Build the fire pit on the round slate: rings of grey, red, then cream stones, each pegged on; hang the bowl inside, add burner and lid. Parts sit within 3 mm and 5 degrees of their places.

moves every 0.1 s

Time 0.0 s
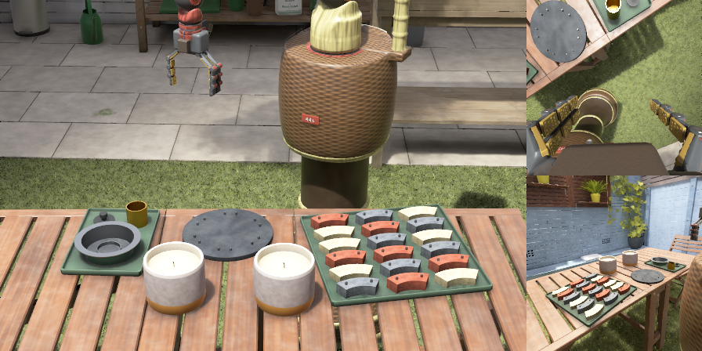C529 R446744813499600500413500548132e507598852

R501498501
B502500500
B508499500
B515498500
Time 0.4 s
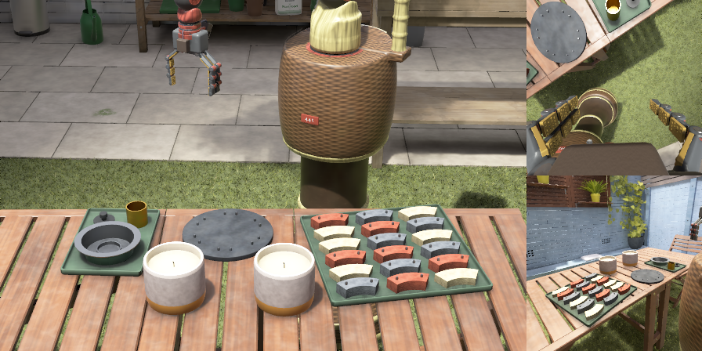C529 R446744812499600499413500548132e507598851

R500500498 B523497500
B529496500
B534495500
B537495500
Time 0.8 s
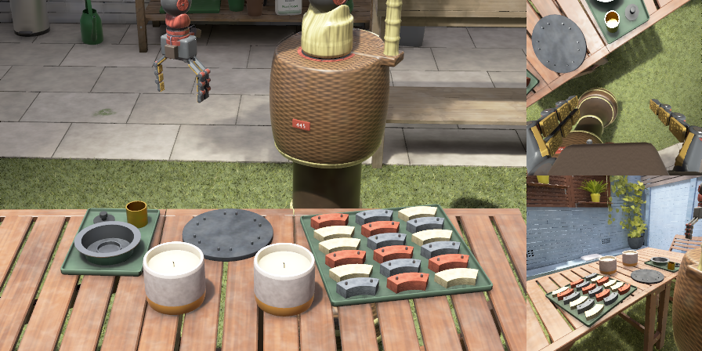C529 R438744801500600500412500548132e499599841

B539495500
B539495500
B537495500
R502498501 B533496500
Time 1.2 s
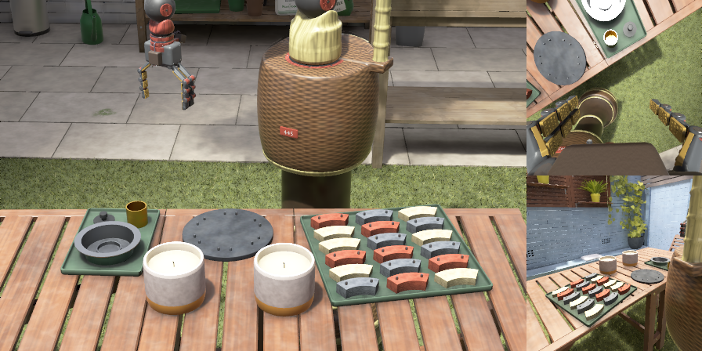C529 R428744788500600500413500548132e490599829

B528496500
B521497500
B514498500
hold
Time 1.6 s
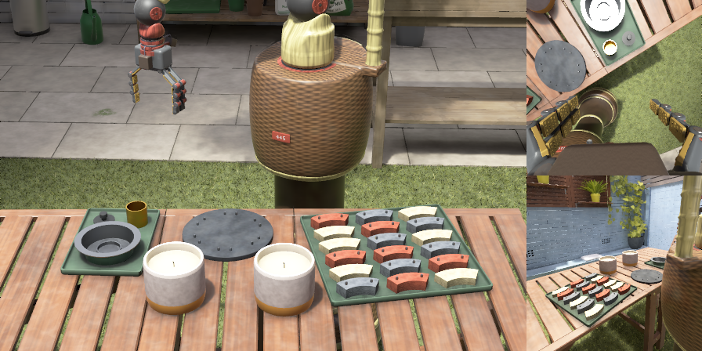C529 R424744782500600500413500548132e485598822

hold
hold
hold
hold
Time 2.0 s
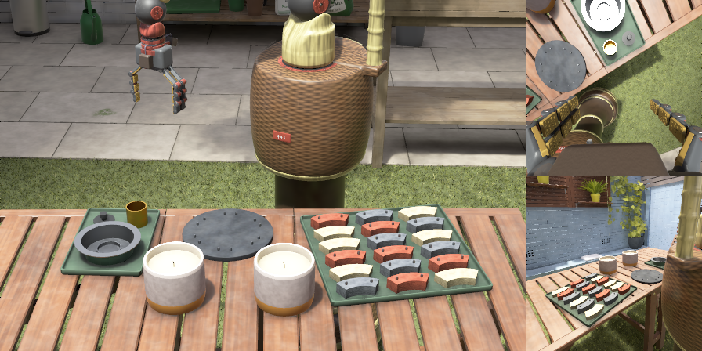C529 R424744782500600500413500548132e485598821

R503499499500500500460
R508498499500501500460
R520498497500503500460
R533498495500506500500
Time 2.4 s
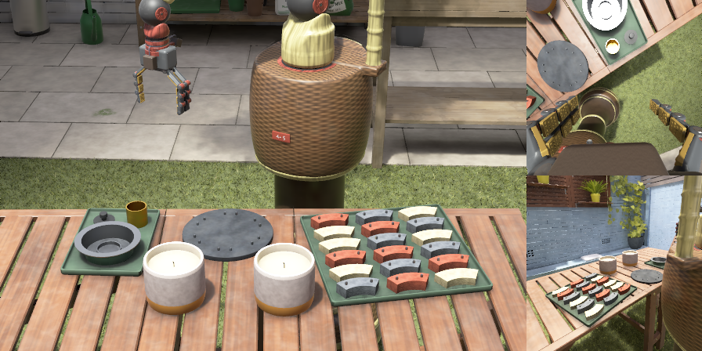C529 R429744781500600500414500551132e487598821

R548498491500508500500
R558497488500509500460
R564498487500510500460
R566499487500511499460
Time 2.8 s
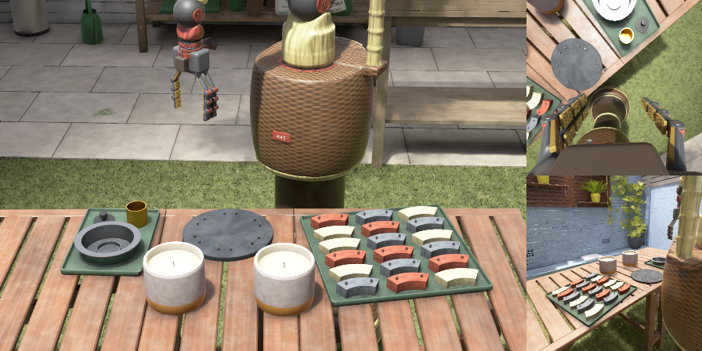C529 R453744776499600500422499563102e499593821

R566499487500511499460
R565499487500511499460
R565498488499511499461
R566498488499511498500
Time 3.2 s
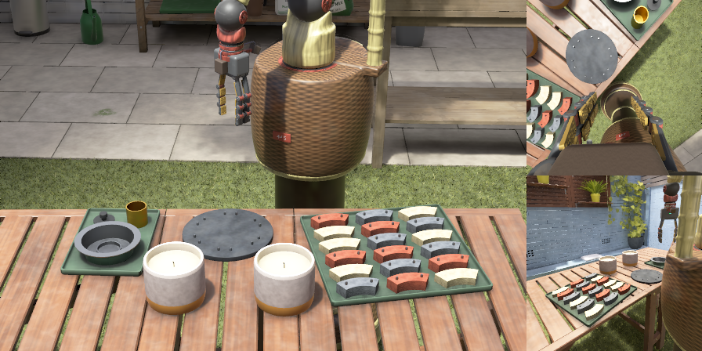C529 R480744771498600500433499574066e512590822

R566499487499511498500
R565502487500511499500
R565510487500511499500
R565520487500511498500
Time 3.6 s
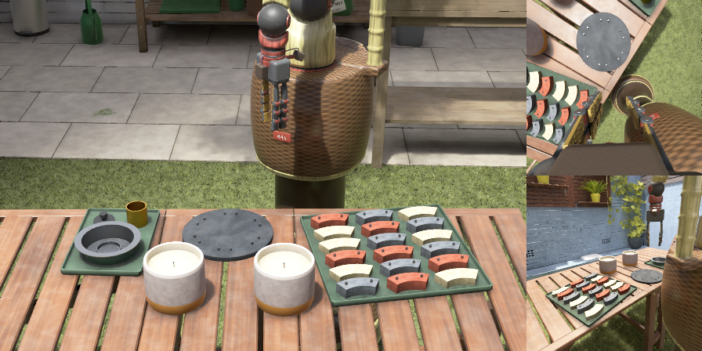C529 R507747765498600501446498584050e522590821

R565533487499511498500
R565543487499511498500
R565550489499511498500
R565551487499511499500
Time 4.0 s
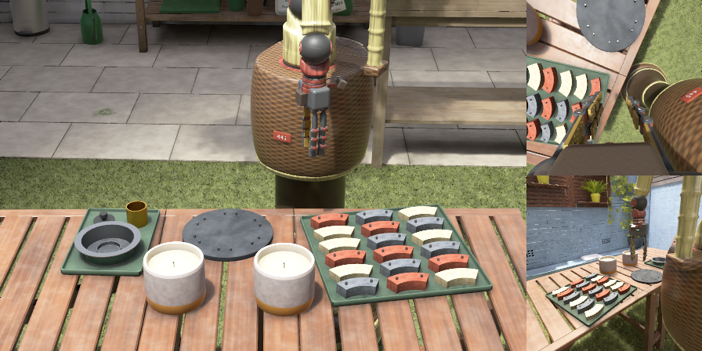C529 R534765759498600501460498592050e532599803

R565550487499511499500
R566550488499511498500
R563551488498511498500
R559551489498510498500
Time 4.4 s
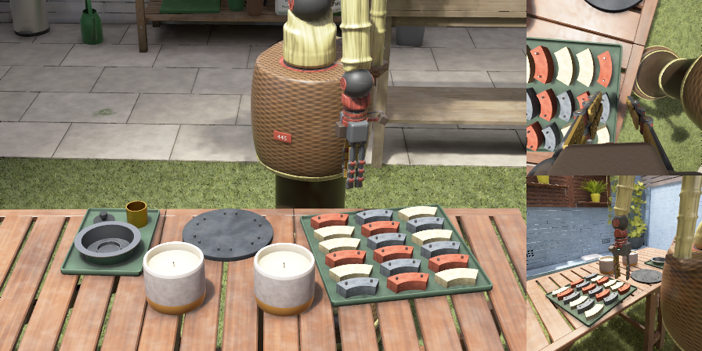C529 R561787754498600501474499597050e550616785

R549546490499509498500
R537540494499507498500
R522528496
R510515499499502499500
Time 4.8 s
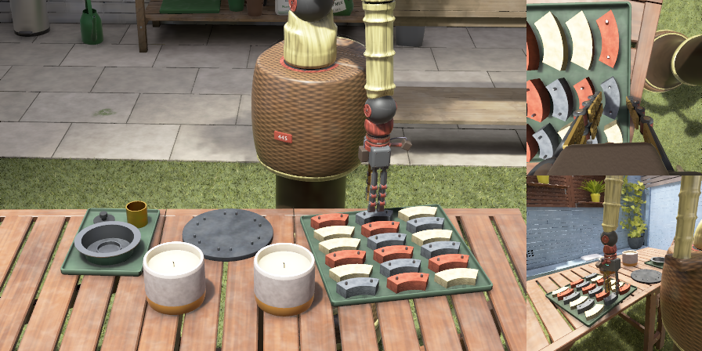C529 R575802751499600501482499598050e564631777

R503504499
hold
hold
hold
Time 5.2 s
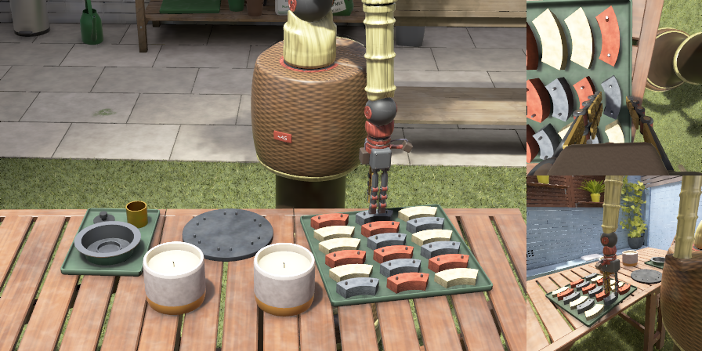C529 R575803751500600500483500599050e565632776

hold
R500498501
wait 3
R501501500
R502505499
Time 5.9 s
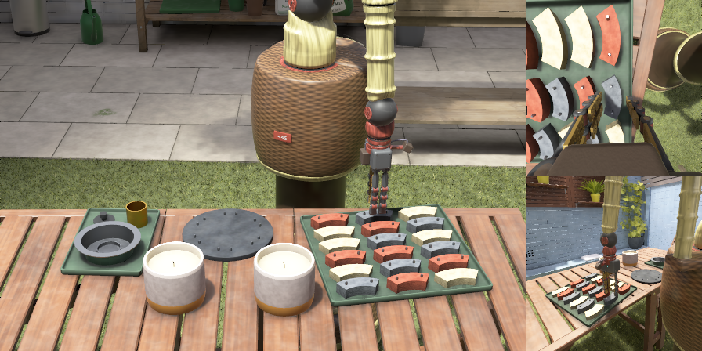C529 R575803751500600500483500599050e565633776

R502510500
R501513500
R500514501
R499512502
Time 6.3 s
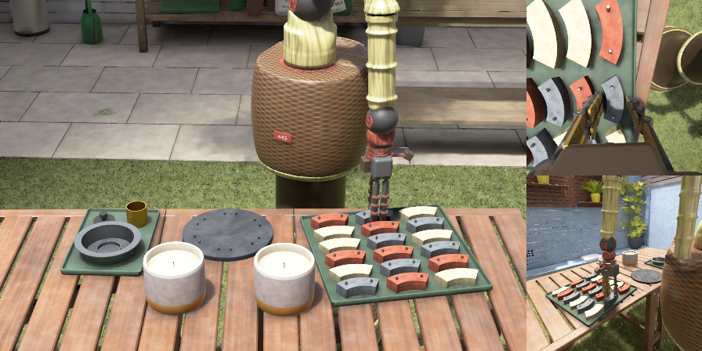C529 R576809751499600501483499599050e566638773

R499508502499499499500
R500504501
R499501501500500500500
hold
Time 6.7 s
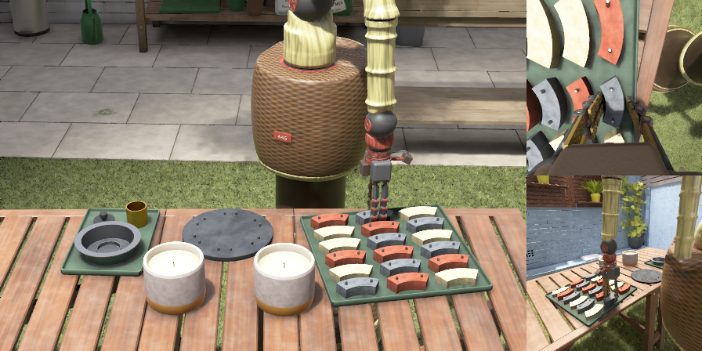C529 R576811750500600500482500598050e567640772

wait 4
R500498502
hold
hold
hold
R500498501500500500469
hold
hold
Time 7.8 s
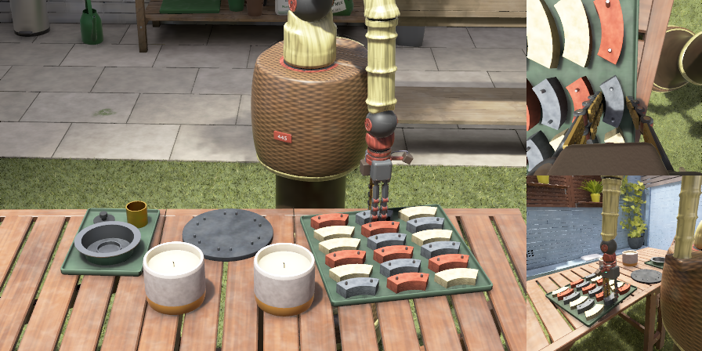C529 R576811751500600500482500598050e567640772

hold
hold
hold
hold
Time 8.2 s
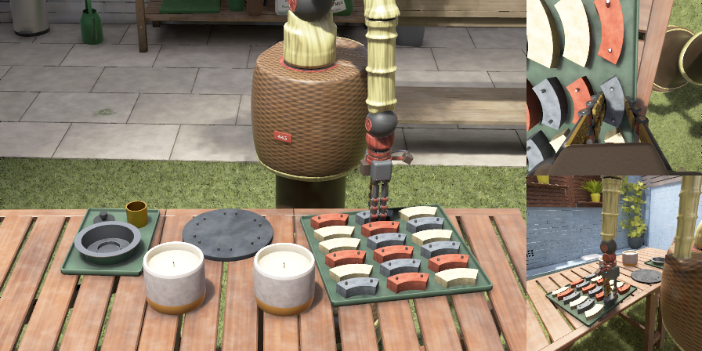C529 R576811751500600500482500598039e567640772

hold
hold
hold
hold
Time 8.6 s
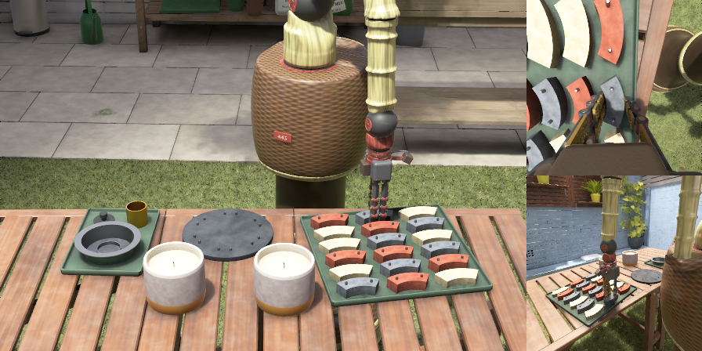C529 R576811751500600500482500598038e567640772

hold
R499493501
R499485501
R497472501499499500500
R492462501499498500500
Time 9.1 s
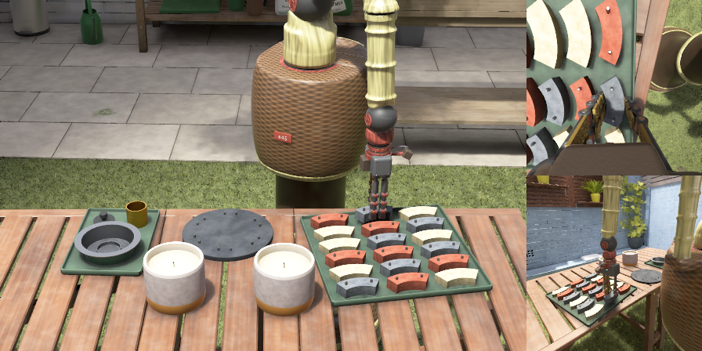C529 R575806751500600500482500598038e565635775

R480466500500496500500
R466477500501494500500
R451490499501491500500
R440496497500488500500
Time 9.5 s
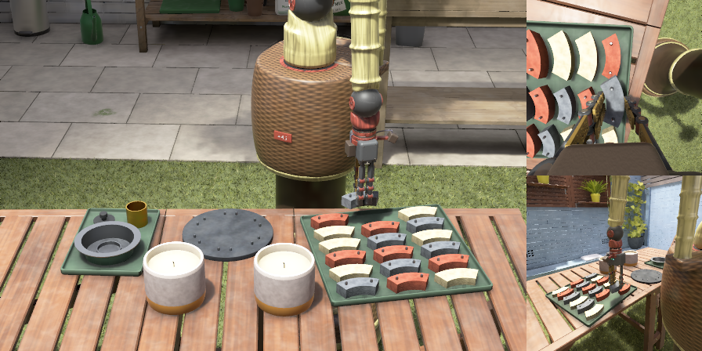C529 R562796750500600500473500596038e554626777

R434498499500487500500
R432498500500487501500
R432498500500486501500
R432498499499486501500
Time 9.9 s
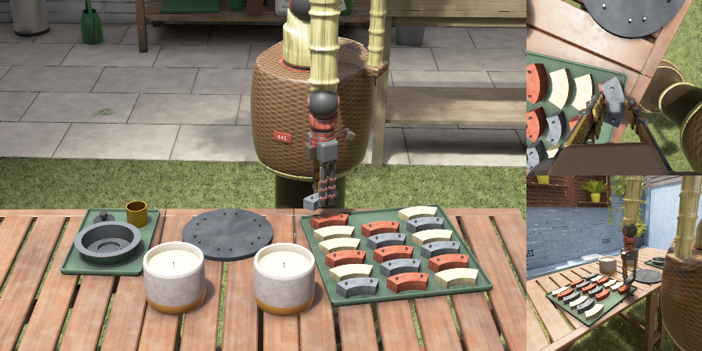C529 R535796749501600500456500590038e533626775

R432498498499486501500
R431498499500486501500
R431498499500486501500
R431499498500487501500
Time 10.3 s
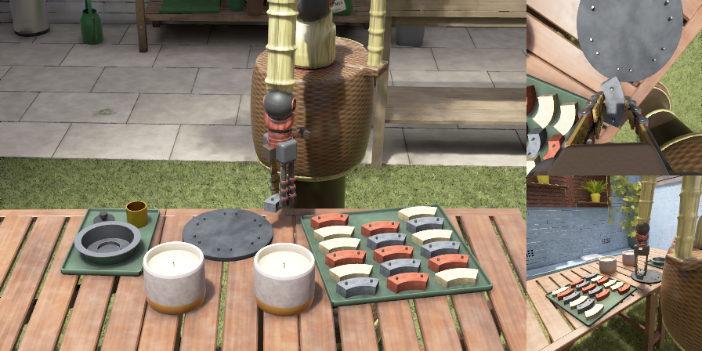C529 R506796748501600500439501579038e512626776

R431499498500487501500
R431498498500486501500
R431498498500486501500
R433498498499487502500
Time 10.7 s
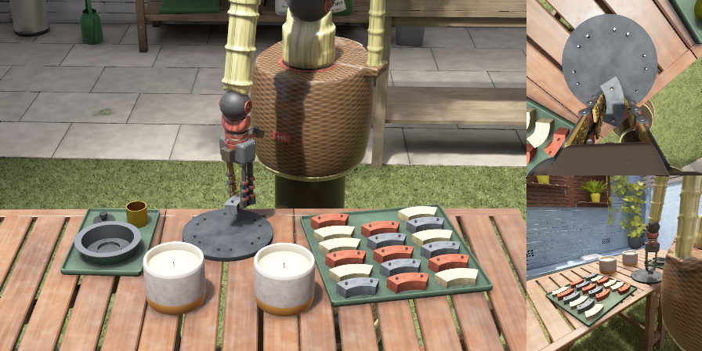C529 R478796747501600500425501566038e494629780

R440500498499488502500
R449503499500490501500
R465505499500493501500
R480507499500496501500
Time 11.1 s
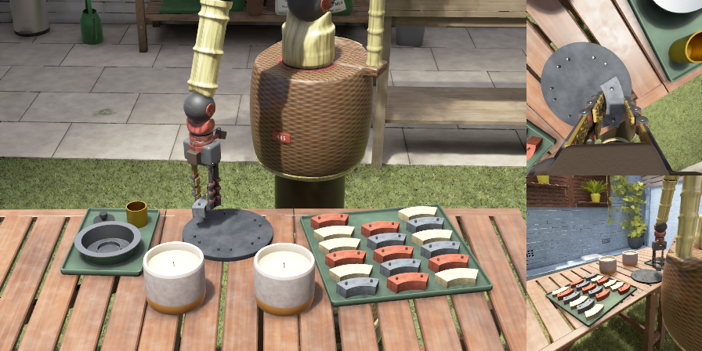C529 R456798746501600500416501554038e482633782

R492508500
R498507500
R500507500
R501506500
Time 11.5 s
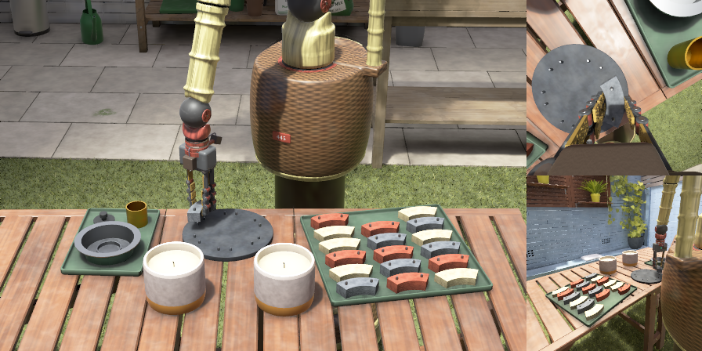C529 R454802746500600500415500553038e480637781

R501504501
hold
R500499501
hold
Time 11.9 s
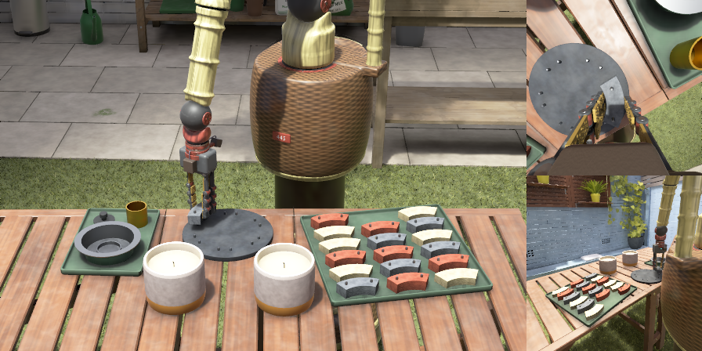C529 R454803746500600500415500553038e480638780

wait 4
R501498501
hold
hold
hold
R499500502
R498504503
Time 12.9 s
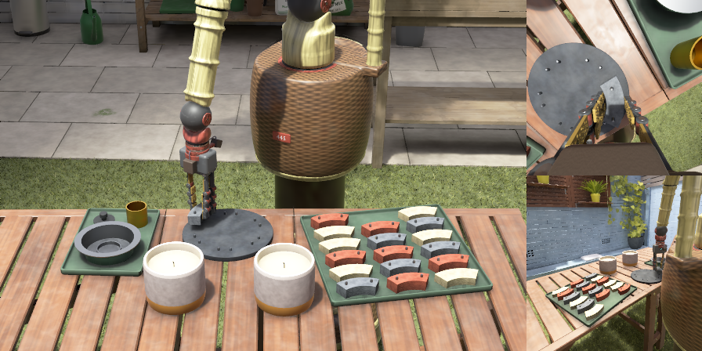C529 R454804746500600500415500553038e479638780

R499507503
R500507502
R500505501
R500504500
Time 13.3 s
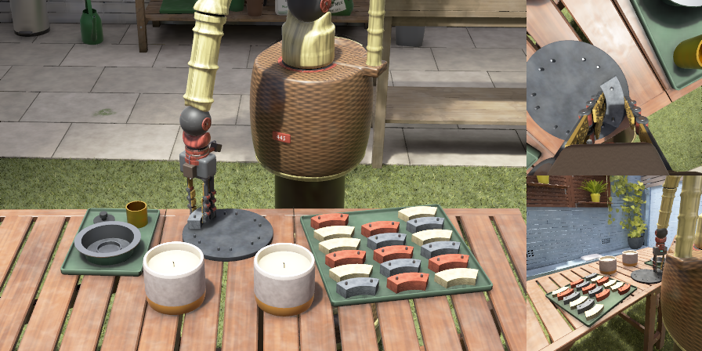C529 R454808746500600500415500553038e478641779

R500503500
R501502501
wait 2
R500499501
hold
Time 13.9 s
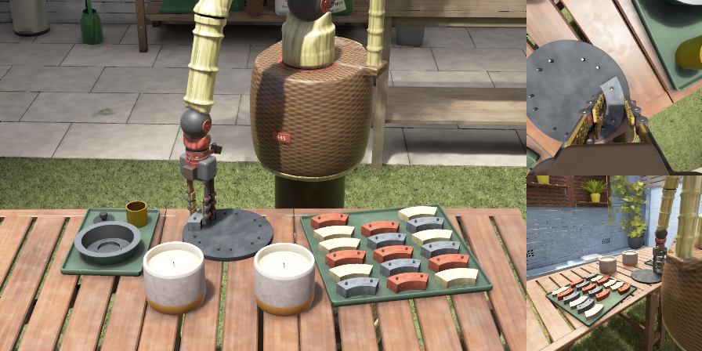C529 R454809746500600500415500553038e478643779

R500499501500500500512
R500498501
hold
hold
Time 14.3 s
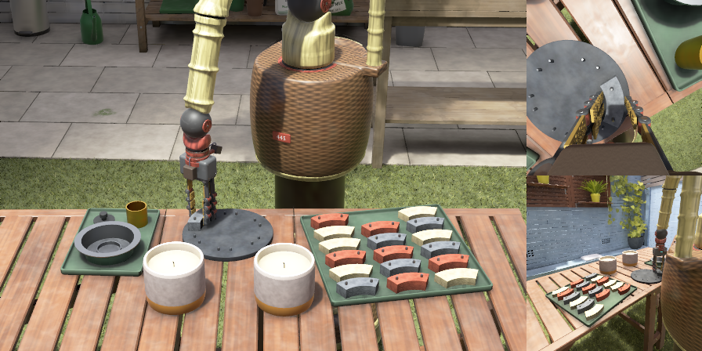C529 R454809746500600500415500553048e478643779

hold
hold
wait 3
R501493501
R502486500
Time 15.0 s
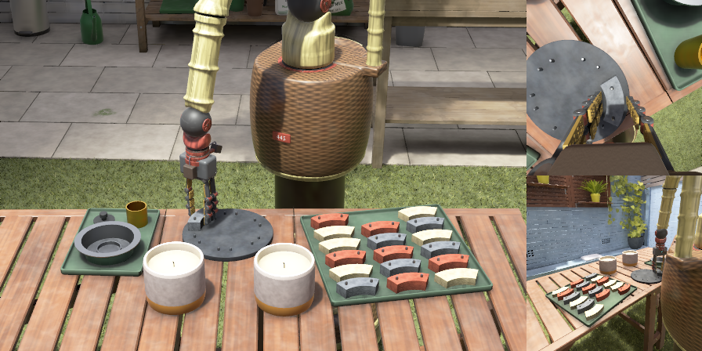C529 R454807746500600500415500553051e478642779

R507476496500501500500
R513470490500503500500
R525475481500506500500
R536486474500508500500
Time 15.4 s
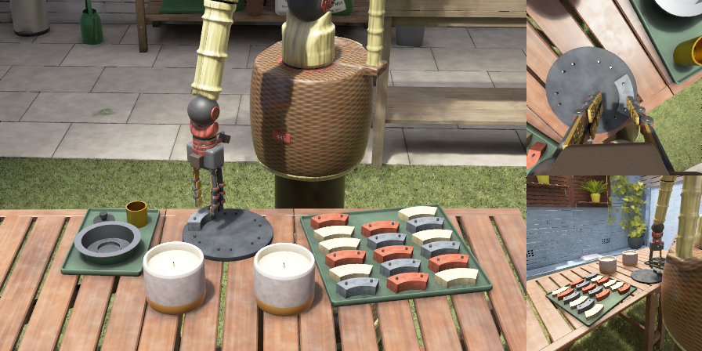C529 R462798741500600500419500558051e485634780

R545495467500510500500
R549498463500512500500
R551499462500512499500
R551498462500512499500
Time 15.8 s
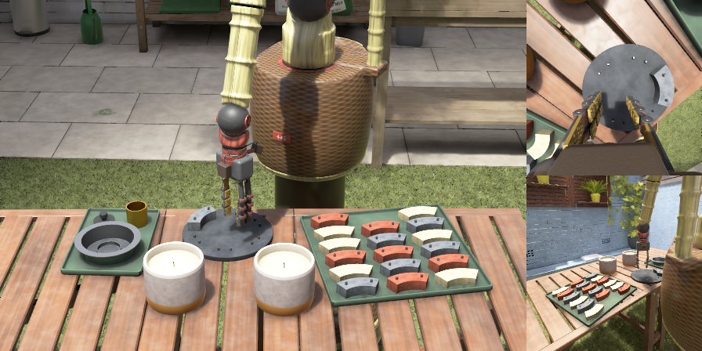C529 R482797725499600500429499571050e498635771

R551498462499512499500
R552498463499512499500
R551498462499512499500
R551498462500512499500
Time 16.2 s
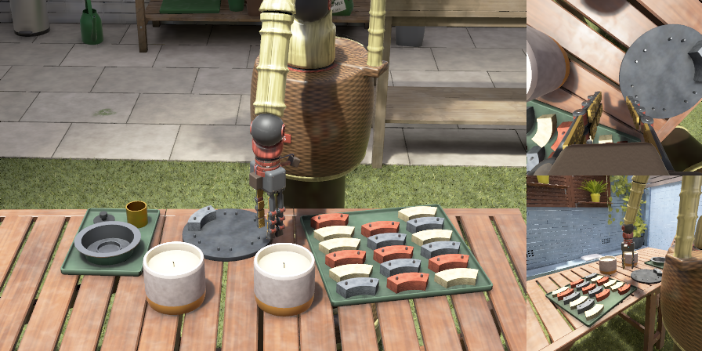C529 R504797709499600500443499582051e513637764

R551499462500512499500
R551499461499512500500
R551498461499512500500
R551498462499512499500
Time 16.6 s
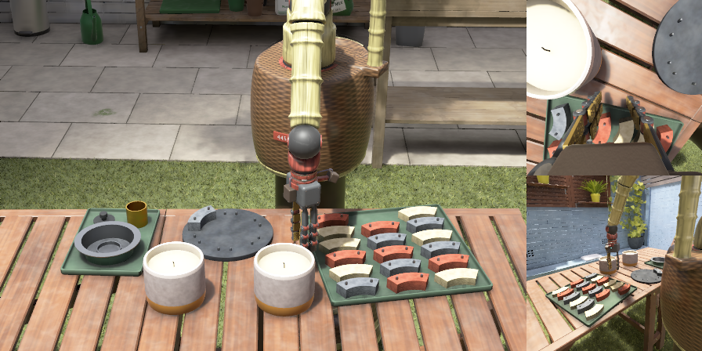C529 R526797693499600501458499591051e527643757

R551498463499512499500
R551498463499512499500
R549498463499511499500
R546499465499511500500
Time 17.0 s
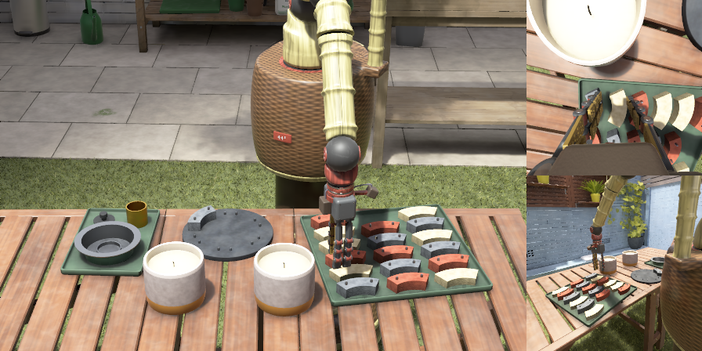C529 R547797677500600501474499596051e539652752

R538504472499509500500
R529508479499507499500
R516511489499504499500
R507509495
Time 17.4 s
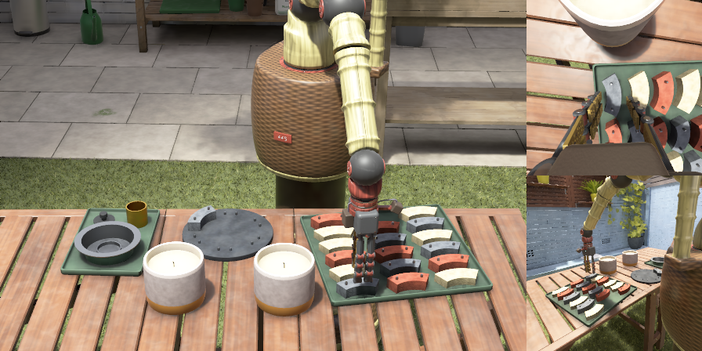C529 R558801669499600501483499598051e547662748

hold
R500500501
hold
hold
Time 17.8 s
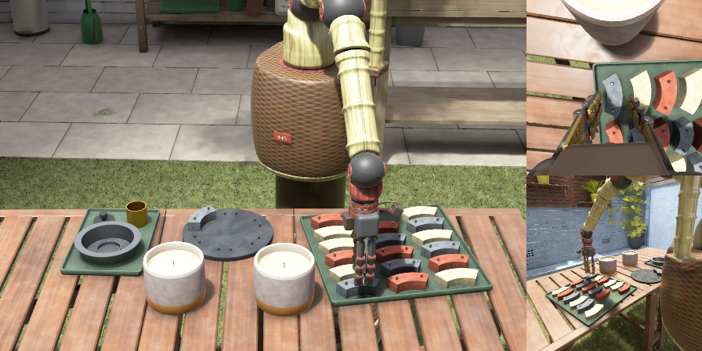C529 R558803669500600500482500598051e547663748

hold
hold
R499497501
hold
hold
R499498502
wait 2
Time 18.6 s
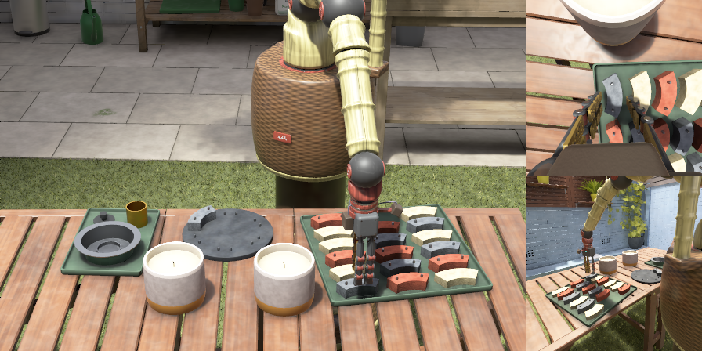C529 R558802669500600500482500598051e547663748

R498501501
R497505501
R498510502
R499512501
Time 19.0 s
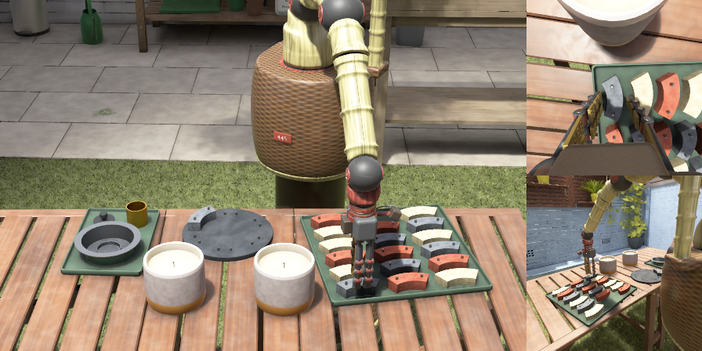C529 R557806669500600500482500598051e546665747

R500513502
R500511502
R500507501
R499504501
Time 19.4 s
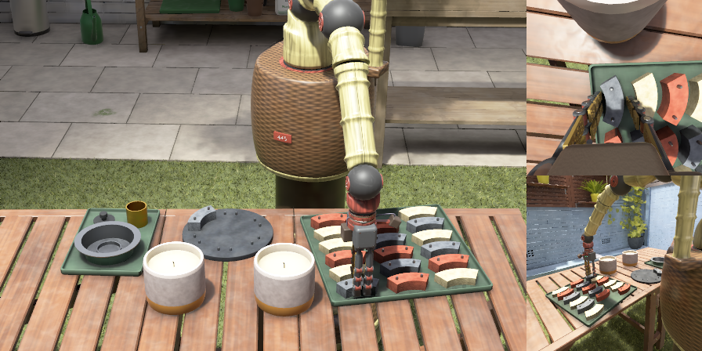C529 R557811669500600500482500598051e547670746

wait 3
R500498502
hold
R500498502
hold
R500498502
hold
hold
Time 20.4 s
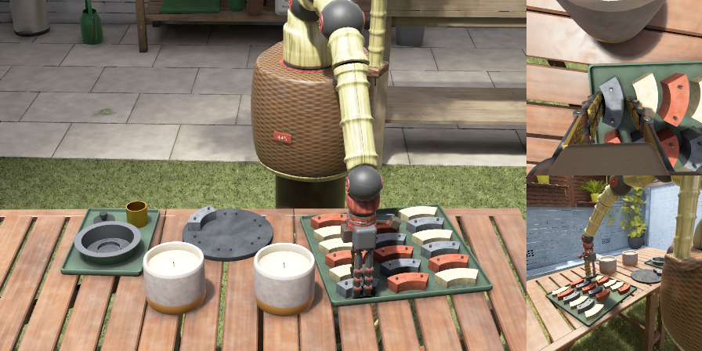C529 R557811669500600500482500598051e547670746

R500497501500500500468
hold
hold
hold
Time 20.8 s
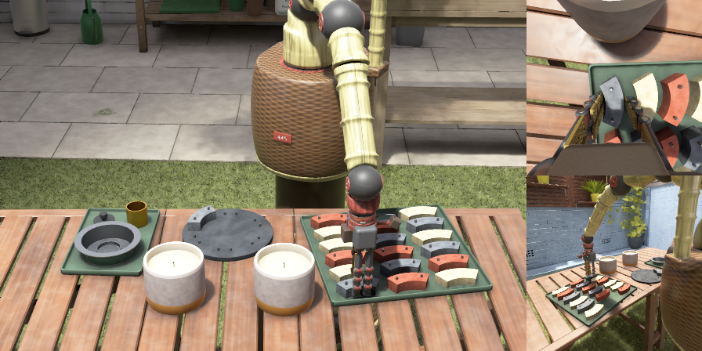C529 R557811669500600500482500598041e547670746

hold
hold
hold
hold
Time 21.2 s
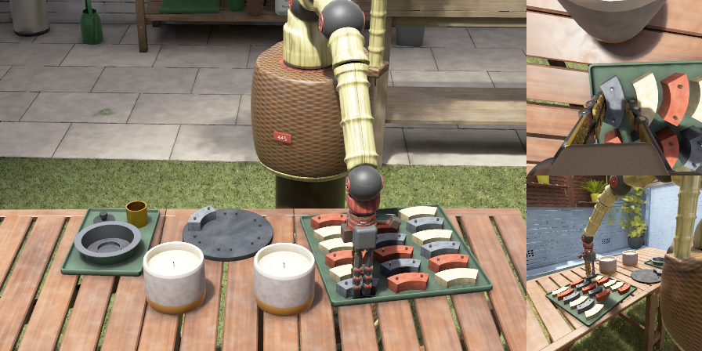C529 R557811669500600500482500598039e547670746

hold
hold
R500493502
R499486502
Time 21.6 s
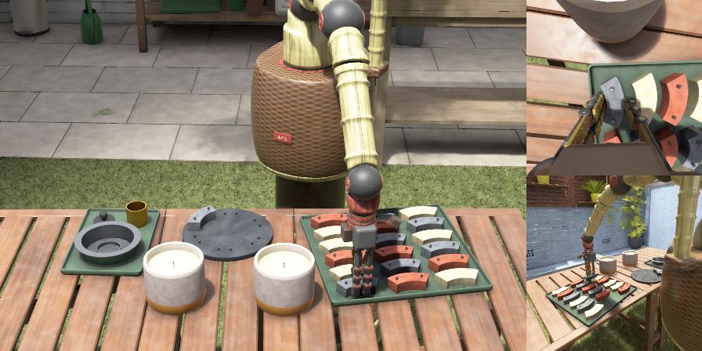C529 R557810669500600500482500598038e547670746

R498471503499499500500
R496460508500497500500
R490460519500492500500
R483470532501486500500
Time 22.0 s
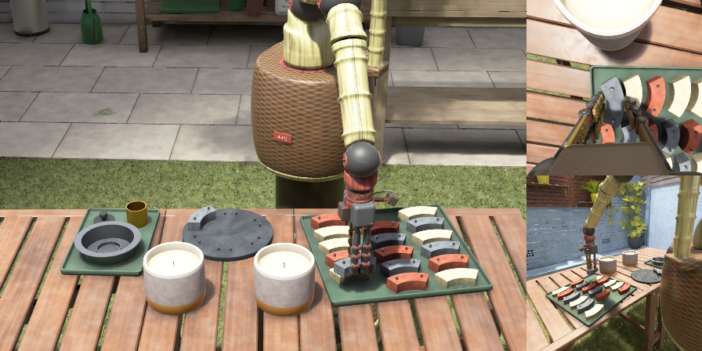C529 R554797674500600499475500597038e545656750

R474484546501481500500
R468492554501476500500
R463498558501474500500
R461498556501473500500
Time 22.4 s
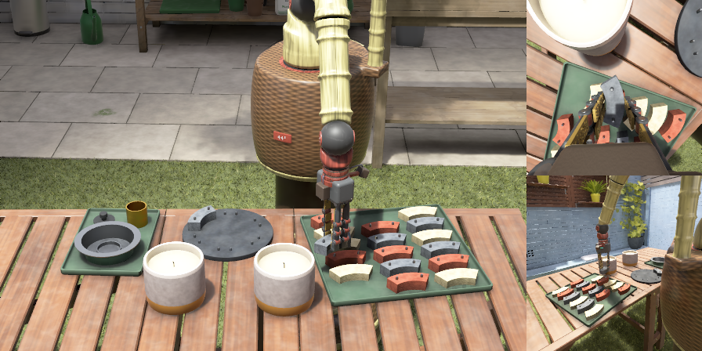C529 R540794696500600499444501583038e538642758

R459498553501473500500
R457498549501472500500
R454497543501472500500
R452498538501472500500
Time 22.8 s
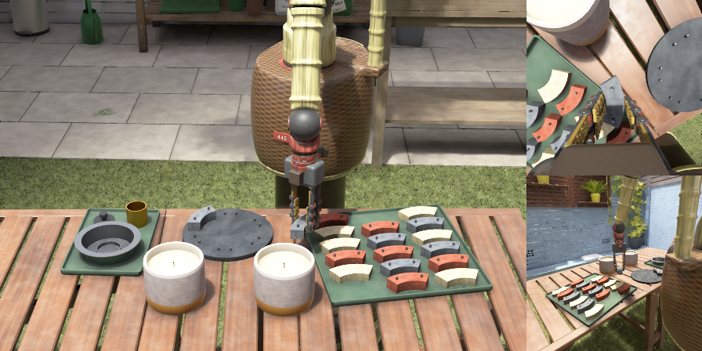C529 R522794715501600500416501554038e527634765

R448498531500472500500
R445498526500473501500
R442497519500473501500
R439498514500472501500
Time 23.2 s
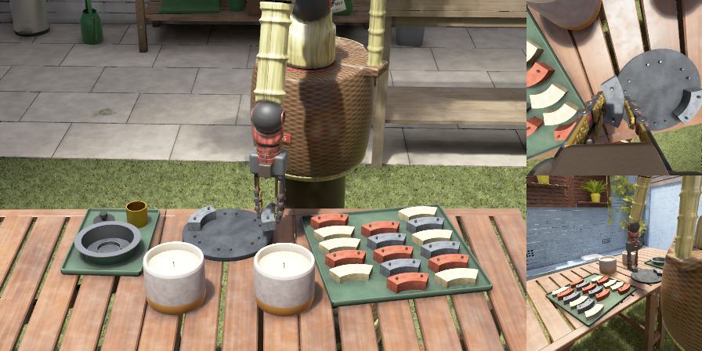C529 R499794724501600500401501517038e513631770

R436498508500472500500
R433498504500472501500
R431498500500473501500
R432498498500474501500
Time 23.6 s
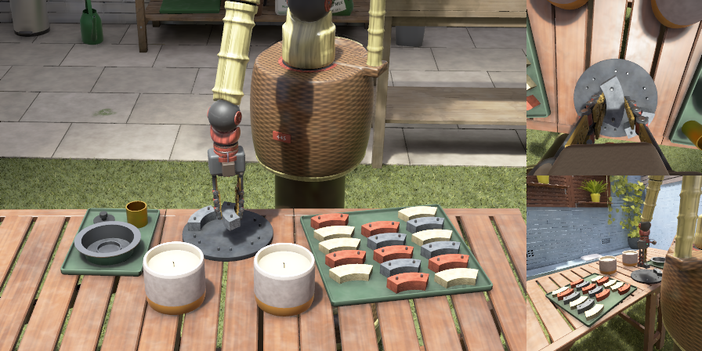C529 R471795726501600500403501478038e496634773

R439498496500477501500
R450499496500481501500
R466502496499487501500
R481505498499492501500
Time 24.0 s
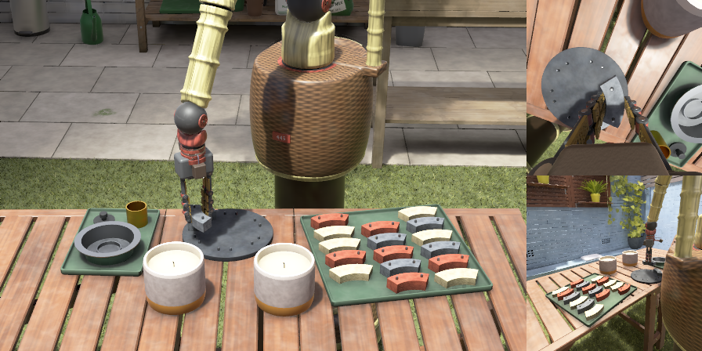C529 R453796724501600500411501455038e484638774

R492508499
R497508499
R500507500
R500503500
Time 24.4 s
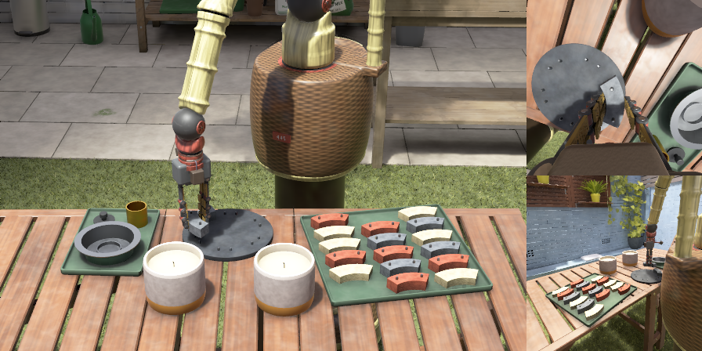C529 R452800724500600500411500453038e483642773

R500500500500500500500
R500498501
hold
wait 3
R500498500
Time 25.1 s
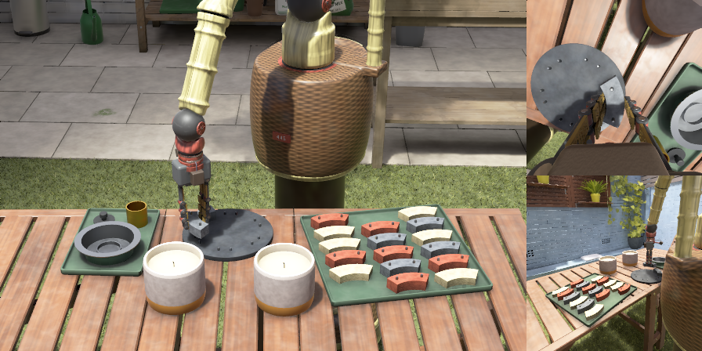C529 R452800724500600500411500453038e483643773

hold
hold
hold
R501500501
R501503501
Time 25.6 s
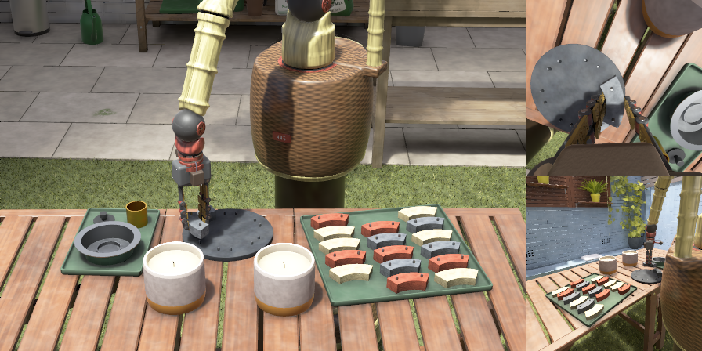C529 R452800723500600500411500453038e483643772

R502508501
R501511502
R502511502
R501509502
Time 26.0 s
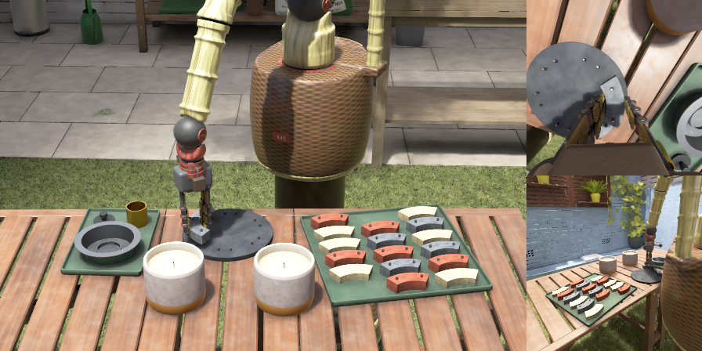C529 R453805724500600500411500453038e482647771

R502507502
R501506502
R500504501
R500503501
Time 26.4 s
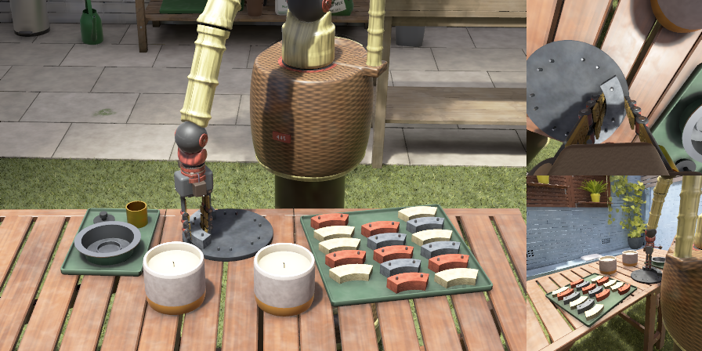C529 R453809724500600500412500453038e482649770

R500501501
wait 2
R500499501500500500512
R500498501
hold
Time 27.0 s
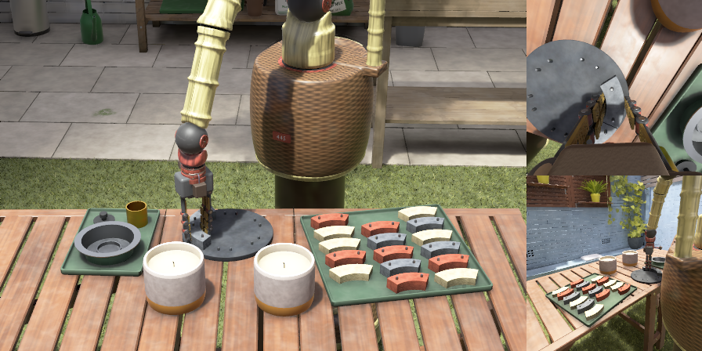C529 R453809724500600500411500453038e482650770

hold
hold
hold
hold
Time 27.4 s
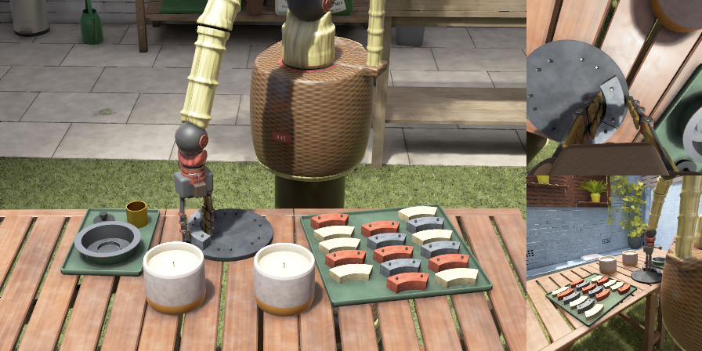C529 R453809724500600500411500453050e482650770

hold
R501492501
R502484501500501500500
R510473501500504500500
R520469501500508500500
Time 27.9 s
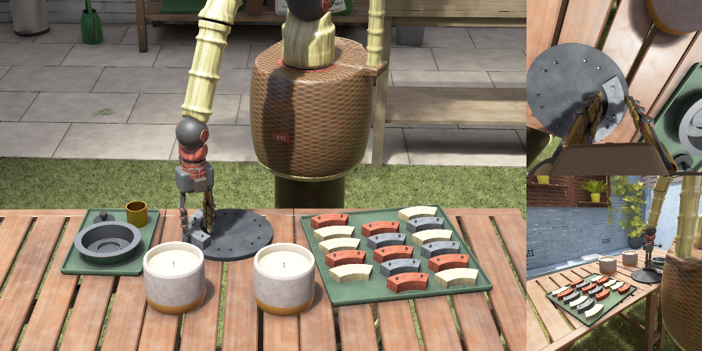C529 R454804724500600500410500456050e484645771

R537475500500515500500
R552487499500522500500
R563496499501526500500
R567498497500528500500
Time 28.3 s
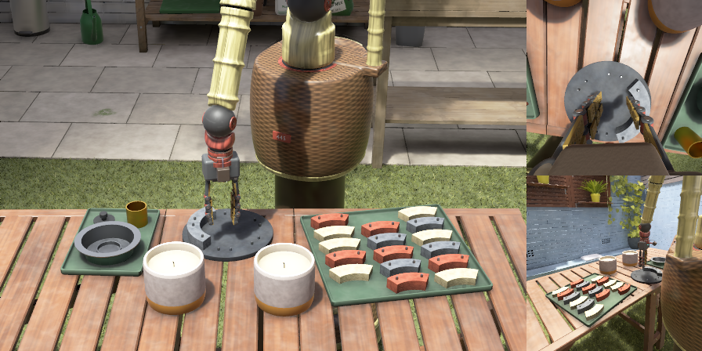C529 R474797723499600500402499482050e496637771

R569499499500530499500
R569498499500530499500
R569498499500530499500
R570499499500530499500
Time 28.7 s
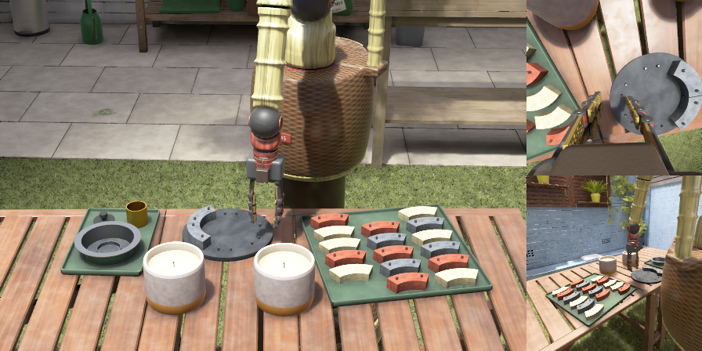C529 R503797722499600500403499525050e514634768

R570499498500530499500
R570498498500529499500
R569498498499529499500
R569498498499530499500
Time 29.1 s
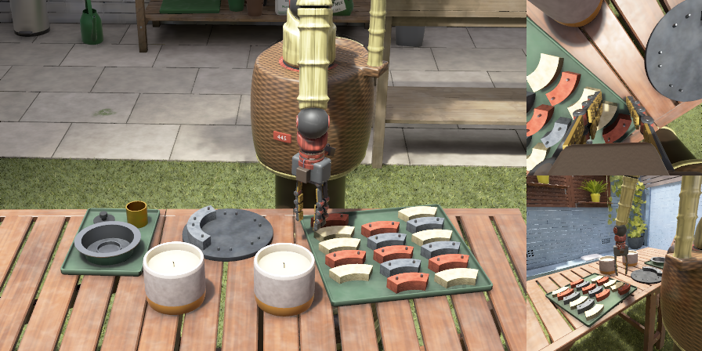C529 R532797722499600500422499562051e533633767

R569498498500530499500
R570498497500530499500
R569499498500529499500
R566499498499528499500
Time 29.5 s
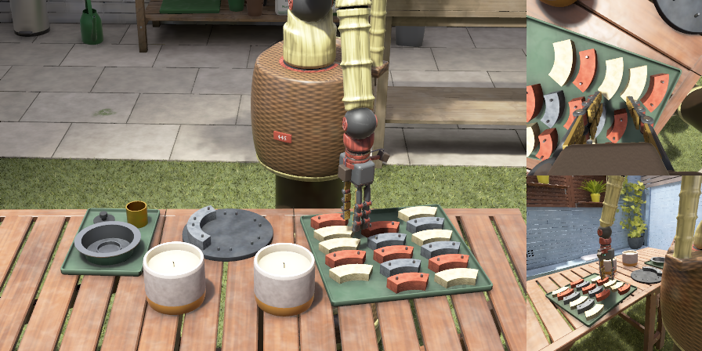C529 R561797721499600500455499589050e551635767

R556503499499524499500
R543507499499519499500
R526511499500512499500
R513511499500506498500
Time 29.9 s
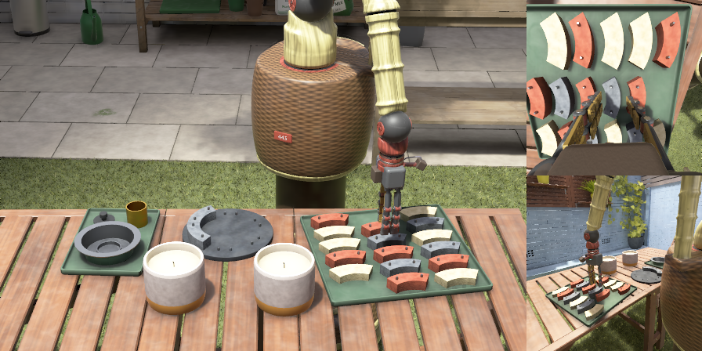C529 R580800720499600500481500598051e563639768

R503507500
hold
hold
hold
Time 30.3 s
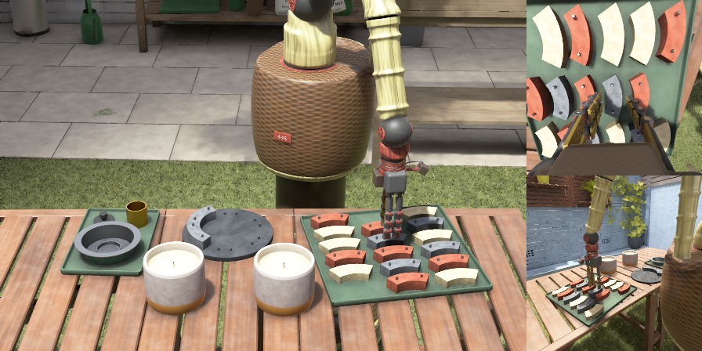C529 R581803720500600500483500599051e564641767

R500502501
R500506500
R500510500
R500512501
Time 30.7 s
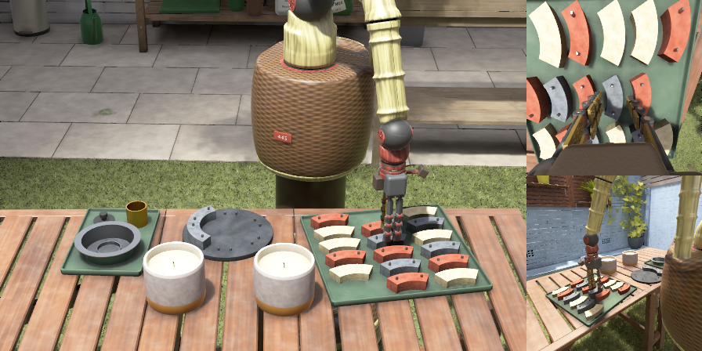C529 R581805720500600500483500598050e564643766

R499512502
R499511502
R499507501
R500504501
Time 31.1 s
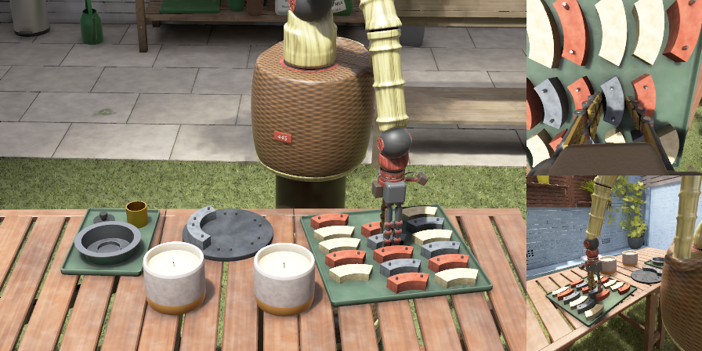C529 R581811720500600500483500598051e565647764

R500501501
hold
hold
R499498501500500500468
Re504501494
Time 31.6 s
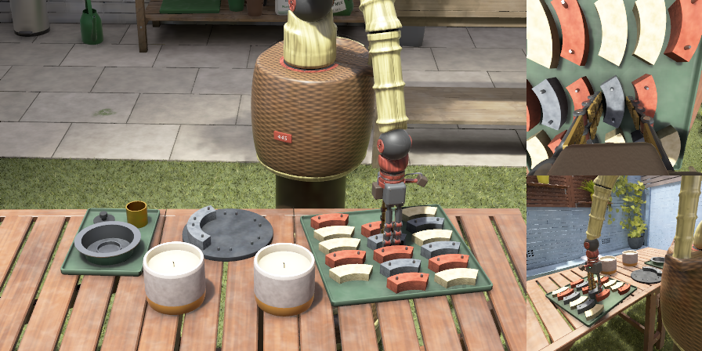C529 R581811720500600500483500598051e565648764

hold
hold
hold
hold
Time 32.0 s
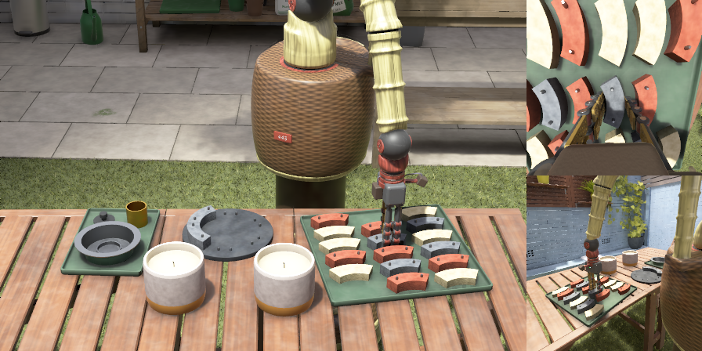C529 R581811720500600500483500598039e565648763

hold
hold
hold
hold
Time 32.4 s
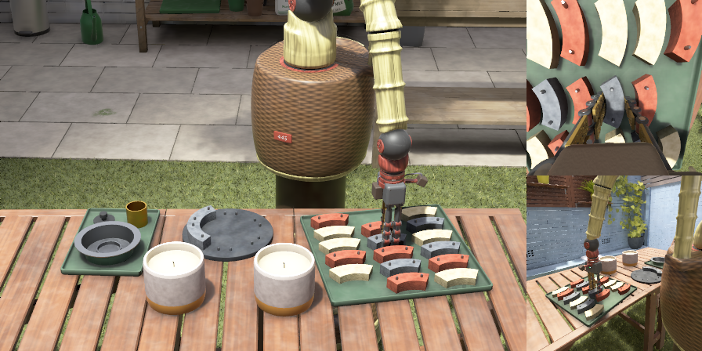C529 R581811720500600500483500598039e565648763

hold
hold
R500493501
R499485501
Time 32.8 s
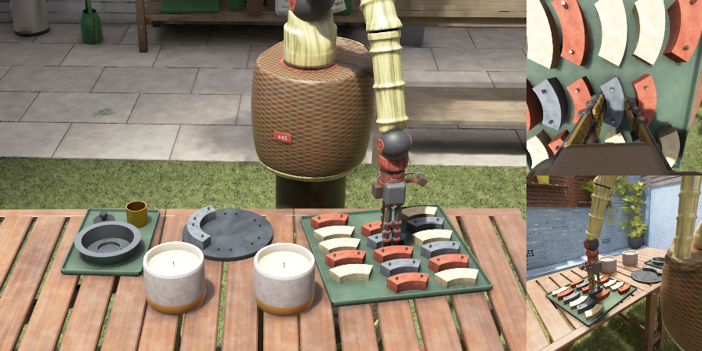C529 R581810720500600500483500598038e565647763

R497470501499497500500
R492458501500493500500
R479461499500484500500
R465473498500474500500
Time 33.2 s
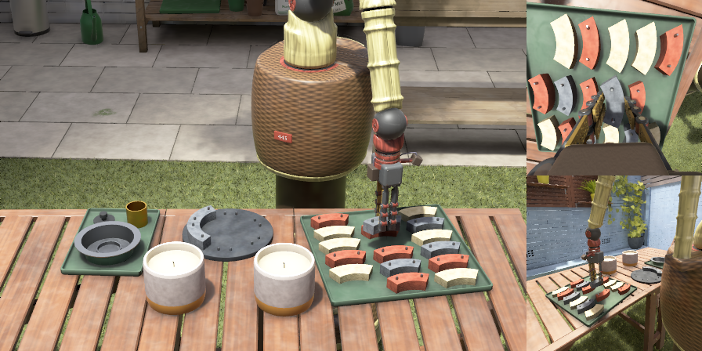C529 R575796720500600500467500594038e560636768

R450487498501462500500
R441493495500455500500
R436498496500451500500
R436498496500450501500
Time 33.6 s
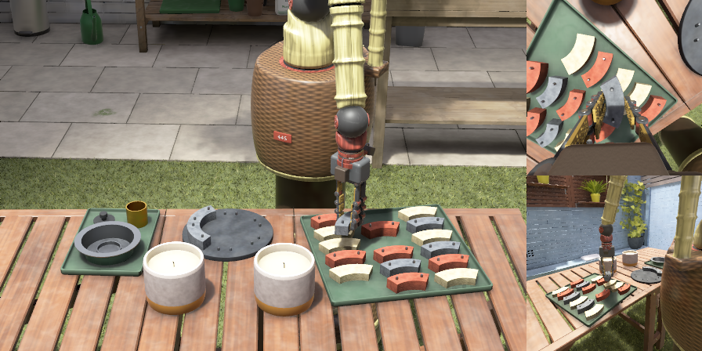C529 R551795717501600500417501555038e545633767

R435498497500449501500
R435498497499448501500
R435498496499448500500
R435498496500449501500
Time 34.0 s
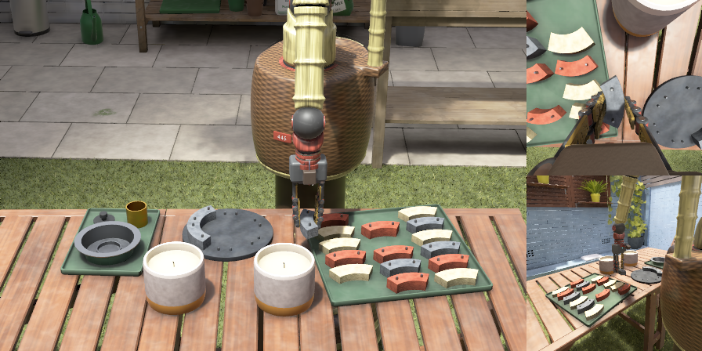C529 R524795715501600500401501485038e528633765

R434498496500449501500
R435498495499449501500
R435498496499449500500
R435497495500449500500
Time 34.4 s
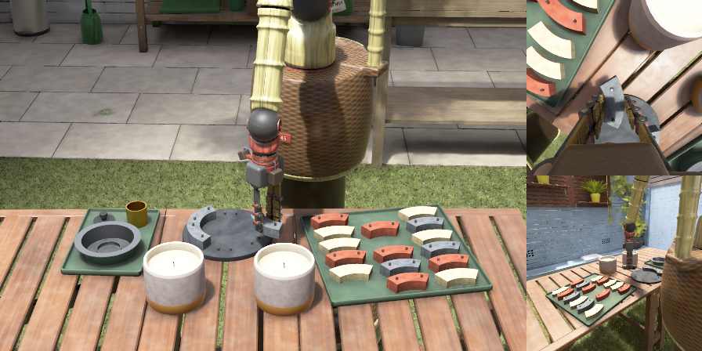C529 R496795713501600500436501423038e512635766

R437497496500451501500
R443498496499456501500
R455500497499464501500
R470503498499476501500
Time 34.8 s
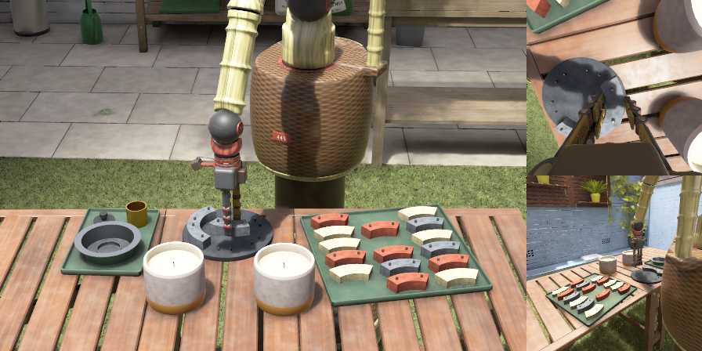C529 R475795711501600500489500401038e498639766

R484506500500487501500
R494509500500494501500
R499509500
R501506501
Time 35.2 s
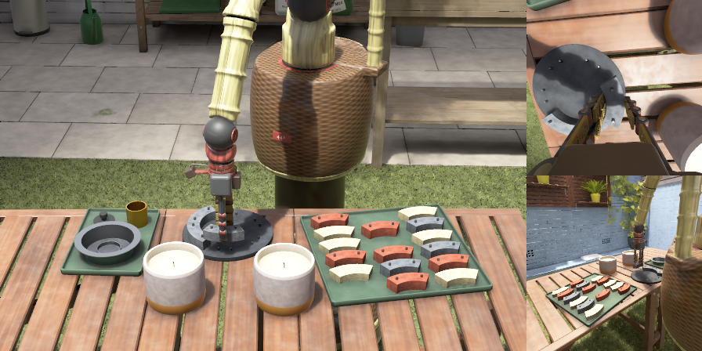C529 R472800711500600500497500400038e496643765

R500502501
hold
hold
hold
R499500502
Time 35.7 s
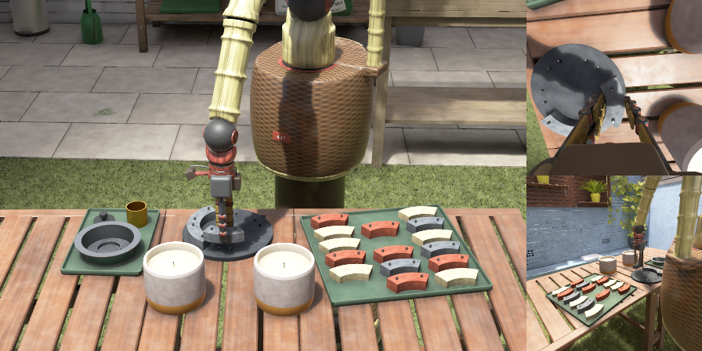C529 R472800711500600500497500400038e495644765

R499503503
R500508503
R500511503
R500512504
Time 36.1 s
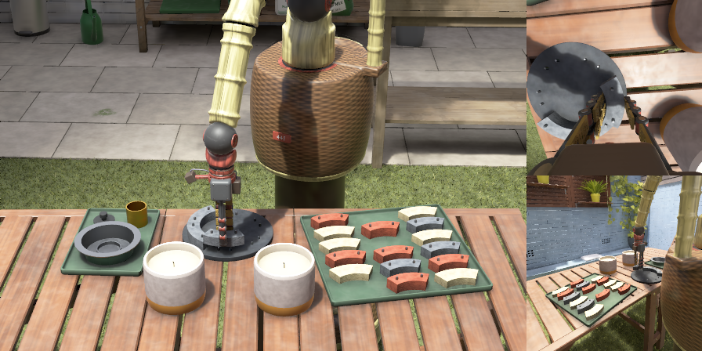C529 R472804711500600500497500400038e495646764

R500510504
R500507503
R500505502
R500504501
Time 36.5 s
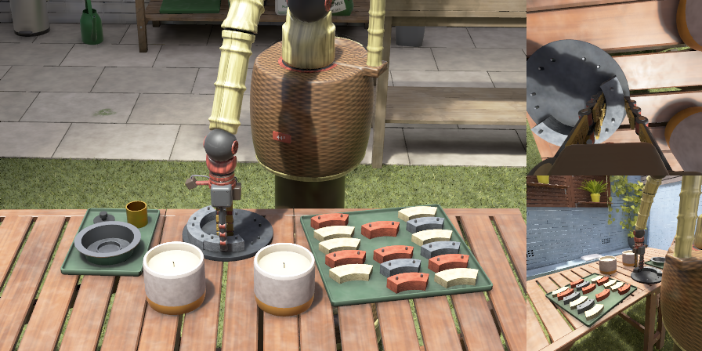C529 R472808712500600500497500400038e494649763

R500503501
hold
hold
R500499501500500500512
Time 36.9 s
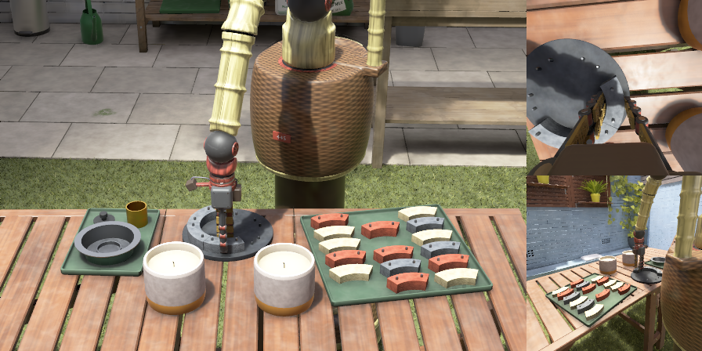C529 R472809712500600500497500400038e494650763

R500498501
hold
hold
hold
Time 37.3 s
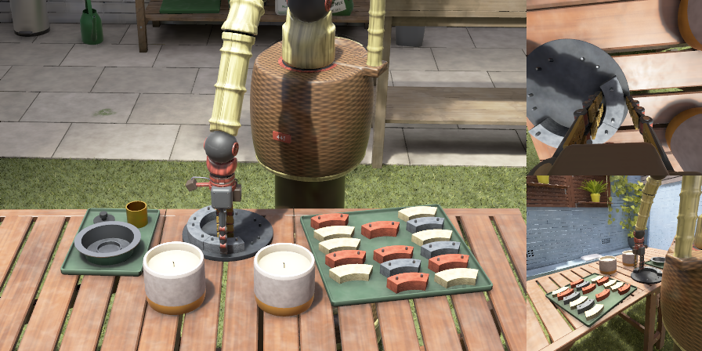C529 R472809712500600500497500400051e494650763

hold
hold
hold
R500493501500500500496
R501486501
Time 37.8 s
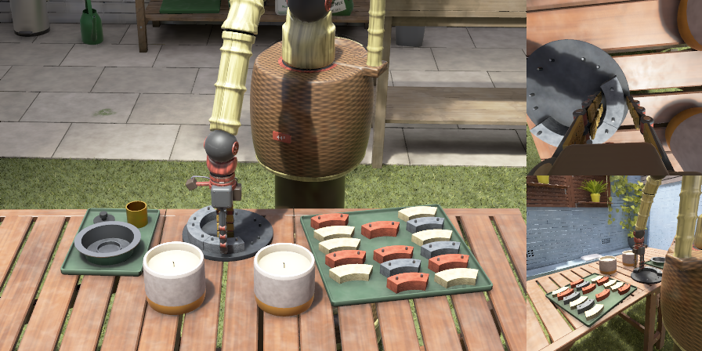C529 R472808712500600500497500400051e494650763

R507475500
R515470499500499499500
R529474495500498500500
R542484492500498500500
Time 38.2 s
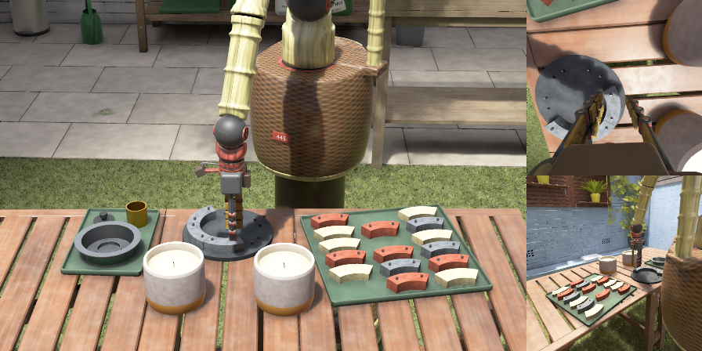C529 R481798710499600500498500400047e499641765

R554494490500497500500
R559497489500497499500
R562499489500496499500
R562498488500496499500
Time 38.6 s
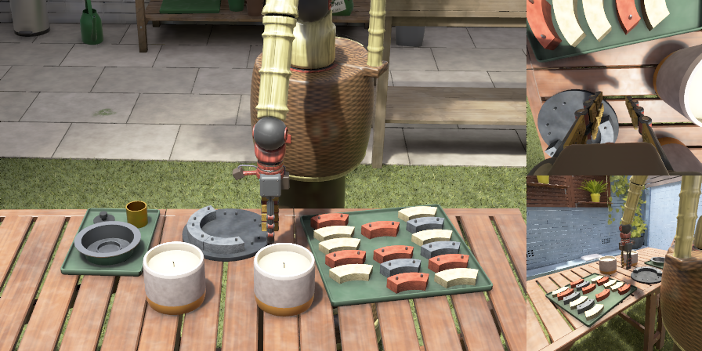C529 R506797705499600500503500400047e514639762

R563498488500497499500
R563498488500497499500
R563498488500497499500
R563499488500496499500
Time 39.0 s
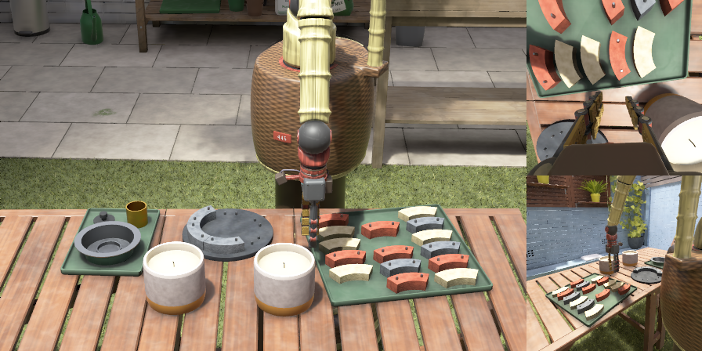C529 R532797700499600500507500400047e531640759

R563499488499496499500
R563498489499497499500
R563498488500497499500
R562498488500497499500
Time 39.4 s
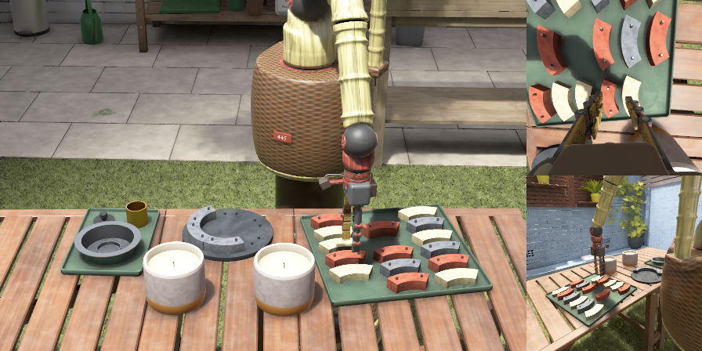C529 R559797695499600500512500401047e547644758

R561498488500497499500
R558499489499497499500
R548504491499497499500
R536509494
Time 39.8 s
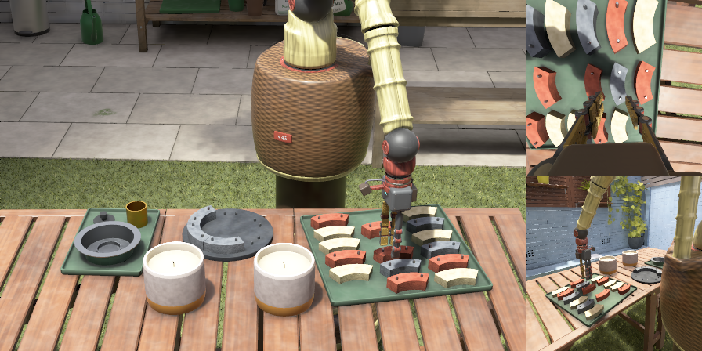C529 R582799691499600500516500401047e560649758

R521511496500499499500
R510510499
R503506501
hold
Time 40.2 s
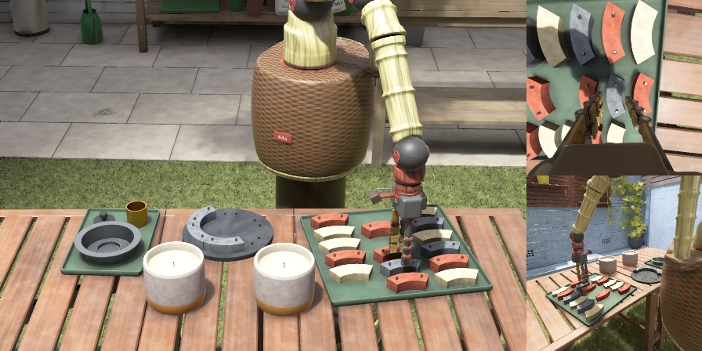C529 R586803690500600500517500401047e564654756

hold
hold
R499498501
hold
hold
R499498501
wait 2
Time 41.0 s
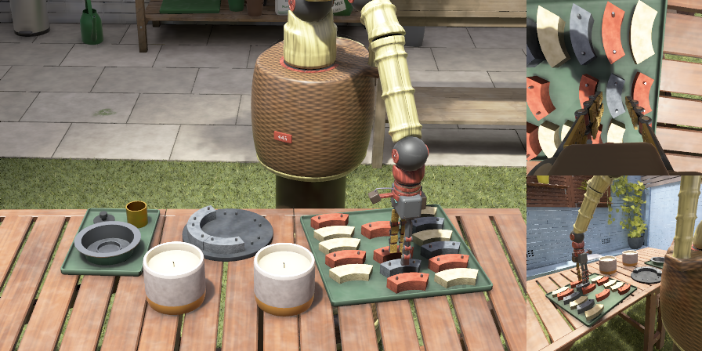C529 R586803690500600500517500401047e564654756

hold
R500501502
R500505502
R500510502
R500512501
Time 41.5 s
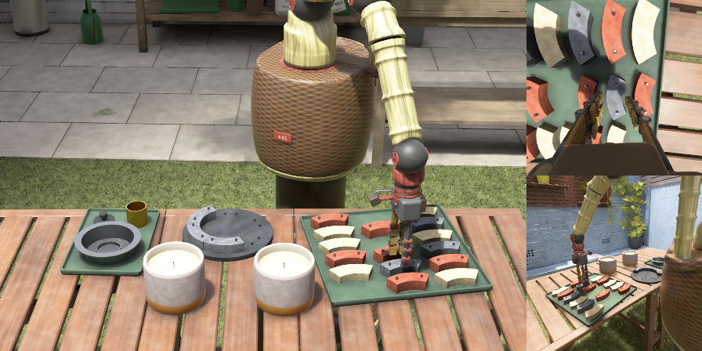C529 R586805690500600500517500401047e564657756

R500512501
R500511501
R499508502
R499504501
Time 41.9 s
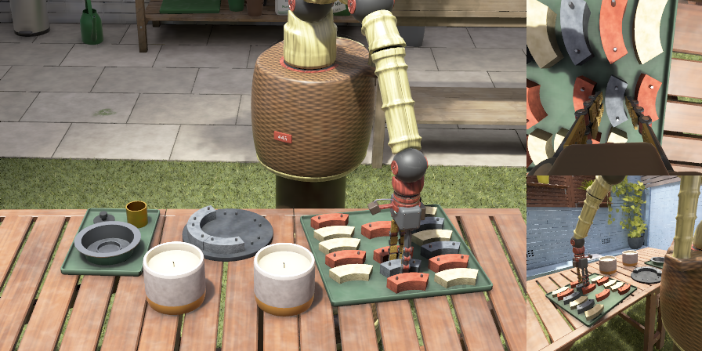C529 R586811690500600500517500401047e564661754

hold
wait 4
R500498502
hold
hold
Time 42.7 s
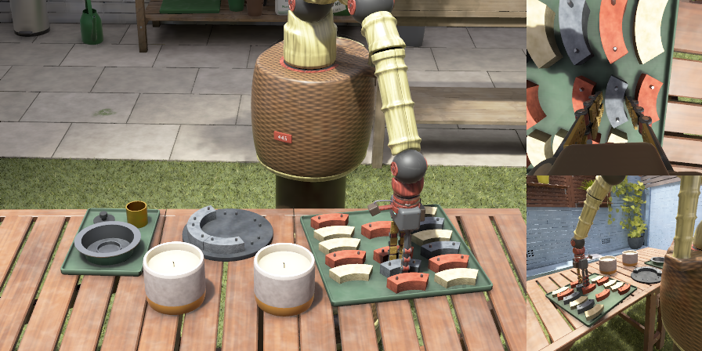C529 R586811690500600500517500401047e564661754

hold
R500498501500500500470
hold
hold
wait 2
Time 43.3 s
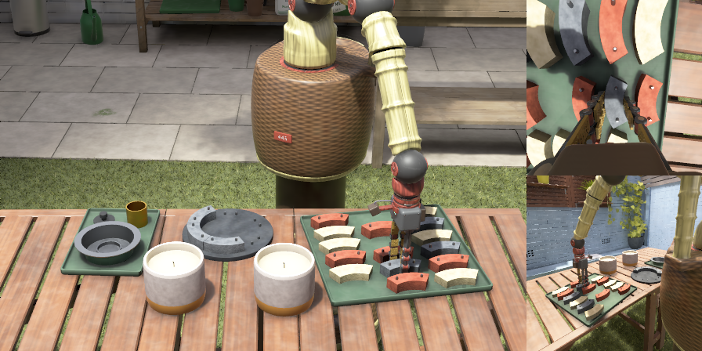C529 R586812690500600500517500401036e564661754

hold
hold
hold
hold
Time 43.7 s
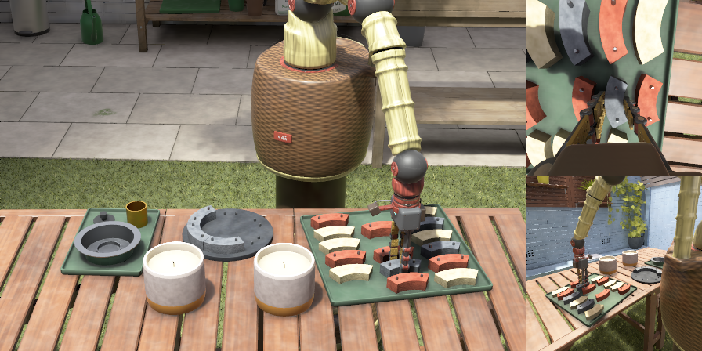C529 R586812690500600500517500401035e564661754

hold
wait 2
R500493502
R499486502
R498472501499501500500
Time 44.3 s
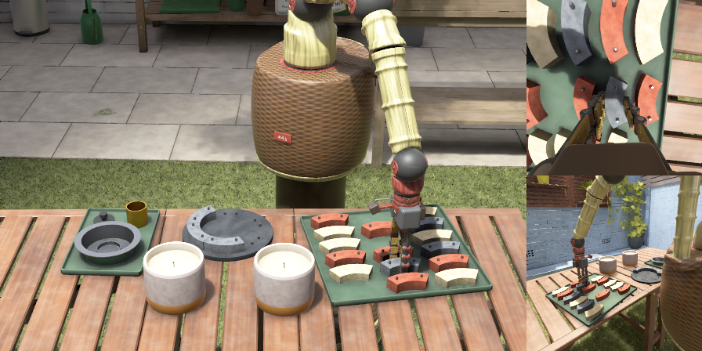C529 R586810690500600500517500401035e564660755

R494461503499504500500
R485461507500511500500
R473469511501519500500
R459483515501529500500
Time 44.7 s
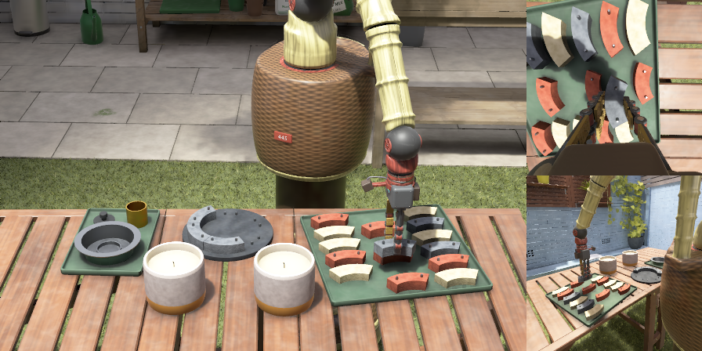C529 R580796692500600499502499400035e560647759

R448492518500537501500
R441498523501541501500
R440497523500543500500
R439497523500544500500
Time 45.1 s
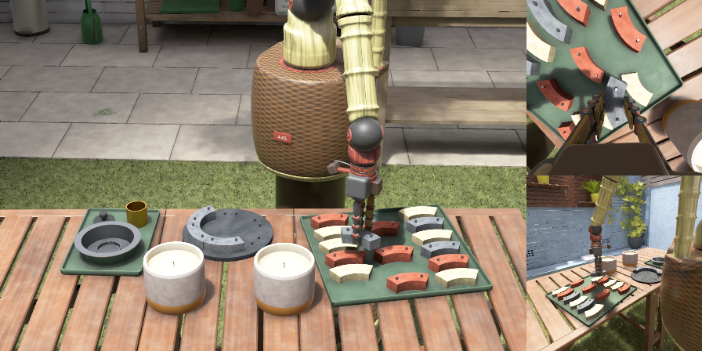C529 R557795700501600500447500415035e547640761

R439497523500544501500
R439498523501544501500
R439498523501544501500
R439498522500544501500
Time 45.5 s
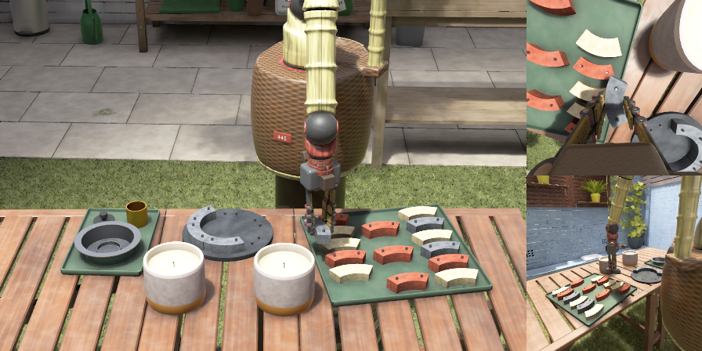C529 R531795709501600500407501463035e531635764

R439497522500544501500
R440498523500543501500
R442498522501541501500
R450498518501536501500
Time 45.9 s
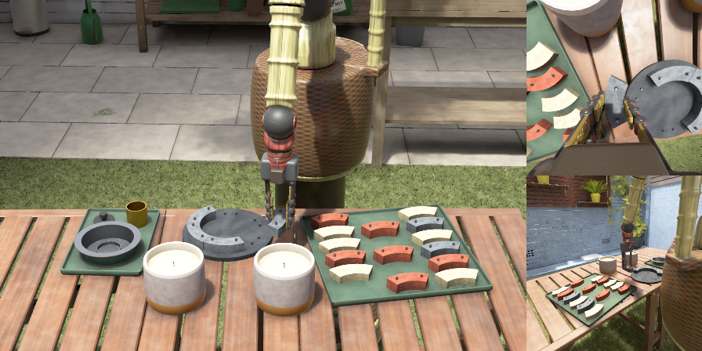C529 R506795718501600500403501524035e515633767

R460499515500529501500
R474503510500519501500
R486506506500510501500
R495509502500504501500
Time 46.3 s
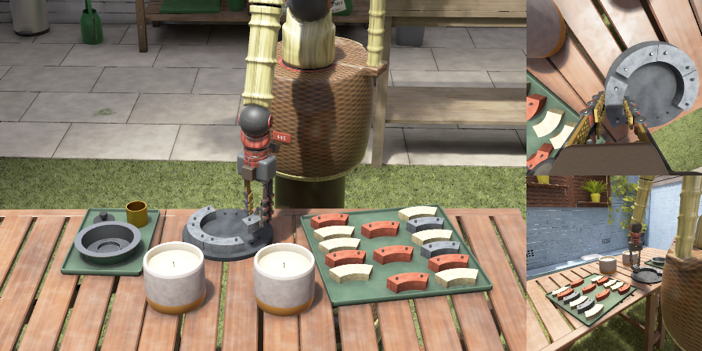C529 R494797722500600500415500553035e508634769

R499509501
R500506501500500500500
R499502501
hold
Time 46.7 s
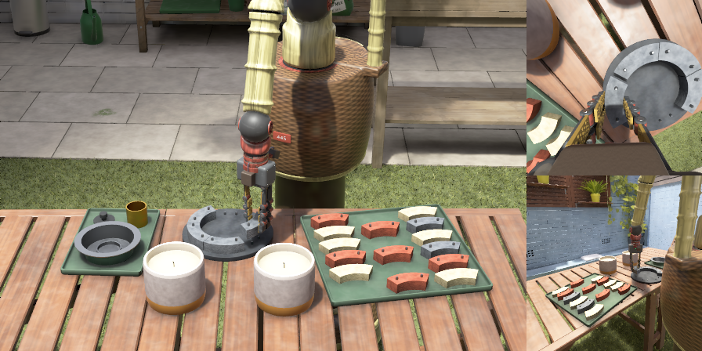C529 R494800722500600500416500554035e507637767

R500498501
hold
hold
R500500500
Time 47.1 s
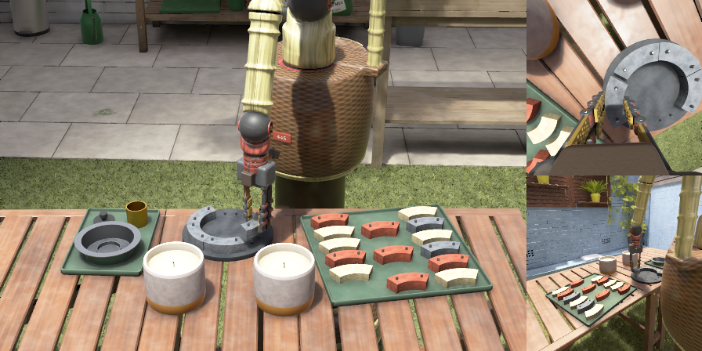C529 R494800722500600500416500553035e507637767

R499504500
R499508501
R498511501
R498511502
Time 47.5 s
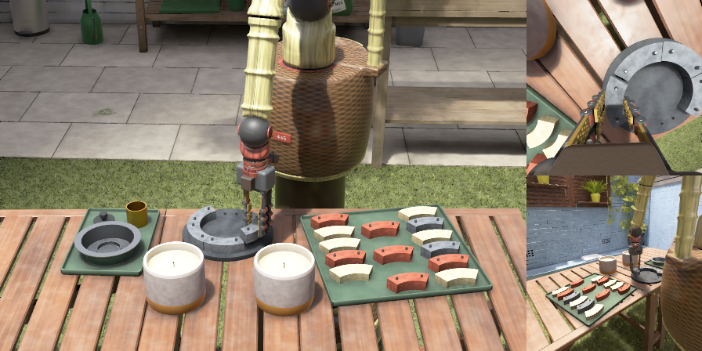C529 R493804722500600500415500553035e506640766

R498510503
R499507502
R499505501
R500504501
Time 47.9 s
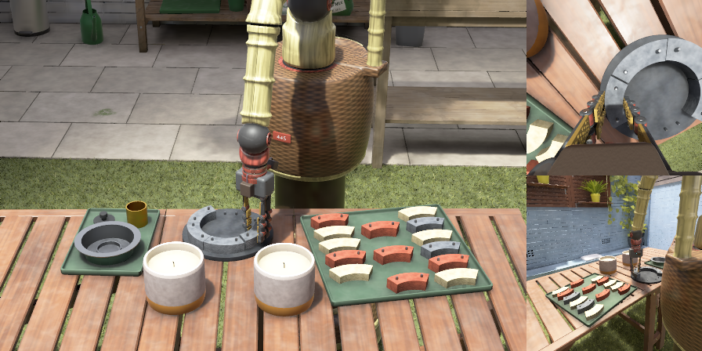C529 R493808722500600500415500553035e506644764

R500503501
hold
hold
R499499501500500500512
R499498501
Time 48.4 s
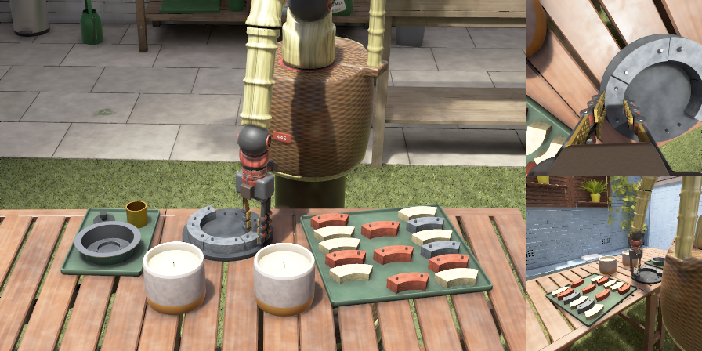C529 R493810722500600500415500553035e505645764

hold
hold
hold
hold
hold
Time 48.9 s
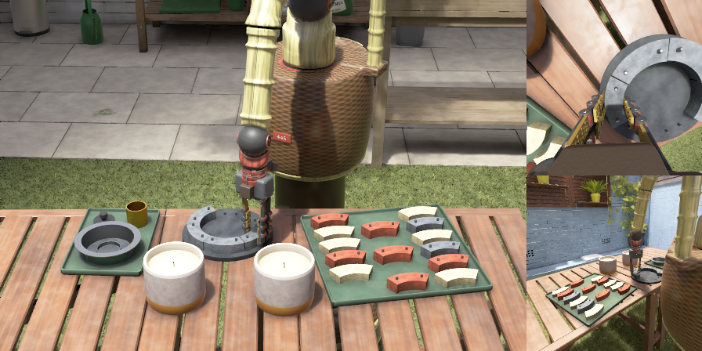C529 R493810722500600500415500553040e505645764

hold
hold
R501493501500500500497
R502485502500499500500
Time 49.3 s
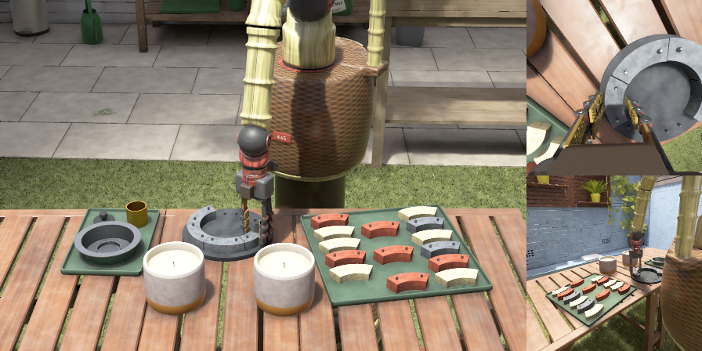C529 R493809722500600500415500553047e506644764

R507474502500496500500
R515468504500491500500
R530473505500483500500
R544485509500475500500
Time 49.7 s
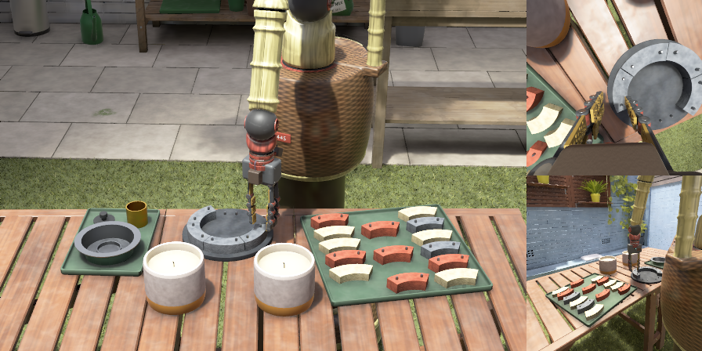C529 R499798723500600500409500542044e511635768

R556495510500469500500
R561498511500465499500
R564499512500463499500
R565498512500463499500
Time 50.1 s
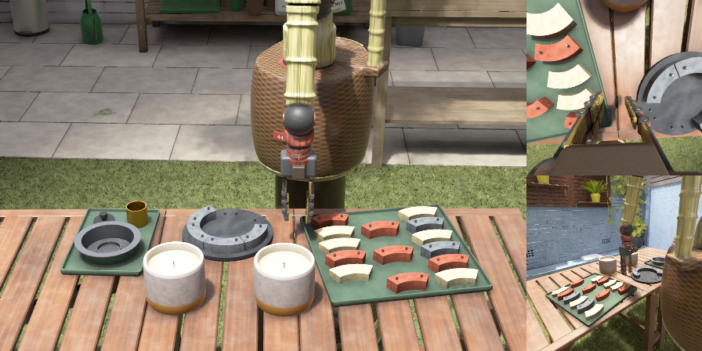C529 R524797727499600500400499495044e527632769

R565498512500463499500
R565499512501462499500
R565499512501462499500
R566499511500463499500
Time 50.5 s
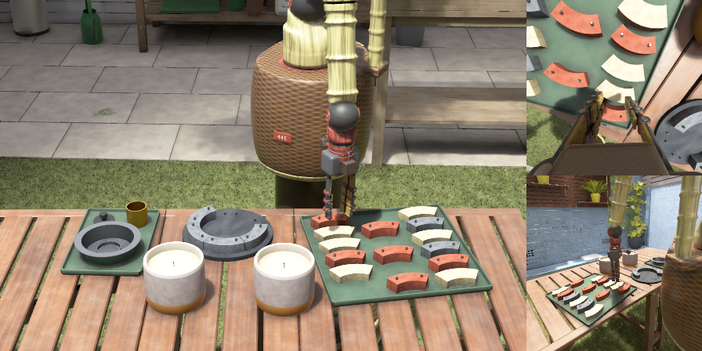C529 R552797732499600500417499444044e546631771

R565499512500463499500
R565499512500462499500
R565498511501462498500
R566498511501463498500
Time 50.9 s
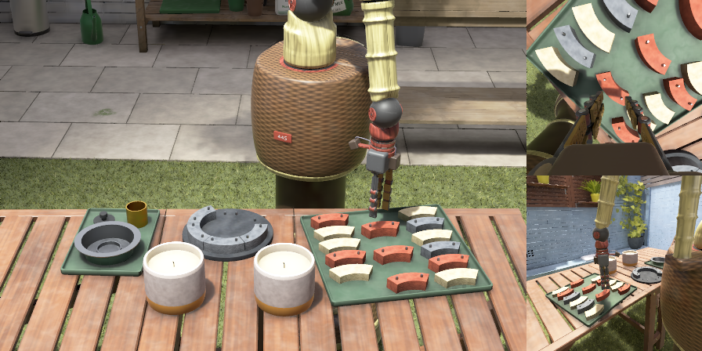C529 R579797736499600500458499409044e564632775

R564499511500464499500
R561500510500466499500
R551504509500471499500
R538508507501478499500
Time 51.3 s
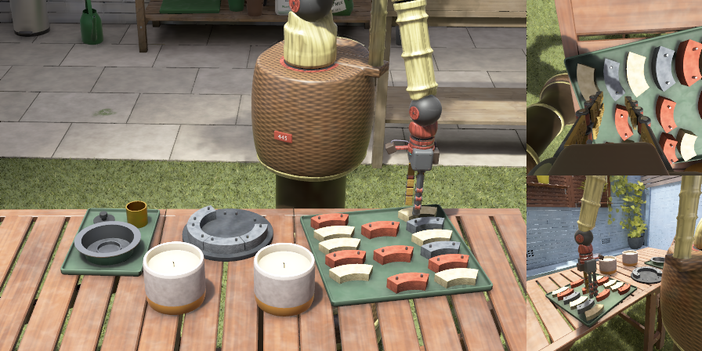C529 R604798741499600499504499400044e579635780

R522511504501487498500
R511510501500494498500
R503506501
hold
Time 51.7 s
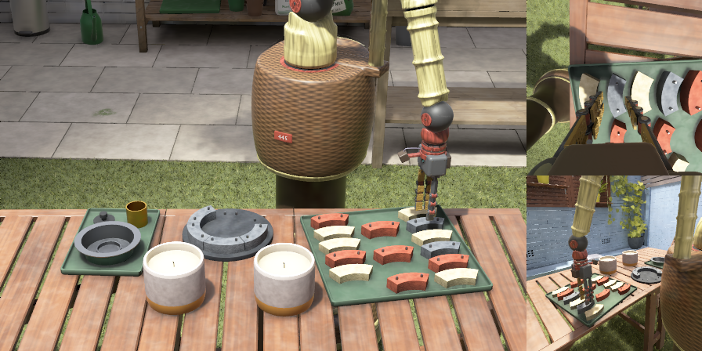C529 R610803741500600500517500401044e583639780

hold
R499498502500500500500
R499499501
R500502501
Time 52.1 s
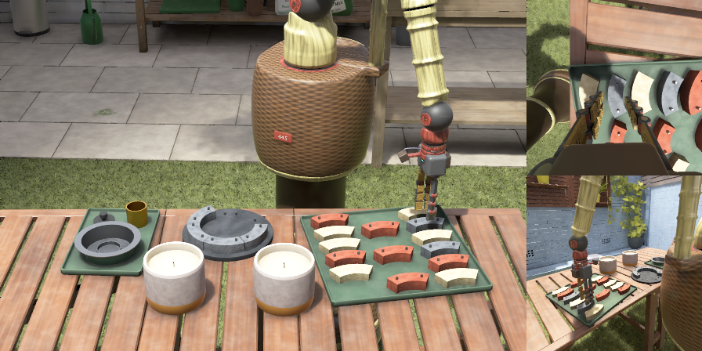C529 R610802742500600500517500401044e583639780

R501506501
R500510501
R500513501
R500513501
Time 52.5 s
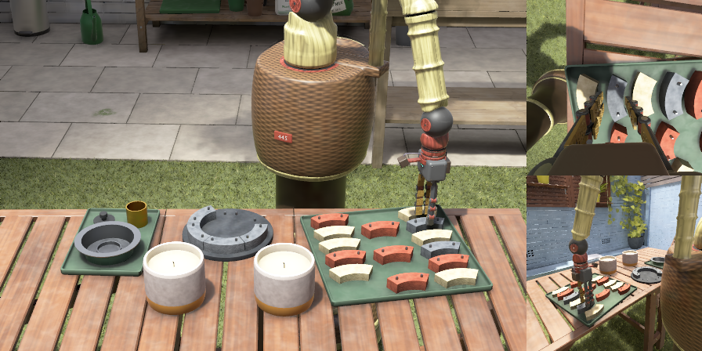C529 R610807741500600500517500401044e585643778

R500511501
R499507501
R500503501
R500501501
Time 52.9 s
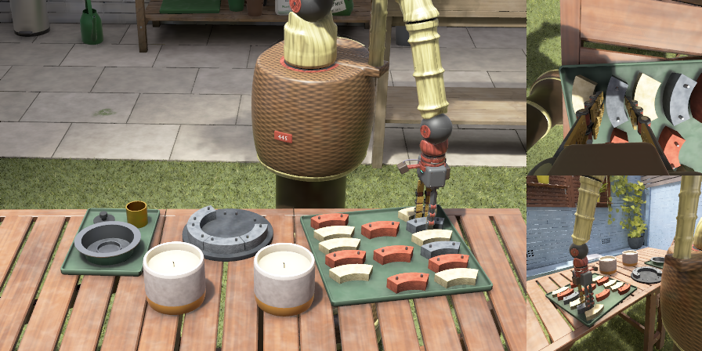C529 R610811741500600500517500401044e585646777

hold
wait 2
R499498501500500500472
hold
hold
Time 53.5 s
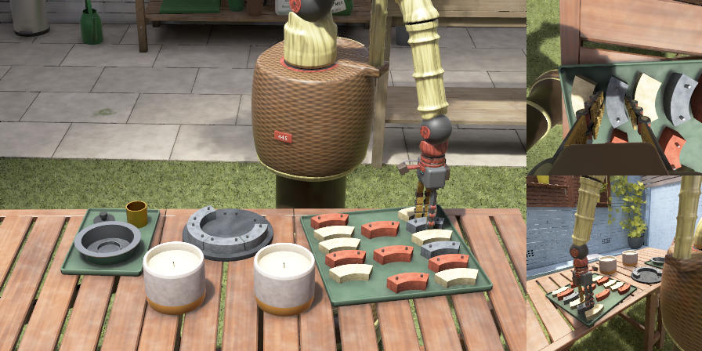C529 R610811741500600500517500401044e585646777

hold
hold
hold
hold
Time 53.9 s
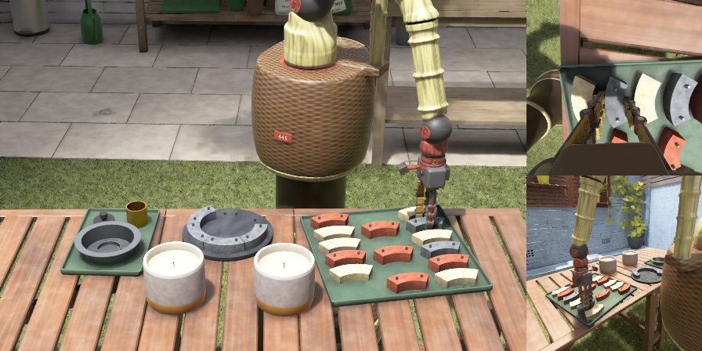C529 R610811741500600500517500401035e585646777

hold
hold
hold
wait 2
R500493501
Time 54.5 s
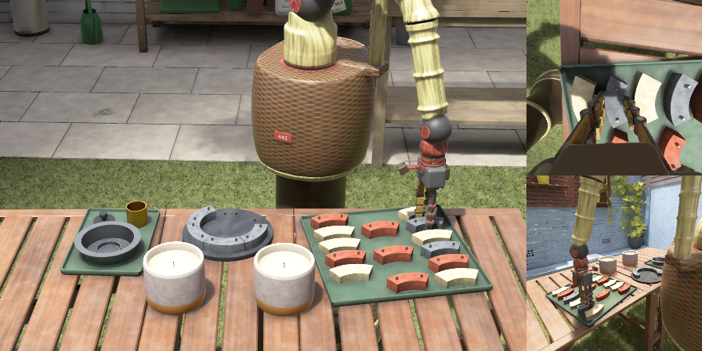C529 R610811741500600500517500401035e585646777

R499486501
R498472501499501500500
R493460501500502500500
R481461502500506500500
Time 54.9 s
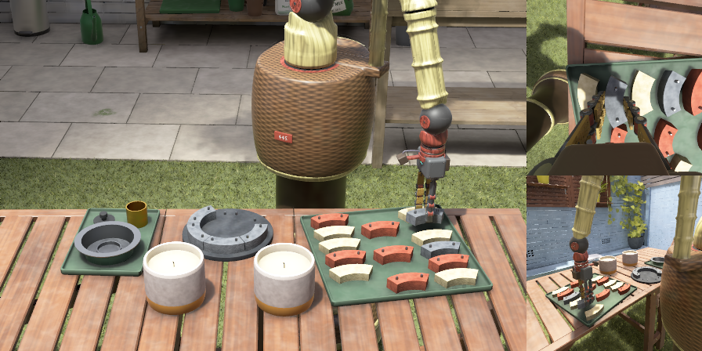C529 R609802741500600500516500401035e583638780

R467470502500510500500
R452485503500515500500
R442493503500518500500
R435498505501520501500
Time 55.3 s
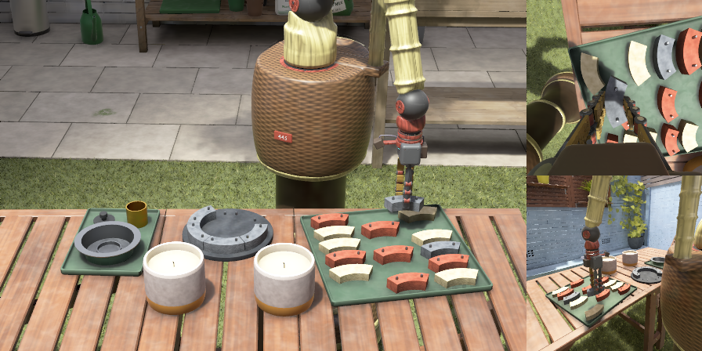C529 R591795742501600500496500400035e570629780

R434497504500520501500
R434498504500521501500
R434498505500521501500
R434498504500521501500
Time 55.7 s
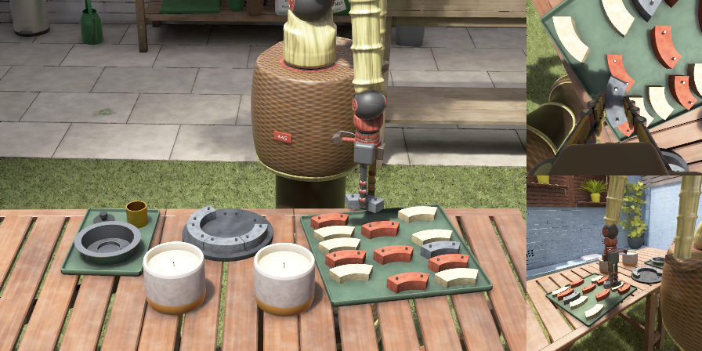C529 R564794743501600500467500406035e553626777

R433498504500520501500
R433498504500521501500
R433498503500521501500
R433498503500521502500
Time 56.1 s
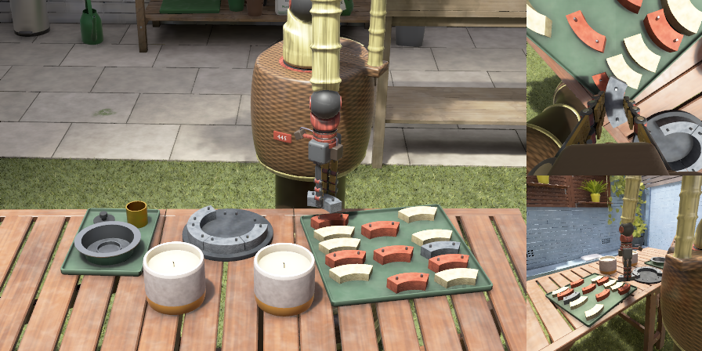C529 R536794744501600500441501420035e534625776

R434498504500521502500
R434498504500520501500
R436499504500520501500
R443499503500518501500
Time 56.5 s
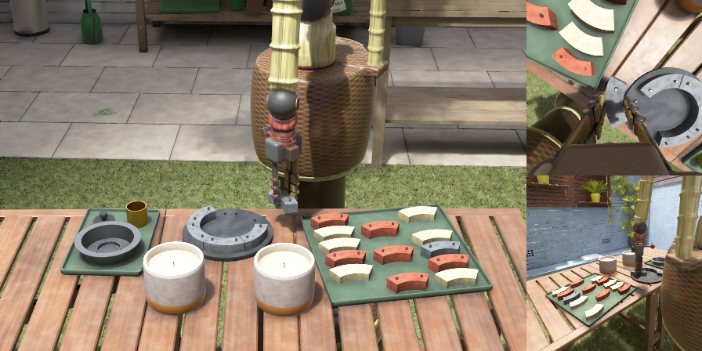C529 R509794745501600500420501440035e515626777

R454499502500514502500
R469502501500509501500
R482505501500505501500
R493509501
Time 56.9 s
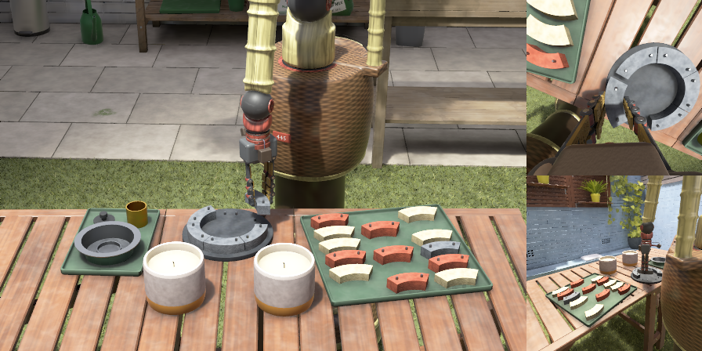C529 R494796746501600500412501453035e506628778

R498509500500501501500
R500507500
R500503501
R499500501
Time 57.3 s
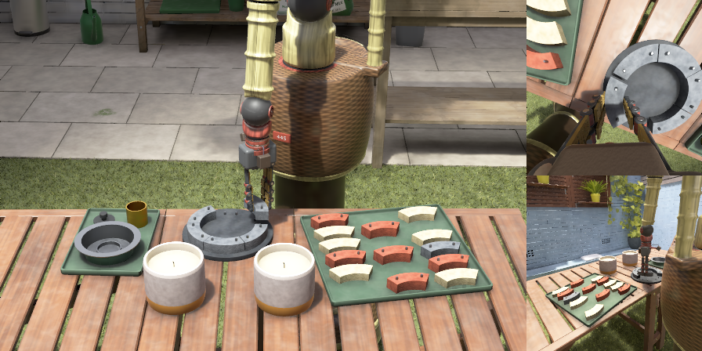C529 R494800745500600501411500454035e505631776

R499498501499500500500
hold
hold
R500500500
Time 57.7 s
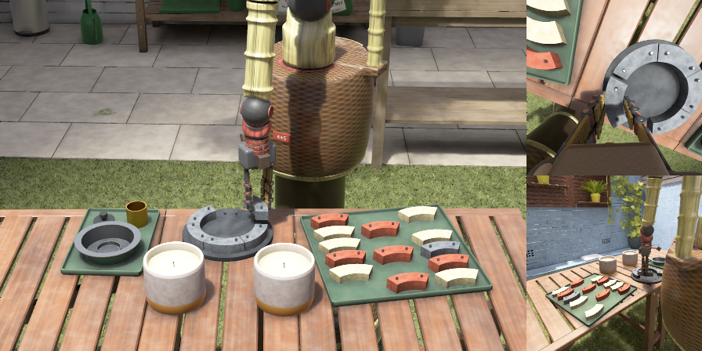C529 R494800745500600500411500454035e505631776

R500503500
R500508500
R499511500
R498512501
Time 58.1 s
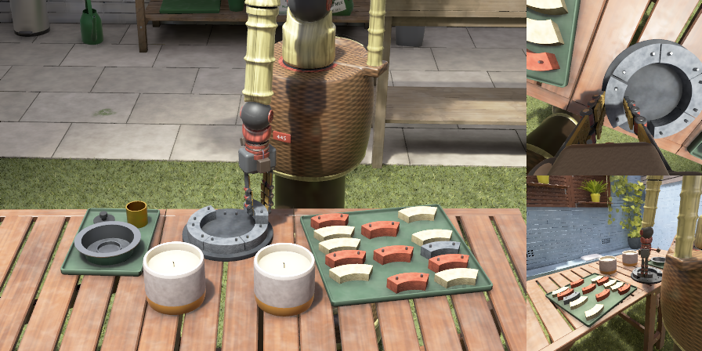C529 R494804745500600500411500454035e504634774

R498510501
R499508501
R500506501
R500504501
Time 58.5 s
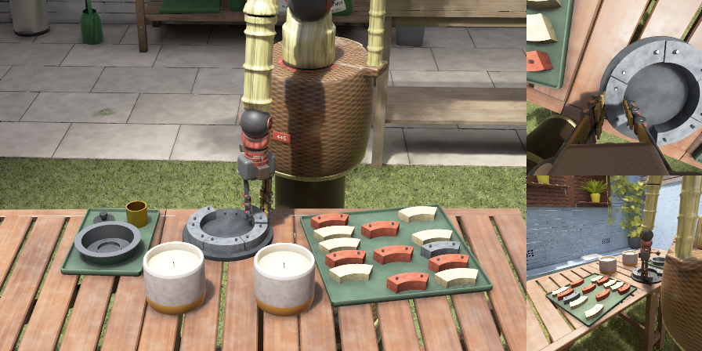C529 R493808745500600500411500454035e503638772

R499503501
hold
hold
R500499501
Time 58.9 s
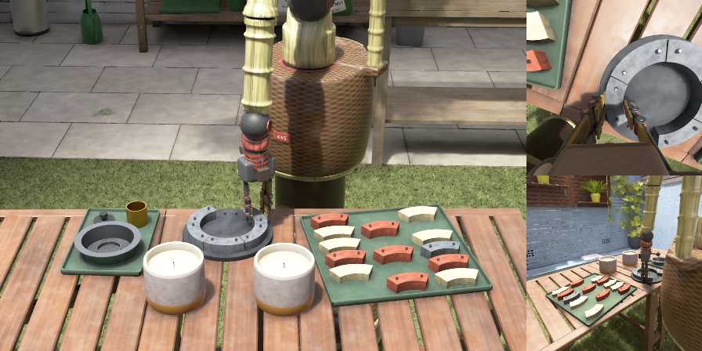C529 R493809745500600500411500454035e503639771

hold
R500499501500500500512
R500498501
hold
hold
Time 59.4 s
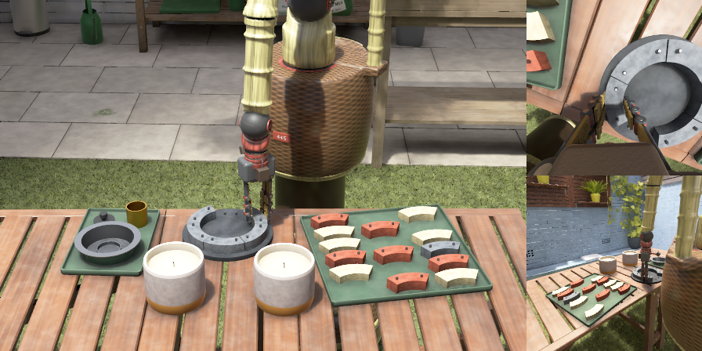C529 R493809745500600500411500454035e503639771

hold
hold
hold
hold
hold
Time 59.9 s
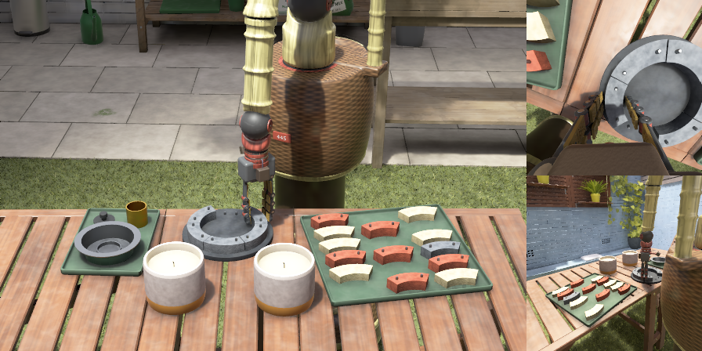C529 R493809745500600500411500454047e503639771

R500492501
R502485501500499500500
R509474498500497500500
R519469497500494500500
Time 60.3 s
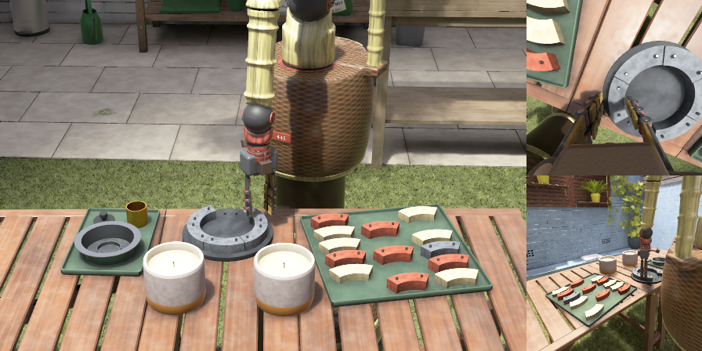C529 R496802744500600500413500451047e505634773

R534474491500490500500
R548487487500486500500
R559496483500482500500
R564499482500481499500
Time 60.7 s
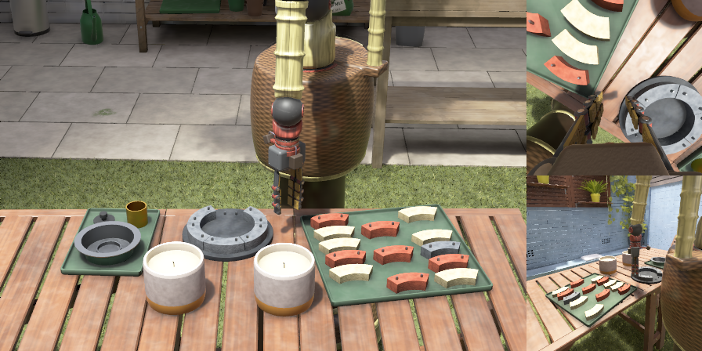C529 R517797738499600500425499434047e520629773

R566499482500480499500
R566498483500480499500
R566498483500480499500
R567498482500480498500
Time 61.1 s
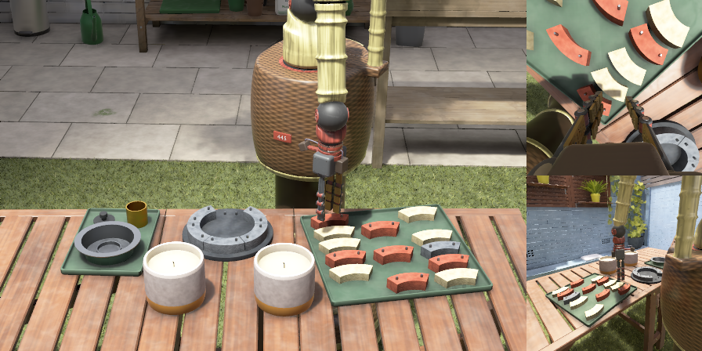C529 R544797731499600500446499416047e539631771

R567499481500479498500
R567499481499479499500
R567499482500480499500
R567499481500480499500
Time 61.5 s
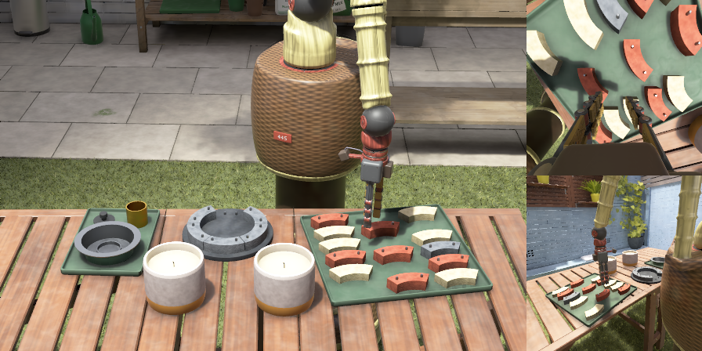C529 R573797723499600500473500404047e556634770

R567499481500480498500
R566499481500480498500
R565498482499480498500
R563499483499481499500
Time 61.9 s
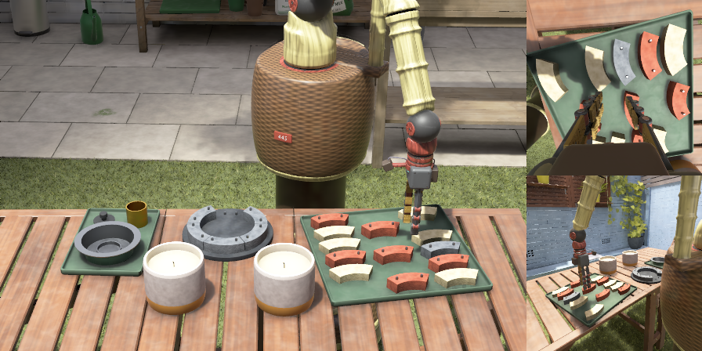C529 R600797715499600500501500400047e572641769

R554503485499484499500
R541508489500488499500
R524511494500493499500
R511510497500496499500
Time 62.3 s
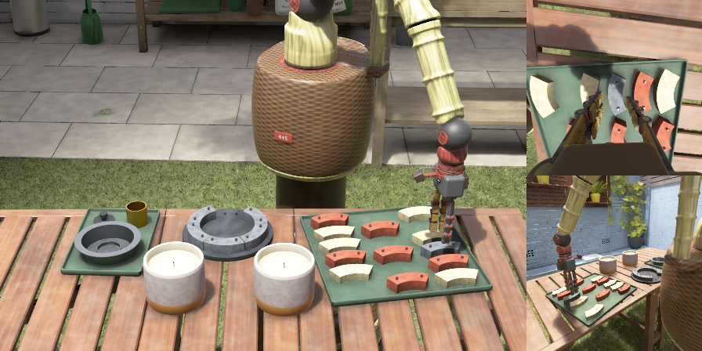C529 R615801711499600500516501401047e582649768

R503506500
hold
hold
R499498501
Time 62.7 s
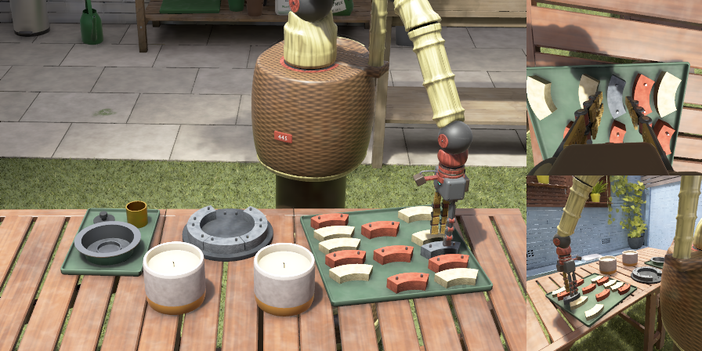C529 R616802711500600500517500402047e582651768

hold
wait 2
R499499500
Re503502495
hold
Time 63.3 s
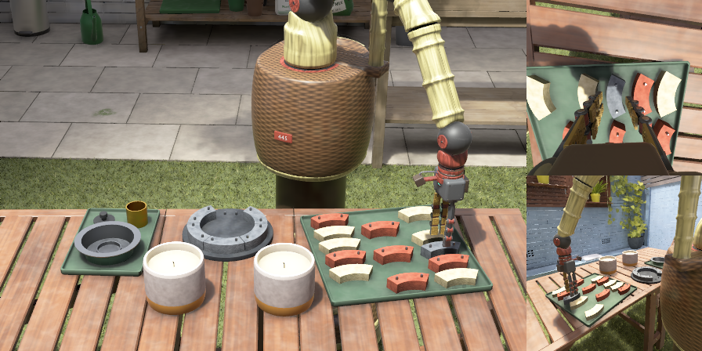C529 R616803710500600500517500402047e582651767

hold
hold
R500501502
R500505502
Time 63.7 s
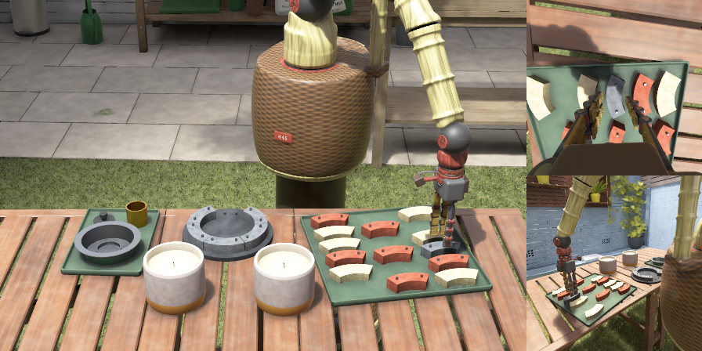C529 R616803710500600500517500402047e582651767

R499510502
R499512501
R499513501
R500511502
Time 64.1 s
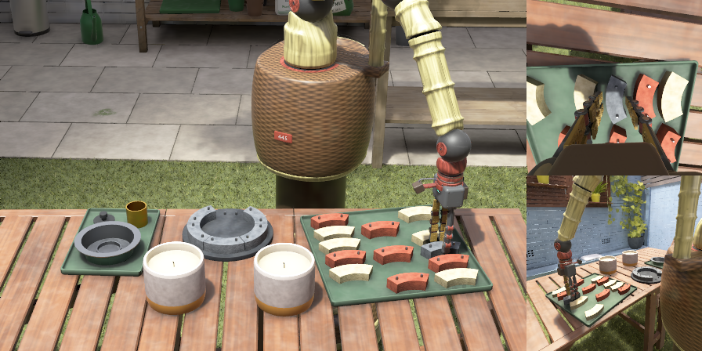C529 R616809710500600501517501402047e583656765

R500507501
R500504501
hold
hold
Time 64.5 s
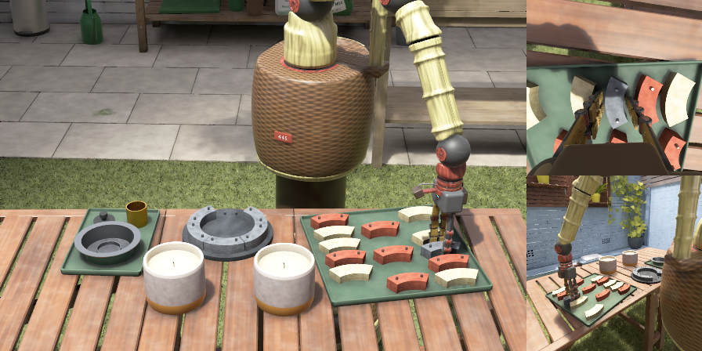C529 R616812710500600500517501402047e584658765

hold
hold
R499498501499500500469
hold
hold
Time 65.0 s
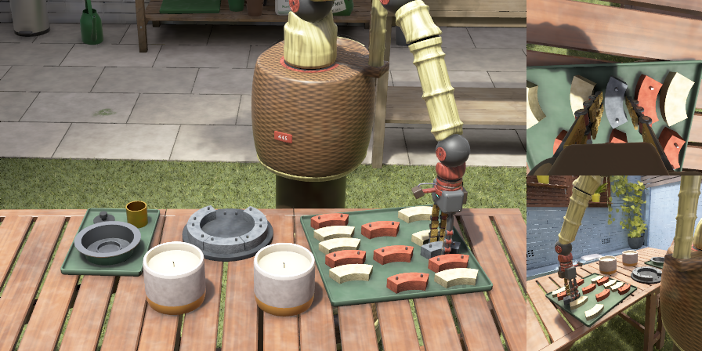C529 R616811710500600500517500402047e584658765

R500498502
hold
hold
hold
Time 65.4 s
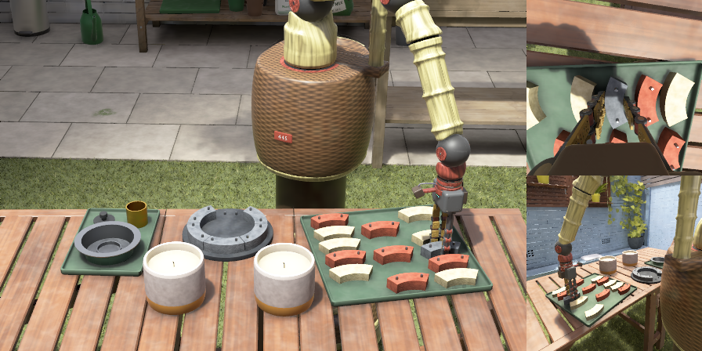C529 R616811710500600500517500402036e584658765

hold
hold
hold
hold
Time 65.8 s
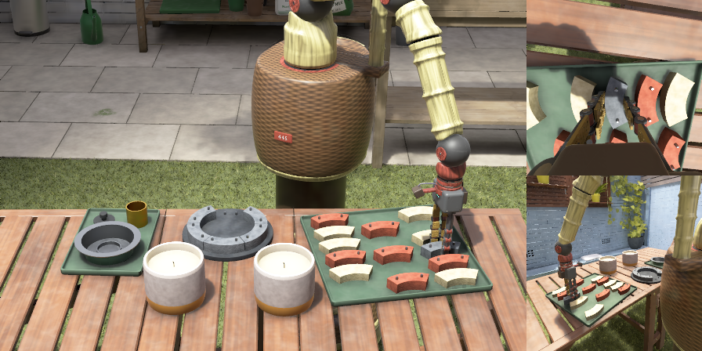C529 R616811711500600500517500402035e584658765

hold
R499493501
R499485501
R497470502
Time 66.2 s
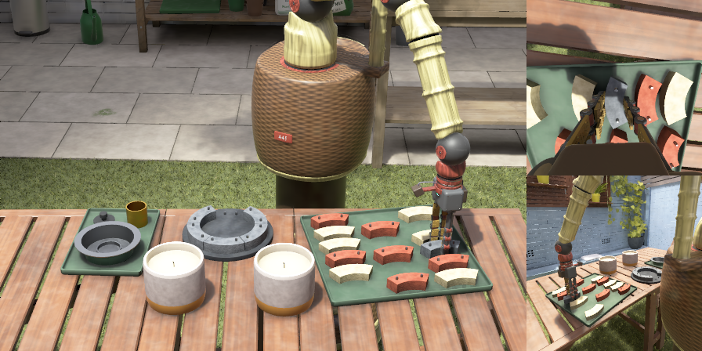C529 R615810711500600500517500402035e583656766

R492460504
R479461508500501500500
R465471513
R452484517501502500500
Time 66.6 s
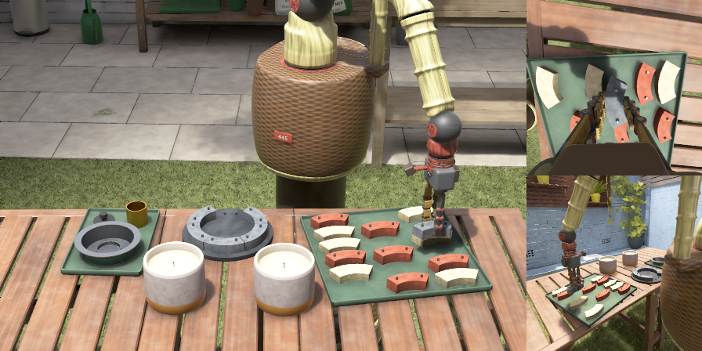C529 R607796713500600499517499401035e577642769

R443493520501503500500
R437498522500503500500
R436498523500503501500
R436498524500503501500
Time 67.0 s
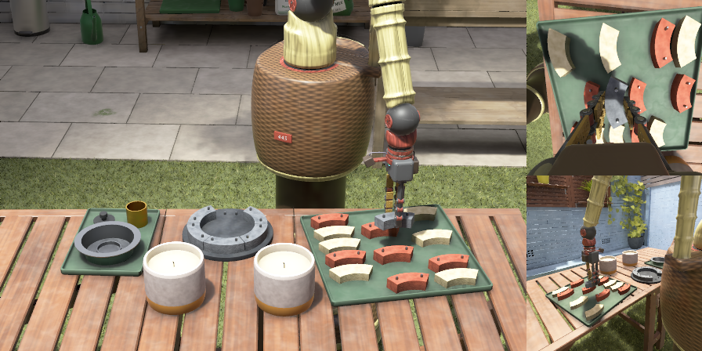C529 R582795721501600499512499401035e563634771

R436498524
R436498524501502501500
R436497523501503501500
R436497522500503501500
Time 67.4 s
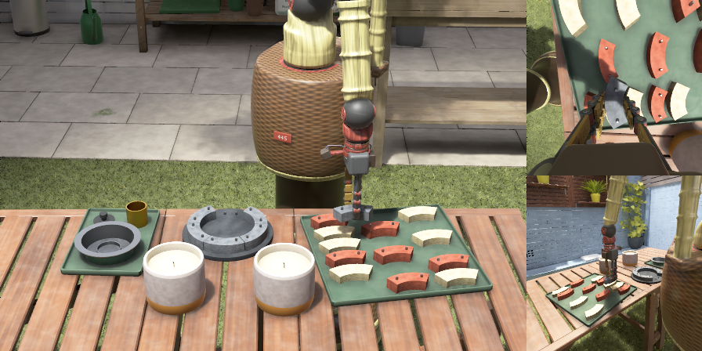C529 R556795731501600500509500400035e547629772

R436498523500503501500
R436498523500503501500
R436498523500503501500
R436498522500503501500
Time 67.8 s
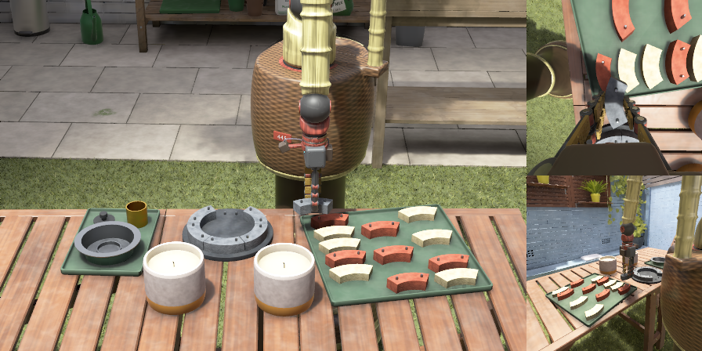C529 R529795740501600499505499400035e529626774

R436498523500503501500
R436498523500503501500
R436498523500503501500
R436498521501503501500
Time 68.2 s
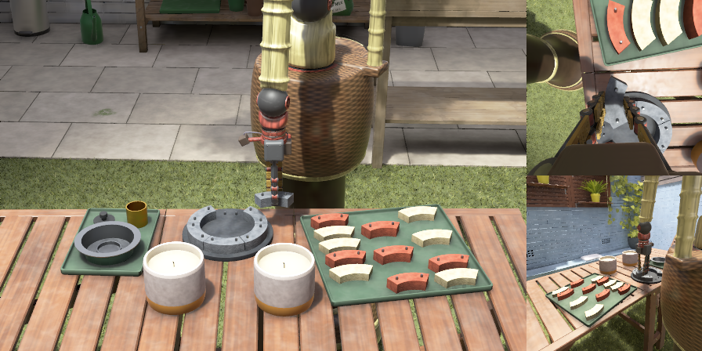C529 R502795749501600499500499400035e510625779

R437498521501502501500
R444498519500502501500
R453499516500502501500
R468502511
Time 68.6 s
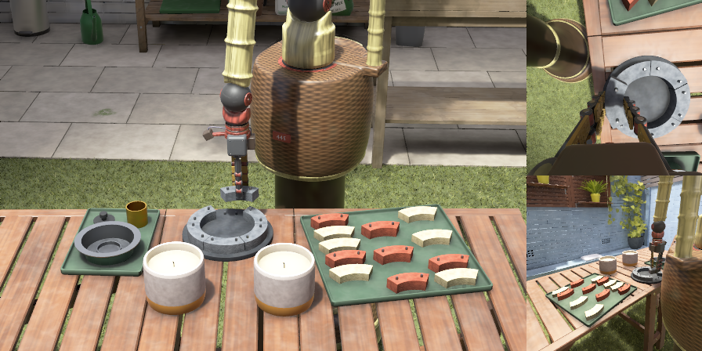C529 R479795757501600500497500400035e494626785

R481506505500501501500
R492509502
R498510500
R500507500
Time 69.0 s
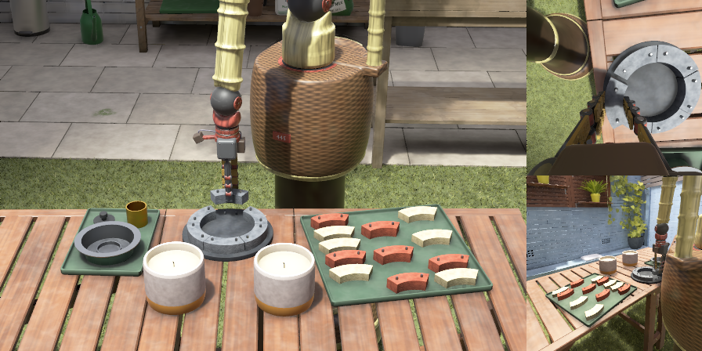C529 R474799758500600500496500400035e490630784

R500503501
hold
R500498501
hold
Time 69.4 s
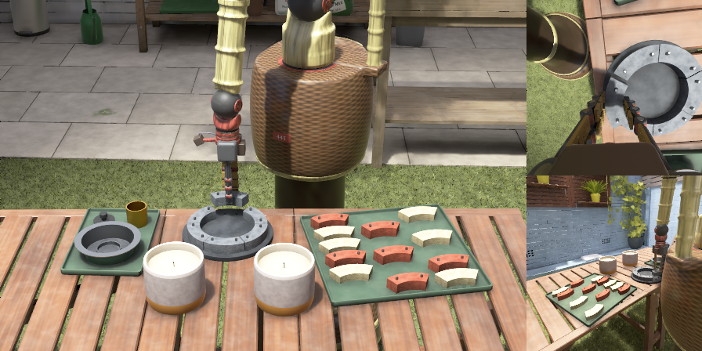C529 R474800758500600500496500400035e489631783

hold
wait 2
R500500501
R501503502
R501508501
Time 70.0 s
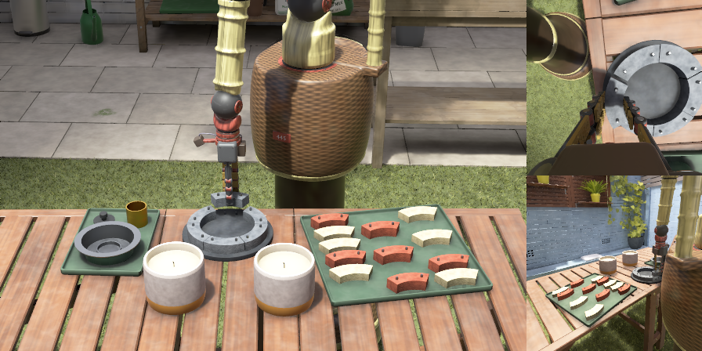C529 R474801758500600500496500400035e489632783

R500511500
R500512499
R500511499
R500508500
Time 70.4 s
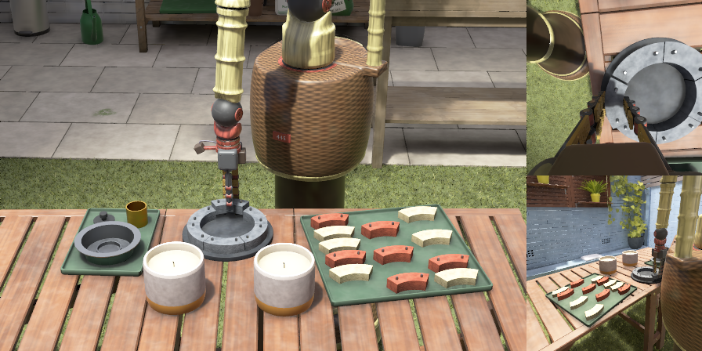C529 R474807757500600500496500400035e488636780

R500506501
R500504501
R500503501
hold
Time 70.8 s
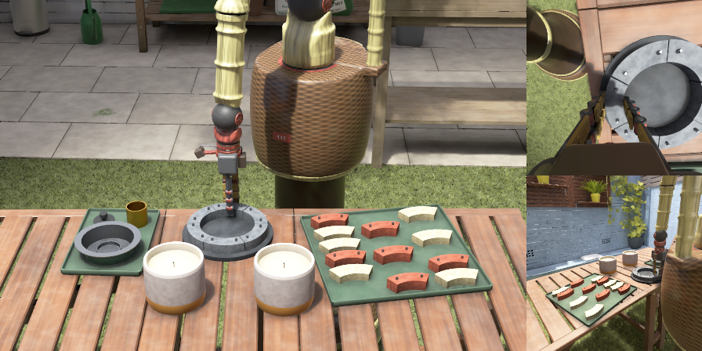C529 R474810757500600500496500400035e488639779

hold
hold
hold
R500499501500500500512
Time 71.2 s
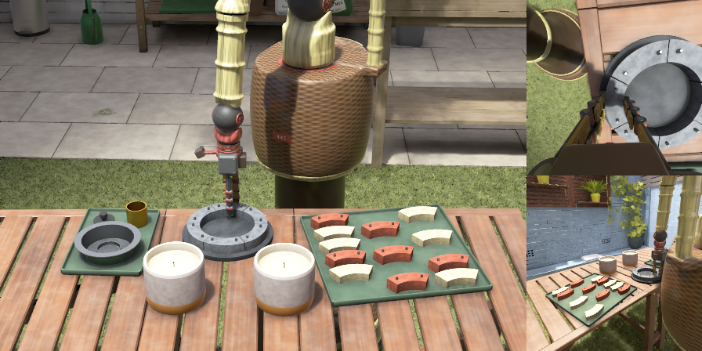C529 R474810757500600500496500400035e488639779

hold
hold
hold
hold
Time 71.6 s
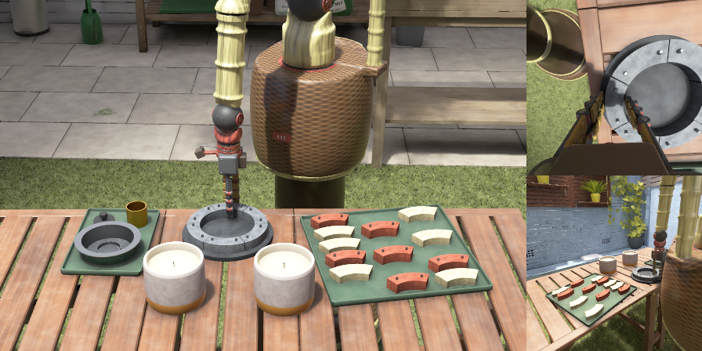C529 R474810757500600500496500400047e488639779

R500498501
hold
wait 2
R500493501
R502485501500500500497
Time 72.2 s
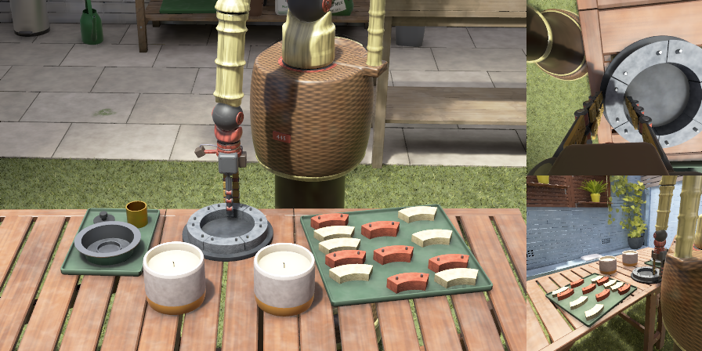C529 R474808757500600500496500400047e488638779

R510473499500499500500
R521467498500498500500
R538474494500496500500
R552487492500495499500
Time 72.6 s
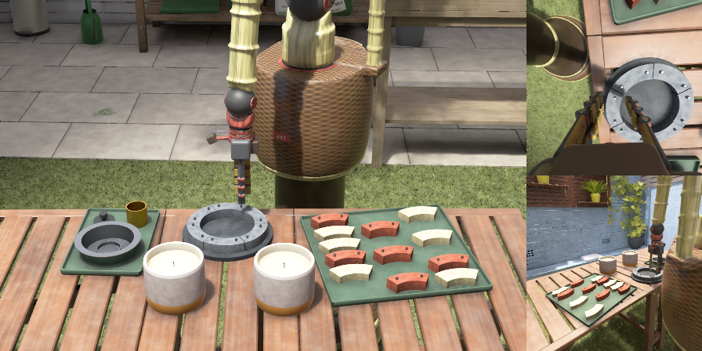C529 R486798756499600500500500400044e496628782

R562496490500495499500
R566499489500495499500
R569499489500494499500
R569499490500493499500
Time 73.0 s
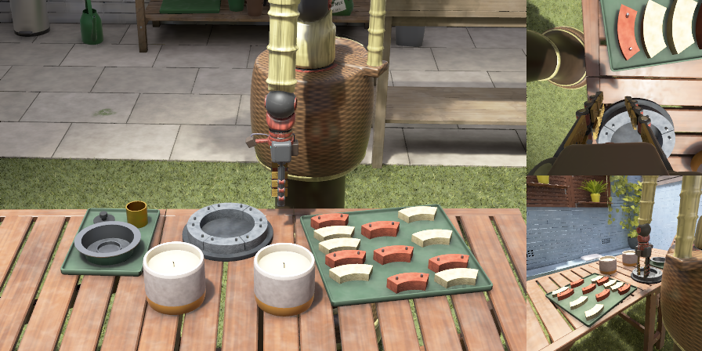C529 R513797751499600500508500400044e516627777

R568499490500494499500
R565500490500494499500
R556504491500495499500
R544508494500496499500
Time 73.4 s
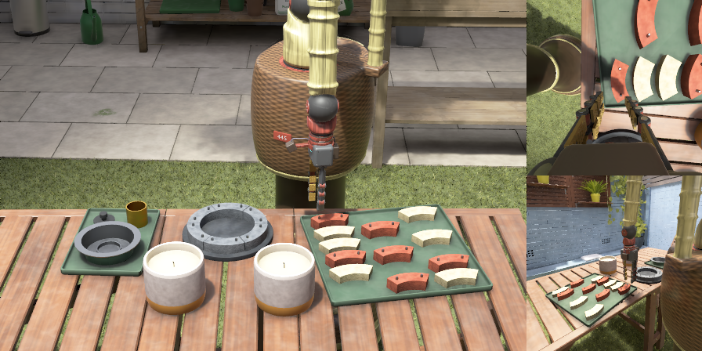C529 R538799746499600500516500401044e535628774

R527511496
R514512499
R505508500
R501502502499499499500
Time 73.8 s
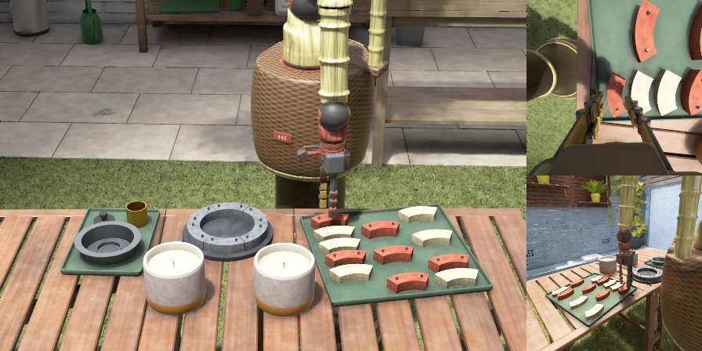C529 R544803745500600500517500401044e541632771

R500498501
hold
hold
hold
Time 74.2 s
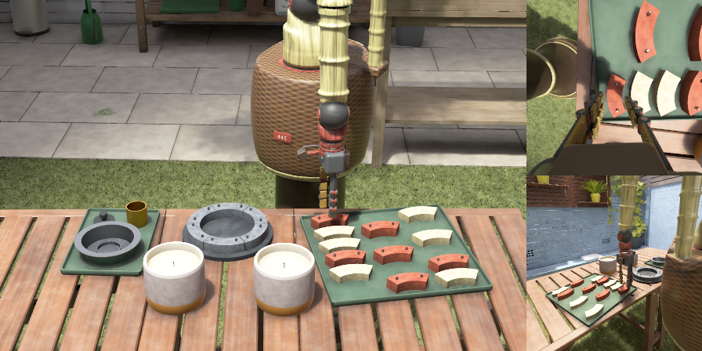C529 R544803746500600500518500402044e541632772

R500502501
R501506502
R501510502
R500512501
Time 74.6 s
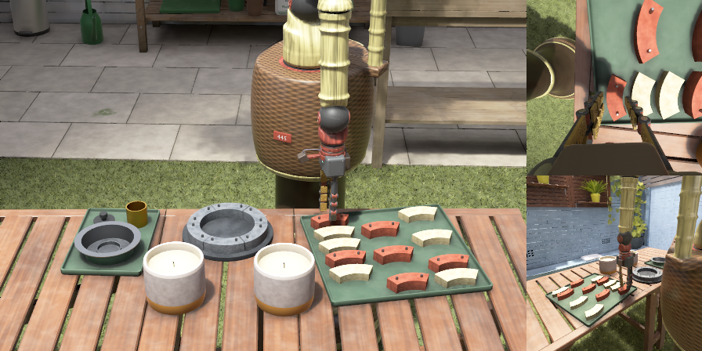C529 R544806746500600500518500402044e541634770

R499513501
R499512501500500500500
R500508502
R500504501
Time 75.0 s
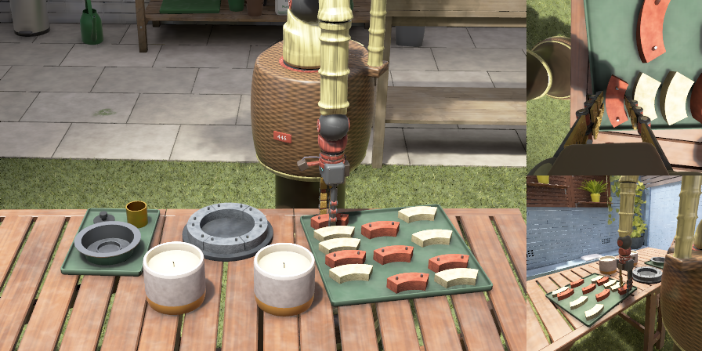C529 R544811746500600500518500402044e542639768

hold
hold
hold
R500499501500500500472
hold
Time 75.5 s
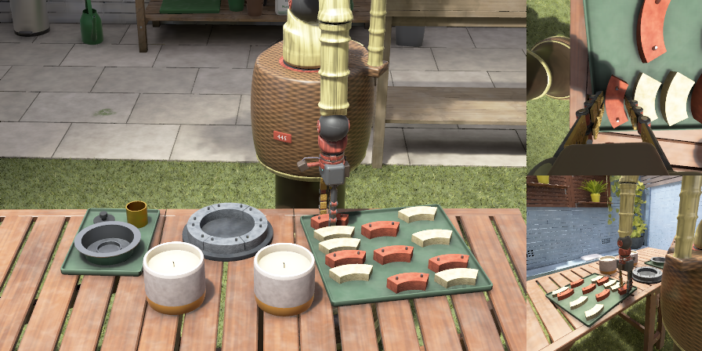C529 R544812746500600500518500402044e542640767

hold
hold
hold
hold
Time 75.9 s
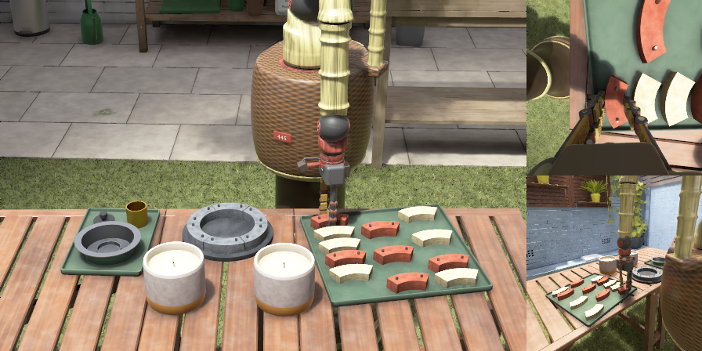C529 R544812746500600500518500402036e542640767

hold
hold
hold
hold
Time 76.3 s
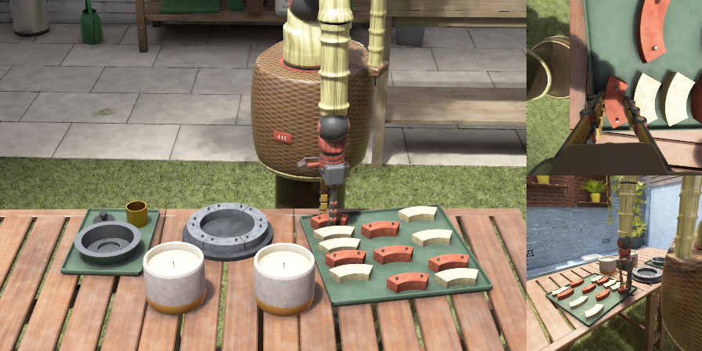C529 R544812746500600500518500402035e542640767

hold
hold
R500493501
R499485501
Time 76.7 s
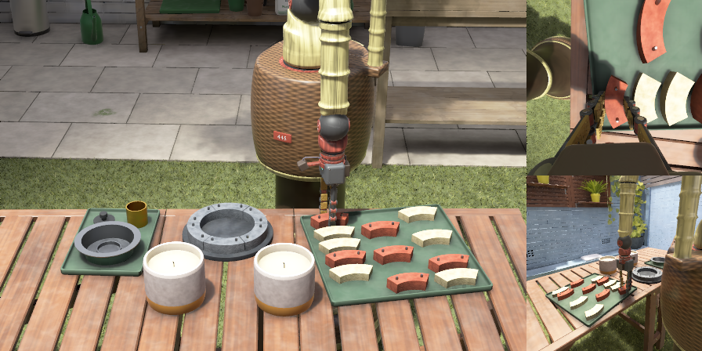C529 R544810746500600500518500402035e542639768

R496470501
R490459502500499500500
R477462504500497500500
R463473505500496500500
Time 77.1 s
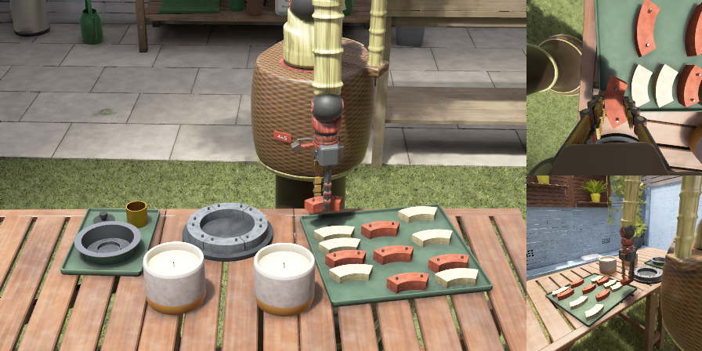C529 R538797747500600500520500402035e538628774

R448486507501495500500
R438494506500494500500
R433499508500493500500
R432499509500493501500
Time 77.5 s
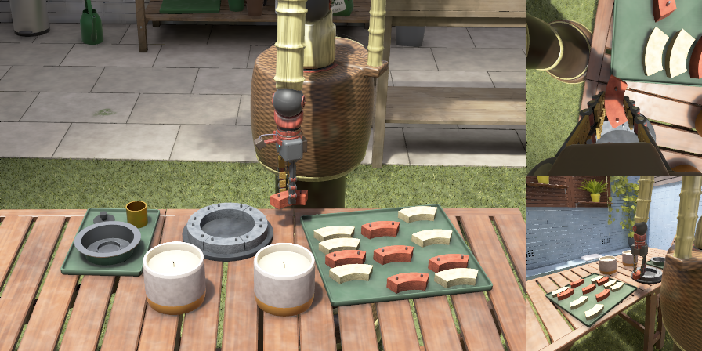C529 R512795749501600500529500404035e520625777

R432498509500492501500
R432498509500492501500
R431498508500493501500
R432499508500493501500
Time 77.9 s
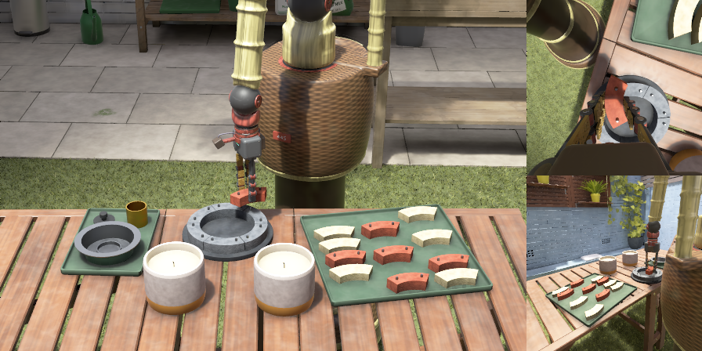C529 R484795752501600500539499408035e500626781

R437499508500493501500
R445499507500494502500
R460498504500496502500
R475498503500497501500
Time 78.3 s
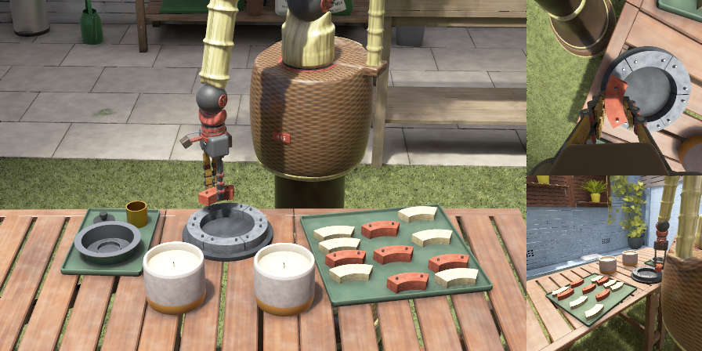C529 R464795754501600500546500411035e487628786

R488500502
R496502501
R500503501
R501503500
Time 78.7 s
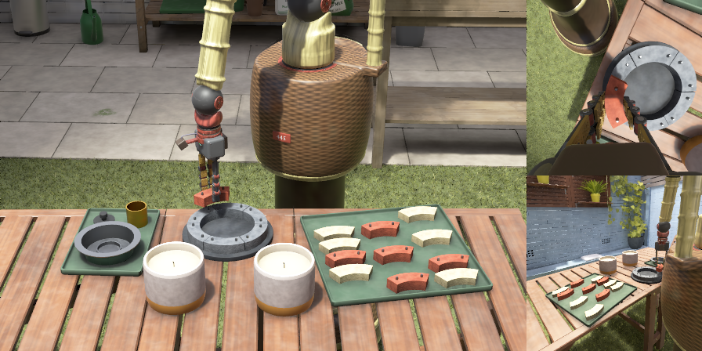C529 R462796755500600500547500412035e484629786

R501502501
R500501501
hold
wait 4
R501498500
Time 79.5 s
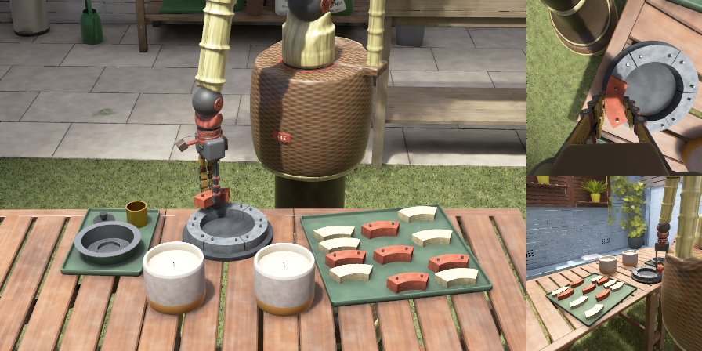C529 R462797755500600500547500412035e484630785

hold
R501498501
hold
hold
R500501502
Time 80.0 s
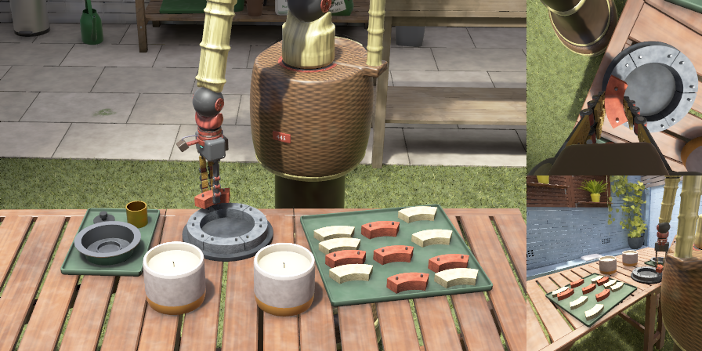C529 R462797754500600500547500412035e484630785

R501504503
R501506502
R500506501
R500506501
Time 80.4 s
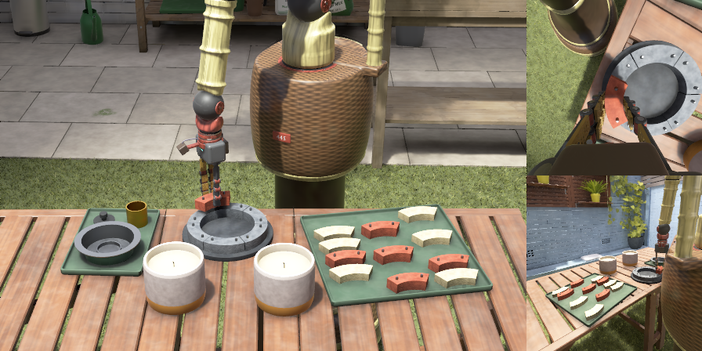C529 R462800755500600500547500412035e483633784

R501505502
R501503501
R500501501
R500500501
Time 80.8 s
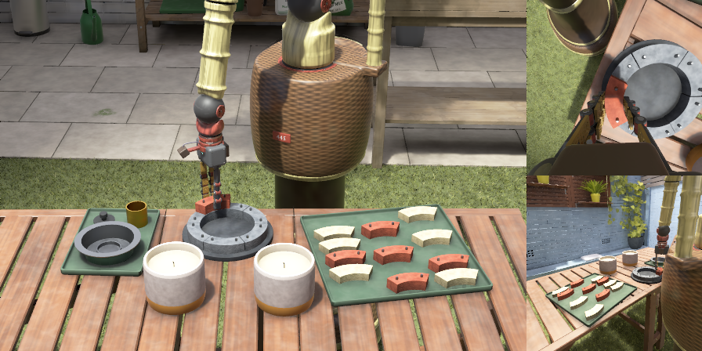C529 R462802755500600500547500412035e483634783

hold
hold
R500499501500500500512
hold
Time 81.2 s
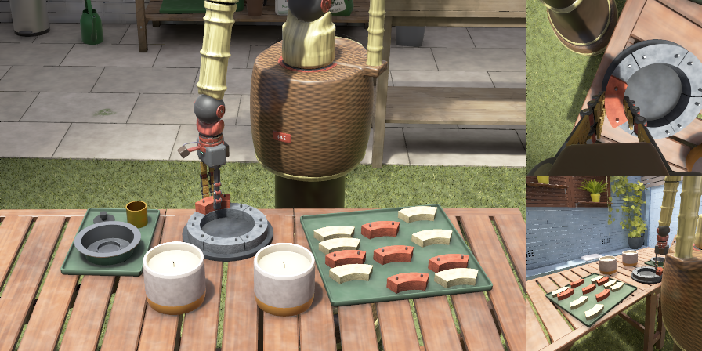C529 R462802755500600500547500412035e483635783

hold
hold
hold
Re495500496
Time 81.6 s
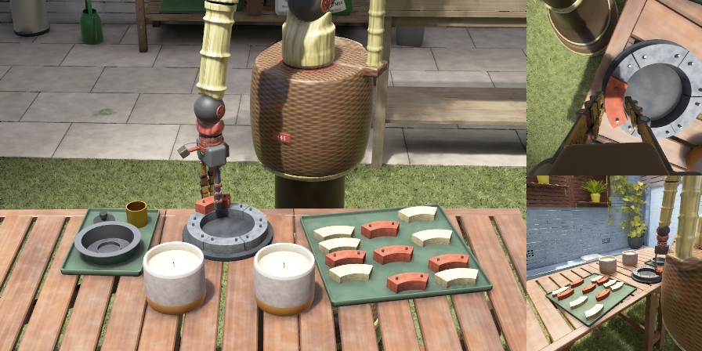C529 R462803755500600500547500412047e483635783

hold
hold
hold
hold
R501493501
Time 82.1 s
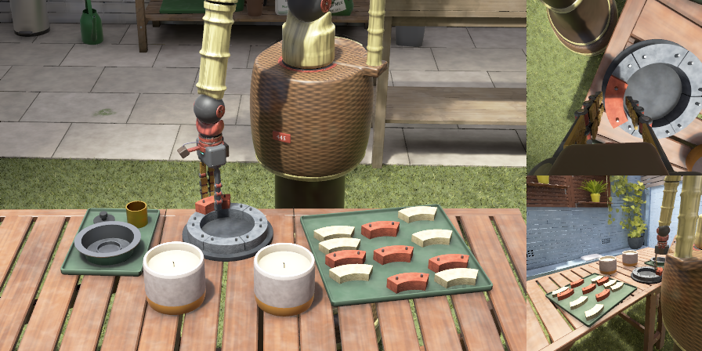C529 R462803755500600500547500412047e483634783

R502486500500501500500
R505475497500506500500
R511469493500512500500
R521474487500523500500
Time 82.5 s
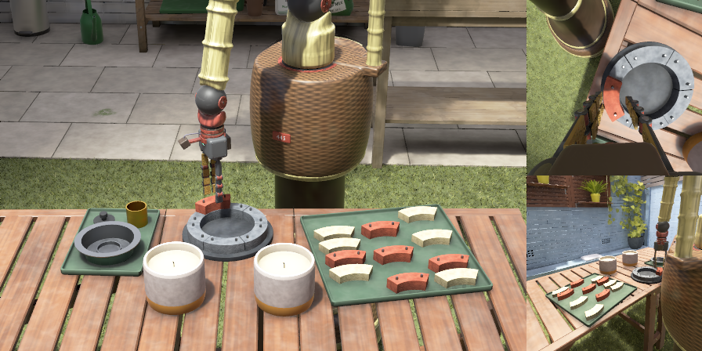C529 R465794754500600500539500408047e487627785

R530485482500534500500
R538494477500543500500
R543497474500547500500
R545498473500550500500
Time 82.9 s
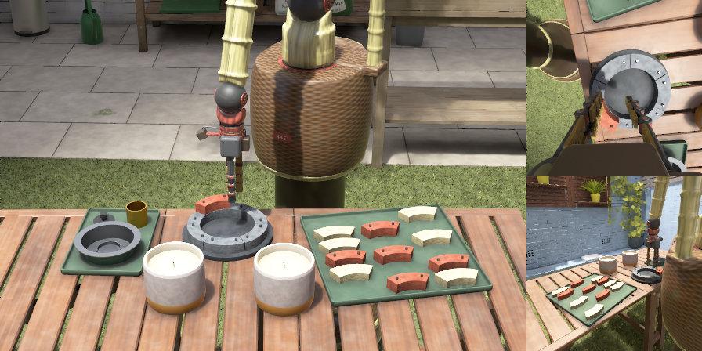C529 R479790744499600500483500401047e498625781

R545499474500551499500
R544499473499551499500
R544499473499550500500
R544498473500550500500
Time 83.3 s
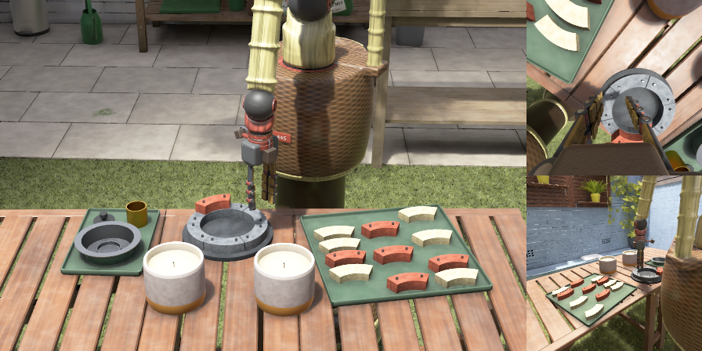C529 R498790733499600500422499437047e511626775

R545498473500551499500
R544499472499551499500
R544499473499551500500
R544498472499551500500
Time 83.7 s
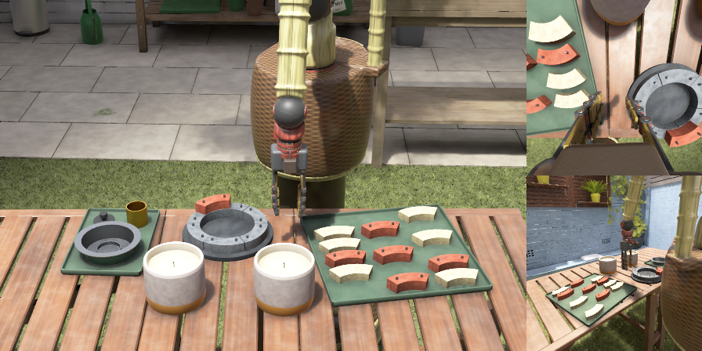C529 R517790721499600500400499505047e523628770

R545498473499551499500
R545499473499550499500
R544500473500550500500
R543504473499549500500
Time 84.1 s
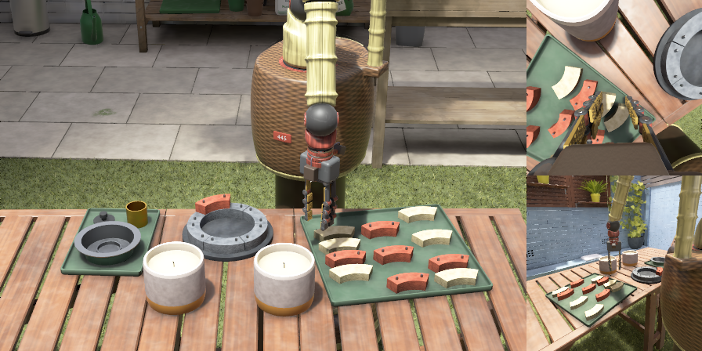C529 R536791710499600501428499570047e535632765

R540510475499546499500
R533521481499538499500
R524527485499528499500
R513524494499517500500
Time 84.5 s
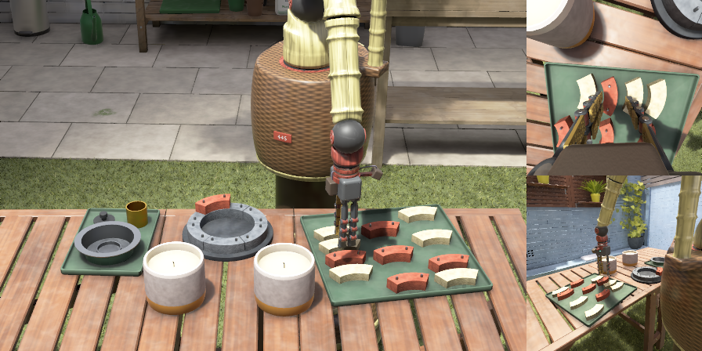C529 R550799701499600501475499597047e543642759

R506513497499508499500
R501504500499503499500
hold
hold
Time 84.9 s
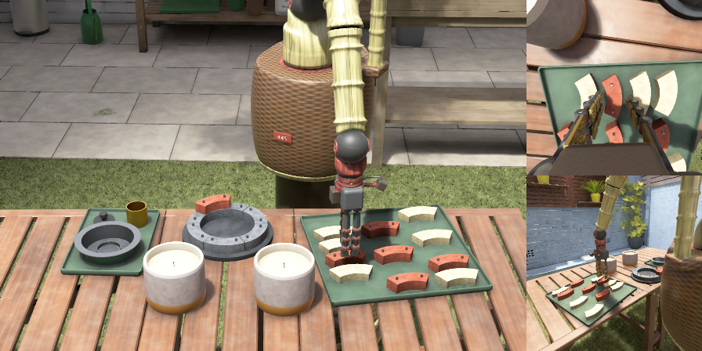C529 R552803700500600500483500599047e544646757

hold
R499502502
R499506502
R499510502
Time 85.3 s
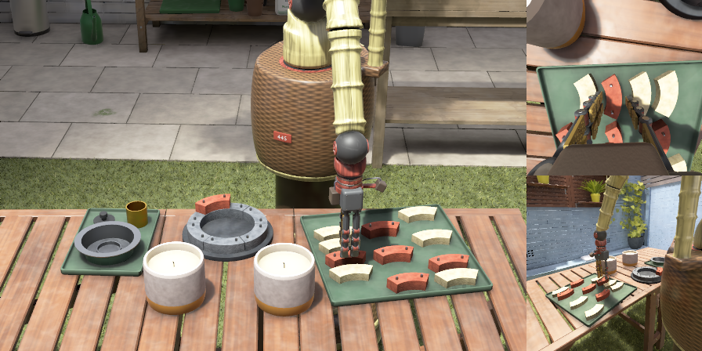C529 R552804700500600500483500599047e544647757

R500512501
R500513501
R500511501
R499507501
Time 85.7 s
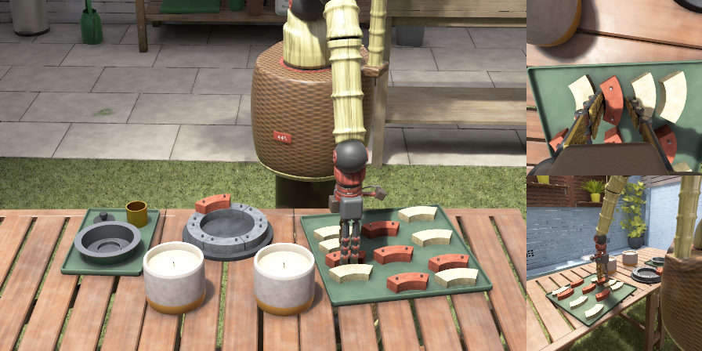C529 R552810700500600500483500599047e545651755

R499504502
hold
hold
hold
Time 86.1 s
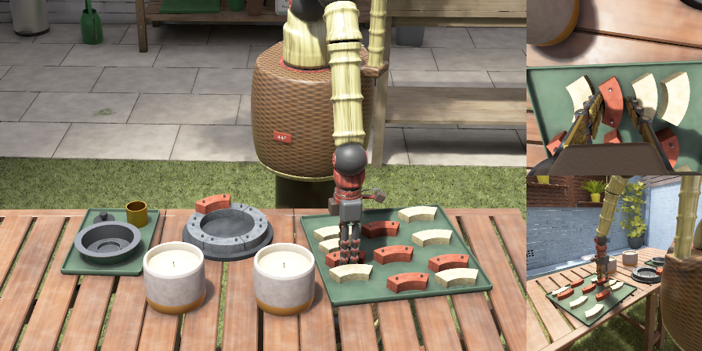C529 R552812700500600500483500599047e544653755

R500498501
R500498501500500500472
hold
hold
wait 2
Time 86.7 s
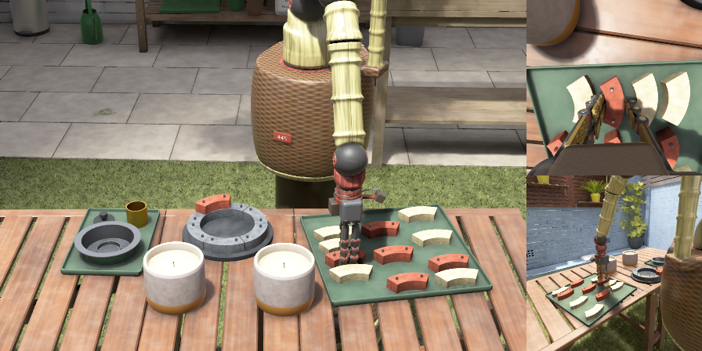C529 R552811700500600500483500599039e545653755

hold
hold
hold
hold
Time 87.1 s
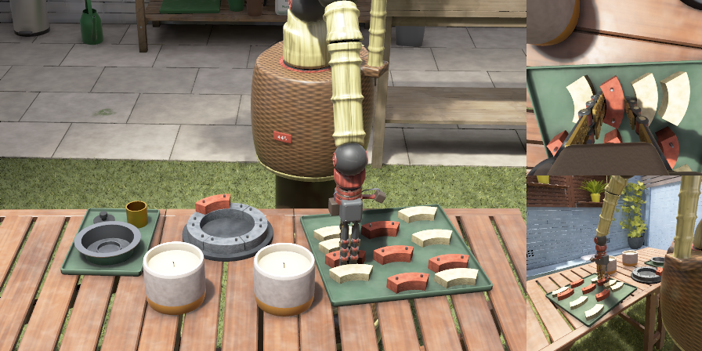C529 R552811700500600500483500599039e545653755

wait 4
R499498502
hold
hold
hold
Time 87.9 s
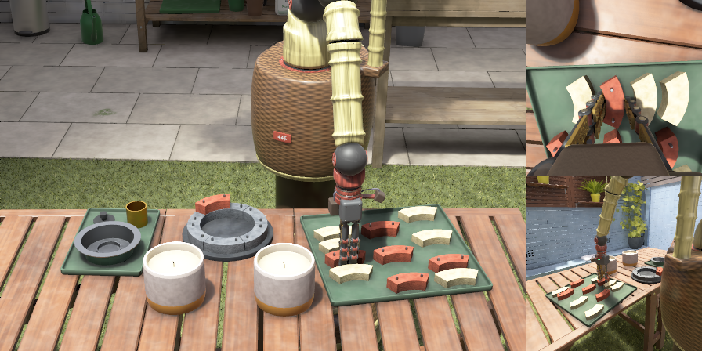C529 R552811700500600500483500599038e544652755

R500493501
R499486501
R496469501499499500500
R491455504500497500500
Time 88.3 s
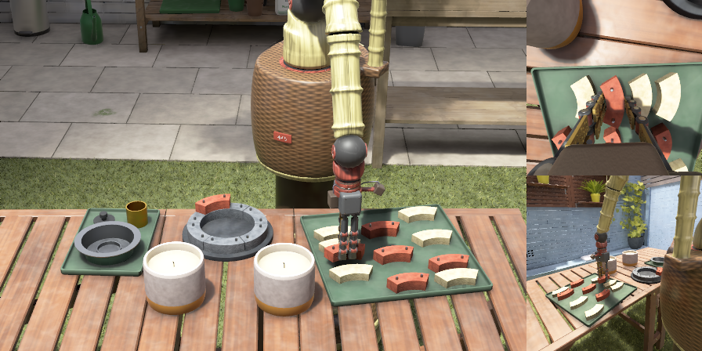C529 R550804700500600499482501598038e544648757

R479449508500492500500
R466454514501487500500
R451469519501481500500
R442483521500478500500
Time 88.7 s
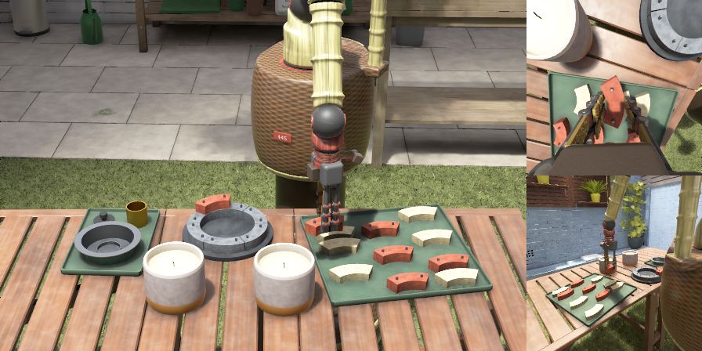C529 R535788706500600500461500592038e535633764

R436494523500476500500
R435496523500475500500
R436498524501475501500
R436498524500475501500
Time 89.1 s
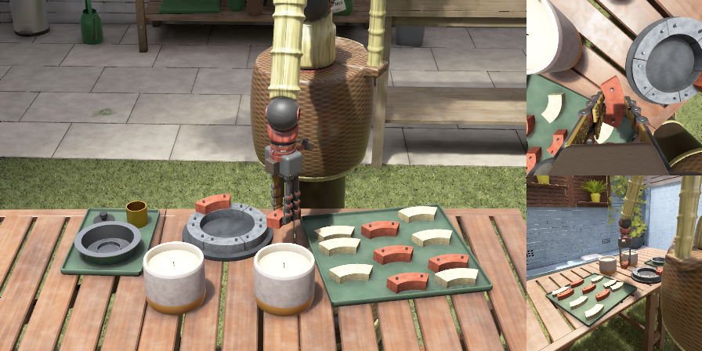C529 R508788715501600500432501573038e519629769

R436498524500475501500
R435498524500475501500
R435498524500475501500
R435498524500475501500
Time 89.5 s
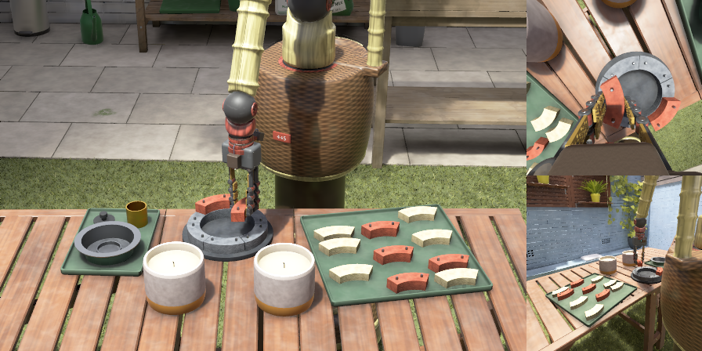C529 R481788724501600500410501544038e503628774

R435498524500475501500
R437498523500476501500
R443498521500478501500
R452499518500481501500
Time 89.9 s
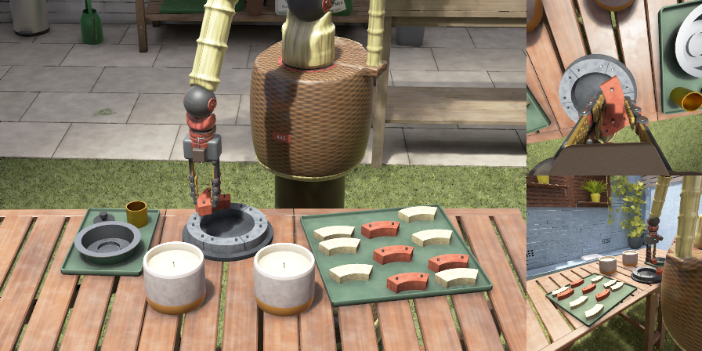C529 R457788733501600500401501513038e488629780

R467502512500487501500
R481506507500493501500
R493509502
R498510501
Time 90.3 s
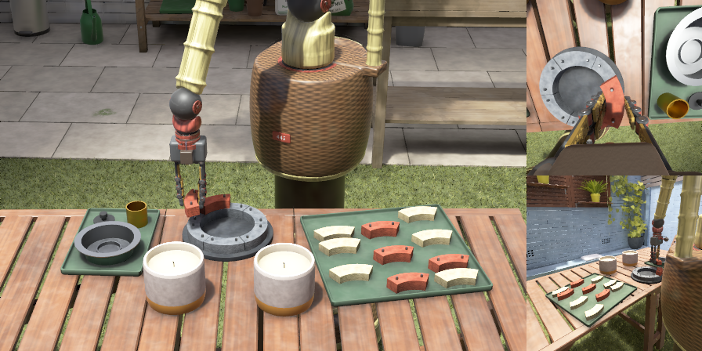C529 R449792736500600500400500504038e482632781

R500507500500499500500
R500503501
R500500501500500500500
hold
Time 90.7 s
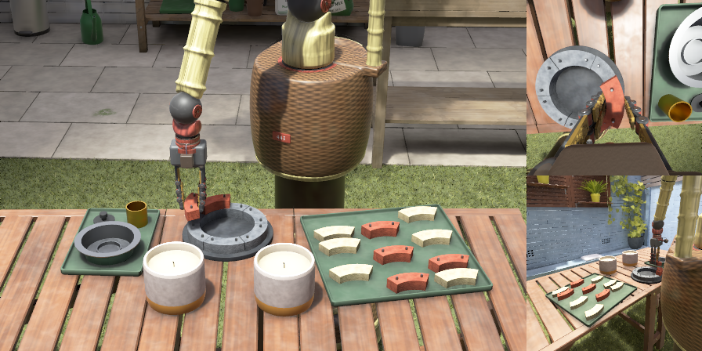C529 R449794736500600500400500503038e481634780

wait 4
R501498500
hold
hold
R500497501
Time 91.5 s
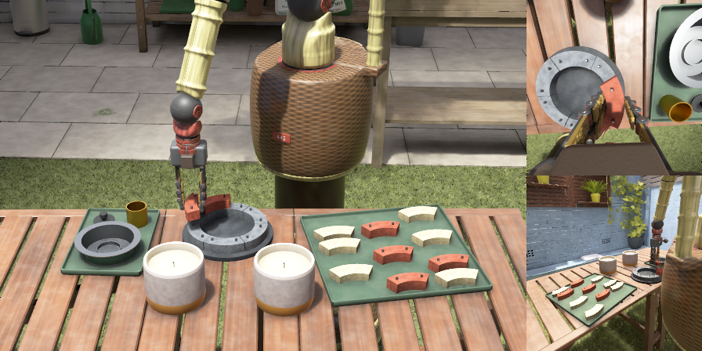C529 R450794735500600500400500503038e481635780

hold
R500499501
R501501501
R501505501
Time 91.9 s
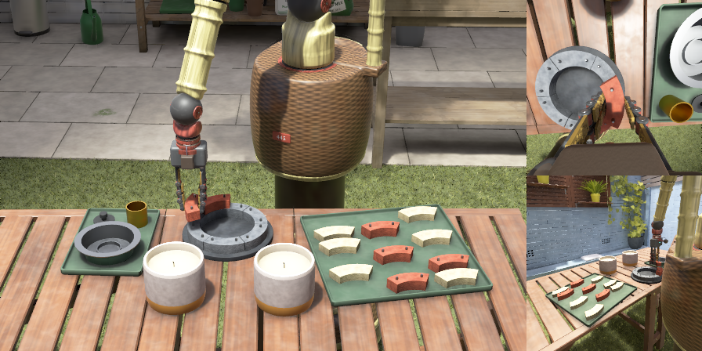C529 R450794735500600500400500503038e481635780

R502510501
R502512501
R503511501
R502508501
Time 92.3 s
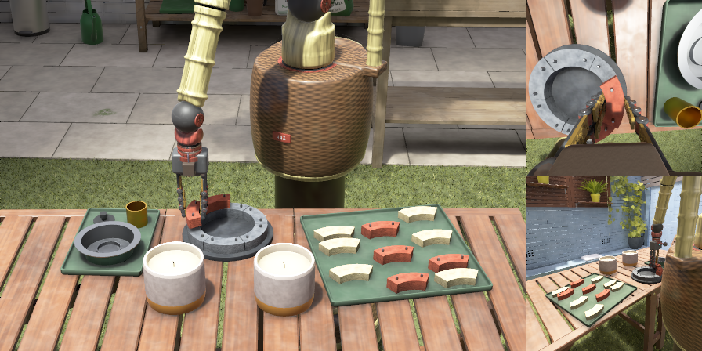C529 R450800735500600500400500503038e480639778

R501506501
R500505501
R500504501
R500503502
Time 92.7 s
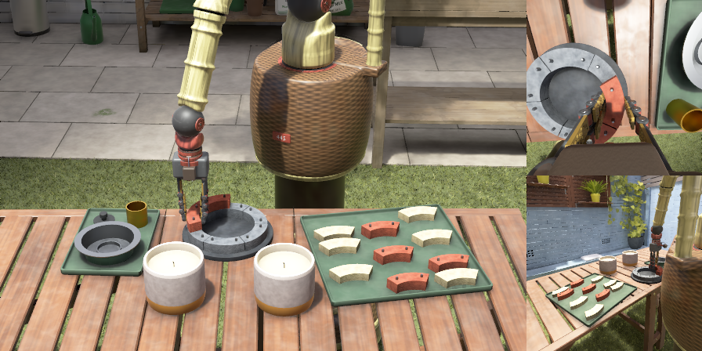C529 R450802735500600500400500503038e480641777

hold
hold
R501499501500500500512
R501498501
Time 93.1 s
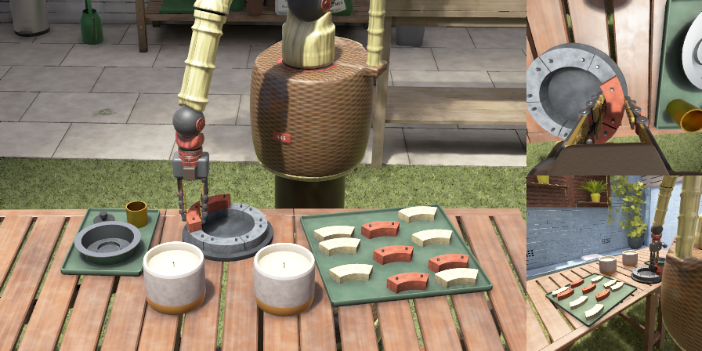C529 R450802735499600500400499503038e480641777

hold
hold
hold
hold
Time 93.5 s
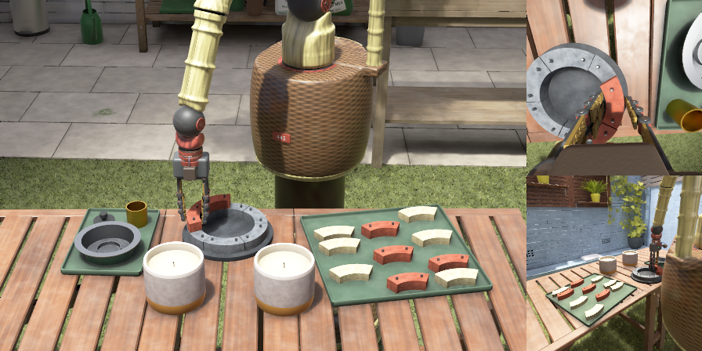C529 R451802735500600500400500503049e480641777

hold
hold
R500493501
R501486501
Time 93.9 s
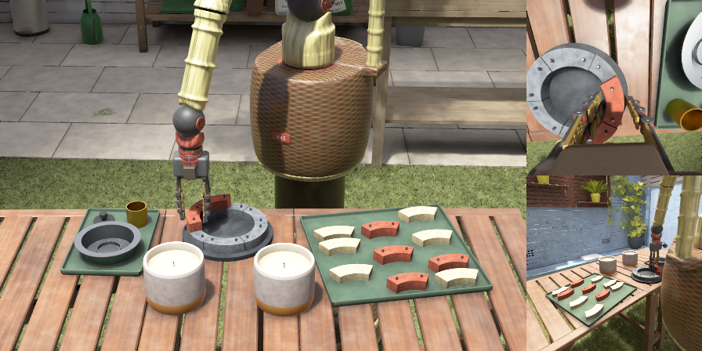C529 R451801735500600500400500503051e480641777

R507475501500502500500
R515469502500505500500
R529474501500509500500
R543485501500513500500
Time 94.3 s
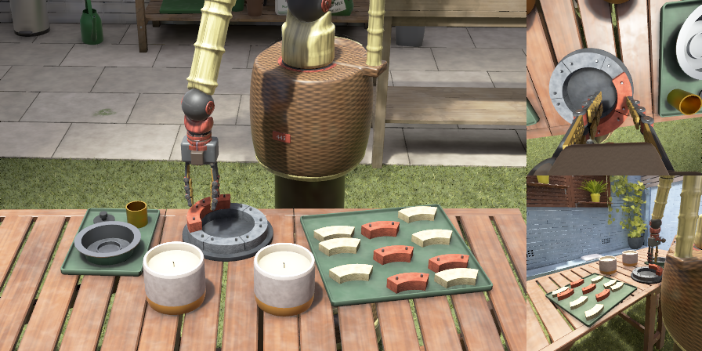C529 R459791735499600499401499513051e486631780

R555494501501516499500
R561497500500518499500
R564499500500520500500
R565499501500520500500
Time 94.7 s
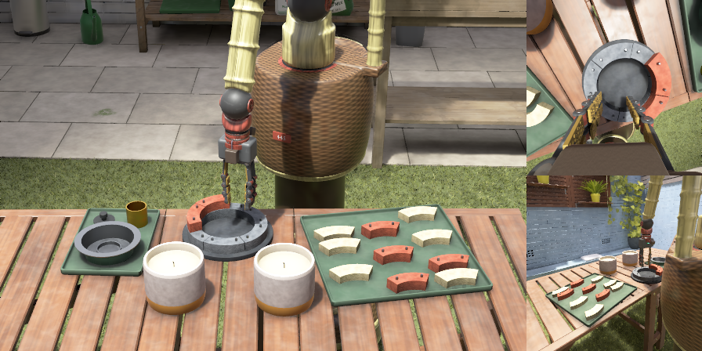C529 R484790735499600500408499539051e500627778

R565498501500520499500
R565498501500520499500
R565499501500520499500
R564499500500520499500
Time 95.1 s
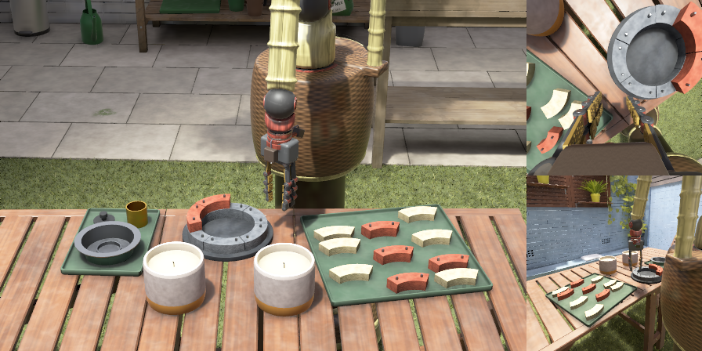C529 R512790735499600500422499563051e517625776

R564499501500520499500
R565499501500520499500
R565499501499520499500
R565498500499520499500
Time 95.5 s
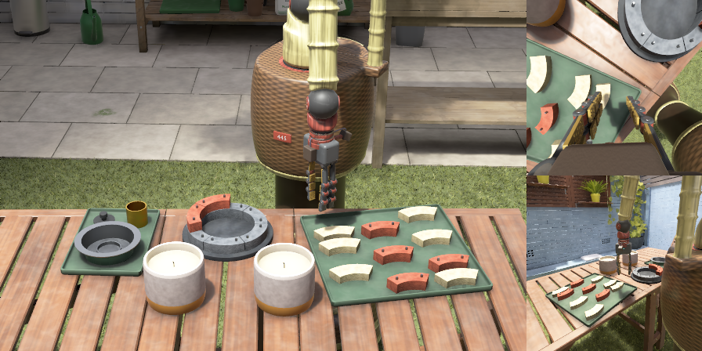C529 R539790735499600500444499583051e535624775

R565498501500520499500
R564500500500520499500
R562505500500519499500
R559511500499518498500
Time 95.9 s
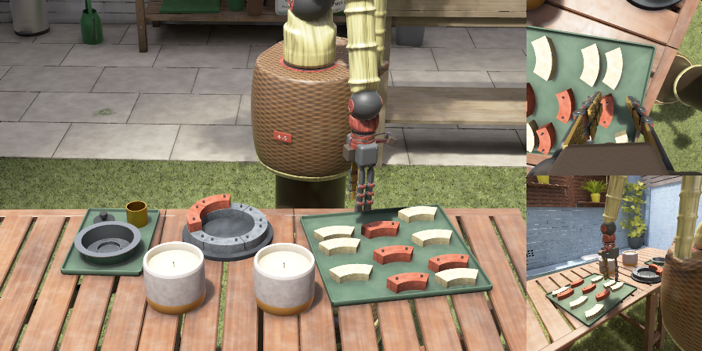C529 R565792735498600500469499595051e552626776

R548520500499515498500
R535527501500511499500
R520524501500506499500
R510514500500503499500
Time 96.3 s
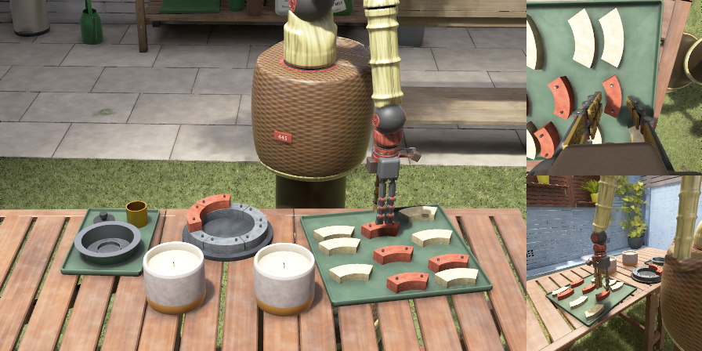C529 R578802735499600500482499598051e564635773

R503505500
R500500501
R499499501499500499500
hold
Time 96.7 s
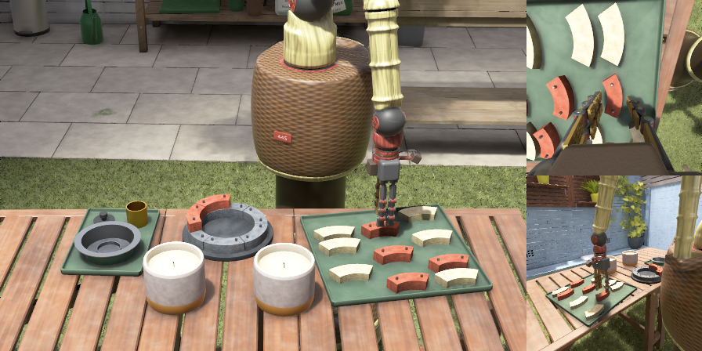C529 R579803735500600500483500599051e564636772

hold
R500501501
R500505501
R499510501
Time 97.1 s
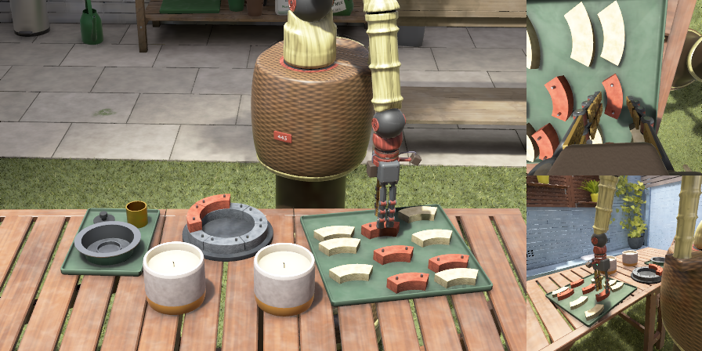C529 R579805735500600500483500599051e564637772

R499513501
R499513501
R500511501
R500508502
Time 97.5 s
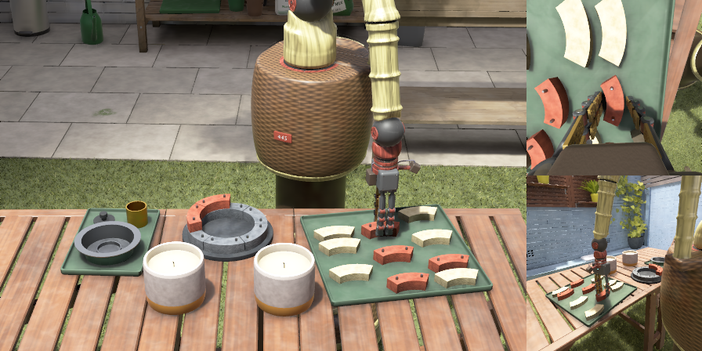C529 R579811735500600500483500599051e565642769

R500504501
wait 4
R500498501500500500468
hold
hold
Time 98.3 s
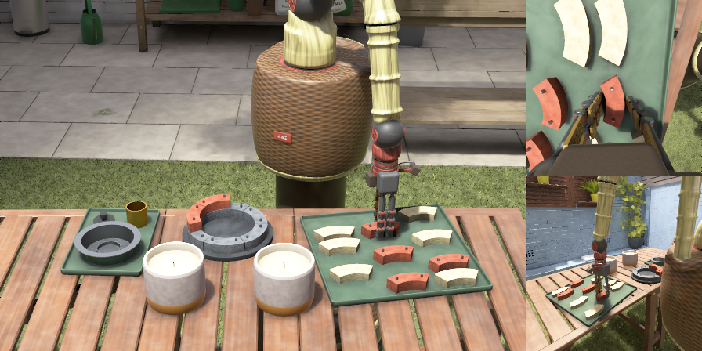C529 R579811735500600500483500599051e565644769

hold
hold
hold
hold
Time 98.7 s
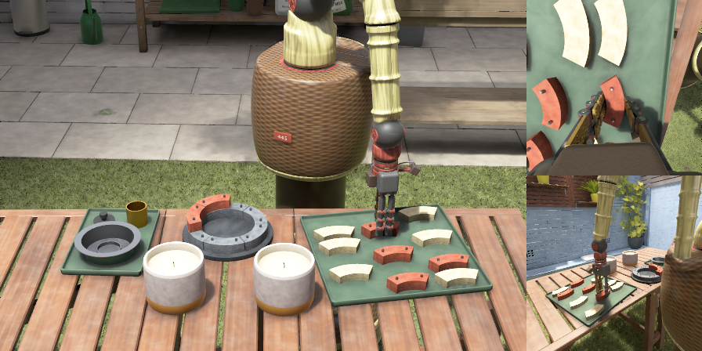C529 R579811735500600500483500599039e565644769

hold
hold
hold
hold
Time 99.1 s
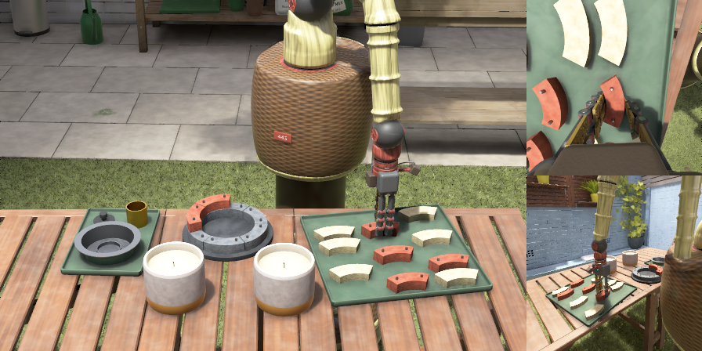C529 R579811735500600500483500599038e565644769

hold
R499494501
R499486501
R497470501500498500500
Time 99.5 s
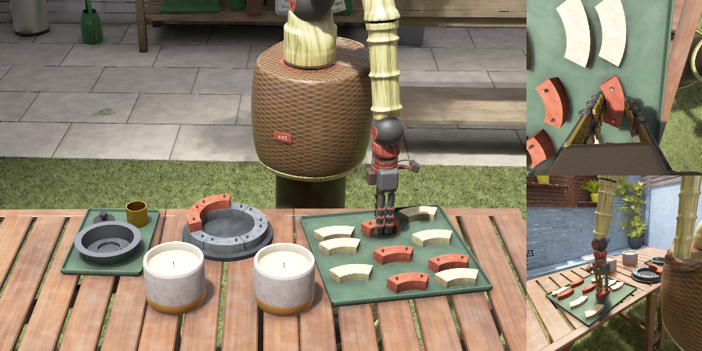C529 R578808735500600500483500598038e565642769

R493456500500496500500
R481450498500489500500
R468453496500481500500
R452468492500473500500
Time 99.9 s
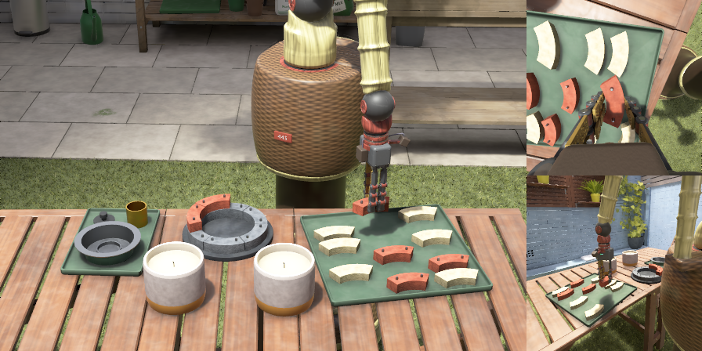C529 R569790734501600499464501593038e557627776

R441483490501466500500
R435494490501462500500
R434496489500461501500
R433498490499460501500
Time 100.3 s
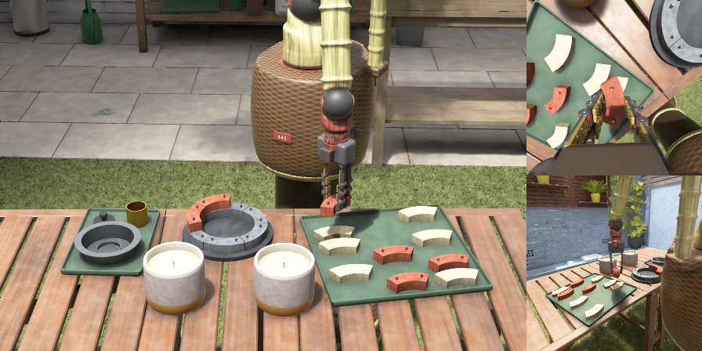C529 R542788729501600500421501561038e540624775

R432498490499460501500
R432498490500460501500
R432498489500461501500
R432499489499461501500
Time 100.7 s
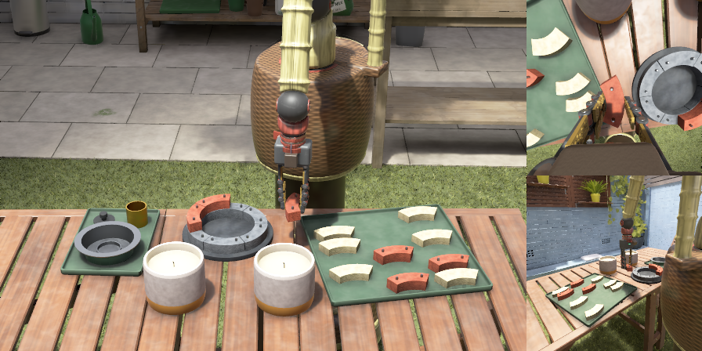C529 R514788724501600500400501509038e523625773

R432499489499460501500
R432498490499460501500
R433498490500460501500
R433498489499460501500
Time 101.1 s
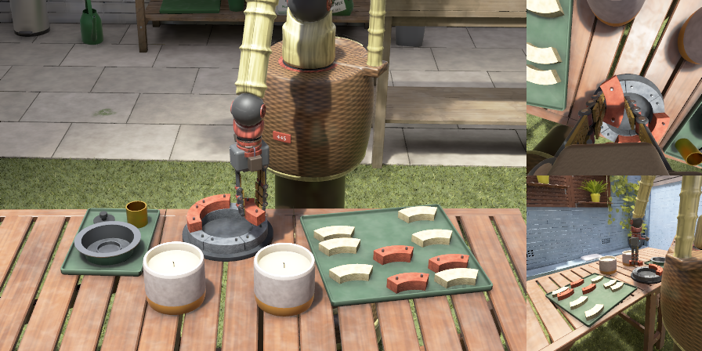C529 R487788719501600500411501454038e506629772

R434498489499461501500
R441499491500466501500
R450499492500472501500
R466502495499480501500
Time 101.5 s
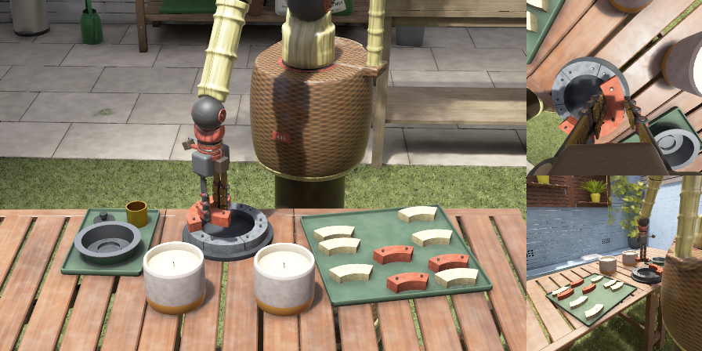C529 R464788715501600500440501420038e493634772

R481505497499488501500
R493509500
R498510500500498500500
R500508501
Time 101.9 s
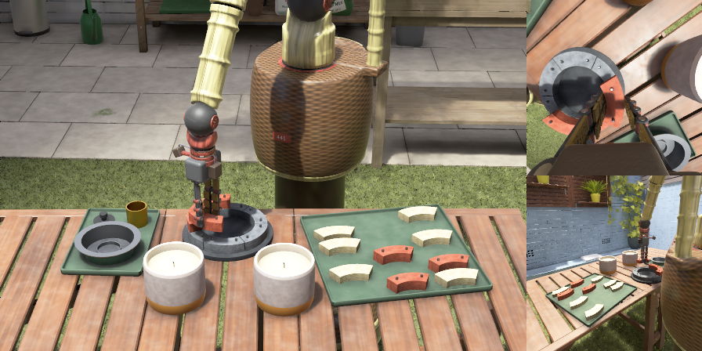C529 R461792715500600500447500415038e490638771

R499503501
R499499501
hold
hold
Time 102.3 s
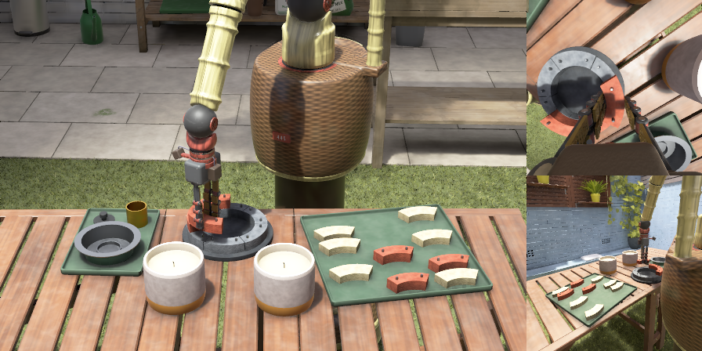C529 R460793715500600500447500416038e490639770

R500501501
R500504502
R500508503
R501511503
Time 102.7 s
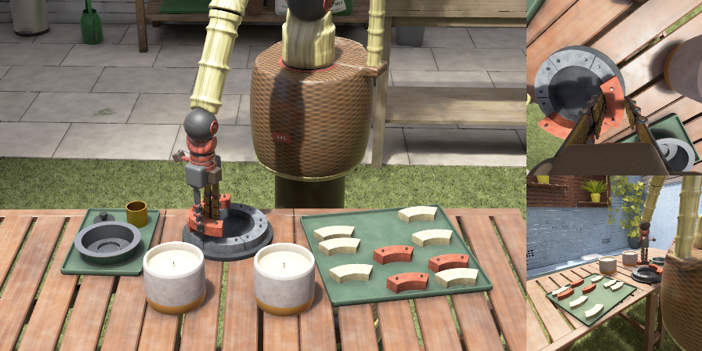C529 R461796715500600500447500415038e489641770

R501511503
R501509503
R500507502
R500506502
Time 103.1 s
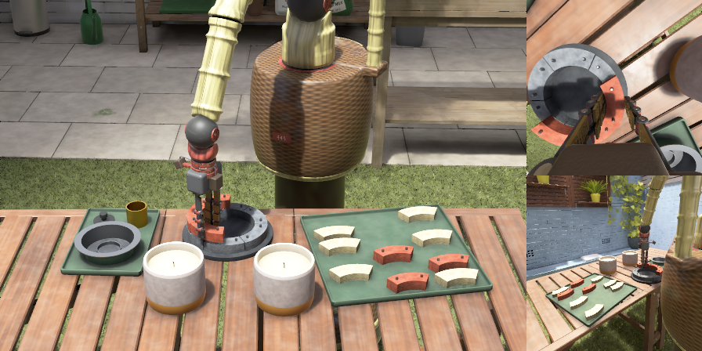C529 R461801715500600500447500415038e489644768

R500504501
R500503501
hold
hold
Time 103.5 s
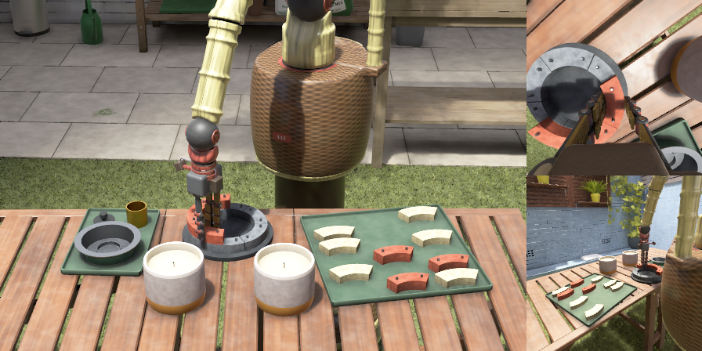C529 R461802715500600500447500416038e488646768

R500500501500500500512
R500499501
hold
R500498501
hold
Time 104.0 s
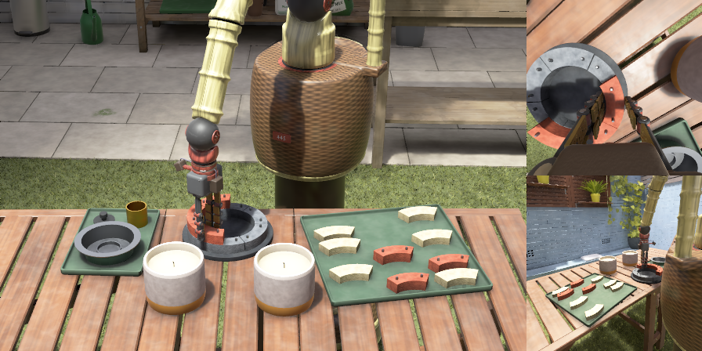C529 R461802715500600500447500415046e488646768

hold
hold
hold
hold
R500493501500500500496
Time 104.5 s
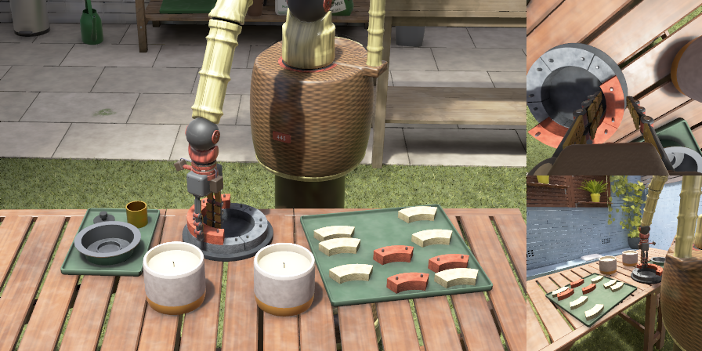C529 R461802715500600500447500415051e488646768

R502486501
R509474500500498500500
R519468500500496500500
R535474498500494500500
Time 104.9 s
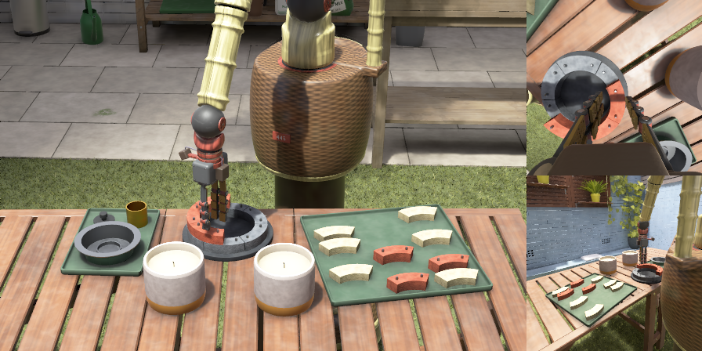C529 R466792715500600500450499414046e492638770

R549486497500492500500
R560496496500490500500
R564498495500489499500
R566499496500488499500
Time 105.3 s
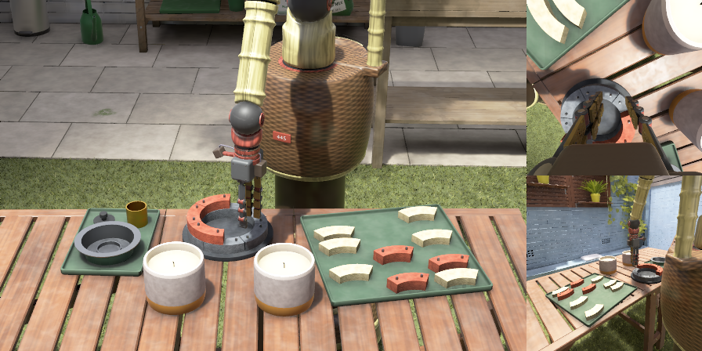C529 R492790713499600500463499407046e506633769

R567498495500488499500
R567498496500488499500
R567498495500488499500
R567499495500488499500
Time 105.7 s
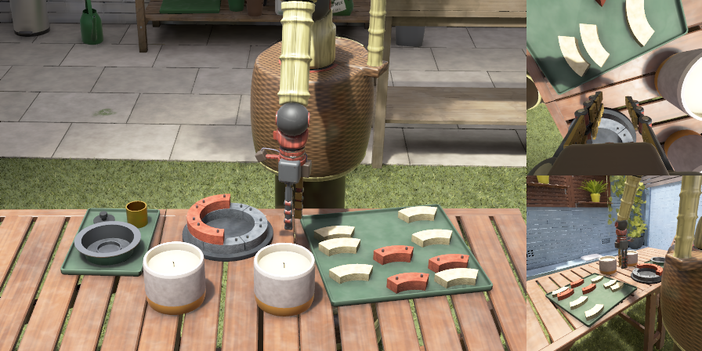C529 R520790710499600500479500402046e523632767

R567499495500488499500
R566499495500488499500
R566499495500488499500
R567499495500488499500
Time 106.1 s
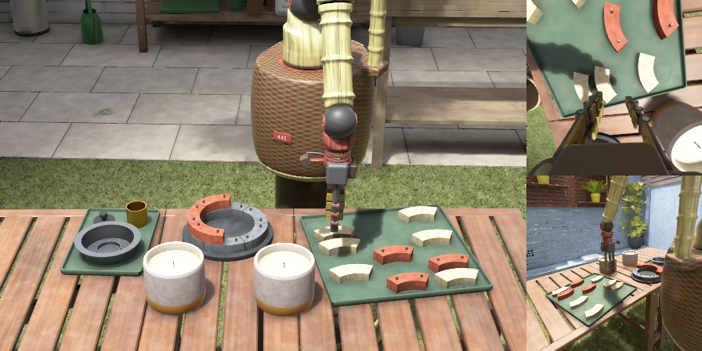C529 R548790708499600500496500400046e540633766

R567499495500489499500
R566503494500489499500
R562509494500489499500
R552521496500491499500
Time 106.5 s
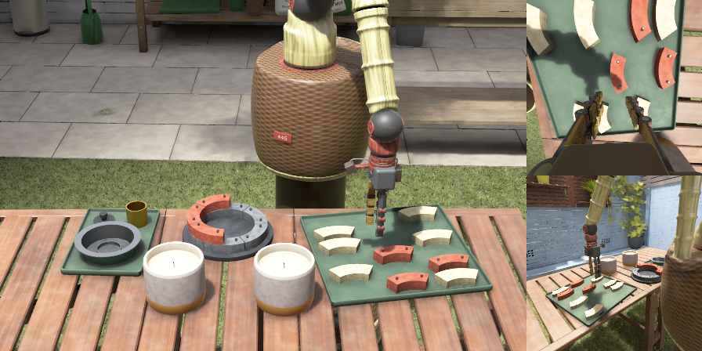C529 R575793706499600500512501401047e556637765

R540528497499493498500
R523525499499496498500
R510514499499498499500
R503505500
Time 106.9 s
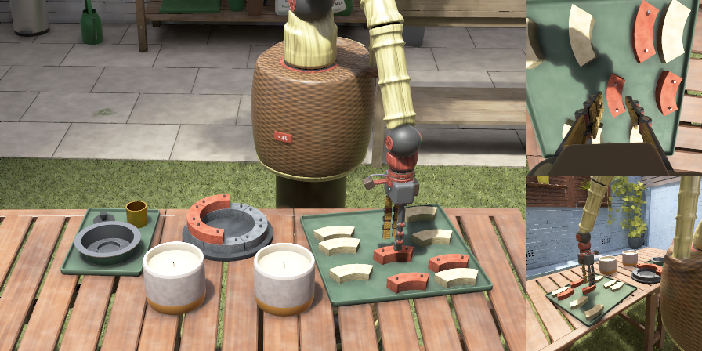C529 R584802705499600500517500401046e564646762

hold
hold
hold
R499502501
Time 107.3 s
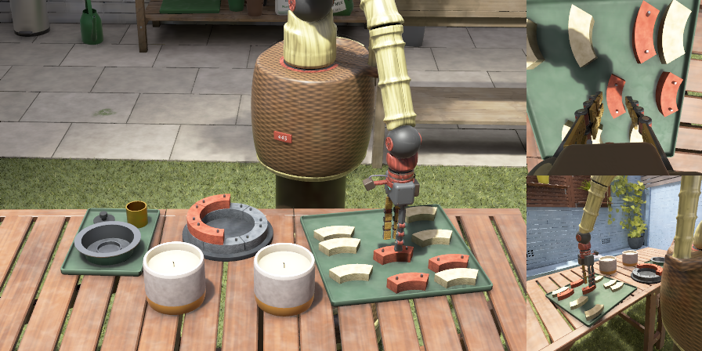C529 R584803705500600500517500401046e564647762

R499505501
R500510501
R500512500
R500513502
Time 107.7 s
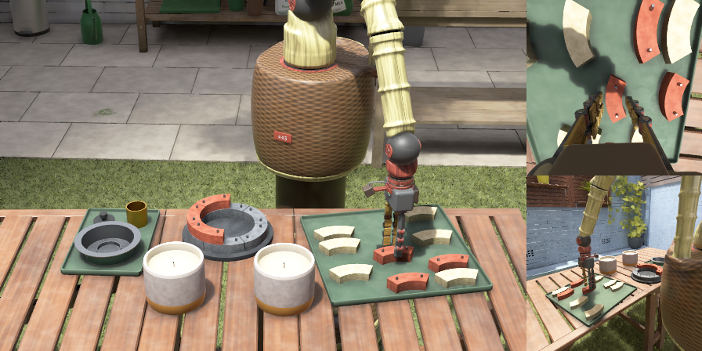C529 R584808705500600500517500401046e564650761

R499511502
R500507501
R500504501
hold
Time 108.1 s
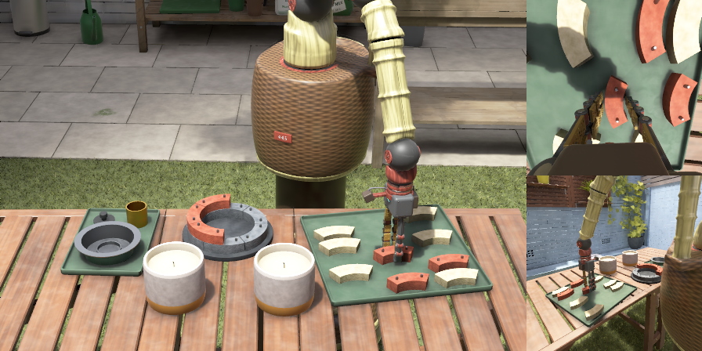C529 R584812705500600500517500401046e565654760

hold
R499498501
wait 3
R500498501500500500470
hold
hold
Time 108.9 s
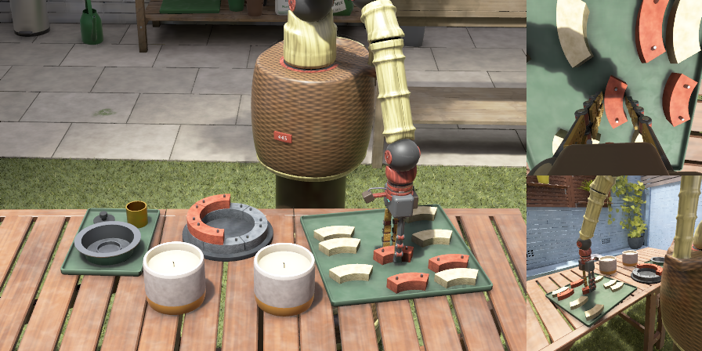C529 R584812705500600500517500401046e565654759

hold
hold
hold
hold
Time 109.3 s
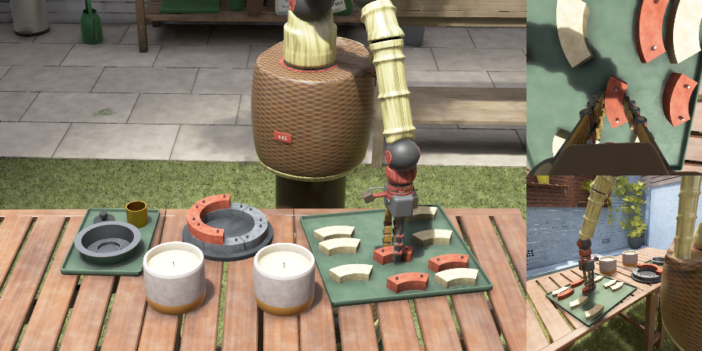C529 R584812705500600500517500401036e565654759

hold
hold
hold
hold
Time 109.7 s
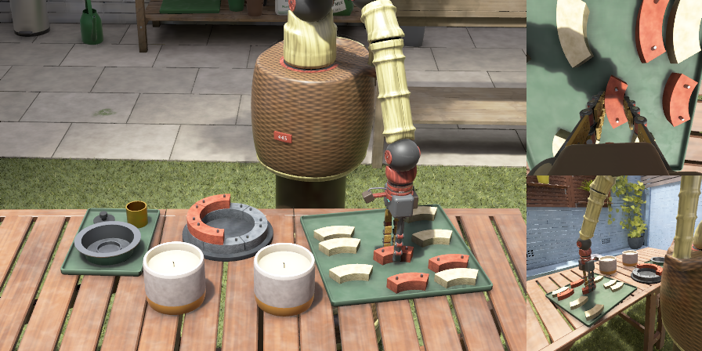C529 R584812705500600500517500401035e565654759

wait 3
R499498502
hold
hold
R499493502
R499485501
R497469500500502500500
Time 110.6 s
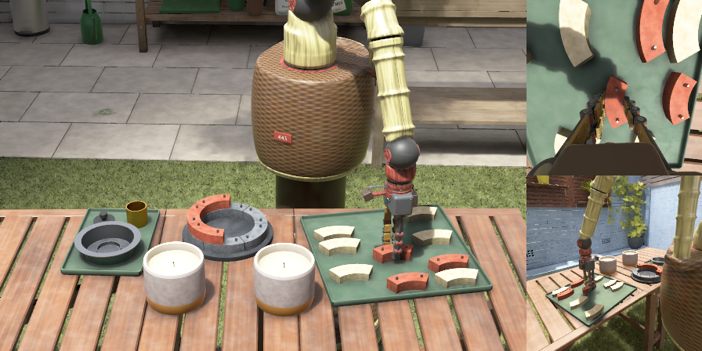C529 R583810705500600500517500401035e564652760

R493455501500506500500
R481449503500516500500
R467453505500527500500
R453469505500538500500
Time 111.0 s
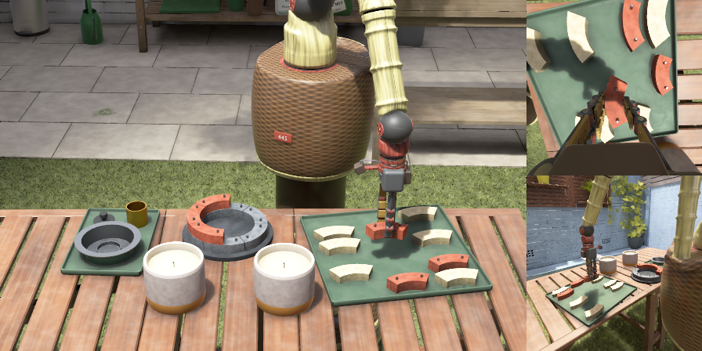C529 R576792706500600499495499400035e558637766

R444483505500546500500
R438495507501550500500
R437497506501551501500
R437498507501552501500
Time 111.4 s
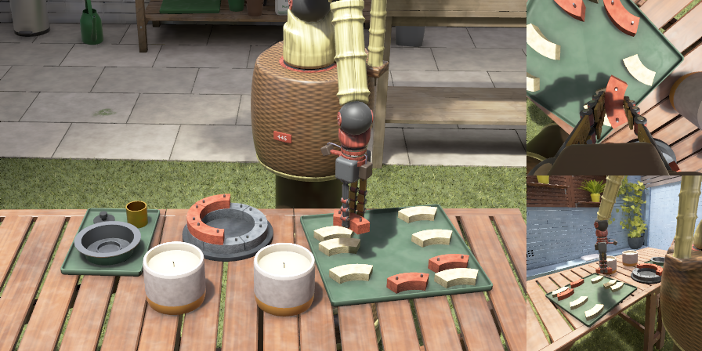C529 R551788708501600500433501426035e543632767

R437497507500552501500
R436498508500552501500
R437497507500552501500
R437497507500552501500
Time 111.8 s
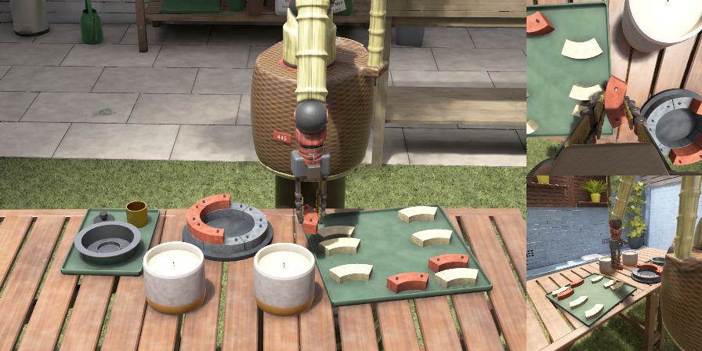C529 R525788710501600500400501492035e528630767

R437498507500552501500
R437499507500552501500
R439498506500550501500
R445498506501545501500
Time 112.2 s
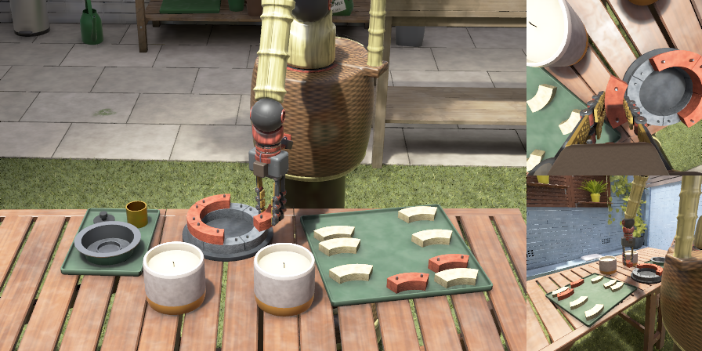C529 R499788712501600500421501562035e512631769

R454498505501538501500
R469502503500526502500
R482505502500515502500
R493509501500506501500
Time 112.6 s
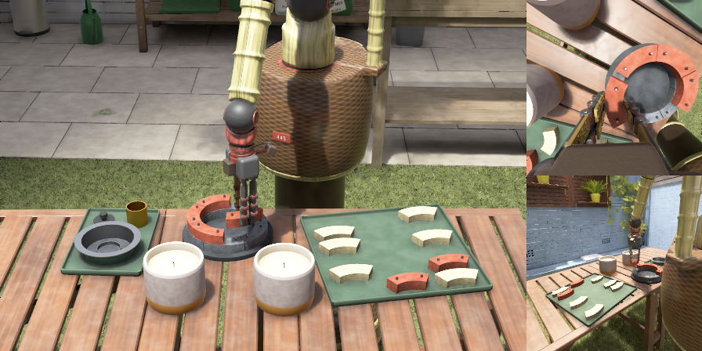C529 R485790714500600500452500588035e504633769

R498510500
R500508501
R500503501
hold
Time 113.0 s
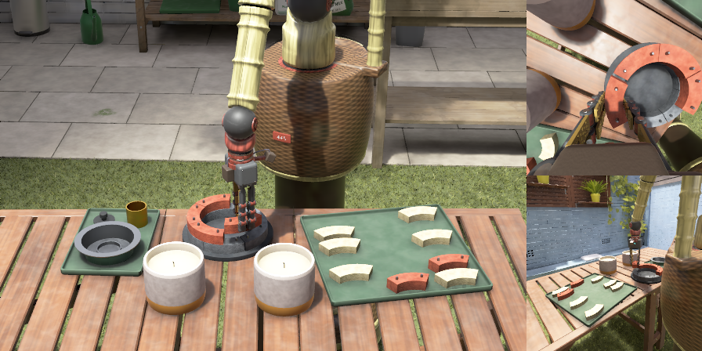C529 R484793713500600500454500589035e503636768

hold
hold
hold
R499500501
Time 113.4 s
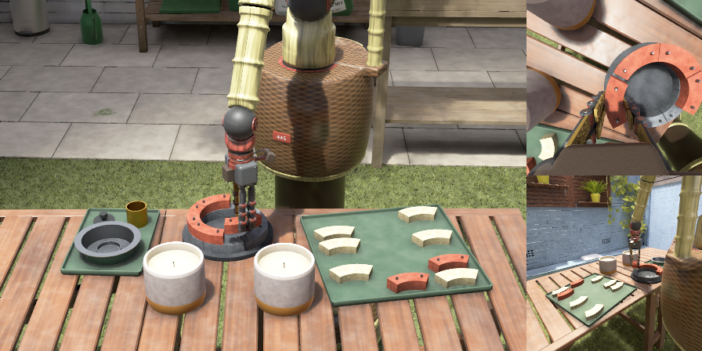C529 R484794713500600500453500589035e503636768

R499503502
R499508503
R499511503
R498512503
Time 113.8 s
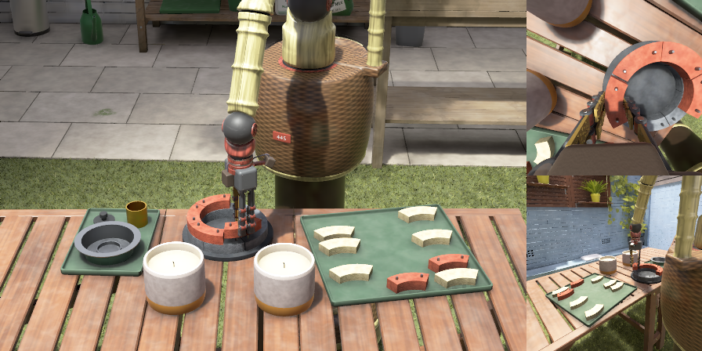C529 R484798714500600500453500589035e503639767

R498509502
R499507503
R500506503
R500504502
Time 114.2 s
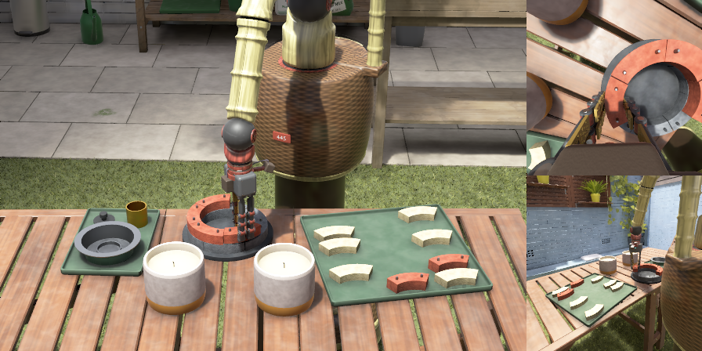C529 R484802714500600500453500589035e502642765

R500503501
hold
R500500501
hold
hold
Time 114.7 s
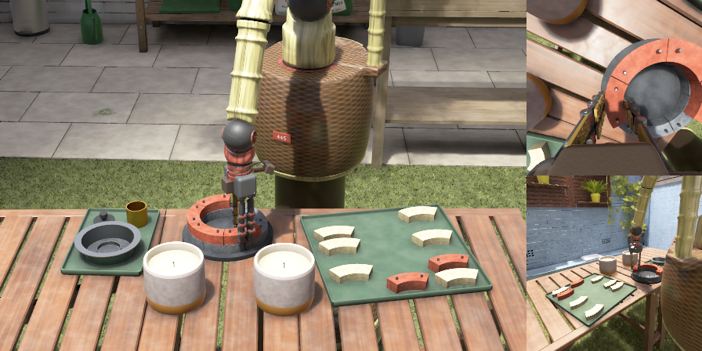C529 R484803714500600500453500589035e502643765

R500499501500500500512
R500498501
hold
hold
hold
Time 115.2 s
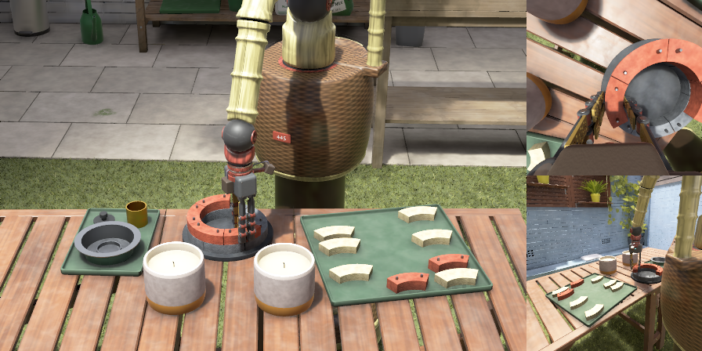C529 R484803714500600500453500589045e502643765

hold
hold
hold
R500493501
R501486501500499500500
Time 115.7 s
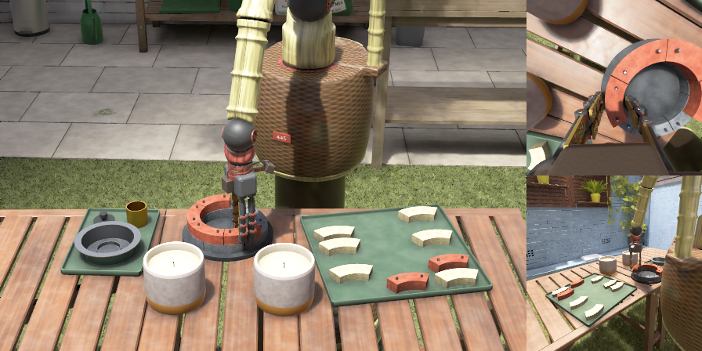C529 R484801714500600500453500588047e502642765

R505475499500496500500
R512469497500491500500
R525473491500481500500
R537484487500471500500
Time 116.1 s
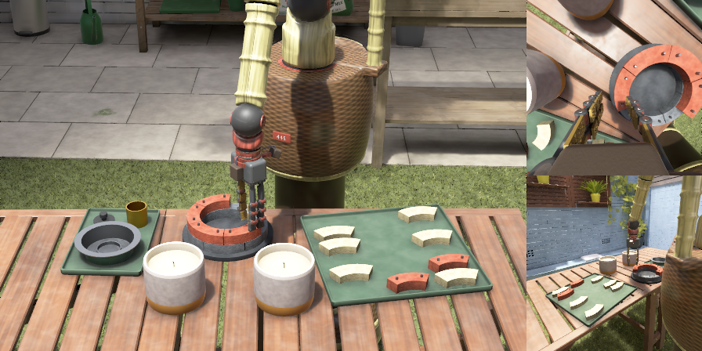C529 R491791712500600500437500578047e507634768

R549494482500462500500
R555497479500456499500
R559498478500453499500
R559498478500453499500
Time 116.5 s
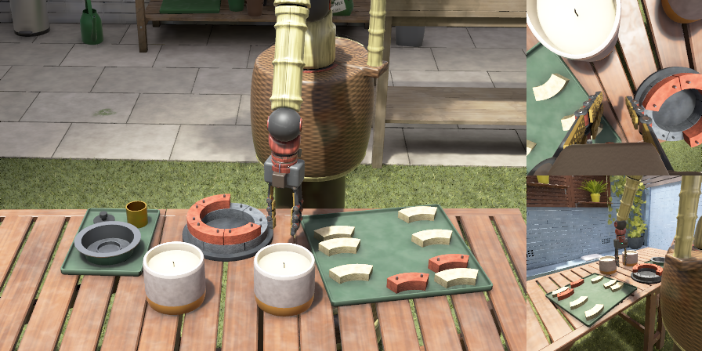C529 R515790702499600500403499525047e520635764

R560498478500453499500
R560499479500453499500
R560498478499453499500
R560498478499453499500
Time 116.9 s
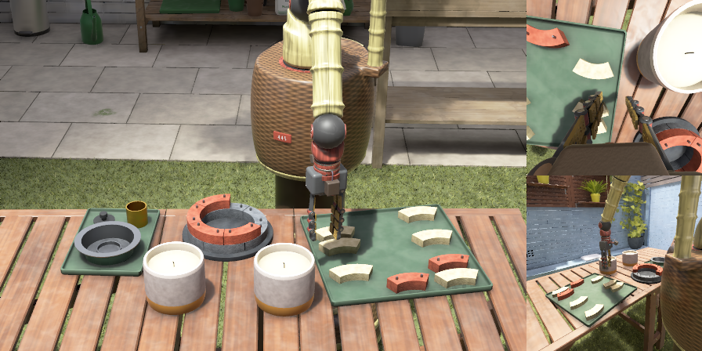C529 R540790693499600500409499459047e535639760

R560498478500453499500
R559498478500453499500
R559499478500453498500
R559499478499453498500
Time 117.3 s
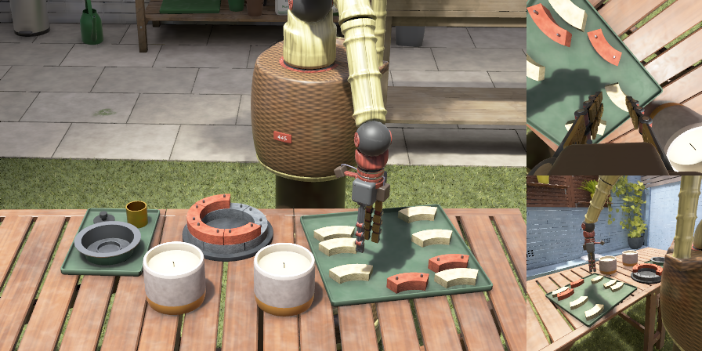C529 R565790684500600501455500411047e549645757

R557504479499455499500
R553511481499459499500
R542521485500467499500
R530527489500475499500
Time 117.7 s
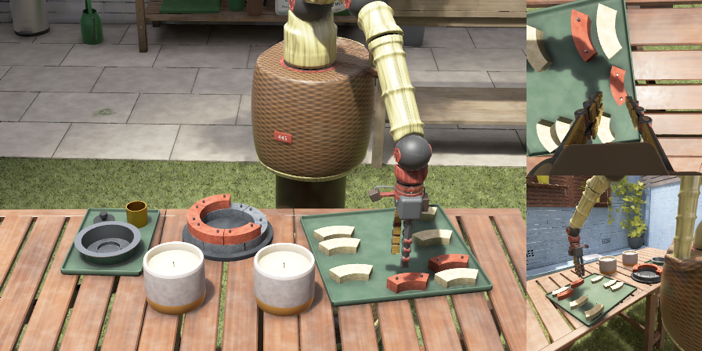C529 R586797676499600501508501400047e562657753

R516523495499486499500
R507513498499494499500
R501503501499498499500
hold
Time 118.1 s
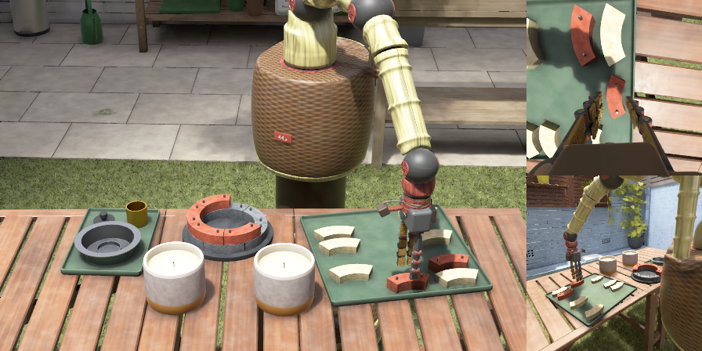C529 R589803675500600501518501402047e564665751

hold
hold
R499502501
R499505501
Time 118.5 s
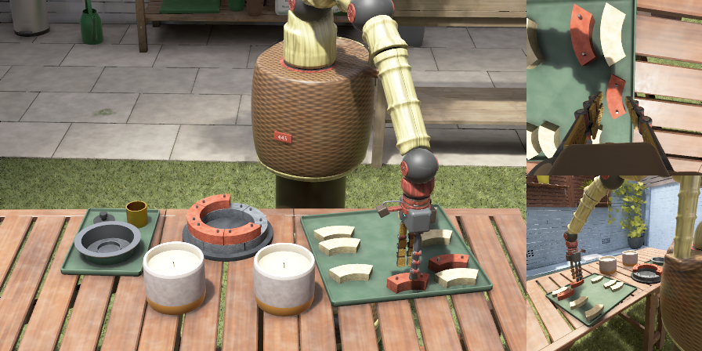C529 R589804675500600500518500402047e564665751

R499510501
R500512501
R500513502
R500511501
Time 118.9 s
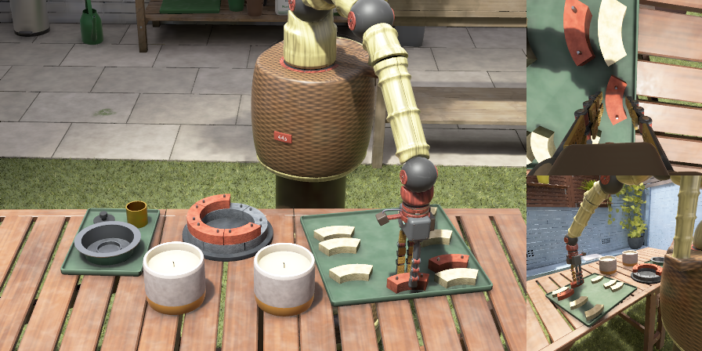C529 R589809674500600500517500402047e565670750

R499508502
R499504502
hold
hold
hold
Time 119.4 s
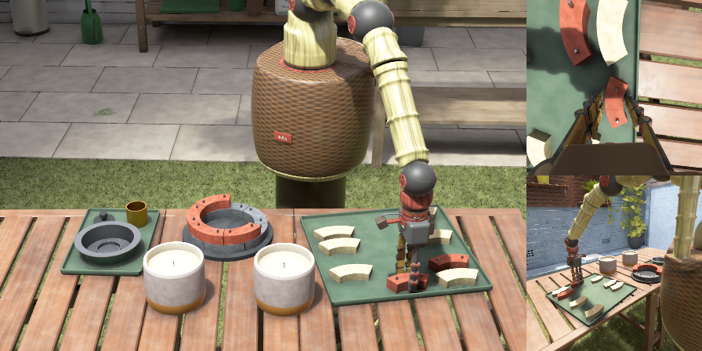C529 R589811674500600500517500402047e565672750

R500498501499500500469
hold
hold
hold
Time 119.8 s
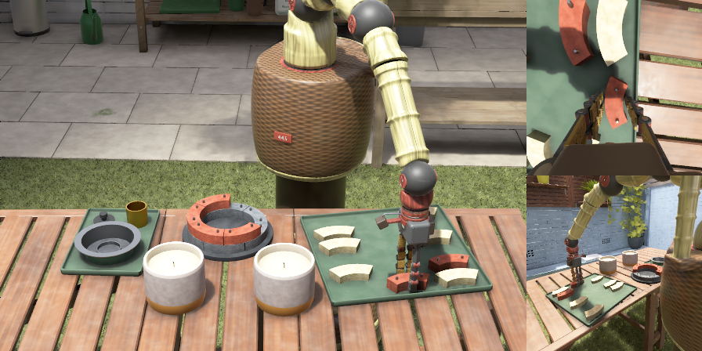C529 R589811674500600500517500402043e565672750

hold
hold
hold
hold
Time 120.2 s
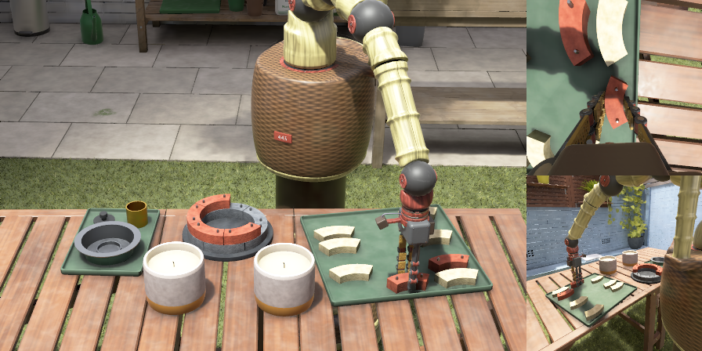C529 R589811674500600500517500402035e565672750

hold
hold
hold
hold
R499493502
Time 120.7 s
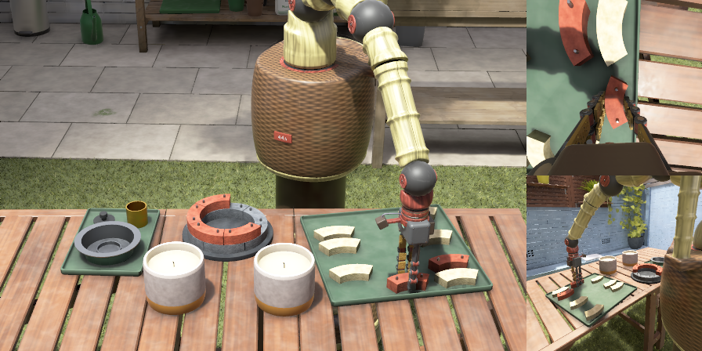C529 R589811674500600500517500402035e565672750

R499485502
R497468503500502500500
R492455506500505500500
R481448513500511500500
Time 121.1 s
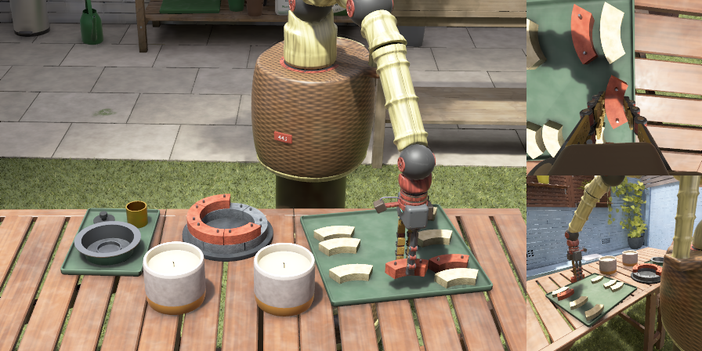C529 R587799676500600499513499401035e563662752

R468453522501517500500
R455468530501524500500
R447483535501529500500
R443494538501531501500
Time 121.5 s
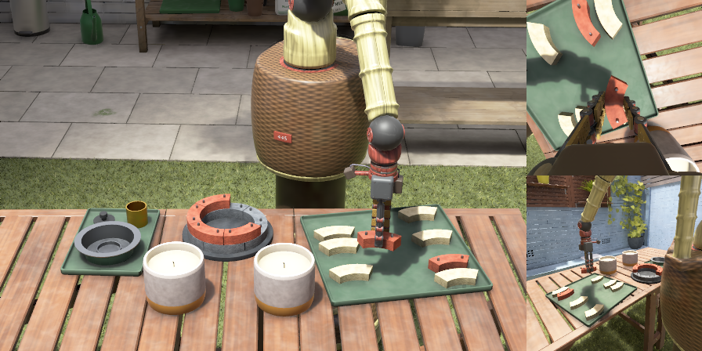C529 R568788688501600499477499403035e553643759

R442496538501532501500
R442498539501533501500
R442498539501533500500
R442498539501532500500
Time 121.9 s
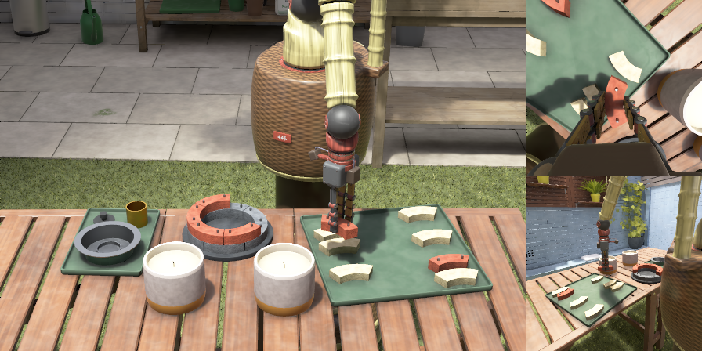C529 R544788703501600499435500424035e540634764

R442497539501532501500
R442498539501532501500
R443498539501532501500
R443498538500532501500
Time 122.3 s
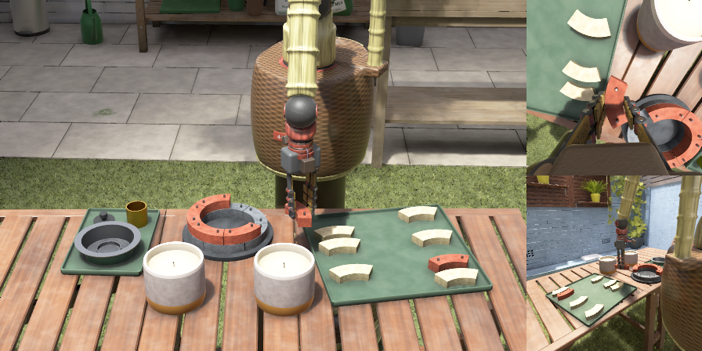C529 R520788719501600500408501461035e526628770

R444498537500531501500
R450498534501528501500
R458499529501524501500
R471502519501517501500
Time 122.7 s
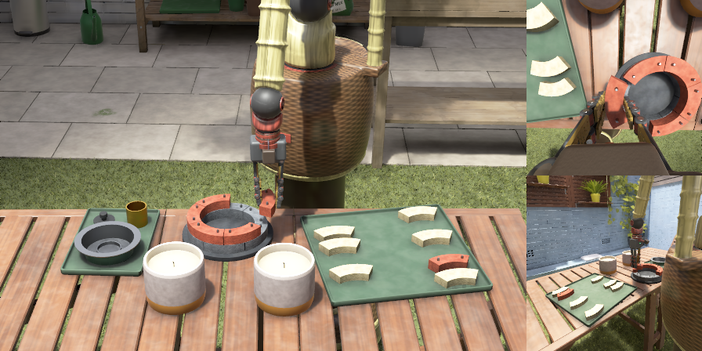C529 R500788732501600499400501498035e513625776

R483505511500509501500
R493509506500504501500
R498510503
R499507501500500500500
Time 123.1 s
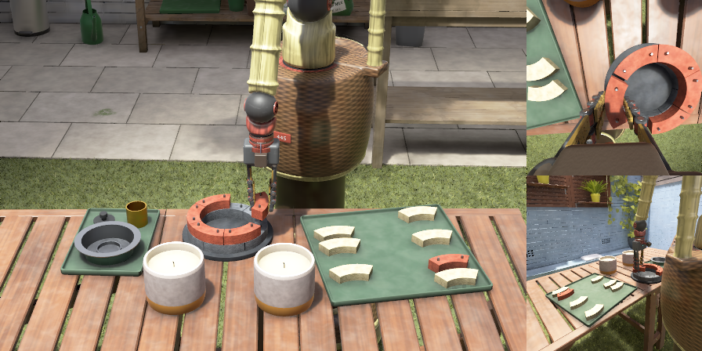C529 R497793734500600500400500504035e510627776

R500503500
R499500500
hold
hold
hold
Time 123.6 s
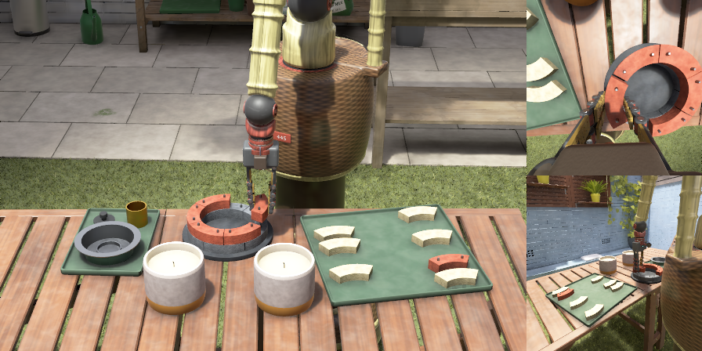C529 R497794733500600500400500503035e509629775

R500500501
R500503501
R500508501
R499511501
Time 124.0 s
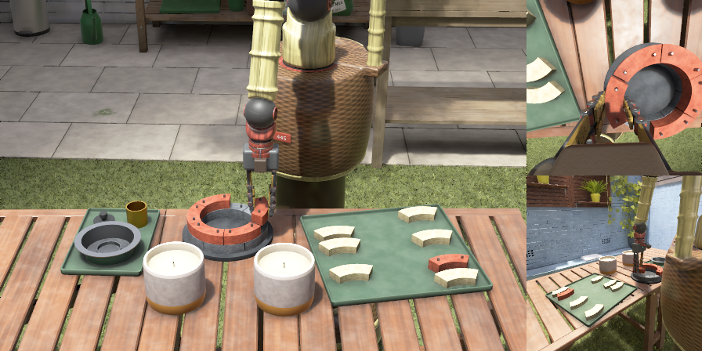C529 R497796733500600500400500503035e509630774

R498512502
R497510501
R498507501
R499505502
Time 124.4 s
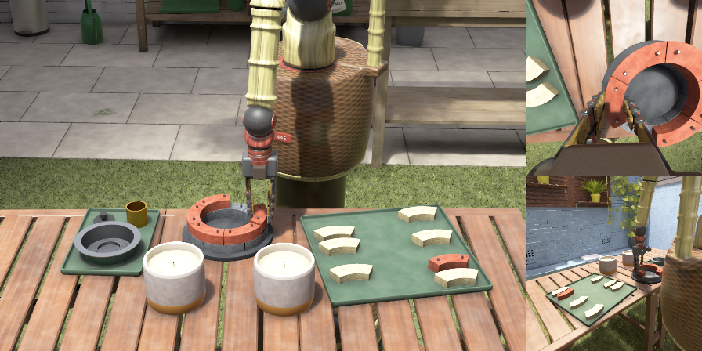C529 R496801733500600500400500503035e508635771

R500504502
R500503501
R500501501
hold
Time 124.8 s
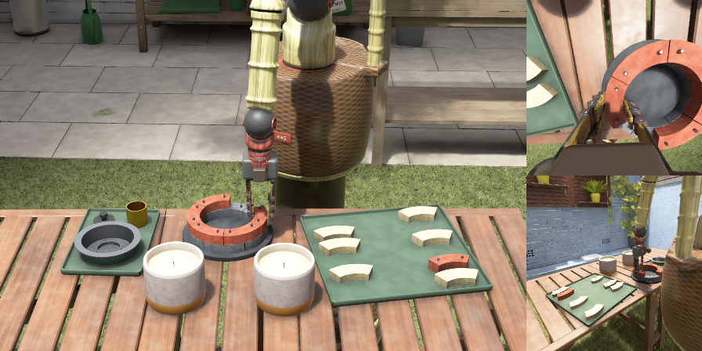C529 R496803733500600500400500503035e507636771

hold
R500499501500500500511
hold
R500498501
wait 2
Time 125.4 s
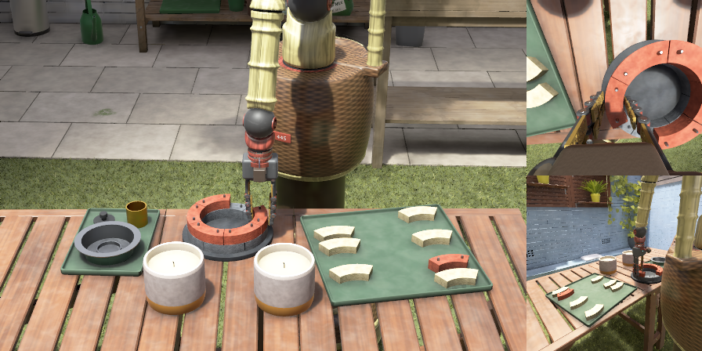C529 R496803733500600500400500503046e508636771

hold
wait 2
R500493502
R501487501500499500500
R506476499500497500500
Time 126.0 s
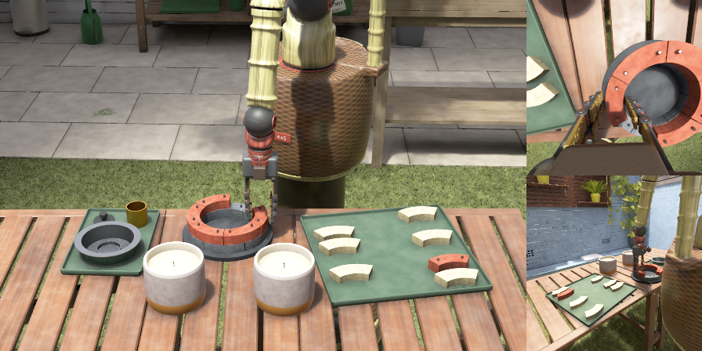C529 R496800733500600500400500503046e508634772

R514469497500494500500
R528472491500488500500
R541483488500483500500
R552493484500478500500
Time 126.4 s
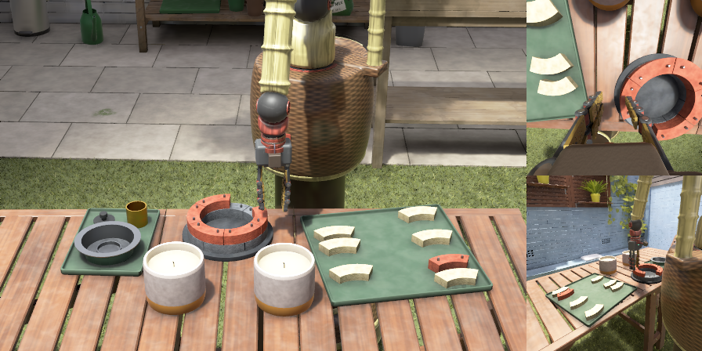C529 R507791730500600500401500487046e517627774

R557498482500476499500
R560499482500474499500
R561499482500474499500
R561498481500474499500
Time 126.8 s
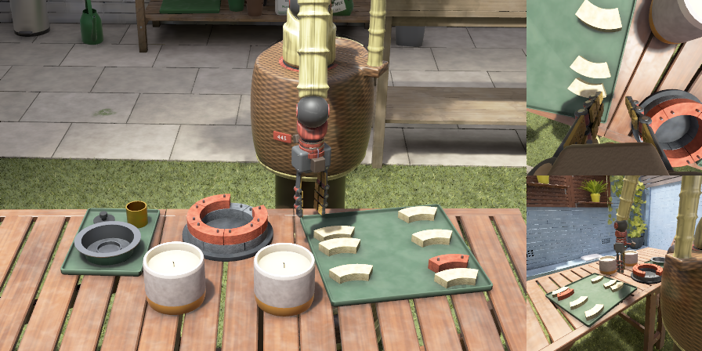C529 R532790722499600500412499453046e532628771

R561498482500474499500
R561499482499474499500
R562499481499474499500
R562498481500474499500
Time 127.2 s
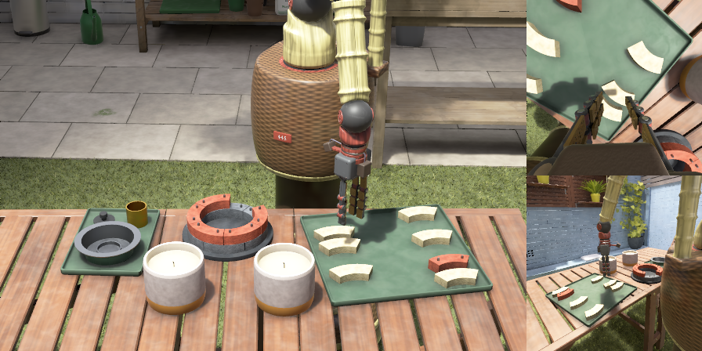C529 R558790714499600500435499424046e548632769

R561498481500474498500
R561498481500474498500
R561499481500474499500
R561498481499474499500
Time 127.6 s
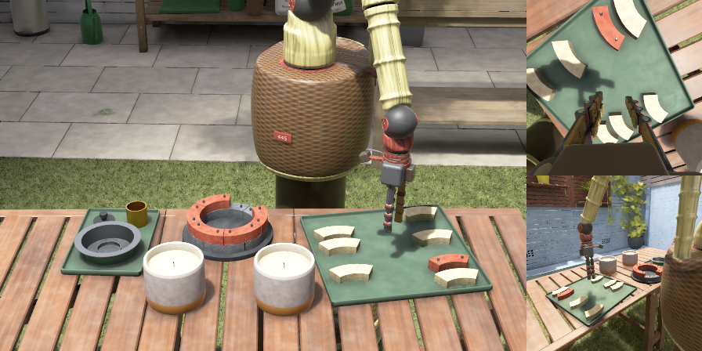C529 R584790706499600501467500405046e563638767

R561499482499474499500
R558504482500475499500
R555511483500477499500
R544521487500481499500
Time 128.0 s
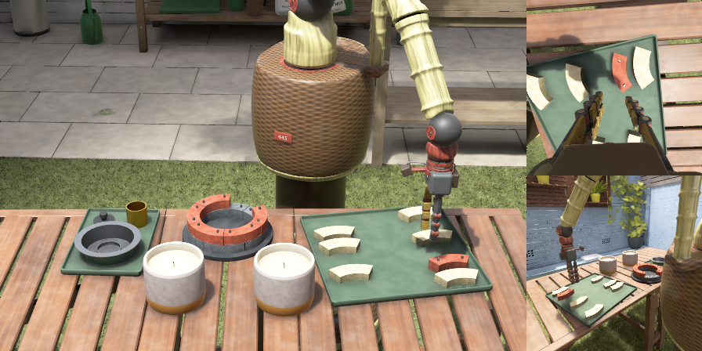C529 R608793698499600501503501400046e576648764

R532526491499486499500
R517523495499492498500
R508513498499496498500
R501504500
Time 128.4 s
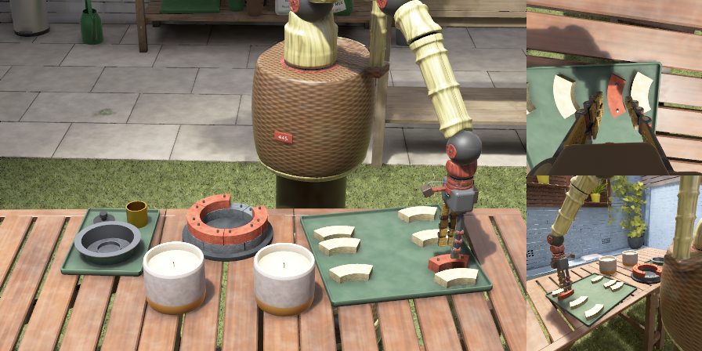C529 R618802695500600501517501402046e581659762

hold
hold
hold
R500502501
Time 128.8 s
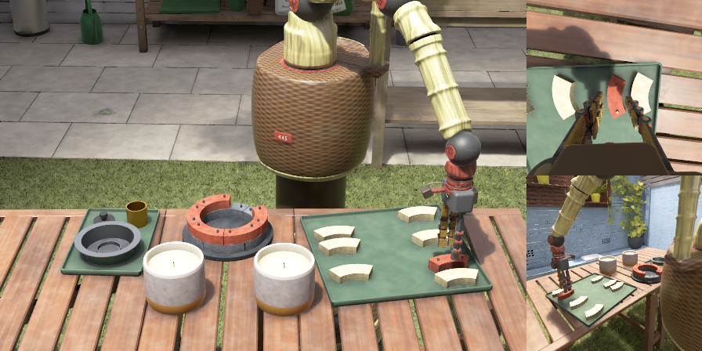C529 R618803695500600500518500402046e581659762

R499505501
R499510502
R499512501
R500513502
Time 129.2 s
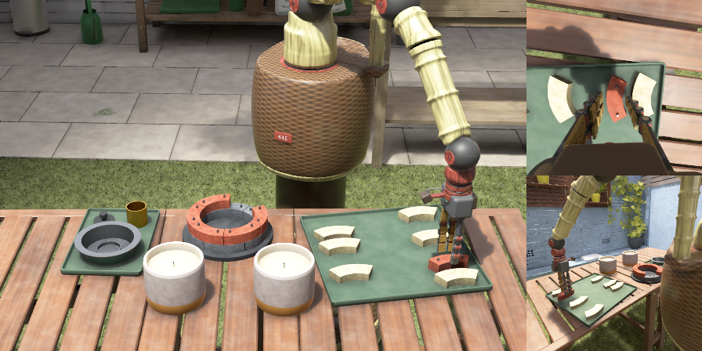C529 R618807695500600500517500402046e582663761

R500511501
R499508502
R499503501
R500500501
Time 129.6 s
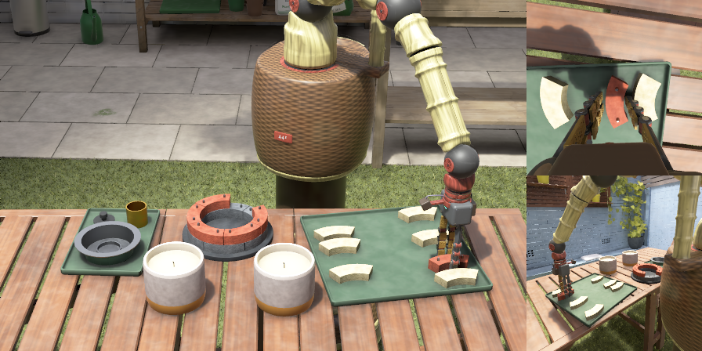C529 R618811695500600500517500402046e582666760

hold
hold
hold
R499497501500501500470
hold
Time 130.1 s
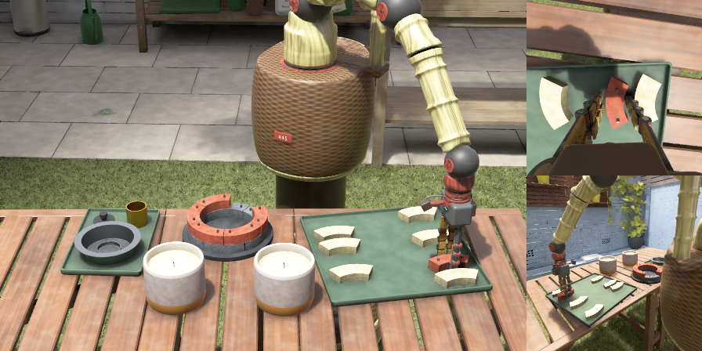C529 R618811695500600500517500401046e582666760

hold
hold
hold
hold
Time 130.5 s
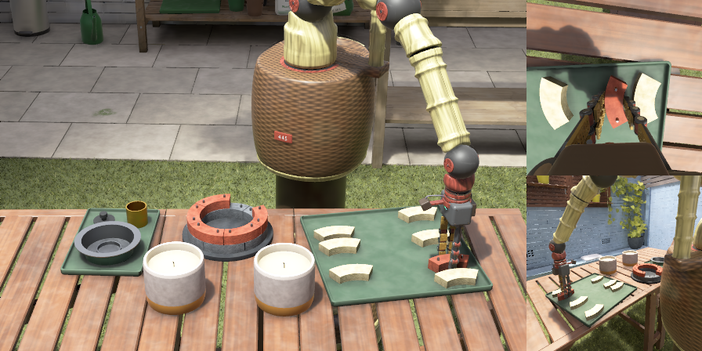C529 R618811695500600500517500401036e582666760

hold
hold
hold
hold
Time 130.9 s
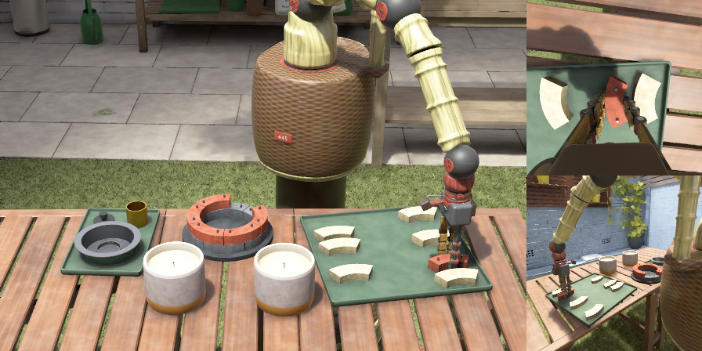C529 R618811695500600500517500401035e582666760

R500493501
R498485502
R492468504499501500500
R483454509499503500500
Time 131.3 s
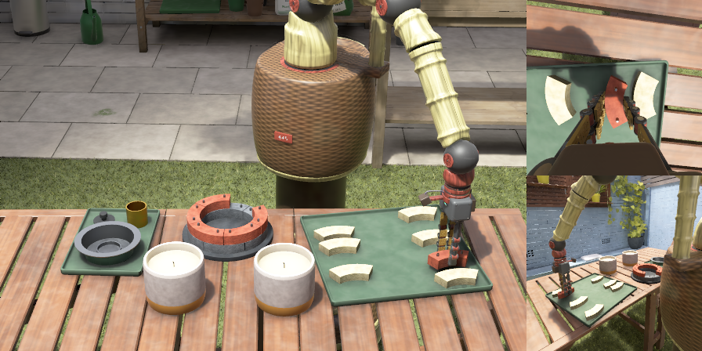C529 R617806696500600500516500401035e581661762

R469447515500505500500
R455453522501507500500
R444468526501509500500
R439484529501510501500
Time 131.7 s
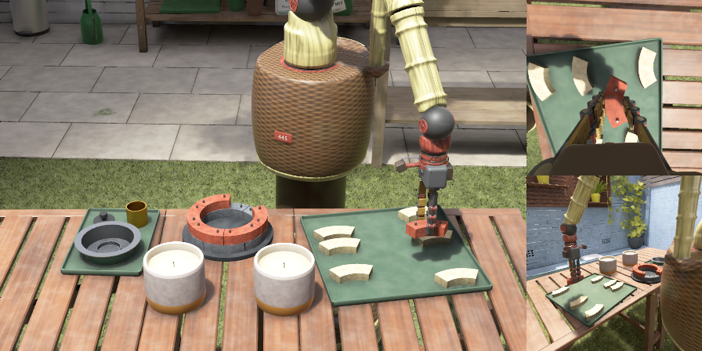C529 R600788703501600499506499400035e570640768

R436495530501510501500
R436497530501510501500
R436497530501510501500
R437497530500510501500
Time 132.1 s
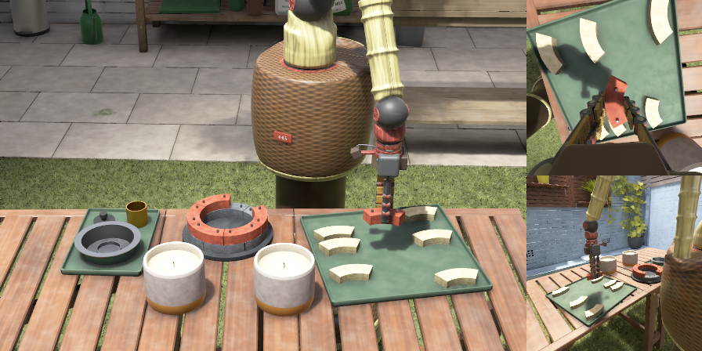C529 R574787715501600500492500400035e556630771

R436498531500510501500
R436498531501510501500
R436498530501510501500
R437498530500510501500
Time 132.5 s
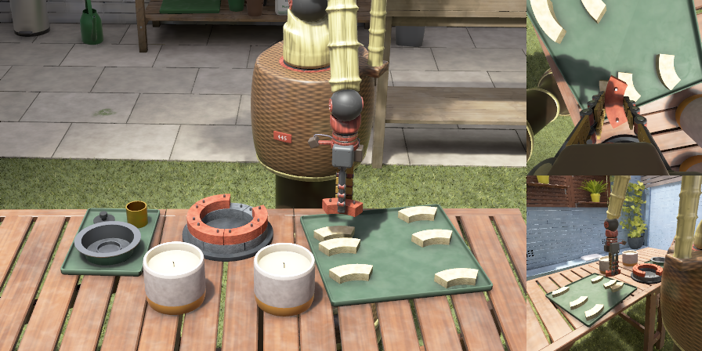C529 R547787727501600500478500402035e541625775

R436498530500510501500
R436498530500511501500
R436498530501511501500
R437498530501510501500
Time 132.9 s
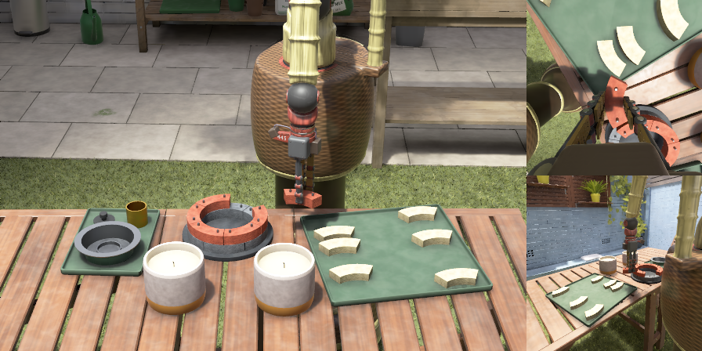C529 R521788739501600499463500407035e524621779

R437498530500510501500
R438498529500510501500
R444499527501509501500
R452499522501507501500
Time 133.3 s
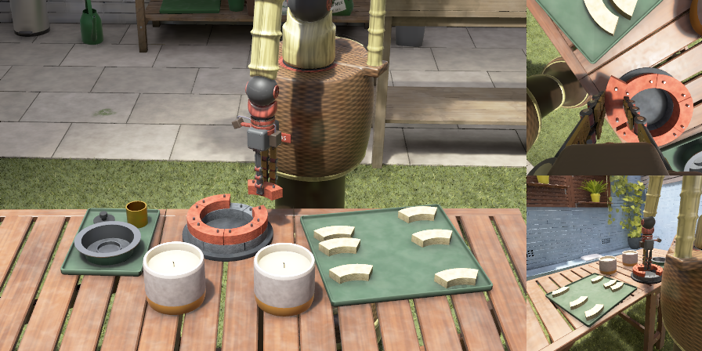C529 R496788750501600499451500413035e508620785

R467502516500505501500
R480505510500503501500
R491509505
R497510501
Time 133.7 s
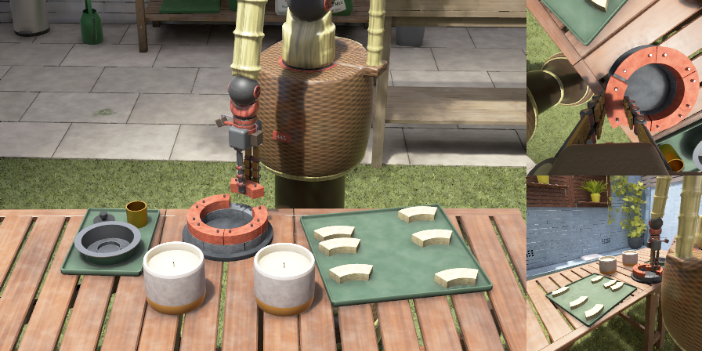C529 R486790755501600500447500415035e501622786

R500508500
R500504500
hold
hold
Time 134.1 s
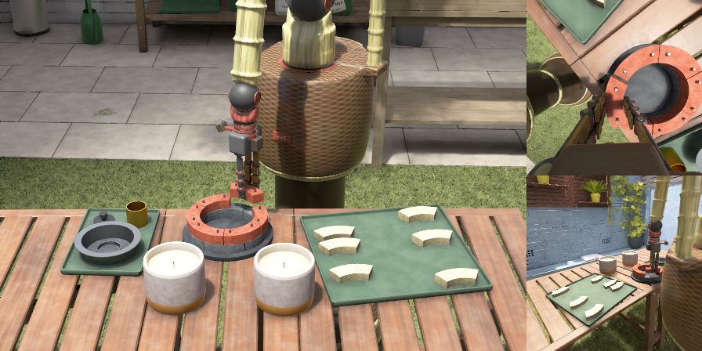C529 R486793754500600500447500415035e500625785

R499498502
Re496498489
hold
hold
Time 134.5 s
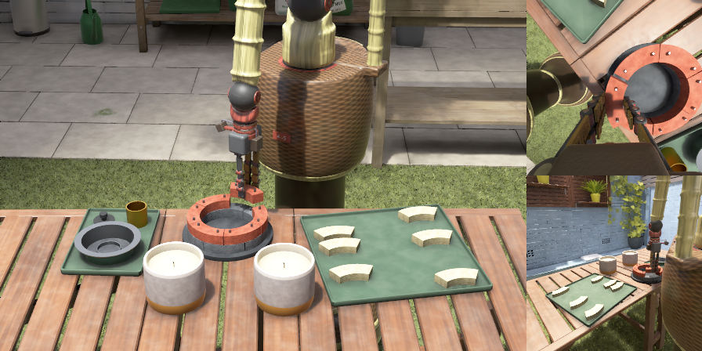C529 R486793755500600500447500415035e499624783

R500500500
R500503501
R500508501
R499511500
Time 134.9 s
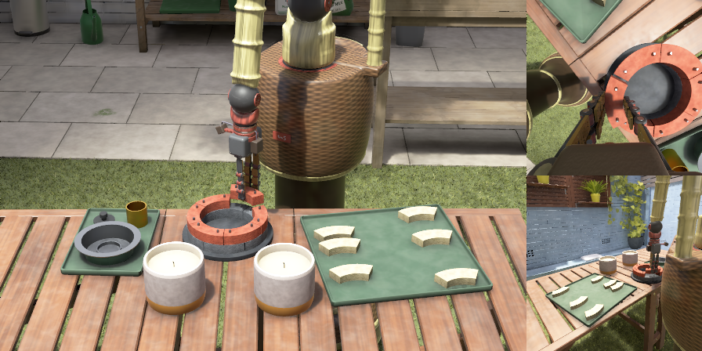C529 R486795754500600500447500415035e499626782

R499511499
R498510499
R499508500
R500506501
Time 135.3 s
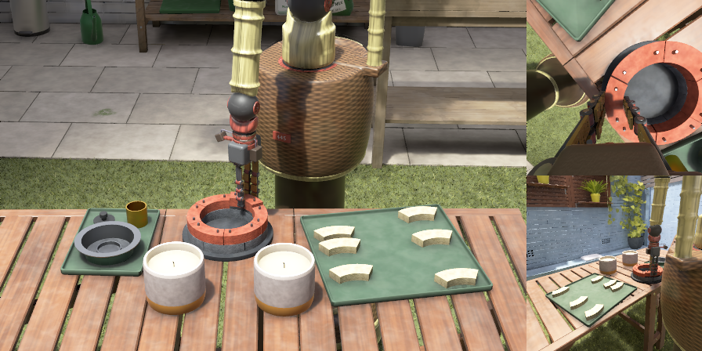C529 R485801754500600500447500415035e498631780

R500504502
R500503501
hold
hold
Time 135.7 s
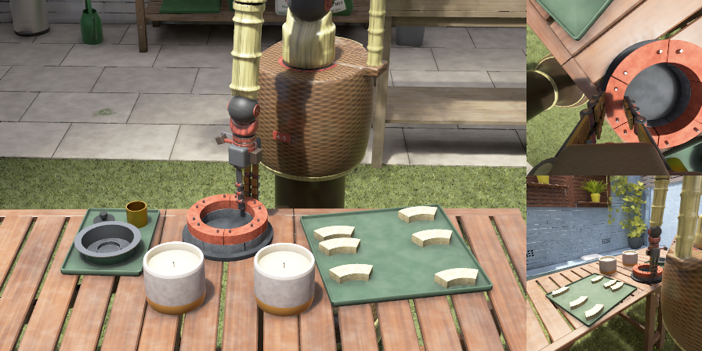C529 R486802754500600500447500415035e497632779

R499500501500501500512
R499499501
hold
Re499500494
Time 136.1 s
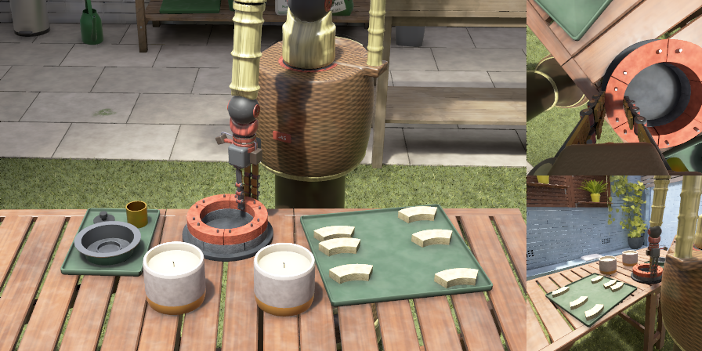C529 R485802754500600500446500416035e497632779

hold
hold
hold
hold
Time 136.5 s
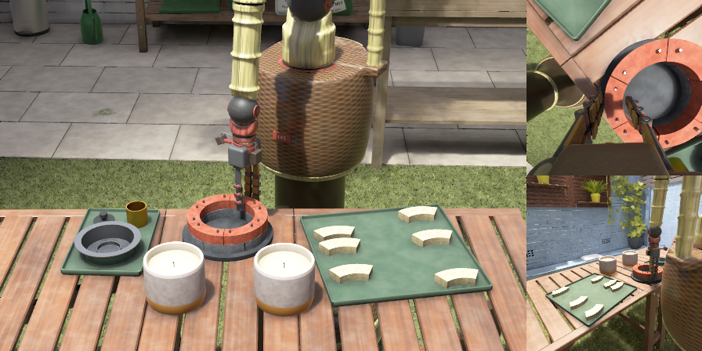C529 R485802754500600500446500416047e497632778

R501492501500500500505
R501486501500501500500
R505475499499506500500
R511469497500513500500
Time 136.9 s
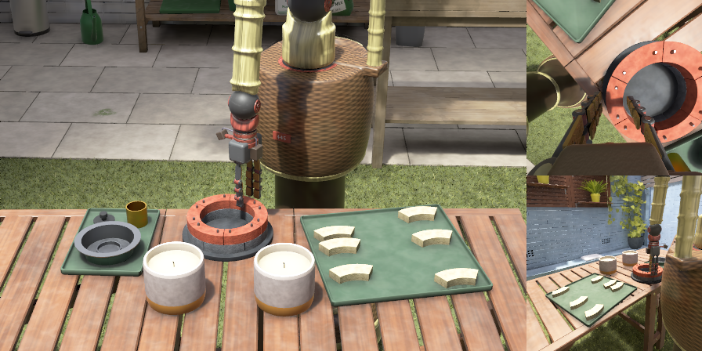C529 R486798754500600500443500418052e499628780

R521474493500525500500
R531486490501535500500
R538495486500543500500
R542498483500548500500
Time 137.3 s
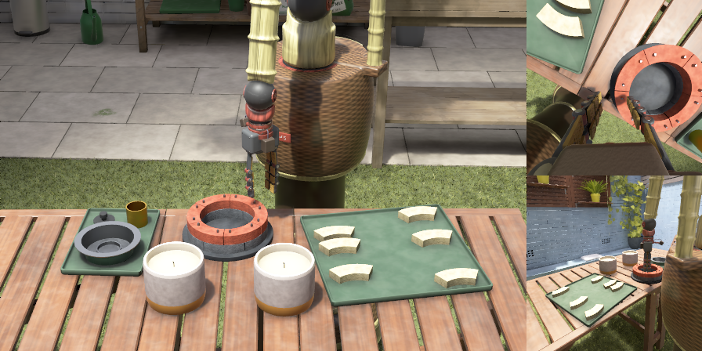C529 R498790749500600500413500451052e509622781

R544499484500551500500
R544498485500552500500
R545498485500552499500
R545499485499551499500
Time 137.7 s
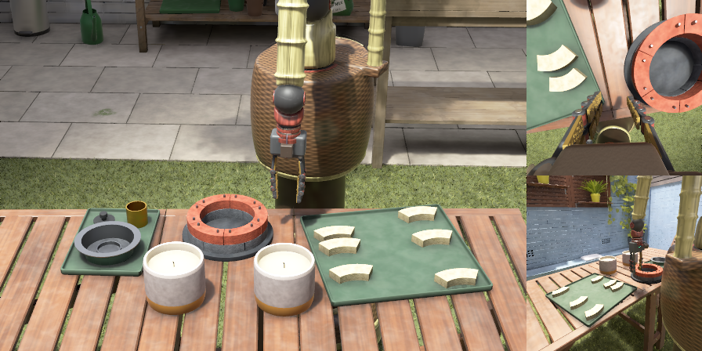C529 R517790742499600500403499522052e522622777

R544500484499551499500
R544501484500551499500
R543509484500550499500
R540519485500547500500
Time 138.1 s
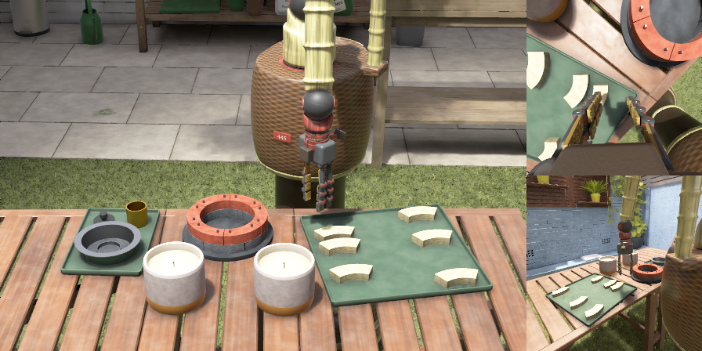C529 R535792735499600500442500581052e534625773

R533529489499538500500
R524532492499528499500
R513526497499516499500
R505514499499508499500
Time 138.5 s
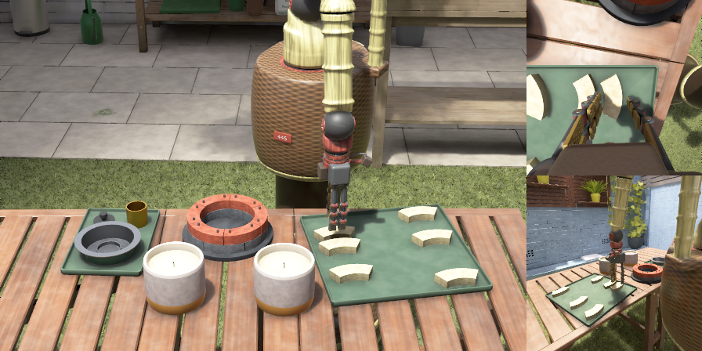C529 R546804731499600501481499598052e542636766

R502505501
hold
hold
hold
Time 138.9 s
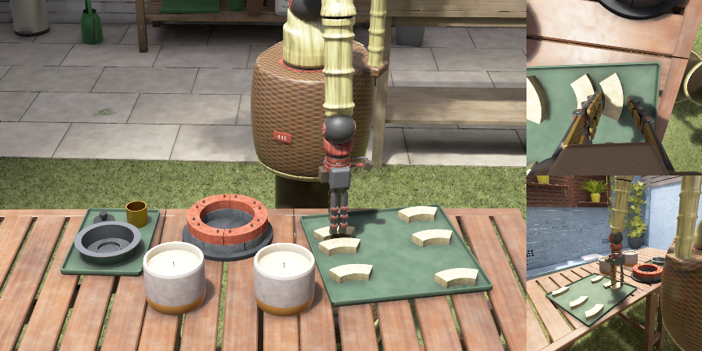C529 R547806731500600500483500599052e543638766

R499501500
R499504500
R499507501
R500509501
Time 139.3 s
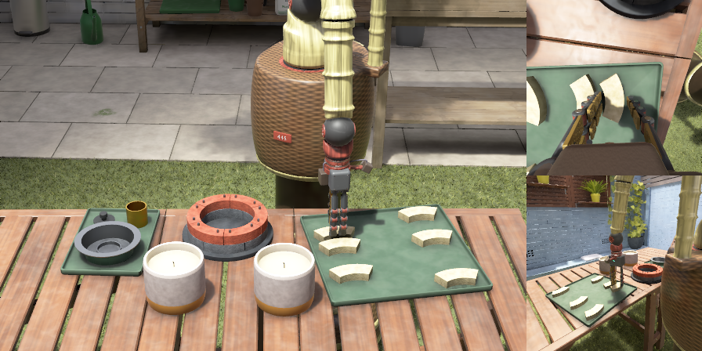C529 R546808731500600500483500599052e543639765

R500509502
R500508502
R500505501
R499503501
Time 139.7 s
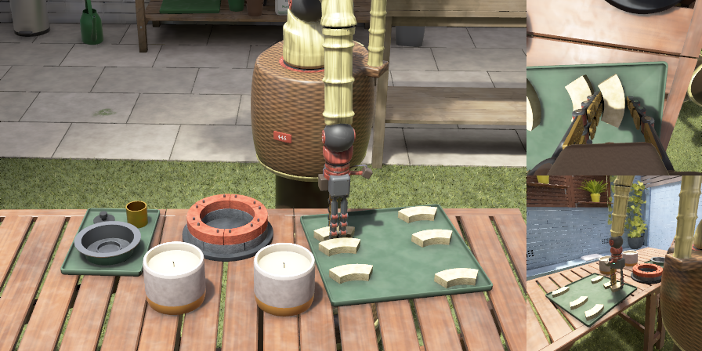C529 R547812731500600500483500598052e543643763

hold
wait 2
R500499501500500500473
hold
R500498501
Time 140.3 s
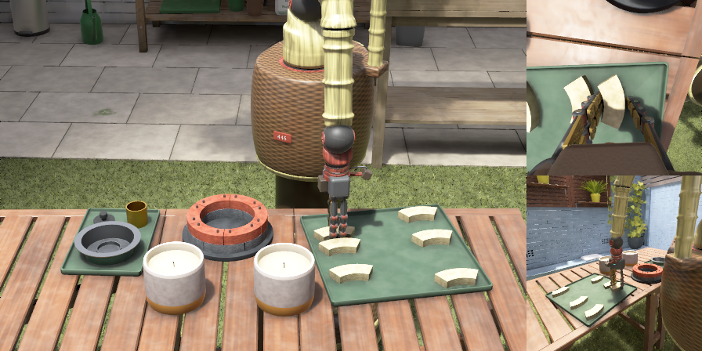C529 R546813731500600500483500599051e543643763

hold
hold
hold
hold
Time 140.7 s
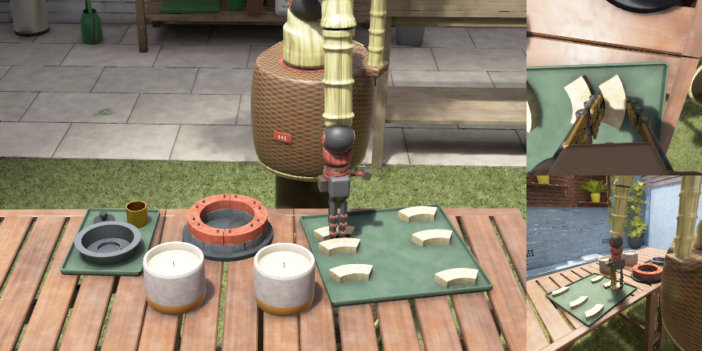C529 R546812731500600500483500598045e543643763

hold
hold
hold
R500493501
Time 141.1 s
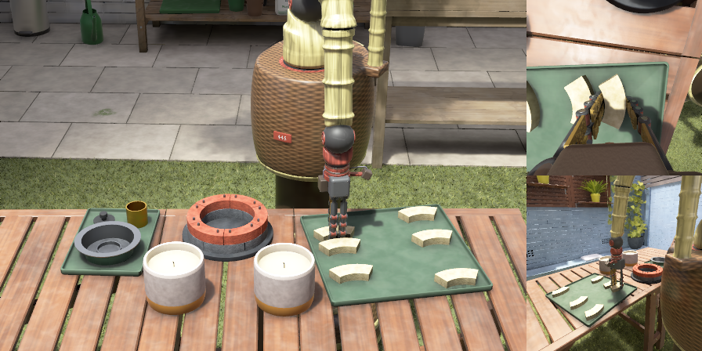C529 R546812731500600500483500598044e543643763

R498485502
R492469502500498500500
R484456504500496500500
R469450506500492500500
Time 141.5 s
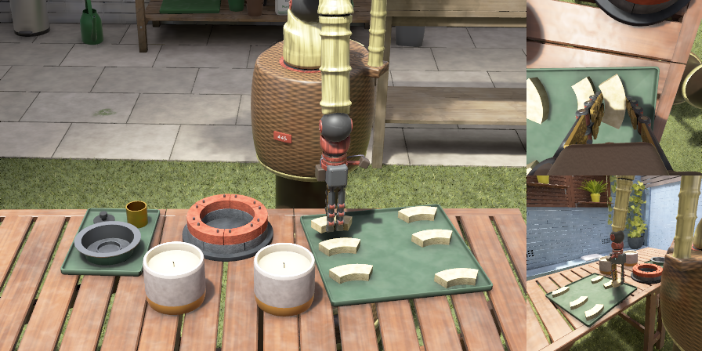C529 R543802731500600500480500598044e540634768

R454454509500488500500
R441469511501485500500
R434484512501483500500
R432495513501483500500
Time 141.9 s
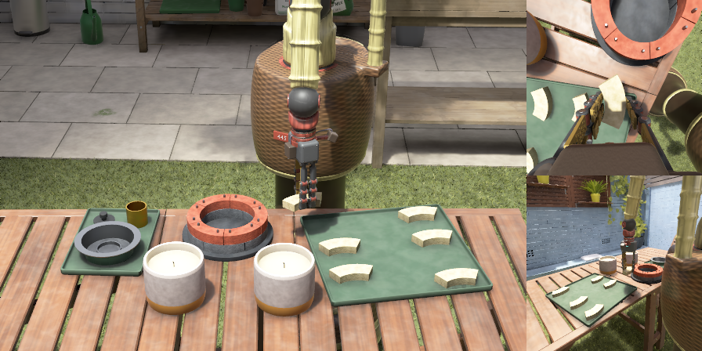C529 R521789735501600500461501592044e524623775

R432498513500483501500
R432499514500482501500
R432498514500482501500
R431498514500482501500
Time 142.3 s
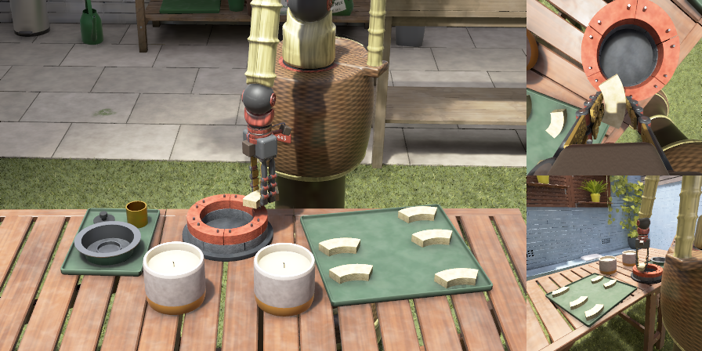C529 R493789740501600500439501579044e506623779

R431499514500482501500
R432499513500482501500
R436499512500483501500
R446498510500486501500
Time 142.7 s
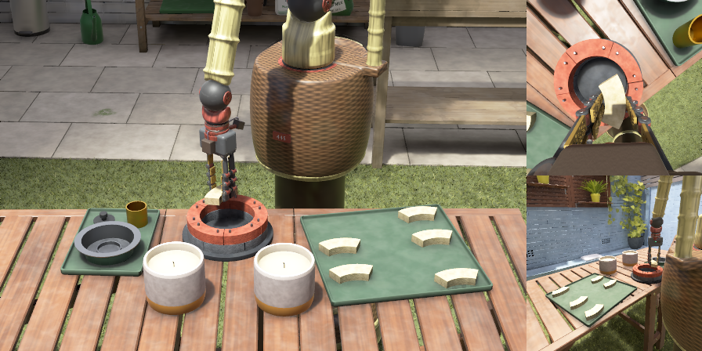C529 R465789745501600500421501562044e489625784

R459499508500490502500
R475500505500494502500
R488502503500497501500
R497503501
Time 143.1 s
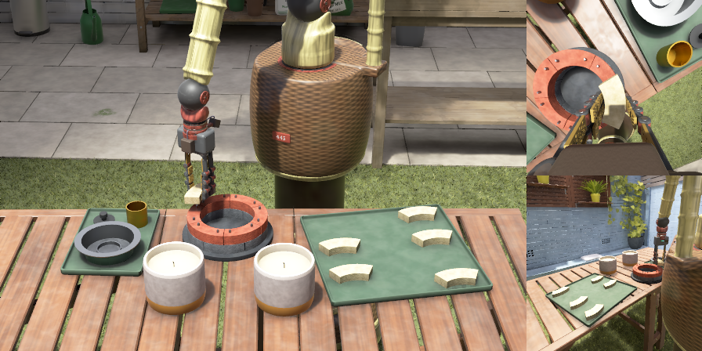C529 R453789747500600500415500553044e483627786

R500504501500499500500
R500503500
hold
R500499501
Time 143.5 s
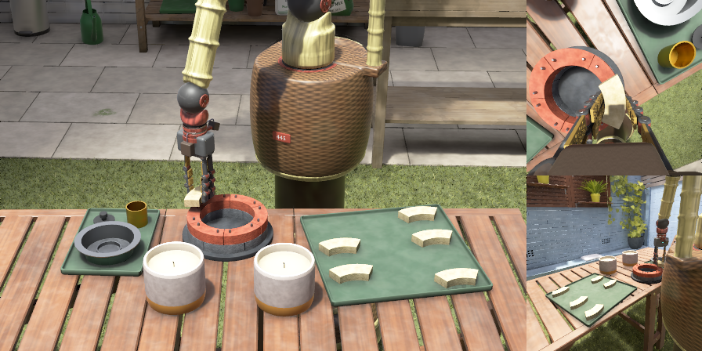C529 R453791747500600500415500553044e482629785

R500498501
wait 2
R500501501
R500504500
R500506501
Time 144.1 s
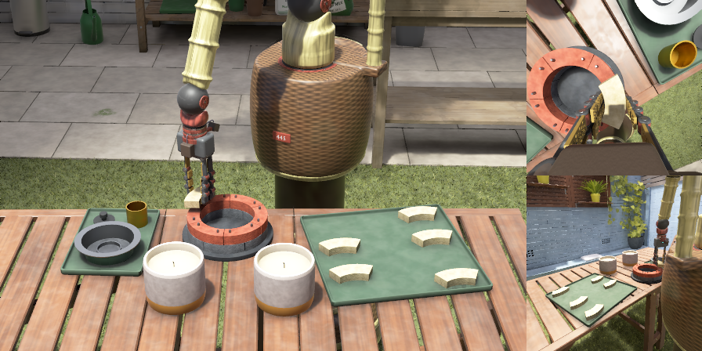C529 R453793747500600500415500553044e482630785

R500506501
R501506501
R501504501
R501503501
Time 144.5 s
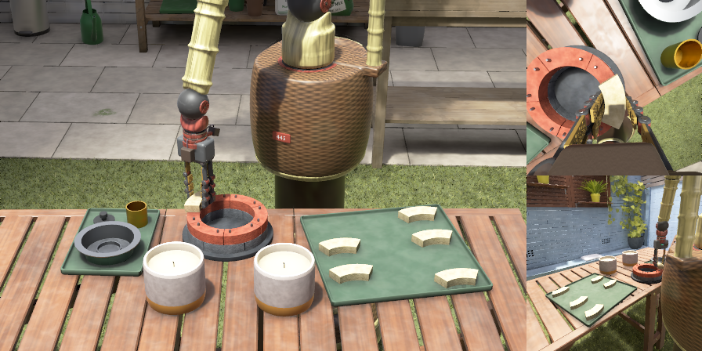C529 R453796747500600500415500553044e481632784

R500502501
hold
R500500501500500500500
hold
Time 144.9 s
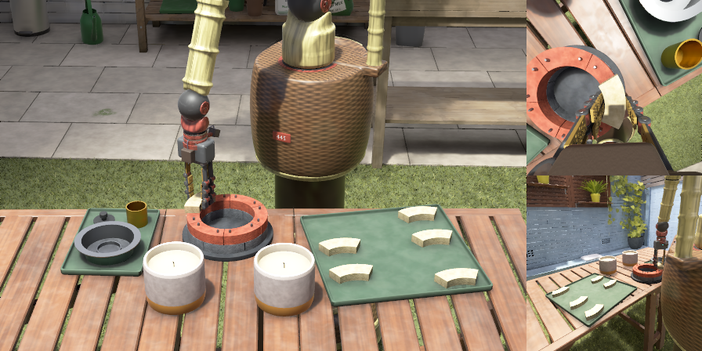C529 R453796747500600500415500553044e481633783

hold
R500500501500500500511
R500499501
hold
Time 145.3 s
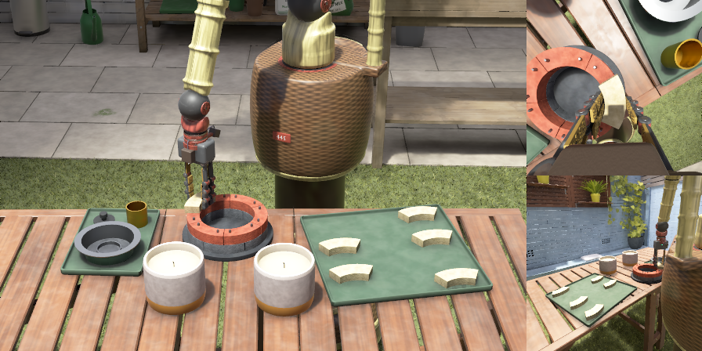C529 R453796747500600500415500553047e481633783

hold
R501498502
hold
hold
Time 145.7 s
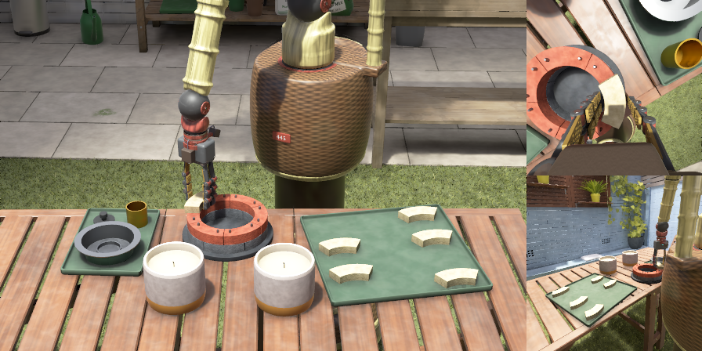C529 R453796747500600500415500553055e481633783

hold
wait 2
R500493500
R502486500
R508478498500502500500
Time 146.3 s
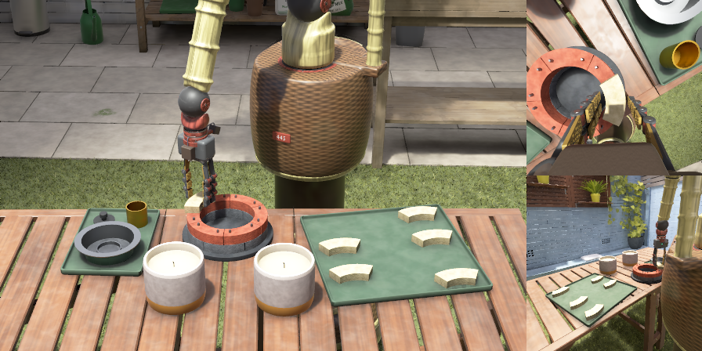C529 R454793747500600500415500553055e482631784

R517475496500504500500
R529480490500508500500
R542490487500511500500
R553497483500513500500
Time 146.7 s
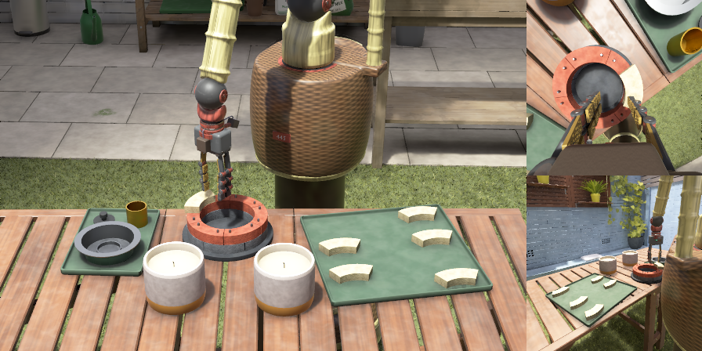C529 R467787742499600500423500563055e490624784

R559499481500514500500
R561499480500515499500
R562499481500516499500
R561498481499516499500
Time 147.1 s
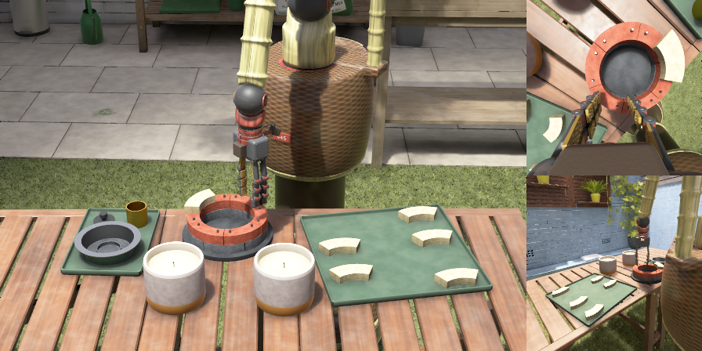C529 R493787734499600500438499579055e506624778

R561498481499516499500
R561498481500515499500
R561499480500515499500
R561502480499516499500
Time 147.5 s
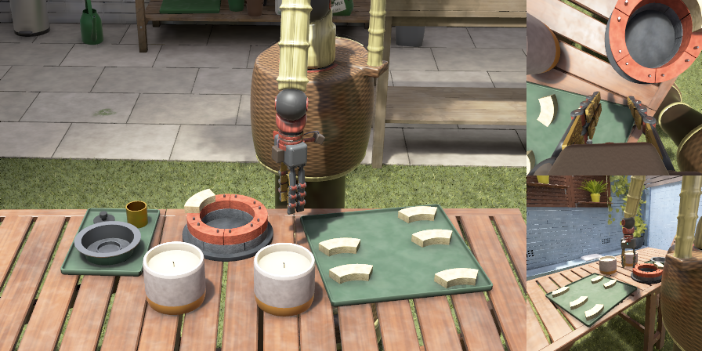C529 R519787725499600500457499590055e522624773

R560506480499516499500
R558517482499515499500
R554528483499514499500
R544536486500511499500
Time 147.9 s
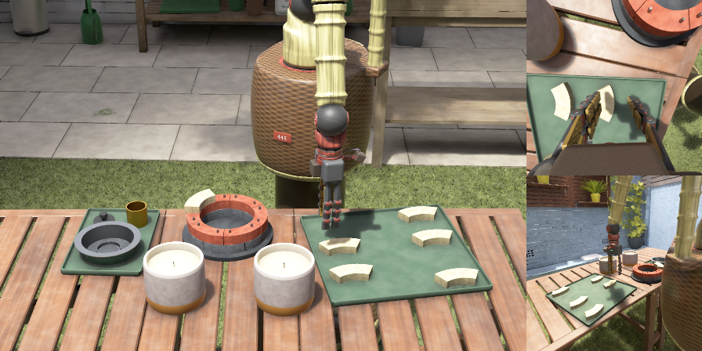C529 R542796718499600500477499597055e538632767

R532535489500508498500
R517526495499505498500
R507513499
R501503500
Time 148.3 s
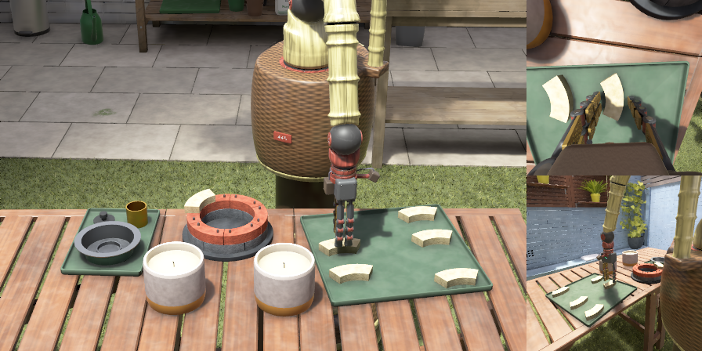C529 R549805715500600500483500598055e543642762

hold
hold
hold
R500499501
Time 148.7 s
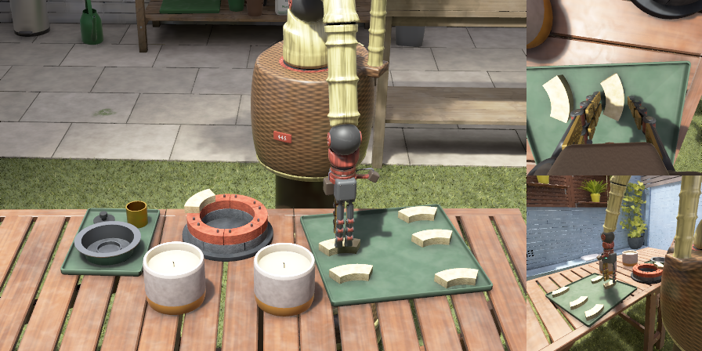C529 R549806715500600500483500598055e543642761

hold
R500499501
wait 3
R499501502
R499504502
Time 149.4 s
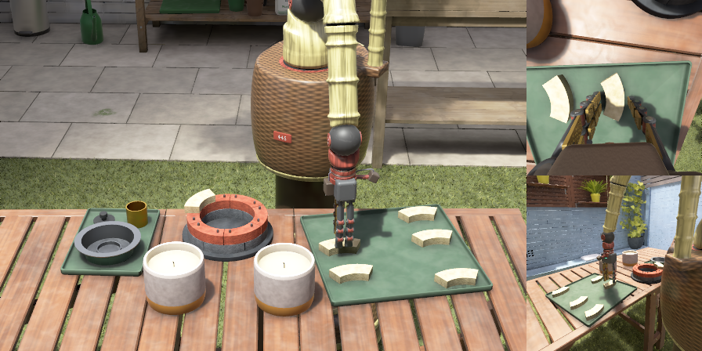C529 R549806715500600500483500598055e543643761

R499507502
R500509501
R500509501
R500508501
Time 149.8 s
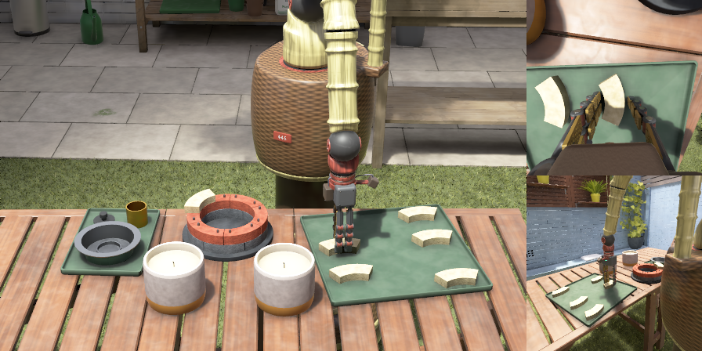C529 R549811715500600500483500598055e543646760

R500505500
R500503501
hold
hold
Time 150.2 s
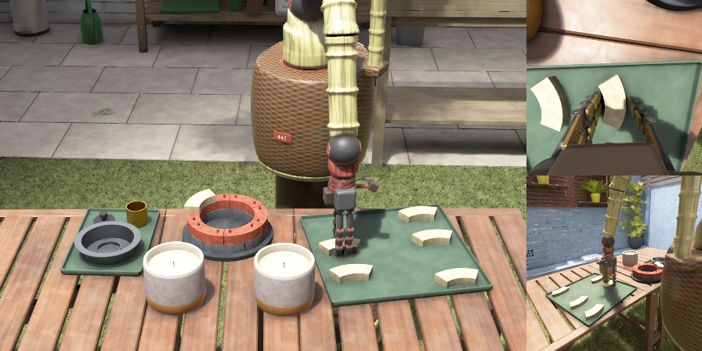C529 R549813715500600500483500598055e544648759

hold
hold
R499498501500500500470
hold
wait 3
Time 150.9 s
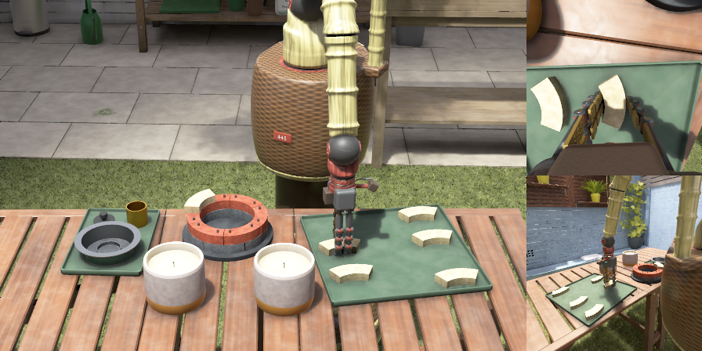C529 R549813715500600500483500598046e544648759

hold
hold
hold
hold
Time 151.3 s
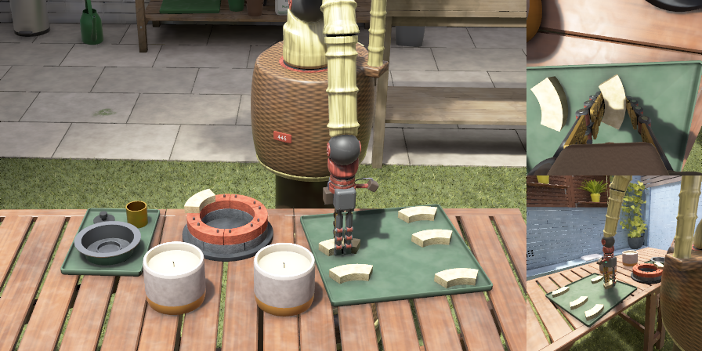C529 R549813715500600500483500598045e544648759

hold
hold
hold
R500494501
R499486502500499500500
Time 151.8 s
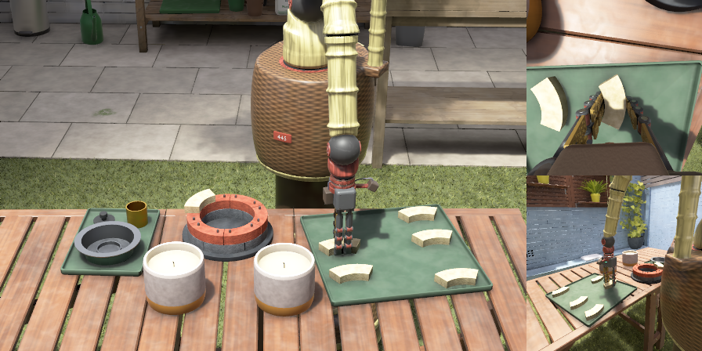C529 R549812715500600500483500598044e544648759

R493470502500496500500
R484455502500491500500
R468446503500483500500
R454448505500475500500
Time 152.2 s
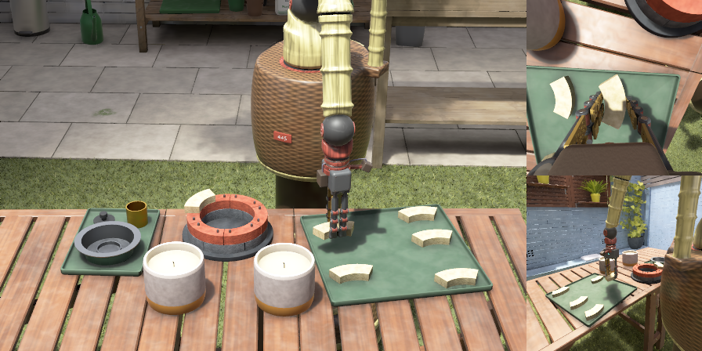C529 R542797716500600500470500595044e539635765

R442460505500469500500
R435475505501464500500
R432488506501462500500
R431495506500462501500
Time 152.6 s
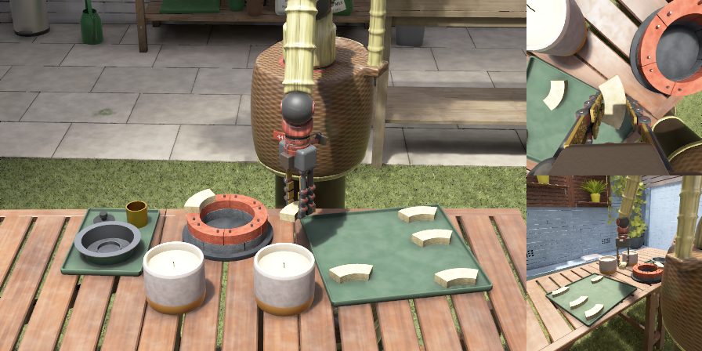C529 R517786718501600500428501570044e522626771

R431498507499462501500
R431498507500462501500
R431498507500462501500
R431498507500461501500
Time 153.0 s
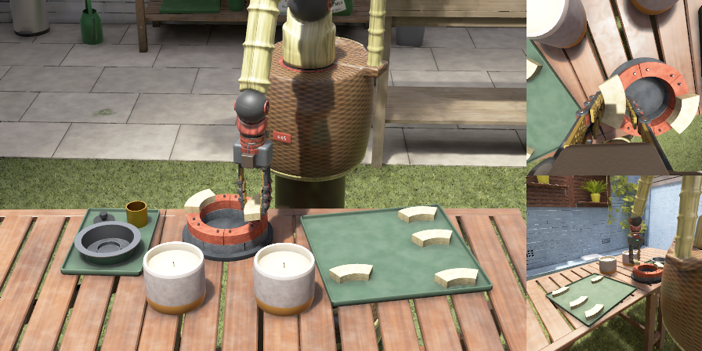C529 R489785720501600500403501523044e506627773

R431498507499461501500
R433498506499463501500
R440499506500467501500
R450499505500472501500
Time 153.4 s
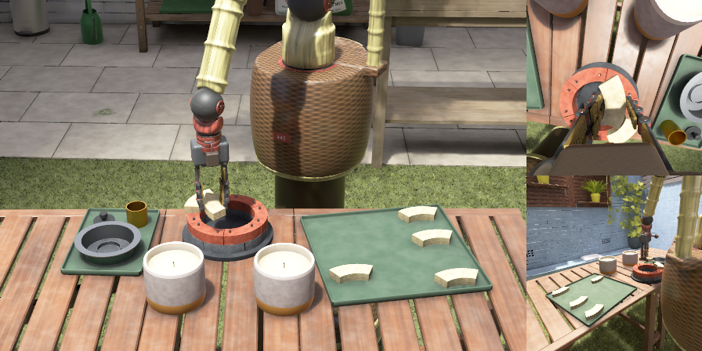C529 R462786722501600500404501471044e491631776

R465501503500481501500
R480503502500489501500
R492505502500495501500
R497505501
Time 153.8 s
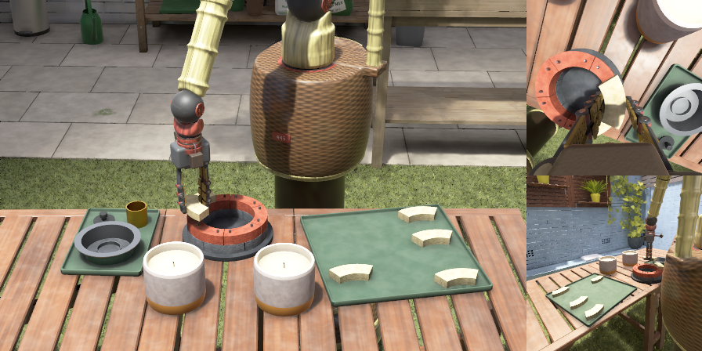C529 R452787723500600500412500453044e485634777

R500504501
R500502501
R500499501
hold
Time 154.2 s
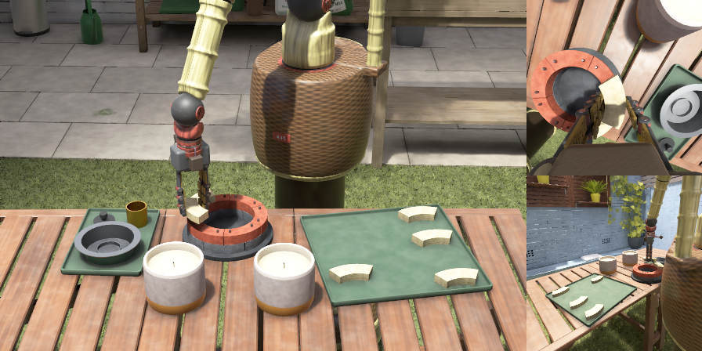C529 R452789723500600500412500453044e485635776

hold
hold
R500500501
R501503501
R501507502
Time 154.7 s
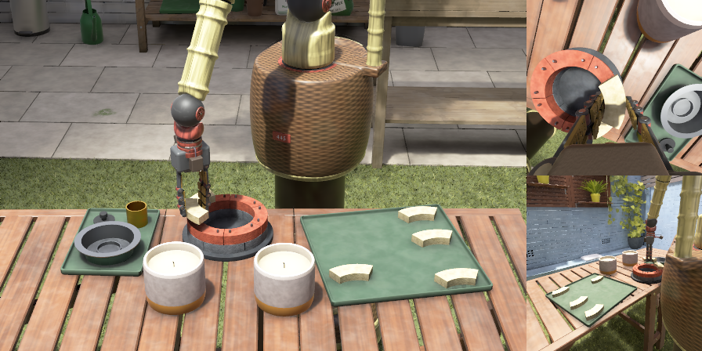C529 R452790723500600500412500453044e485636776

R502508502
R502508502
R502506502
R501505502
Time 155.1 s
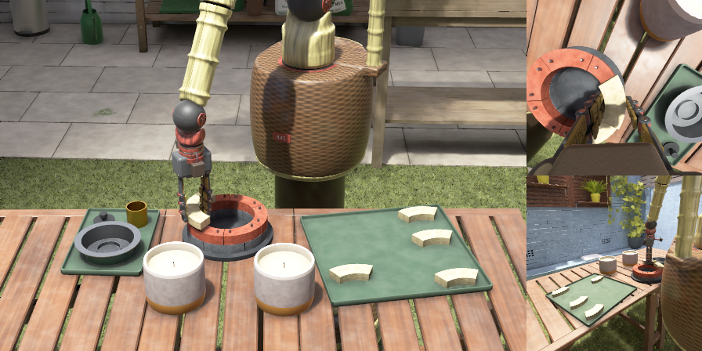C529 R453794724500600500412500453044e484638774

R500505501
R500504501
R500503501
R500501501
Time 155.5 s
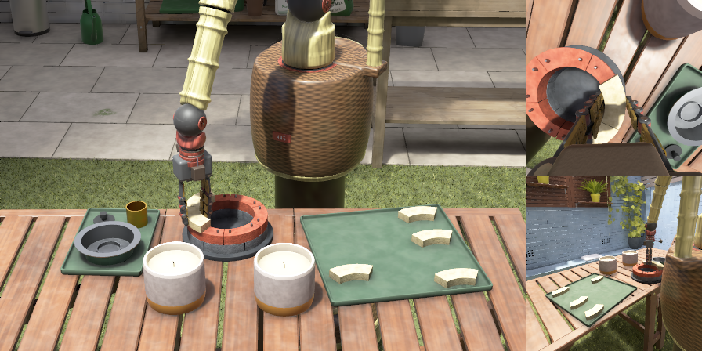C529 R453796724500600500412500453044e484640774

hold
hold
R500500501500499499511
R500499501
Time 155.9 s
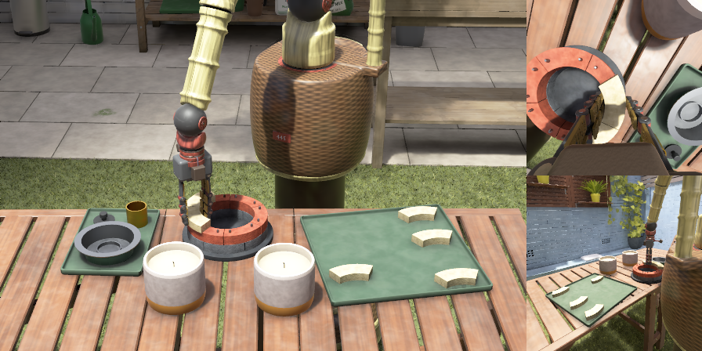C529 R453796724500600500412500453044e484640774

hold
R500499501500500500500
hold
hold
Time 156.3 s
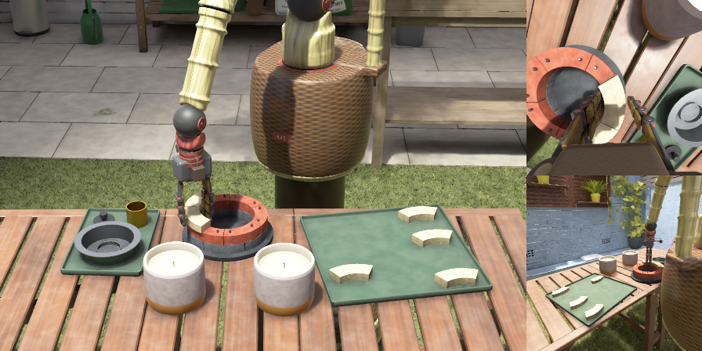C529 R453797723500600500412500452055e484640774

hold
hold
R501492501
R502485500500501500500
R509477497500505500500
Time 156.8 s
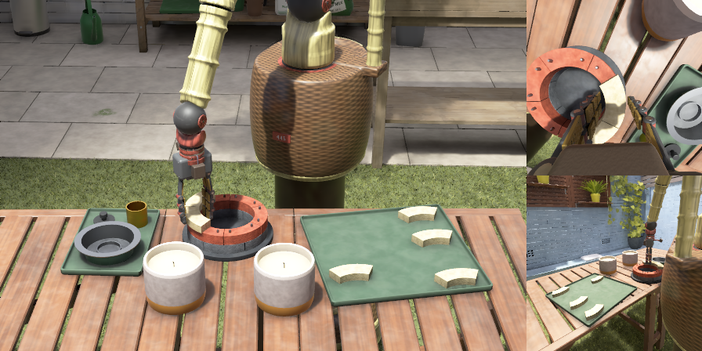C529 R453794723500600500412500453055e485638774

R519474494500510500500
R534481489500518500500
R546491483500525500500
R557498479500530500500
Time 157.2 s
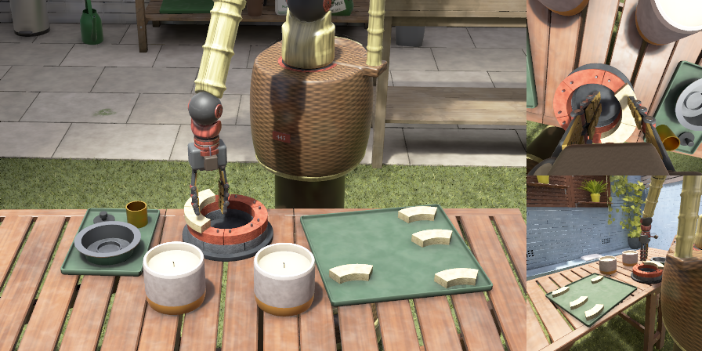C529 R466787719500600500403500475055e493632774

R561499476500532500500
R563498477500534500500
R563498477500535499500
R563498477500535499500
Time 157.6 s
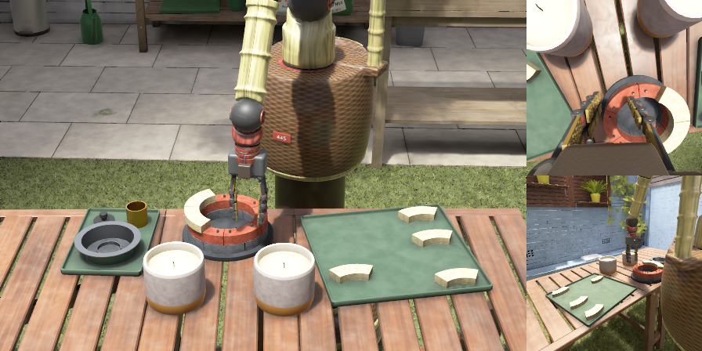C529 R492787709499600500403499523055e509632768

R563499477499534499500
R563499477499534500500
R563498476499534499500
R563499476500534499500
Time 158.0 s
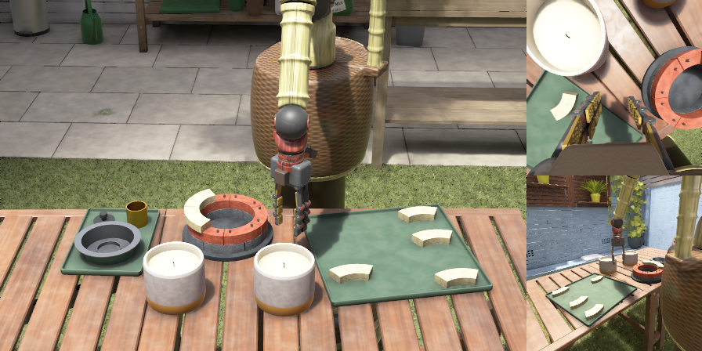C529 R518787698499600500425499566055e525634763

R562504477500535499500
R561514477499534499500
R557526479499531499500
R547536484499526499500
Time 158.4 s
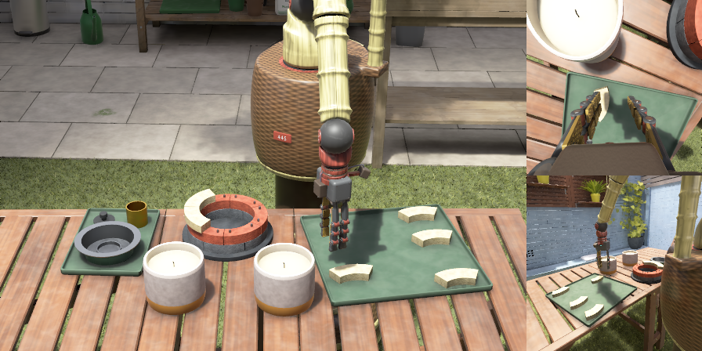C529 R544793689499600500464499593055e539644757

R534538488499519499500
R519528494499511499500
R508514497499506499500
R501504499
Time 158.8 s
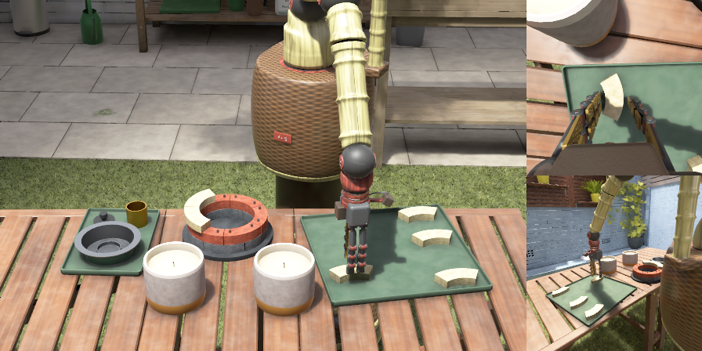C529 R554805685500600501482499598055e545655752

hold
hold
hold
R500501501
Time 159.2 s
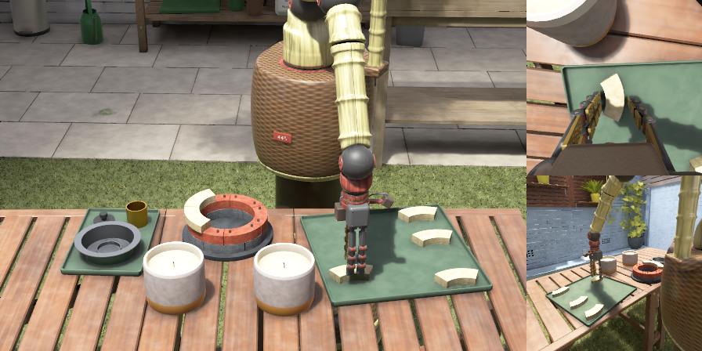C529 R554806685500600500483500599055e545656752

R499503502
R499507502
R499509501
R500510501
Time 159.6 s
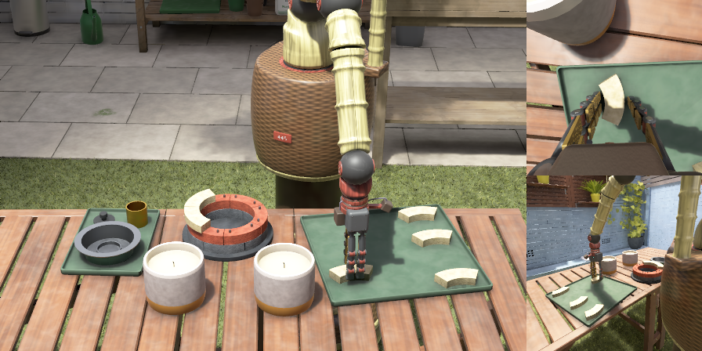C529 R554810685500600500483500599055e545658751

R500507500
R500505501
hold
R499500502
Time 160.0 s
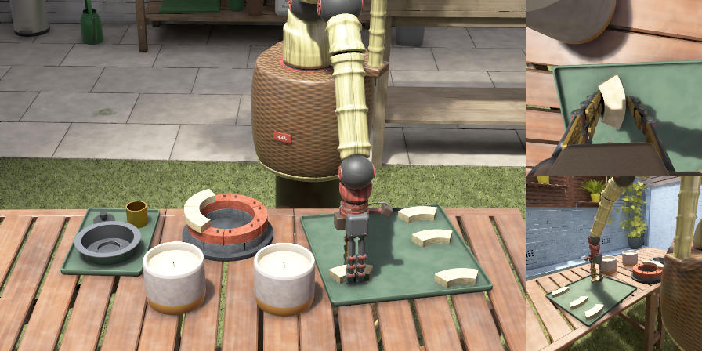C529 R554812685500600500483500599055e545661750

hold
hold
R500498501
R500498501500500500470
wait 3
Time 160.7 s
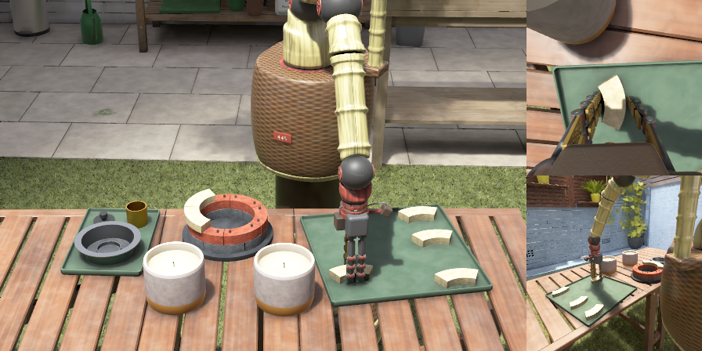C529 R554813685500600500483500599054e545661750

hold
hold
hold
hold
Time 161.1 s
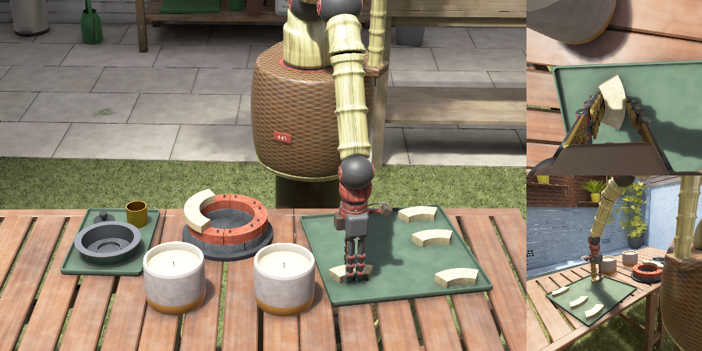C529 R554813685500600500483500599045e545661750

hold
hold
hold
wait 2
R500493501
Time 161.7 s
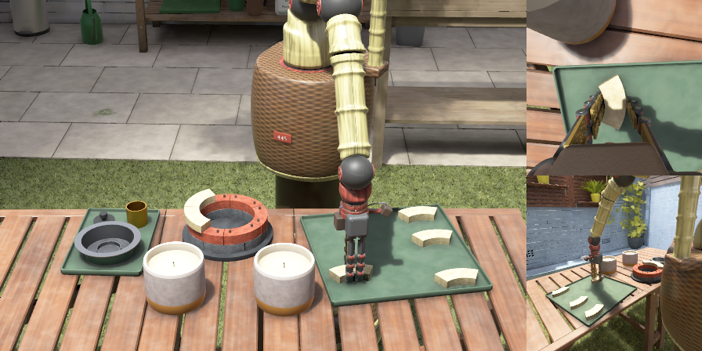C529 R554813685500600500483500599044e545661750

R499485502499499500500
R495469504499494500500
R489455509500488500500
R479446514501477500500
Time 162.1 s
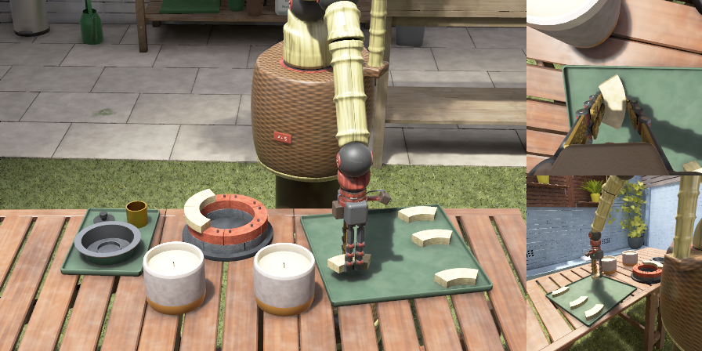C529 R552802686500600499475501597044e544651754

R470448520501466500500
R461461524501457500500
R455475527501451500500
R452488527501448500500
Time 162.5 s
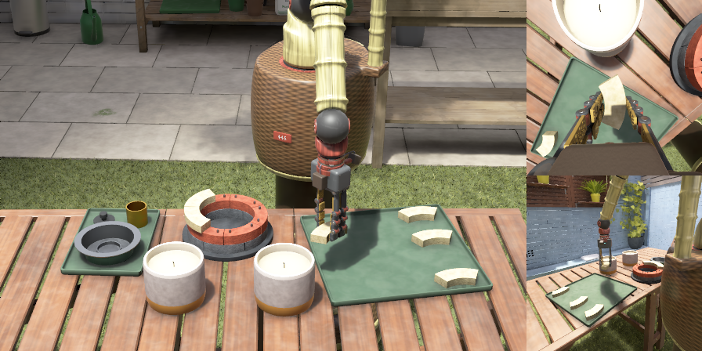C529 R537787695500600499426501567044e535635762

R452494524500448500500
R452498522500448501500
R451498521500448501500
R450497518500448501500
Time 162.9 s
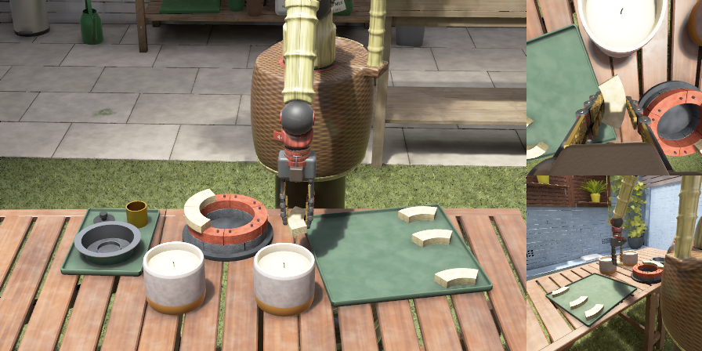C529 R517786704500600500400500499044e523631766

R449498515500448500500
R449498511500448500500
R448498509500448500500
R447498507500448501500
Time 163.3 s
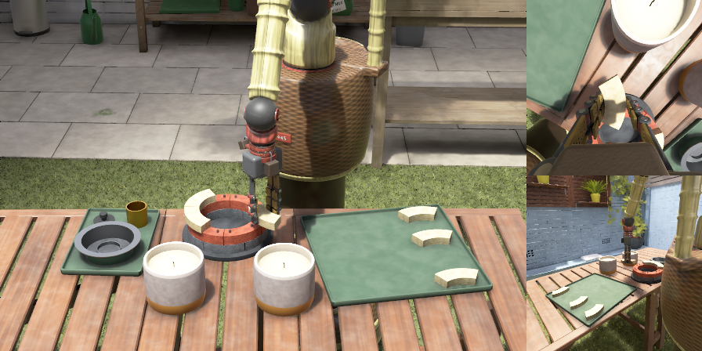C529 R496786709501600500427501431044e510631768

R448498506500450501500
R454498504499455501500
R462498503499462500500
R474500502500474501500
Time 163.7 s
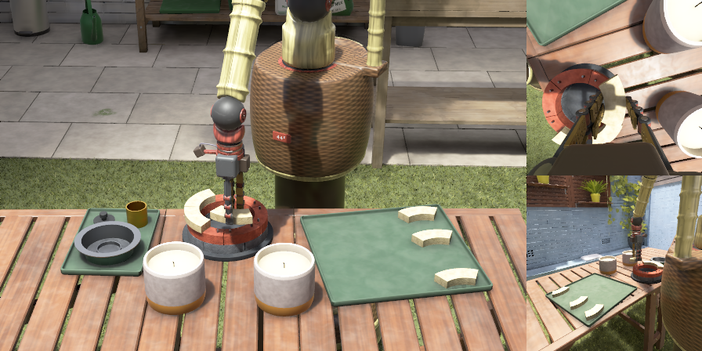C529 R477786710501600500483500401044e500633770

R484502501500485501500
R494505501500493501500
R499505501
R500504501
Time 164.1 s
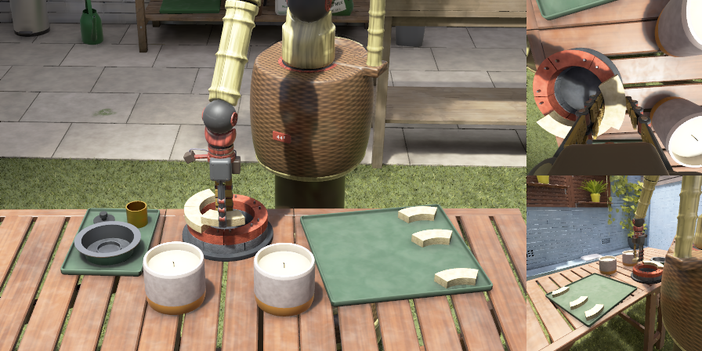C529 R472788710500600500497500400044e498635769

hold
R499499501
hold
hold
hold
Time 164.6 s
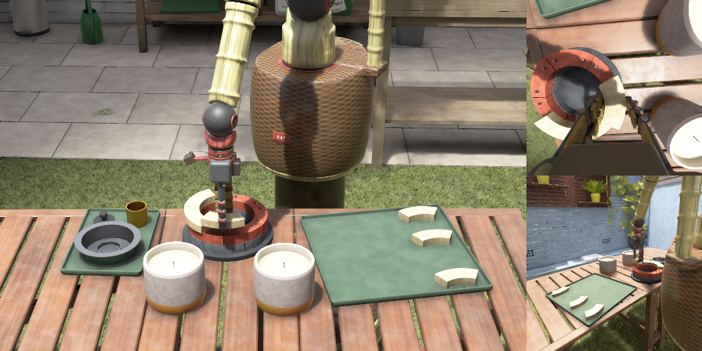C529 R472789710500600500497500400044e497636769

R500500502
R500503502
R500506503
R500508503
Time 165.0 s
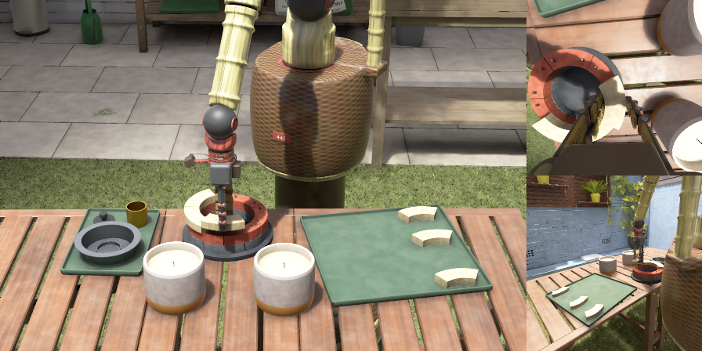C529 R472792710500600500497500400044e497637768

R500508504
R500507504
R500505502
R500504501
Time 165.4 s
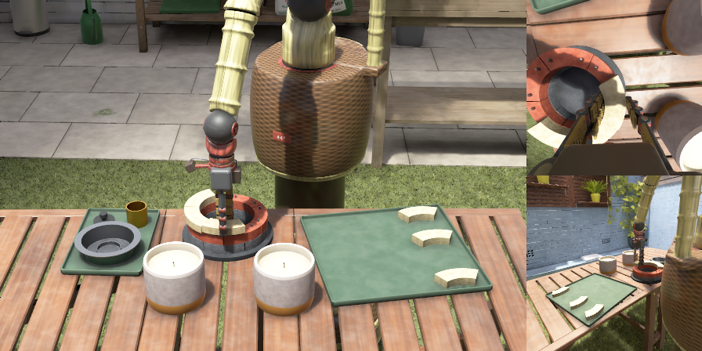C529 R473796711500600500497500400044e496640767

R500503501
R500503501
hold
R500501502
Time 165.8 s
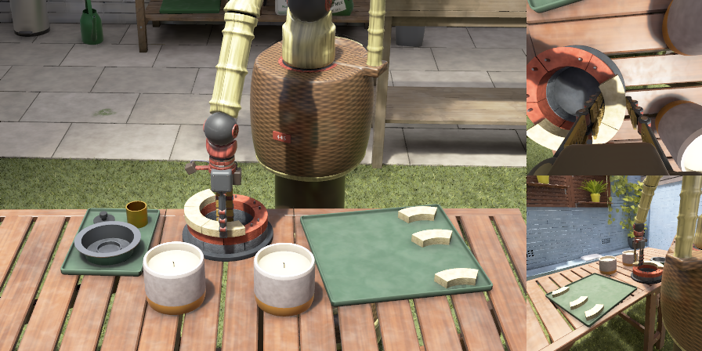C529 R473797711500600500497500400044e496641767

hold
hold
R500500502500500499511
R500499502
hold
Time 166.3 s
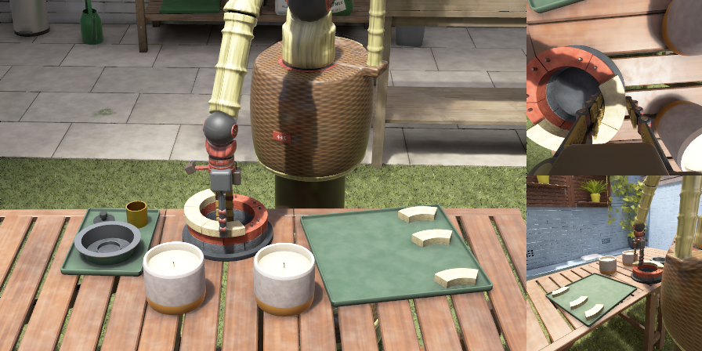C529 R472797711500600499497499400044e496641767

hold
R500498501
hold
hold
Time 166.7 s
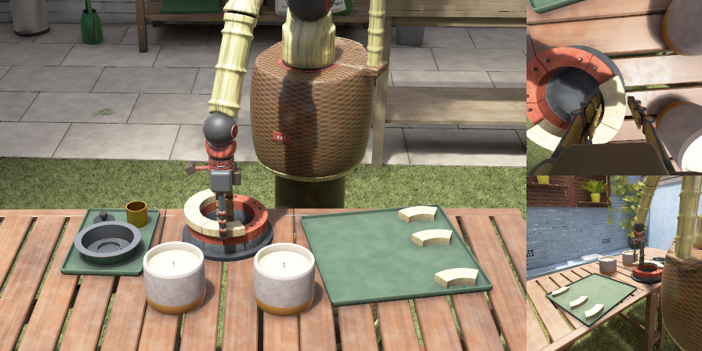C529 R473797711500600500497500400055e496641767

hold
R500493502
R501486502
R507477504
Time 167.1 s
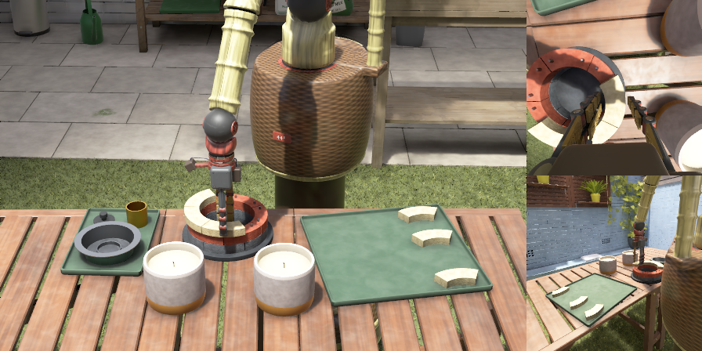C529 R473793711500600500497500400055e496639768

R516473507500499500500
R530479511
R543490515500498500500
R553498519501498500500
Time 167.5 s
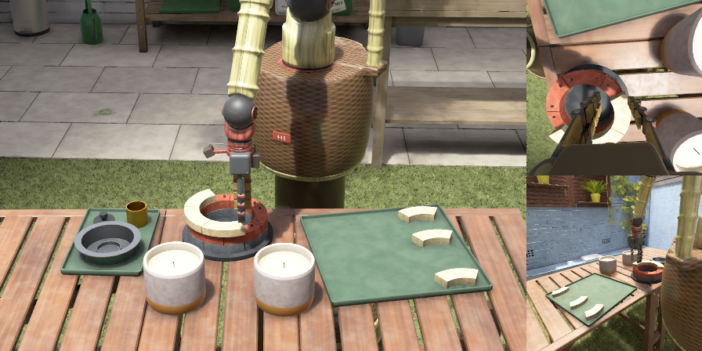C529 R487787716500600499499499400055e504631771

R558498520501497500500
R561498522500497500500
R561498522500497499500
R561498522500497499500
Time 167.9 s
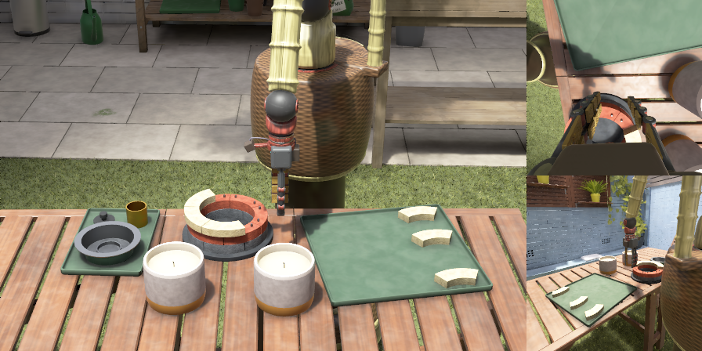C529 R512787725499600500503500400055e518625773

R560498521
R561499522500498499500
R561499522500497499500
R561499522500497499500
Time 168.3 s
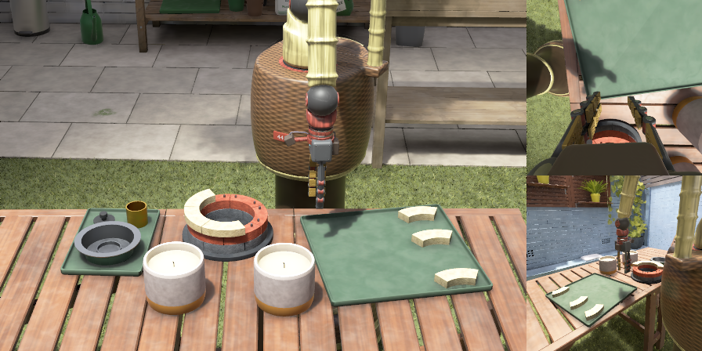C529 R538787733499600499507499400055e534622776

R561498521501497499500
R561499521501497499500
R561498520500497499500
R561499522
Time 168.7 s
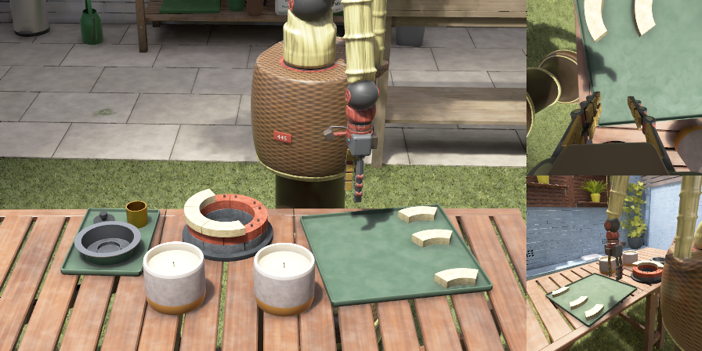C529 R564787742499600500511500401055e551621781

R562498521500498499500
R562501521500497499500
R561506520500497498500
R559518520501497498500
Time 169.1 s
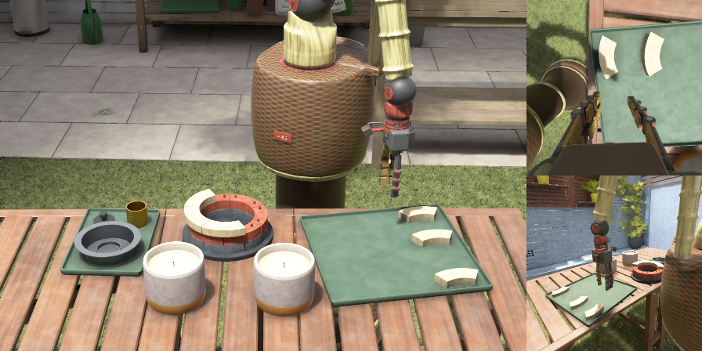C529 R589789751499600499514499401055e567623786

R555528518
R545535516500498499500
R534535512
R520526508
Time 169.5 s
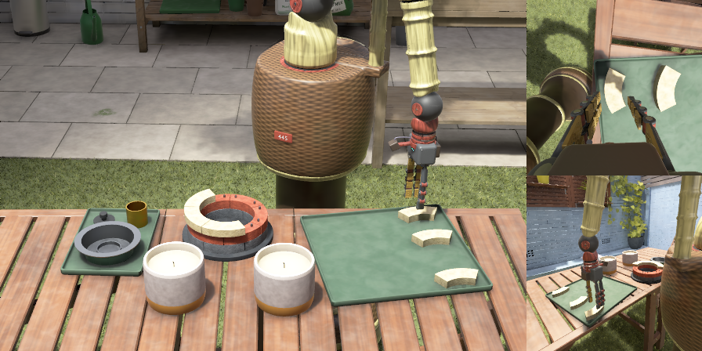C529 R607803757499600500517500401055e583634786

R509514504
R502504501
R500500501500499499500
hold
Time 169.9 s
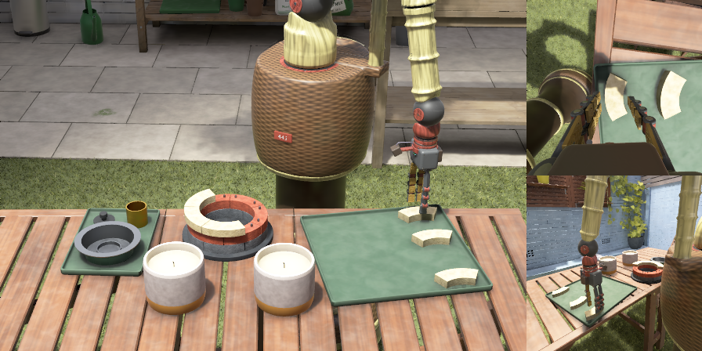C529 R608806757500600500517500402055e585638785

hold
R500499500500500500495
hold
R499500501
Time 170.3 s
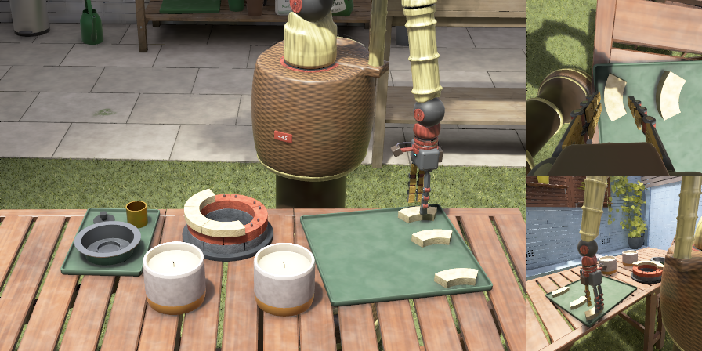C529 R608806757500600500518500402055e586638785

R499502501
R500506501
R500508501
R500508501
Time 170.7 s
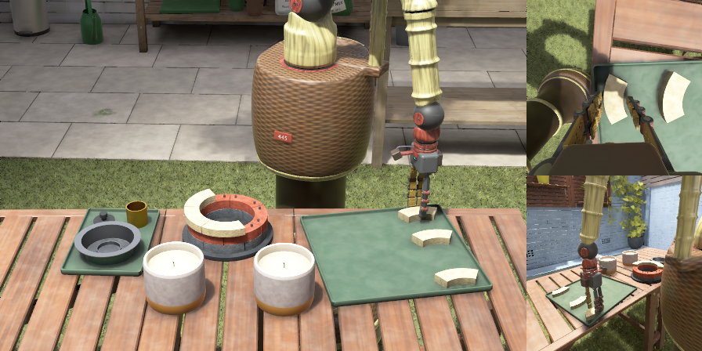C529 R608809757500600500518500402050e586641784

R500507501
R500504501
R499502502
hold
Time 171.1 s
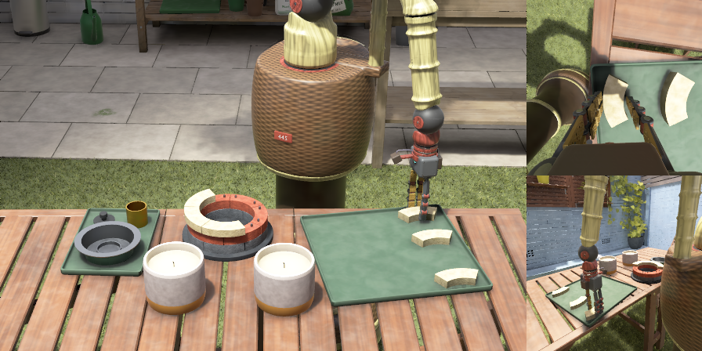C529 R608811757500600500518500402050e587643783

hold
hold
R500498501500500500472
hold
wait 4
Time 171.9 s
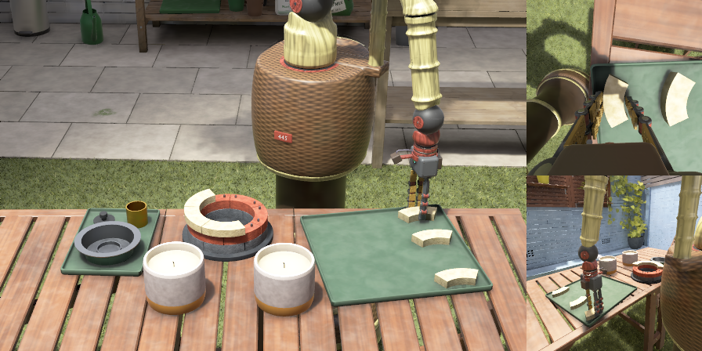C529 R608811757500600500518500402043e587643783

hold
hold
hold
hold
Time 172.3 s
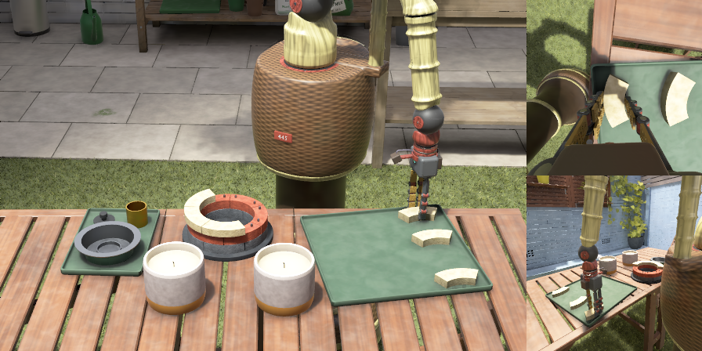C529 R608811757500600500518500402041e587643783

hold
hold
R499494501
R498487500
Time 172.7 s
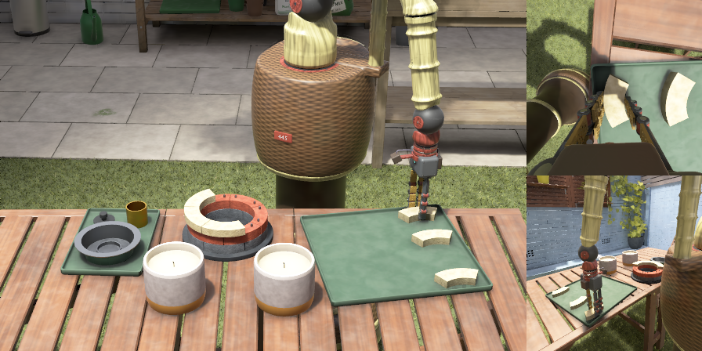C529 R608811757500600500518500402041e587642783

R494472499500504500500
R487458497500508500500
R473449492500516500500
R459449489500523500500
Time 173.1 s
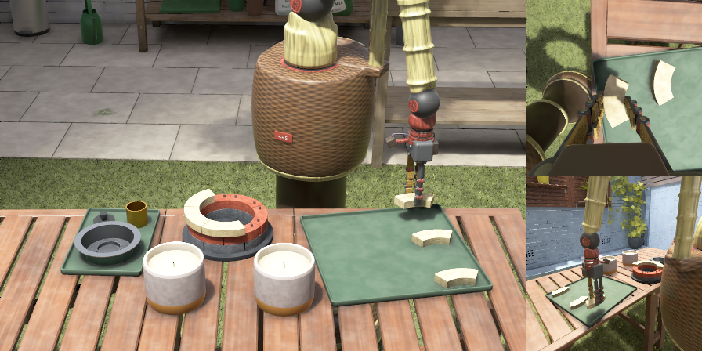C529 R602796755500600500506500400041e579630787

R448459485500530500500
R441472483500534501500
R438486482500536501500
R437494482500537501500
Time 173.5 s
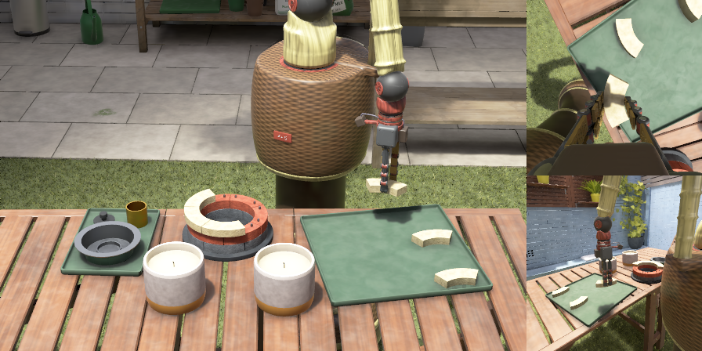C529 R579784748501600500461500408041e561619786

R437498482500538501500
R436498482500537502500
R436498482500537502500
R436498482500537501500
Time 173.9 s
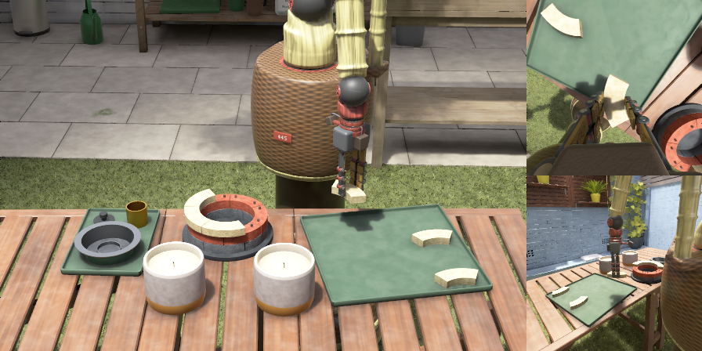C529 R553784740501600500420501440041e545619781

R437499482500537501500
R437499481500537501500
R436499481500537502500
R436498481500538502500
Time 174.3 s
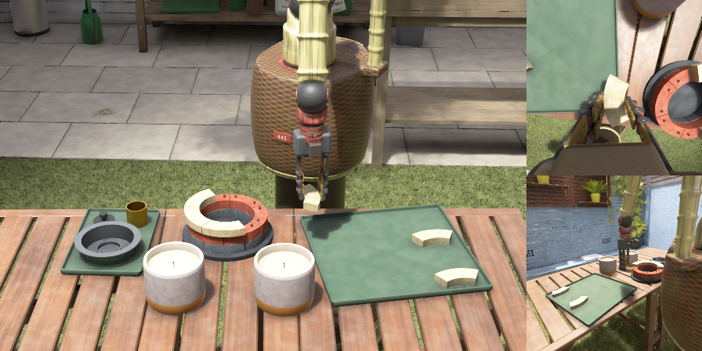C529 R527784731501600501401501489041e528621777

R437498482499537502500
R439498482499535501500
R446499485500531501500
R456500488500526501500
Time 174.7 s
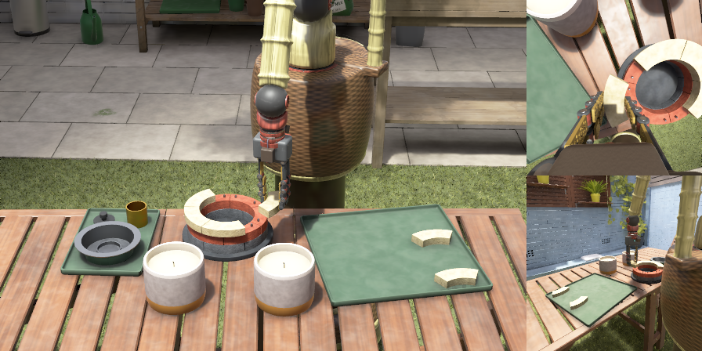C529 R502784724501600500407501538041e514624775

R472501492500517501500
R485503496500509501500
R493505499499504501500
R498506500
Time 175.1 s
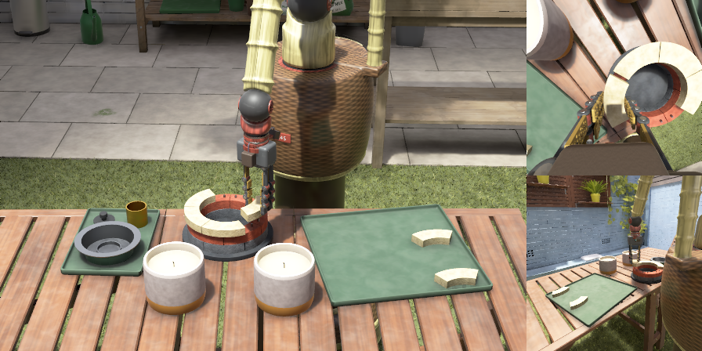C529 R494786721500600500415500553041e509627774

R500504501
R500502501
R499499501500500500500
R499498501
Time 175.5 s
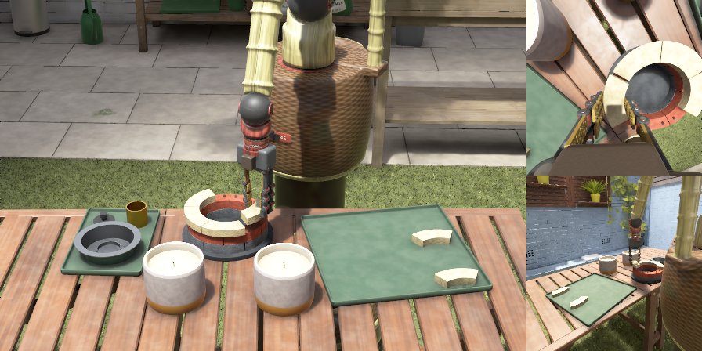C529 R494788721500600500415500553041e509628773

hold
hold
R500500501
R499503501
R498507502
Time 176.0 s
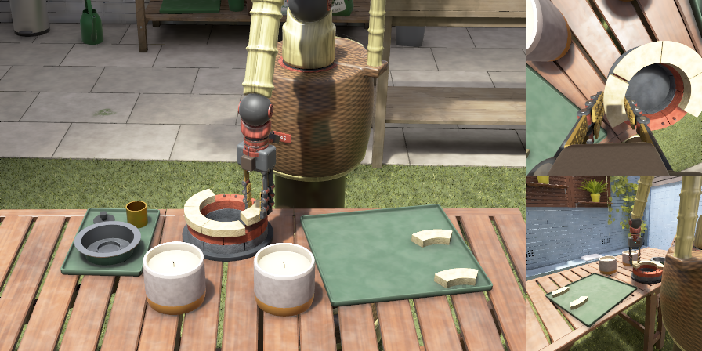C529 R494789721500600500415500553041e509629772

R498508502
R498508502
R498506502
R499505503
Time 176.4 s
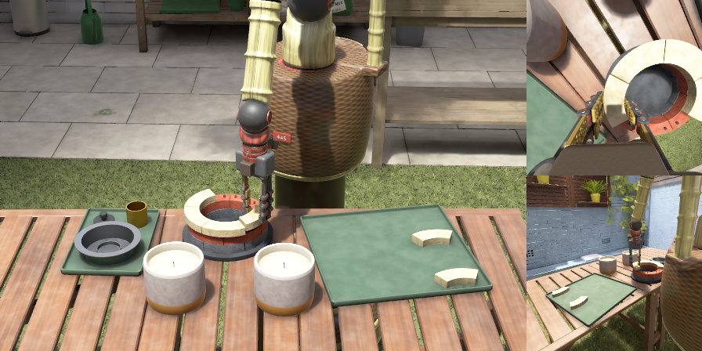C529 R493793721500600500415500553041e508632771

R500504502
R500504501
R500503501
R499501501
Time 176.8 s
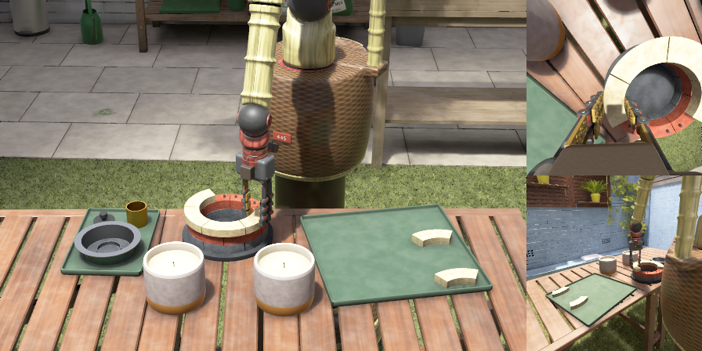C529 R493795722500600500415500553041e508634770

hold
hold
R499500501500500501512
R499499501
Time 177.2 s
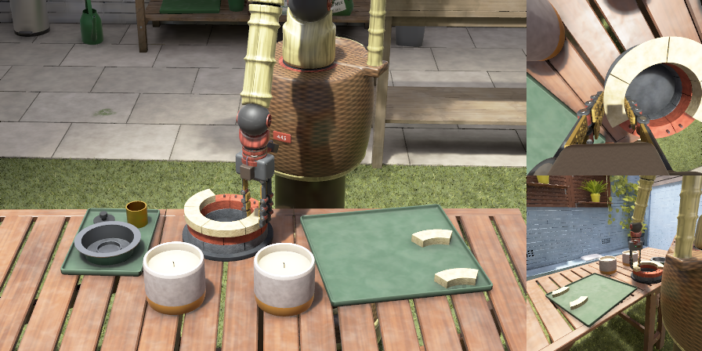C529 R493795722500600500415500553041e507634770

hold
R499499501500500500500
hold
hold
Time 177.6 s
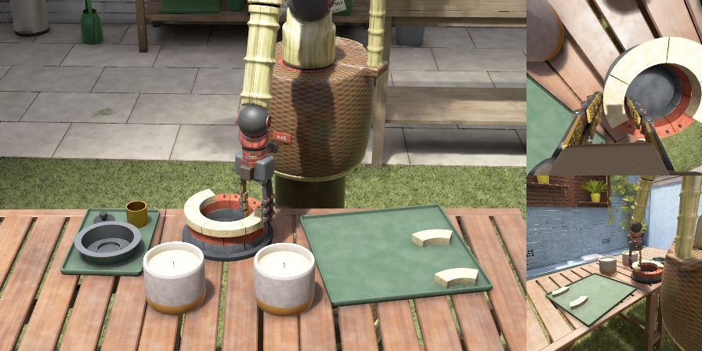C529 R493795721500600500415500553053e507634770

hold
hold
R501492501
R503486501500501500503
R511479501500502500500
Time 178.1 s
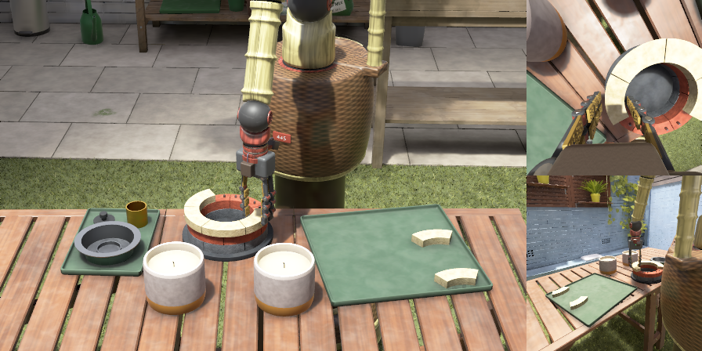C529 R494792721500600500416500554053e508632771

R522478503500504500500
R538483503500508500500
R551492504500510500500
R560498503500512500500
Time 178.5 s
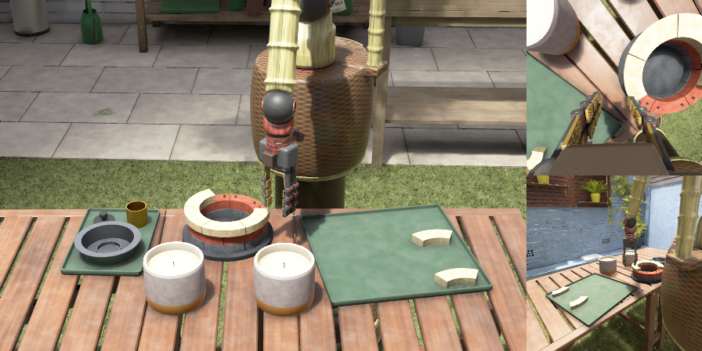C529 R511787722499600500422500563056e518626773

R563499503500513500500
R564499503500513499500
R565499504500513499500
R566499504500513499500
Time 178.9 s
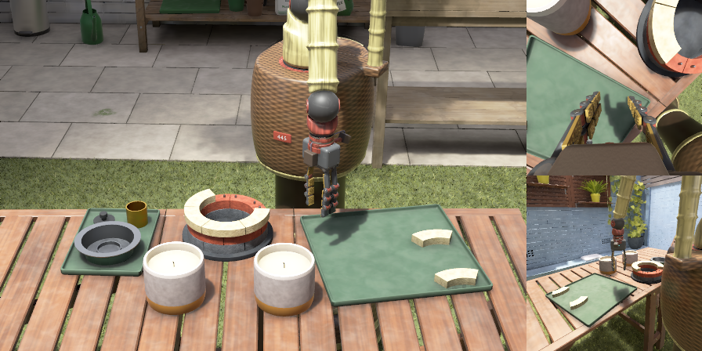C529 R538787723499600500436500577056e534625773

R566498504500514499500
R565499504500514499500
R565499503500513499500
R566499503500513499500
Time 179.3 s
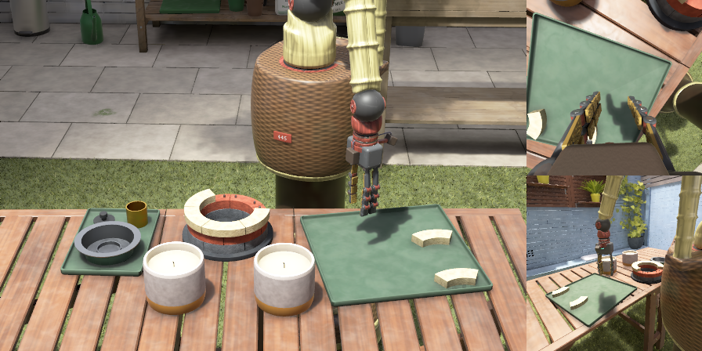C529 R566787724499600500452499588056e551626774

R566498503500513499500
R566501503500514499500
R565505502500514498500
R563516503500513498500
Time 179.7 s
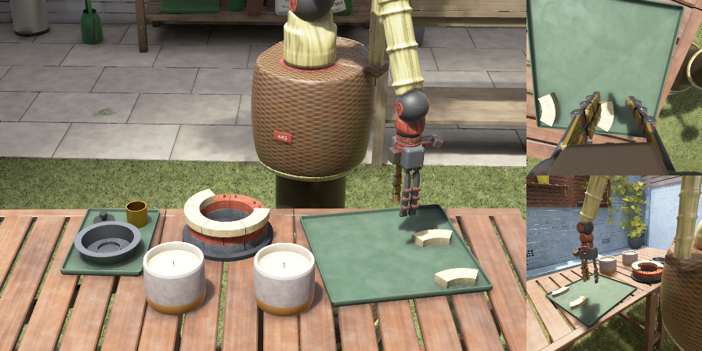C529 R593789725499600500470499595056e567630776

R559527502499512499500
R548536503499509499500
R535536502500507499500
R519527502500504499500
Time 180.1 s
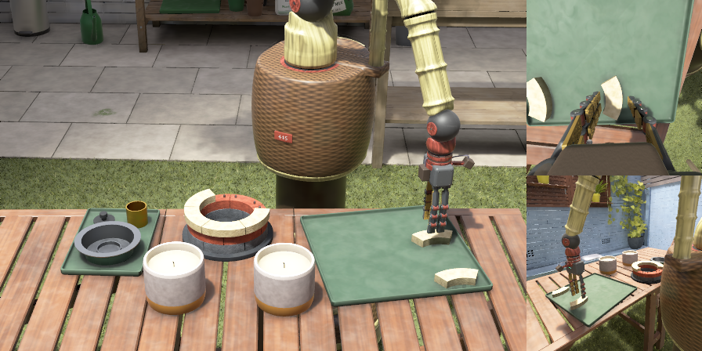C529 R612803726499600501482499598056e581643774

R508514500
R501504501
hold
hold
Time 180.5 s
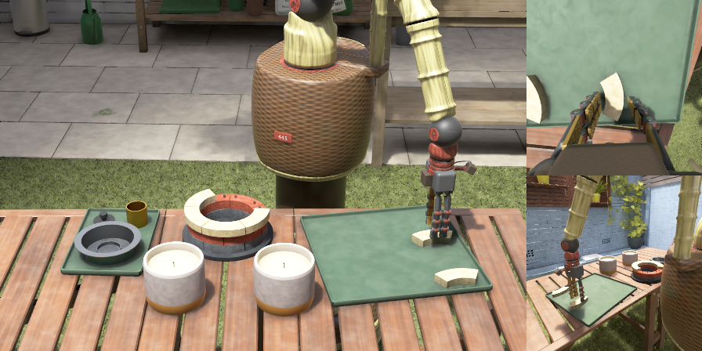C529 R613806726499600500482500598056e583647773

hold
R500502500
R499504500
R499507501
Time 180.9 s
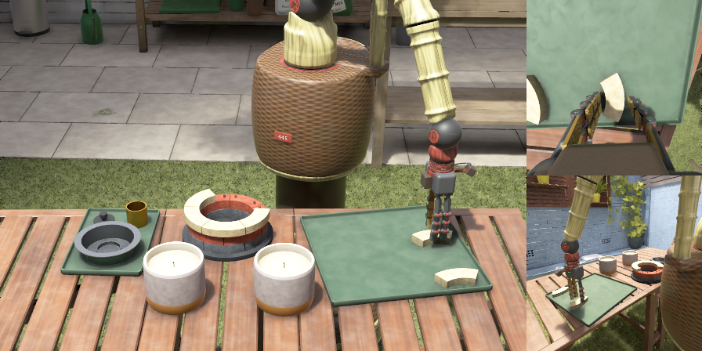C529 R613807726500600500482500598056e583648772

R499508501
R499510502
R499509501
R500505501
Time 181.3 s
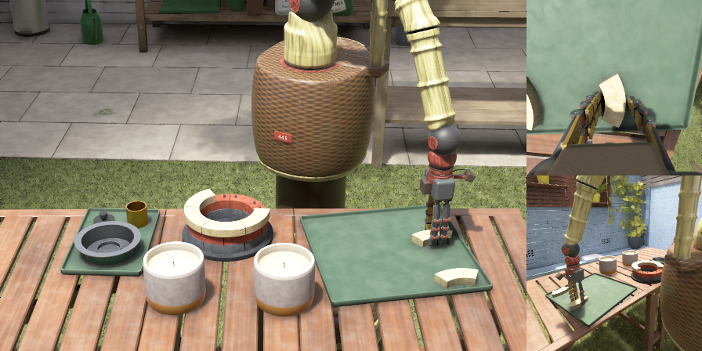C529 R613812726500600500482500598056e584652771

R500502501
hold
hold
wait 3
R499498501500501500469
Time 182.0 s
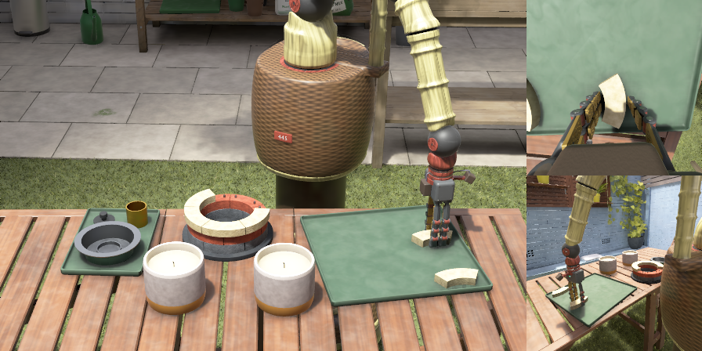C529 R613812726500600500482500598056e584652771

hold
hold
hold
hold
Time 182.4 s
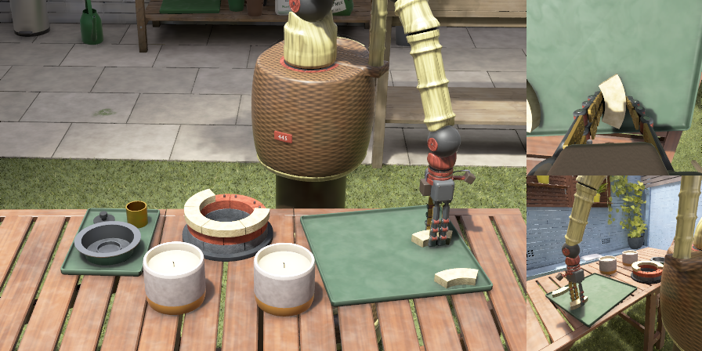C529 R613812726500600500483500599046e584652771

hold
hold
hold
hold
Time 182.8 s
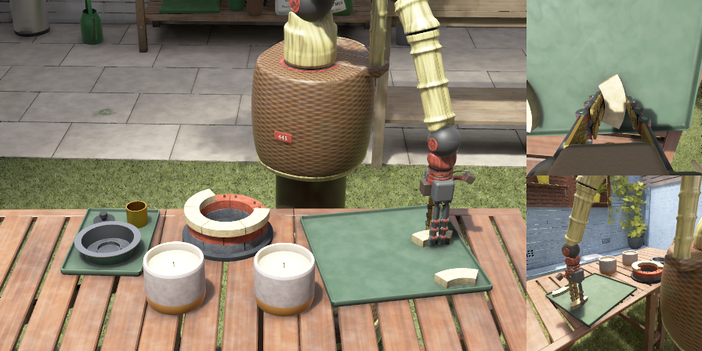C529 R613812726500600500483500599045e584652771

hold
hold
hold
R500494501
R499487502
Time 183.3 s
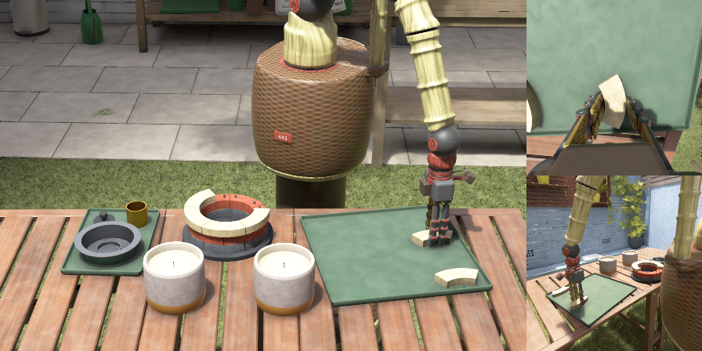C529 R613812726500600500483500599044e584652771

R494471502499502499500
R486458504500504500500
R472448505500509500500
R458448508500513500500
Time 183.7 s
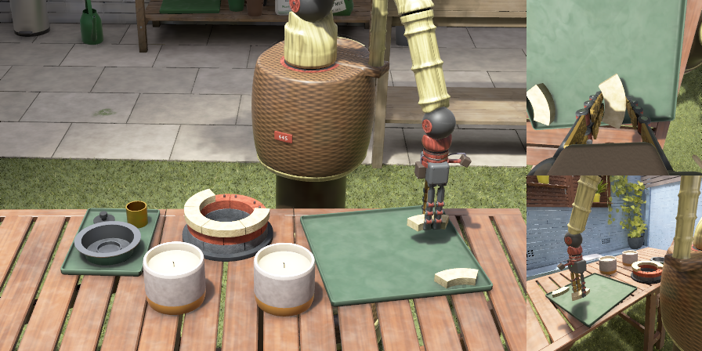C529 R607798727500600499489501599044e578639775

R446458510500516500500
R439472512501518501500
R436486512501520501500
R435494511501521501500
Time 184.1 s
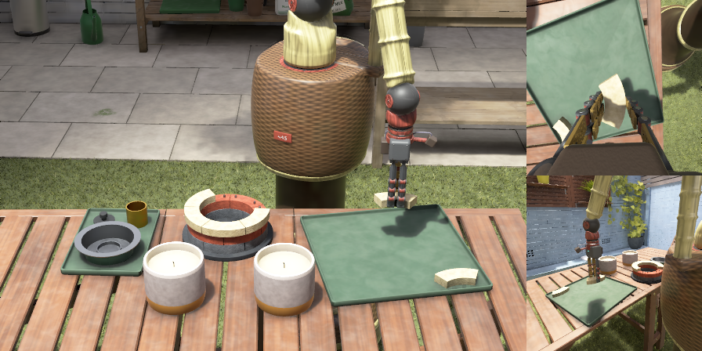C529 R583785731501600499515501599044e562625779

R434498512501520501500
R434498513500520501500
R434498513500520501500
R434498513500520501500
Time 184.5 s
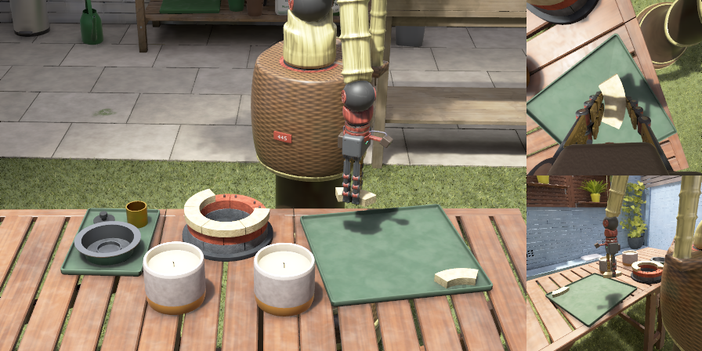C529 R556785735501600500542500591044e546621780

R435498512500520501500
R435498512500520501500
R434499513500521501500
R434499513500521501500
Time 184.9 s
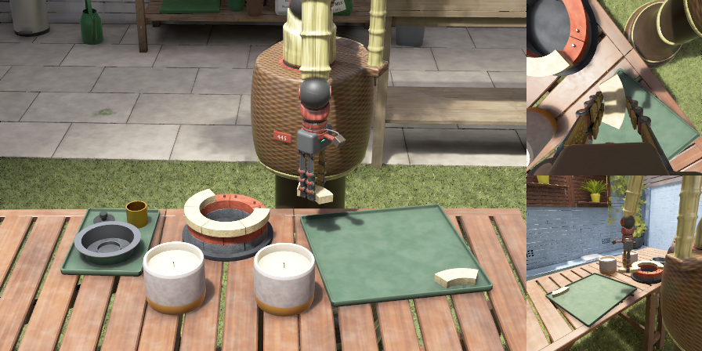C529 R529785740501600499566500575044e529619781

R435499513501520502500
R438498512501519502500
R445499510500517501500
R455499508500514501500
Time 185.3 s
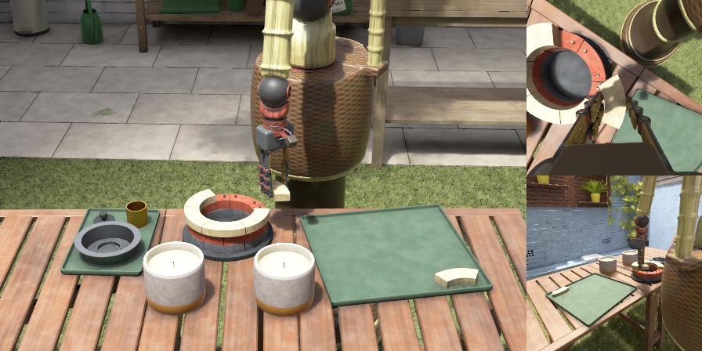C529 R504785744501600500584499554044e513619783

R470501506500509501500
R483503503500505501500
R493506502
R498506501
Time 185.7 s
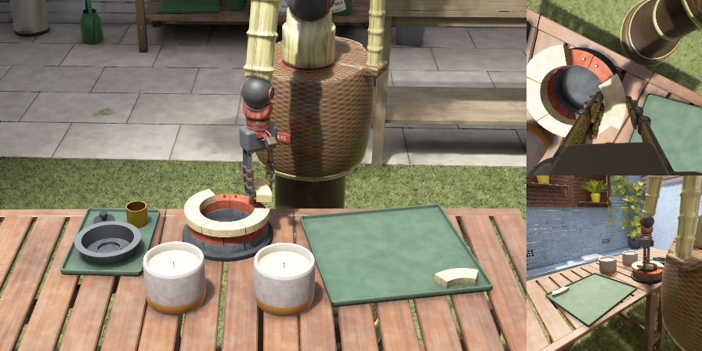C529 R495787745501600500589500546044e508621783

R499504501
R499501501
hold
hold
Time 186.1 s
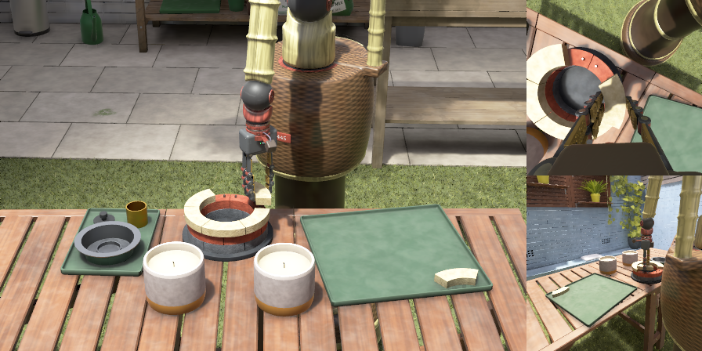C529 R495789745500600500589500546044e508622782

hold
R500501502
R499504502
R498507502
R497508500
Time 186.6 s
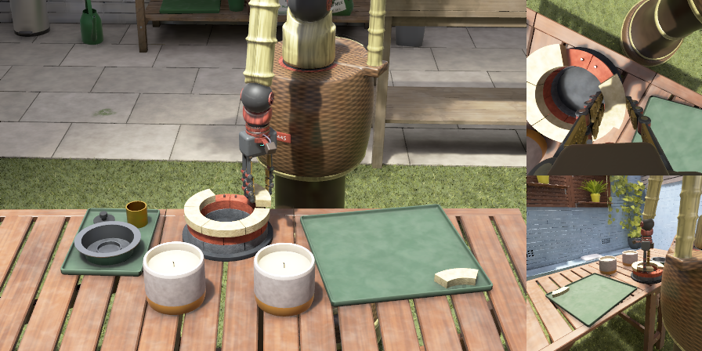C529 R495791746500600500589500546044e507624781

R498507500
R498506500
R499505501
R500505502
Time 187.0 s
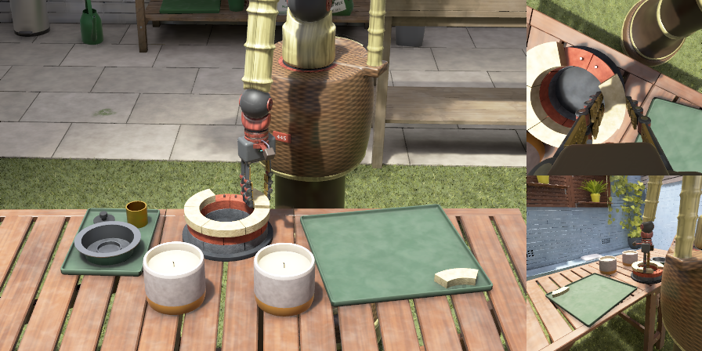C529 R494795745500600500589500546044e506627779

R500504501
R500504501
hold
hold
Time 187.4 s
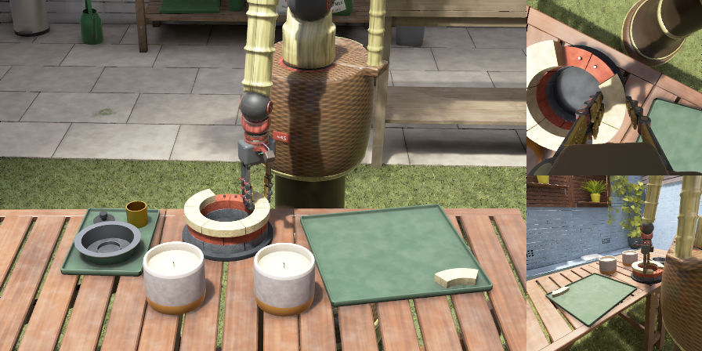C529 R494796745500600500589500546044e505629778

R500500501500500500511
R500499501
hold
hold
hold
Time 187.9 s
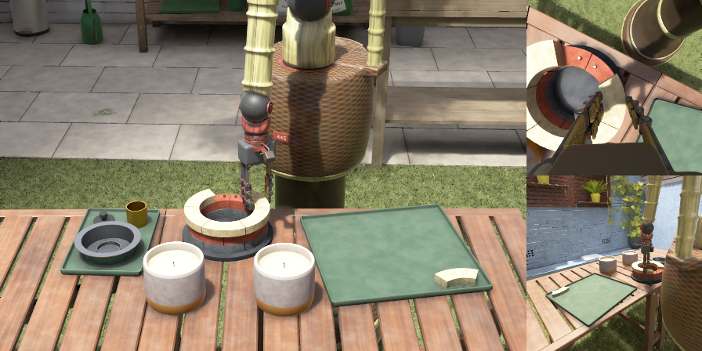C529 R494797745500600500589500546050e505629778

R499498502
Re498500491
hold
hold
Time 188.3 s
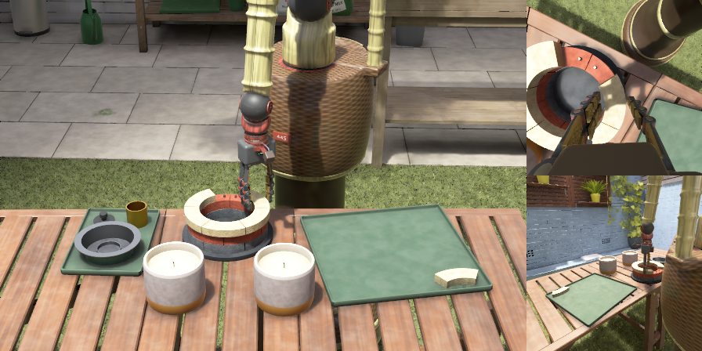C529 R494797745500600500589500546055e505628777

hold
hold
R501493501
R502486500
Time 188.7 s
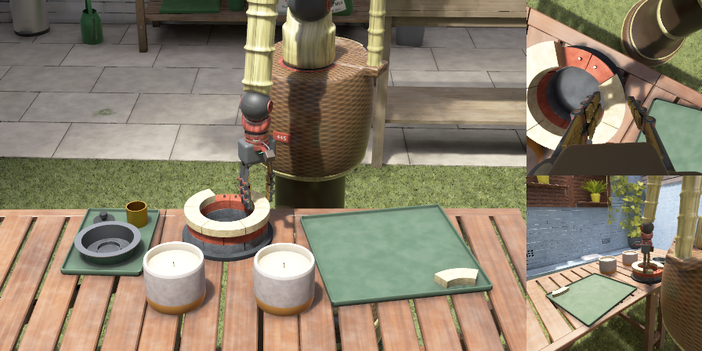C529 R494795745500600500589500546055e505628778

R507478497500498500500
R514474493500495500500
R527481487500492500500
R539490480500489500500
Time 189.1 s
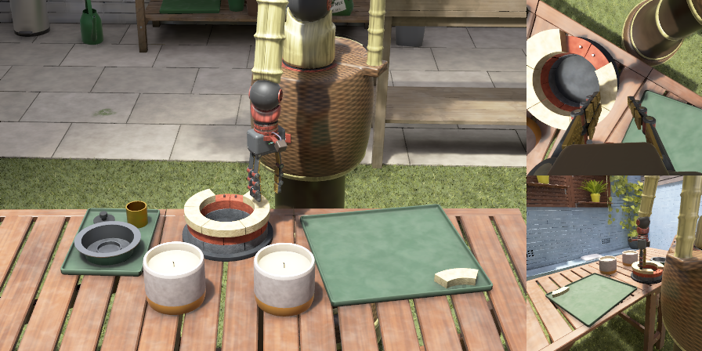C529 R502787741500600500584500554055e511621780

R550497475500486500500
R555498471500484500500
R557499472500483499500
R557499471499483499500
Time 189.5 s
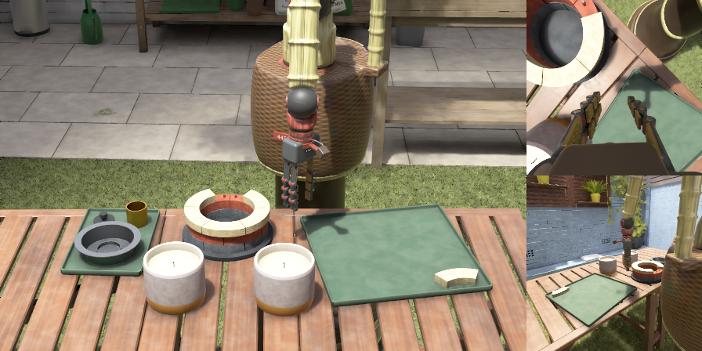C529 R525787729499600500570500571055e526623775

R557499472499484499500
R557498472500484499500
R557498471500483499500
R557498470500483498500
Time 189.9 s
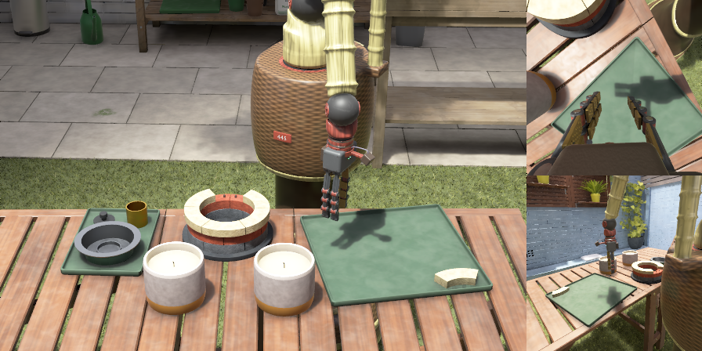C529 R549787717499600501551500586055e541627771

R558499470499484498500
R558498470499484499500
R557498471499483499500
R557498471500483499500
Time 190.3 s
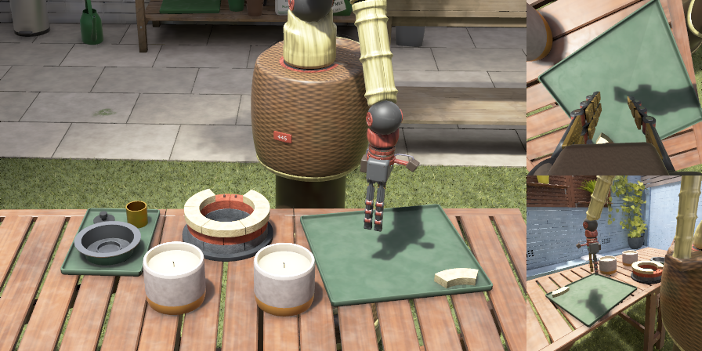C529 R574787704499600500529500596055e555633767

R557499471500483499500
R557499470499483499500
R557501470499484499500
R557505471499484499500
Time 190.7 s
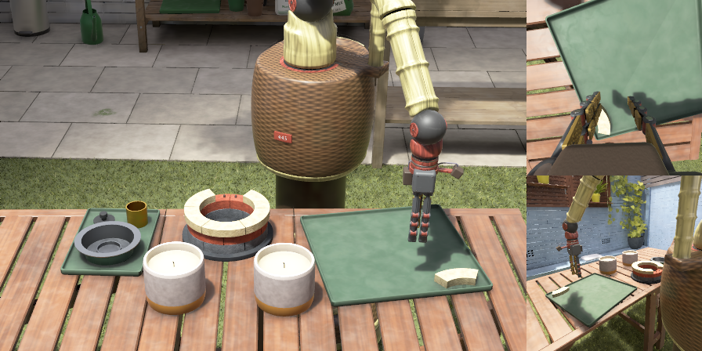C529 R598788692499600500506500600055e568643763

R555516473500484499500
R550528475500485499500
R540536479499488498500
R529536485498491498500
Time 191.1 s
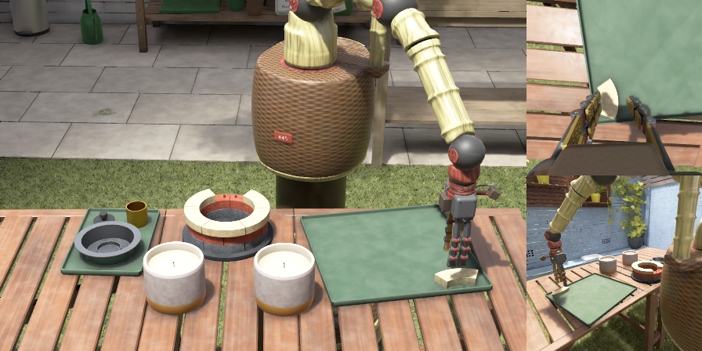C529 R618800682499600501486499599055e579664757

R515525492
R506513498499498499500
hold
R499500501
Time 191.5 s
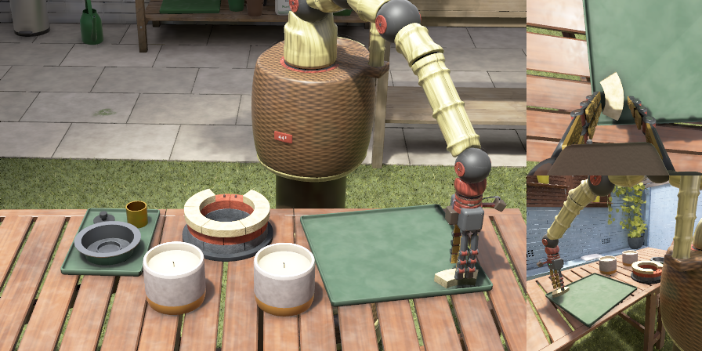C529 R621806680500600501483499598055e582673756

hold
hold
R499501501
R498503501
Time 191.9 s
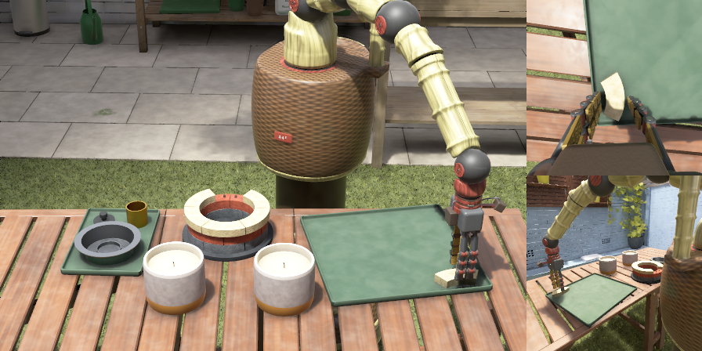C529 R621807680500600500483500599055e582674756

R498506502
R499508501
R500509502
R500509502
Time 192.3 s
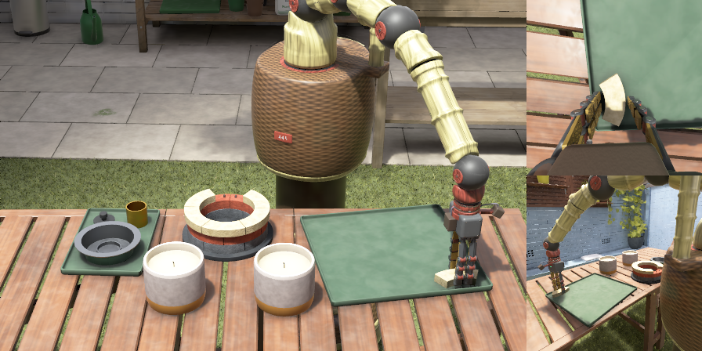C529 R620811680500600500483500599055e582677755

R500505501
R499502501
hold
hold
hold
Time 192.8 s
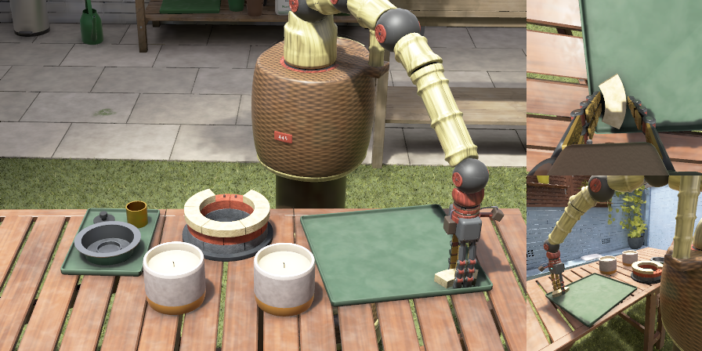C529 R620812680500600500483500599055e582679755

hold
hold
hold
R499497502
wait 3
R500498502500500500470
hold
hold
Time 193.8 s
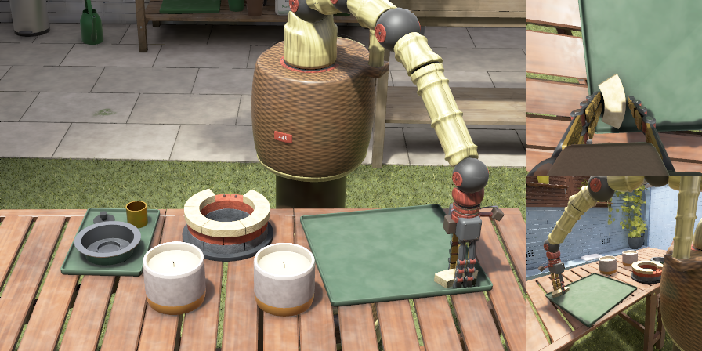C529 R620812680500600500483500599055e582679755

hold
hold
hold
hold
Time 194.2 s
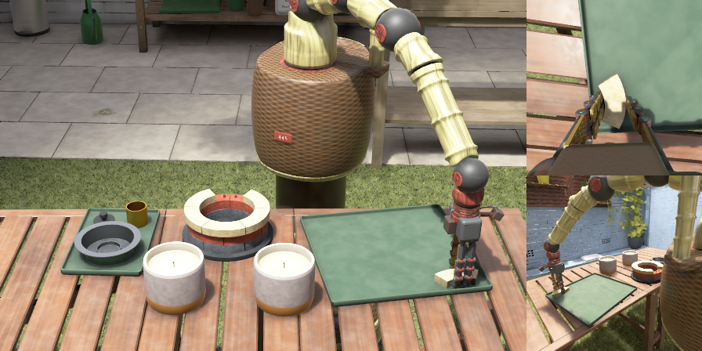C529 R620812680500600500483500599045e582679755

hold
hold
hold
hold
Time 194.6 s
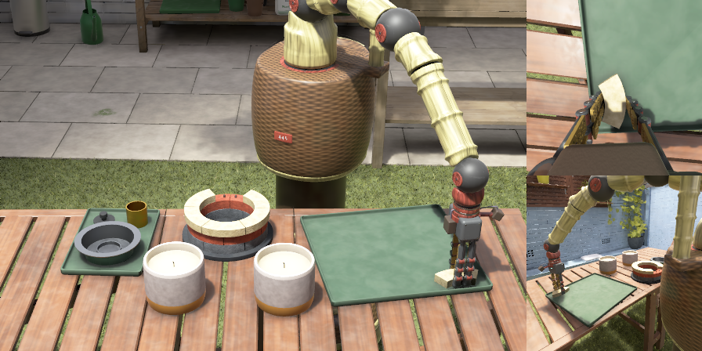C529 R620812680500600500483500599044e582679755

hold
R499493501
R498486502
R493469504
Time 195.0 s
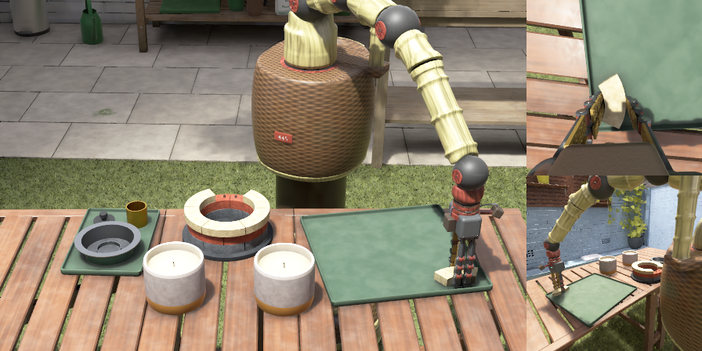C529 R620810680500600500483500599044e582677755

R485455509
R472445516500501500500
R460447524500502500500
R449458529501503500500
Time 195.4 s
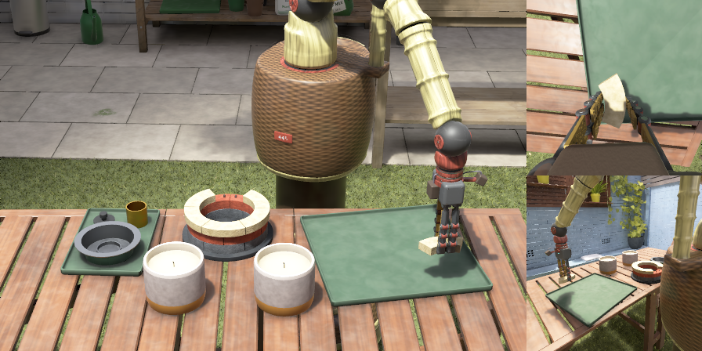C529 R607789687501600499485502599044e575653760

R443473532501503501500
R441487534501502501500
R441495534501502501500
R440498534501503501500
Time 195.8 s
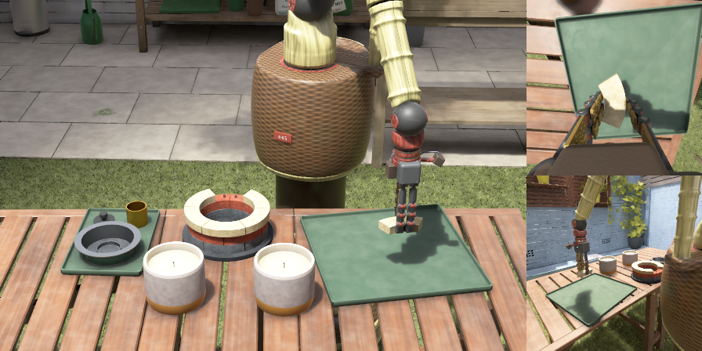C529 R583785700501600499488501599044e562637766

R440498534501503501500
R440497534501502501500
R441498534501502501500
R441498534500503501500
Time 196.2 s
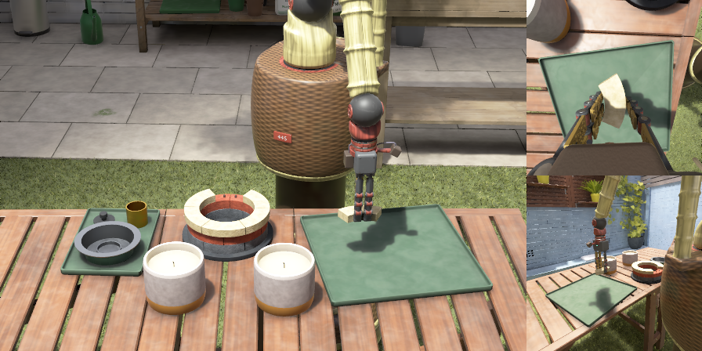C529 R558785714501600500492500600044e549628770

R441498534500503500500
R441498534500502500500
R441498533501502501500
R441498533501503501500
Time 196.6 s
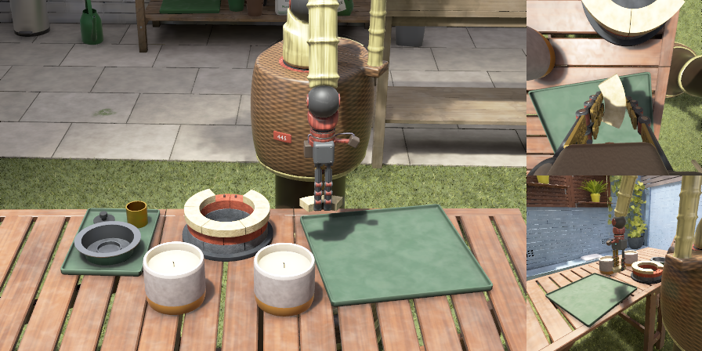C529 R534785727501600499496501600044e534623775

R441498533501503501500
R441498534500503501500
R441498534
R441499534500502501500
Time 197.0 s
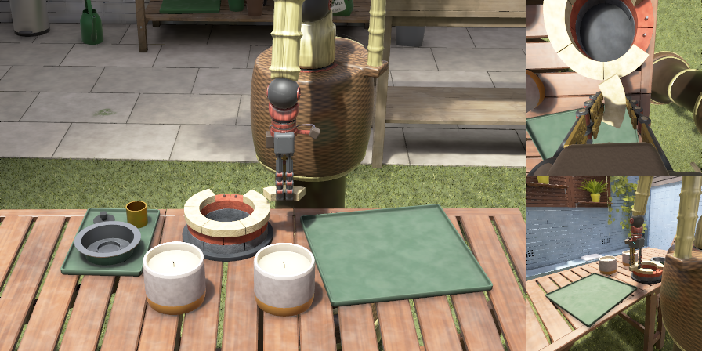C529 R509785741501600499499501600044e519620781

R440499533501503501500
R441498533501503501500
R443498532501502501500
R450498528500502501500
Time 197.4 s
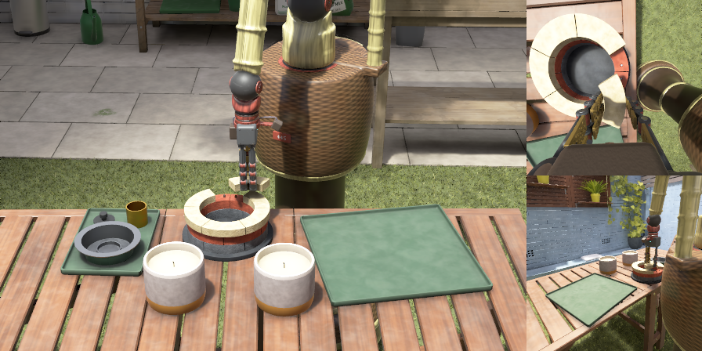C529 R485785753501600500503500600044e503619788

R458499524
R471501516500501501500
R483504509
R493506504
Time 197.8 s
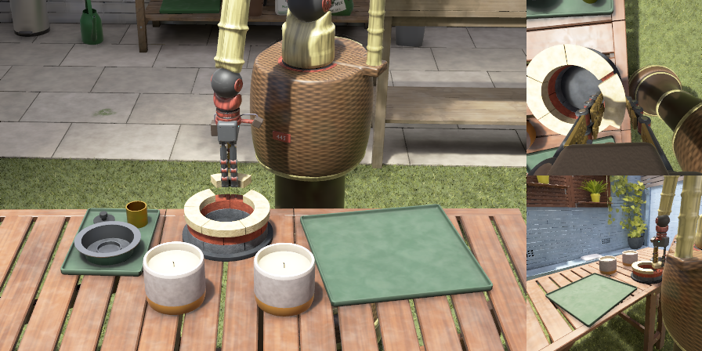C529 R474787759500600499504500600044e495619791

R498506501
R500504500
R500501501
R500499501500500500500
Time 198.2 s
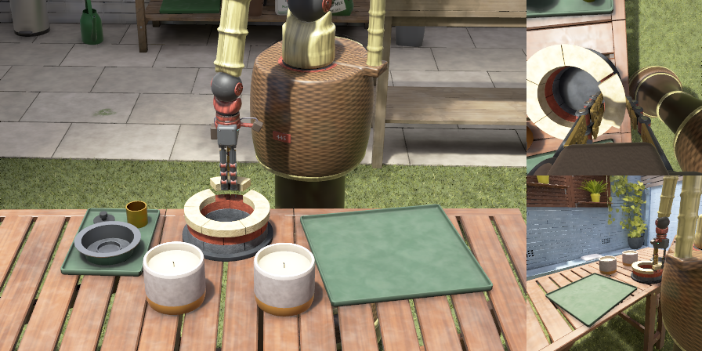C529 R474789759500600500504500600044e493621790

hold
hold
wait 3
R500499501
hold
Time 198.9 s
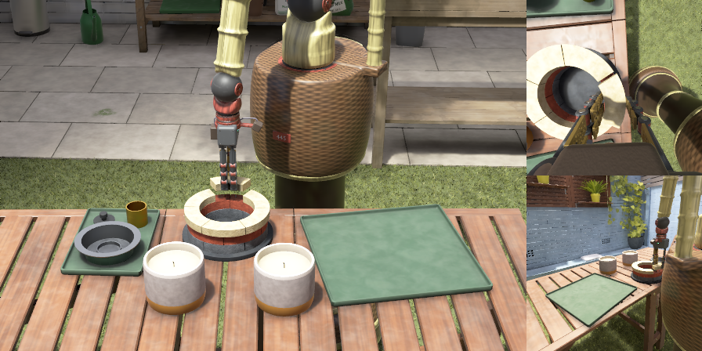C529 R474789759500600500505500600044e493622790

hold
hold
R500500501
R500503500
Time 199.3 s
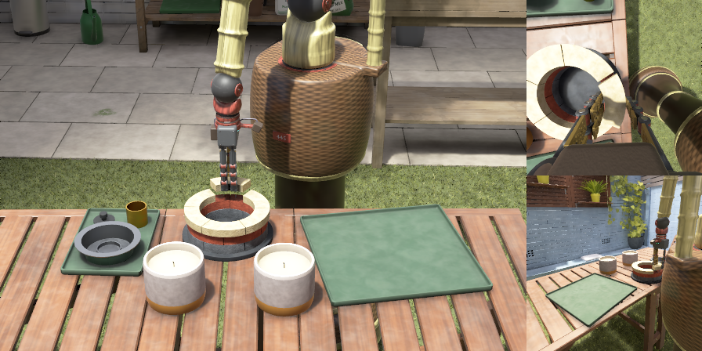C529 R474790759500600500504500600044e493622790

R500506500
R500508499
R500508499
R499507499
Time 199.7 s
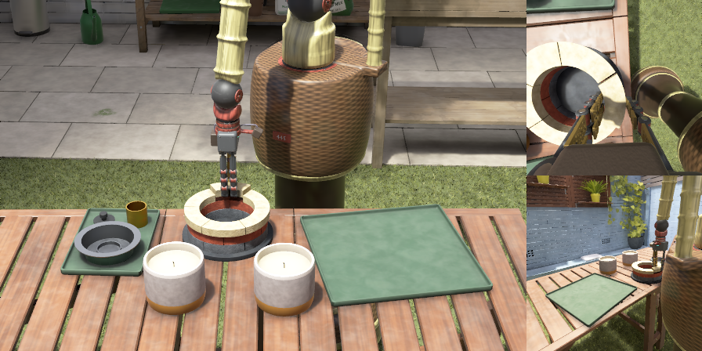C529 R474794758500600500504500600044e492625787

R500506500
R500505501
R500504501
R500503501
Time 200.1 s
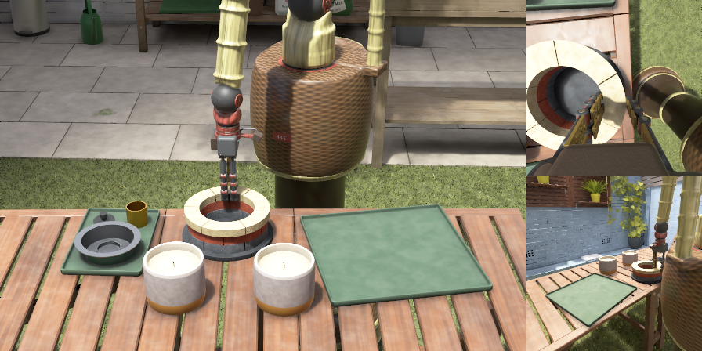C529 R474796758500600500505500600044e491628786

hold
hold
R500500501500501500511
R500499501
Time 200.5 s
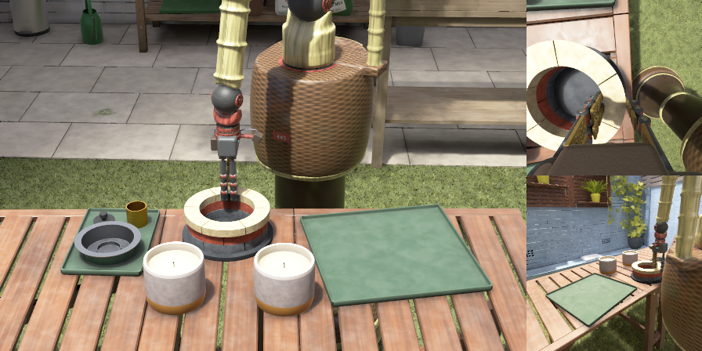C529 R474796758500600500505500600044e491628785

hold
hold
hold
Re495499495
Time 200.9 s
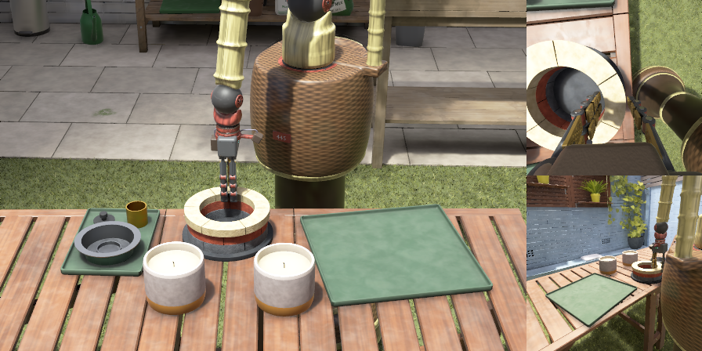C529 R474797758500600500505500600055e491628785

hold
hold
hold
R499492501500500500523
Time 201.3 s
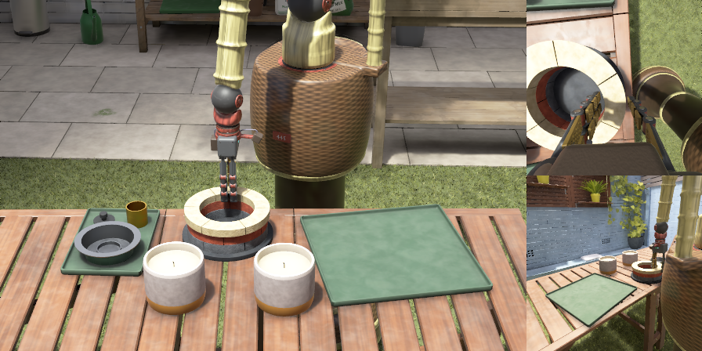C529 R474796758500600500505500600055e491628785

R498486500
R492479496
R484477493
R470483484
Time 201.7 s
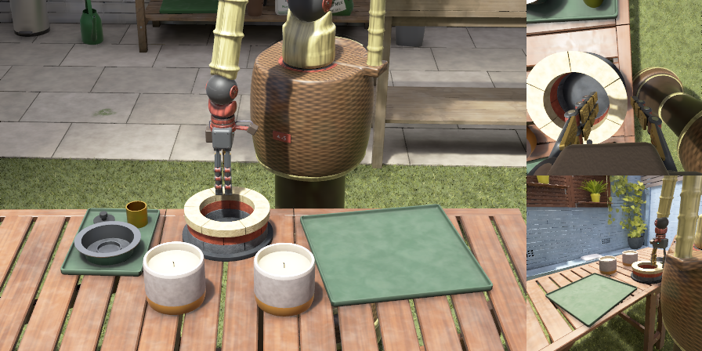C529 R470788755500600500505500600072e492623788

R459492477
R450499472
R444499469
R443498470
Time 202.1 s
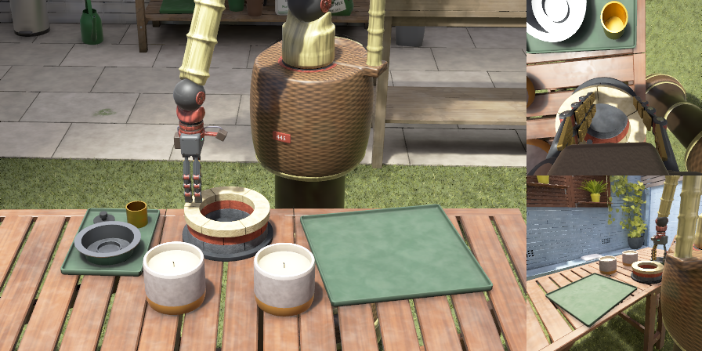C529 R448788743501600501505499600078e483628786

R443498470
R444498469
R444498469499500501500
R444498468
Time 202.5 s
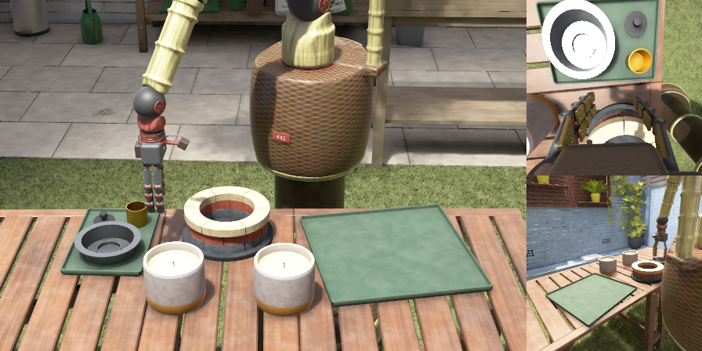C529 R425788730501600501505499600078e472638782

R444500469
R445505469
R448512471
R458521476
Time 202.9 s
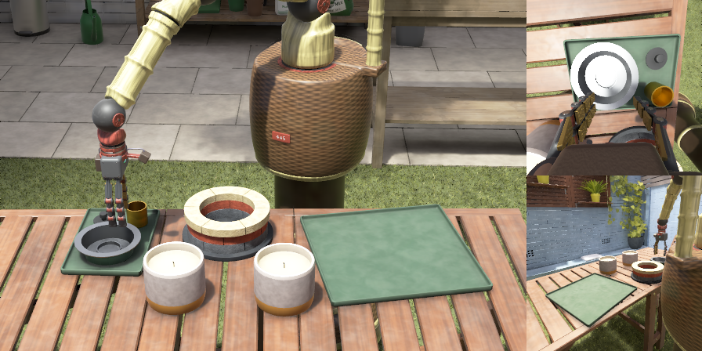C529 R402791717501600501505499600078e461655777

R469527482
R483523490
R493514496
R499504499
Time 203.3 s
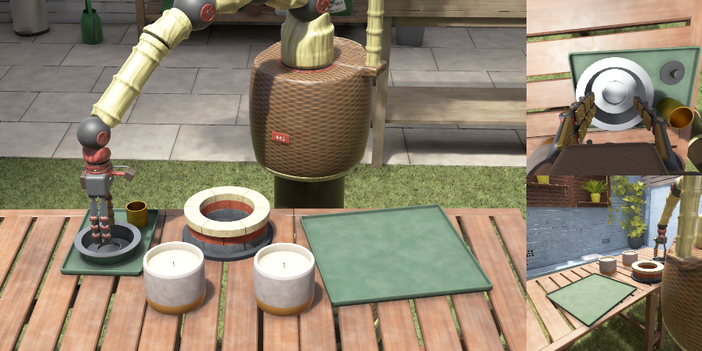C529 R395800713501600500505499600078e456671775

hold
hold
hold
hold
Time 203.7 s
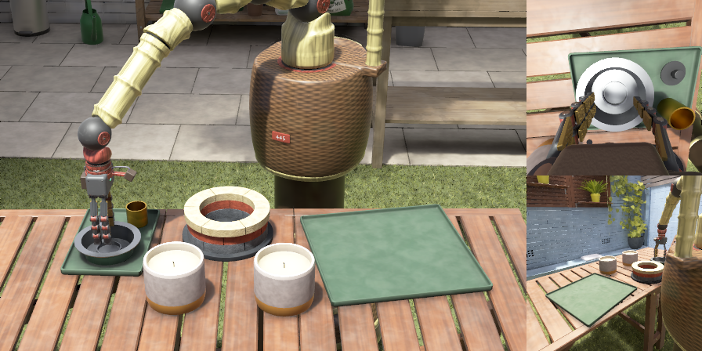C529 R395800713500600500505500600078e456671775

hold
R502498501
R503498500
hold
hold
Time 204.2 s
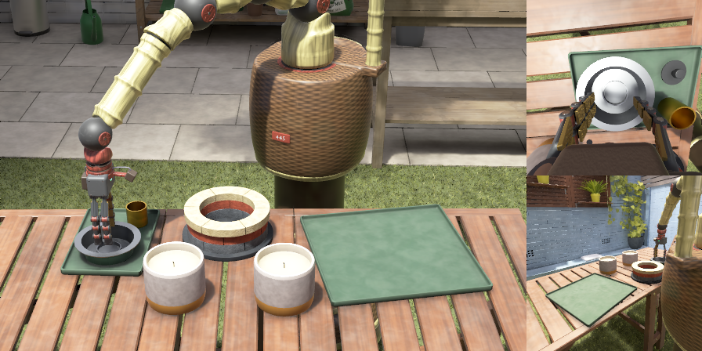C529 R395801712500600500505500600078e457671774

hold
R501501502
R500505503
R500511502
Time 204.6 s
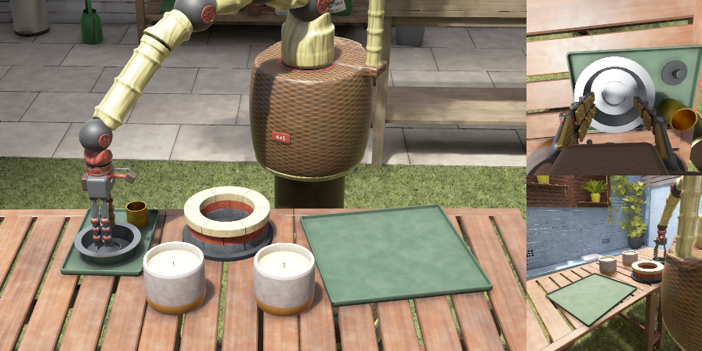C529 R395802713500600500505500600078e456672775

R501515501
R502516501
R502515501
R501512501
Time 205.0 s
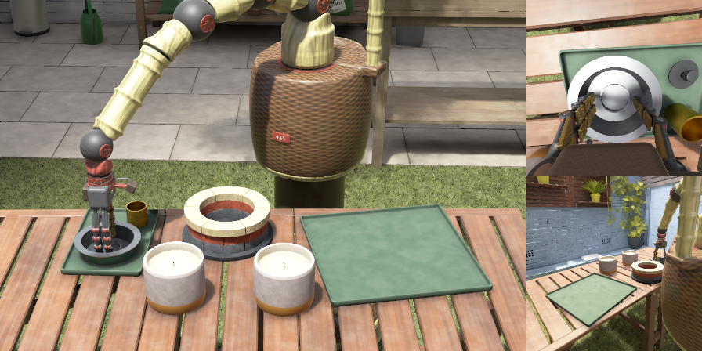C529 R395810713500600500505500600078e456678774

R501510501
R502507501
R501503500
R501501500
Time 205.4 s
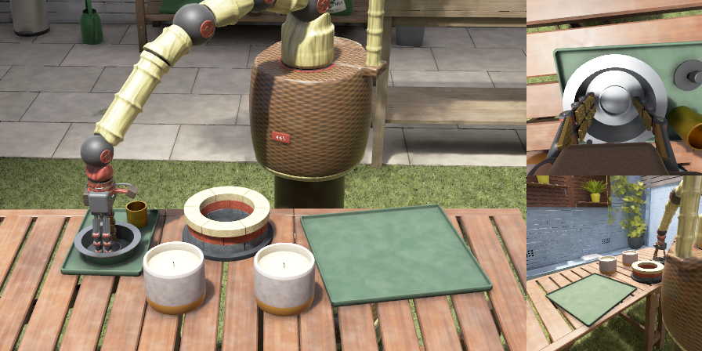C529 R395813713500600500505500600078e455681774

R501499501
hold
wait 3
R502498501500500500467
hold
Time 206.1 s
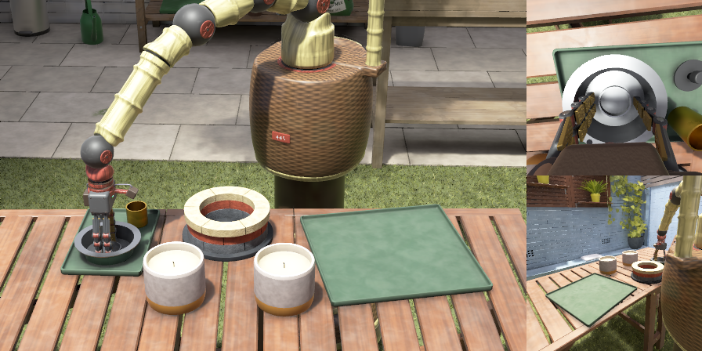C529 R395813713500600500505500600078e455681774

hold
R501498500
hold
hold
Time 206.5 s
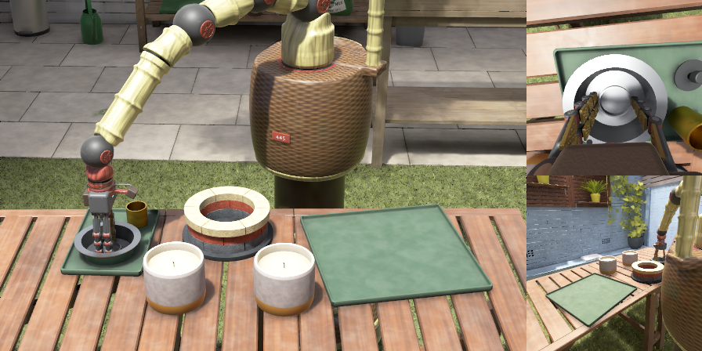C529 R395813713500600500505500600066e455681774

hold
hold
hold
hold
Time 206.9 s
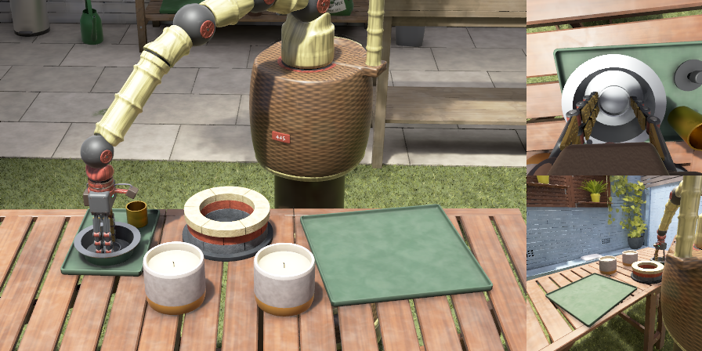C529 R395813713500600500505500600065e455681774

hold
hold
R502494501
R504487502
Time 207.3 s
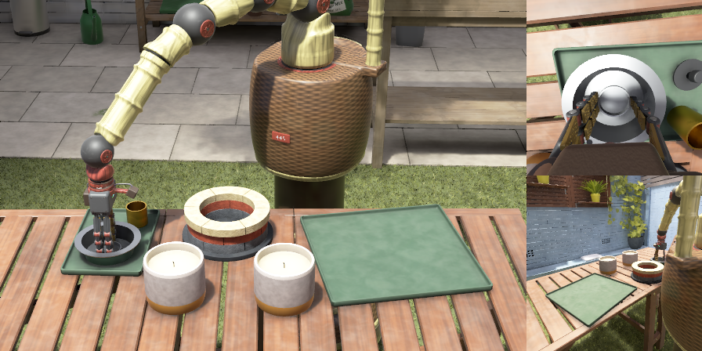C529 R395813713500600500505500600064e455681774

R510469503
R519454505
R532445508
R545448512
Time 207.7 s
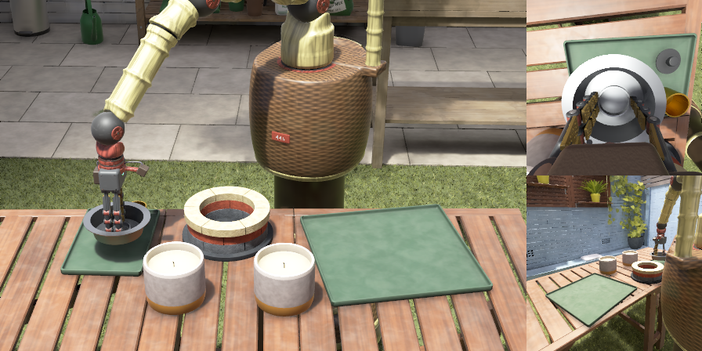C529 R405796716499600499505501600064e460662775

R555459515
R562472517
R567486518
R567493517
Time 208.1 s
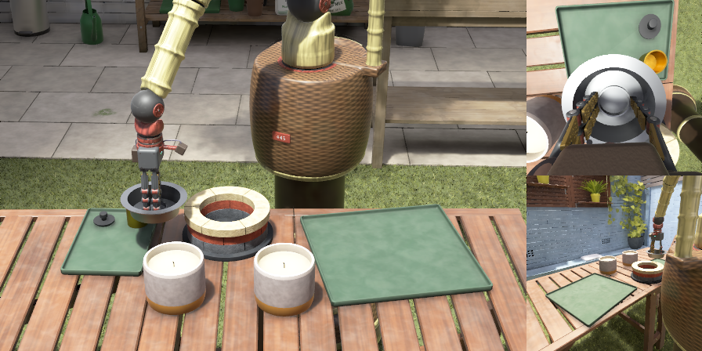C529 R430786723499600499505501600064e473640778

R567497518
R567497518
R566497519
R564497518
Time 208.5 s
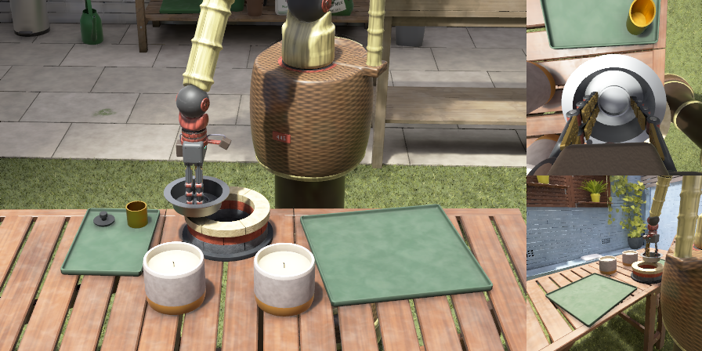C529 R457786730499600500505500600064e487630780

R554498516
R543499513
R527502508
R514506504
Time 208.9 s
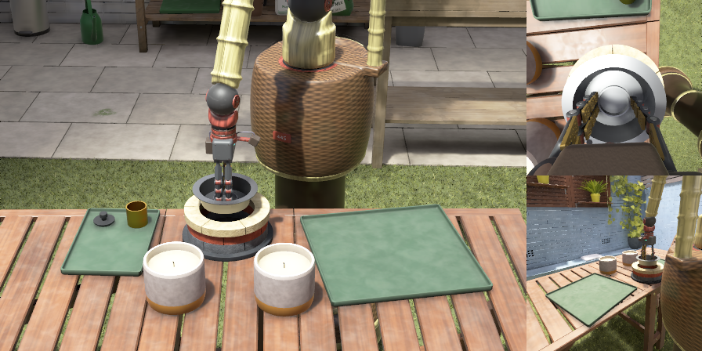C529 R473787734500600500505500600064e496626780

R505505502
hold
hold
R500497502
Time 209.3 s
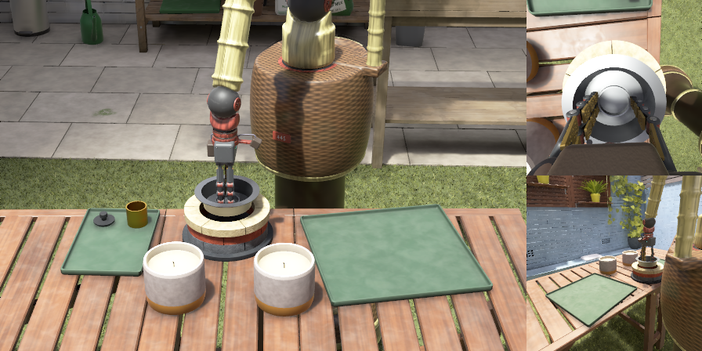C529 R474789734500600500505500600064e496627779

hold
hold
R499498501
R498498501
hold
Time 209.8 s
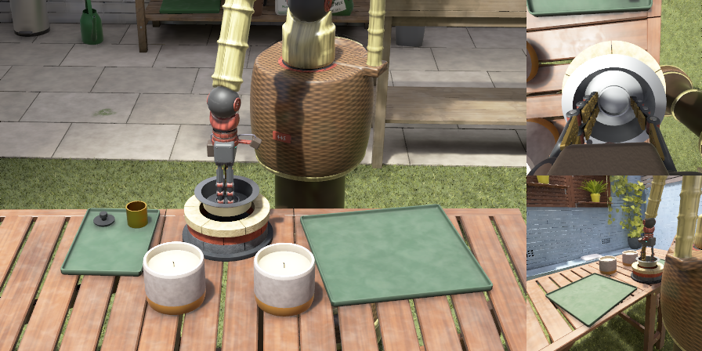C529 R474789734500600500505500600064e496627779

hold
hold
R500501502
R500506502
R500512502
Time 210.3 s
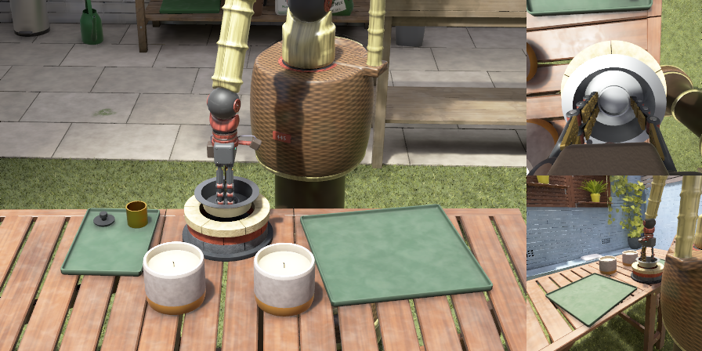C529 R474791735500600500505500600064e496629779

R499514501
R499515501
R500514501
R500510502
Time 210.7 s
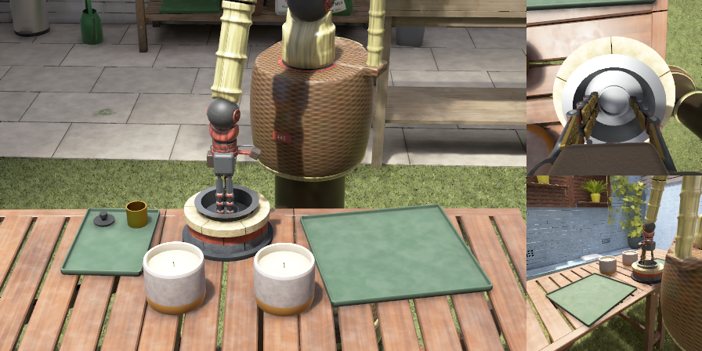C529 R473798734500600500505500600064e494634776

R500506502
hold
hold
hold
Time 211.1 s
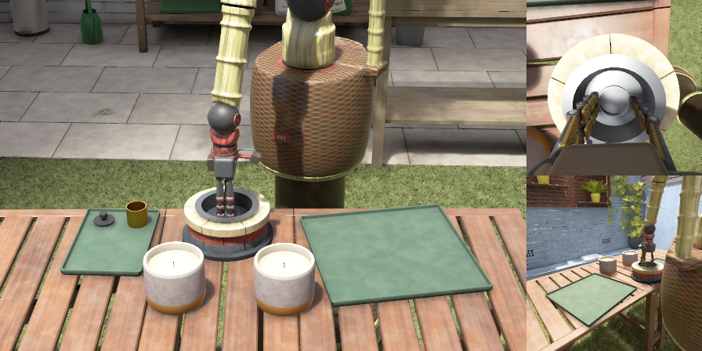C529 R473800735500600500505500600064e494636775

hold
R500499501
R500500501
R499501501
R499501501
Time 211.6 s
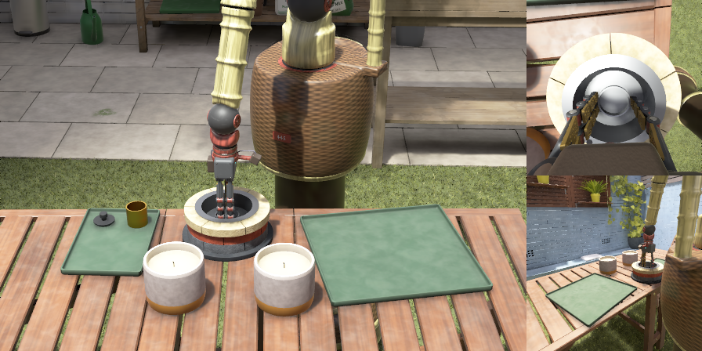C529 R473801734500600500505500600064e493636774

R500502501
R500502501
hold
hold
R500499501500500500514
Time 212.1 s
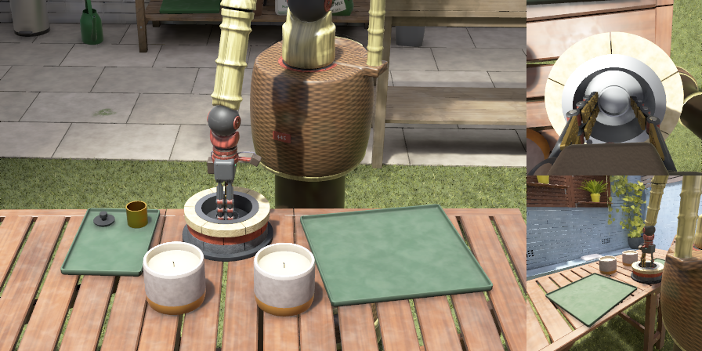C529 R473802734500600500505500600064e493637774

hold
hold
hold
hold
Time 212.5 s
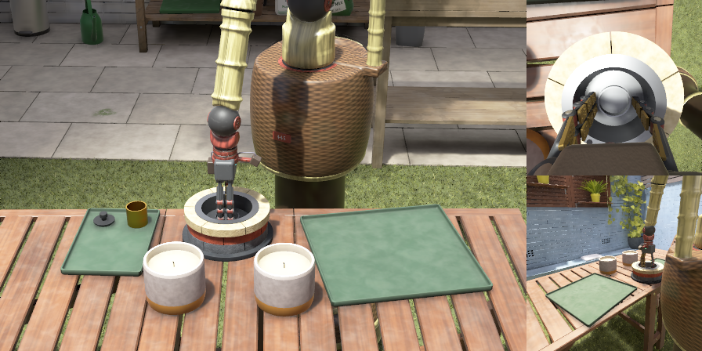C529 R473802734500600500505500600077e493637774

hold
hold
hold
R500493502
R499487502
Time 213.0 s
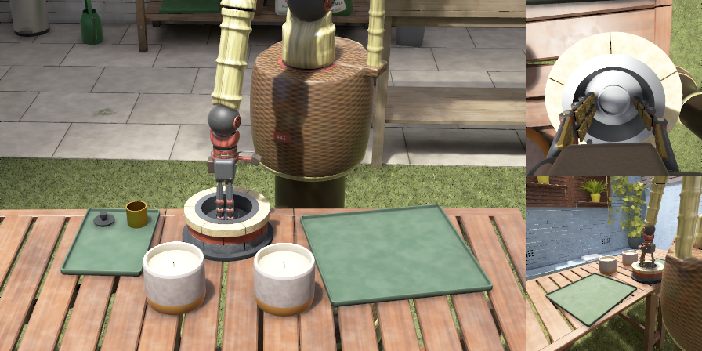C529 R473800734500600500505500600079e493637774

R497475501
R493466502
R483466504
R472475508
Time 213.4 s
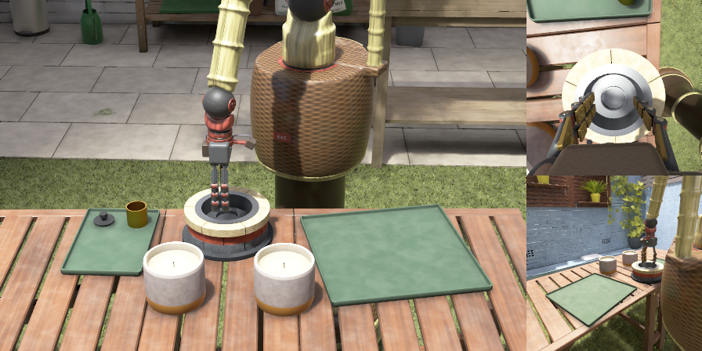C529 R469789736500600500505500600079e494628780

R458487511
R447494512
R441499514
R439499515
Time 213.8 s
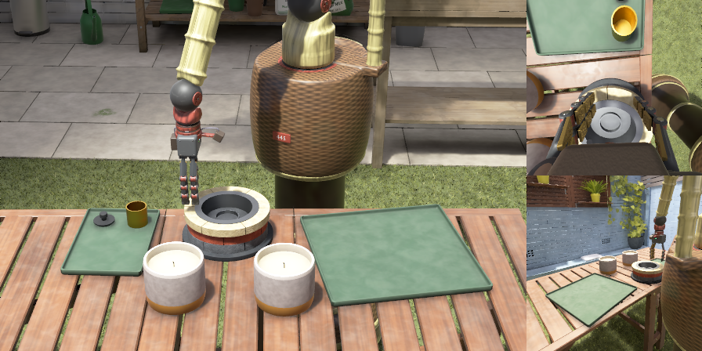C529 R447787740501600500505500600079e483629785

R438499516
R439499516
R441502514
R445507513
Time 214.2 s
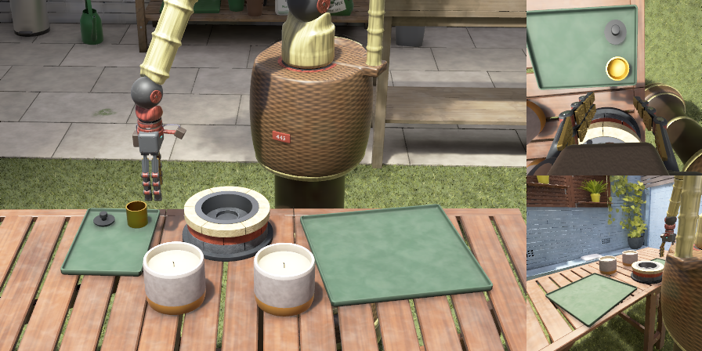C529 R421788746501600500505500600079e469634790

R455517511
R467523508
R482521505
R492512502
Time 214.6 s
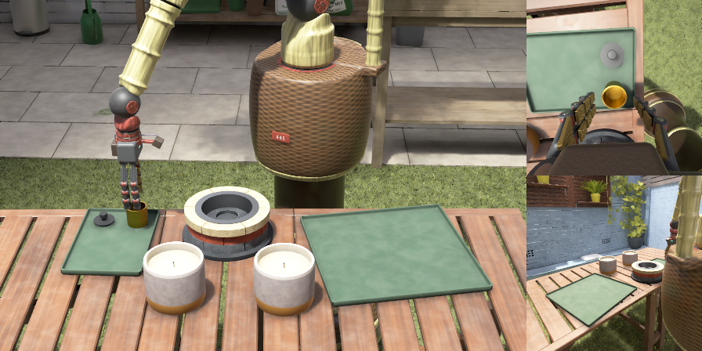C529 R408796749501600500505500600079e459644791

R499504500
R501500500
hold
hold
hold
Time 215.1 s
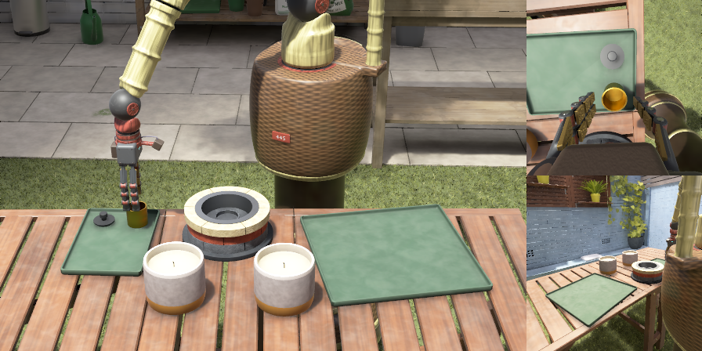C529 R408797749500600500505500600079e459645791

hold
R503498500
hold
hold
R502498500
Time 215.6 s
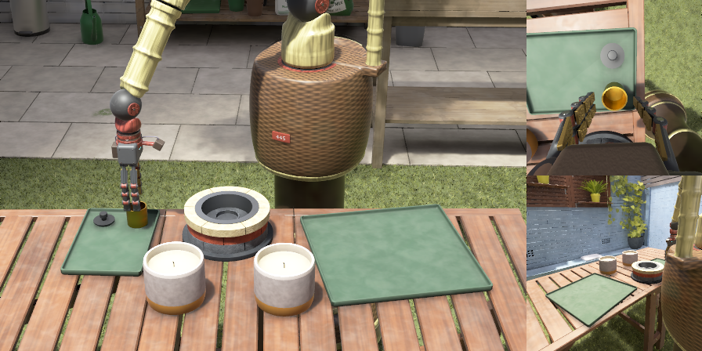C529 R409797749500600500505500600079e459645791

hold
R501498500
R501500500500500500491
R501503501
R501508501
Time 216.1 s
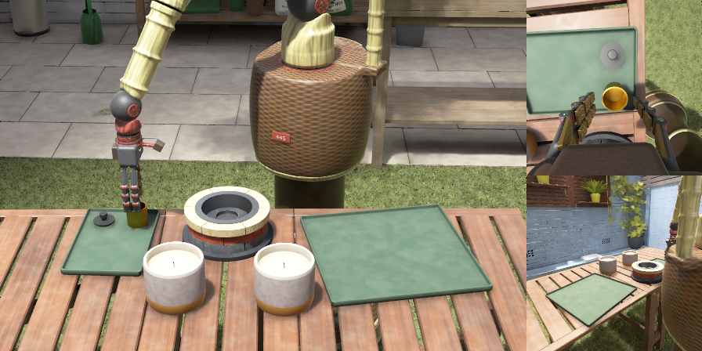C529 R409798749500600500505500600079e459646790

R501511501
R501513500
R502513501
R501510500
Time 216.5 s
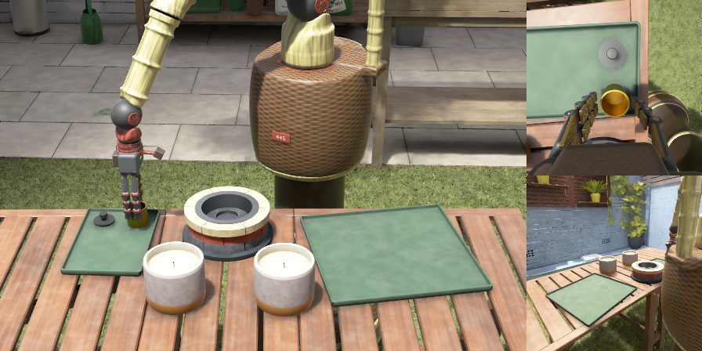C529 R409804749500600500505500600070e457650789

R501506500
R501502500
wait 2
R501498501500500500469
hold
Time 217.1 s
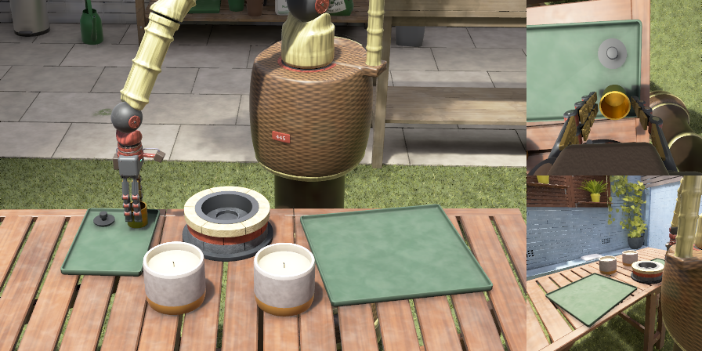C529 R409806749500600500505500600070e457652789

hold
hold
hold
hold
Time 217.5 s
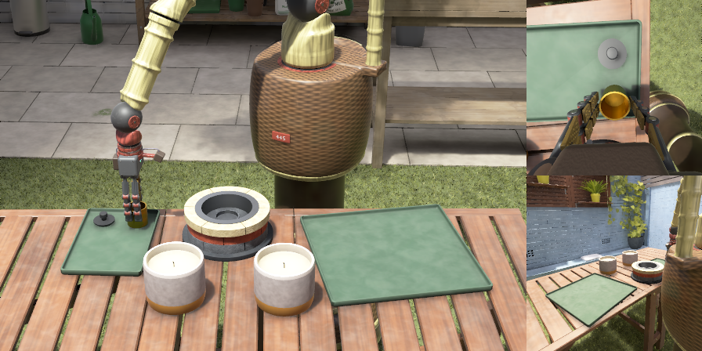C529 R409806749500600500505500600059e457652789

hold
hold
hold
hold
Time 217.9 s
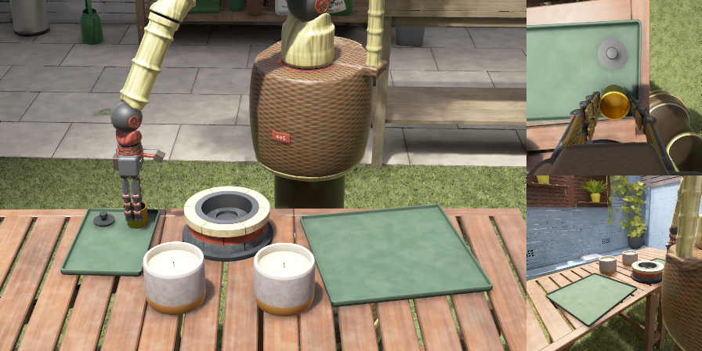C529 R409806749500600500505500600057e457652789

hold
hold
R502494500
R503487500
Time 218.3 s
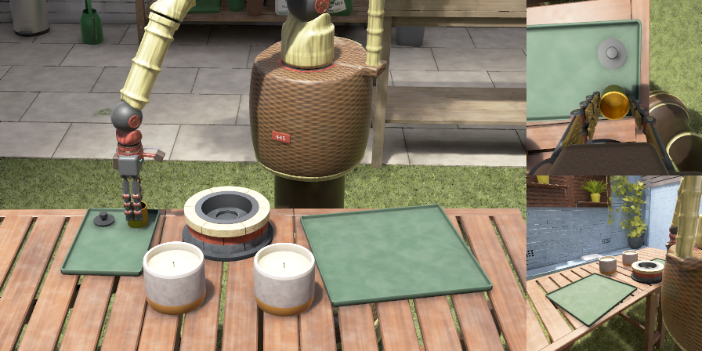C529 R409805749500600500505500600056e457652789

R509472498
R517459497
R531449493
R545448491
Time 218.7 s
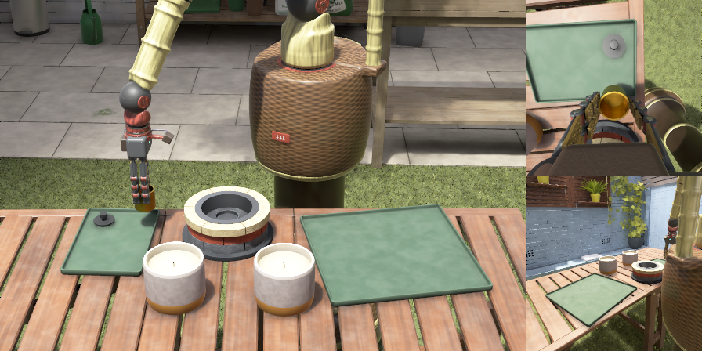C529 R418789747500600500505500600056e464639791

R556457488
R562470486
R564484485
R564493486
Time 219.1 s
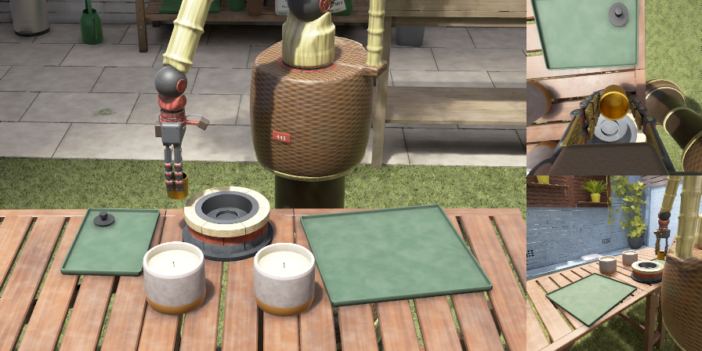C529 R443778741499600500505500600056e480625790

R564498487
R562499487
R555500489
R545504491
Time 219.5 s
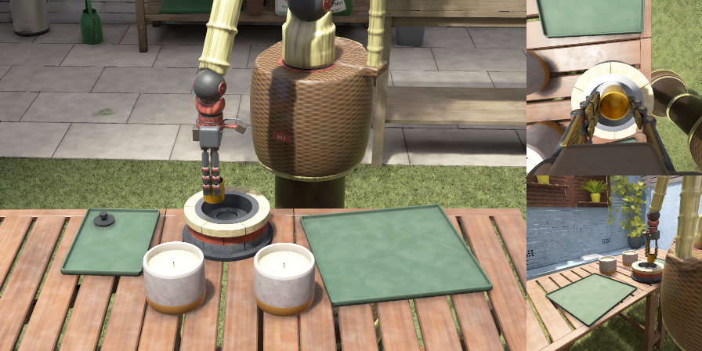C529 R467779736499600500505500600056e494621785

R530512494
R517521497
R507520500
R502513501
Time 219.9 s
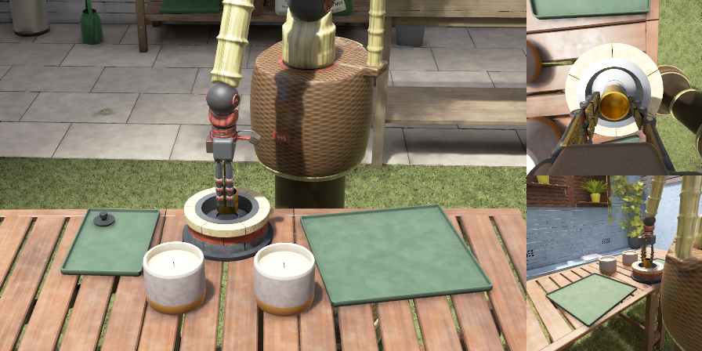C529 R473787734500600500505500600056e496626780

R500504501
hold
hold
hold
hold
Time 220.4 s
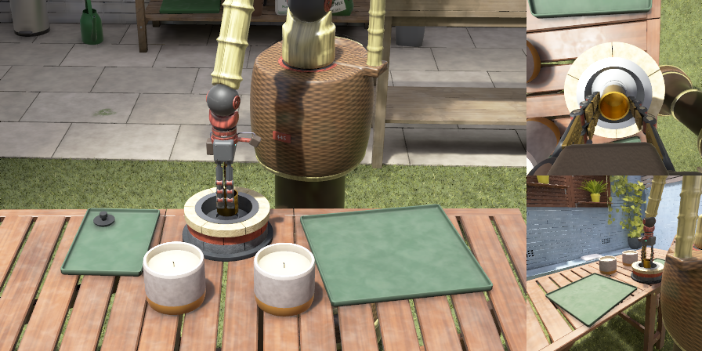C529 R473788734500600500505500600056e496627780

hold
R499498502
R498498502
hold
hold
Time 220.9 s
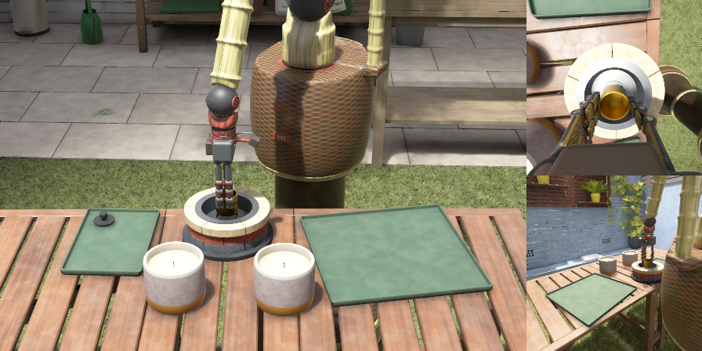C529 R473788734500600500505500600056e496627780

hold
R500500502
R500502502501500499500
R500504502501500498500
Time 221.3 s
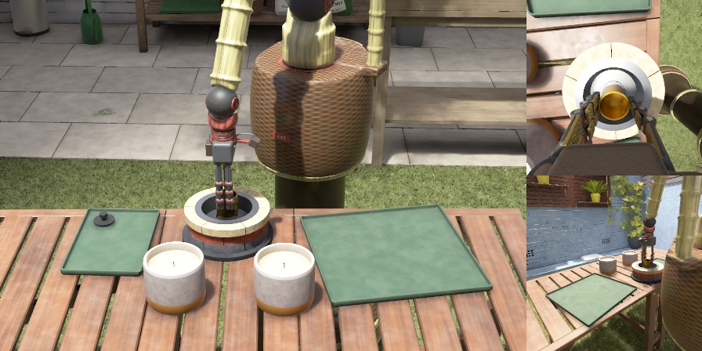C529 R473789735501600501505499600056e496627779

R500504501
R500503500
R500501500
hold
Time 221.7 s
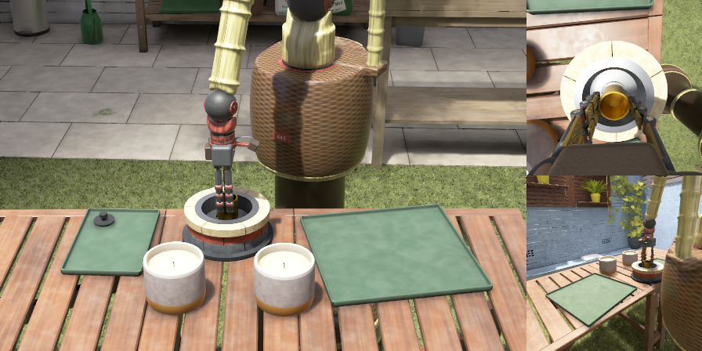C529 R473791734502600501505499600056e495629778

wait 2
R499499502
R499500502
R499501502
R500502501
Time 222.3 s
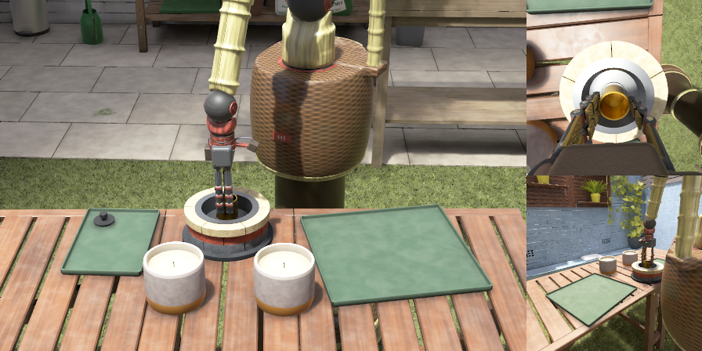C529 R473792734502600501505499600056e494630778

R500503501
R500503501
R500503502
R500502502
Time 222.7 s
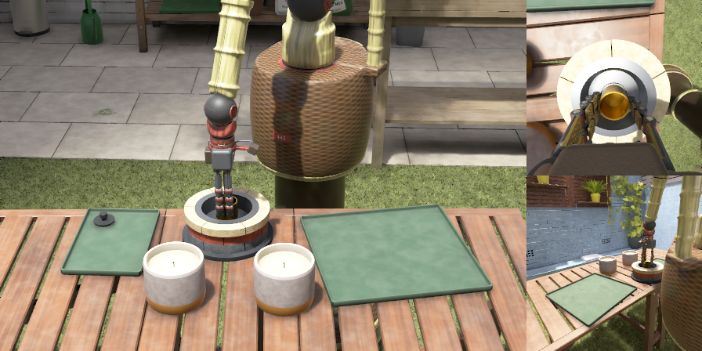C529 R473794734502600501505499600056e494631777

hold
hold
R499500501500500500514
R499499501
hold
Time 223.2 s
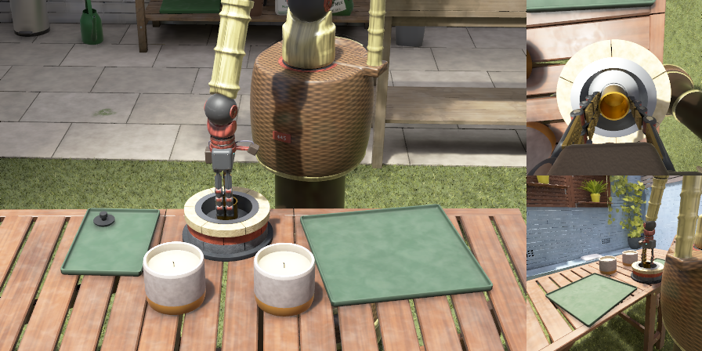C529 R473794734502600501505499600056e494632777

R500498501
hold
hold
hold
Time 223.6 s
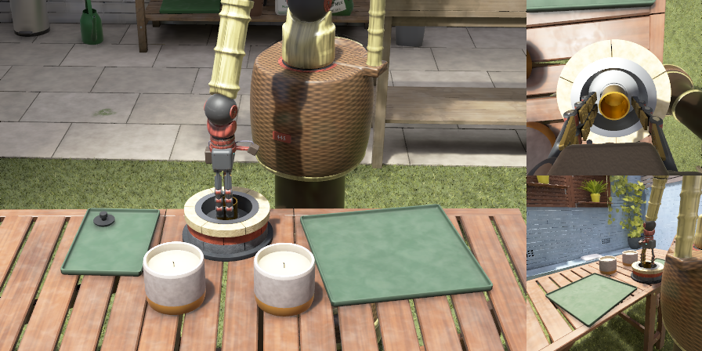C529 R473794734502600501505499600070e494631777

hold
R499493501499500501500
R498486501499500502500
R493476503
R485470505
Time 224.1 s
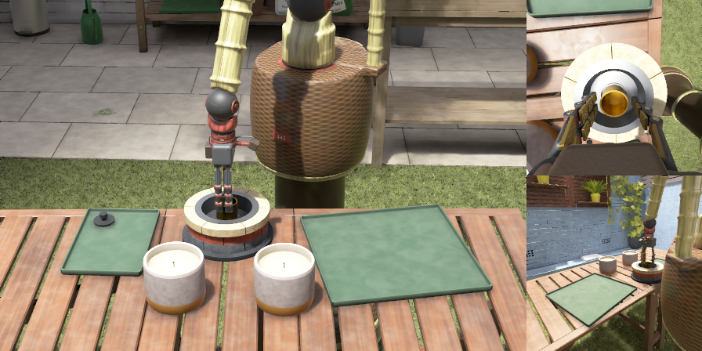C529 R472789735500600500505500600070e495628780

R470475506
R456486509
R445495511
R438498511
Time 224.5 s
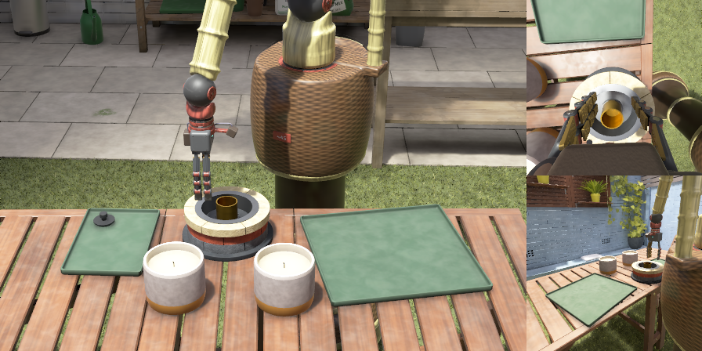C529 R455782738500600500505500600070e487625785

R435498512
R435498513
R436498513
R436499513
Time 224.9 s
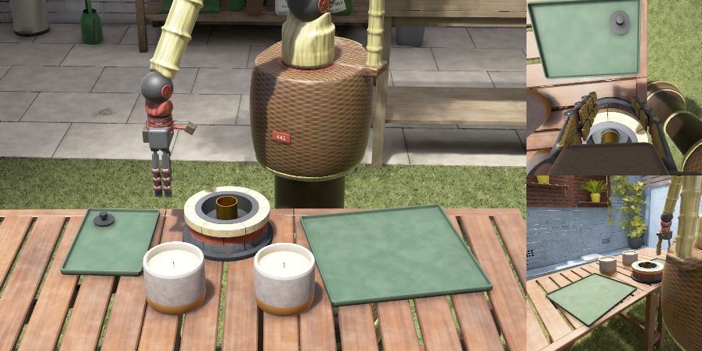C529 R428782742501600500505500600070e473630789

R435503512
R435509512
R438521512
R442533511
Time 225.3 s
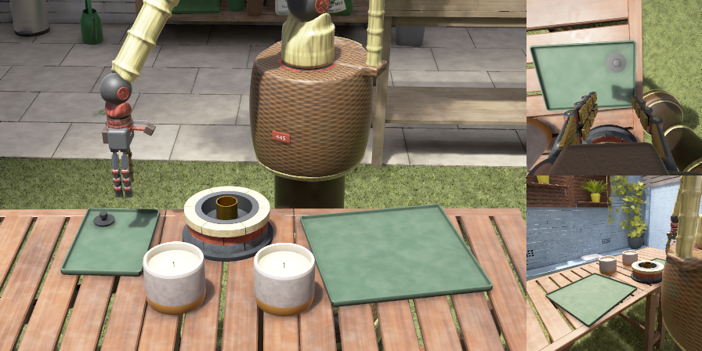C529 R401786747501600500505500600070e458642793

R453539509
R466537506
R481526504
R493514502
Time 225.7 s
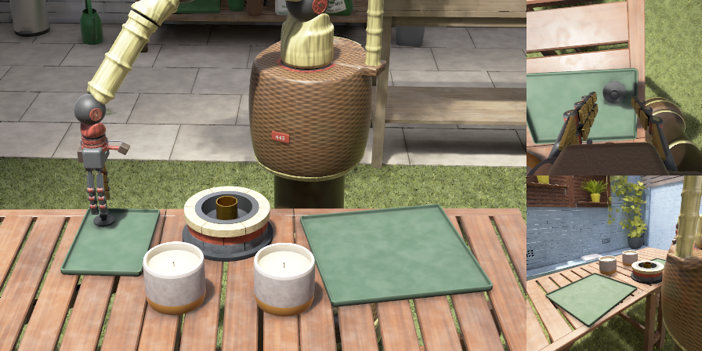C529 R385802750501600501505499600070e448659793

R499503500
R502500500
hold
hold
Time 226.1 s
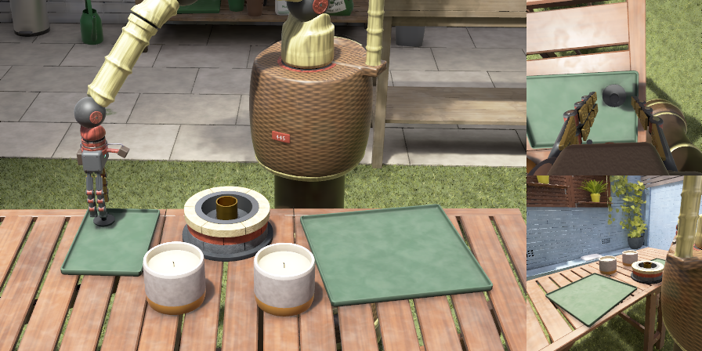C529 R385803750500600500505500600070e447660793

hold
hold
R503498500
hold
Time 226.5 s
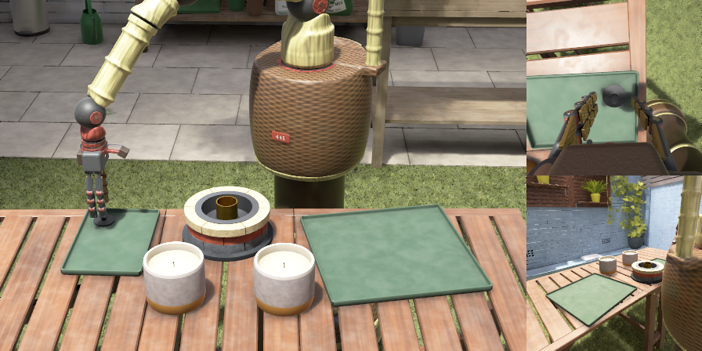C529 R385803750500600500505500600070e447660793

hold
hold
R502500500500500500464
R502503500
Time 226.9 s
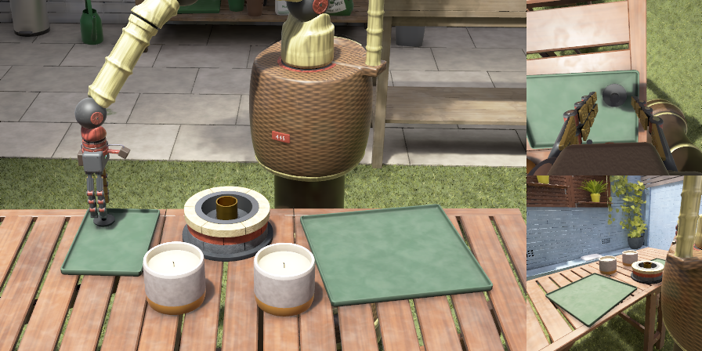C529 R385804750500600500505500600070e447660793

R502507501
R501510501
R501510500
R501509500
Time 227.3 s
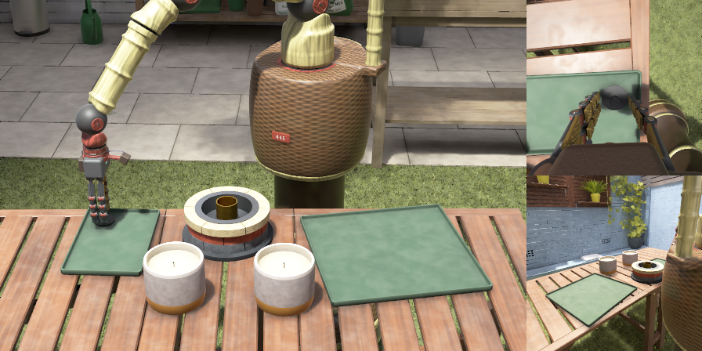C529 R385808750500600500505500600054e447664792

R502506501
R501502501
R501499500
hold
hold
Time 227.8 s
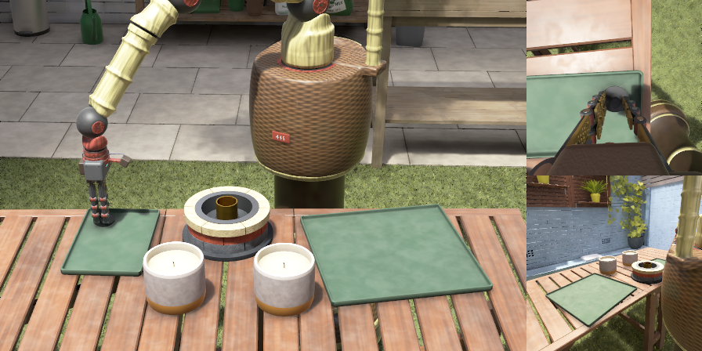C529 R385810750500600500505500600034e446666792

R501498501500500500466
hold
hold
hold
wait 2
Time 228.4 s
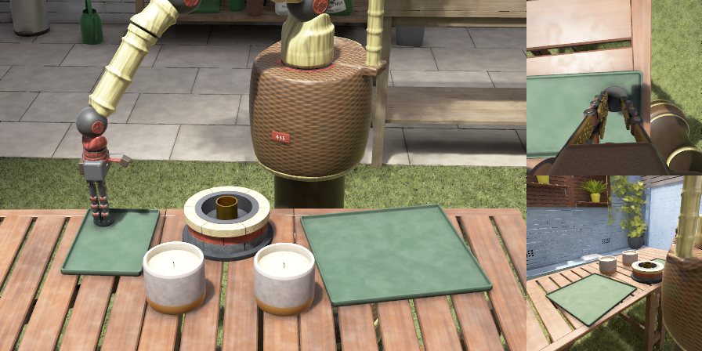C529 R385810750500600500505500600023e446666792

hold
hold
hold
hold
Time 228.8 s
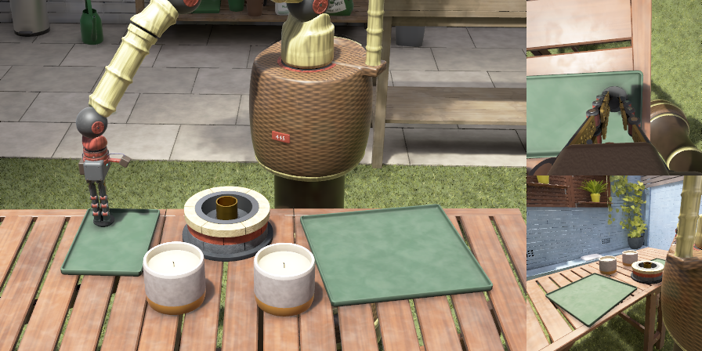C529 R385810750500600500505500600020e446666792

hold
hold
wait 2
R502493500
R504486500
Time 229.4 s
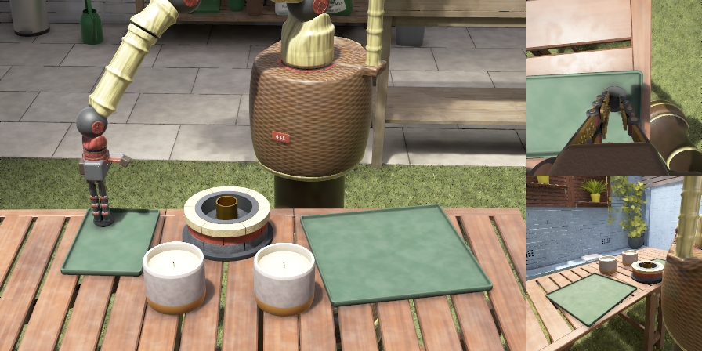C529 R385810750500600500505500600020e446665792

R510470499
R519456497
R534446494
R549445491
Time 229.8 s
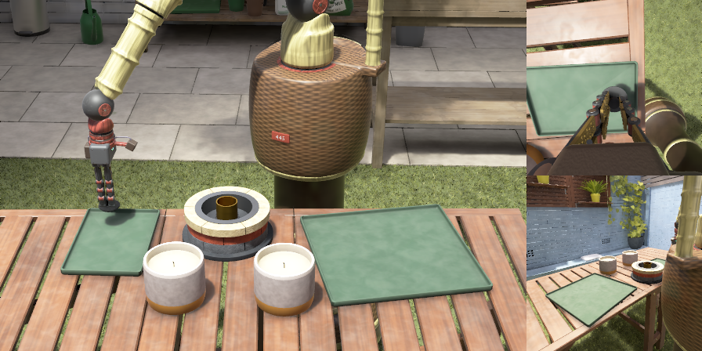C529 R393795749499600500505500600020e453650793

R560451489
R565460488
R568476489
R568488489
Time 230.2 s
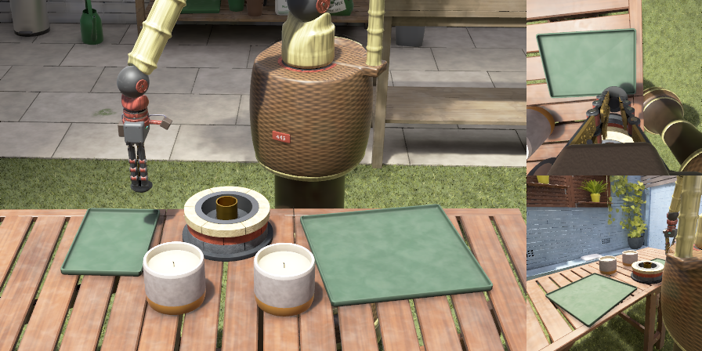C529 R418779744499600500505500600020e469630792

R568496489
R567498488
R568498488
R567498489
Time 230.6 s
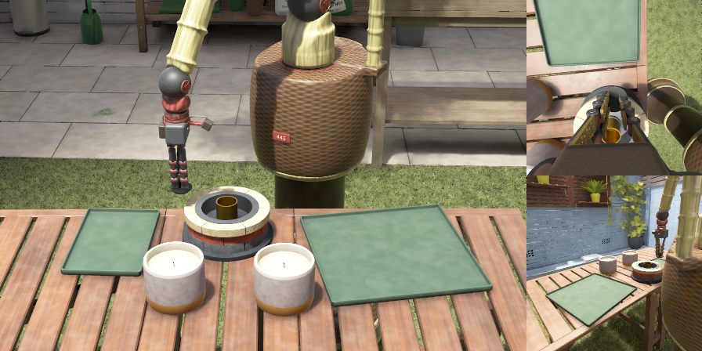C529 R446778739499600500505500600020e484624788

R564498490
R557499491
R544499492
R530500496
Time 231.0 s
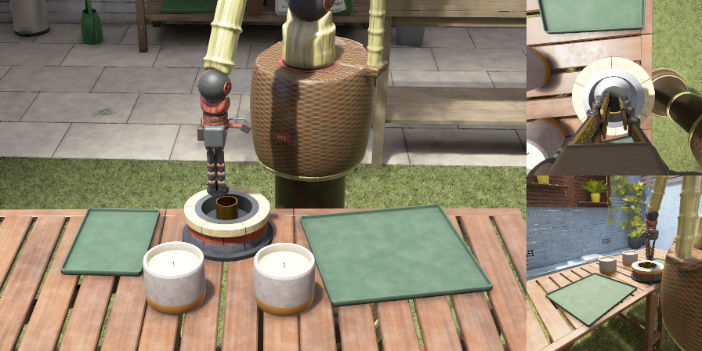C529 R469778735499600500505500600020e496620785

R515503498
R506505500
hold
R500500501
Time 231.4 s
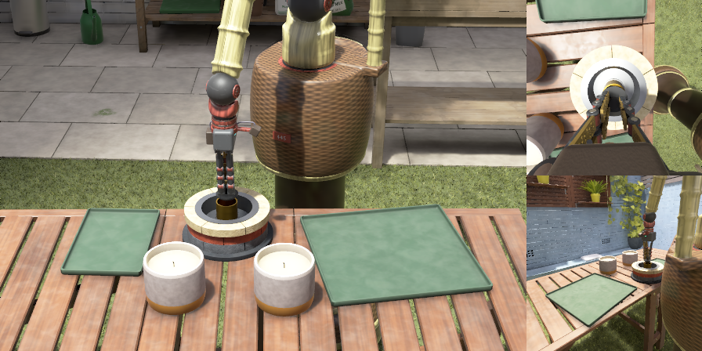C529 R473780734500600500505500600020e498621784

hold
hold
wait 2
R498498502
hold
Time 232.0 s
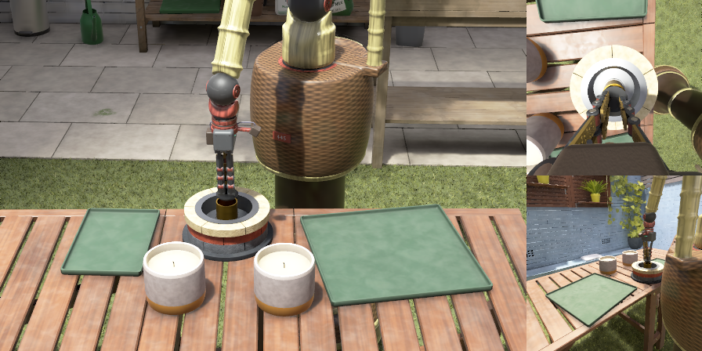C529 R473780734500600500505500600020e498621784

hold
hold
R500500501
R500503501
R500504501
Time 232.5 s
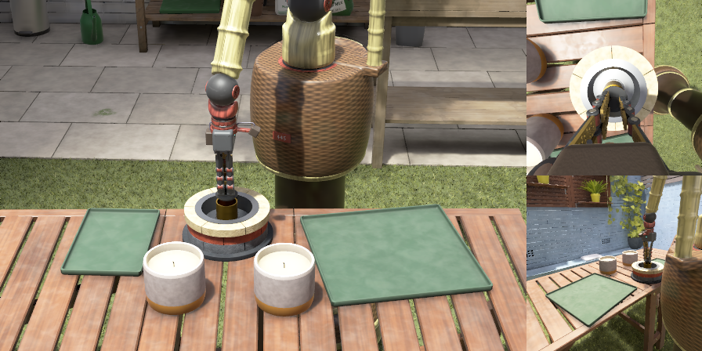C529 R473781735500600500505500600020e498622783

R500504501
R499502501
R499501502
hold
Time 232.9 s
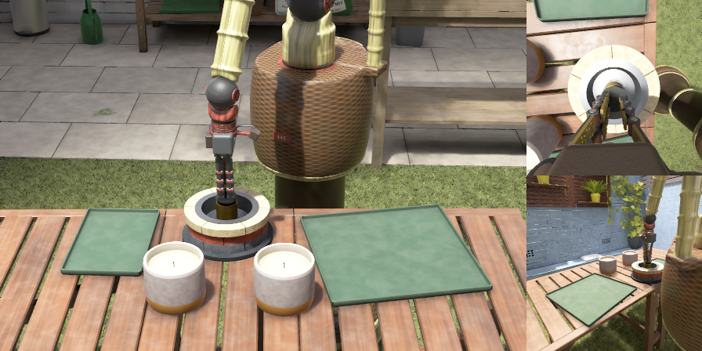C529 R473783734500600500505500600020e497623782

R500499501
hold
hold
R500499501
R500500501
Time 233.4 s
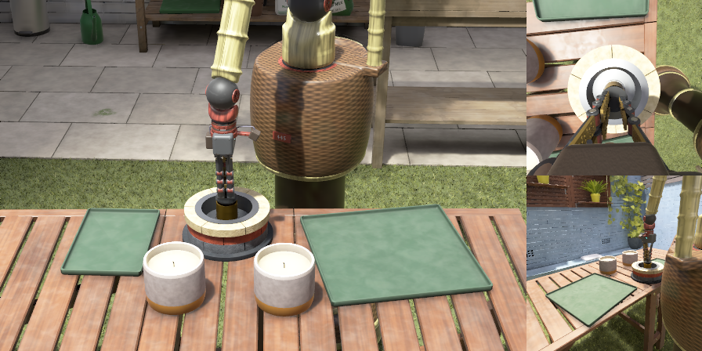C529 R473783734500600500505500600020e497624782

R500501501
R500502501
R500503502
R500503502
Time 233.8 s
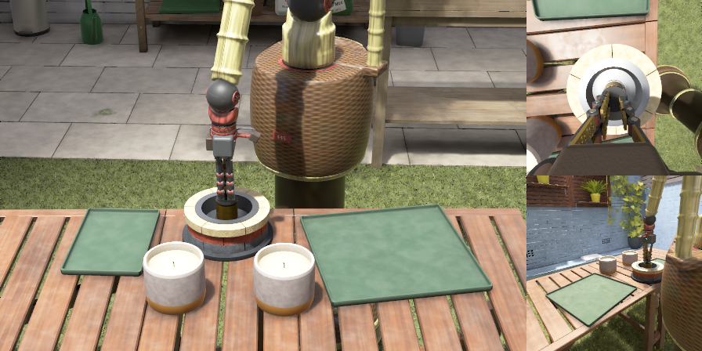C529 R473785734500600500505500600020e497625781

R500503502
R500503501
hold
hold
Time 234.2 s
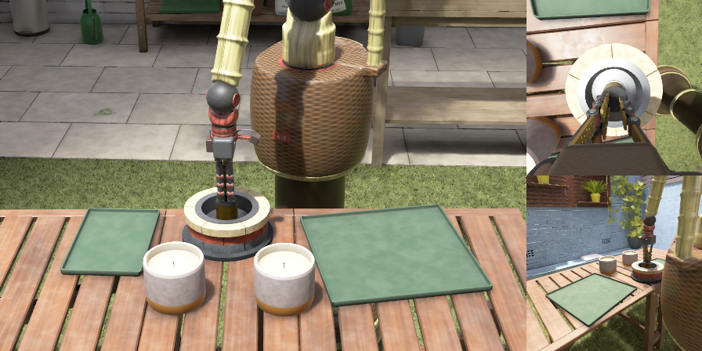C529 R473786734500600500505500600020e497626781

R500500502500500500514
R500499502
hold
hold
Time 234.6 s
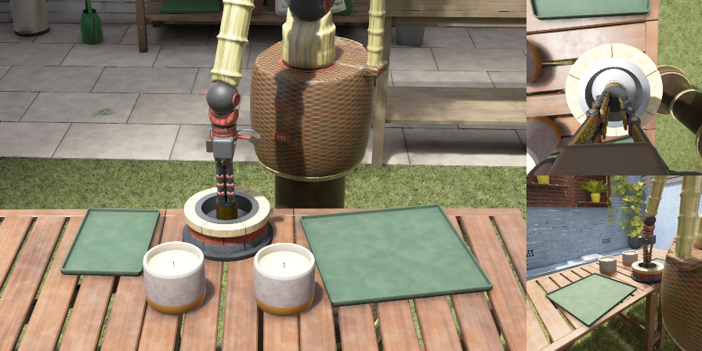C529 R473786734500600500505500600023e497625781

Re498499495
hold
R499498501
hold
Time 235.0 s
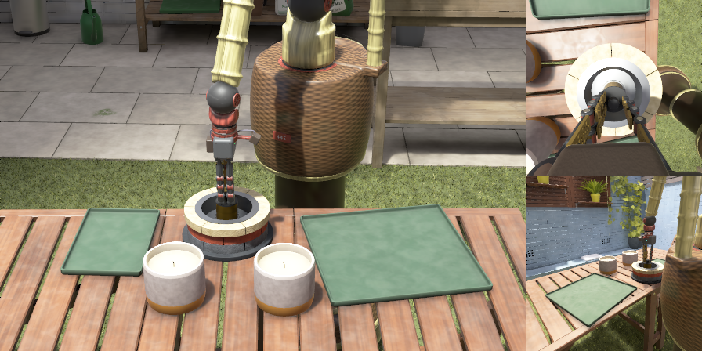C529 R473786735500600500505500600034e496625781

hold
R500498501
hold
R500497501499500500536
R500494501
R500488503
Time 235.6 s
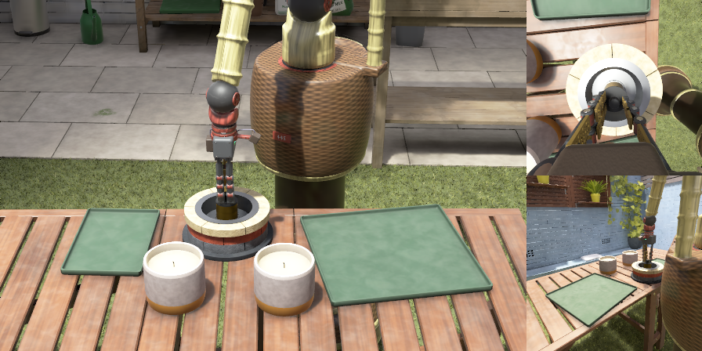C529 R473785734500600500505500600034e497624781

R500474507
R499460513
R499449525
R499448540
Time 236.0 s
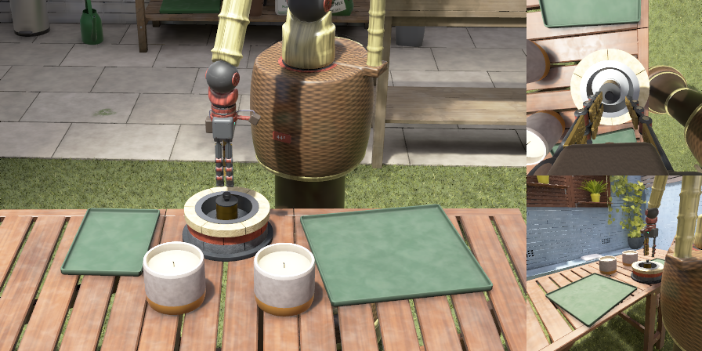C529 R473771740500600499505501600051e500613791

R499452550
R499461555
R499475550
R499489540
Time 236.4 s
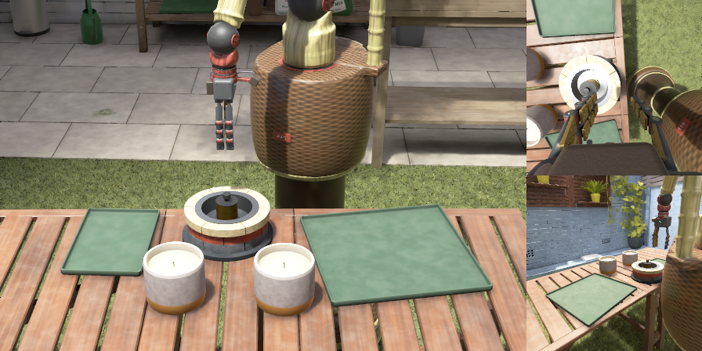C529 R473755760500600498505502600070e505599811

R499497524
R499499513
hold
hold
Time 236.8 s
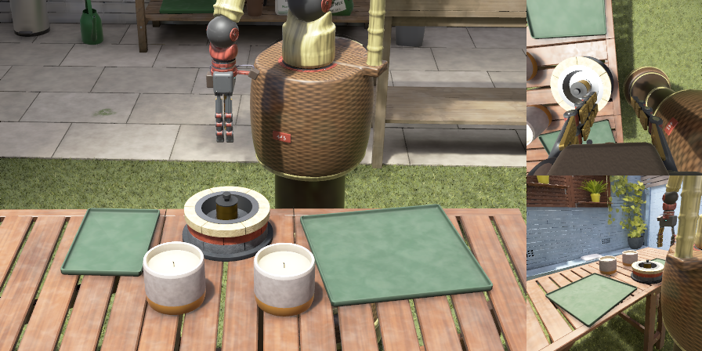C529 R472754767500600499505501600070e506598814

hold
hold
hold
hold
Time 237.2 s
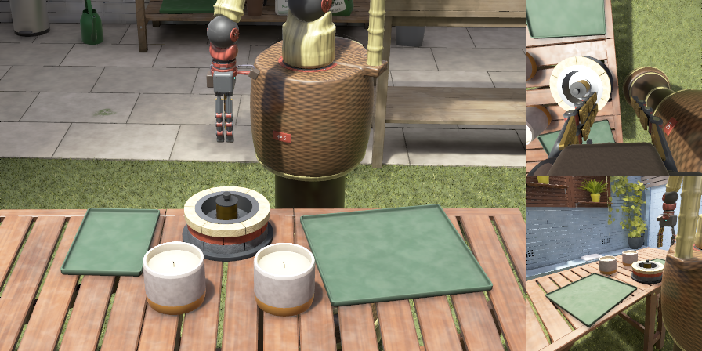C529 R472754767500600500505500600070e506598814

hold
hold
hold
hold
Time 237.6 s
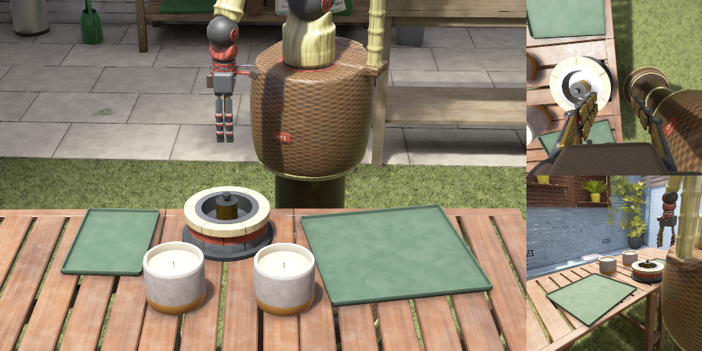C529 R472754767500600500505500600070e506598814

done
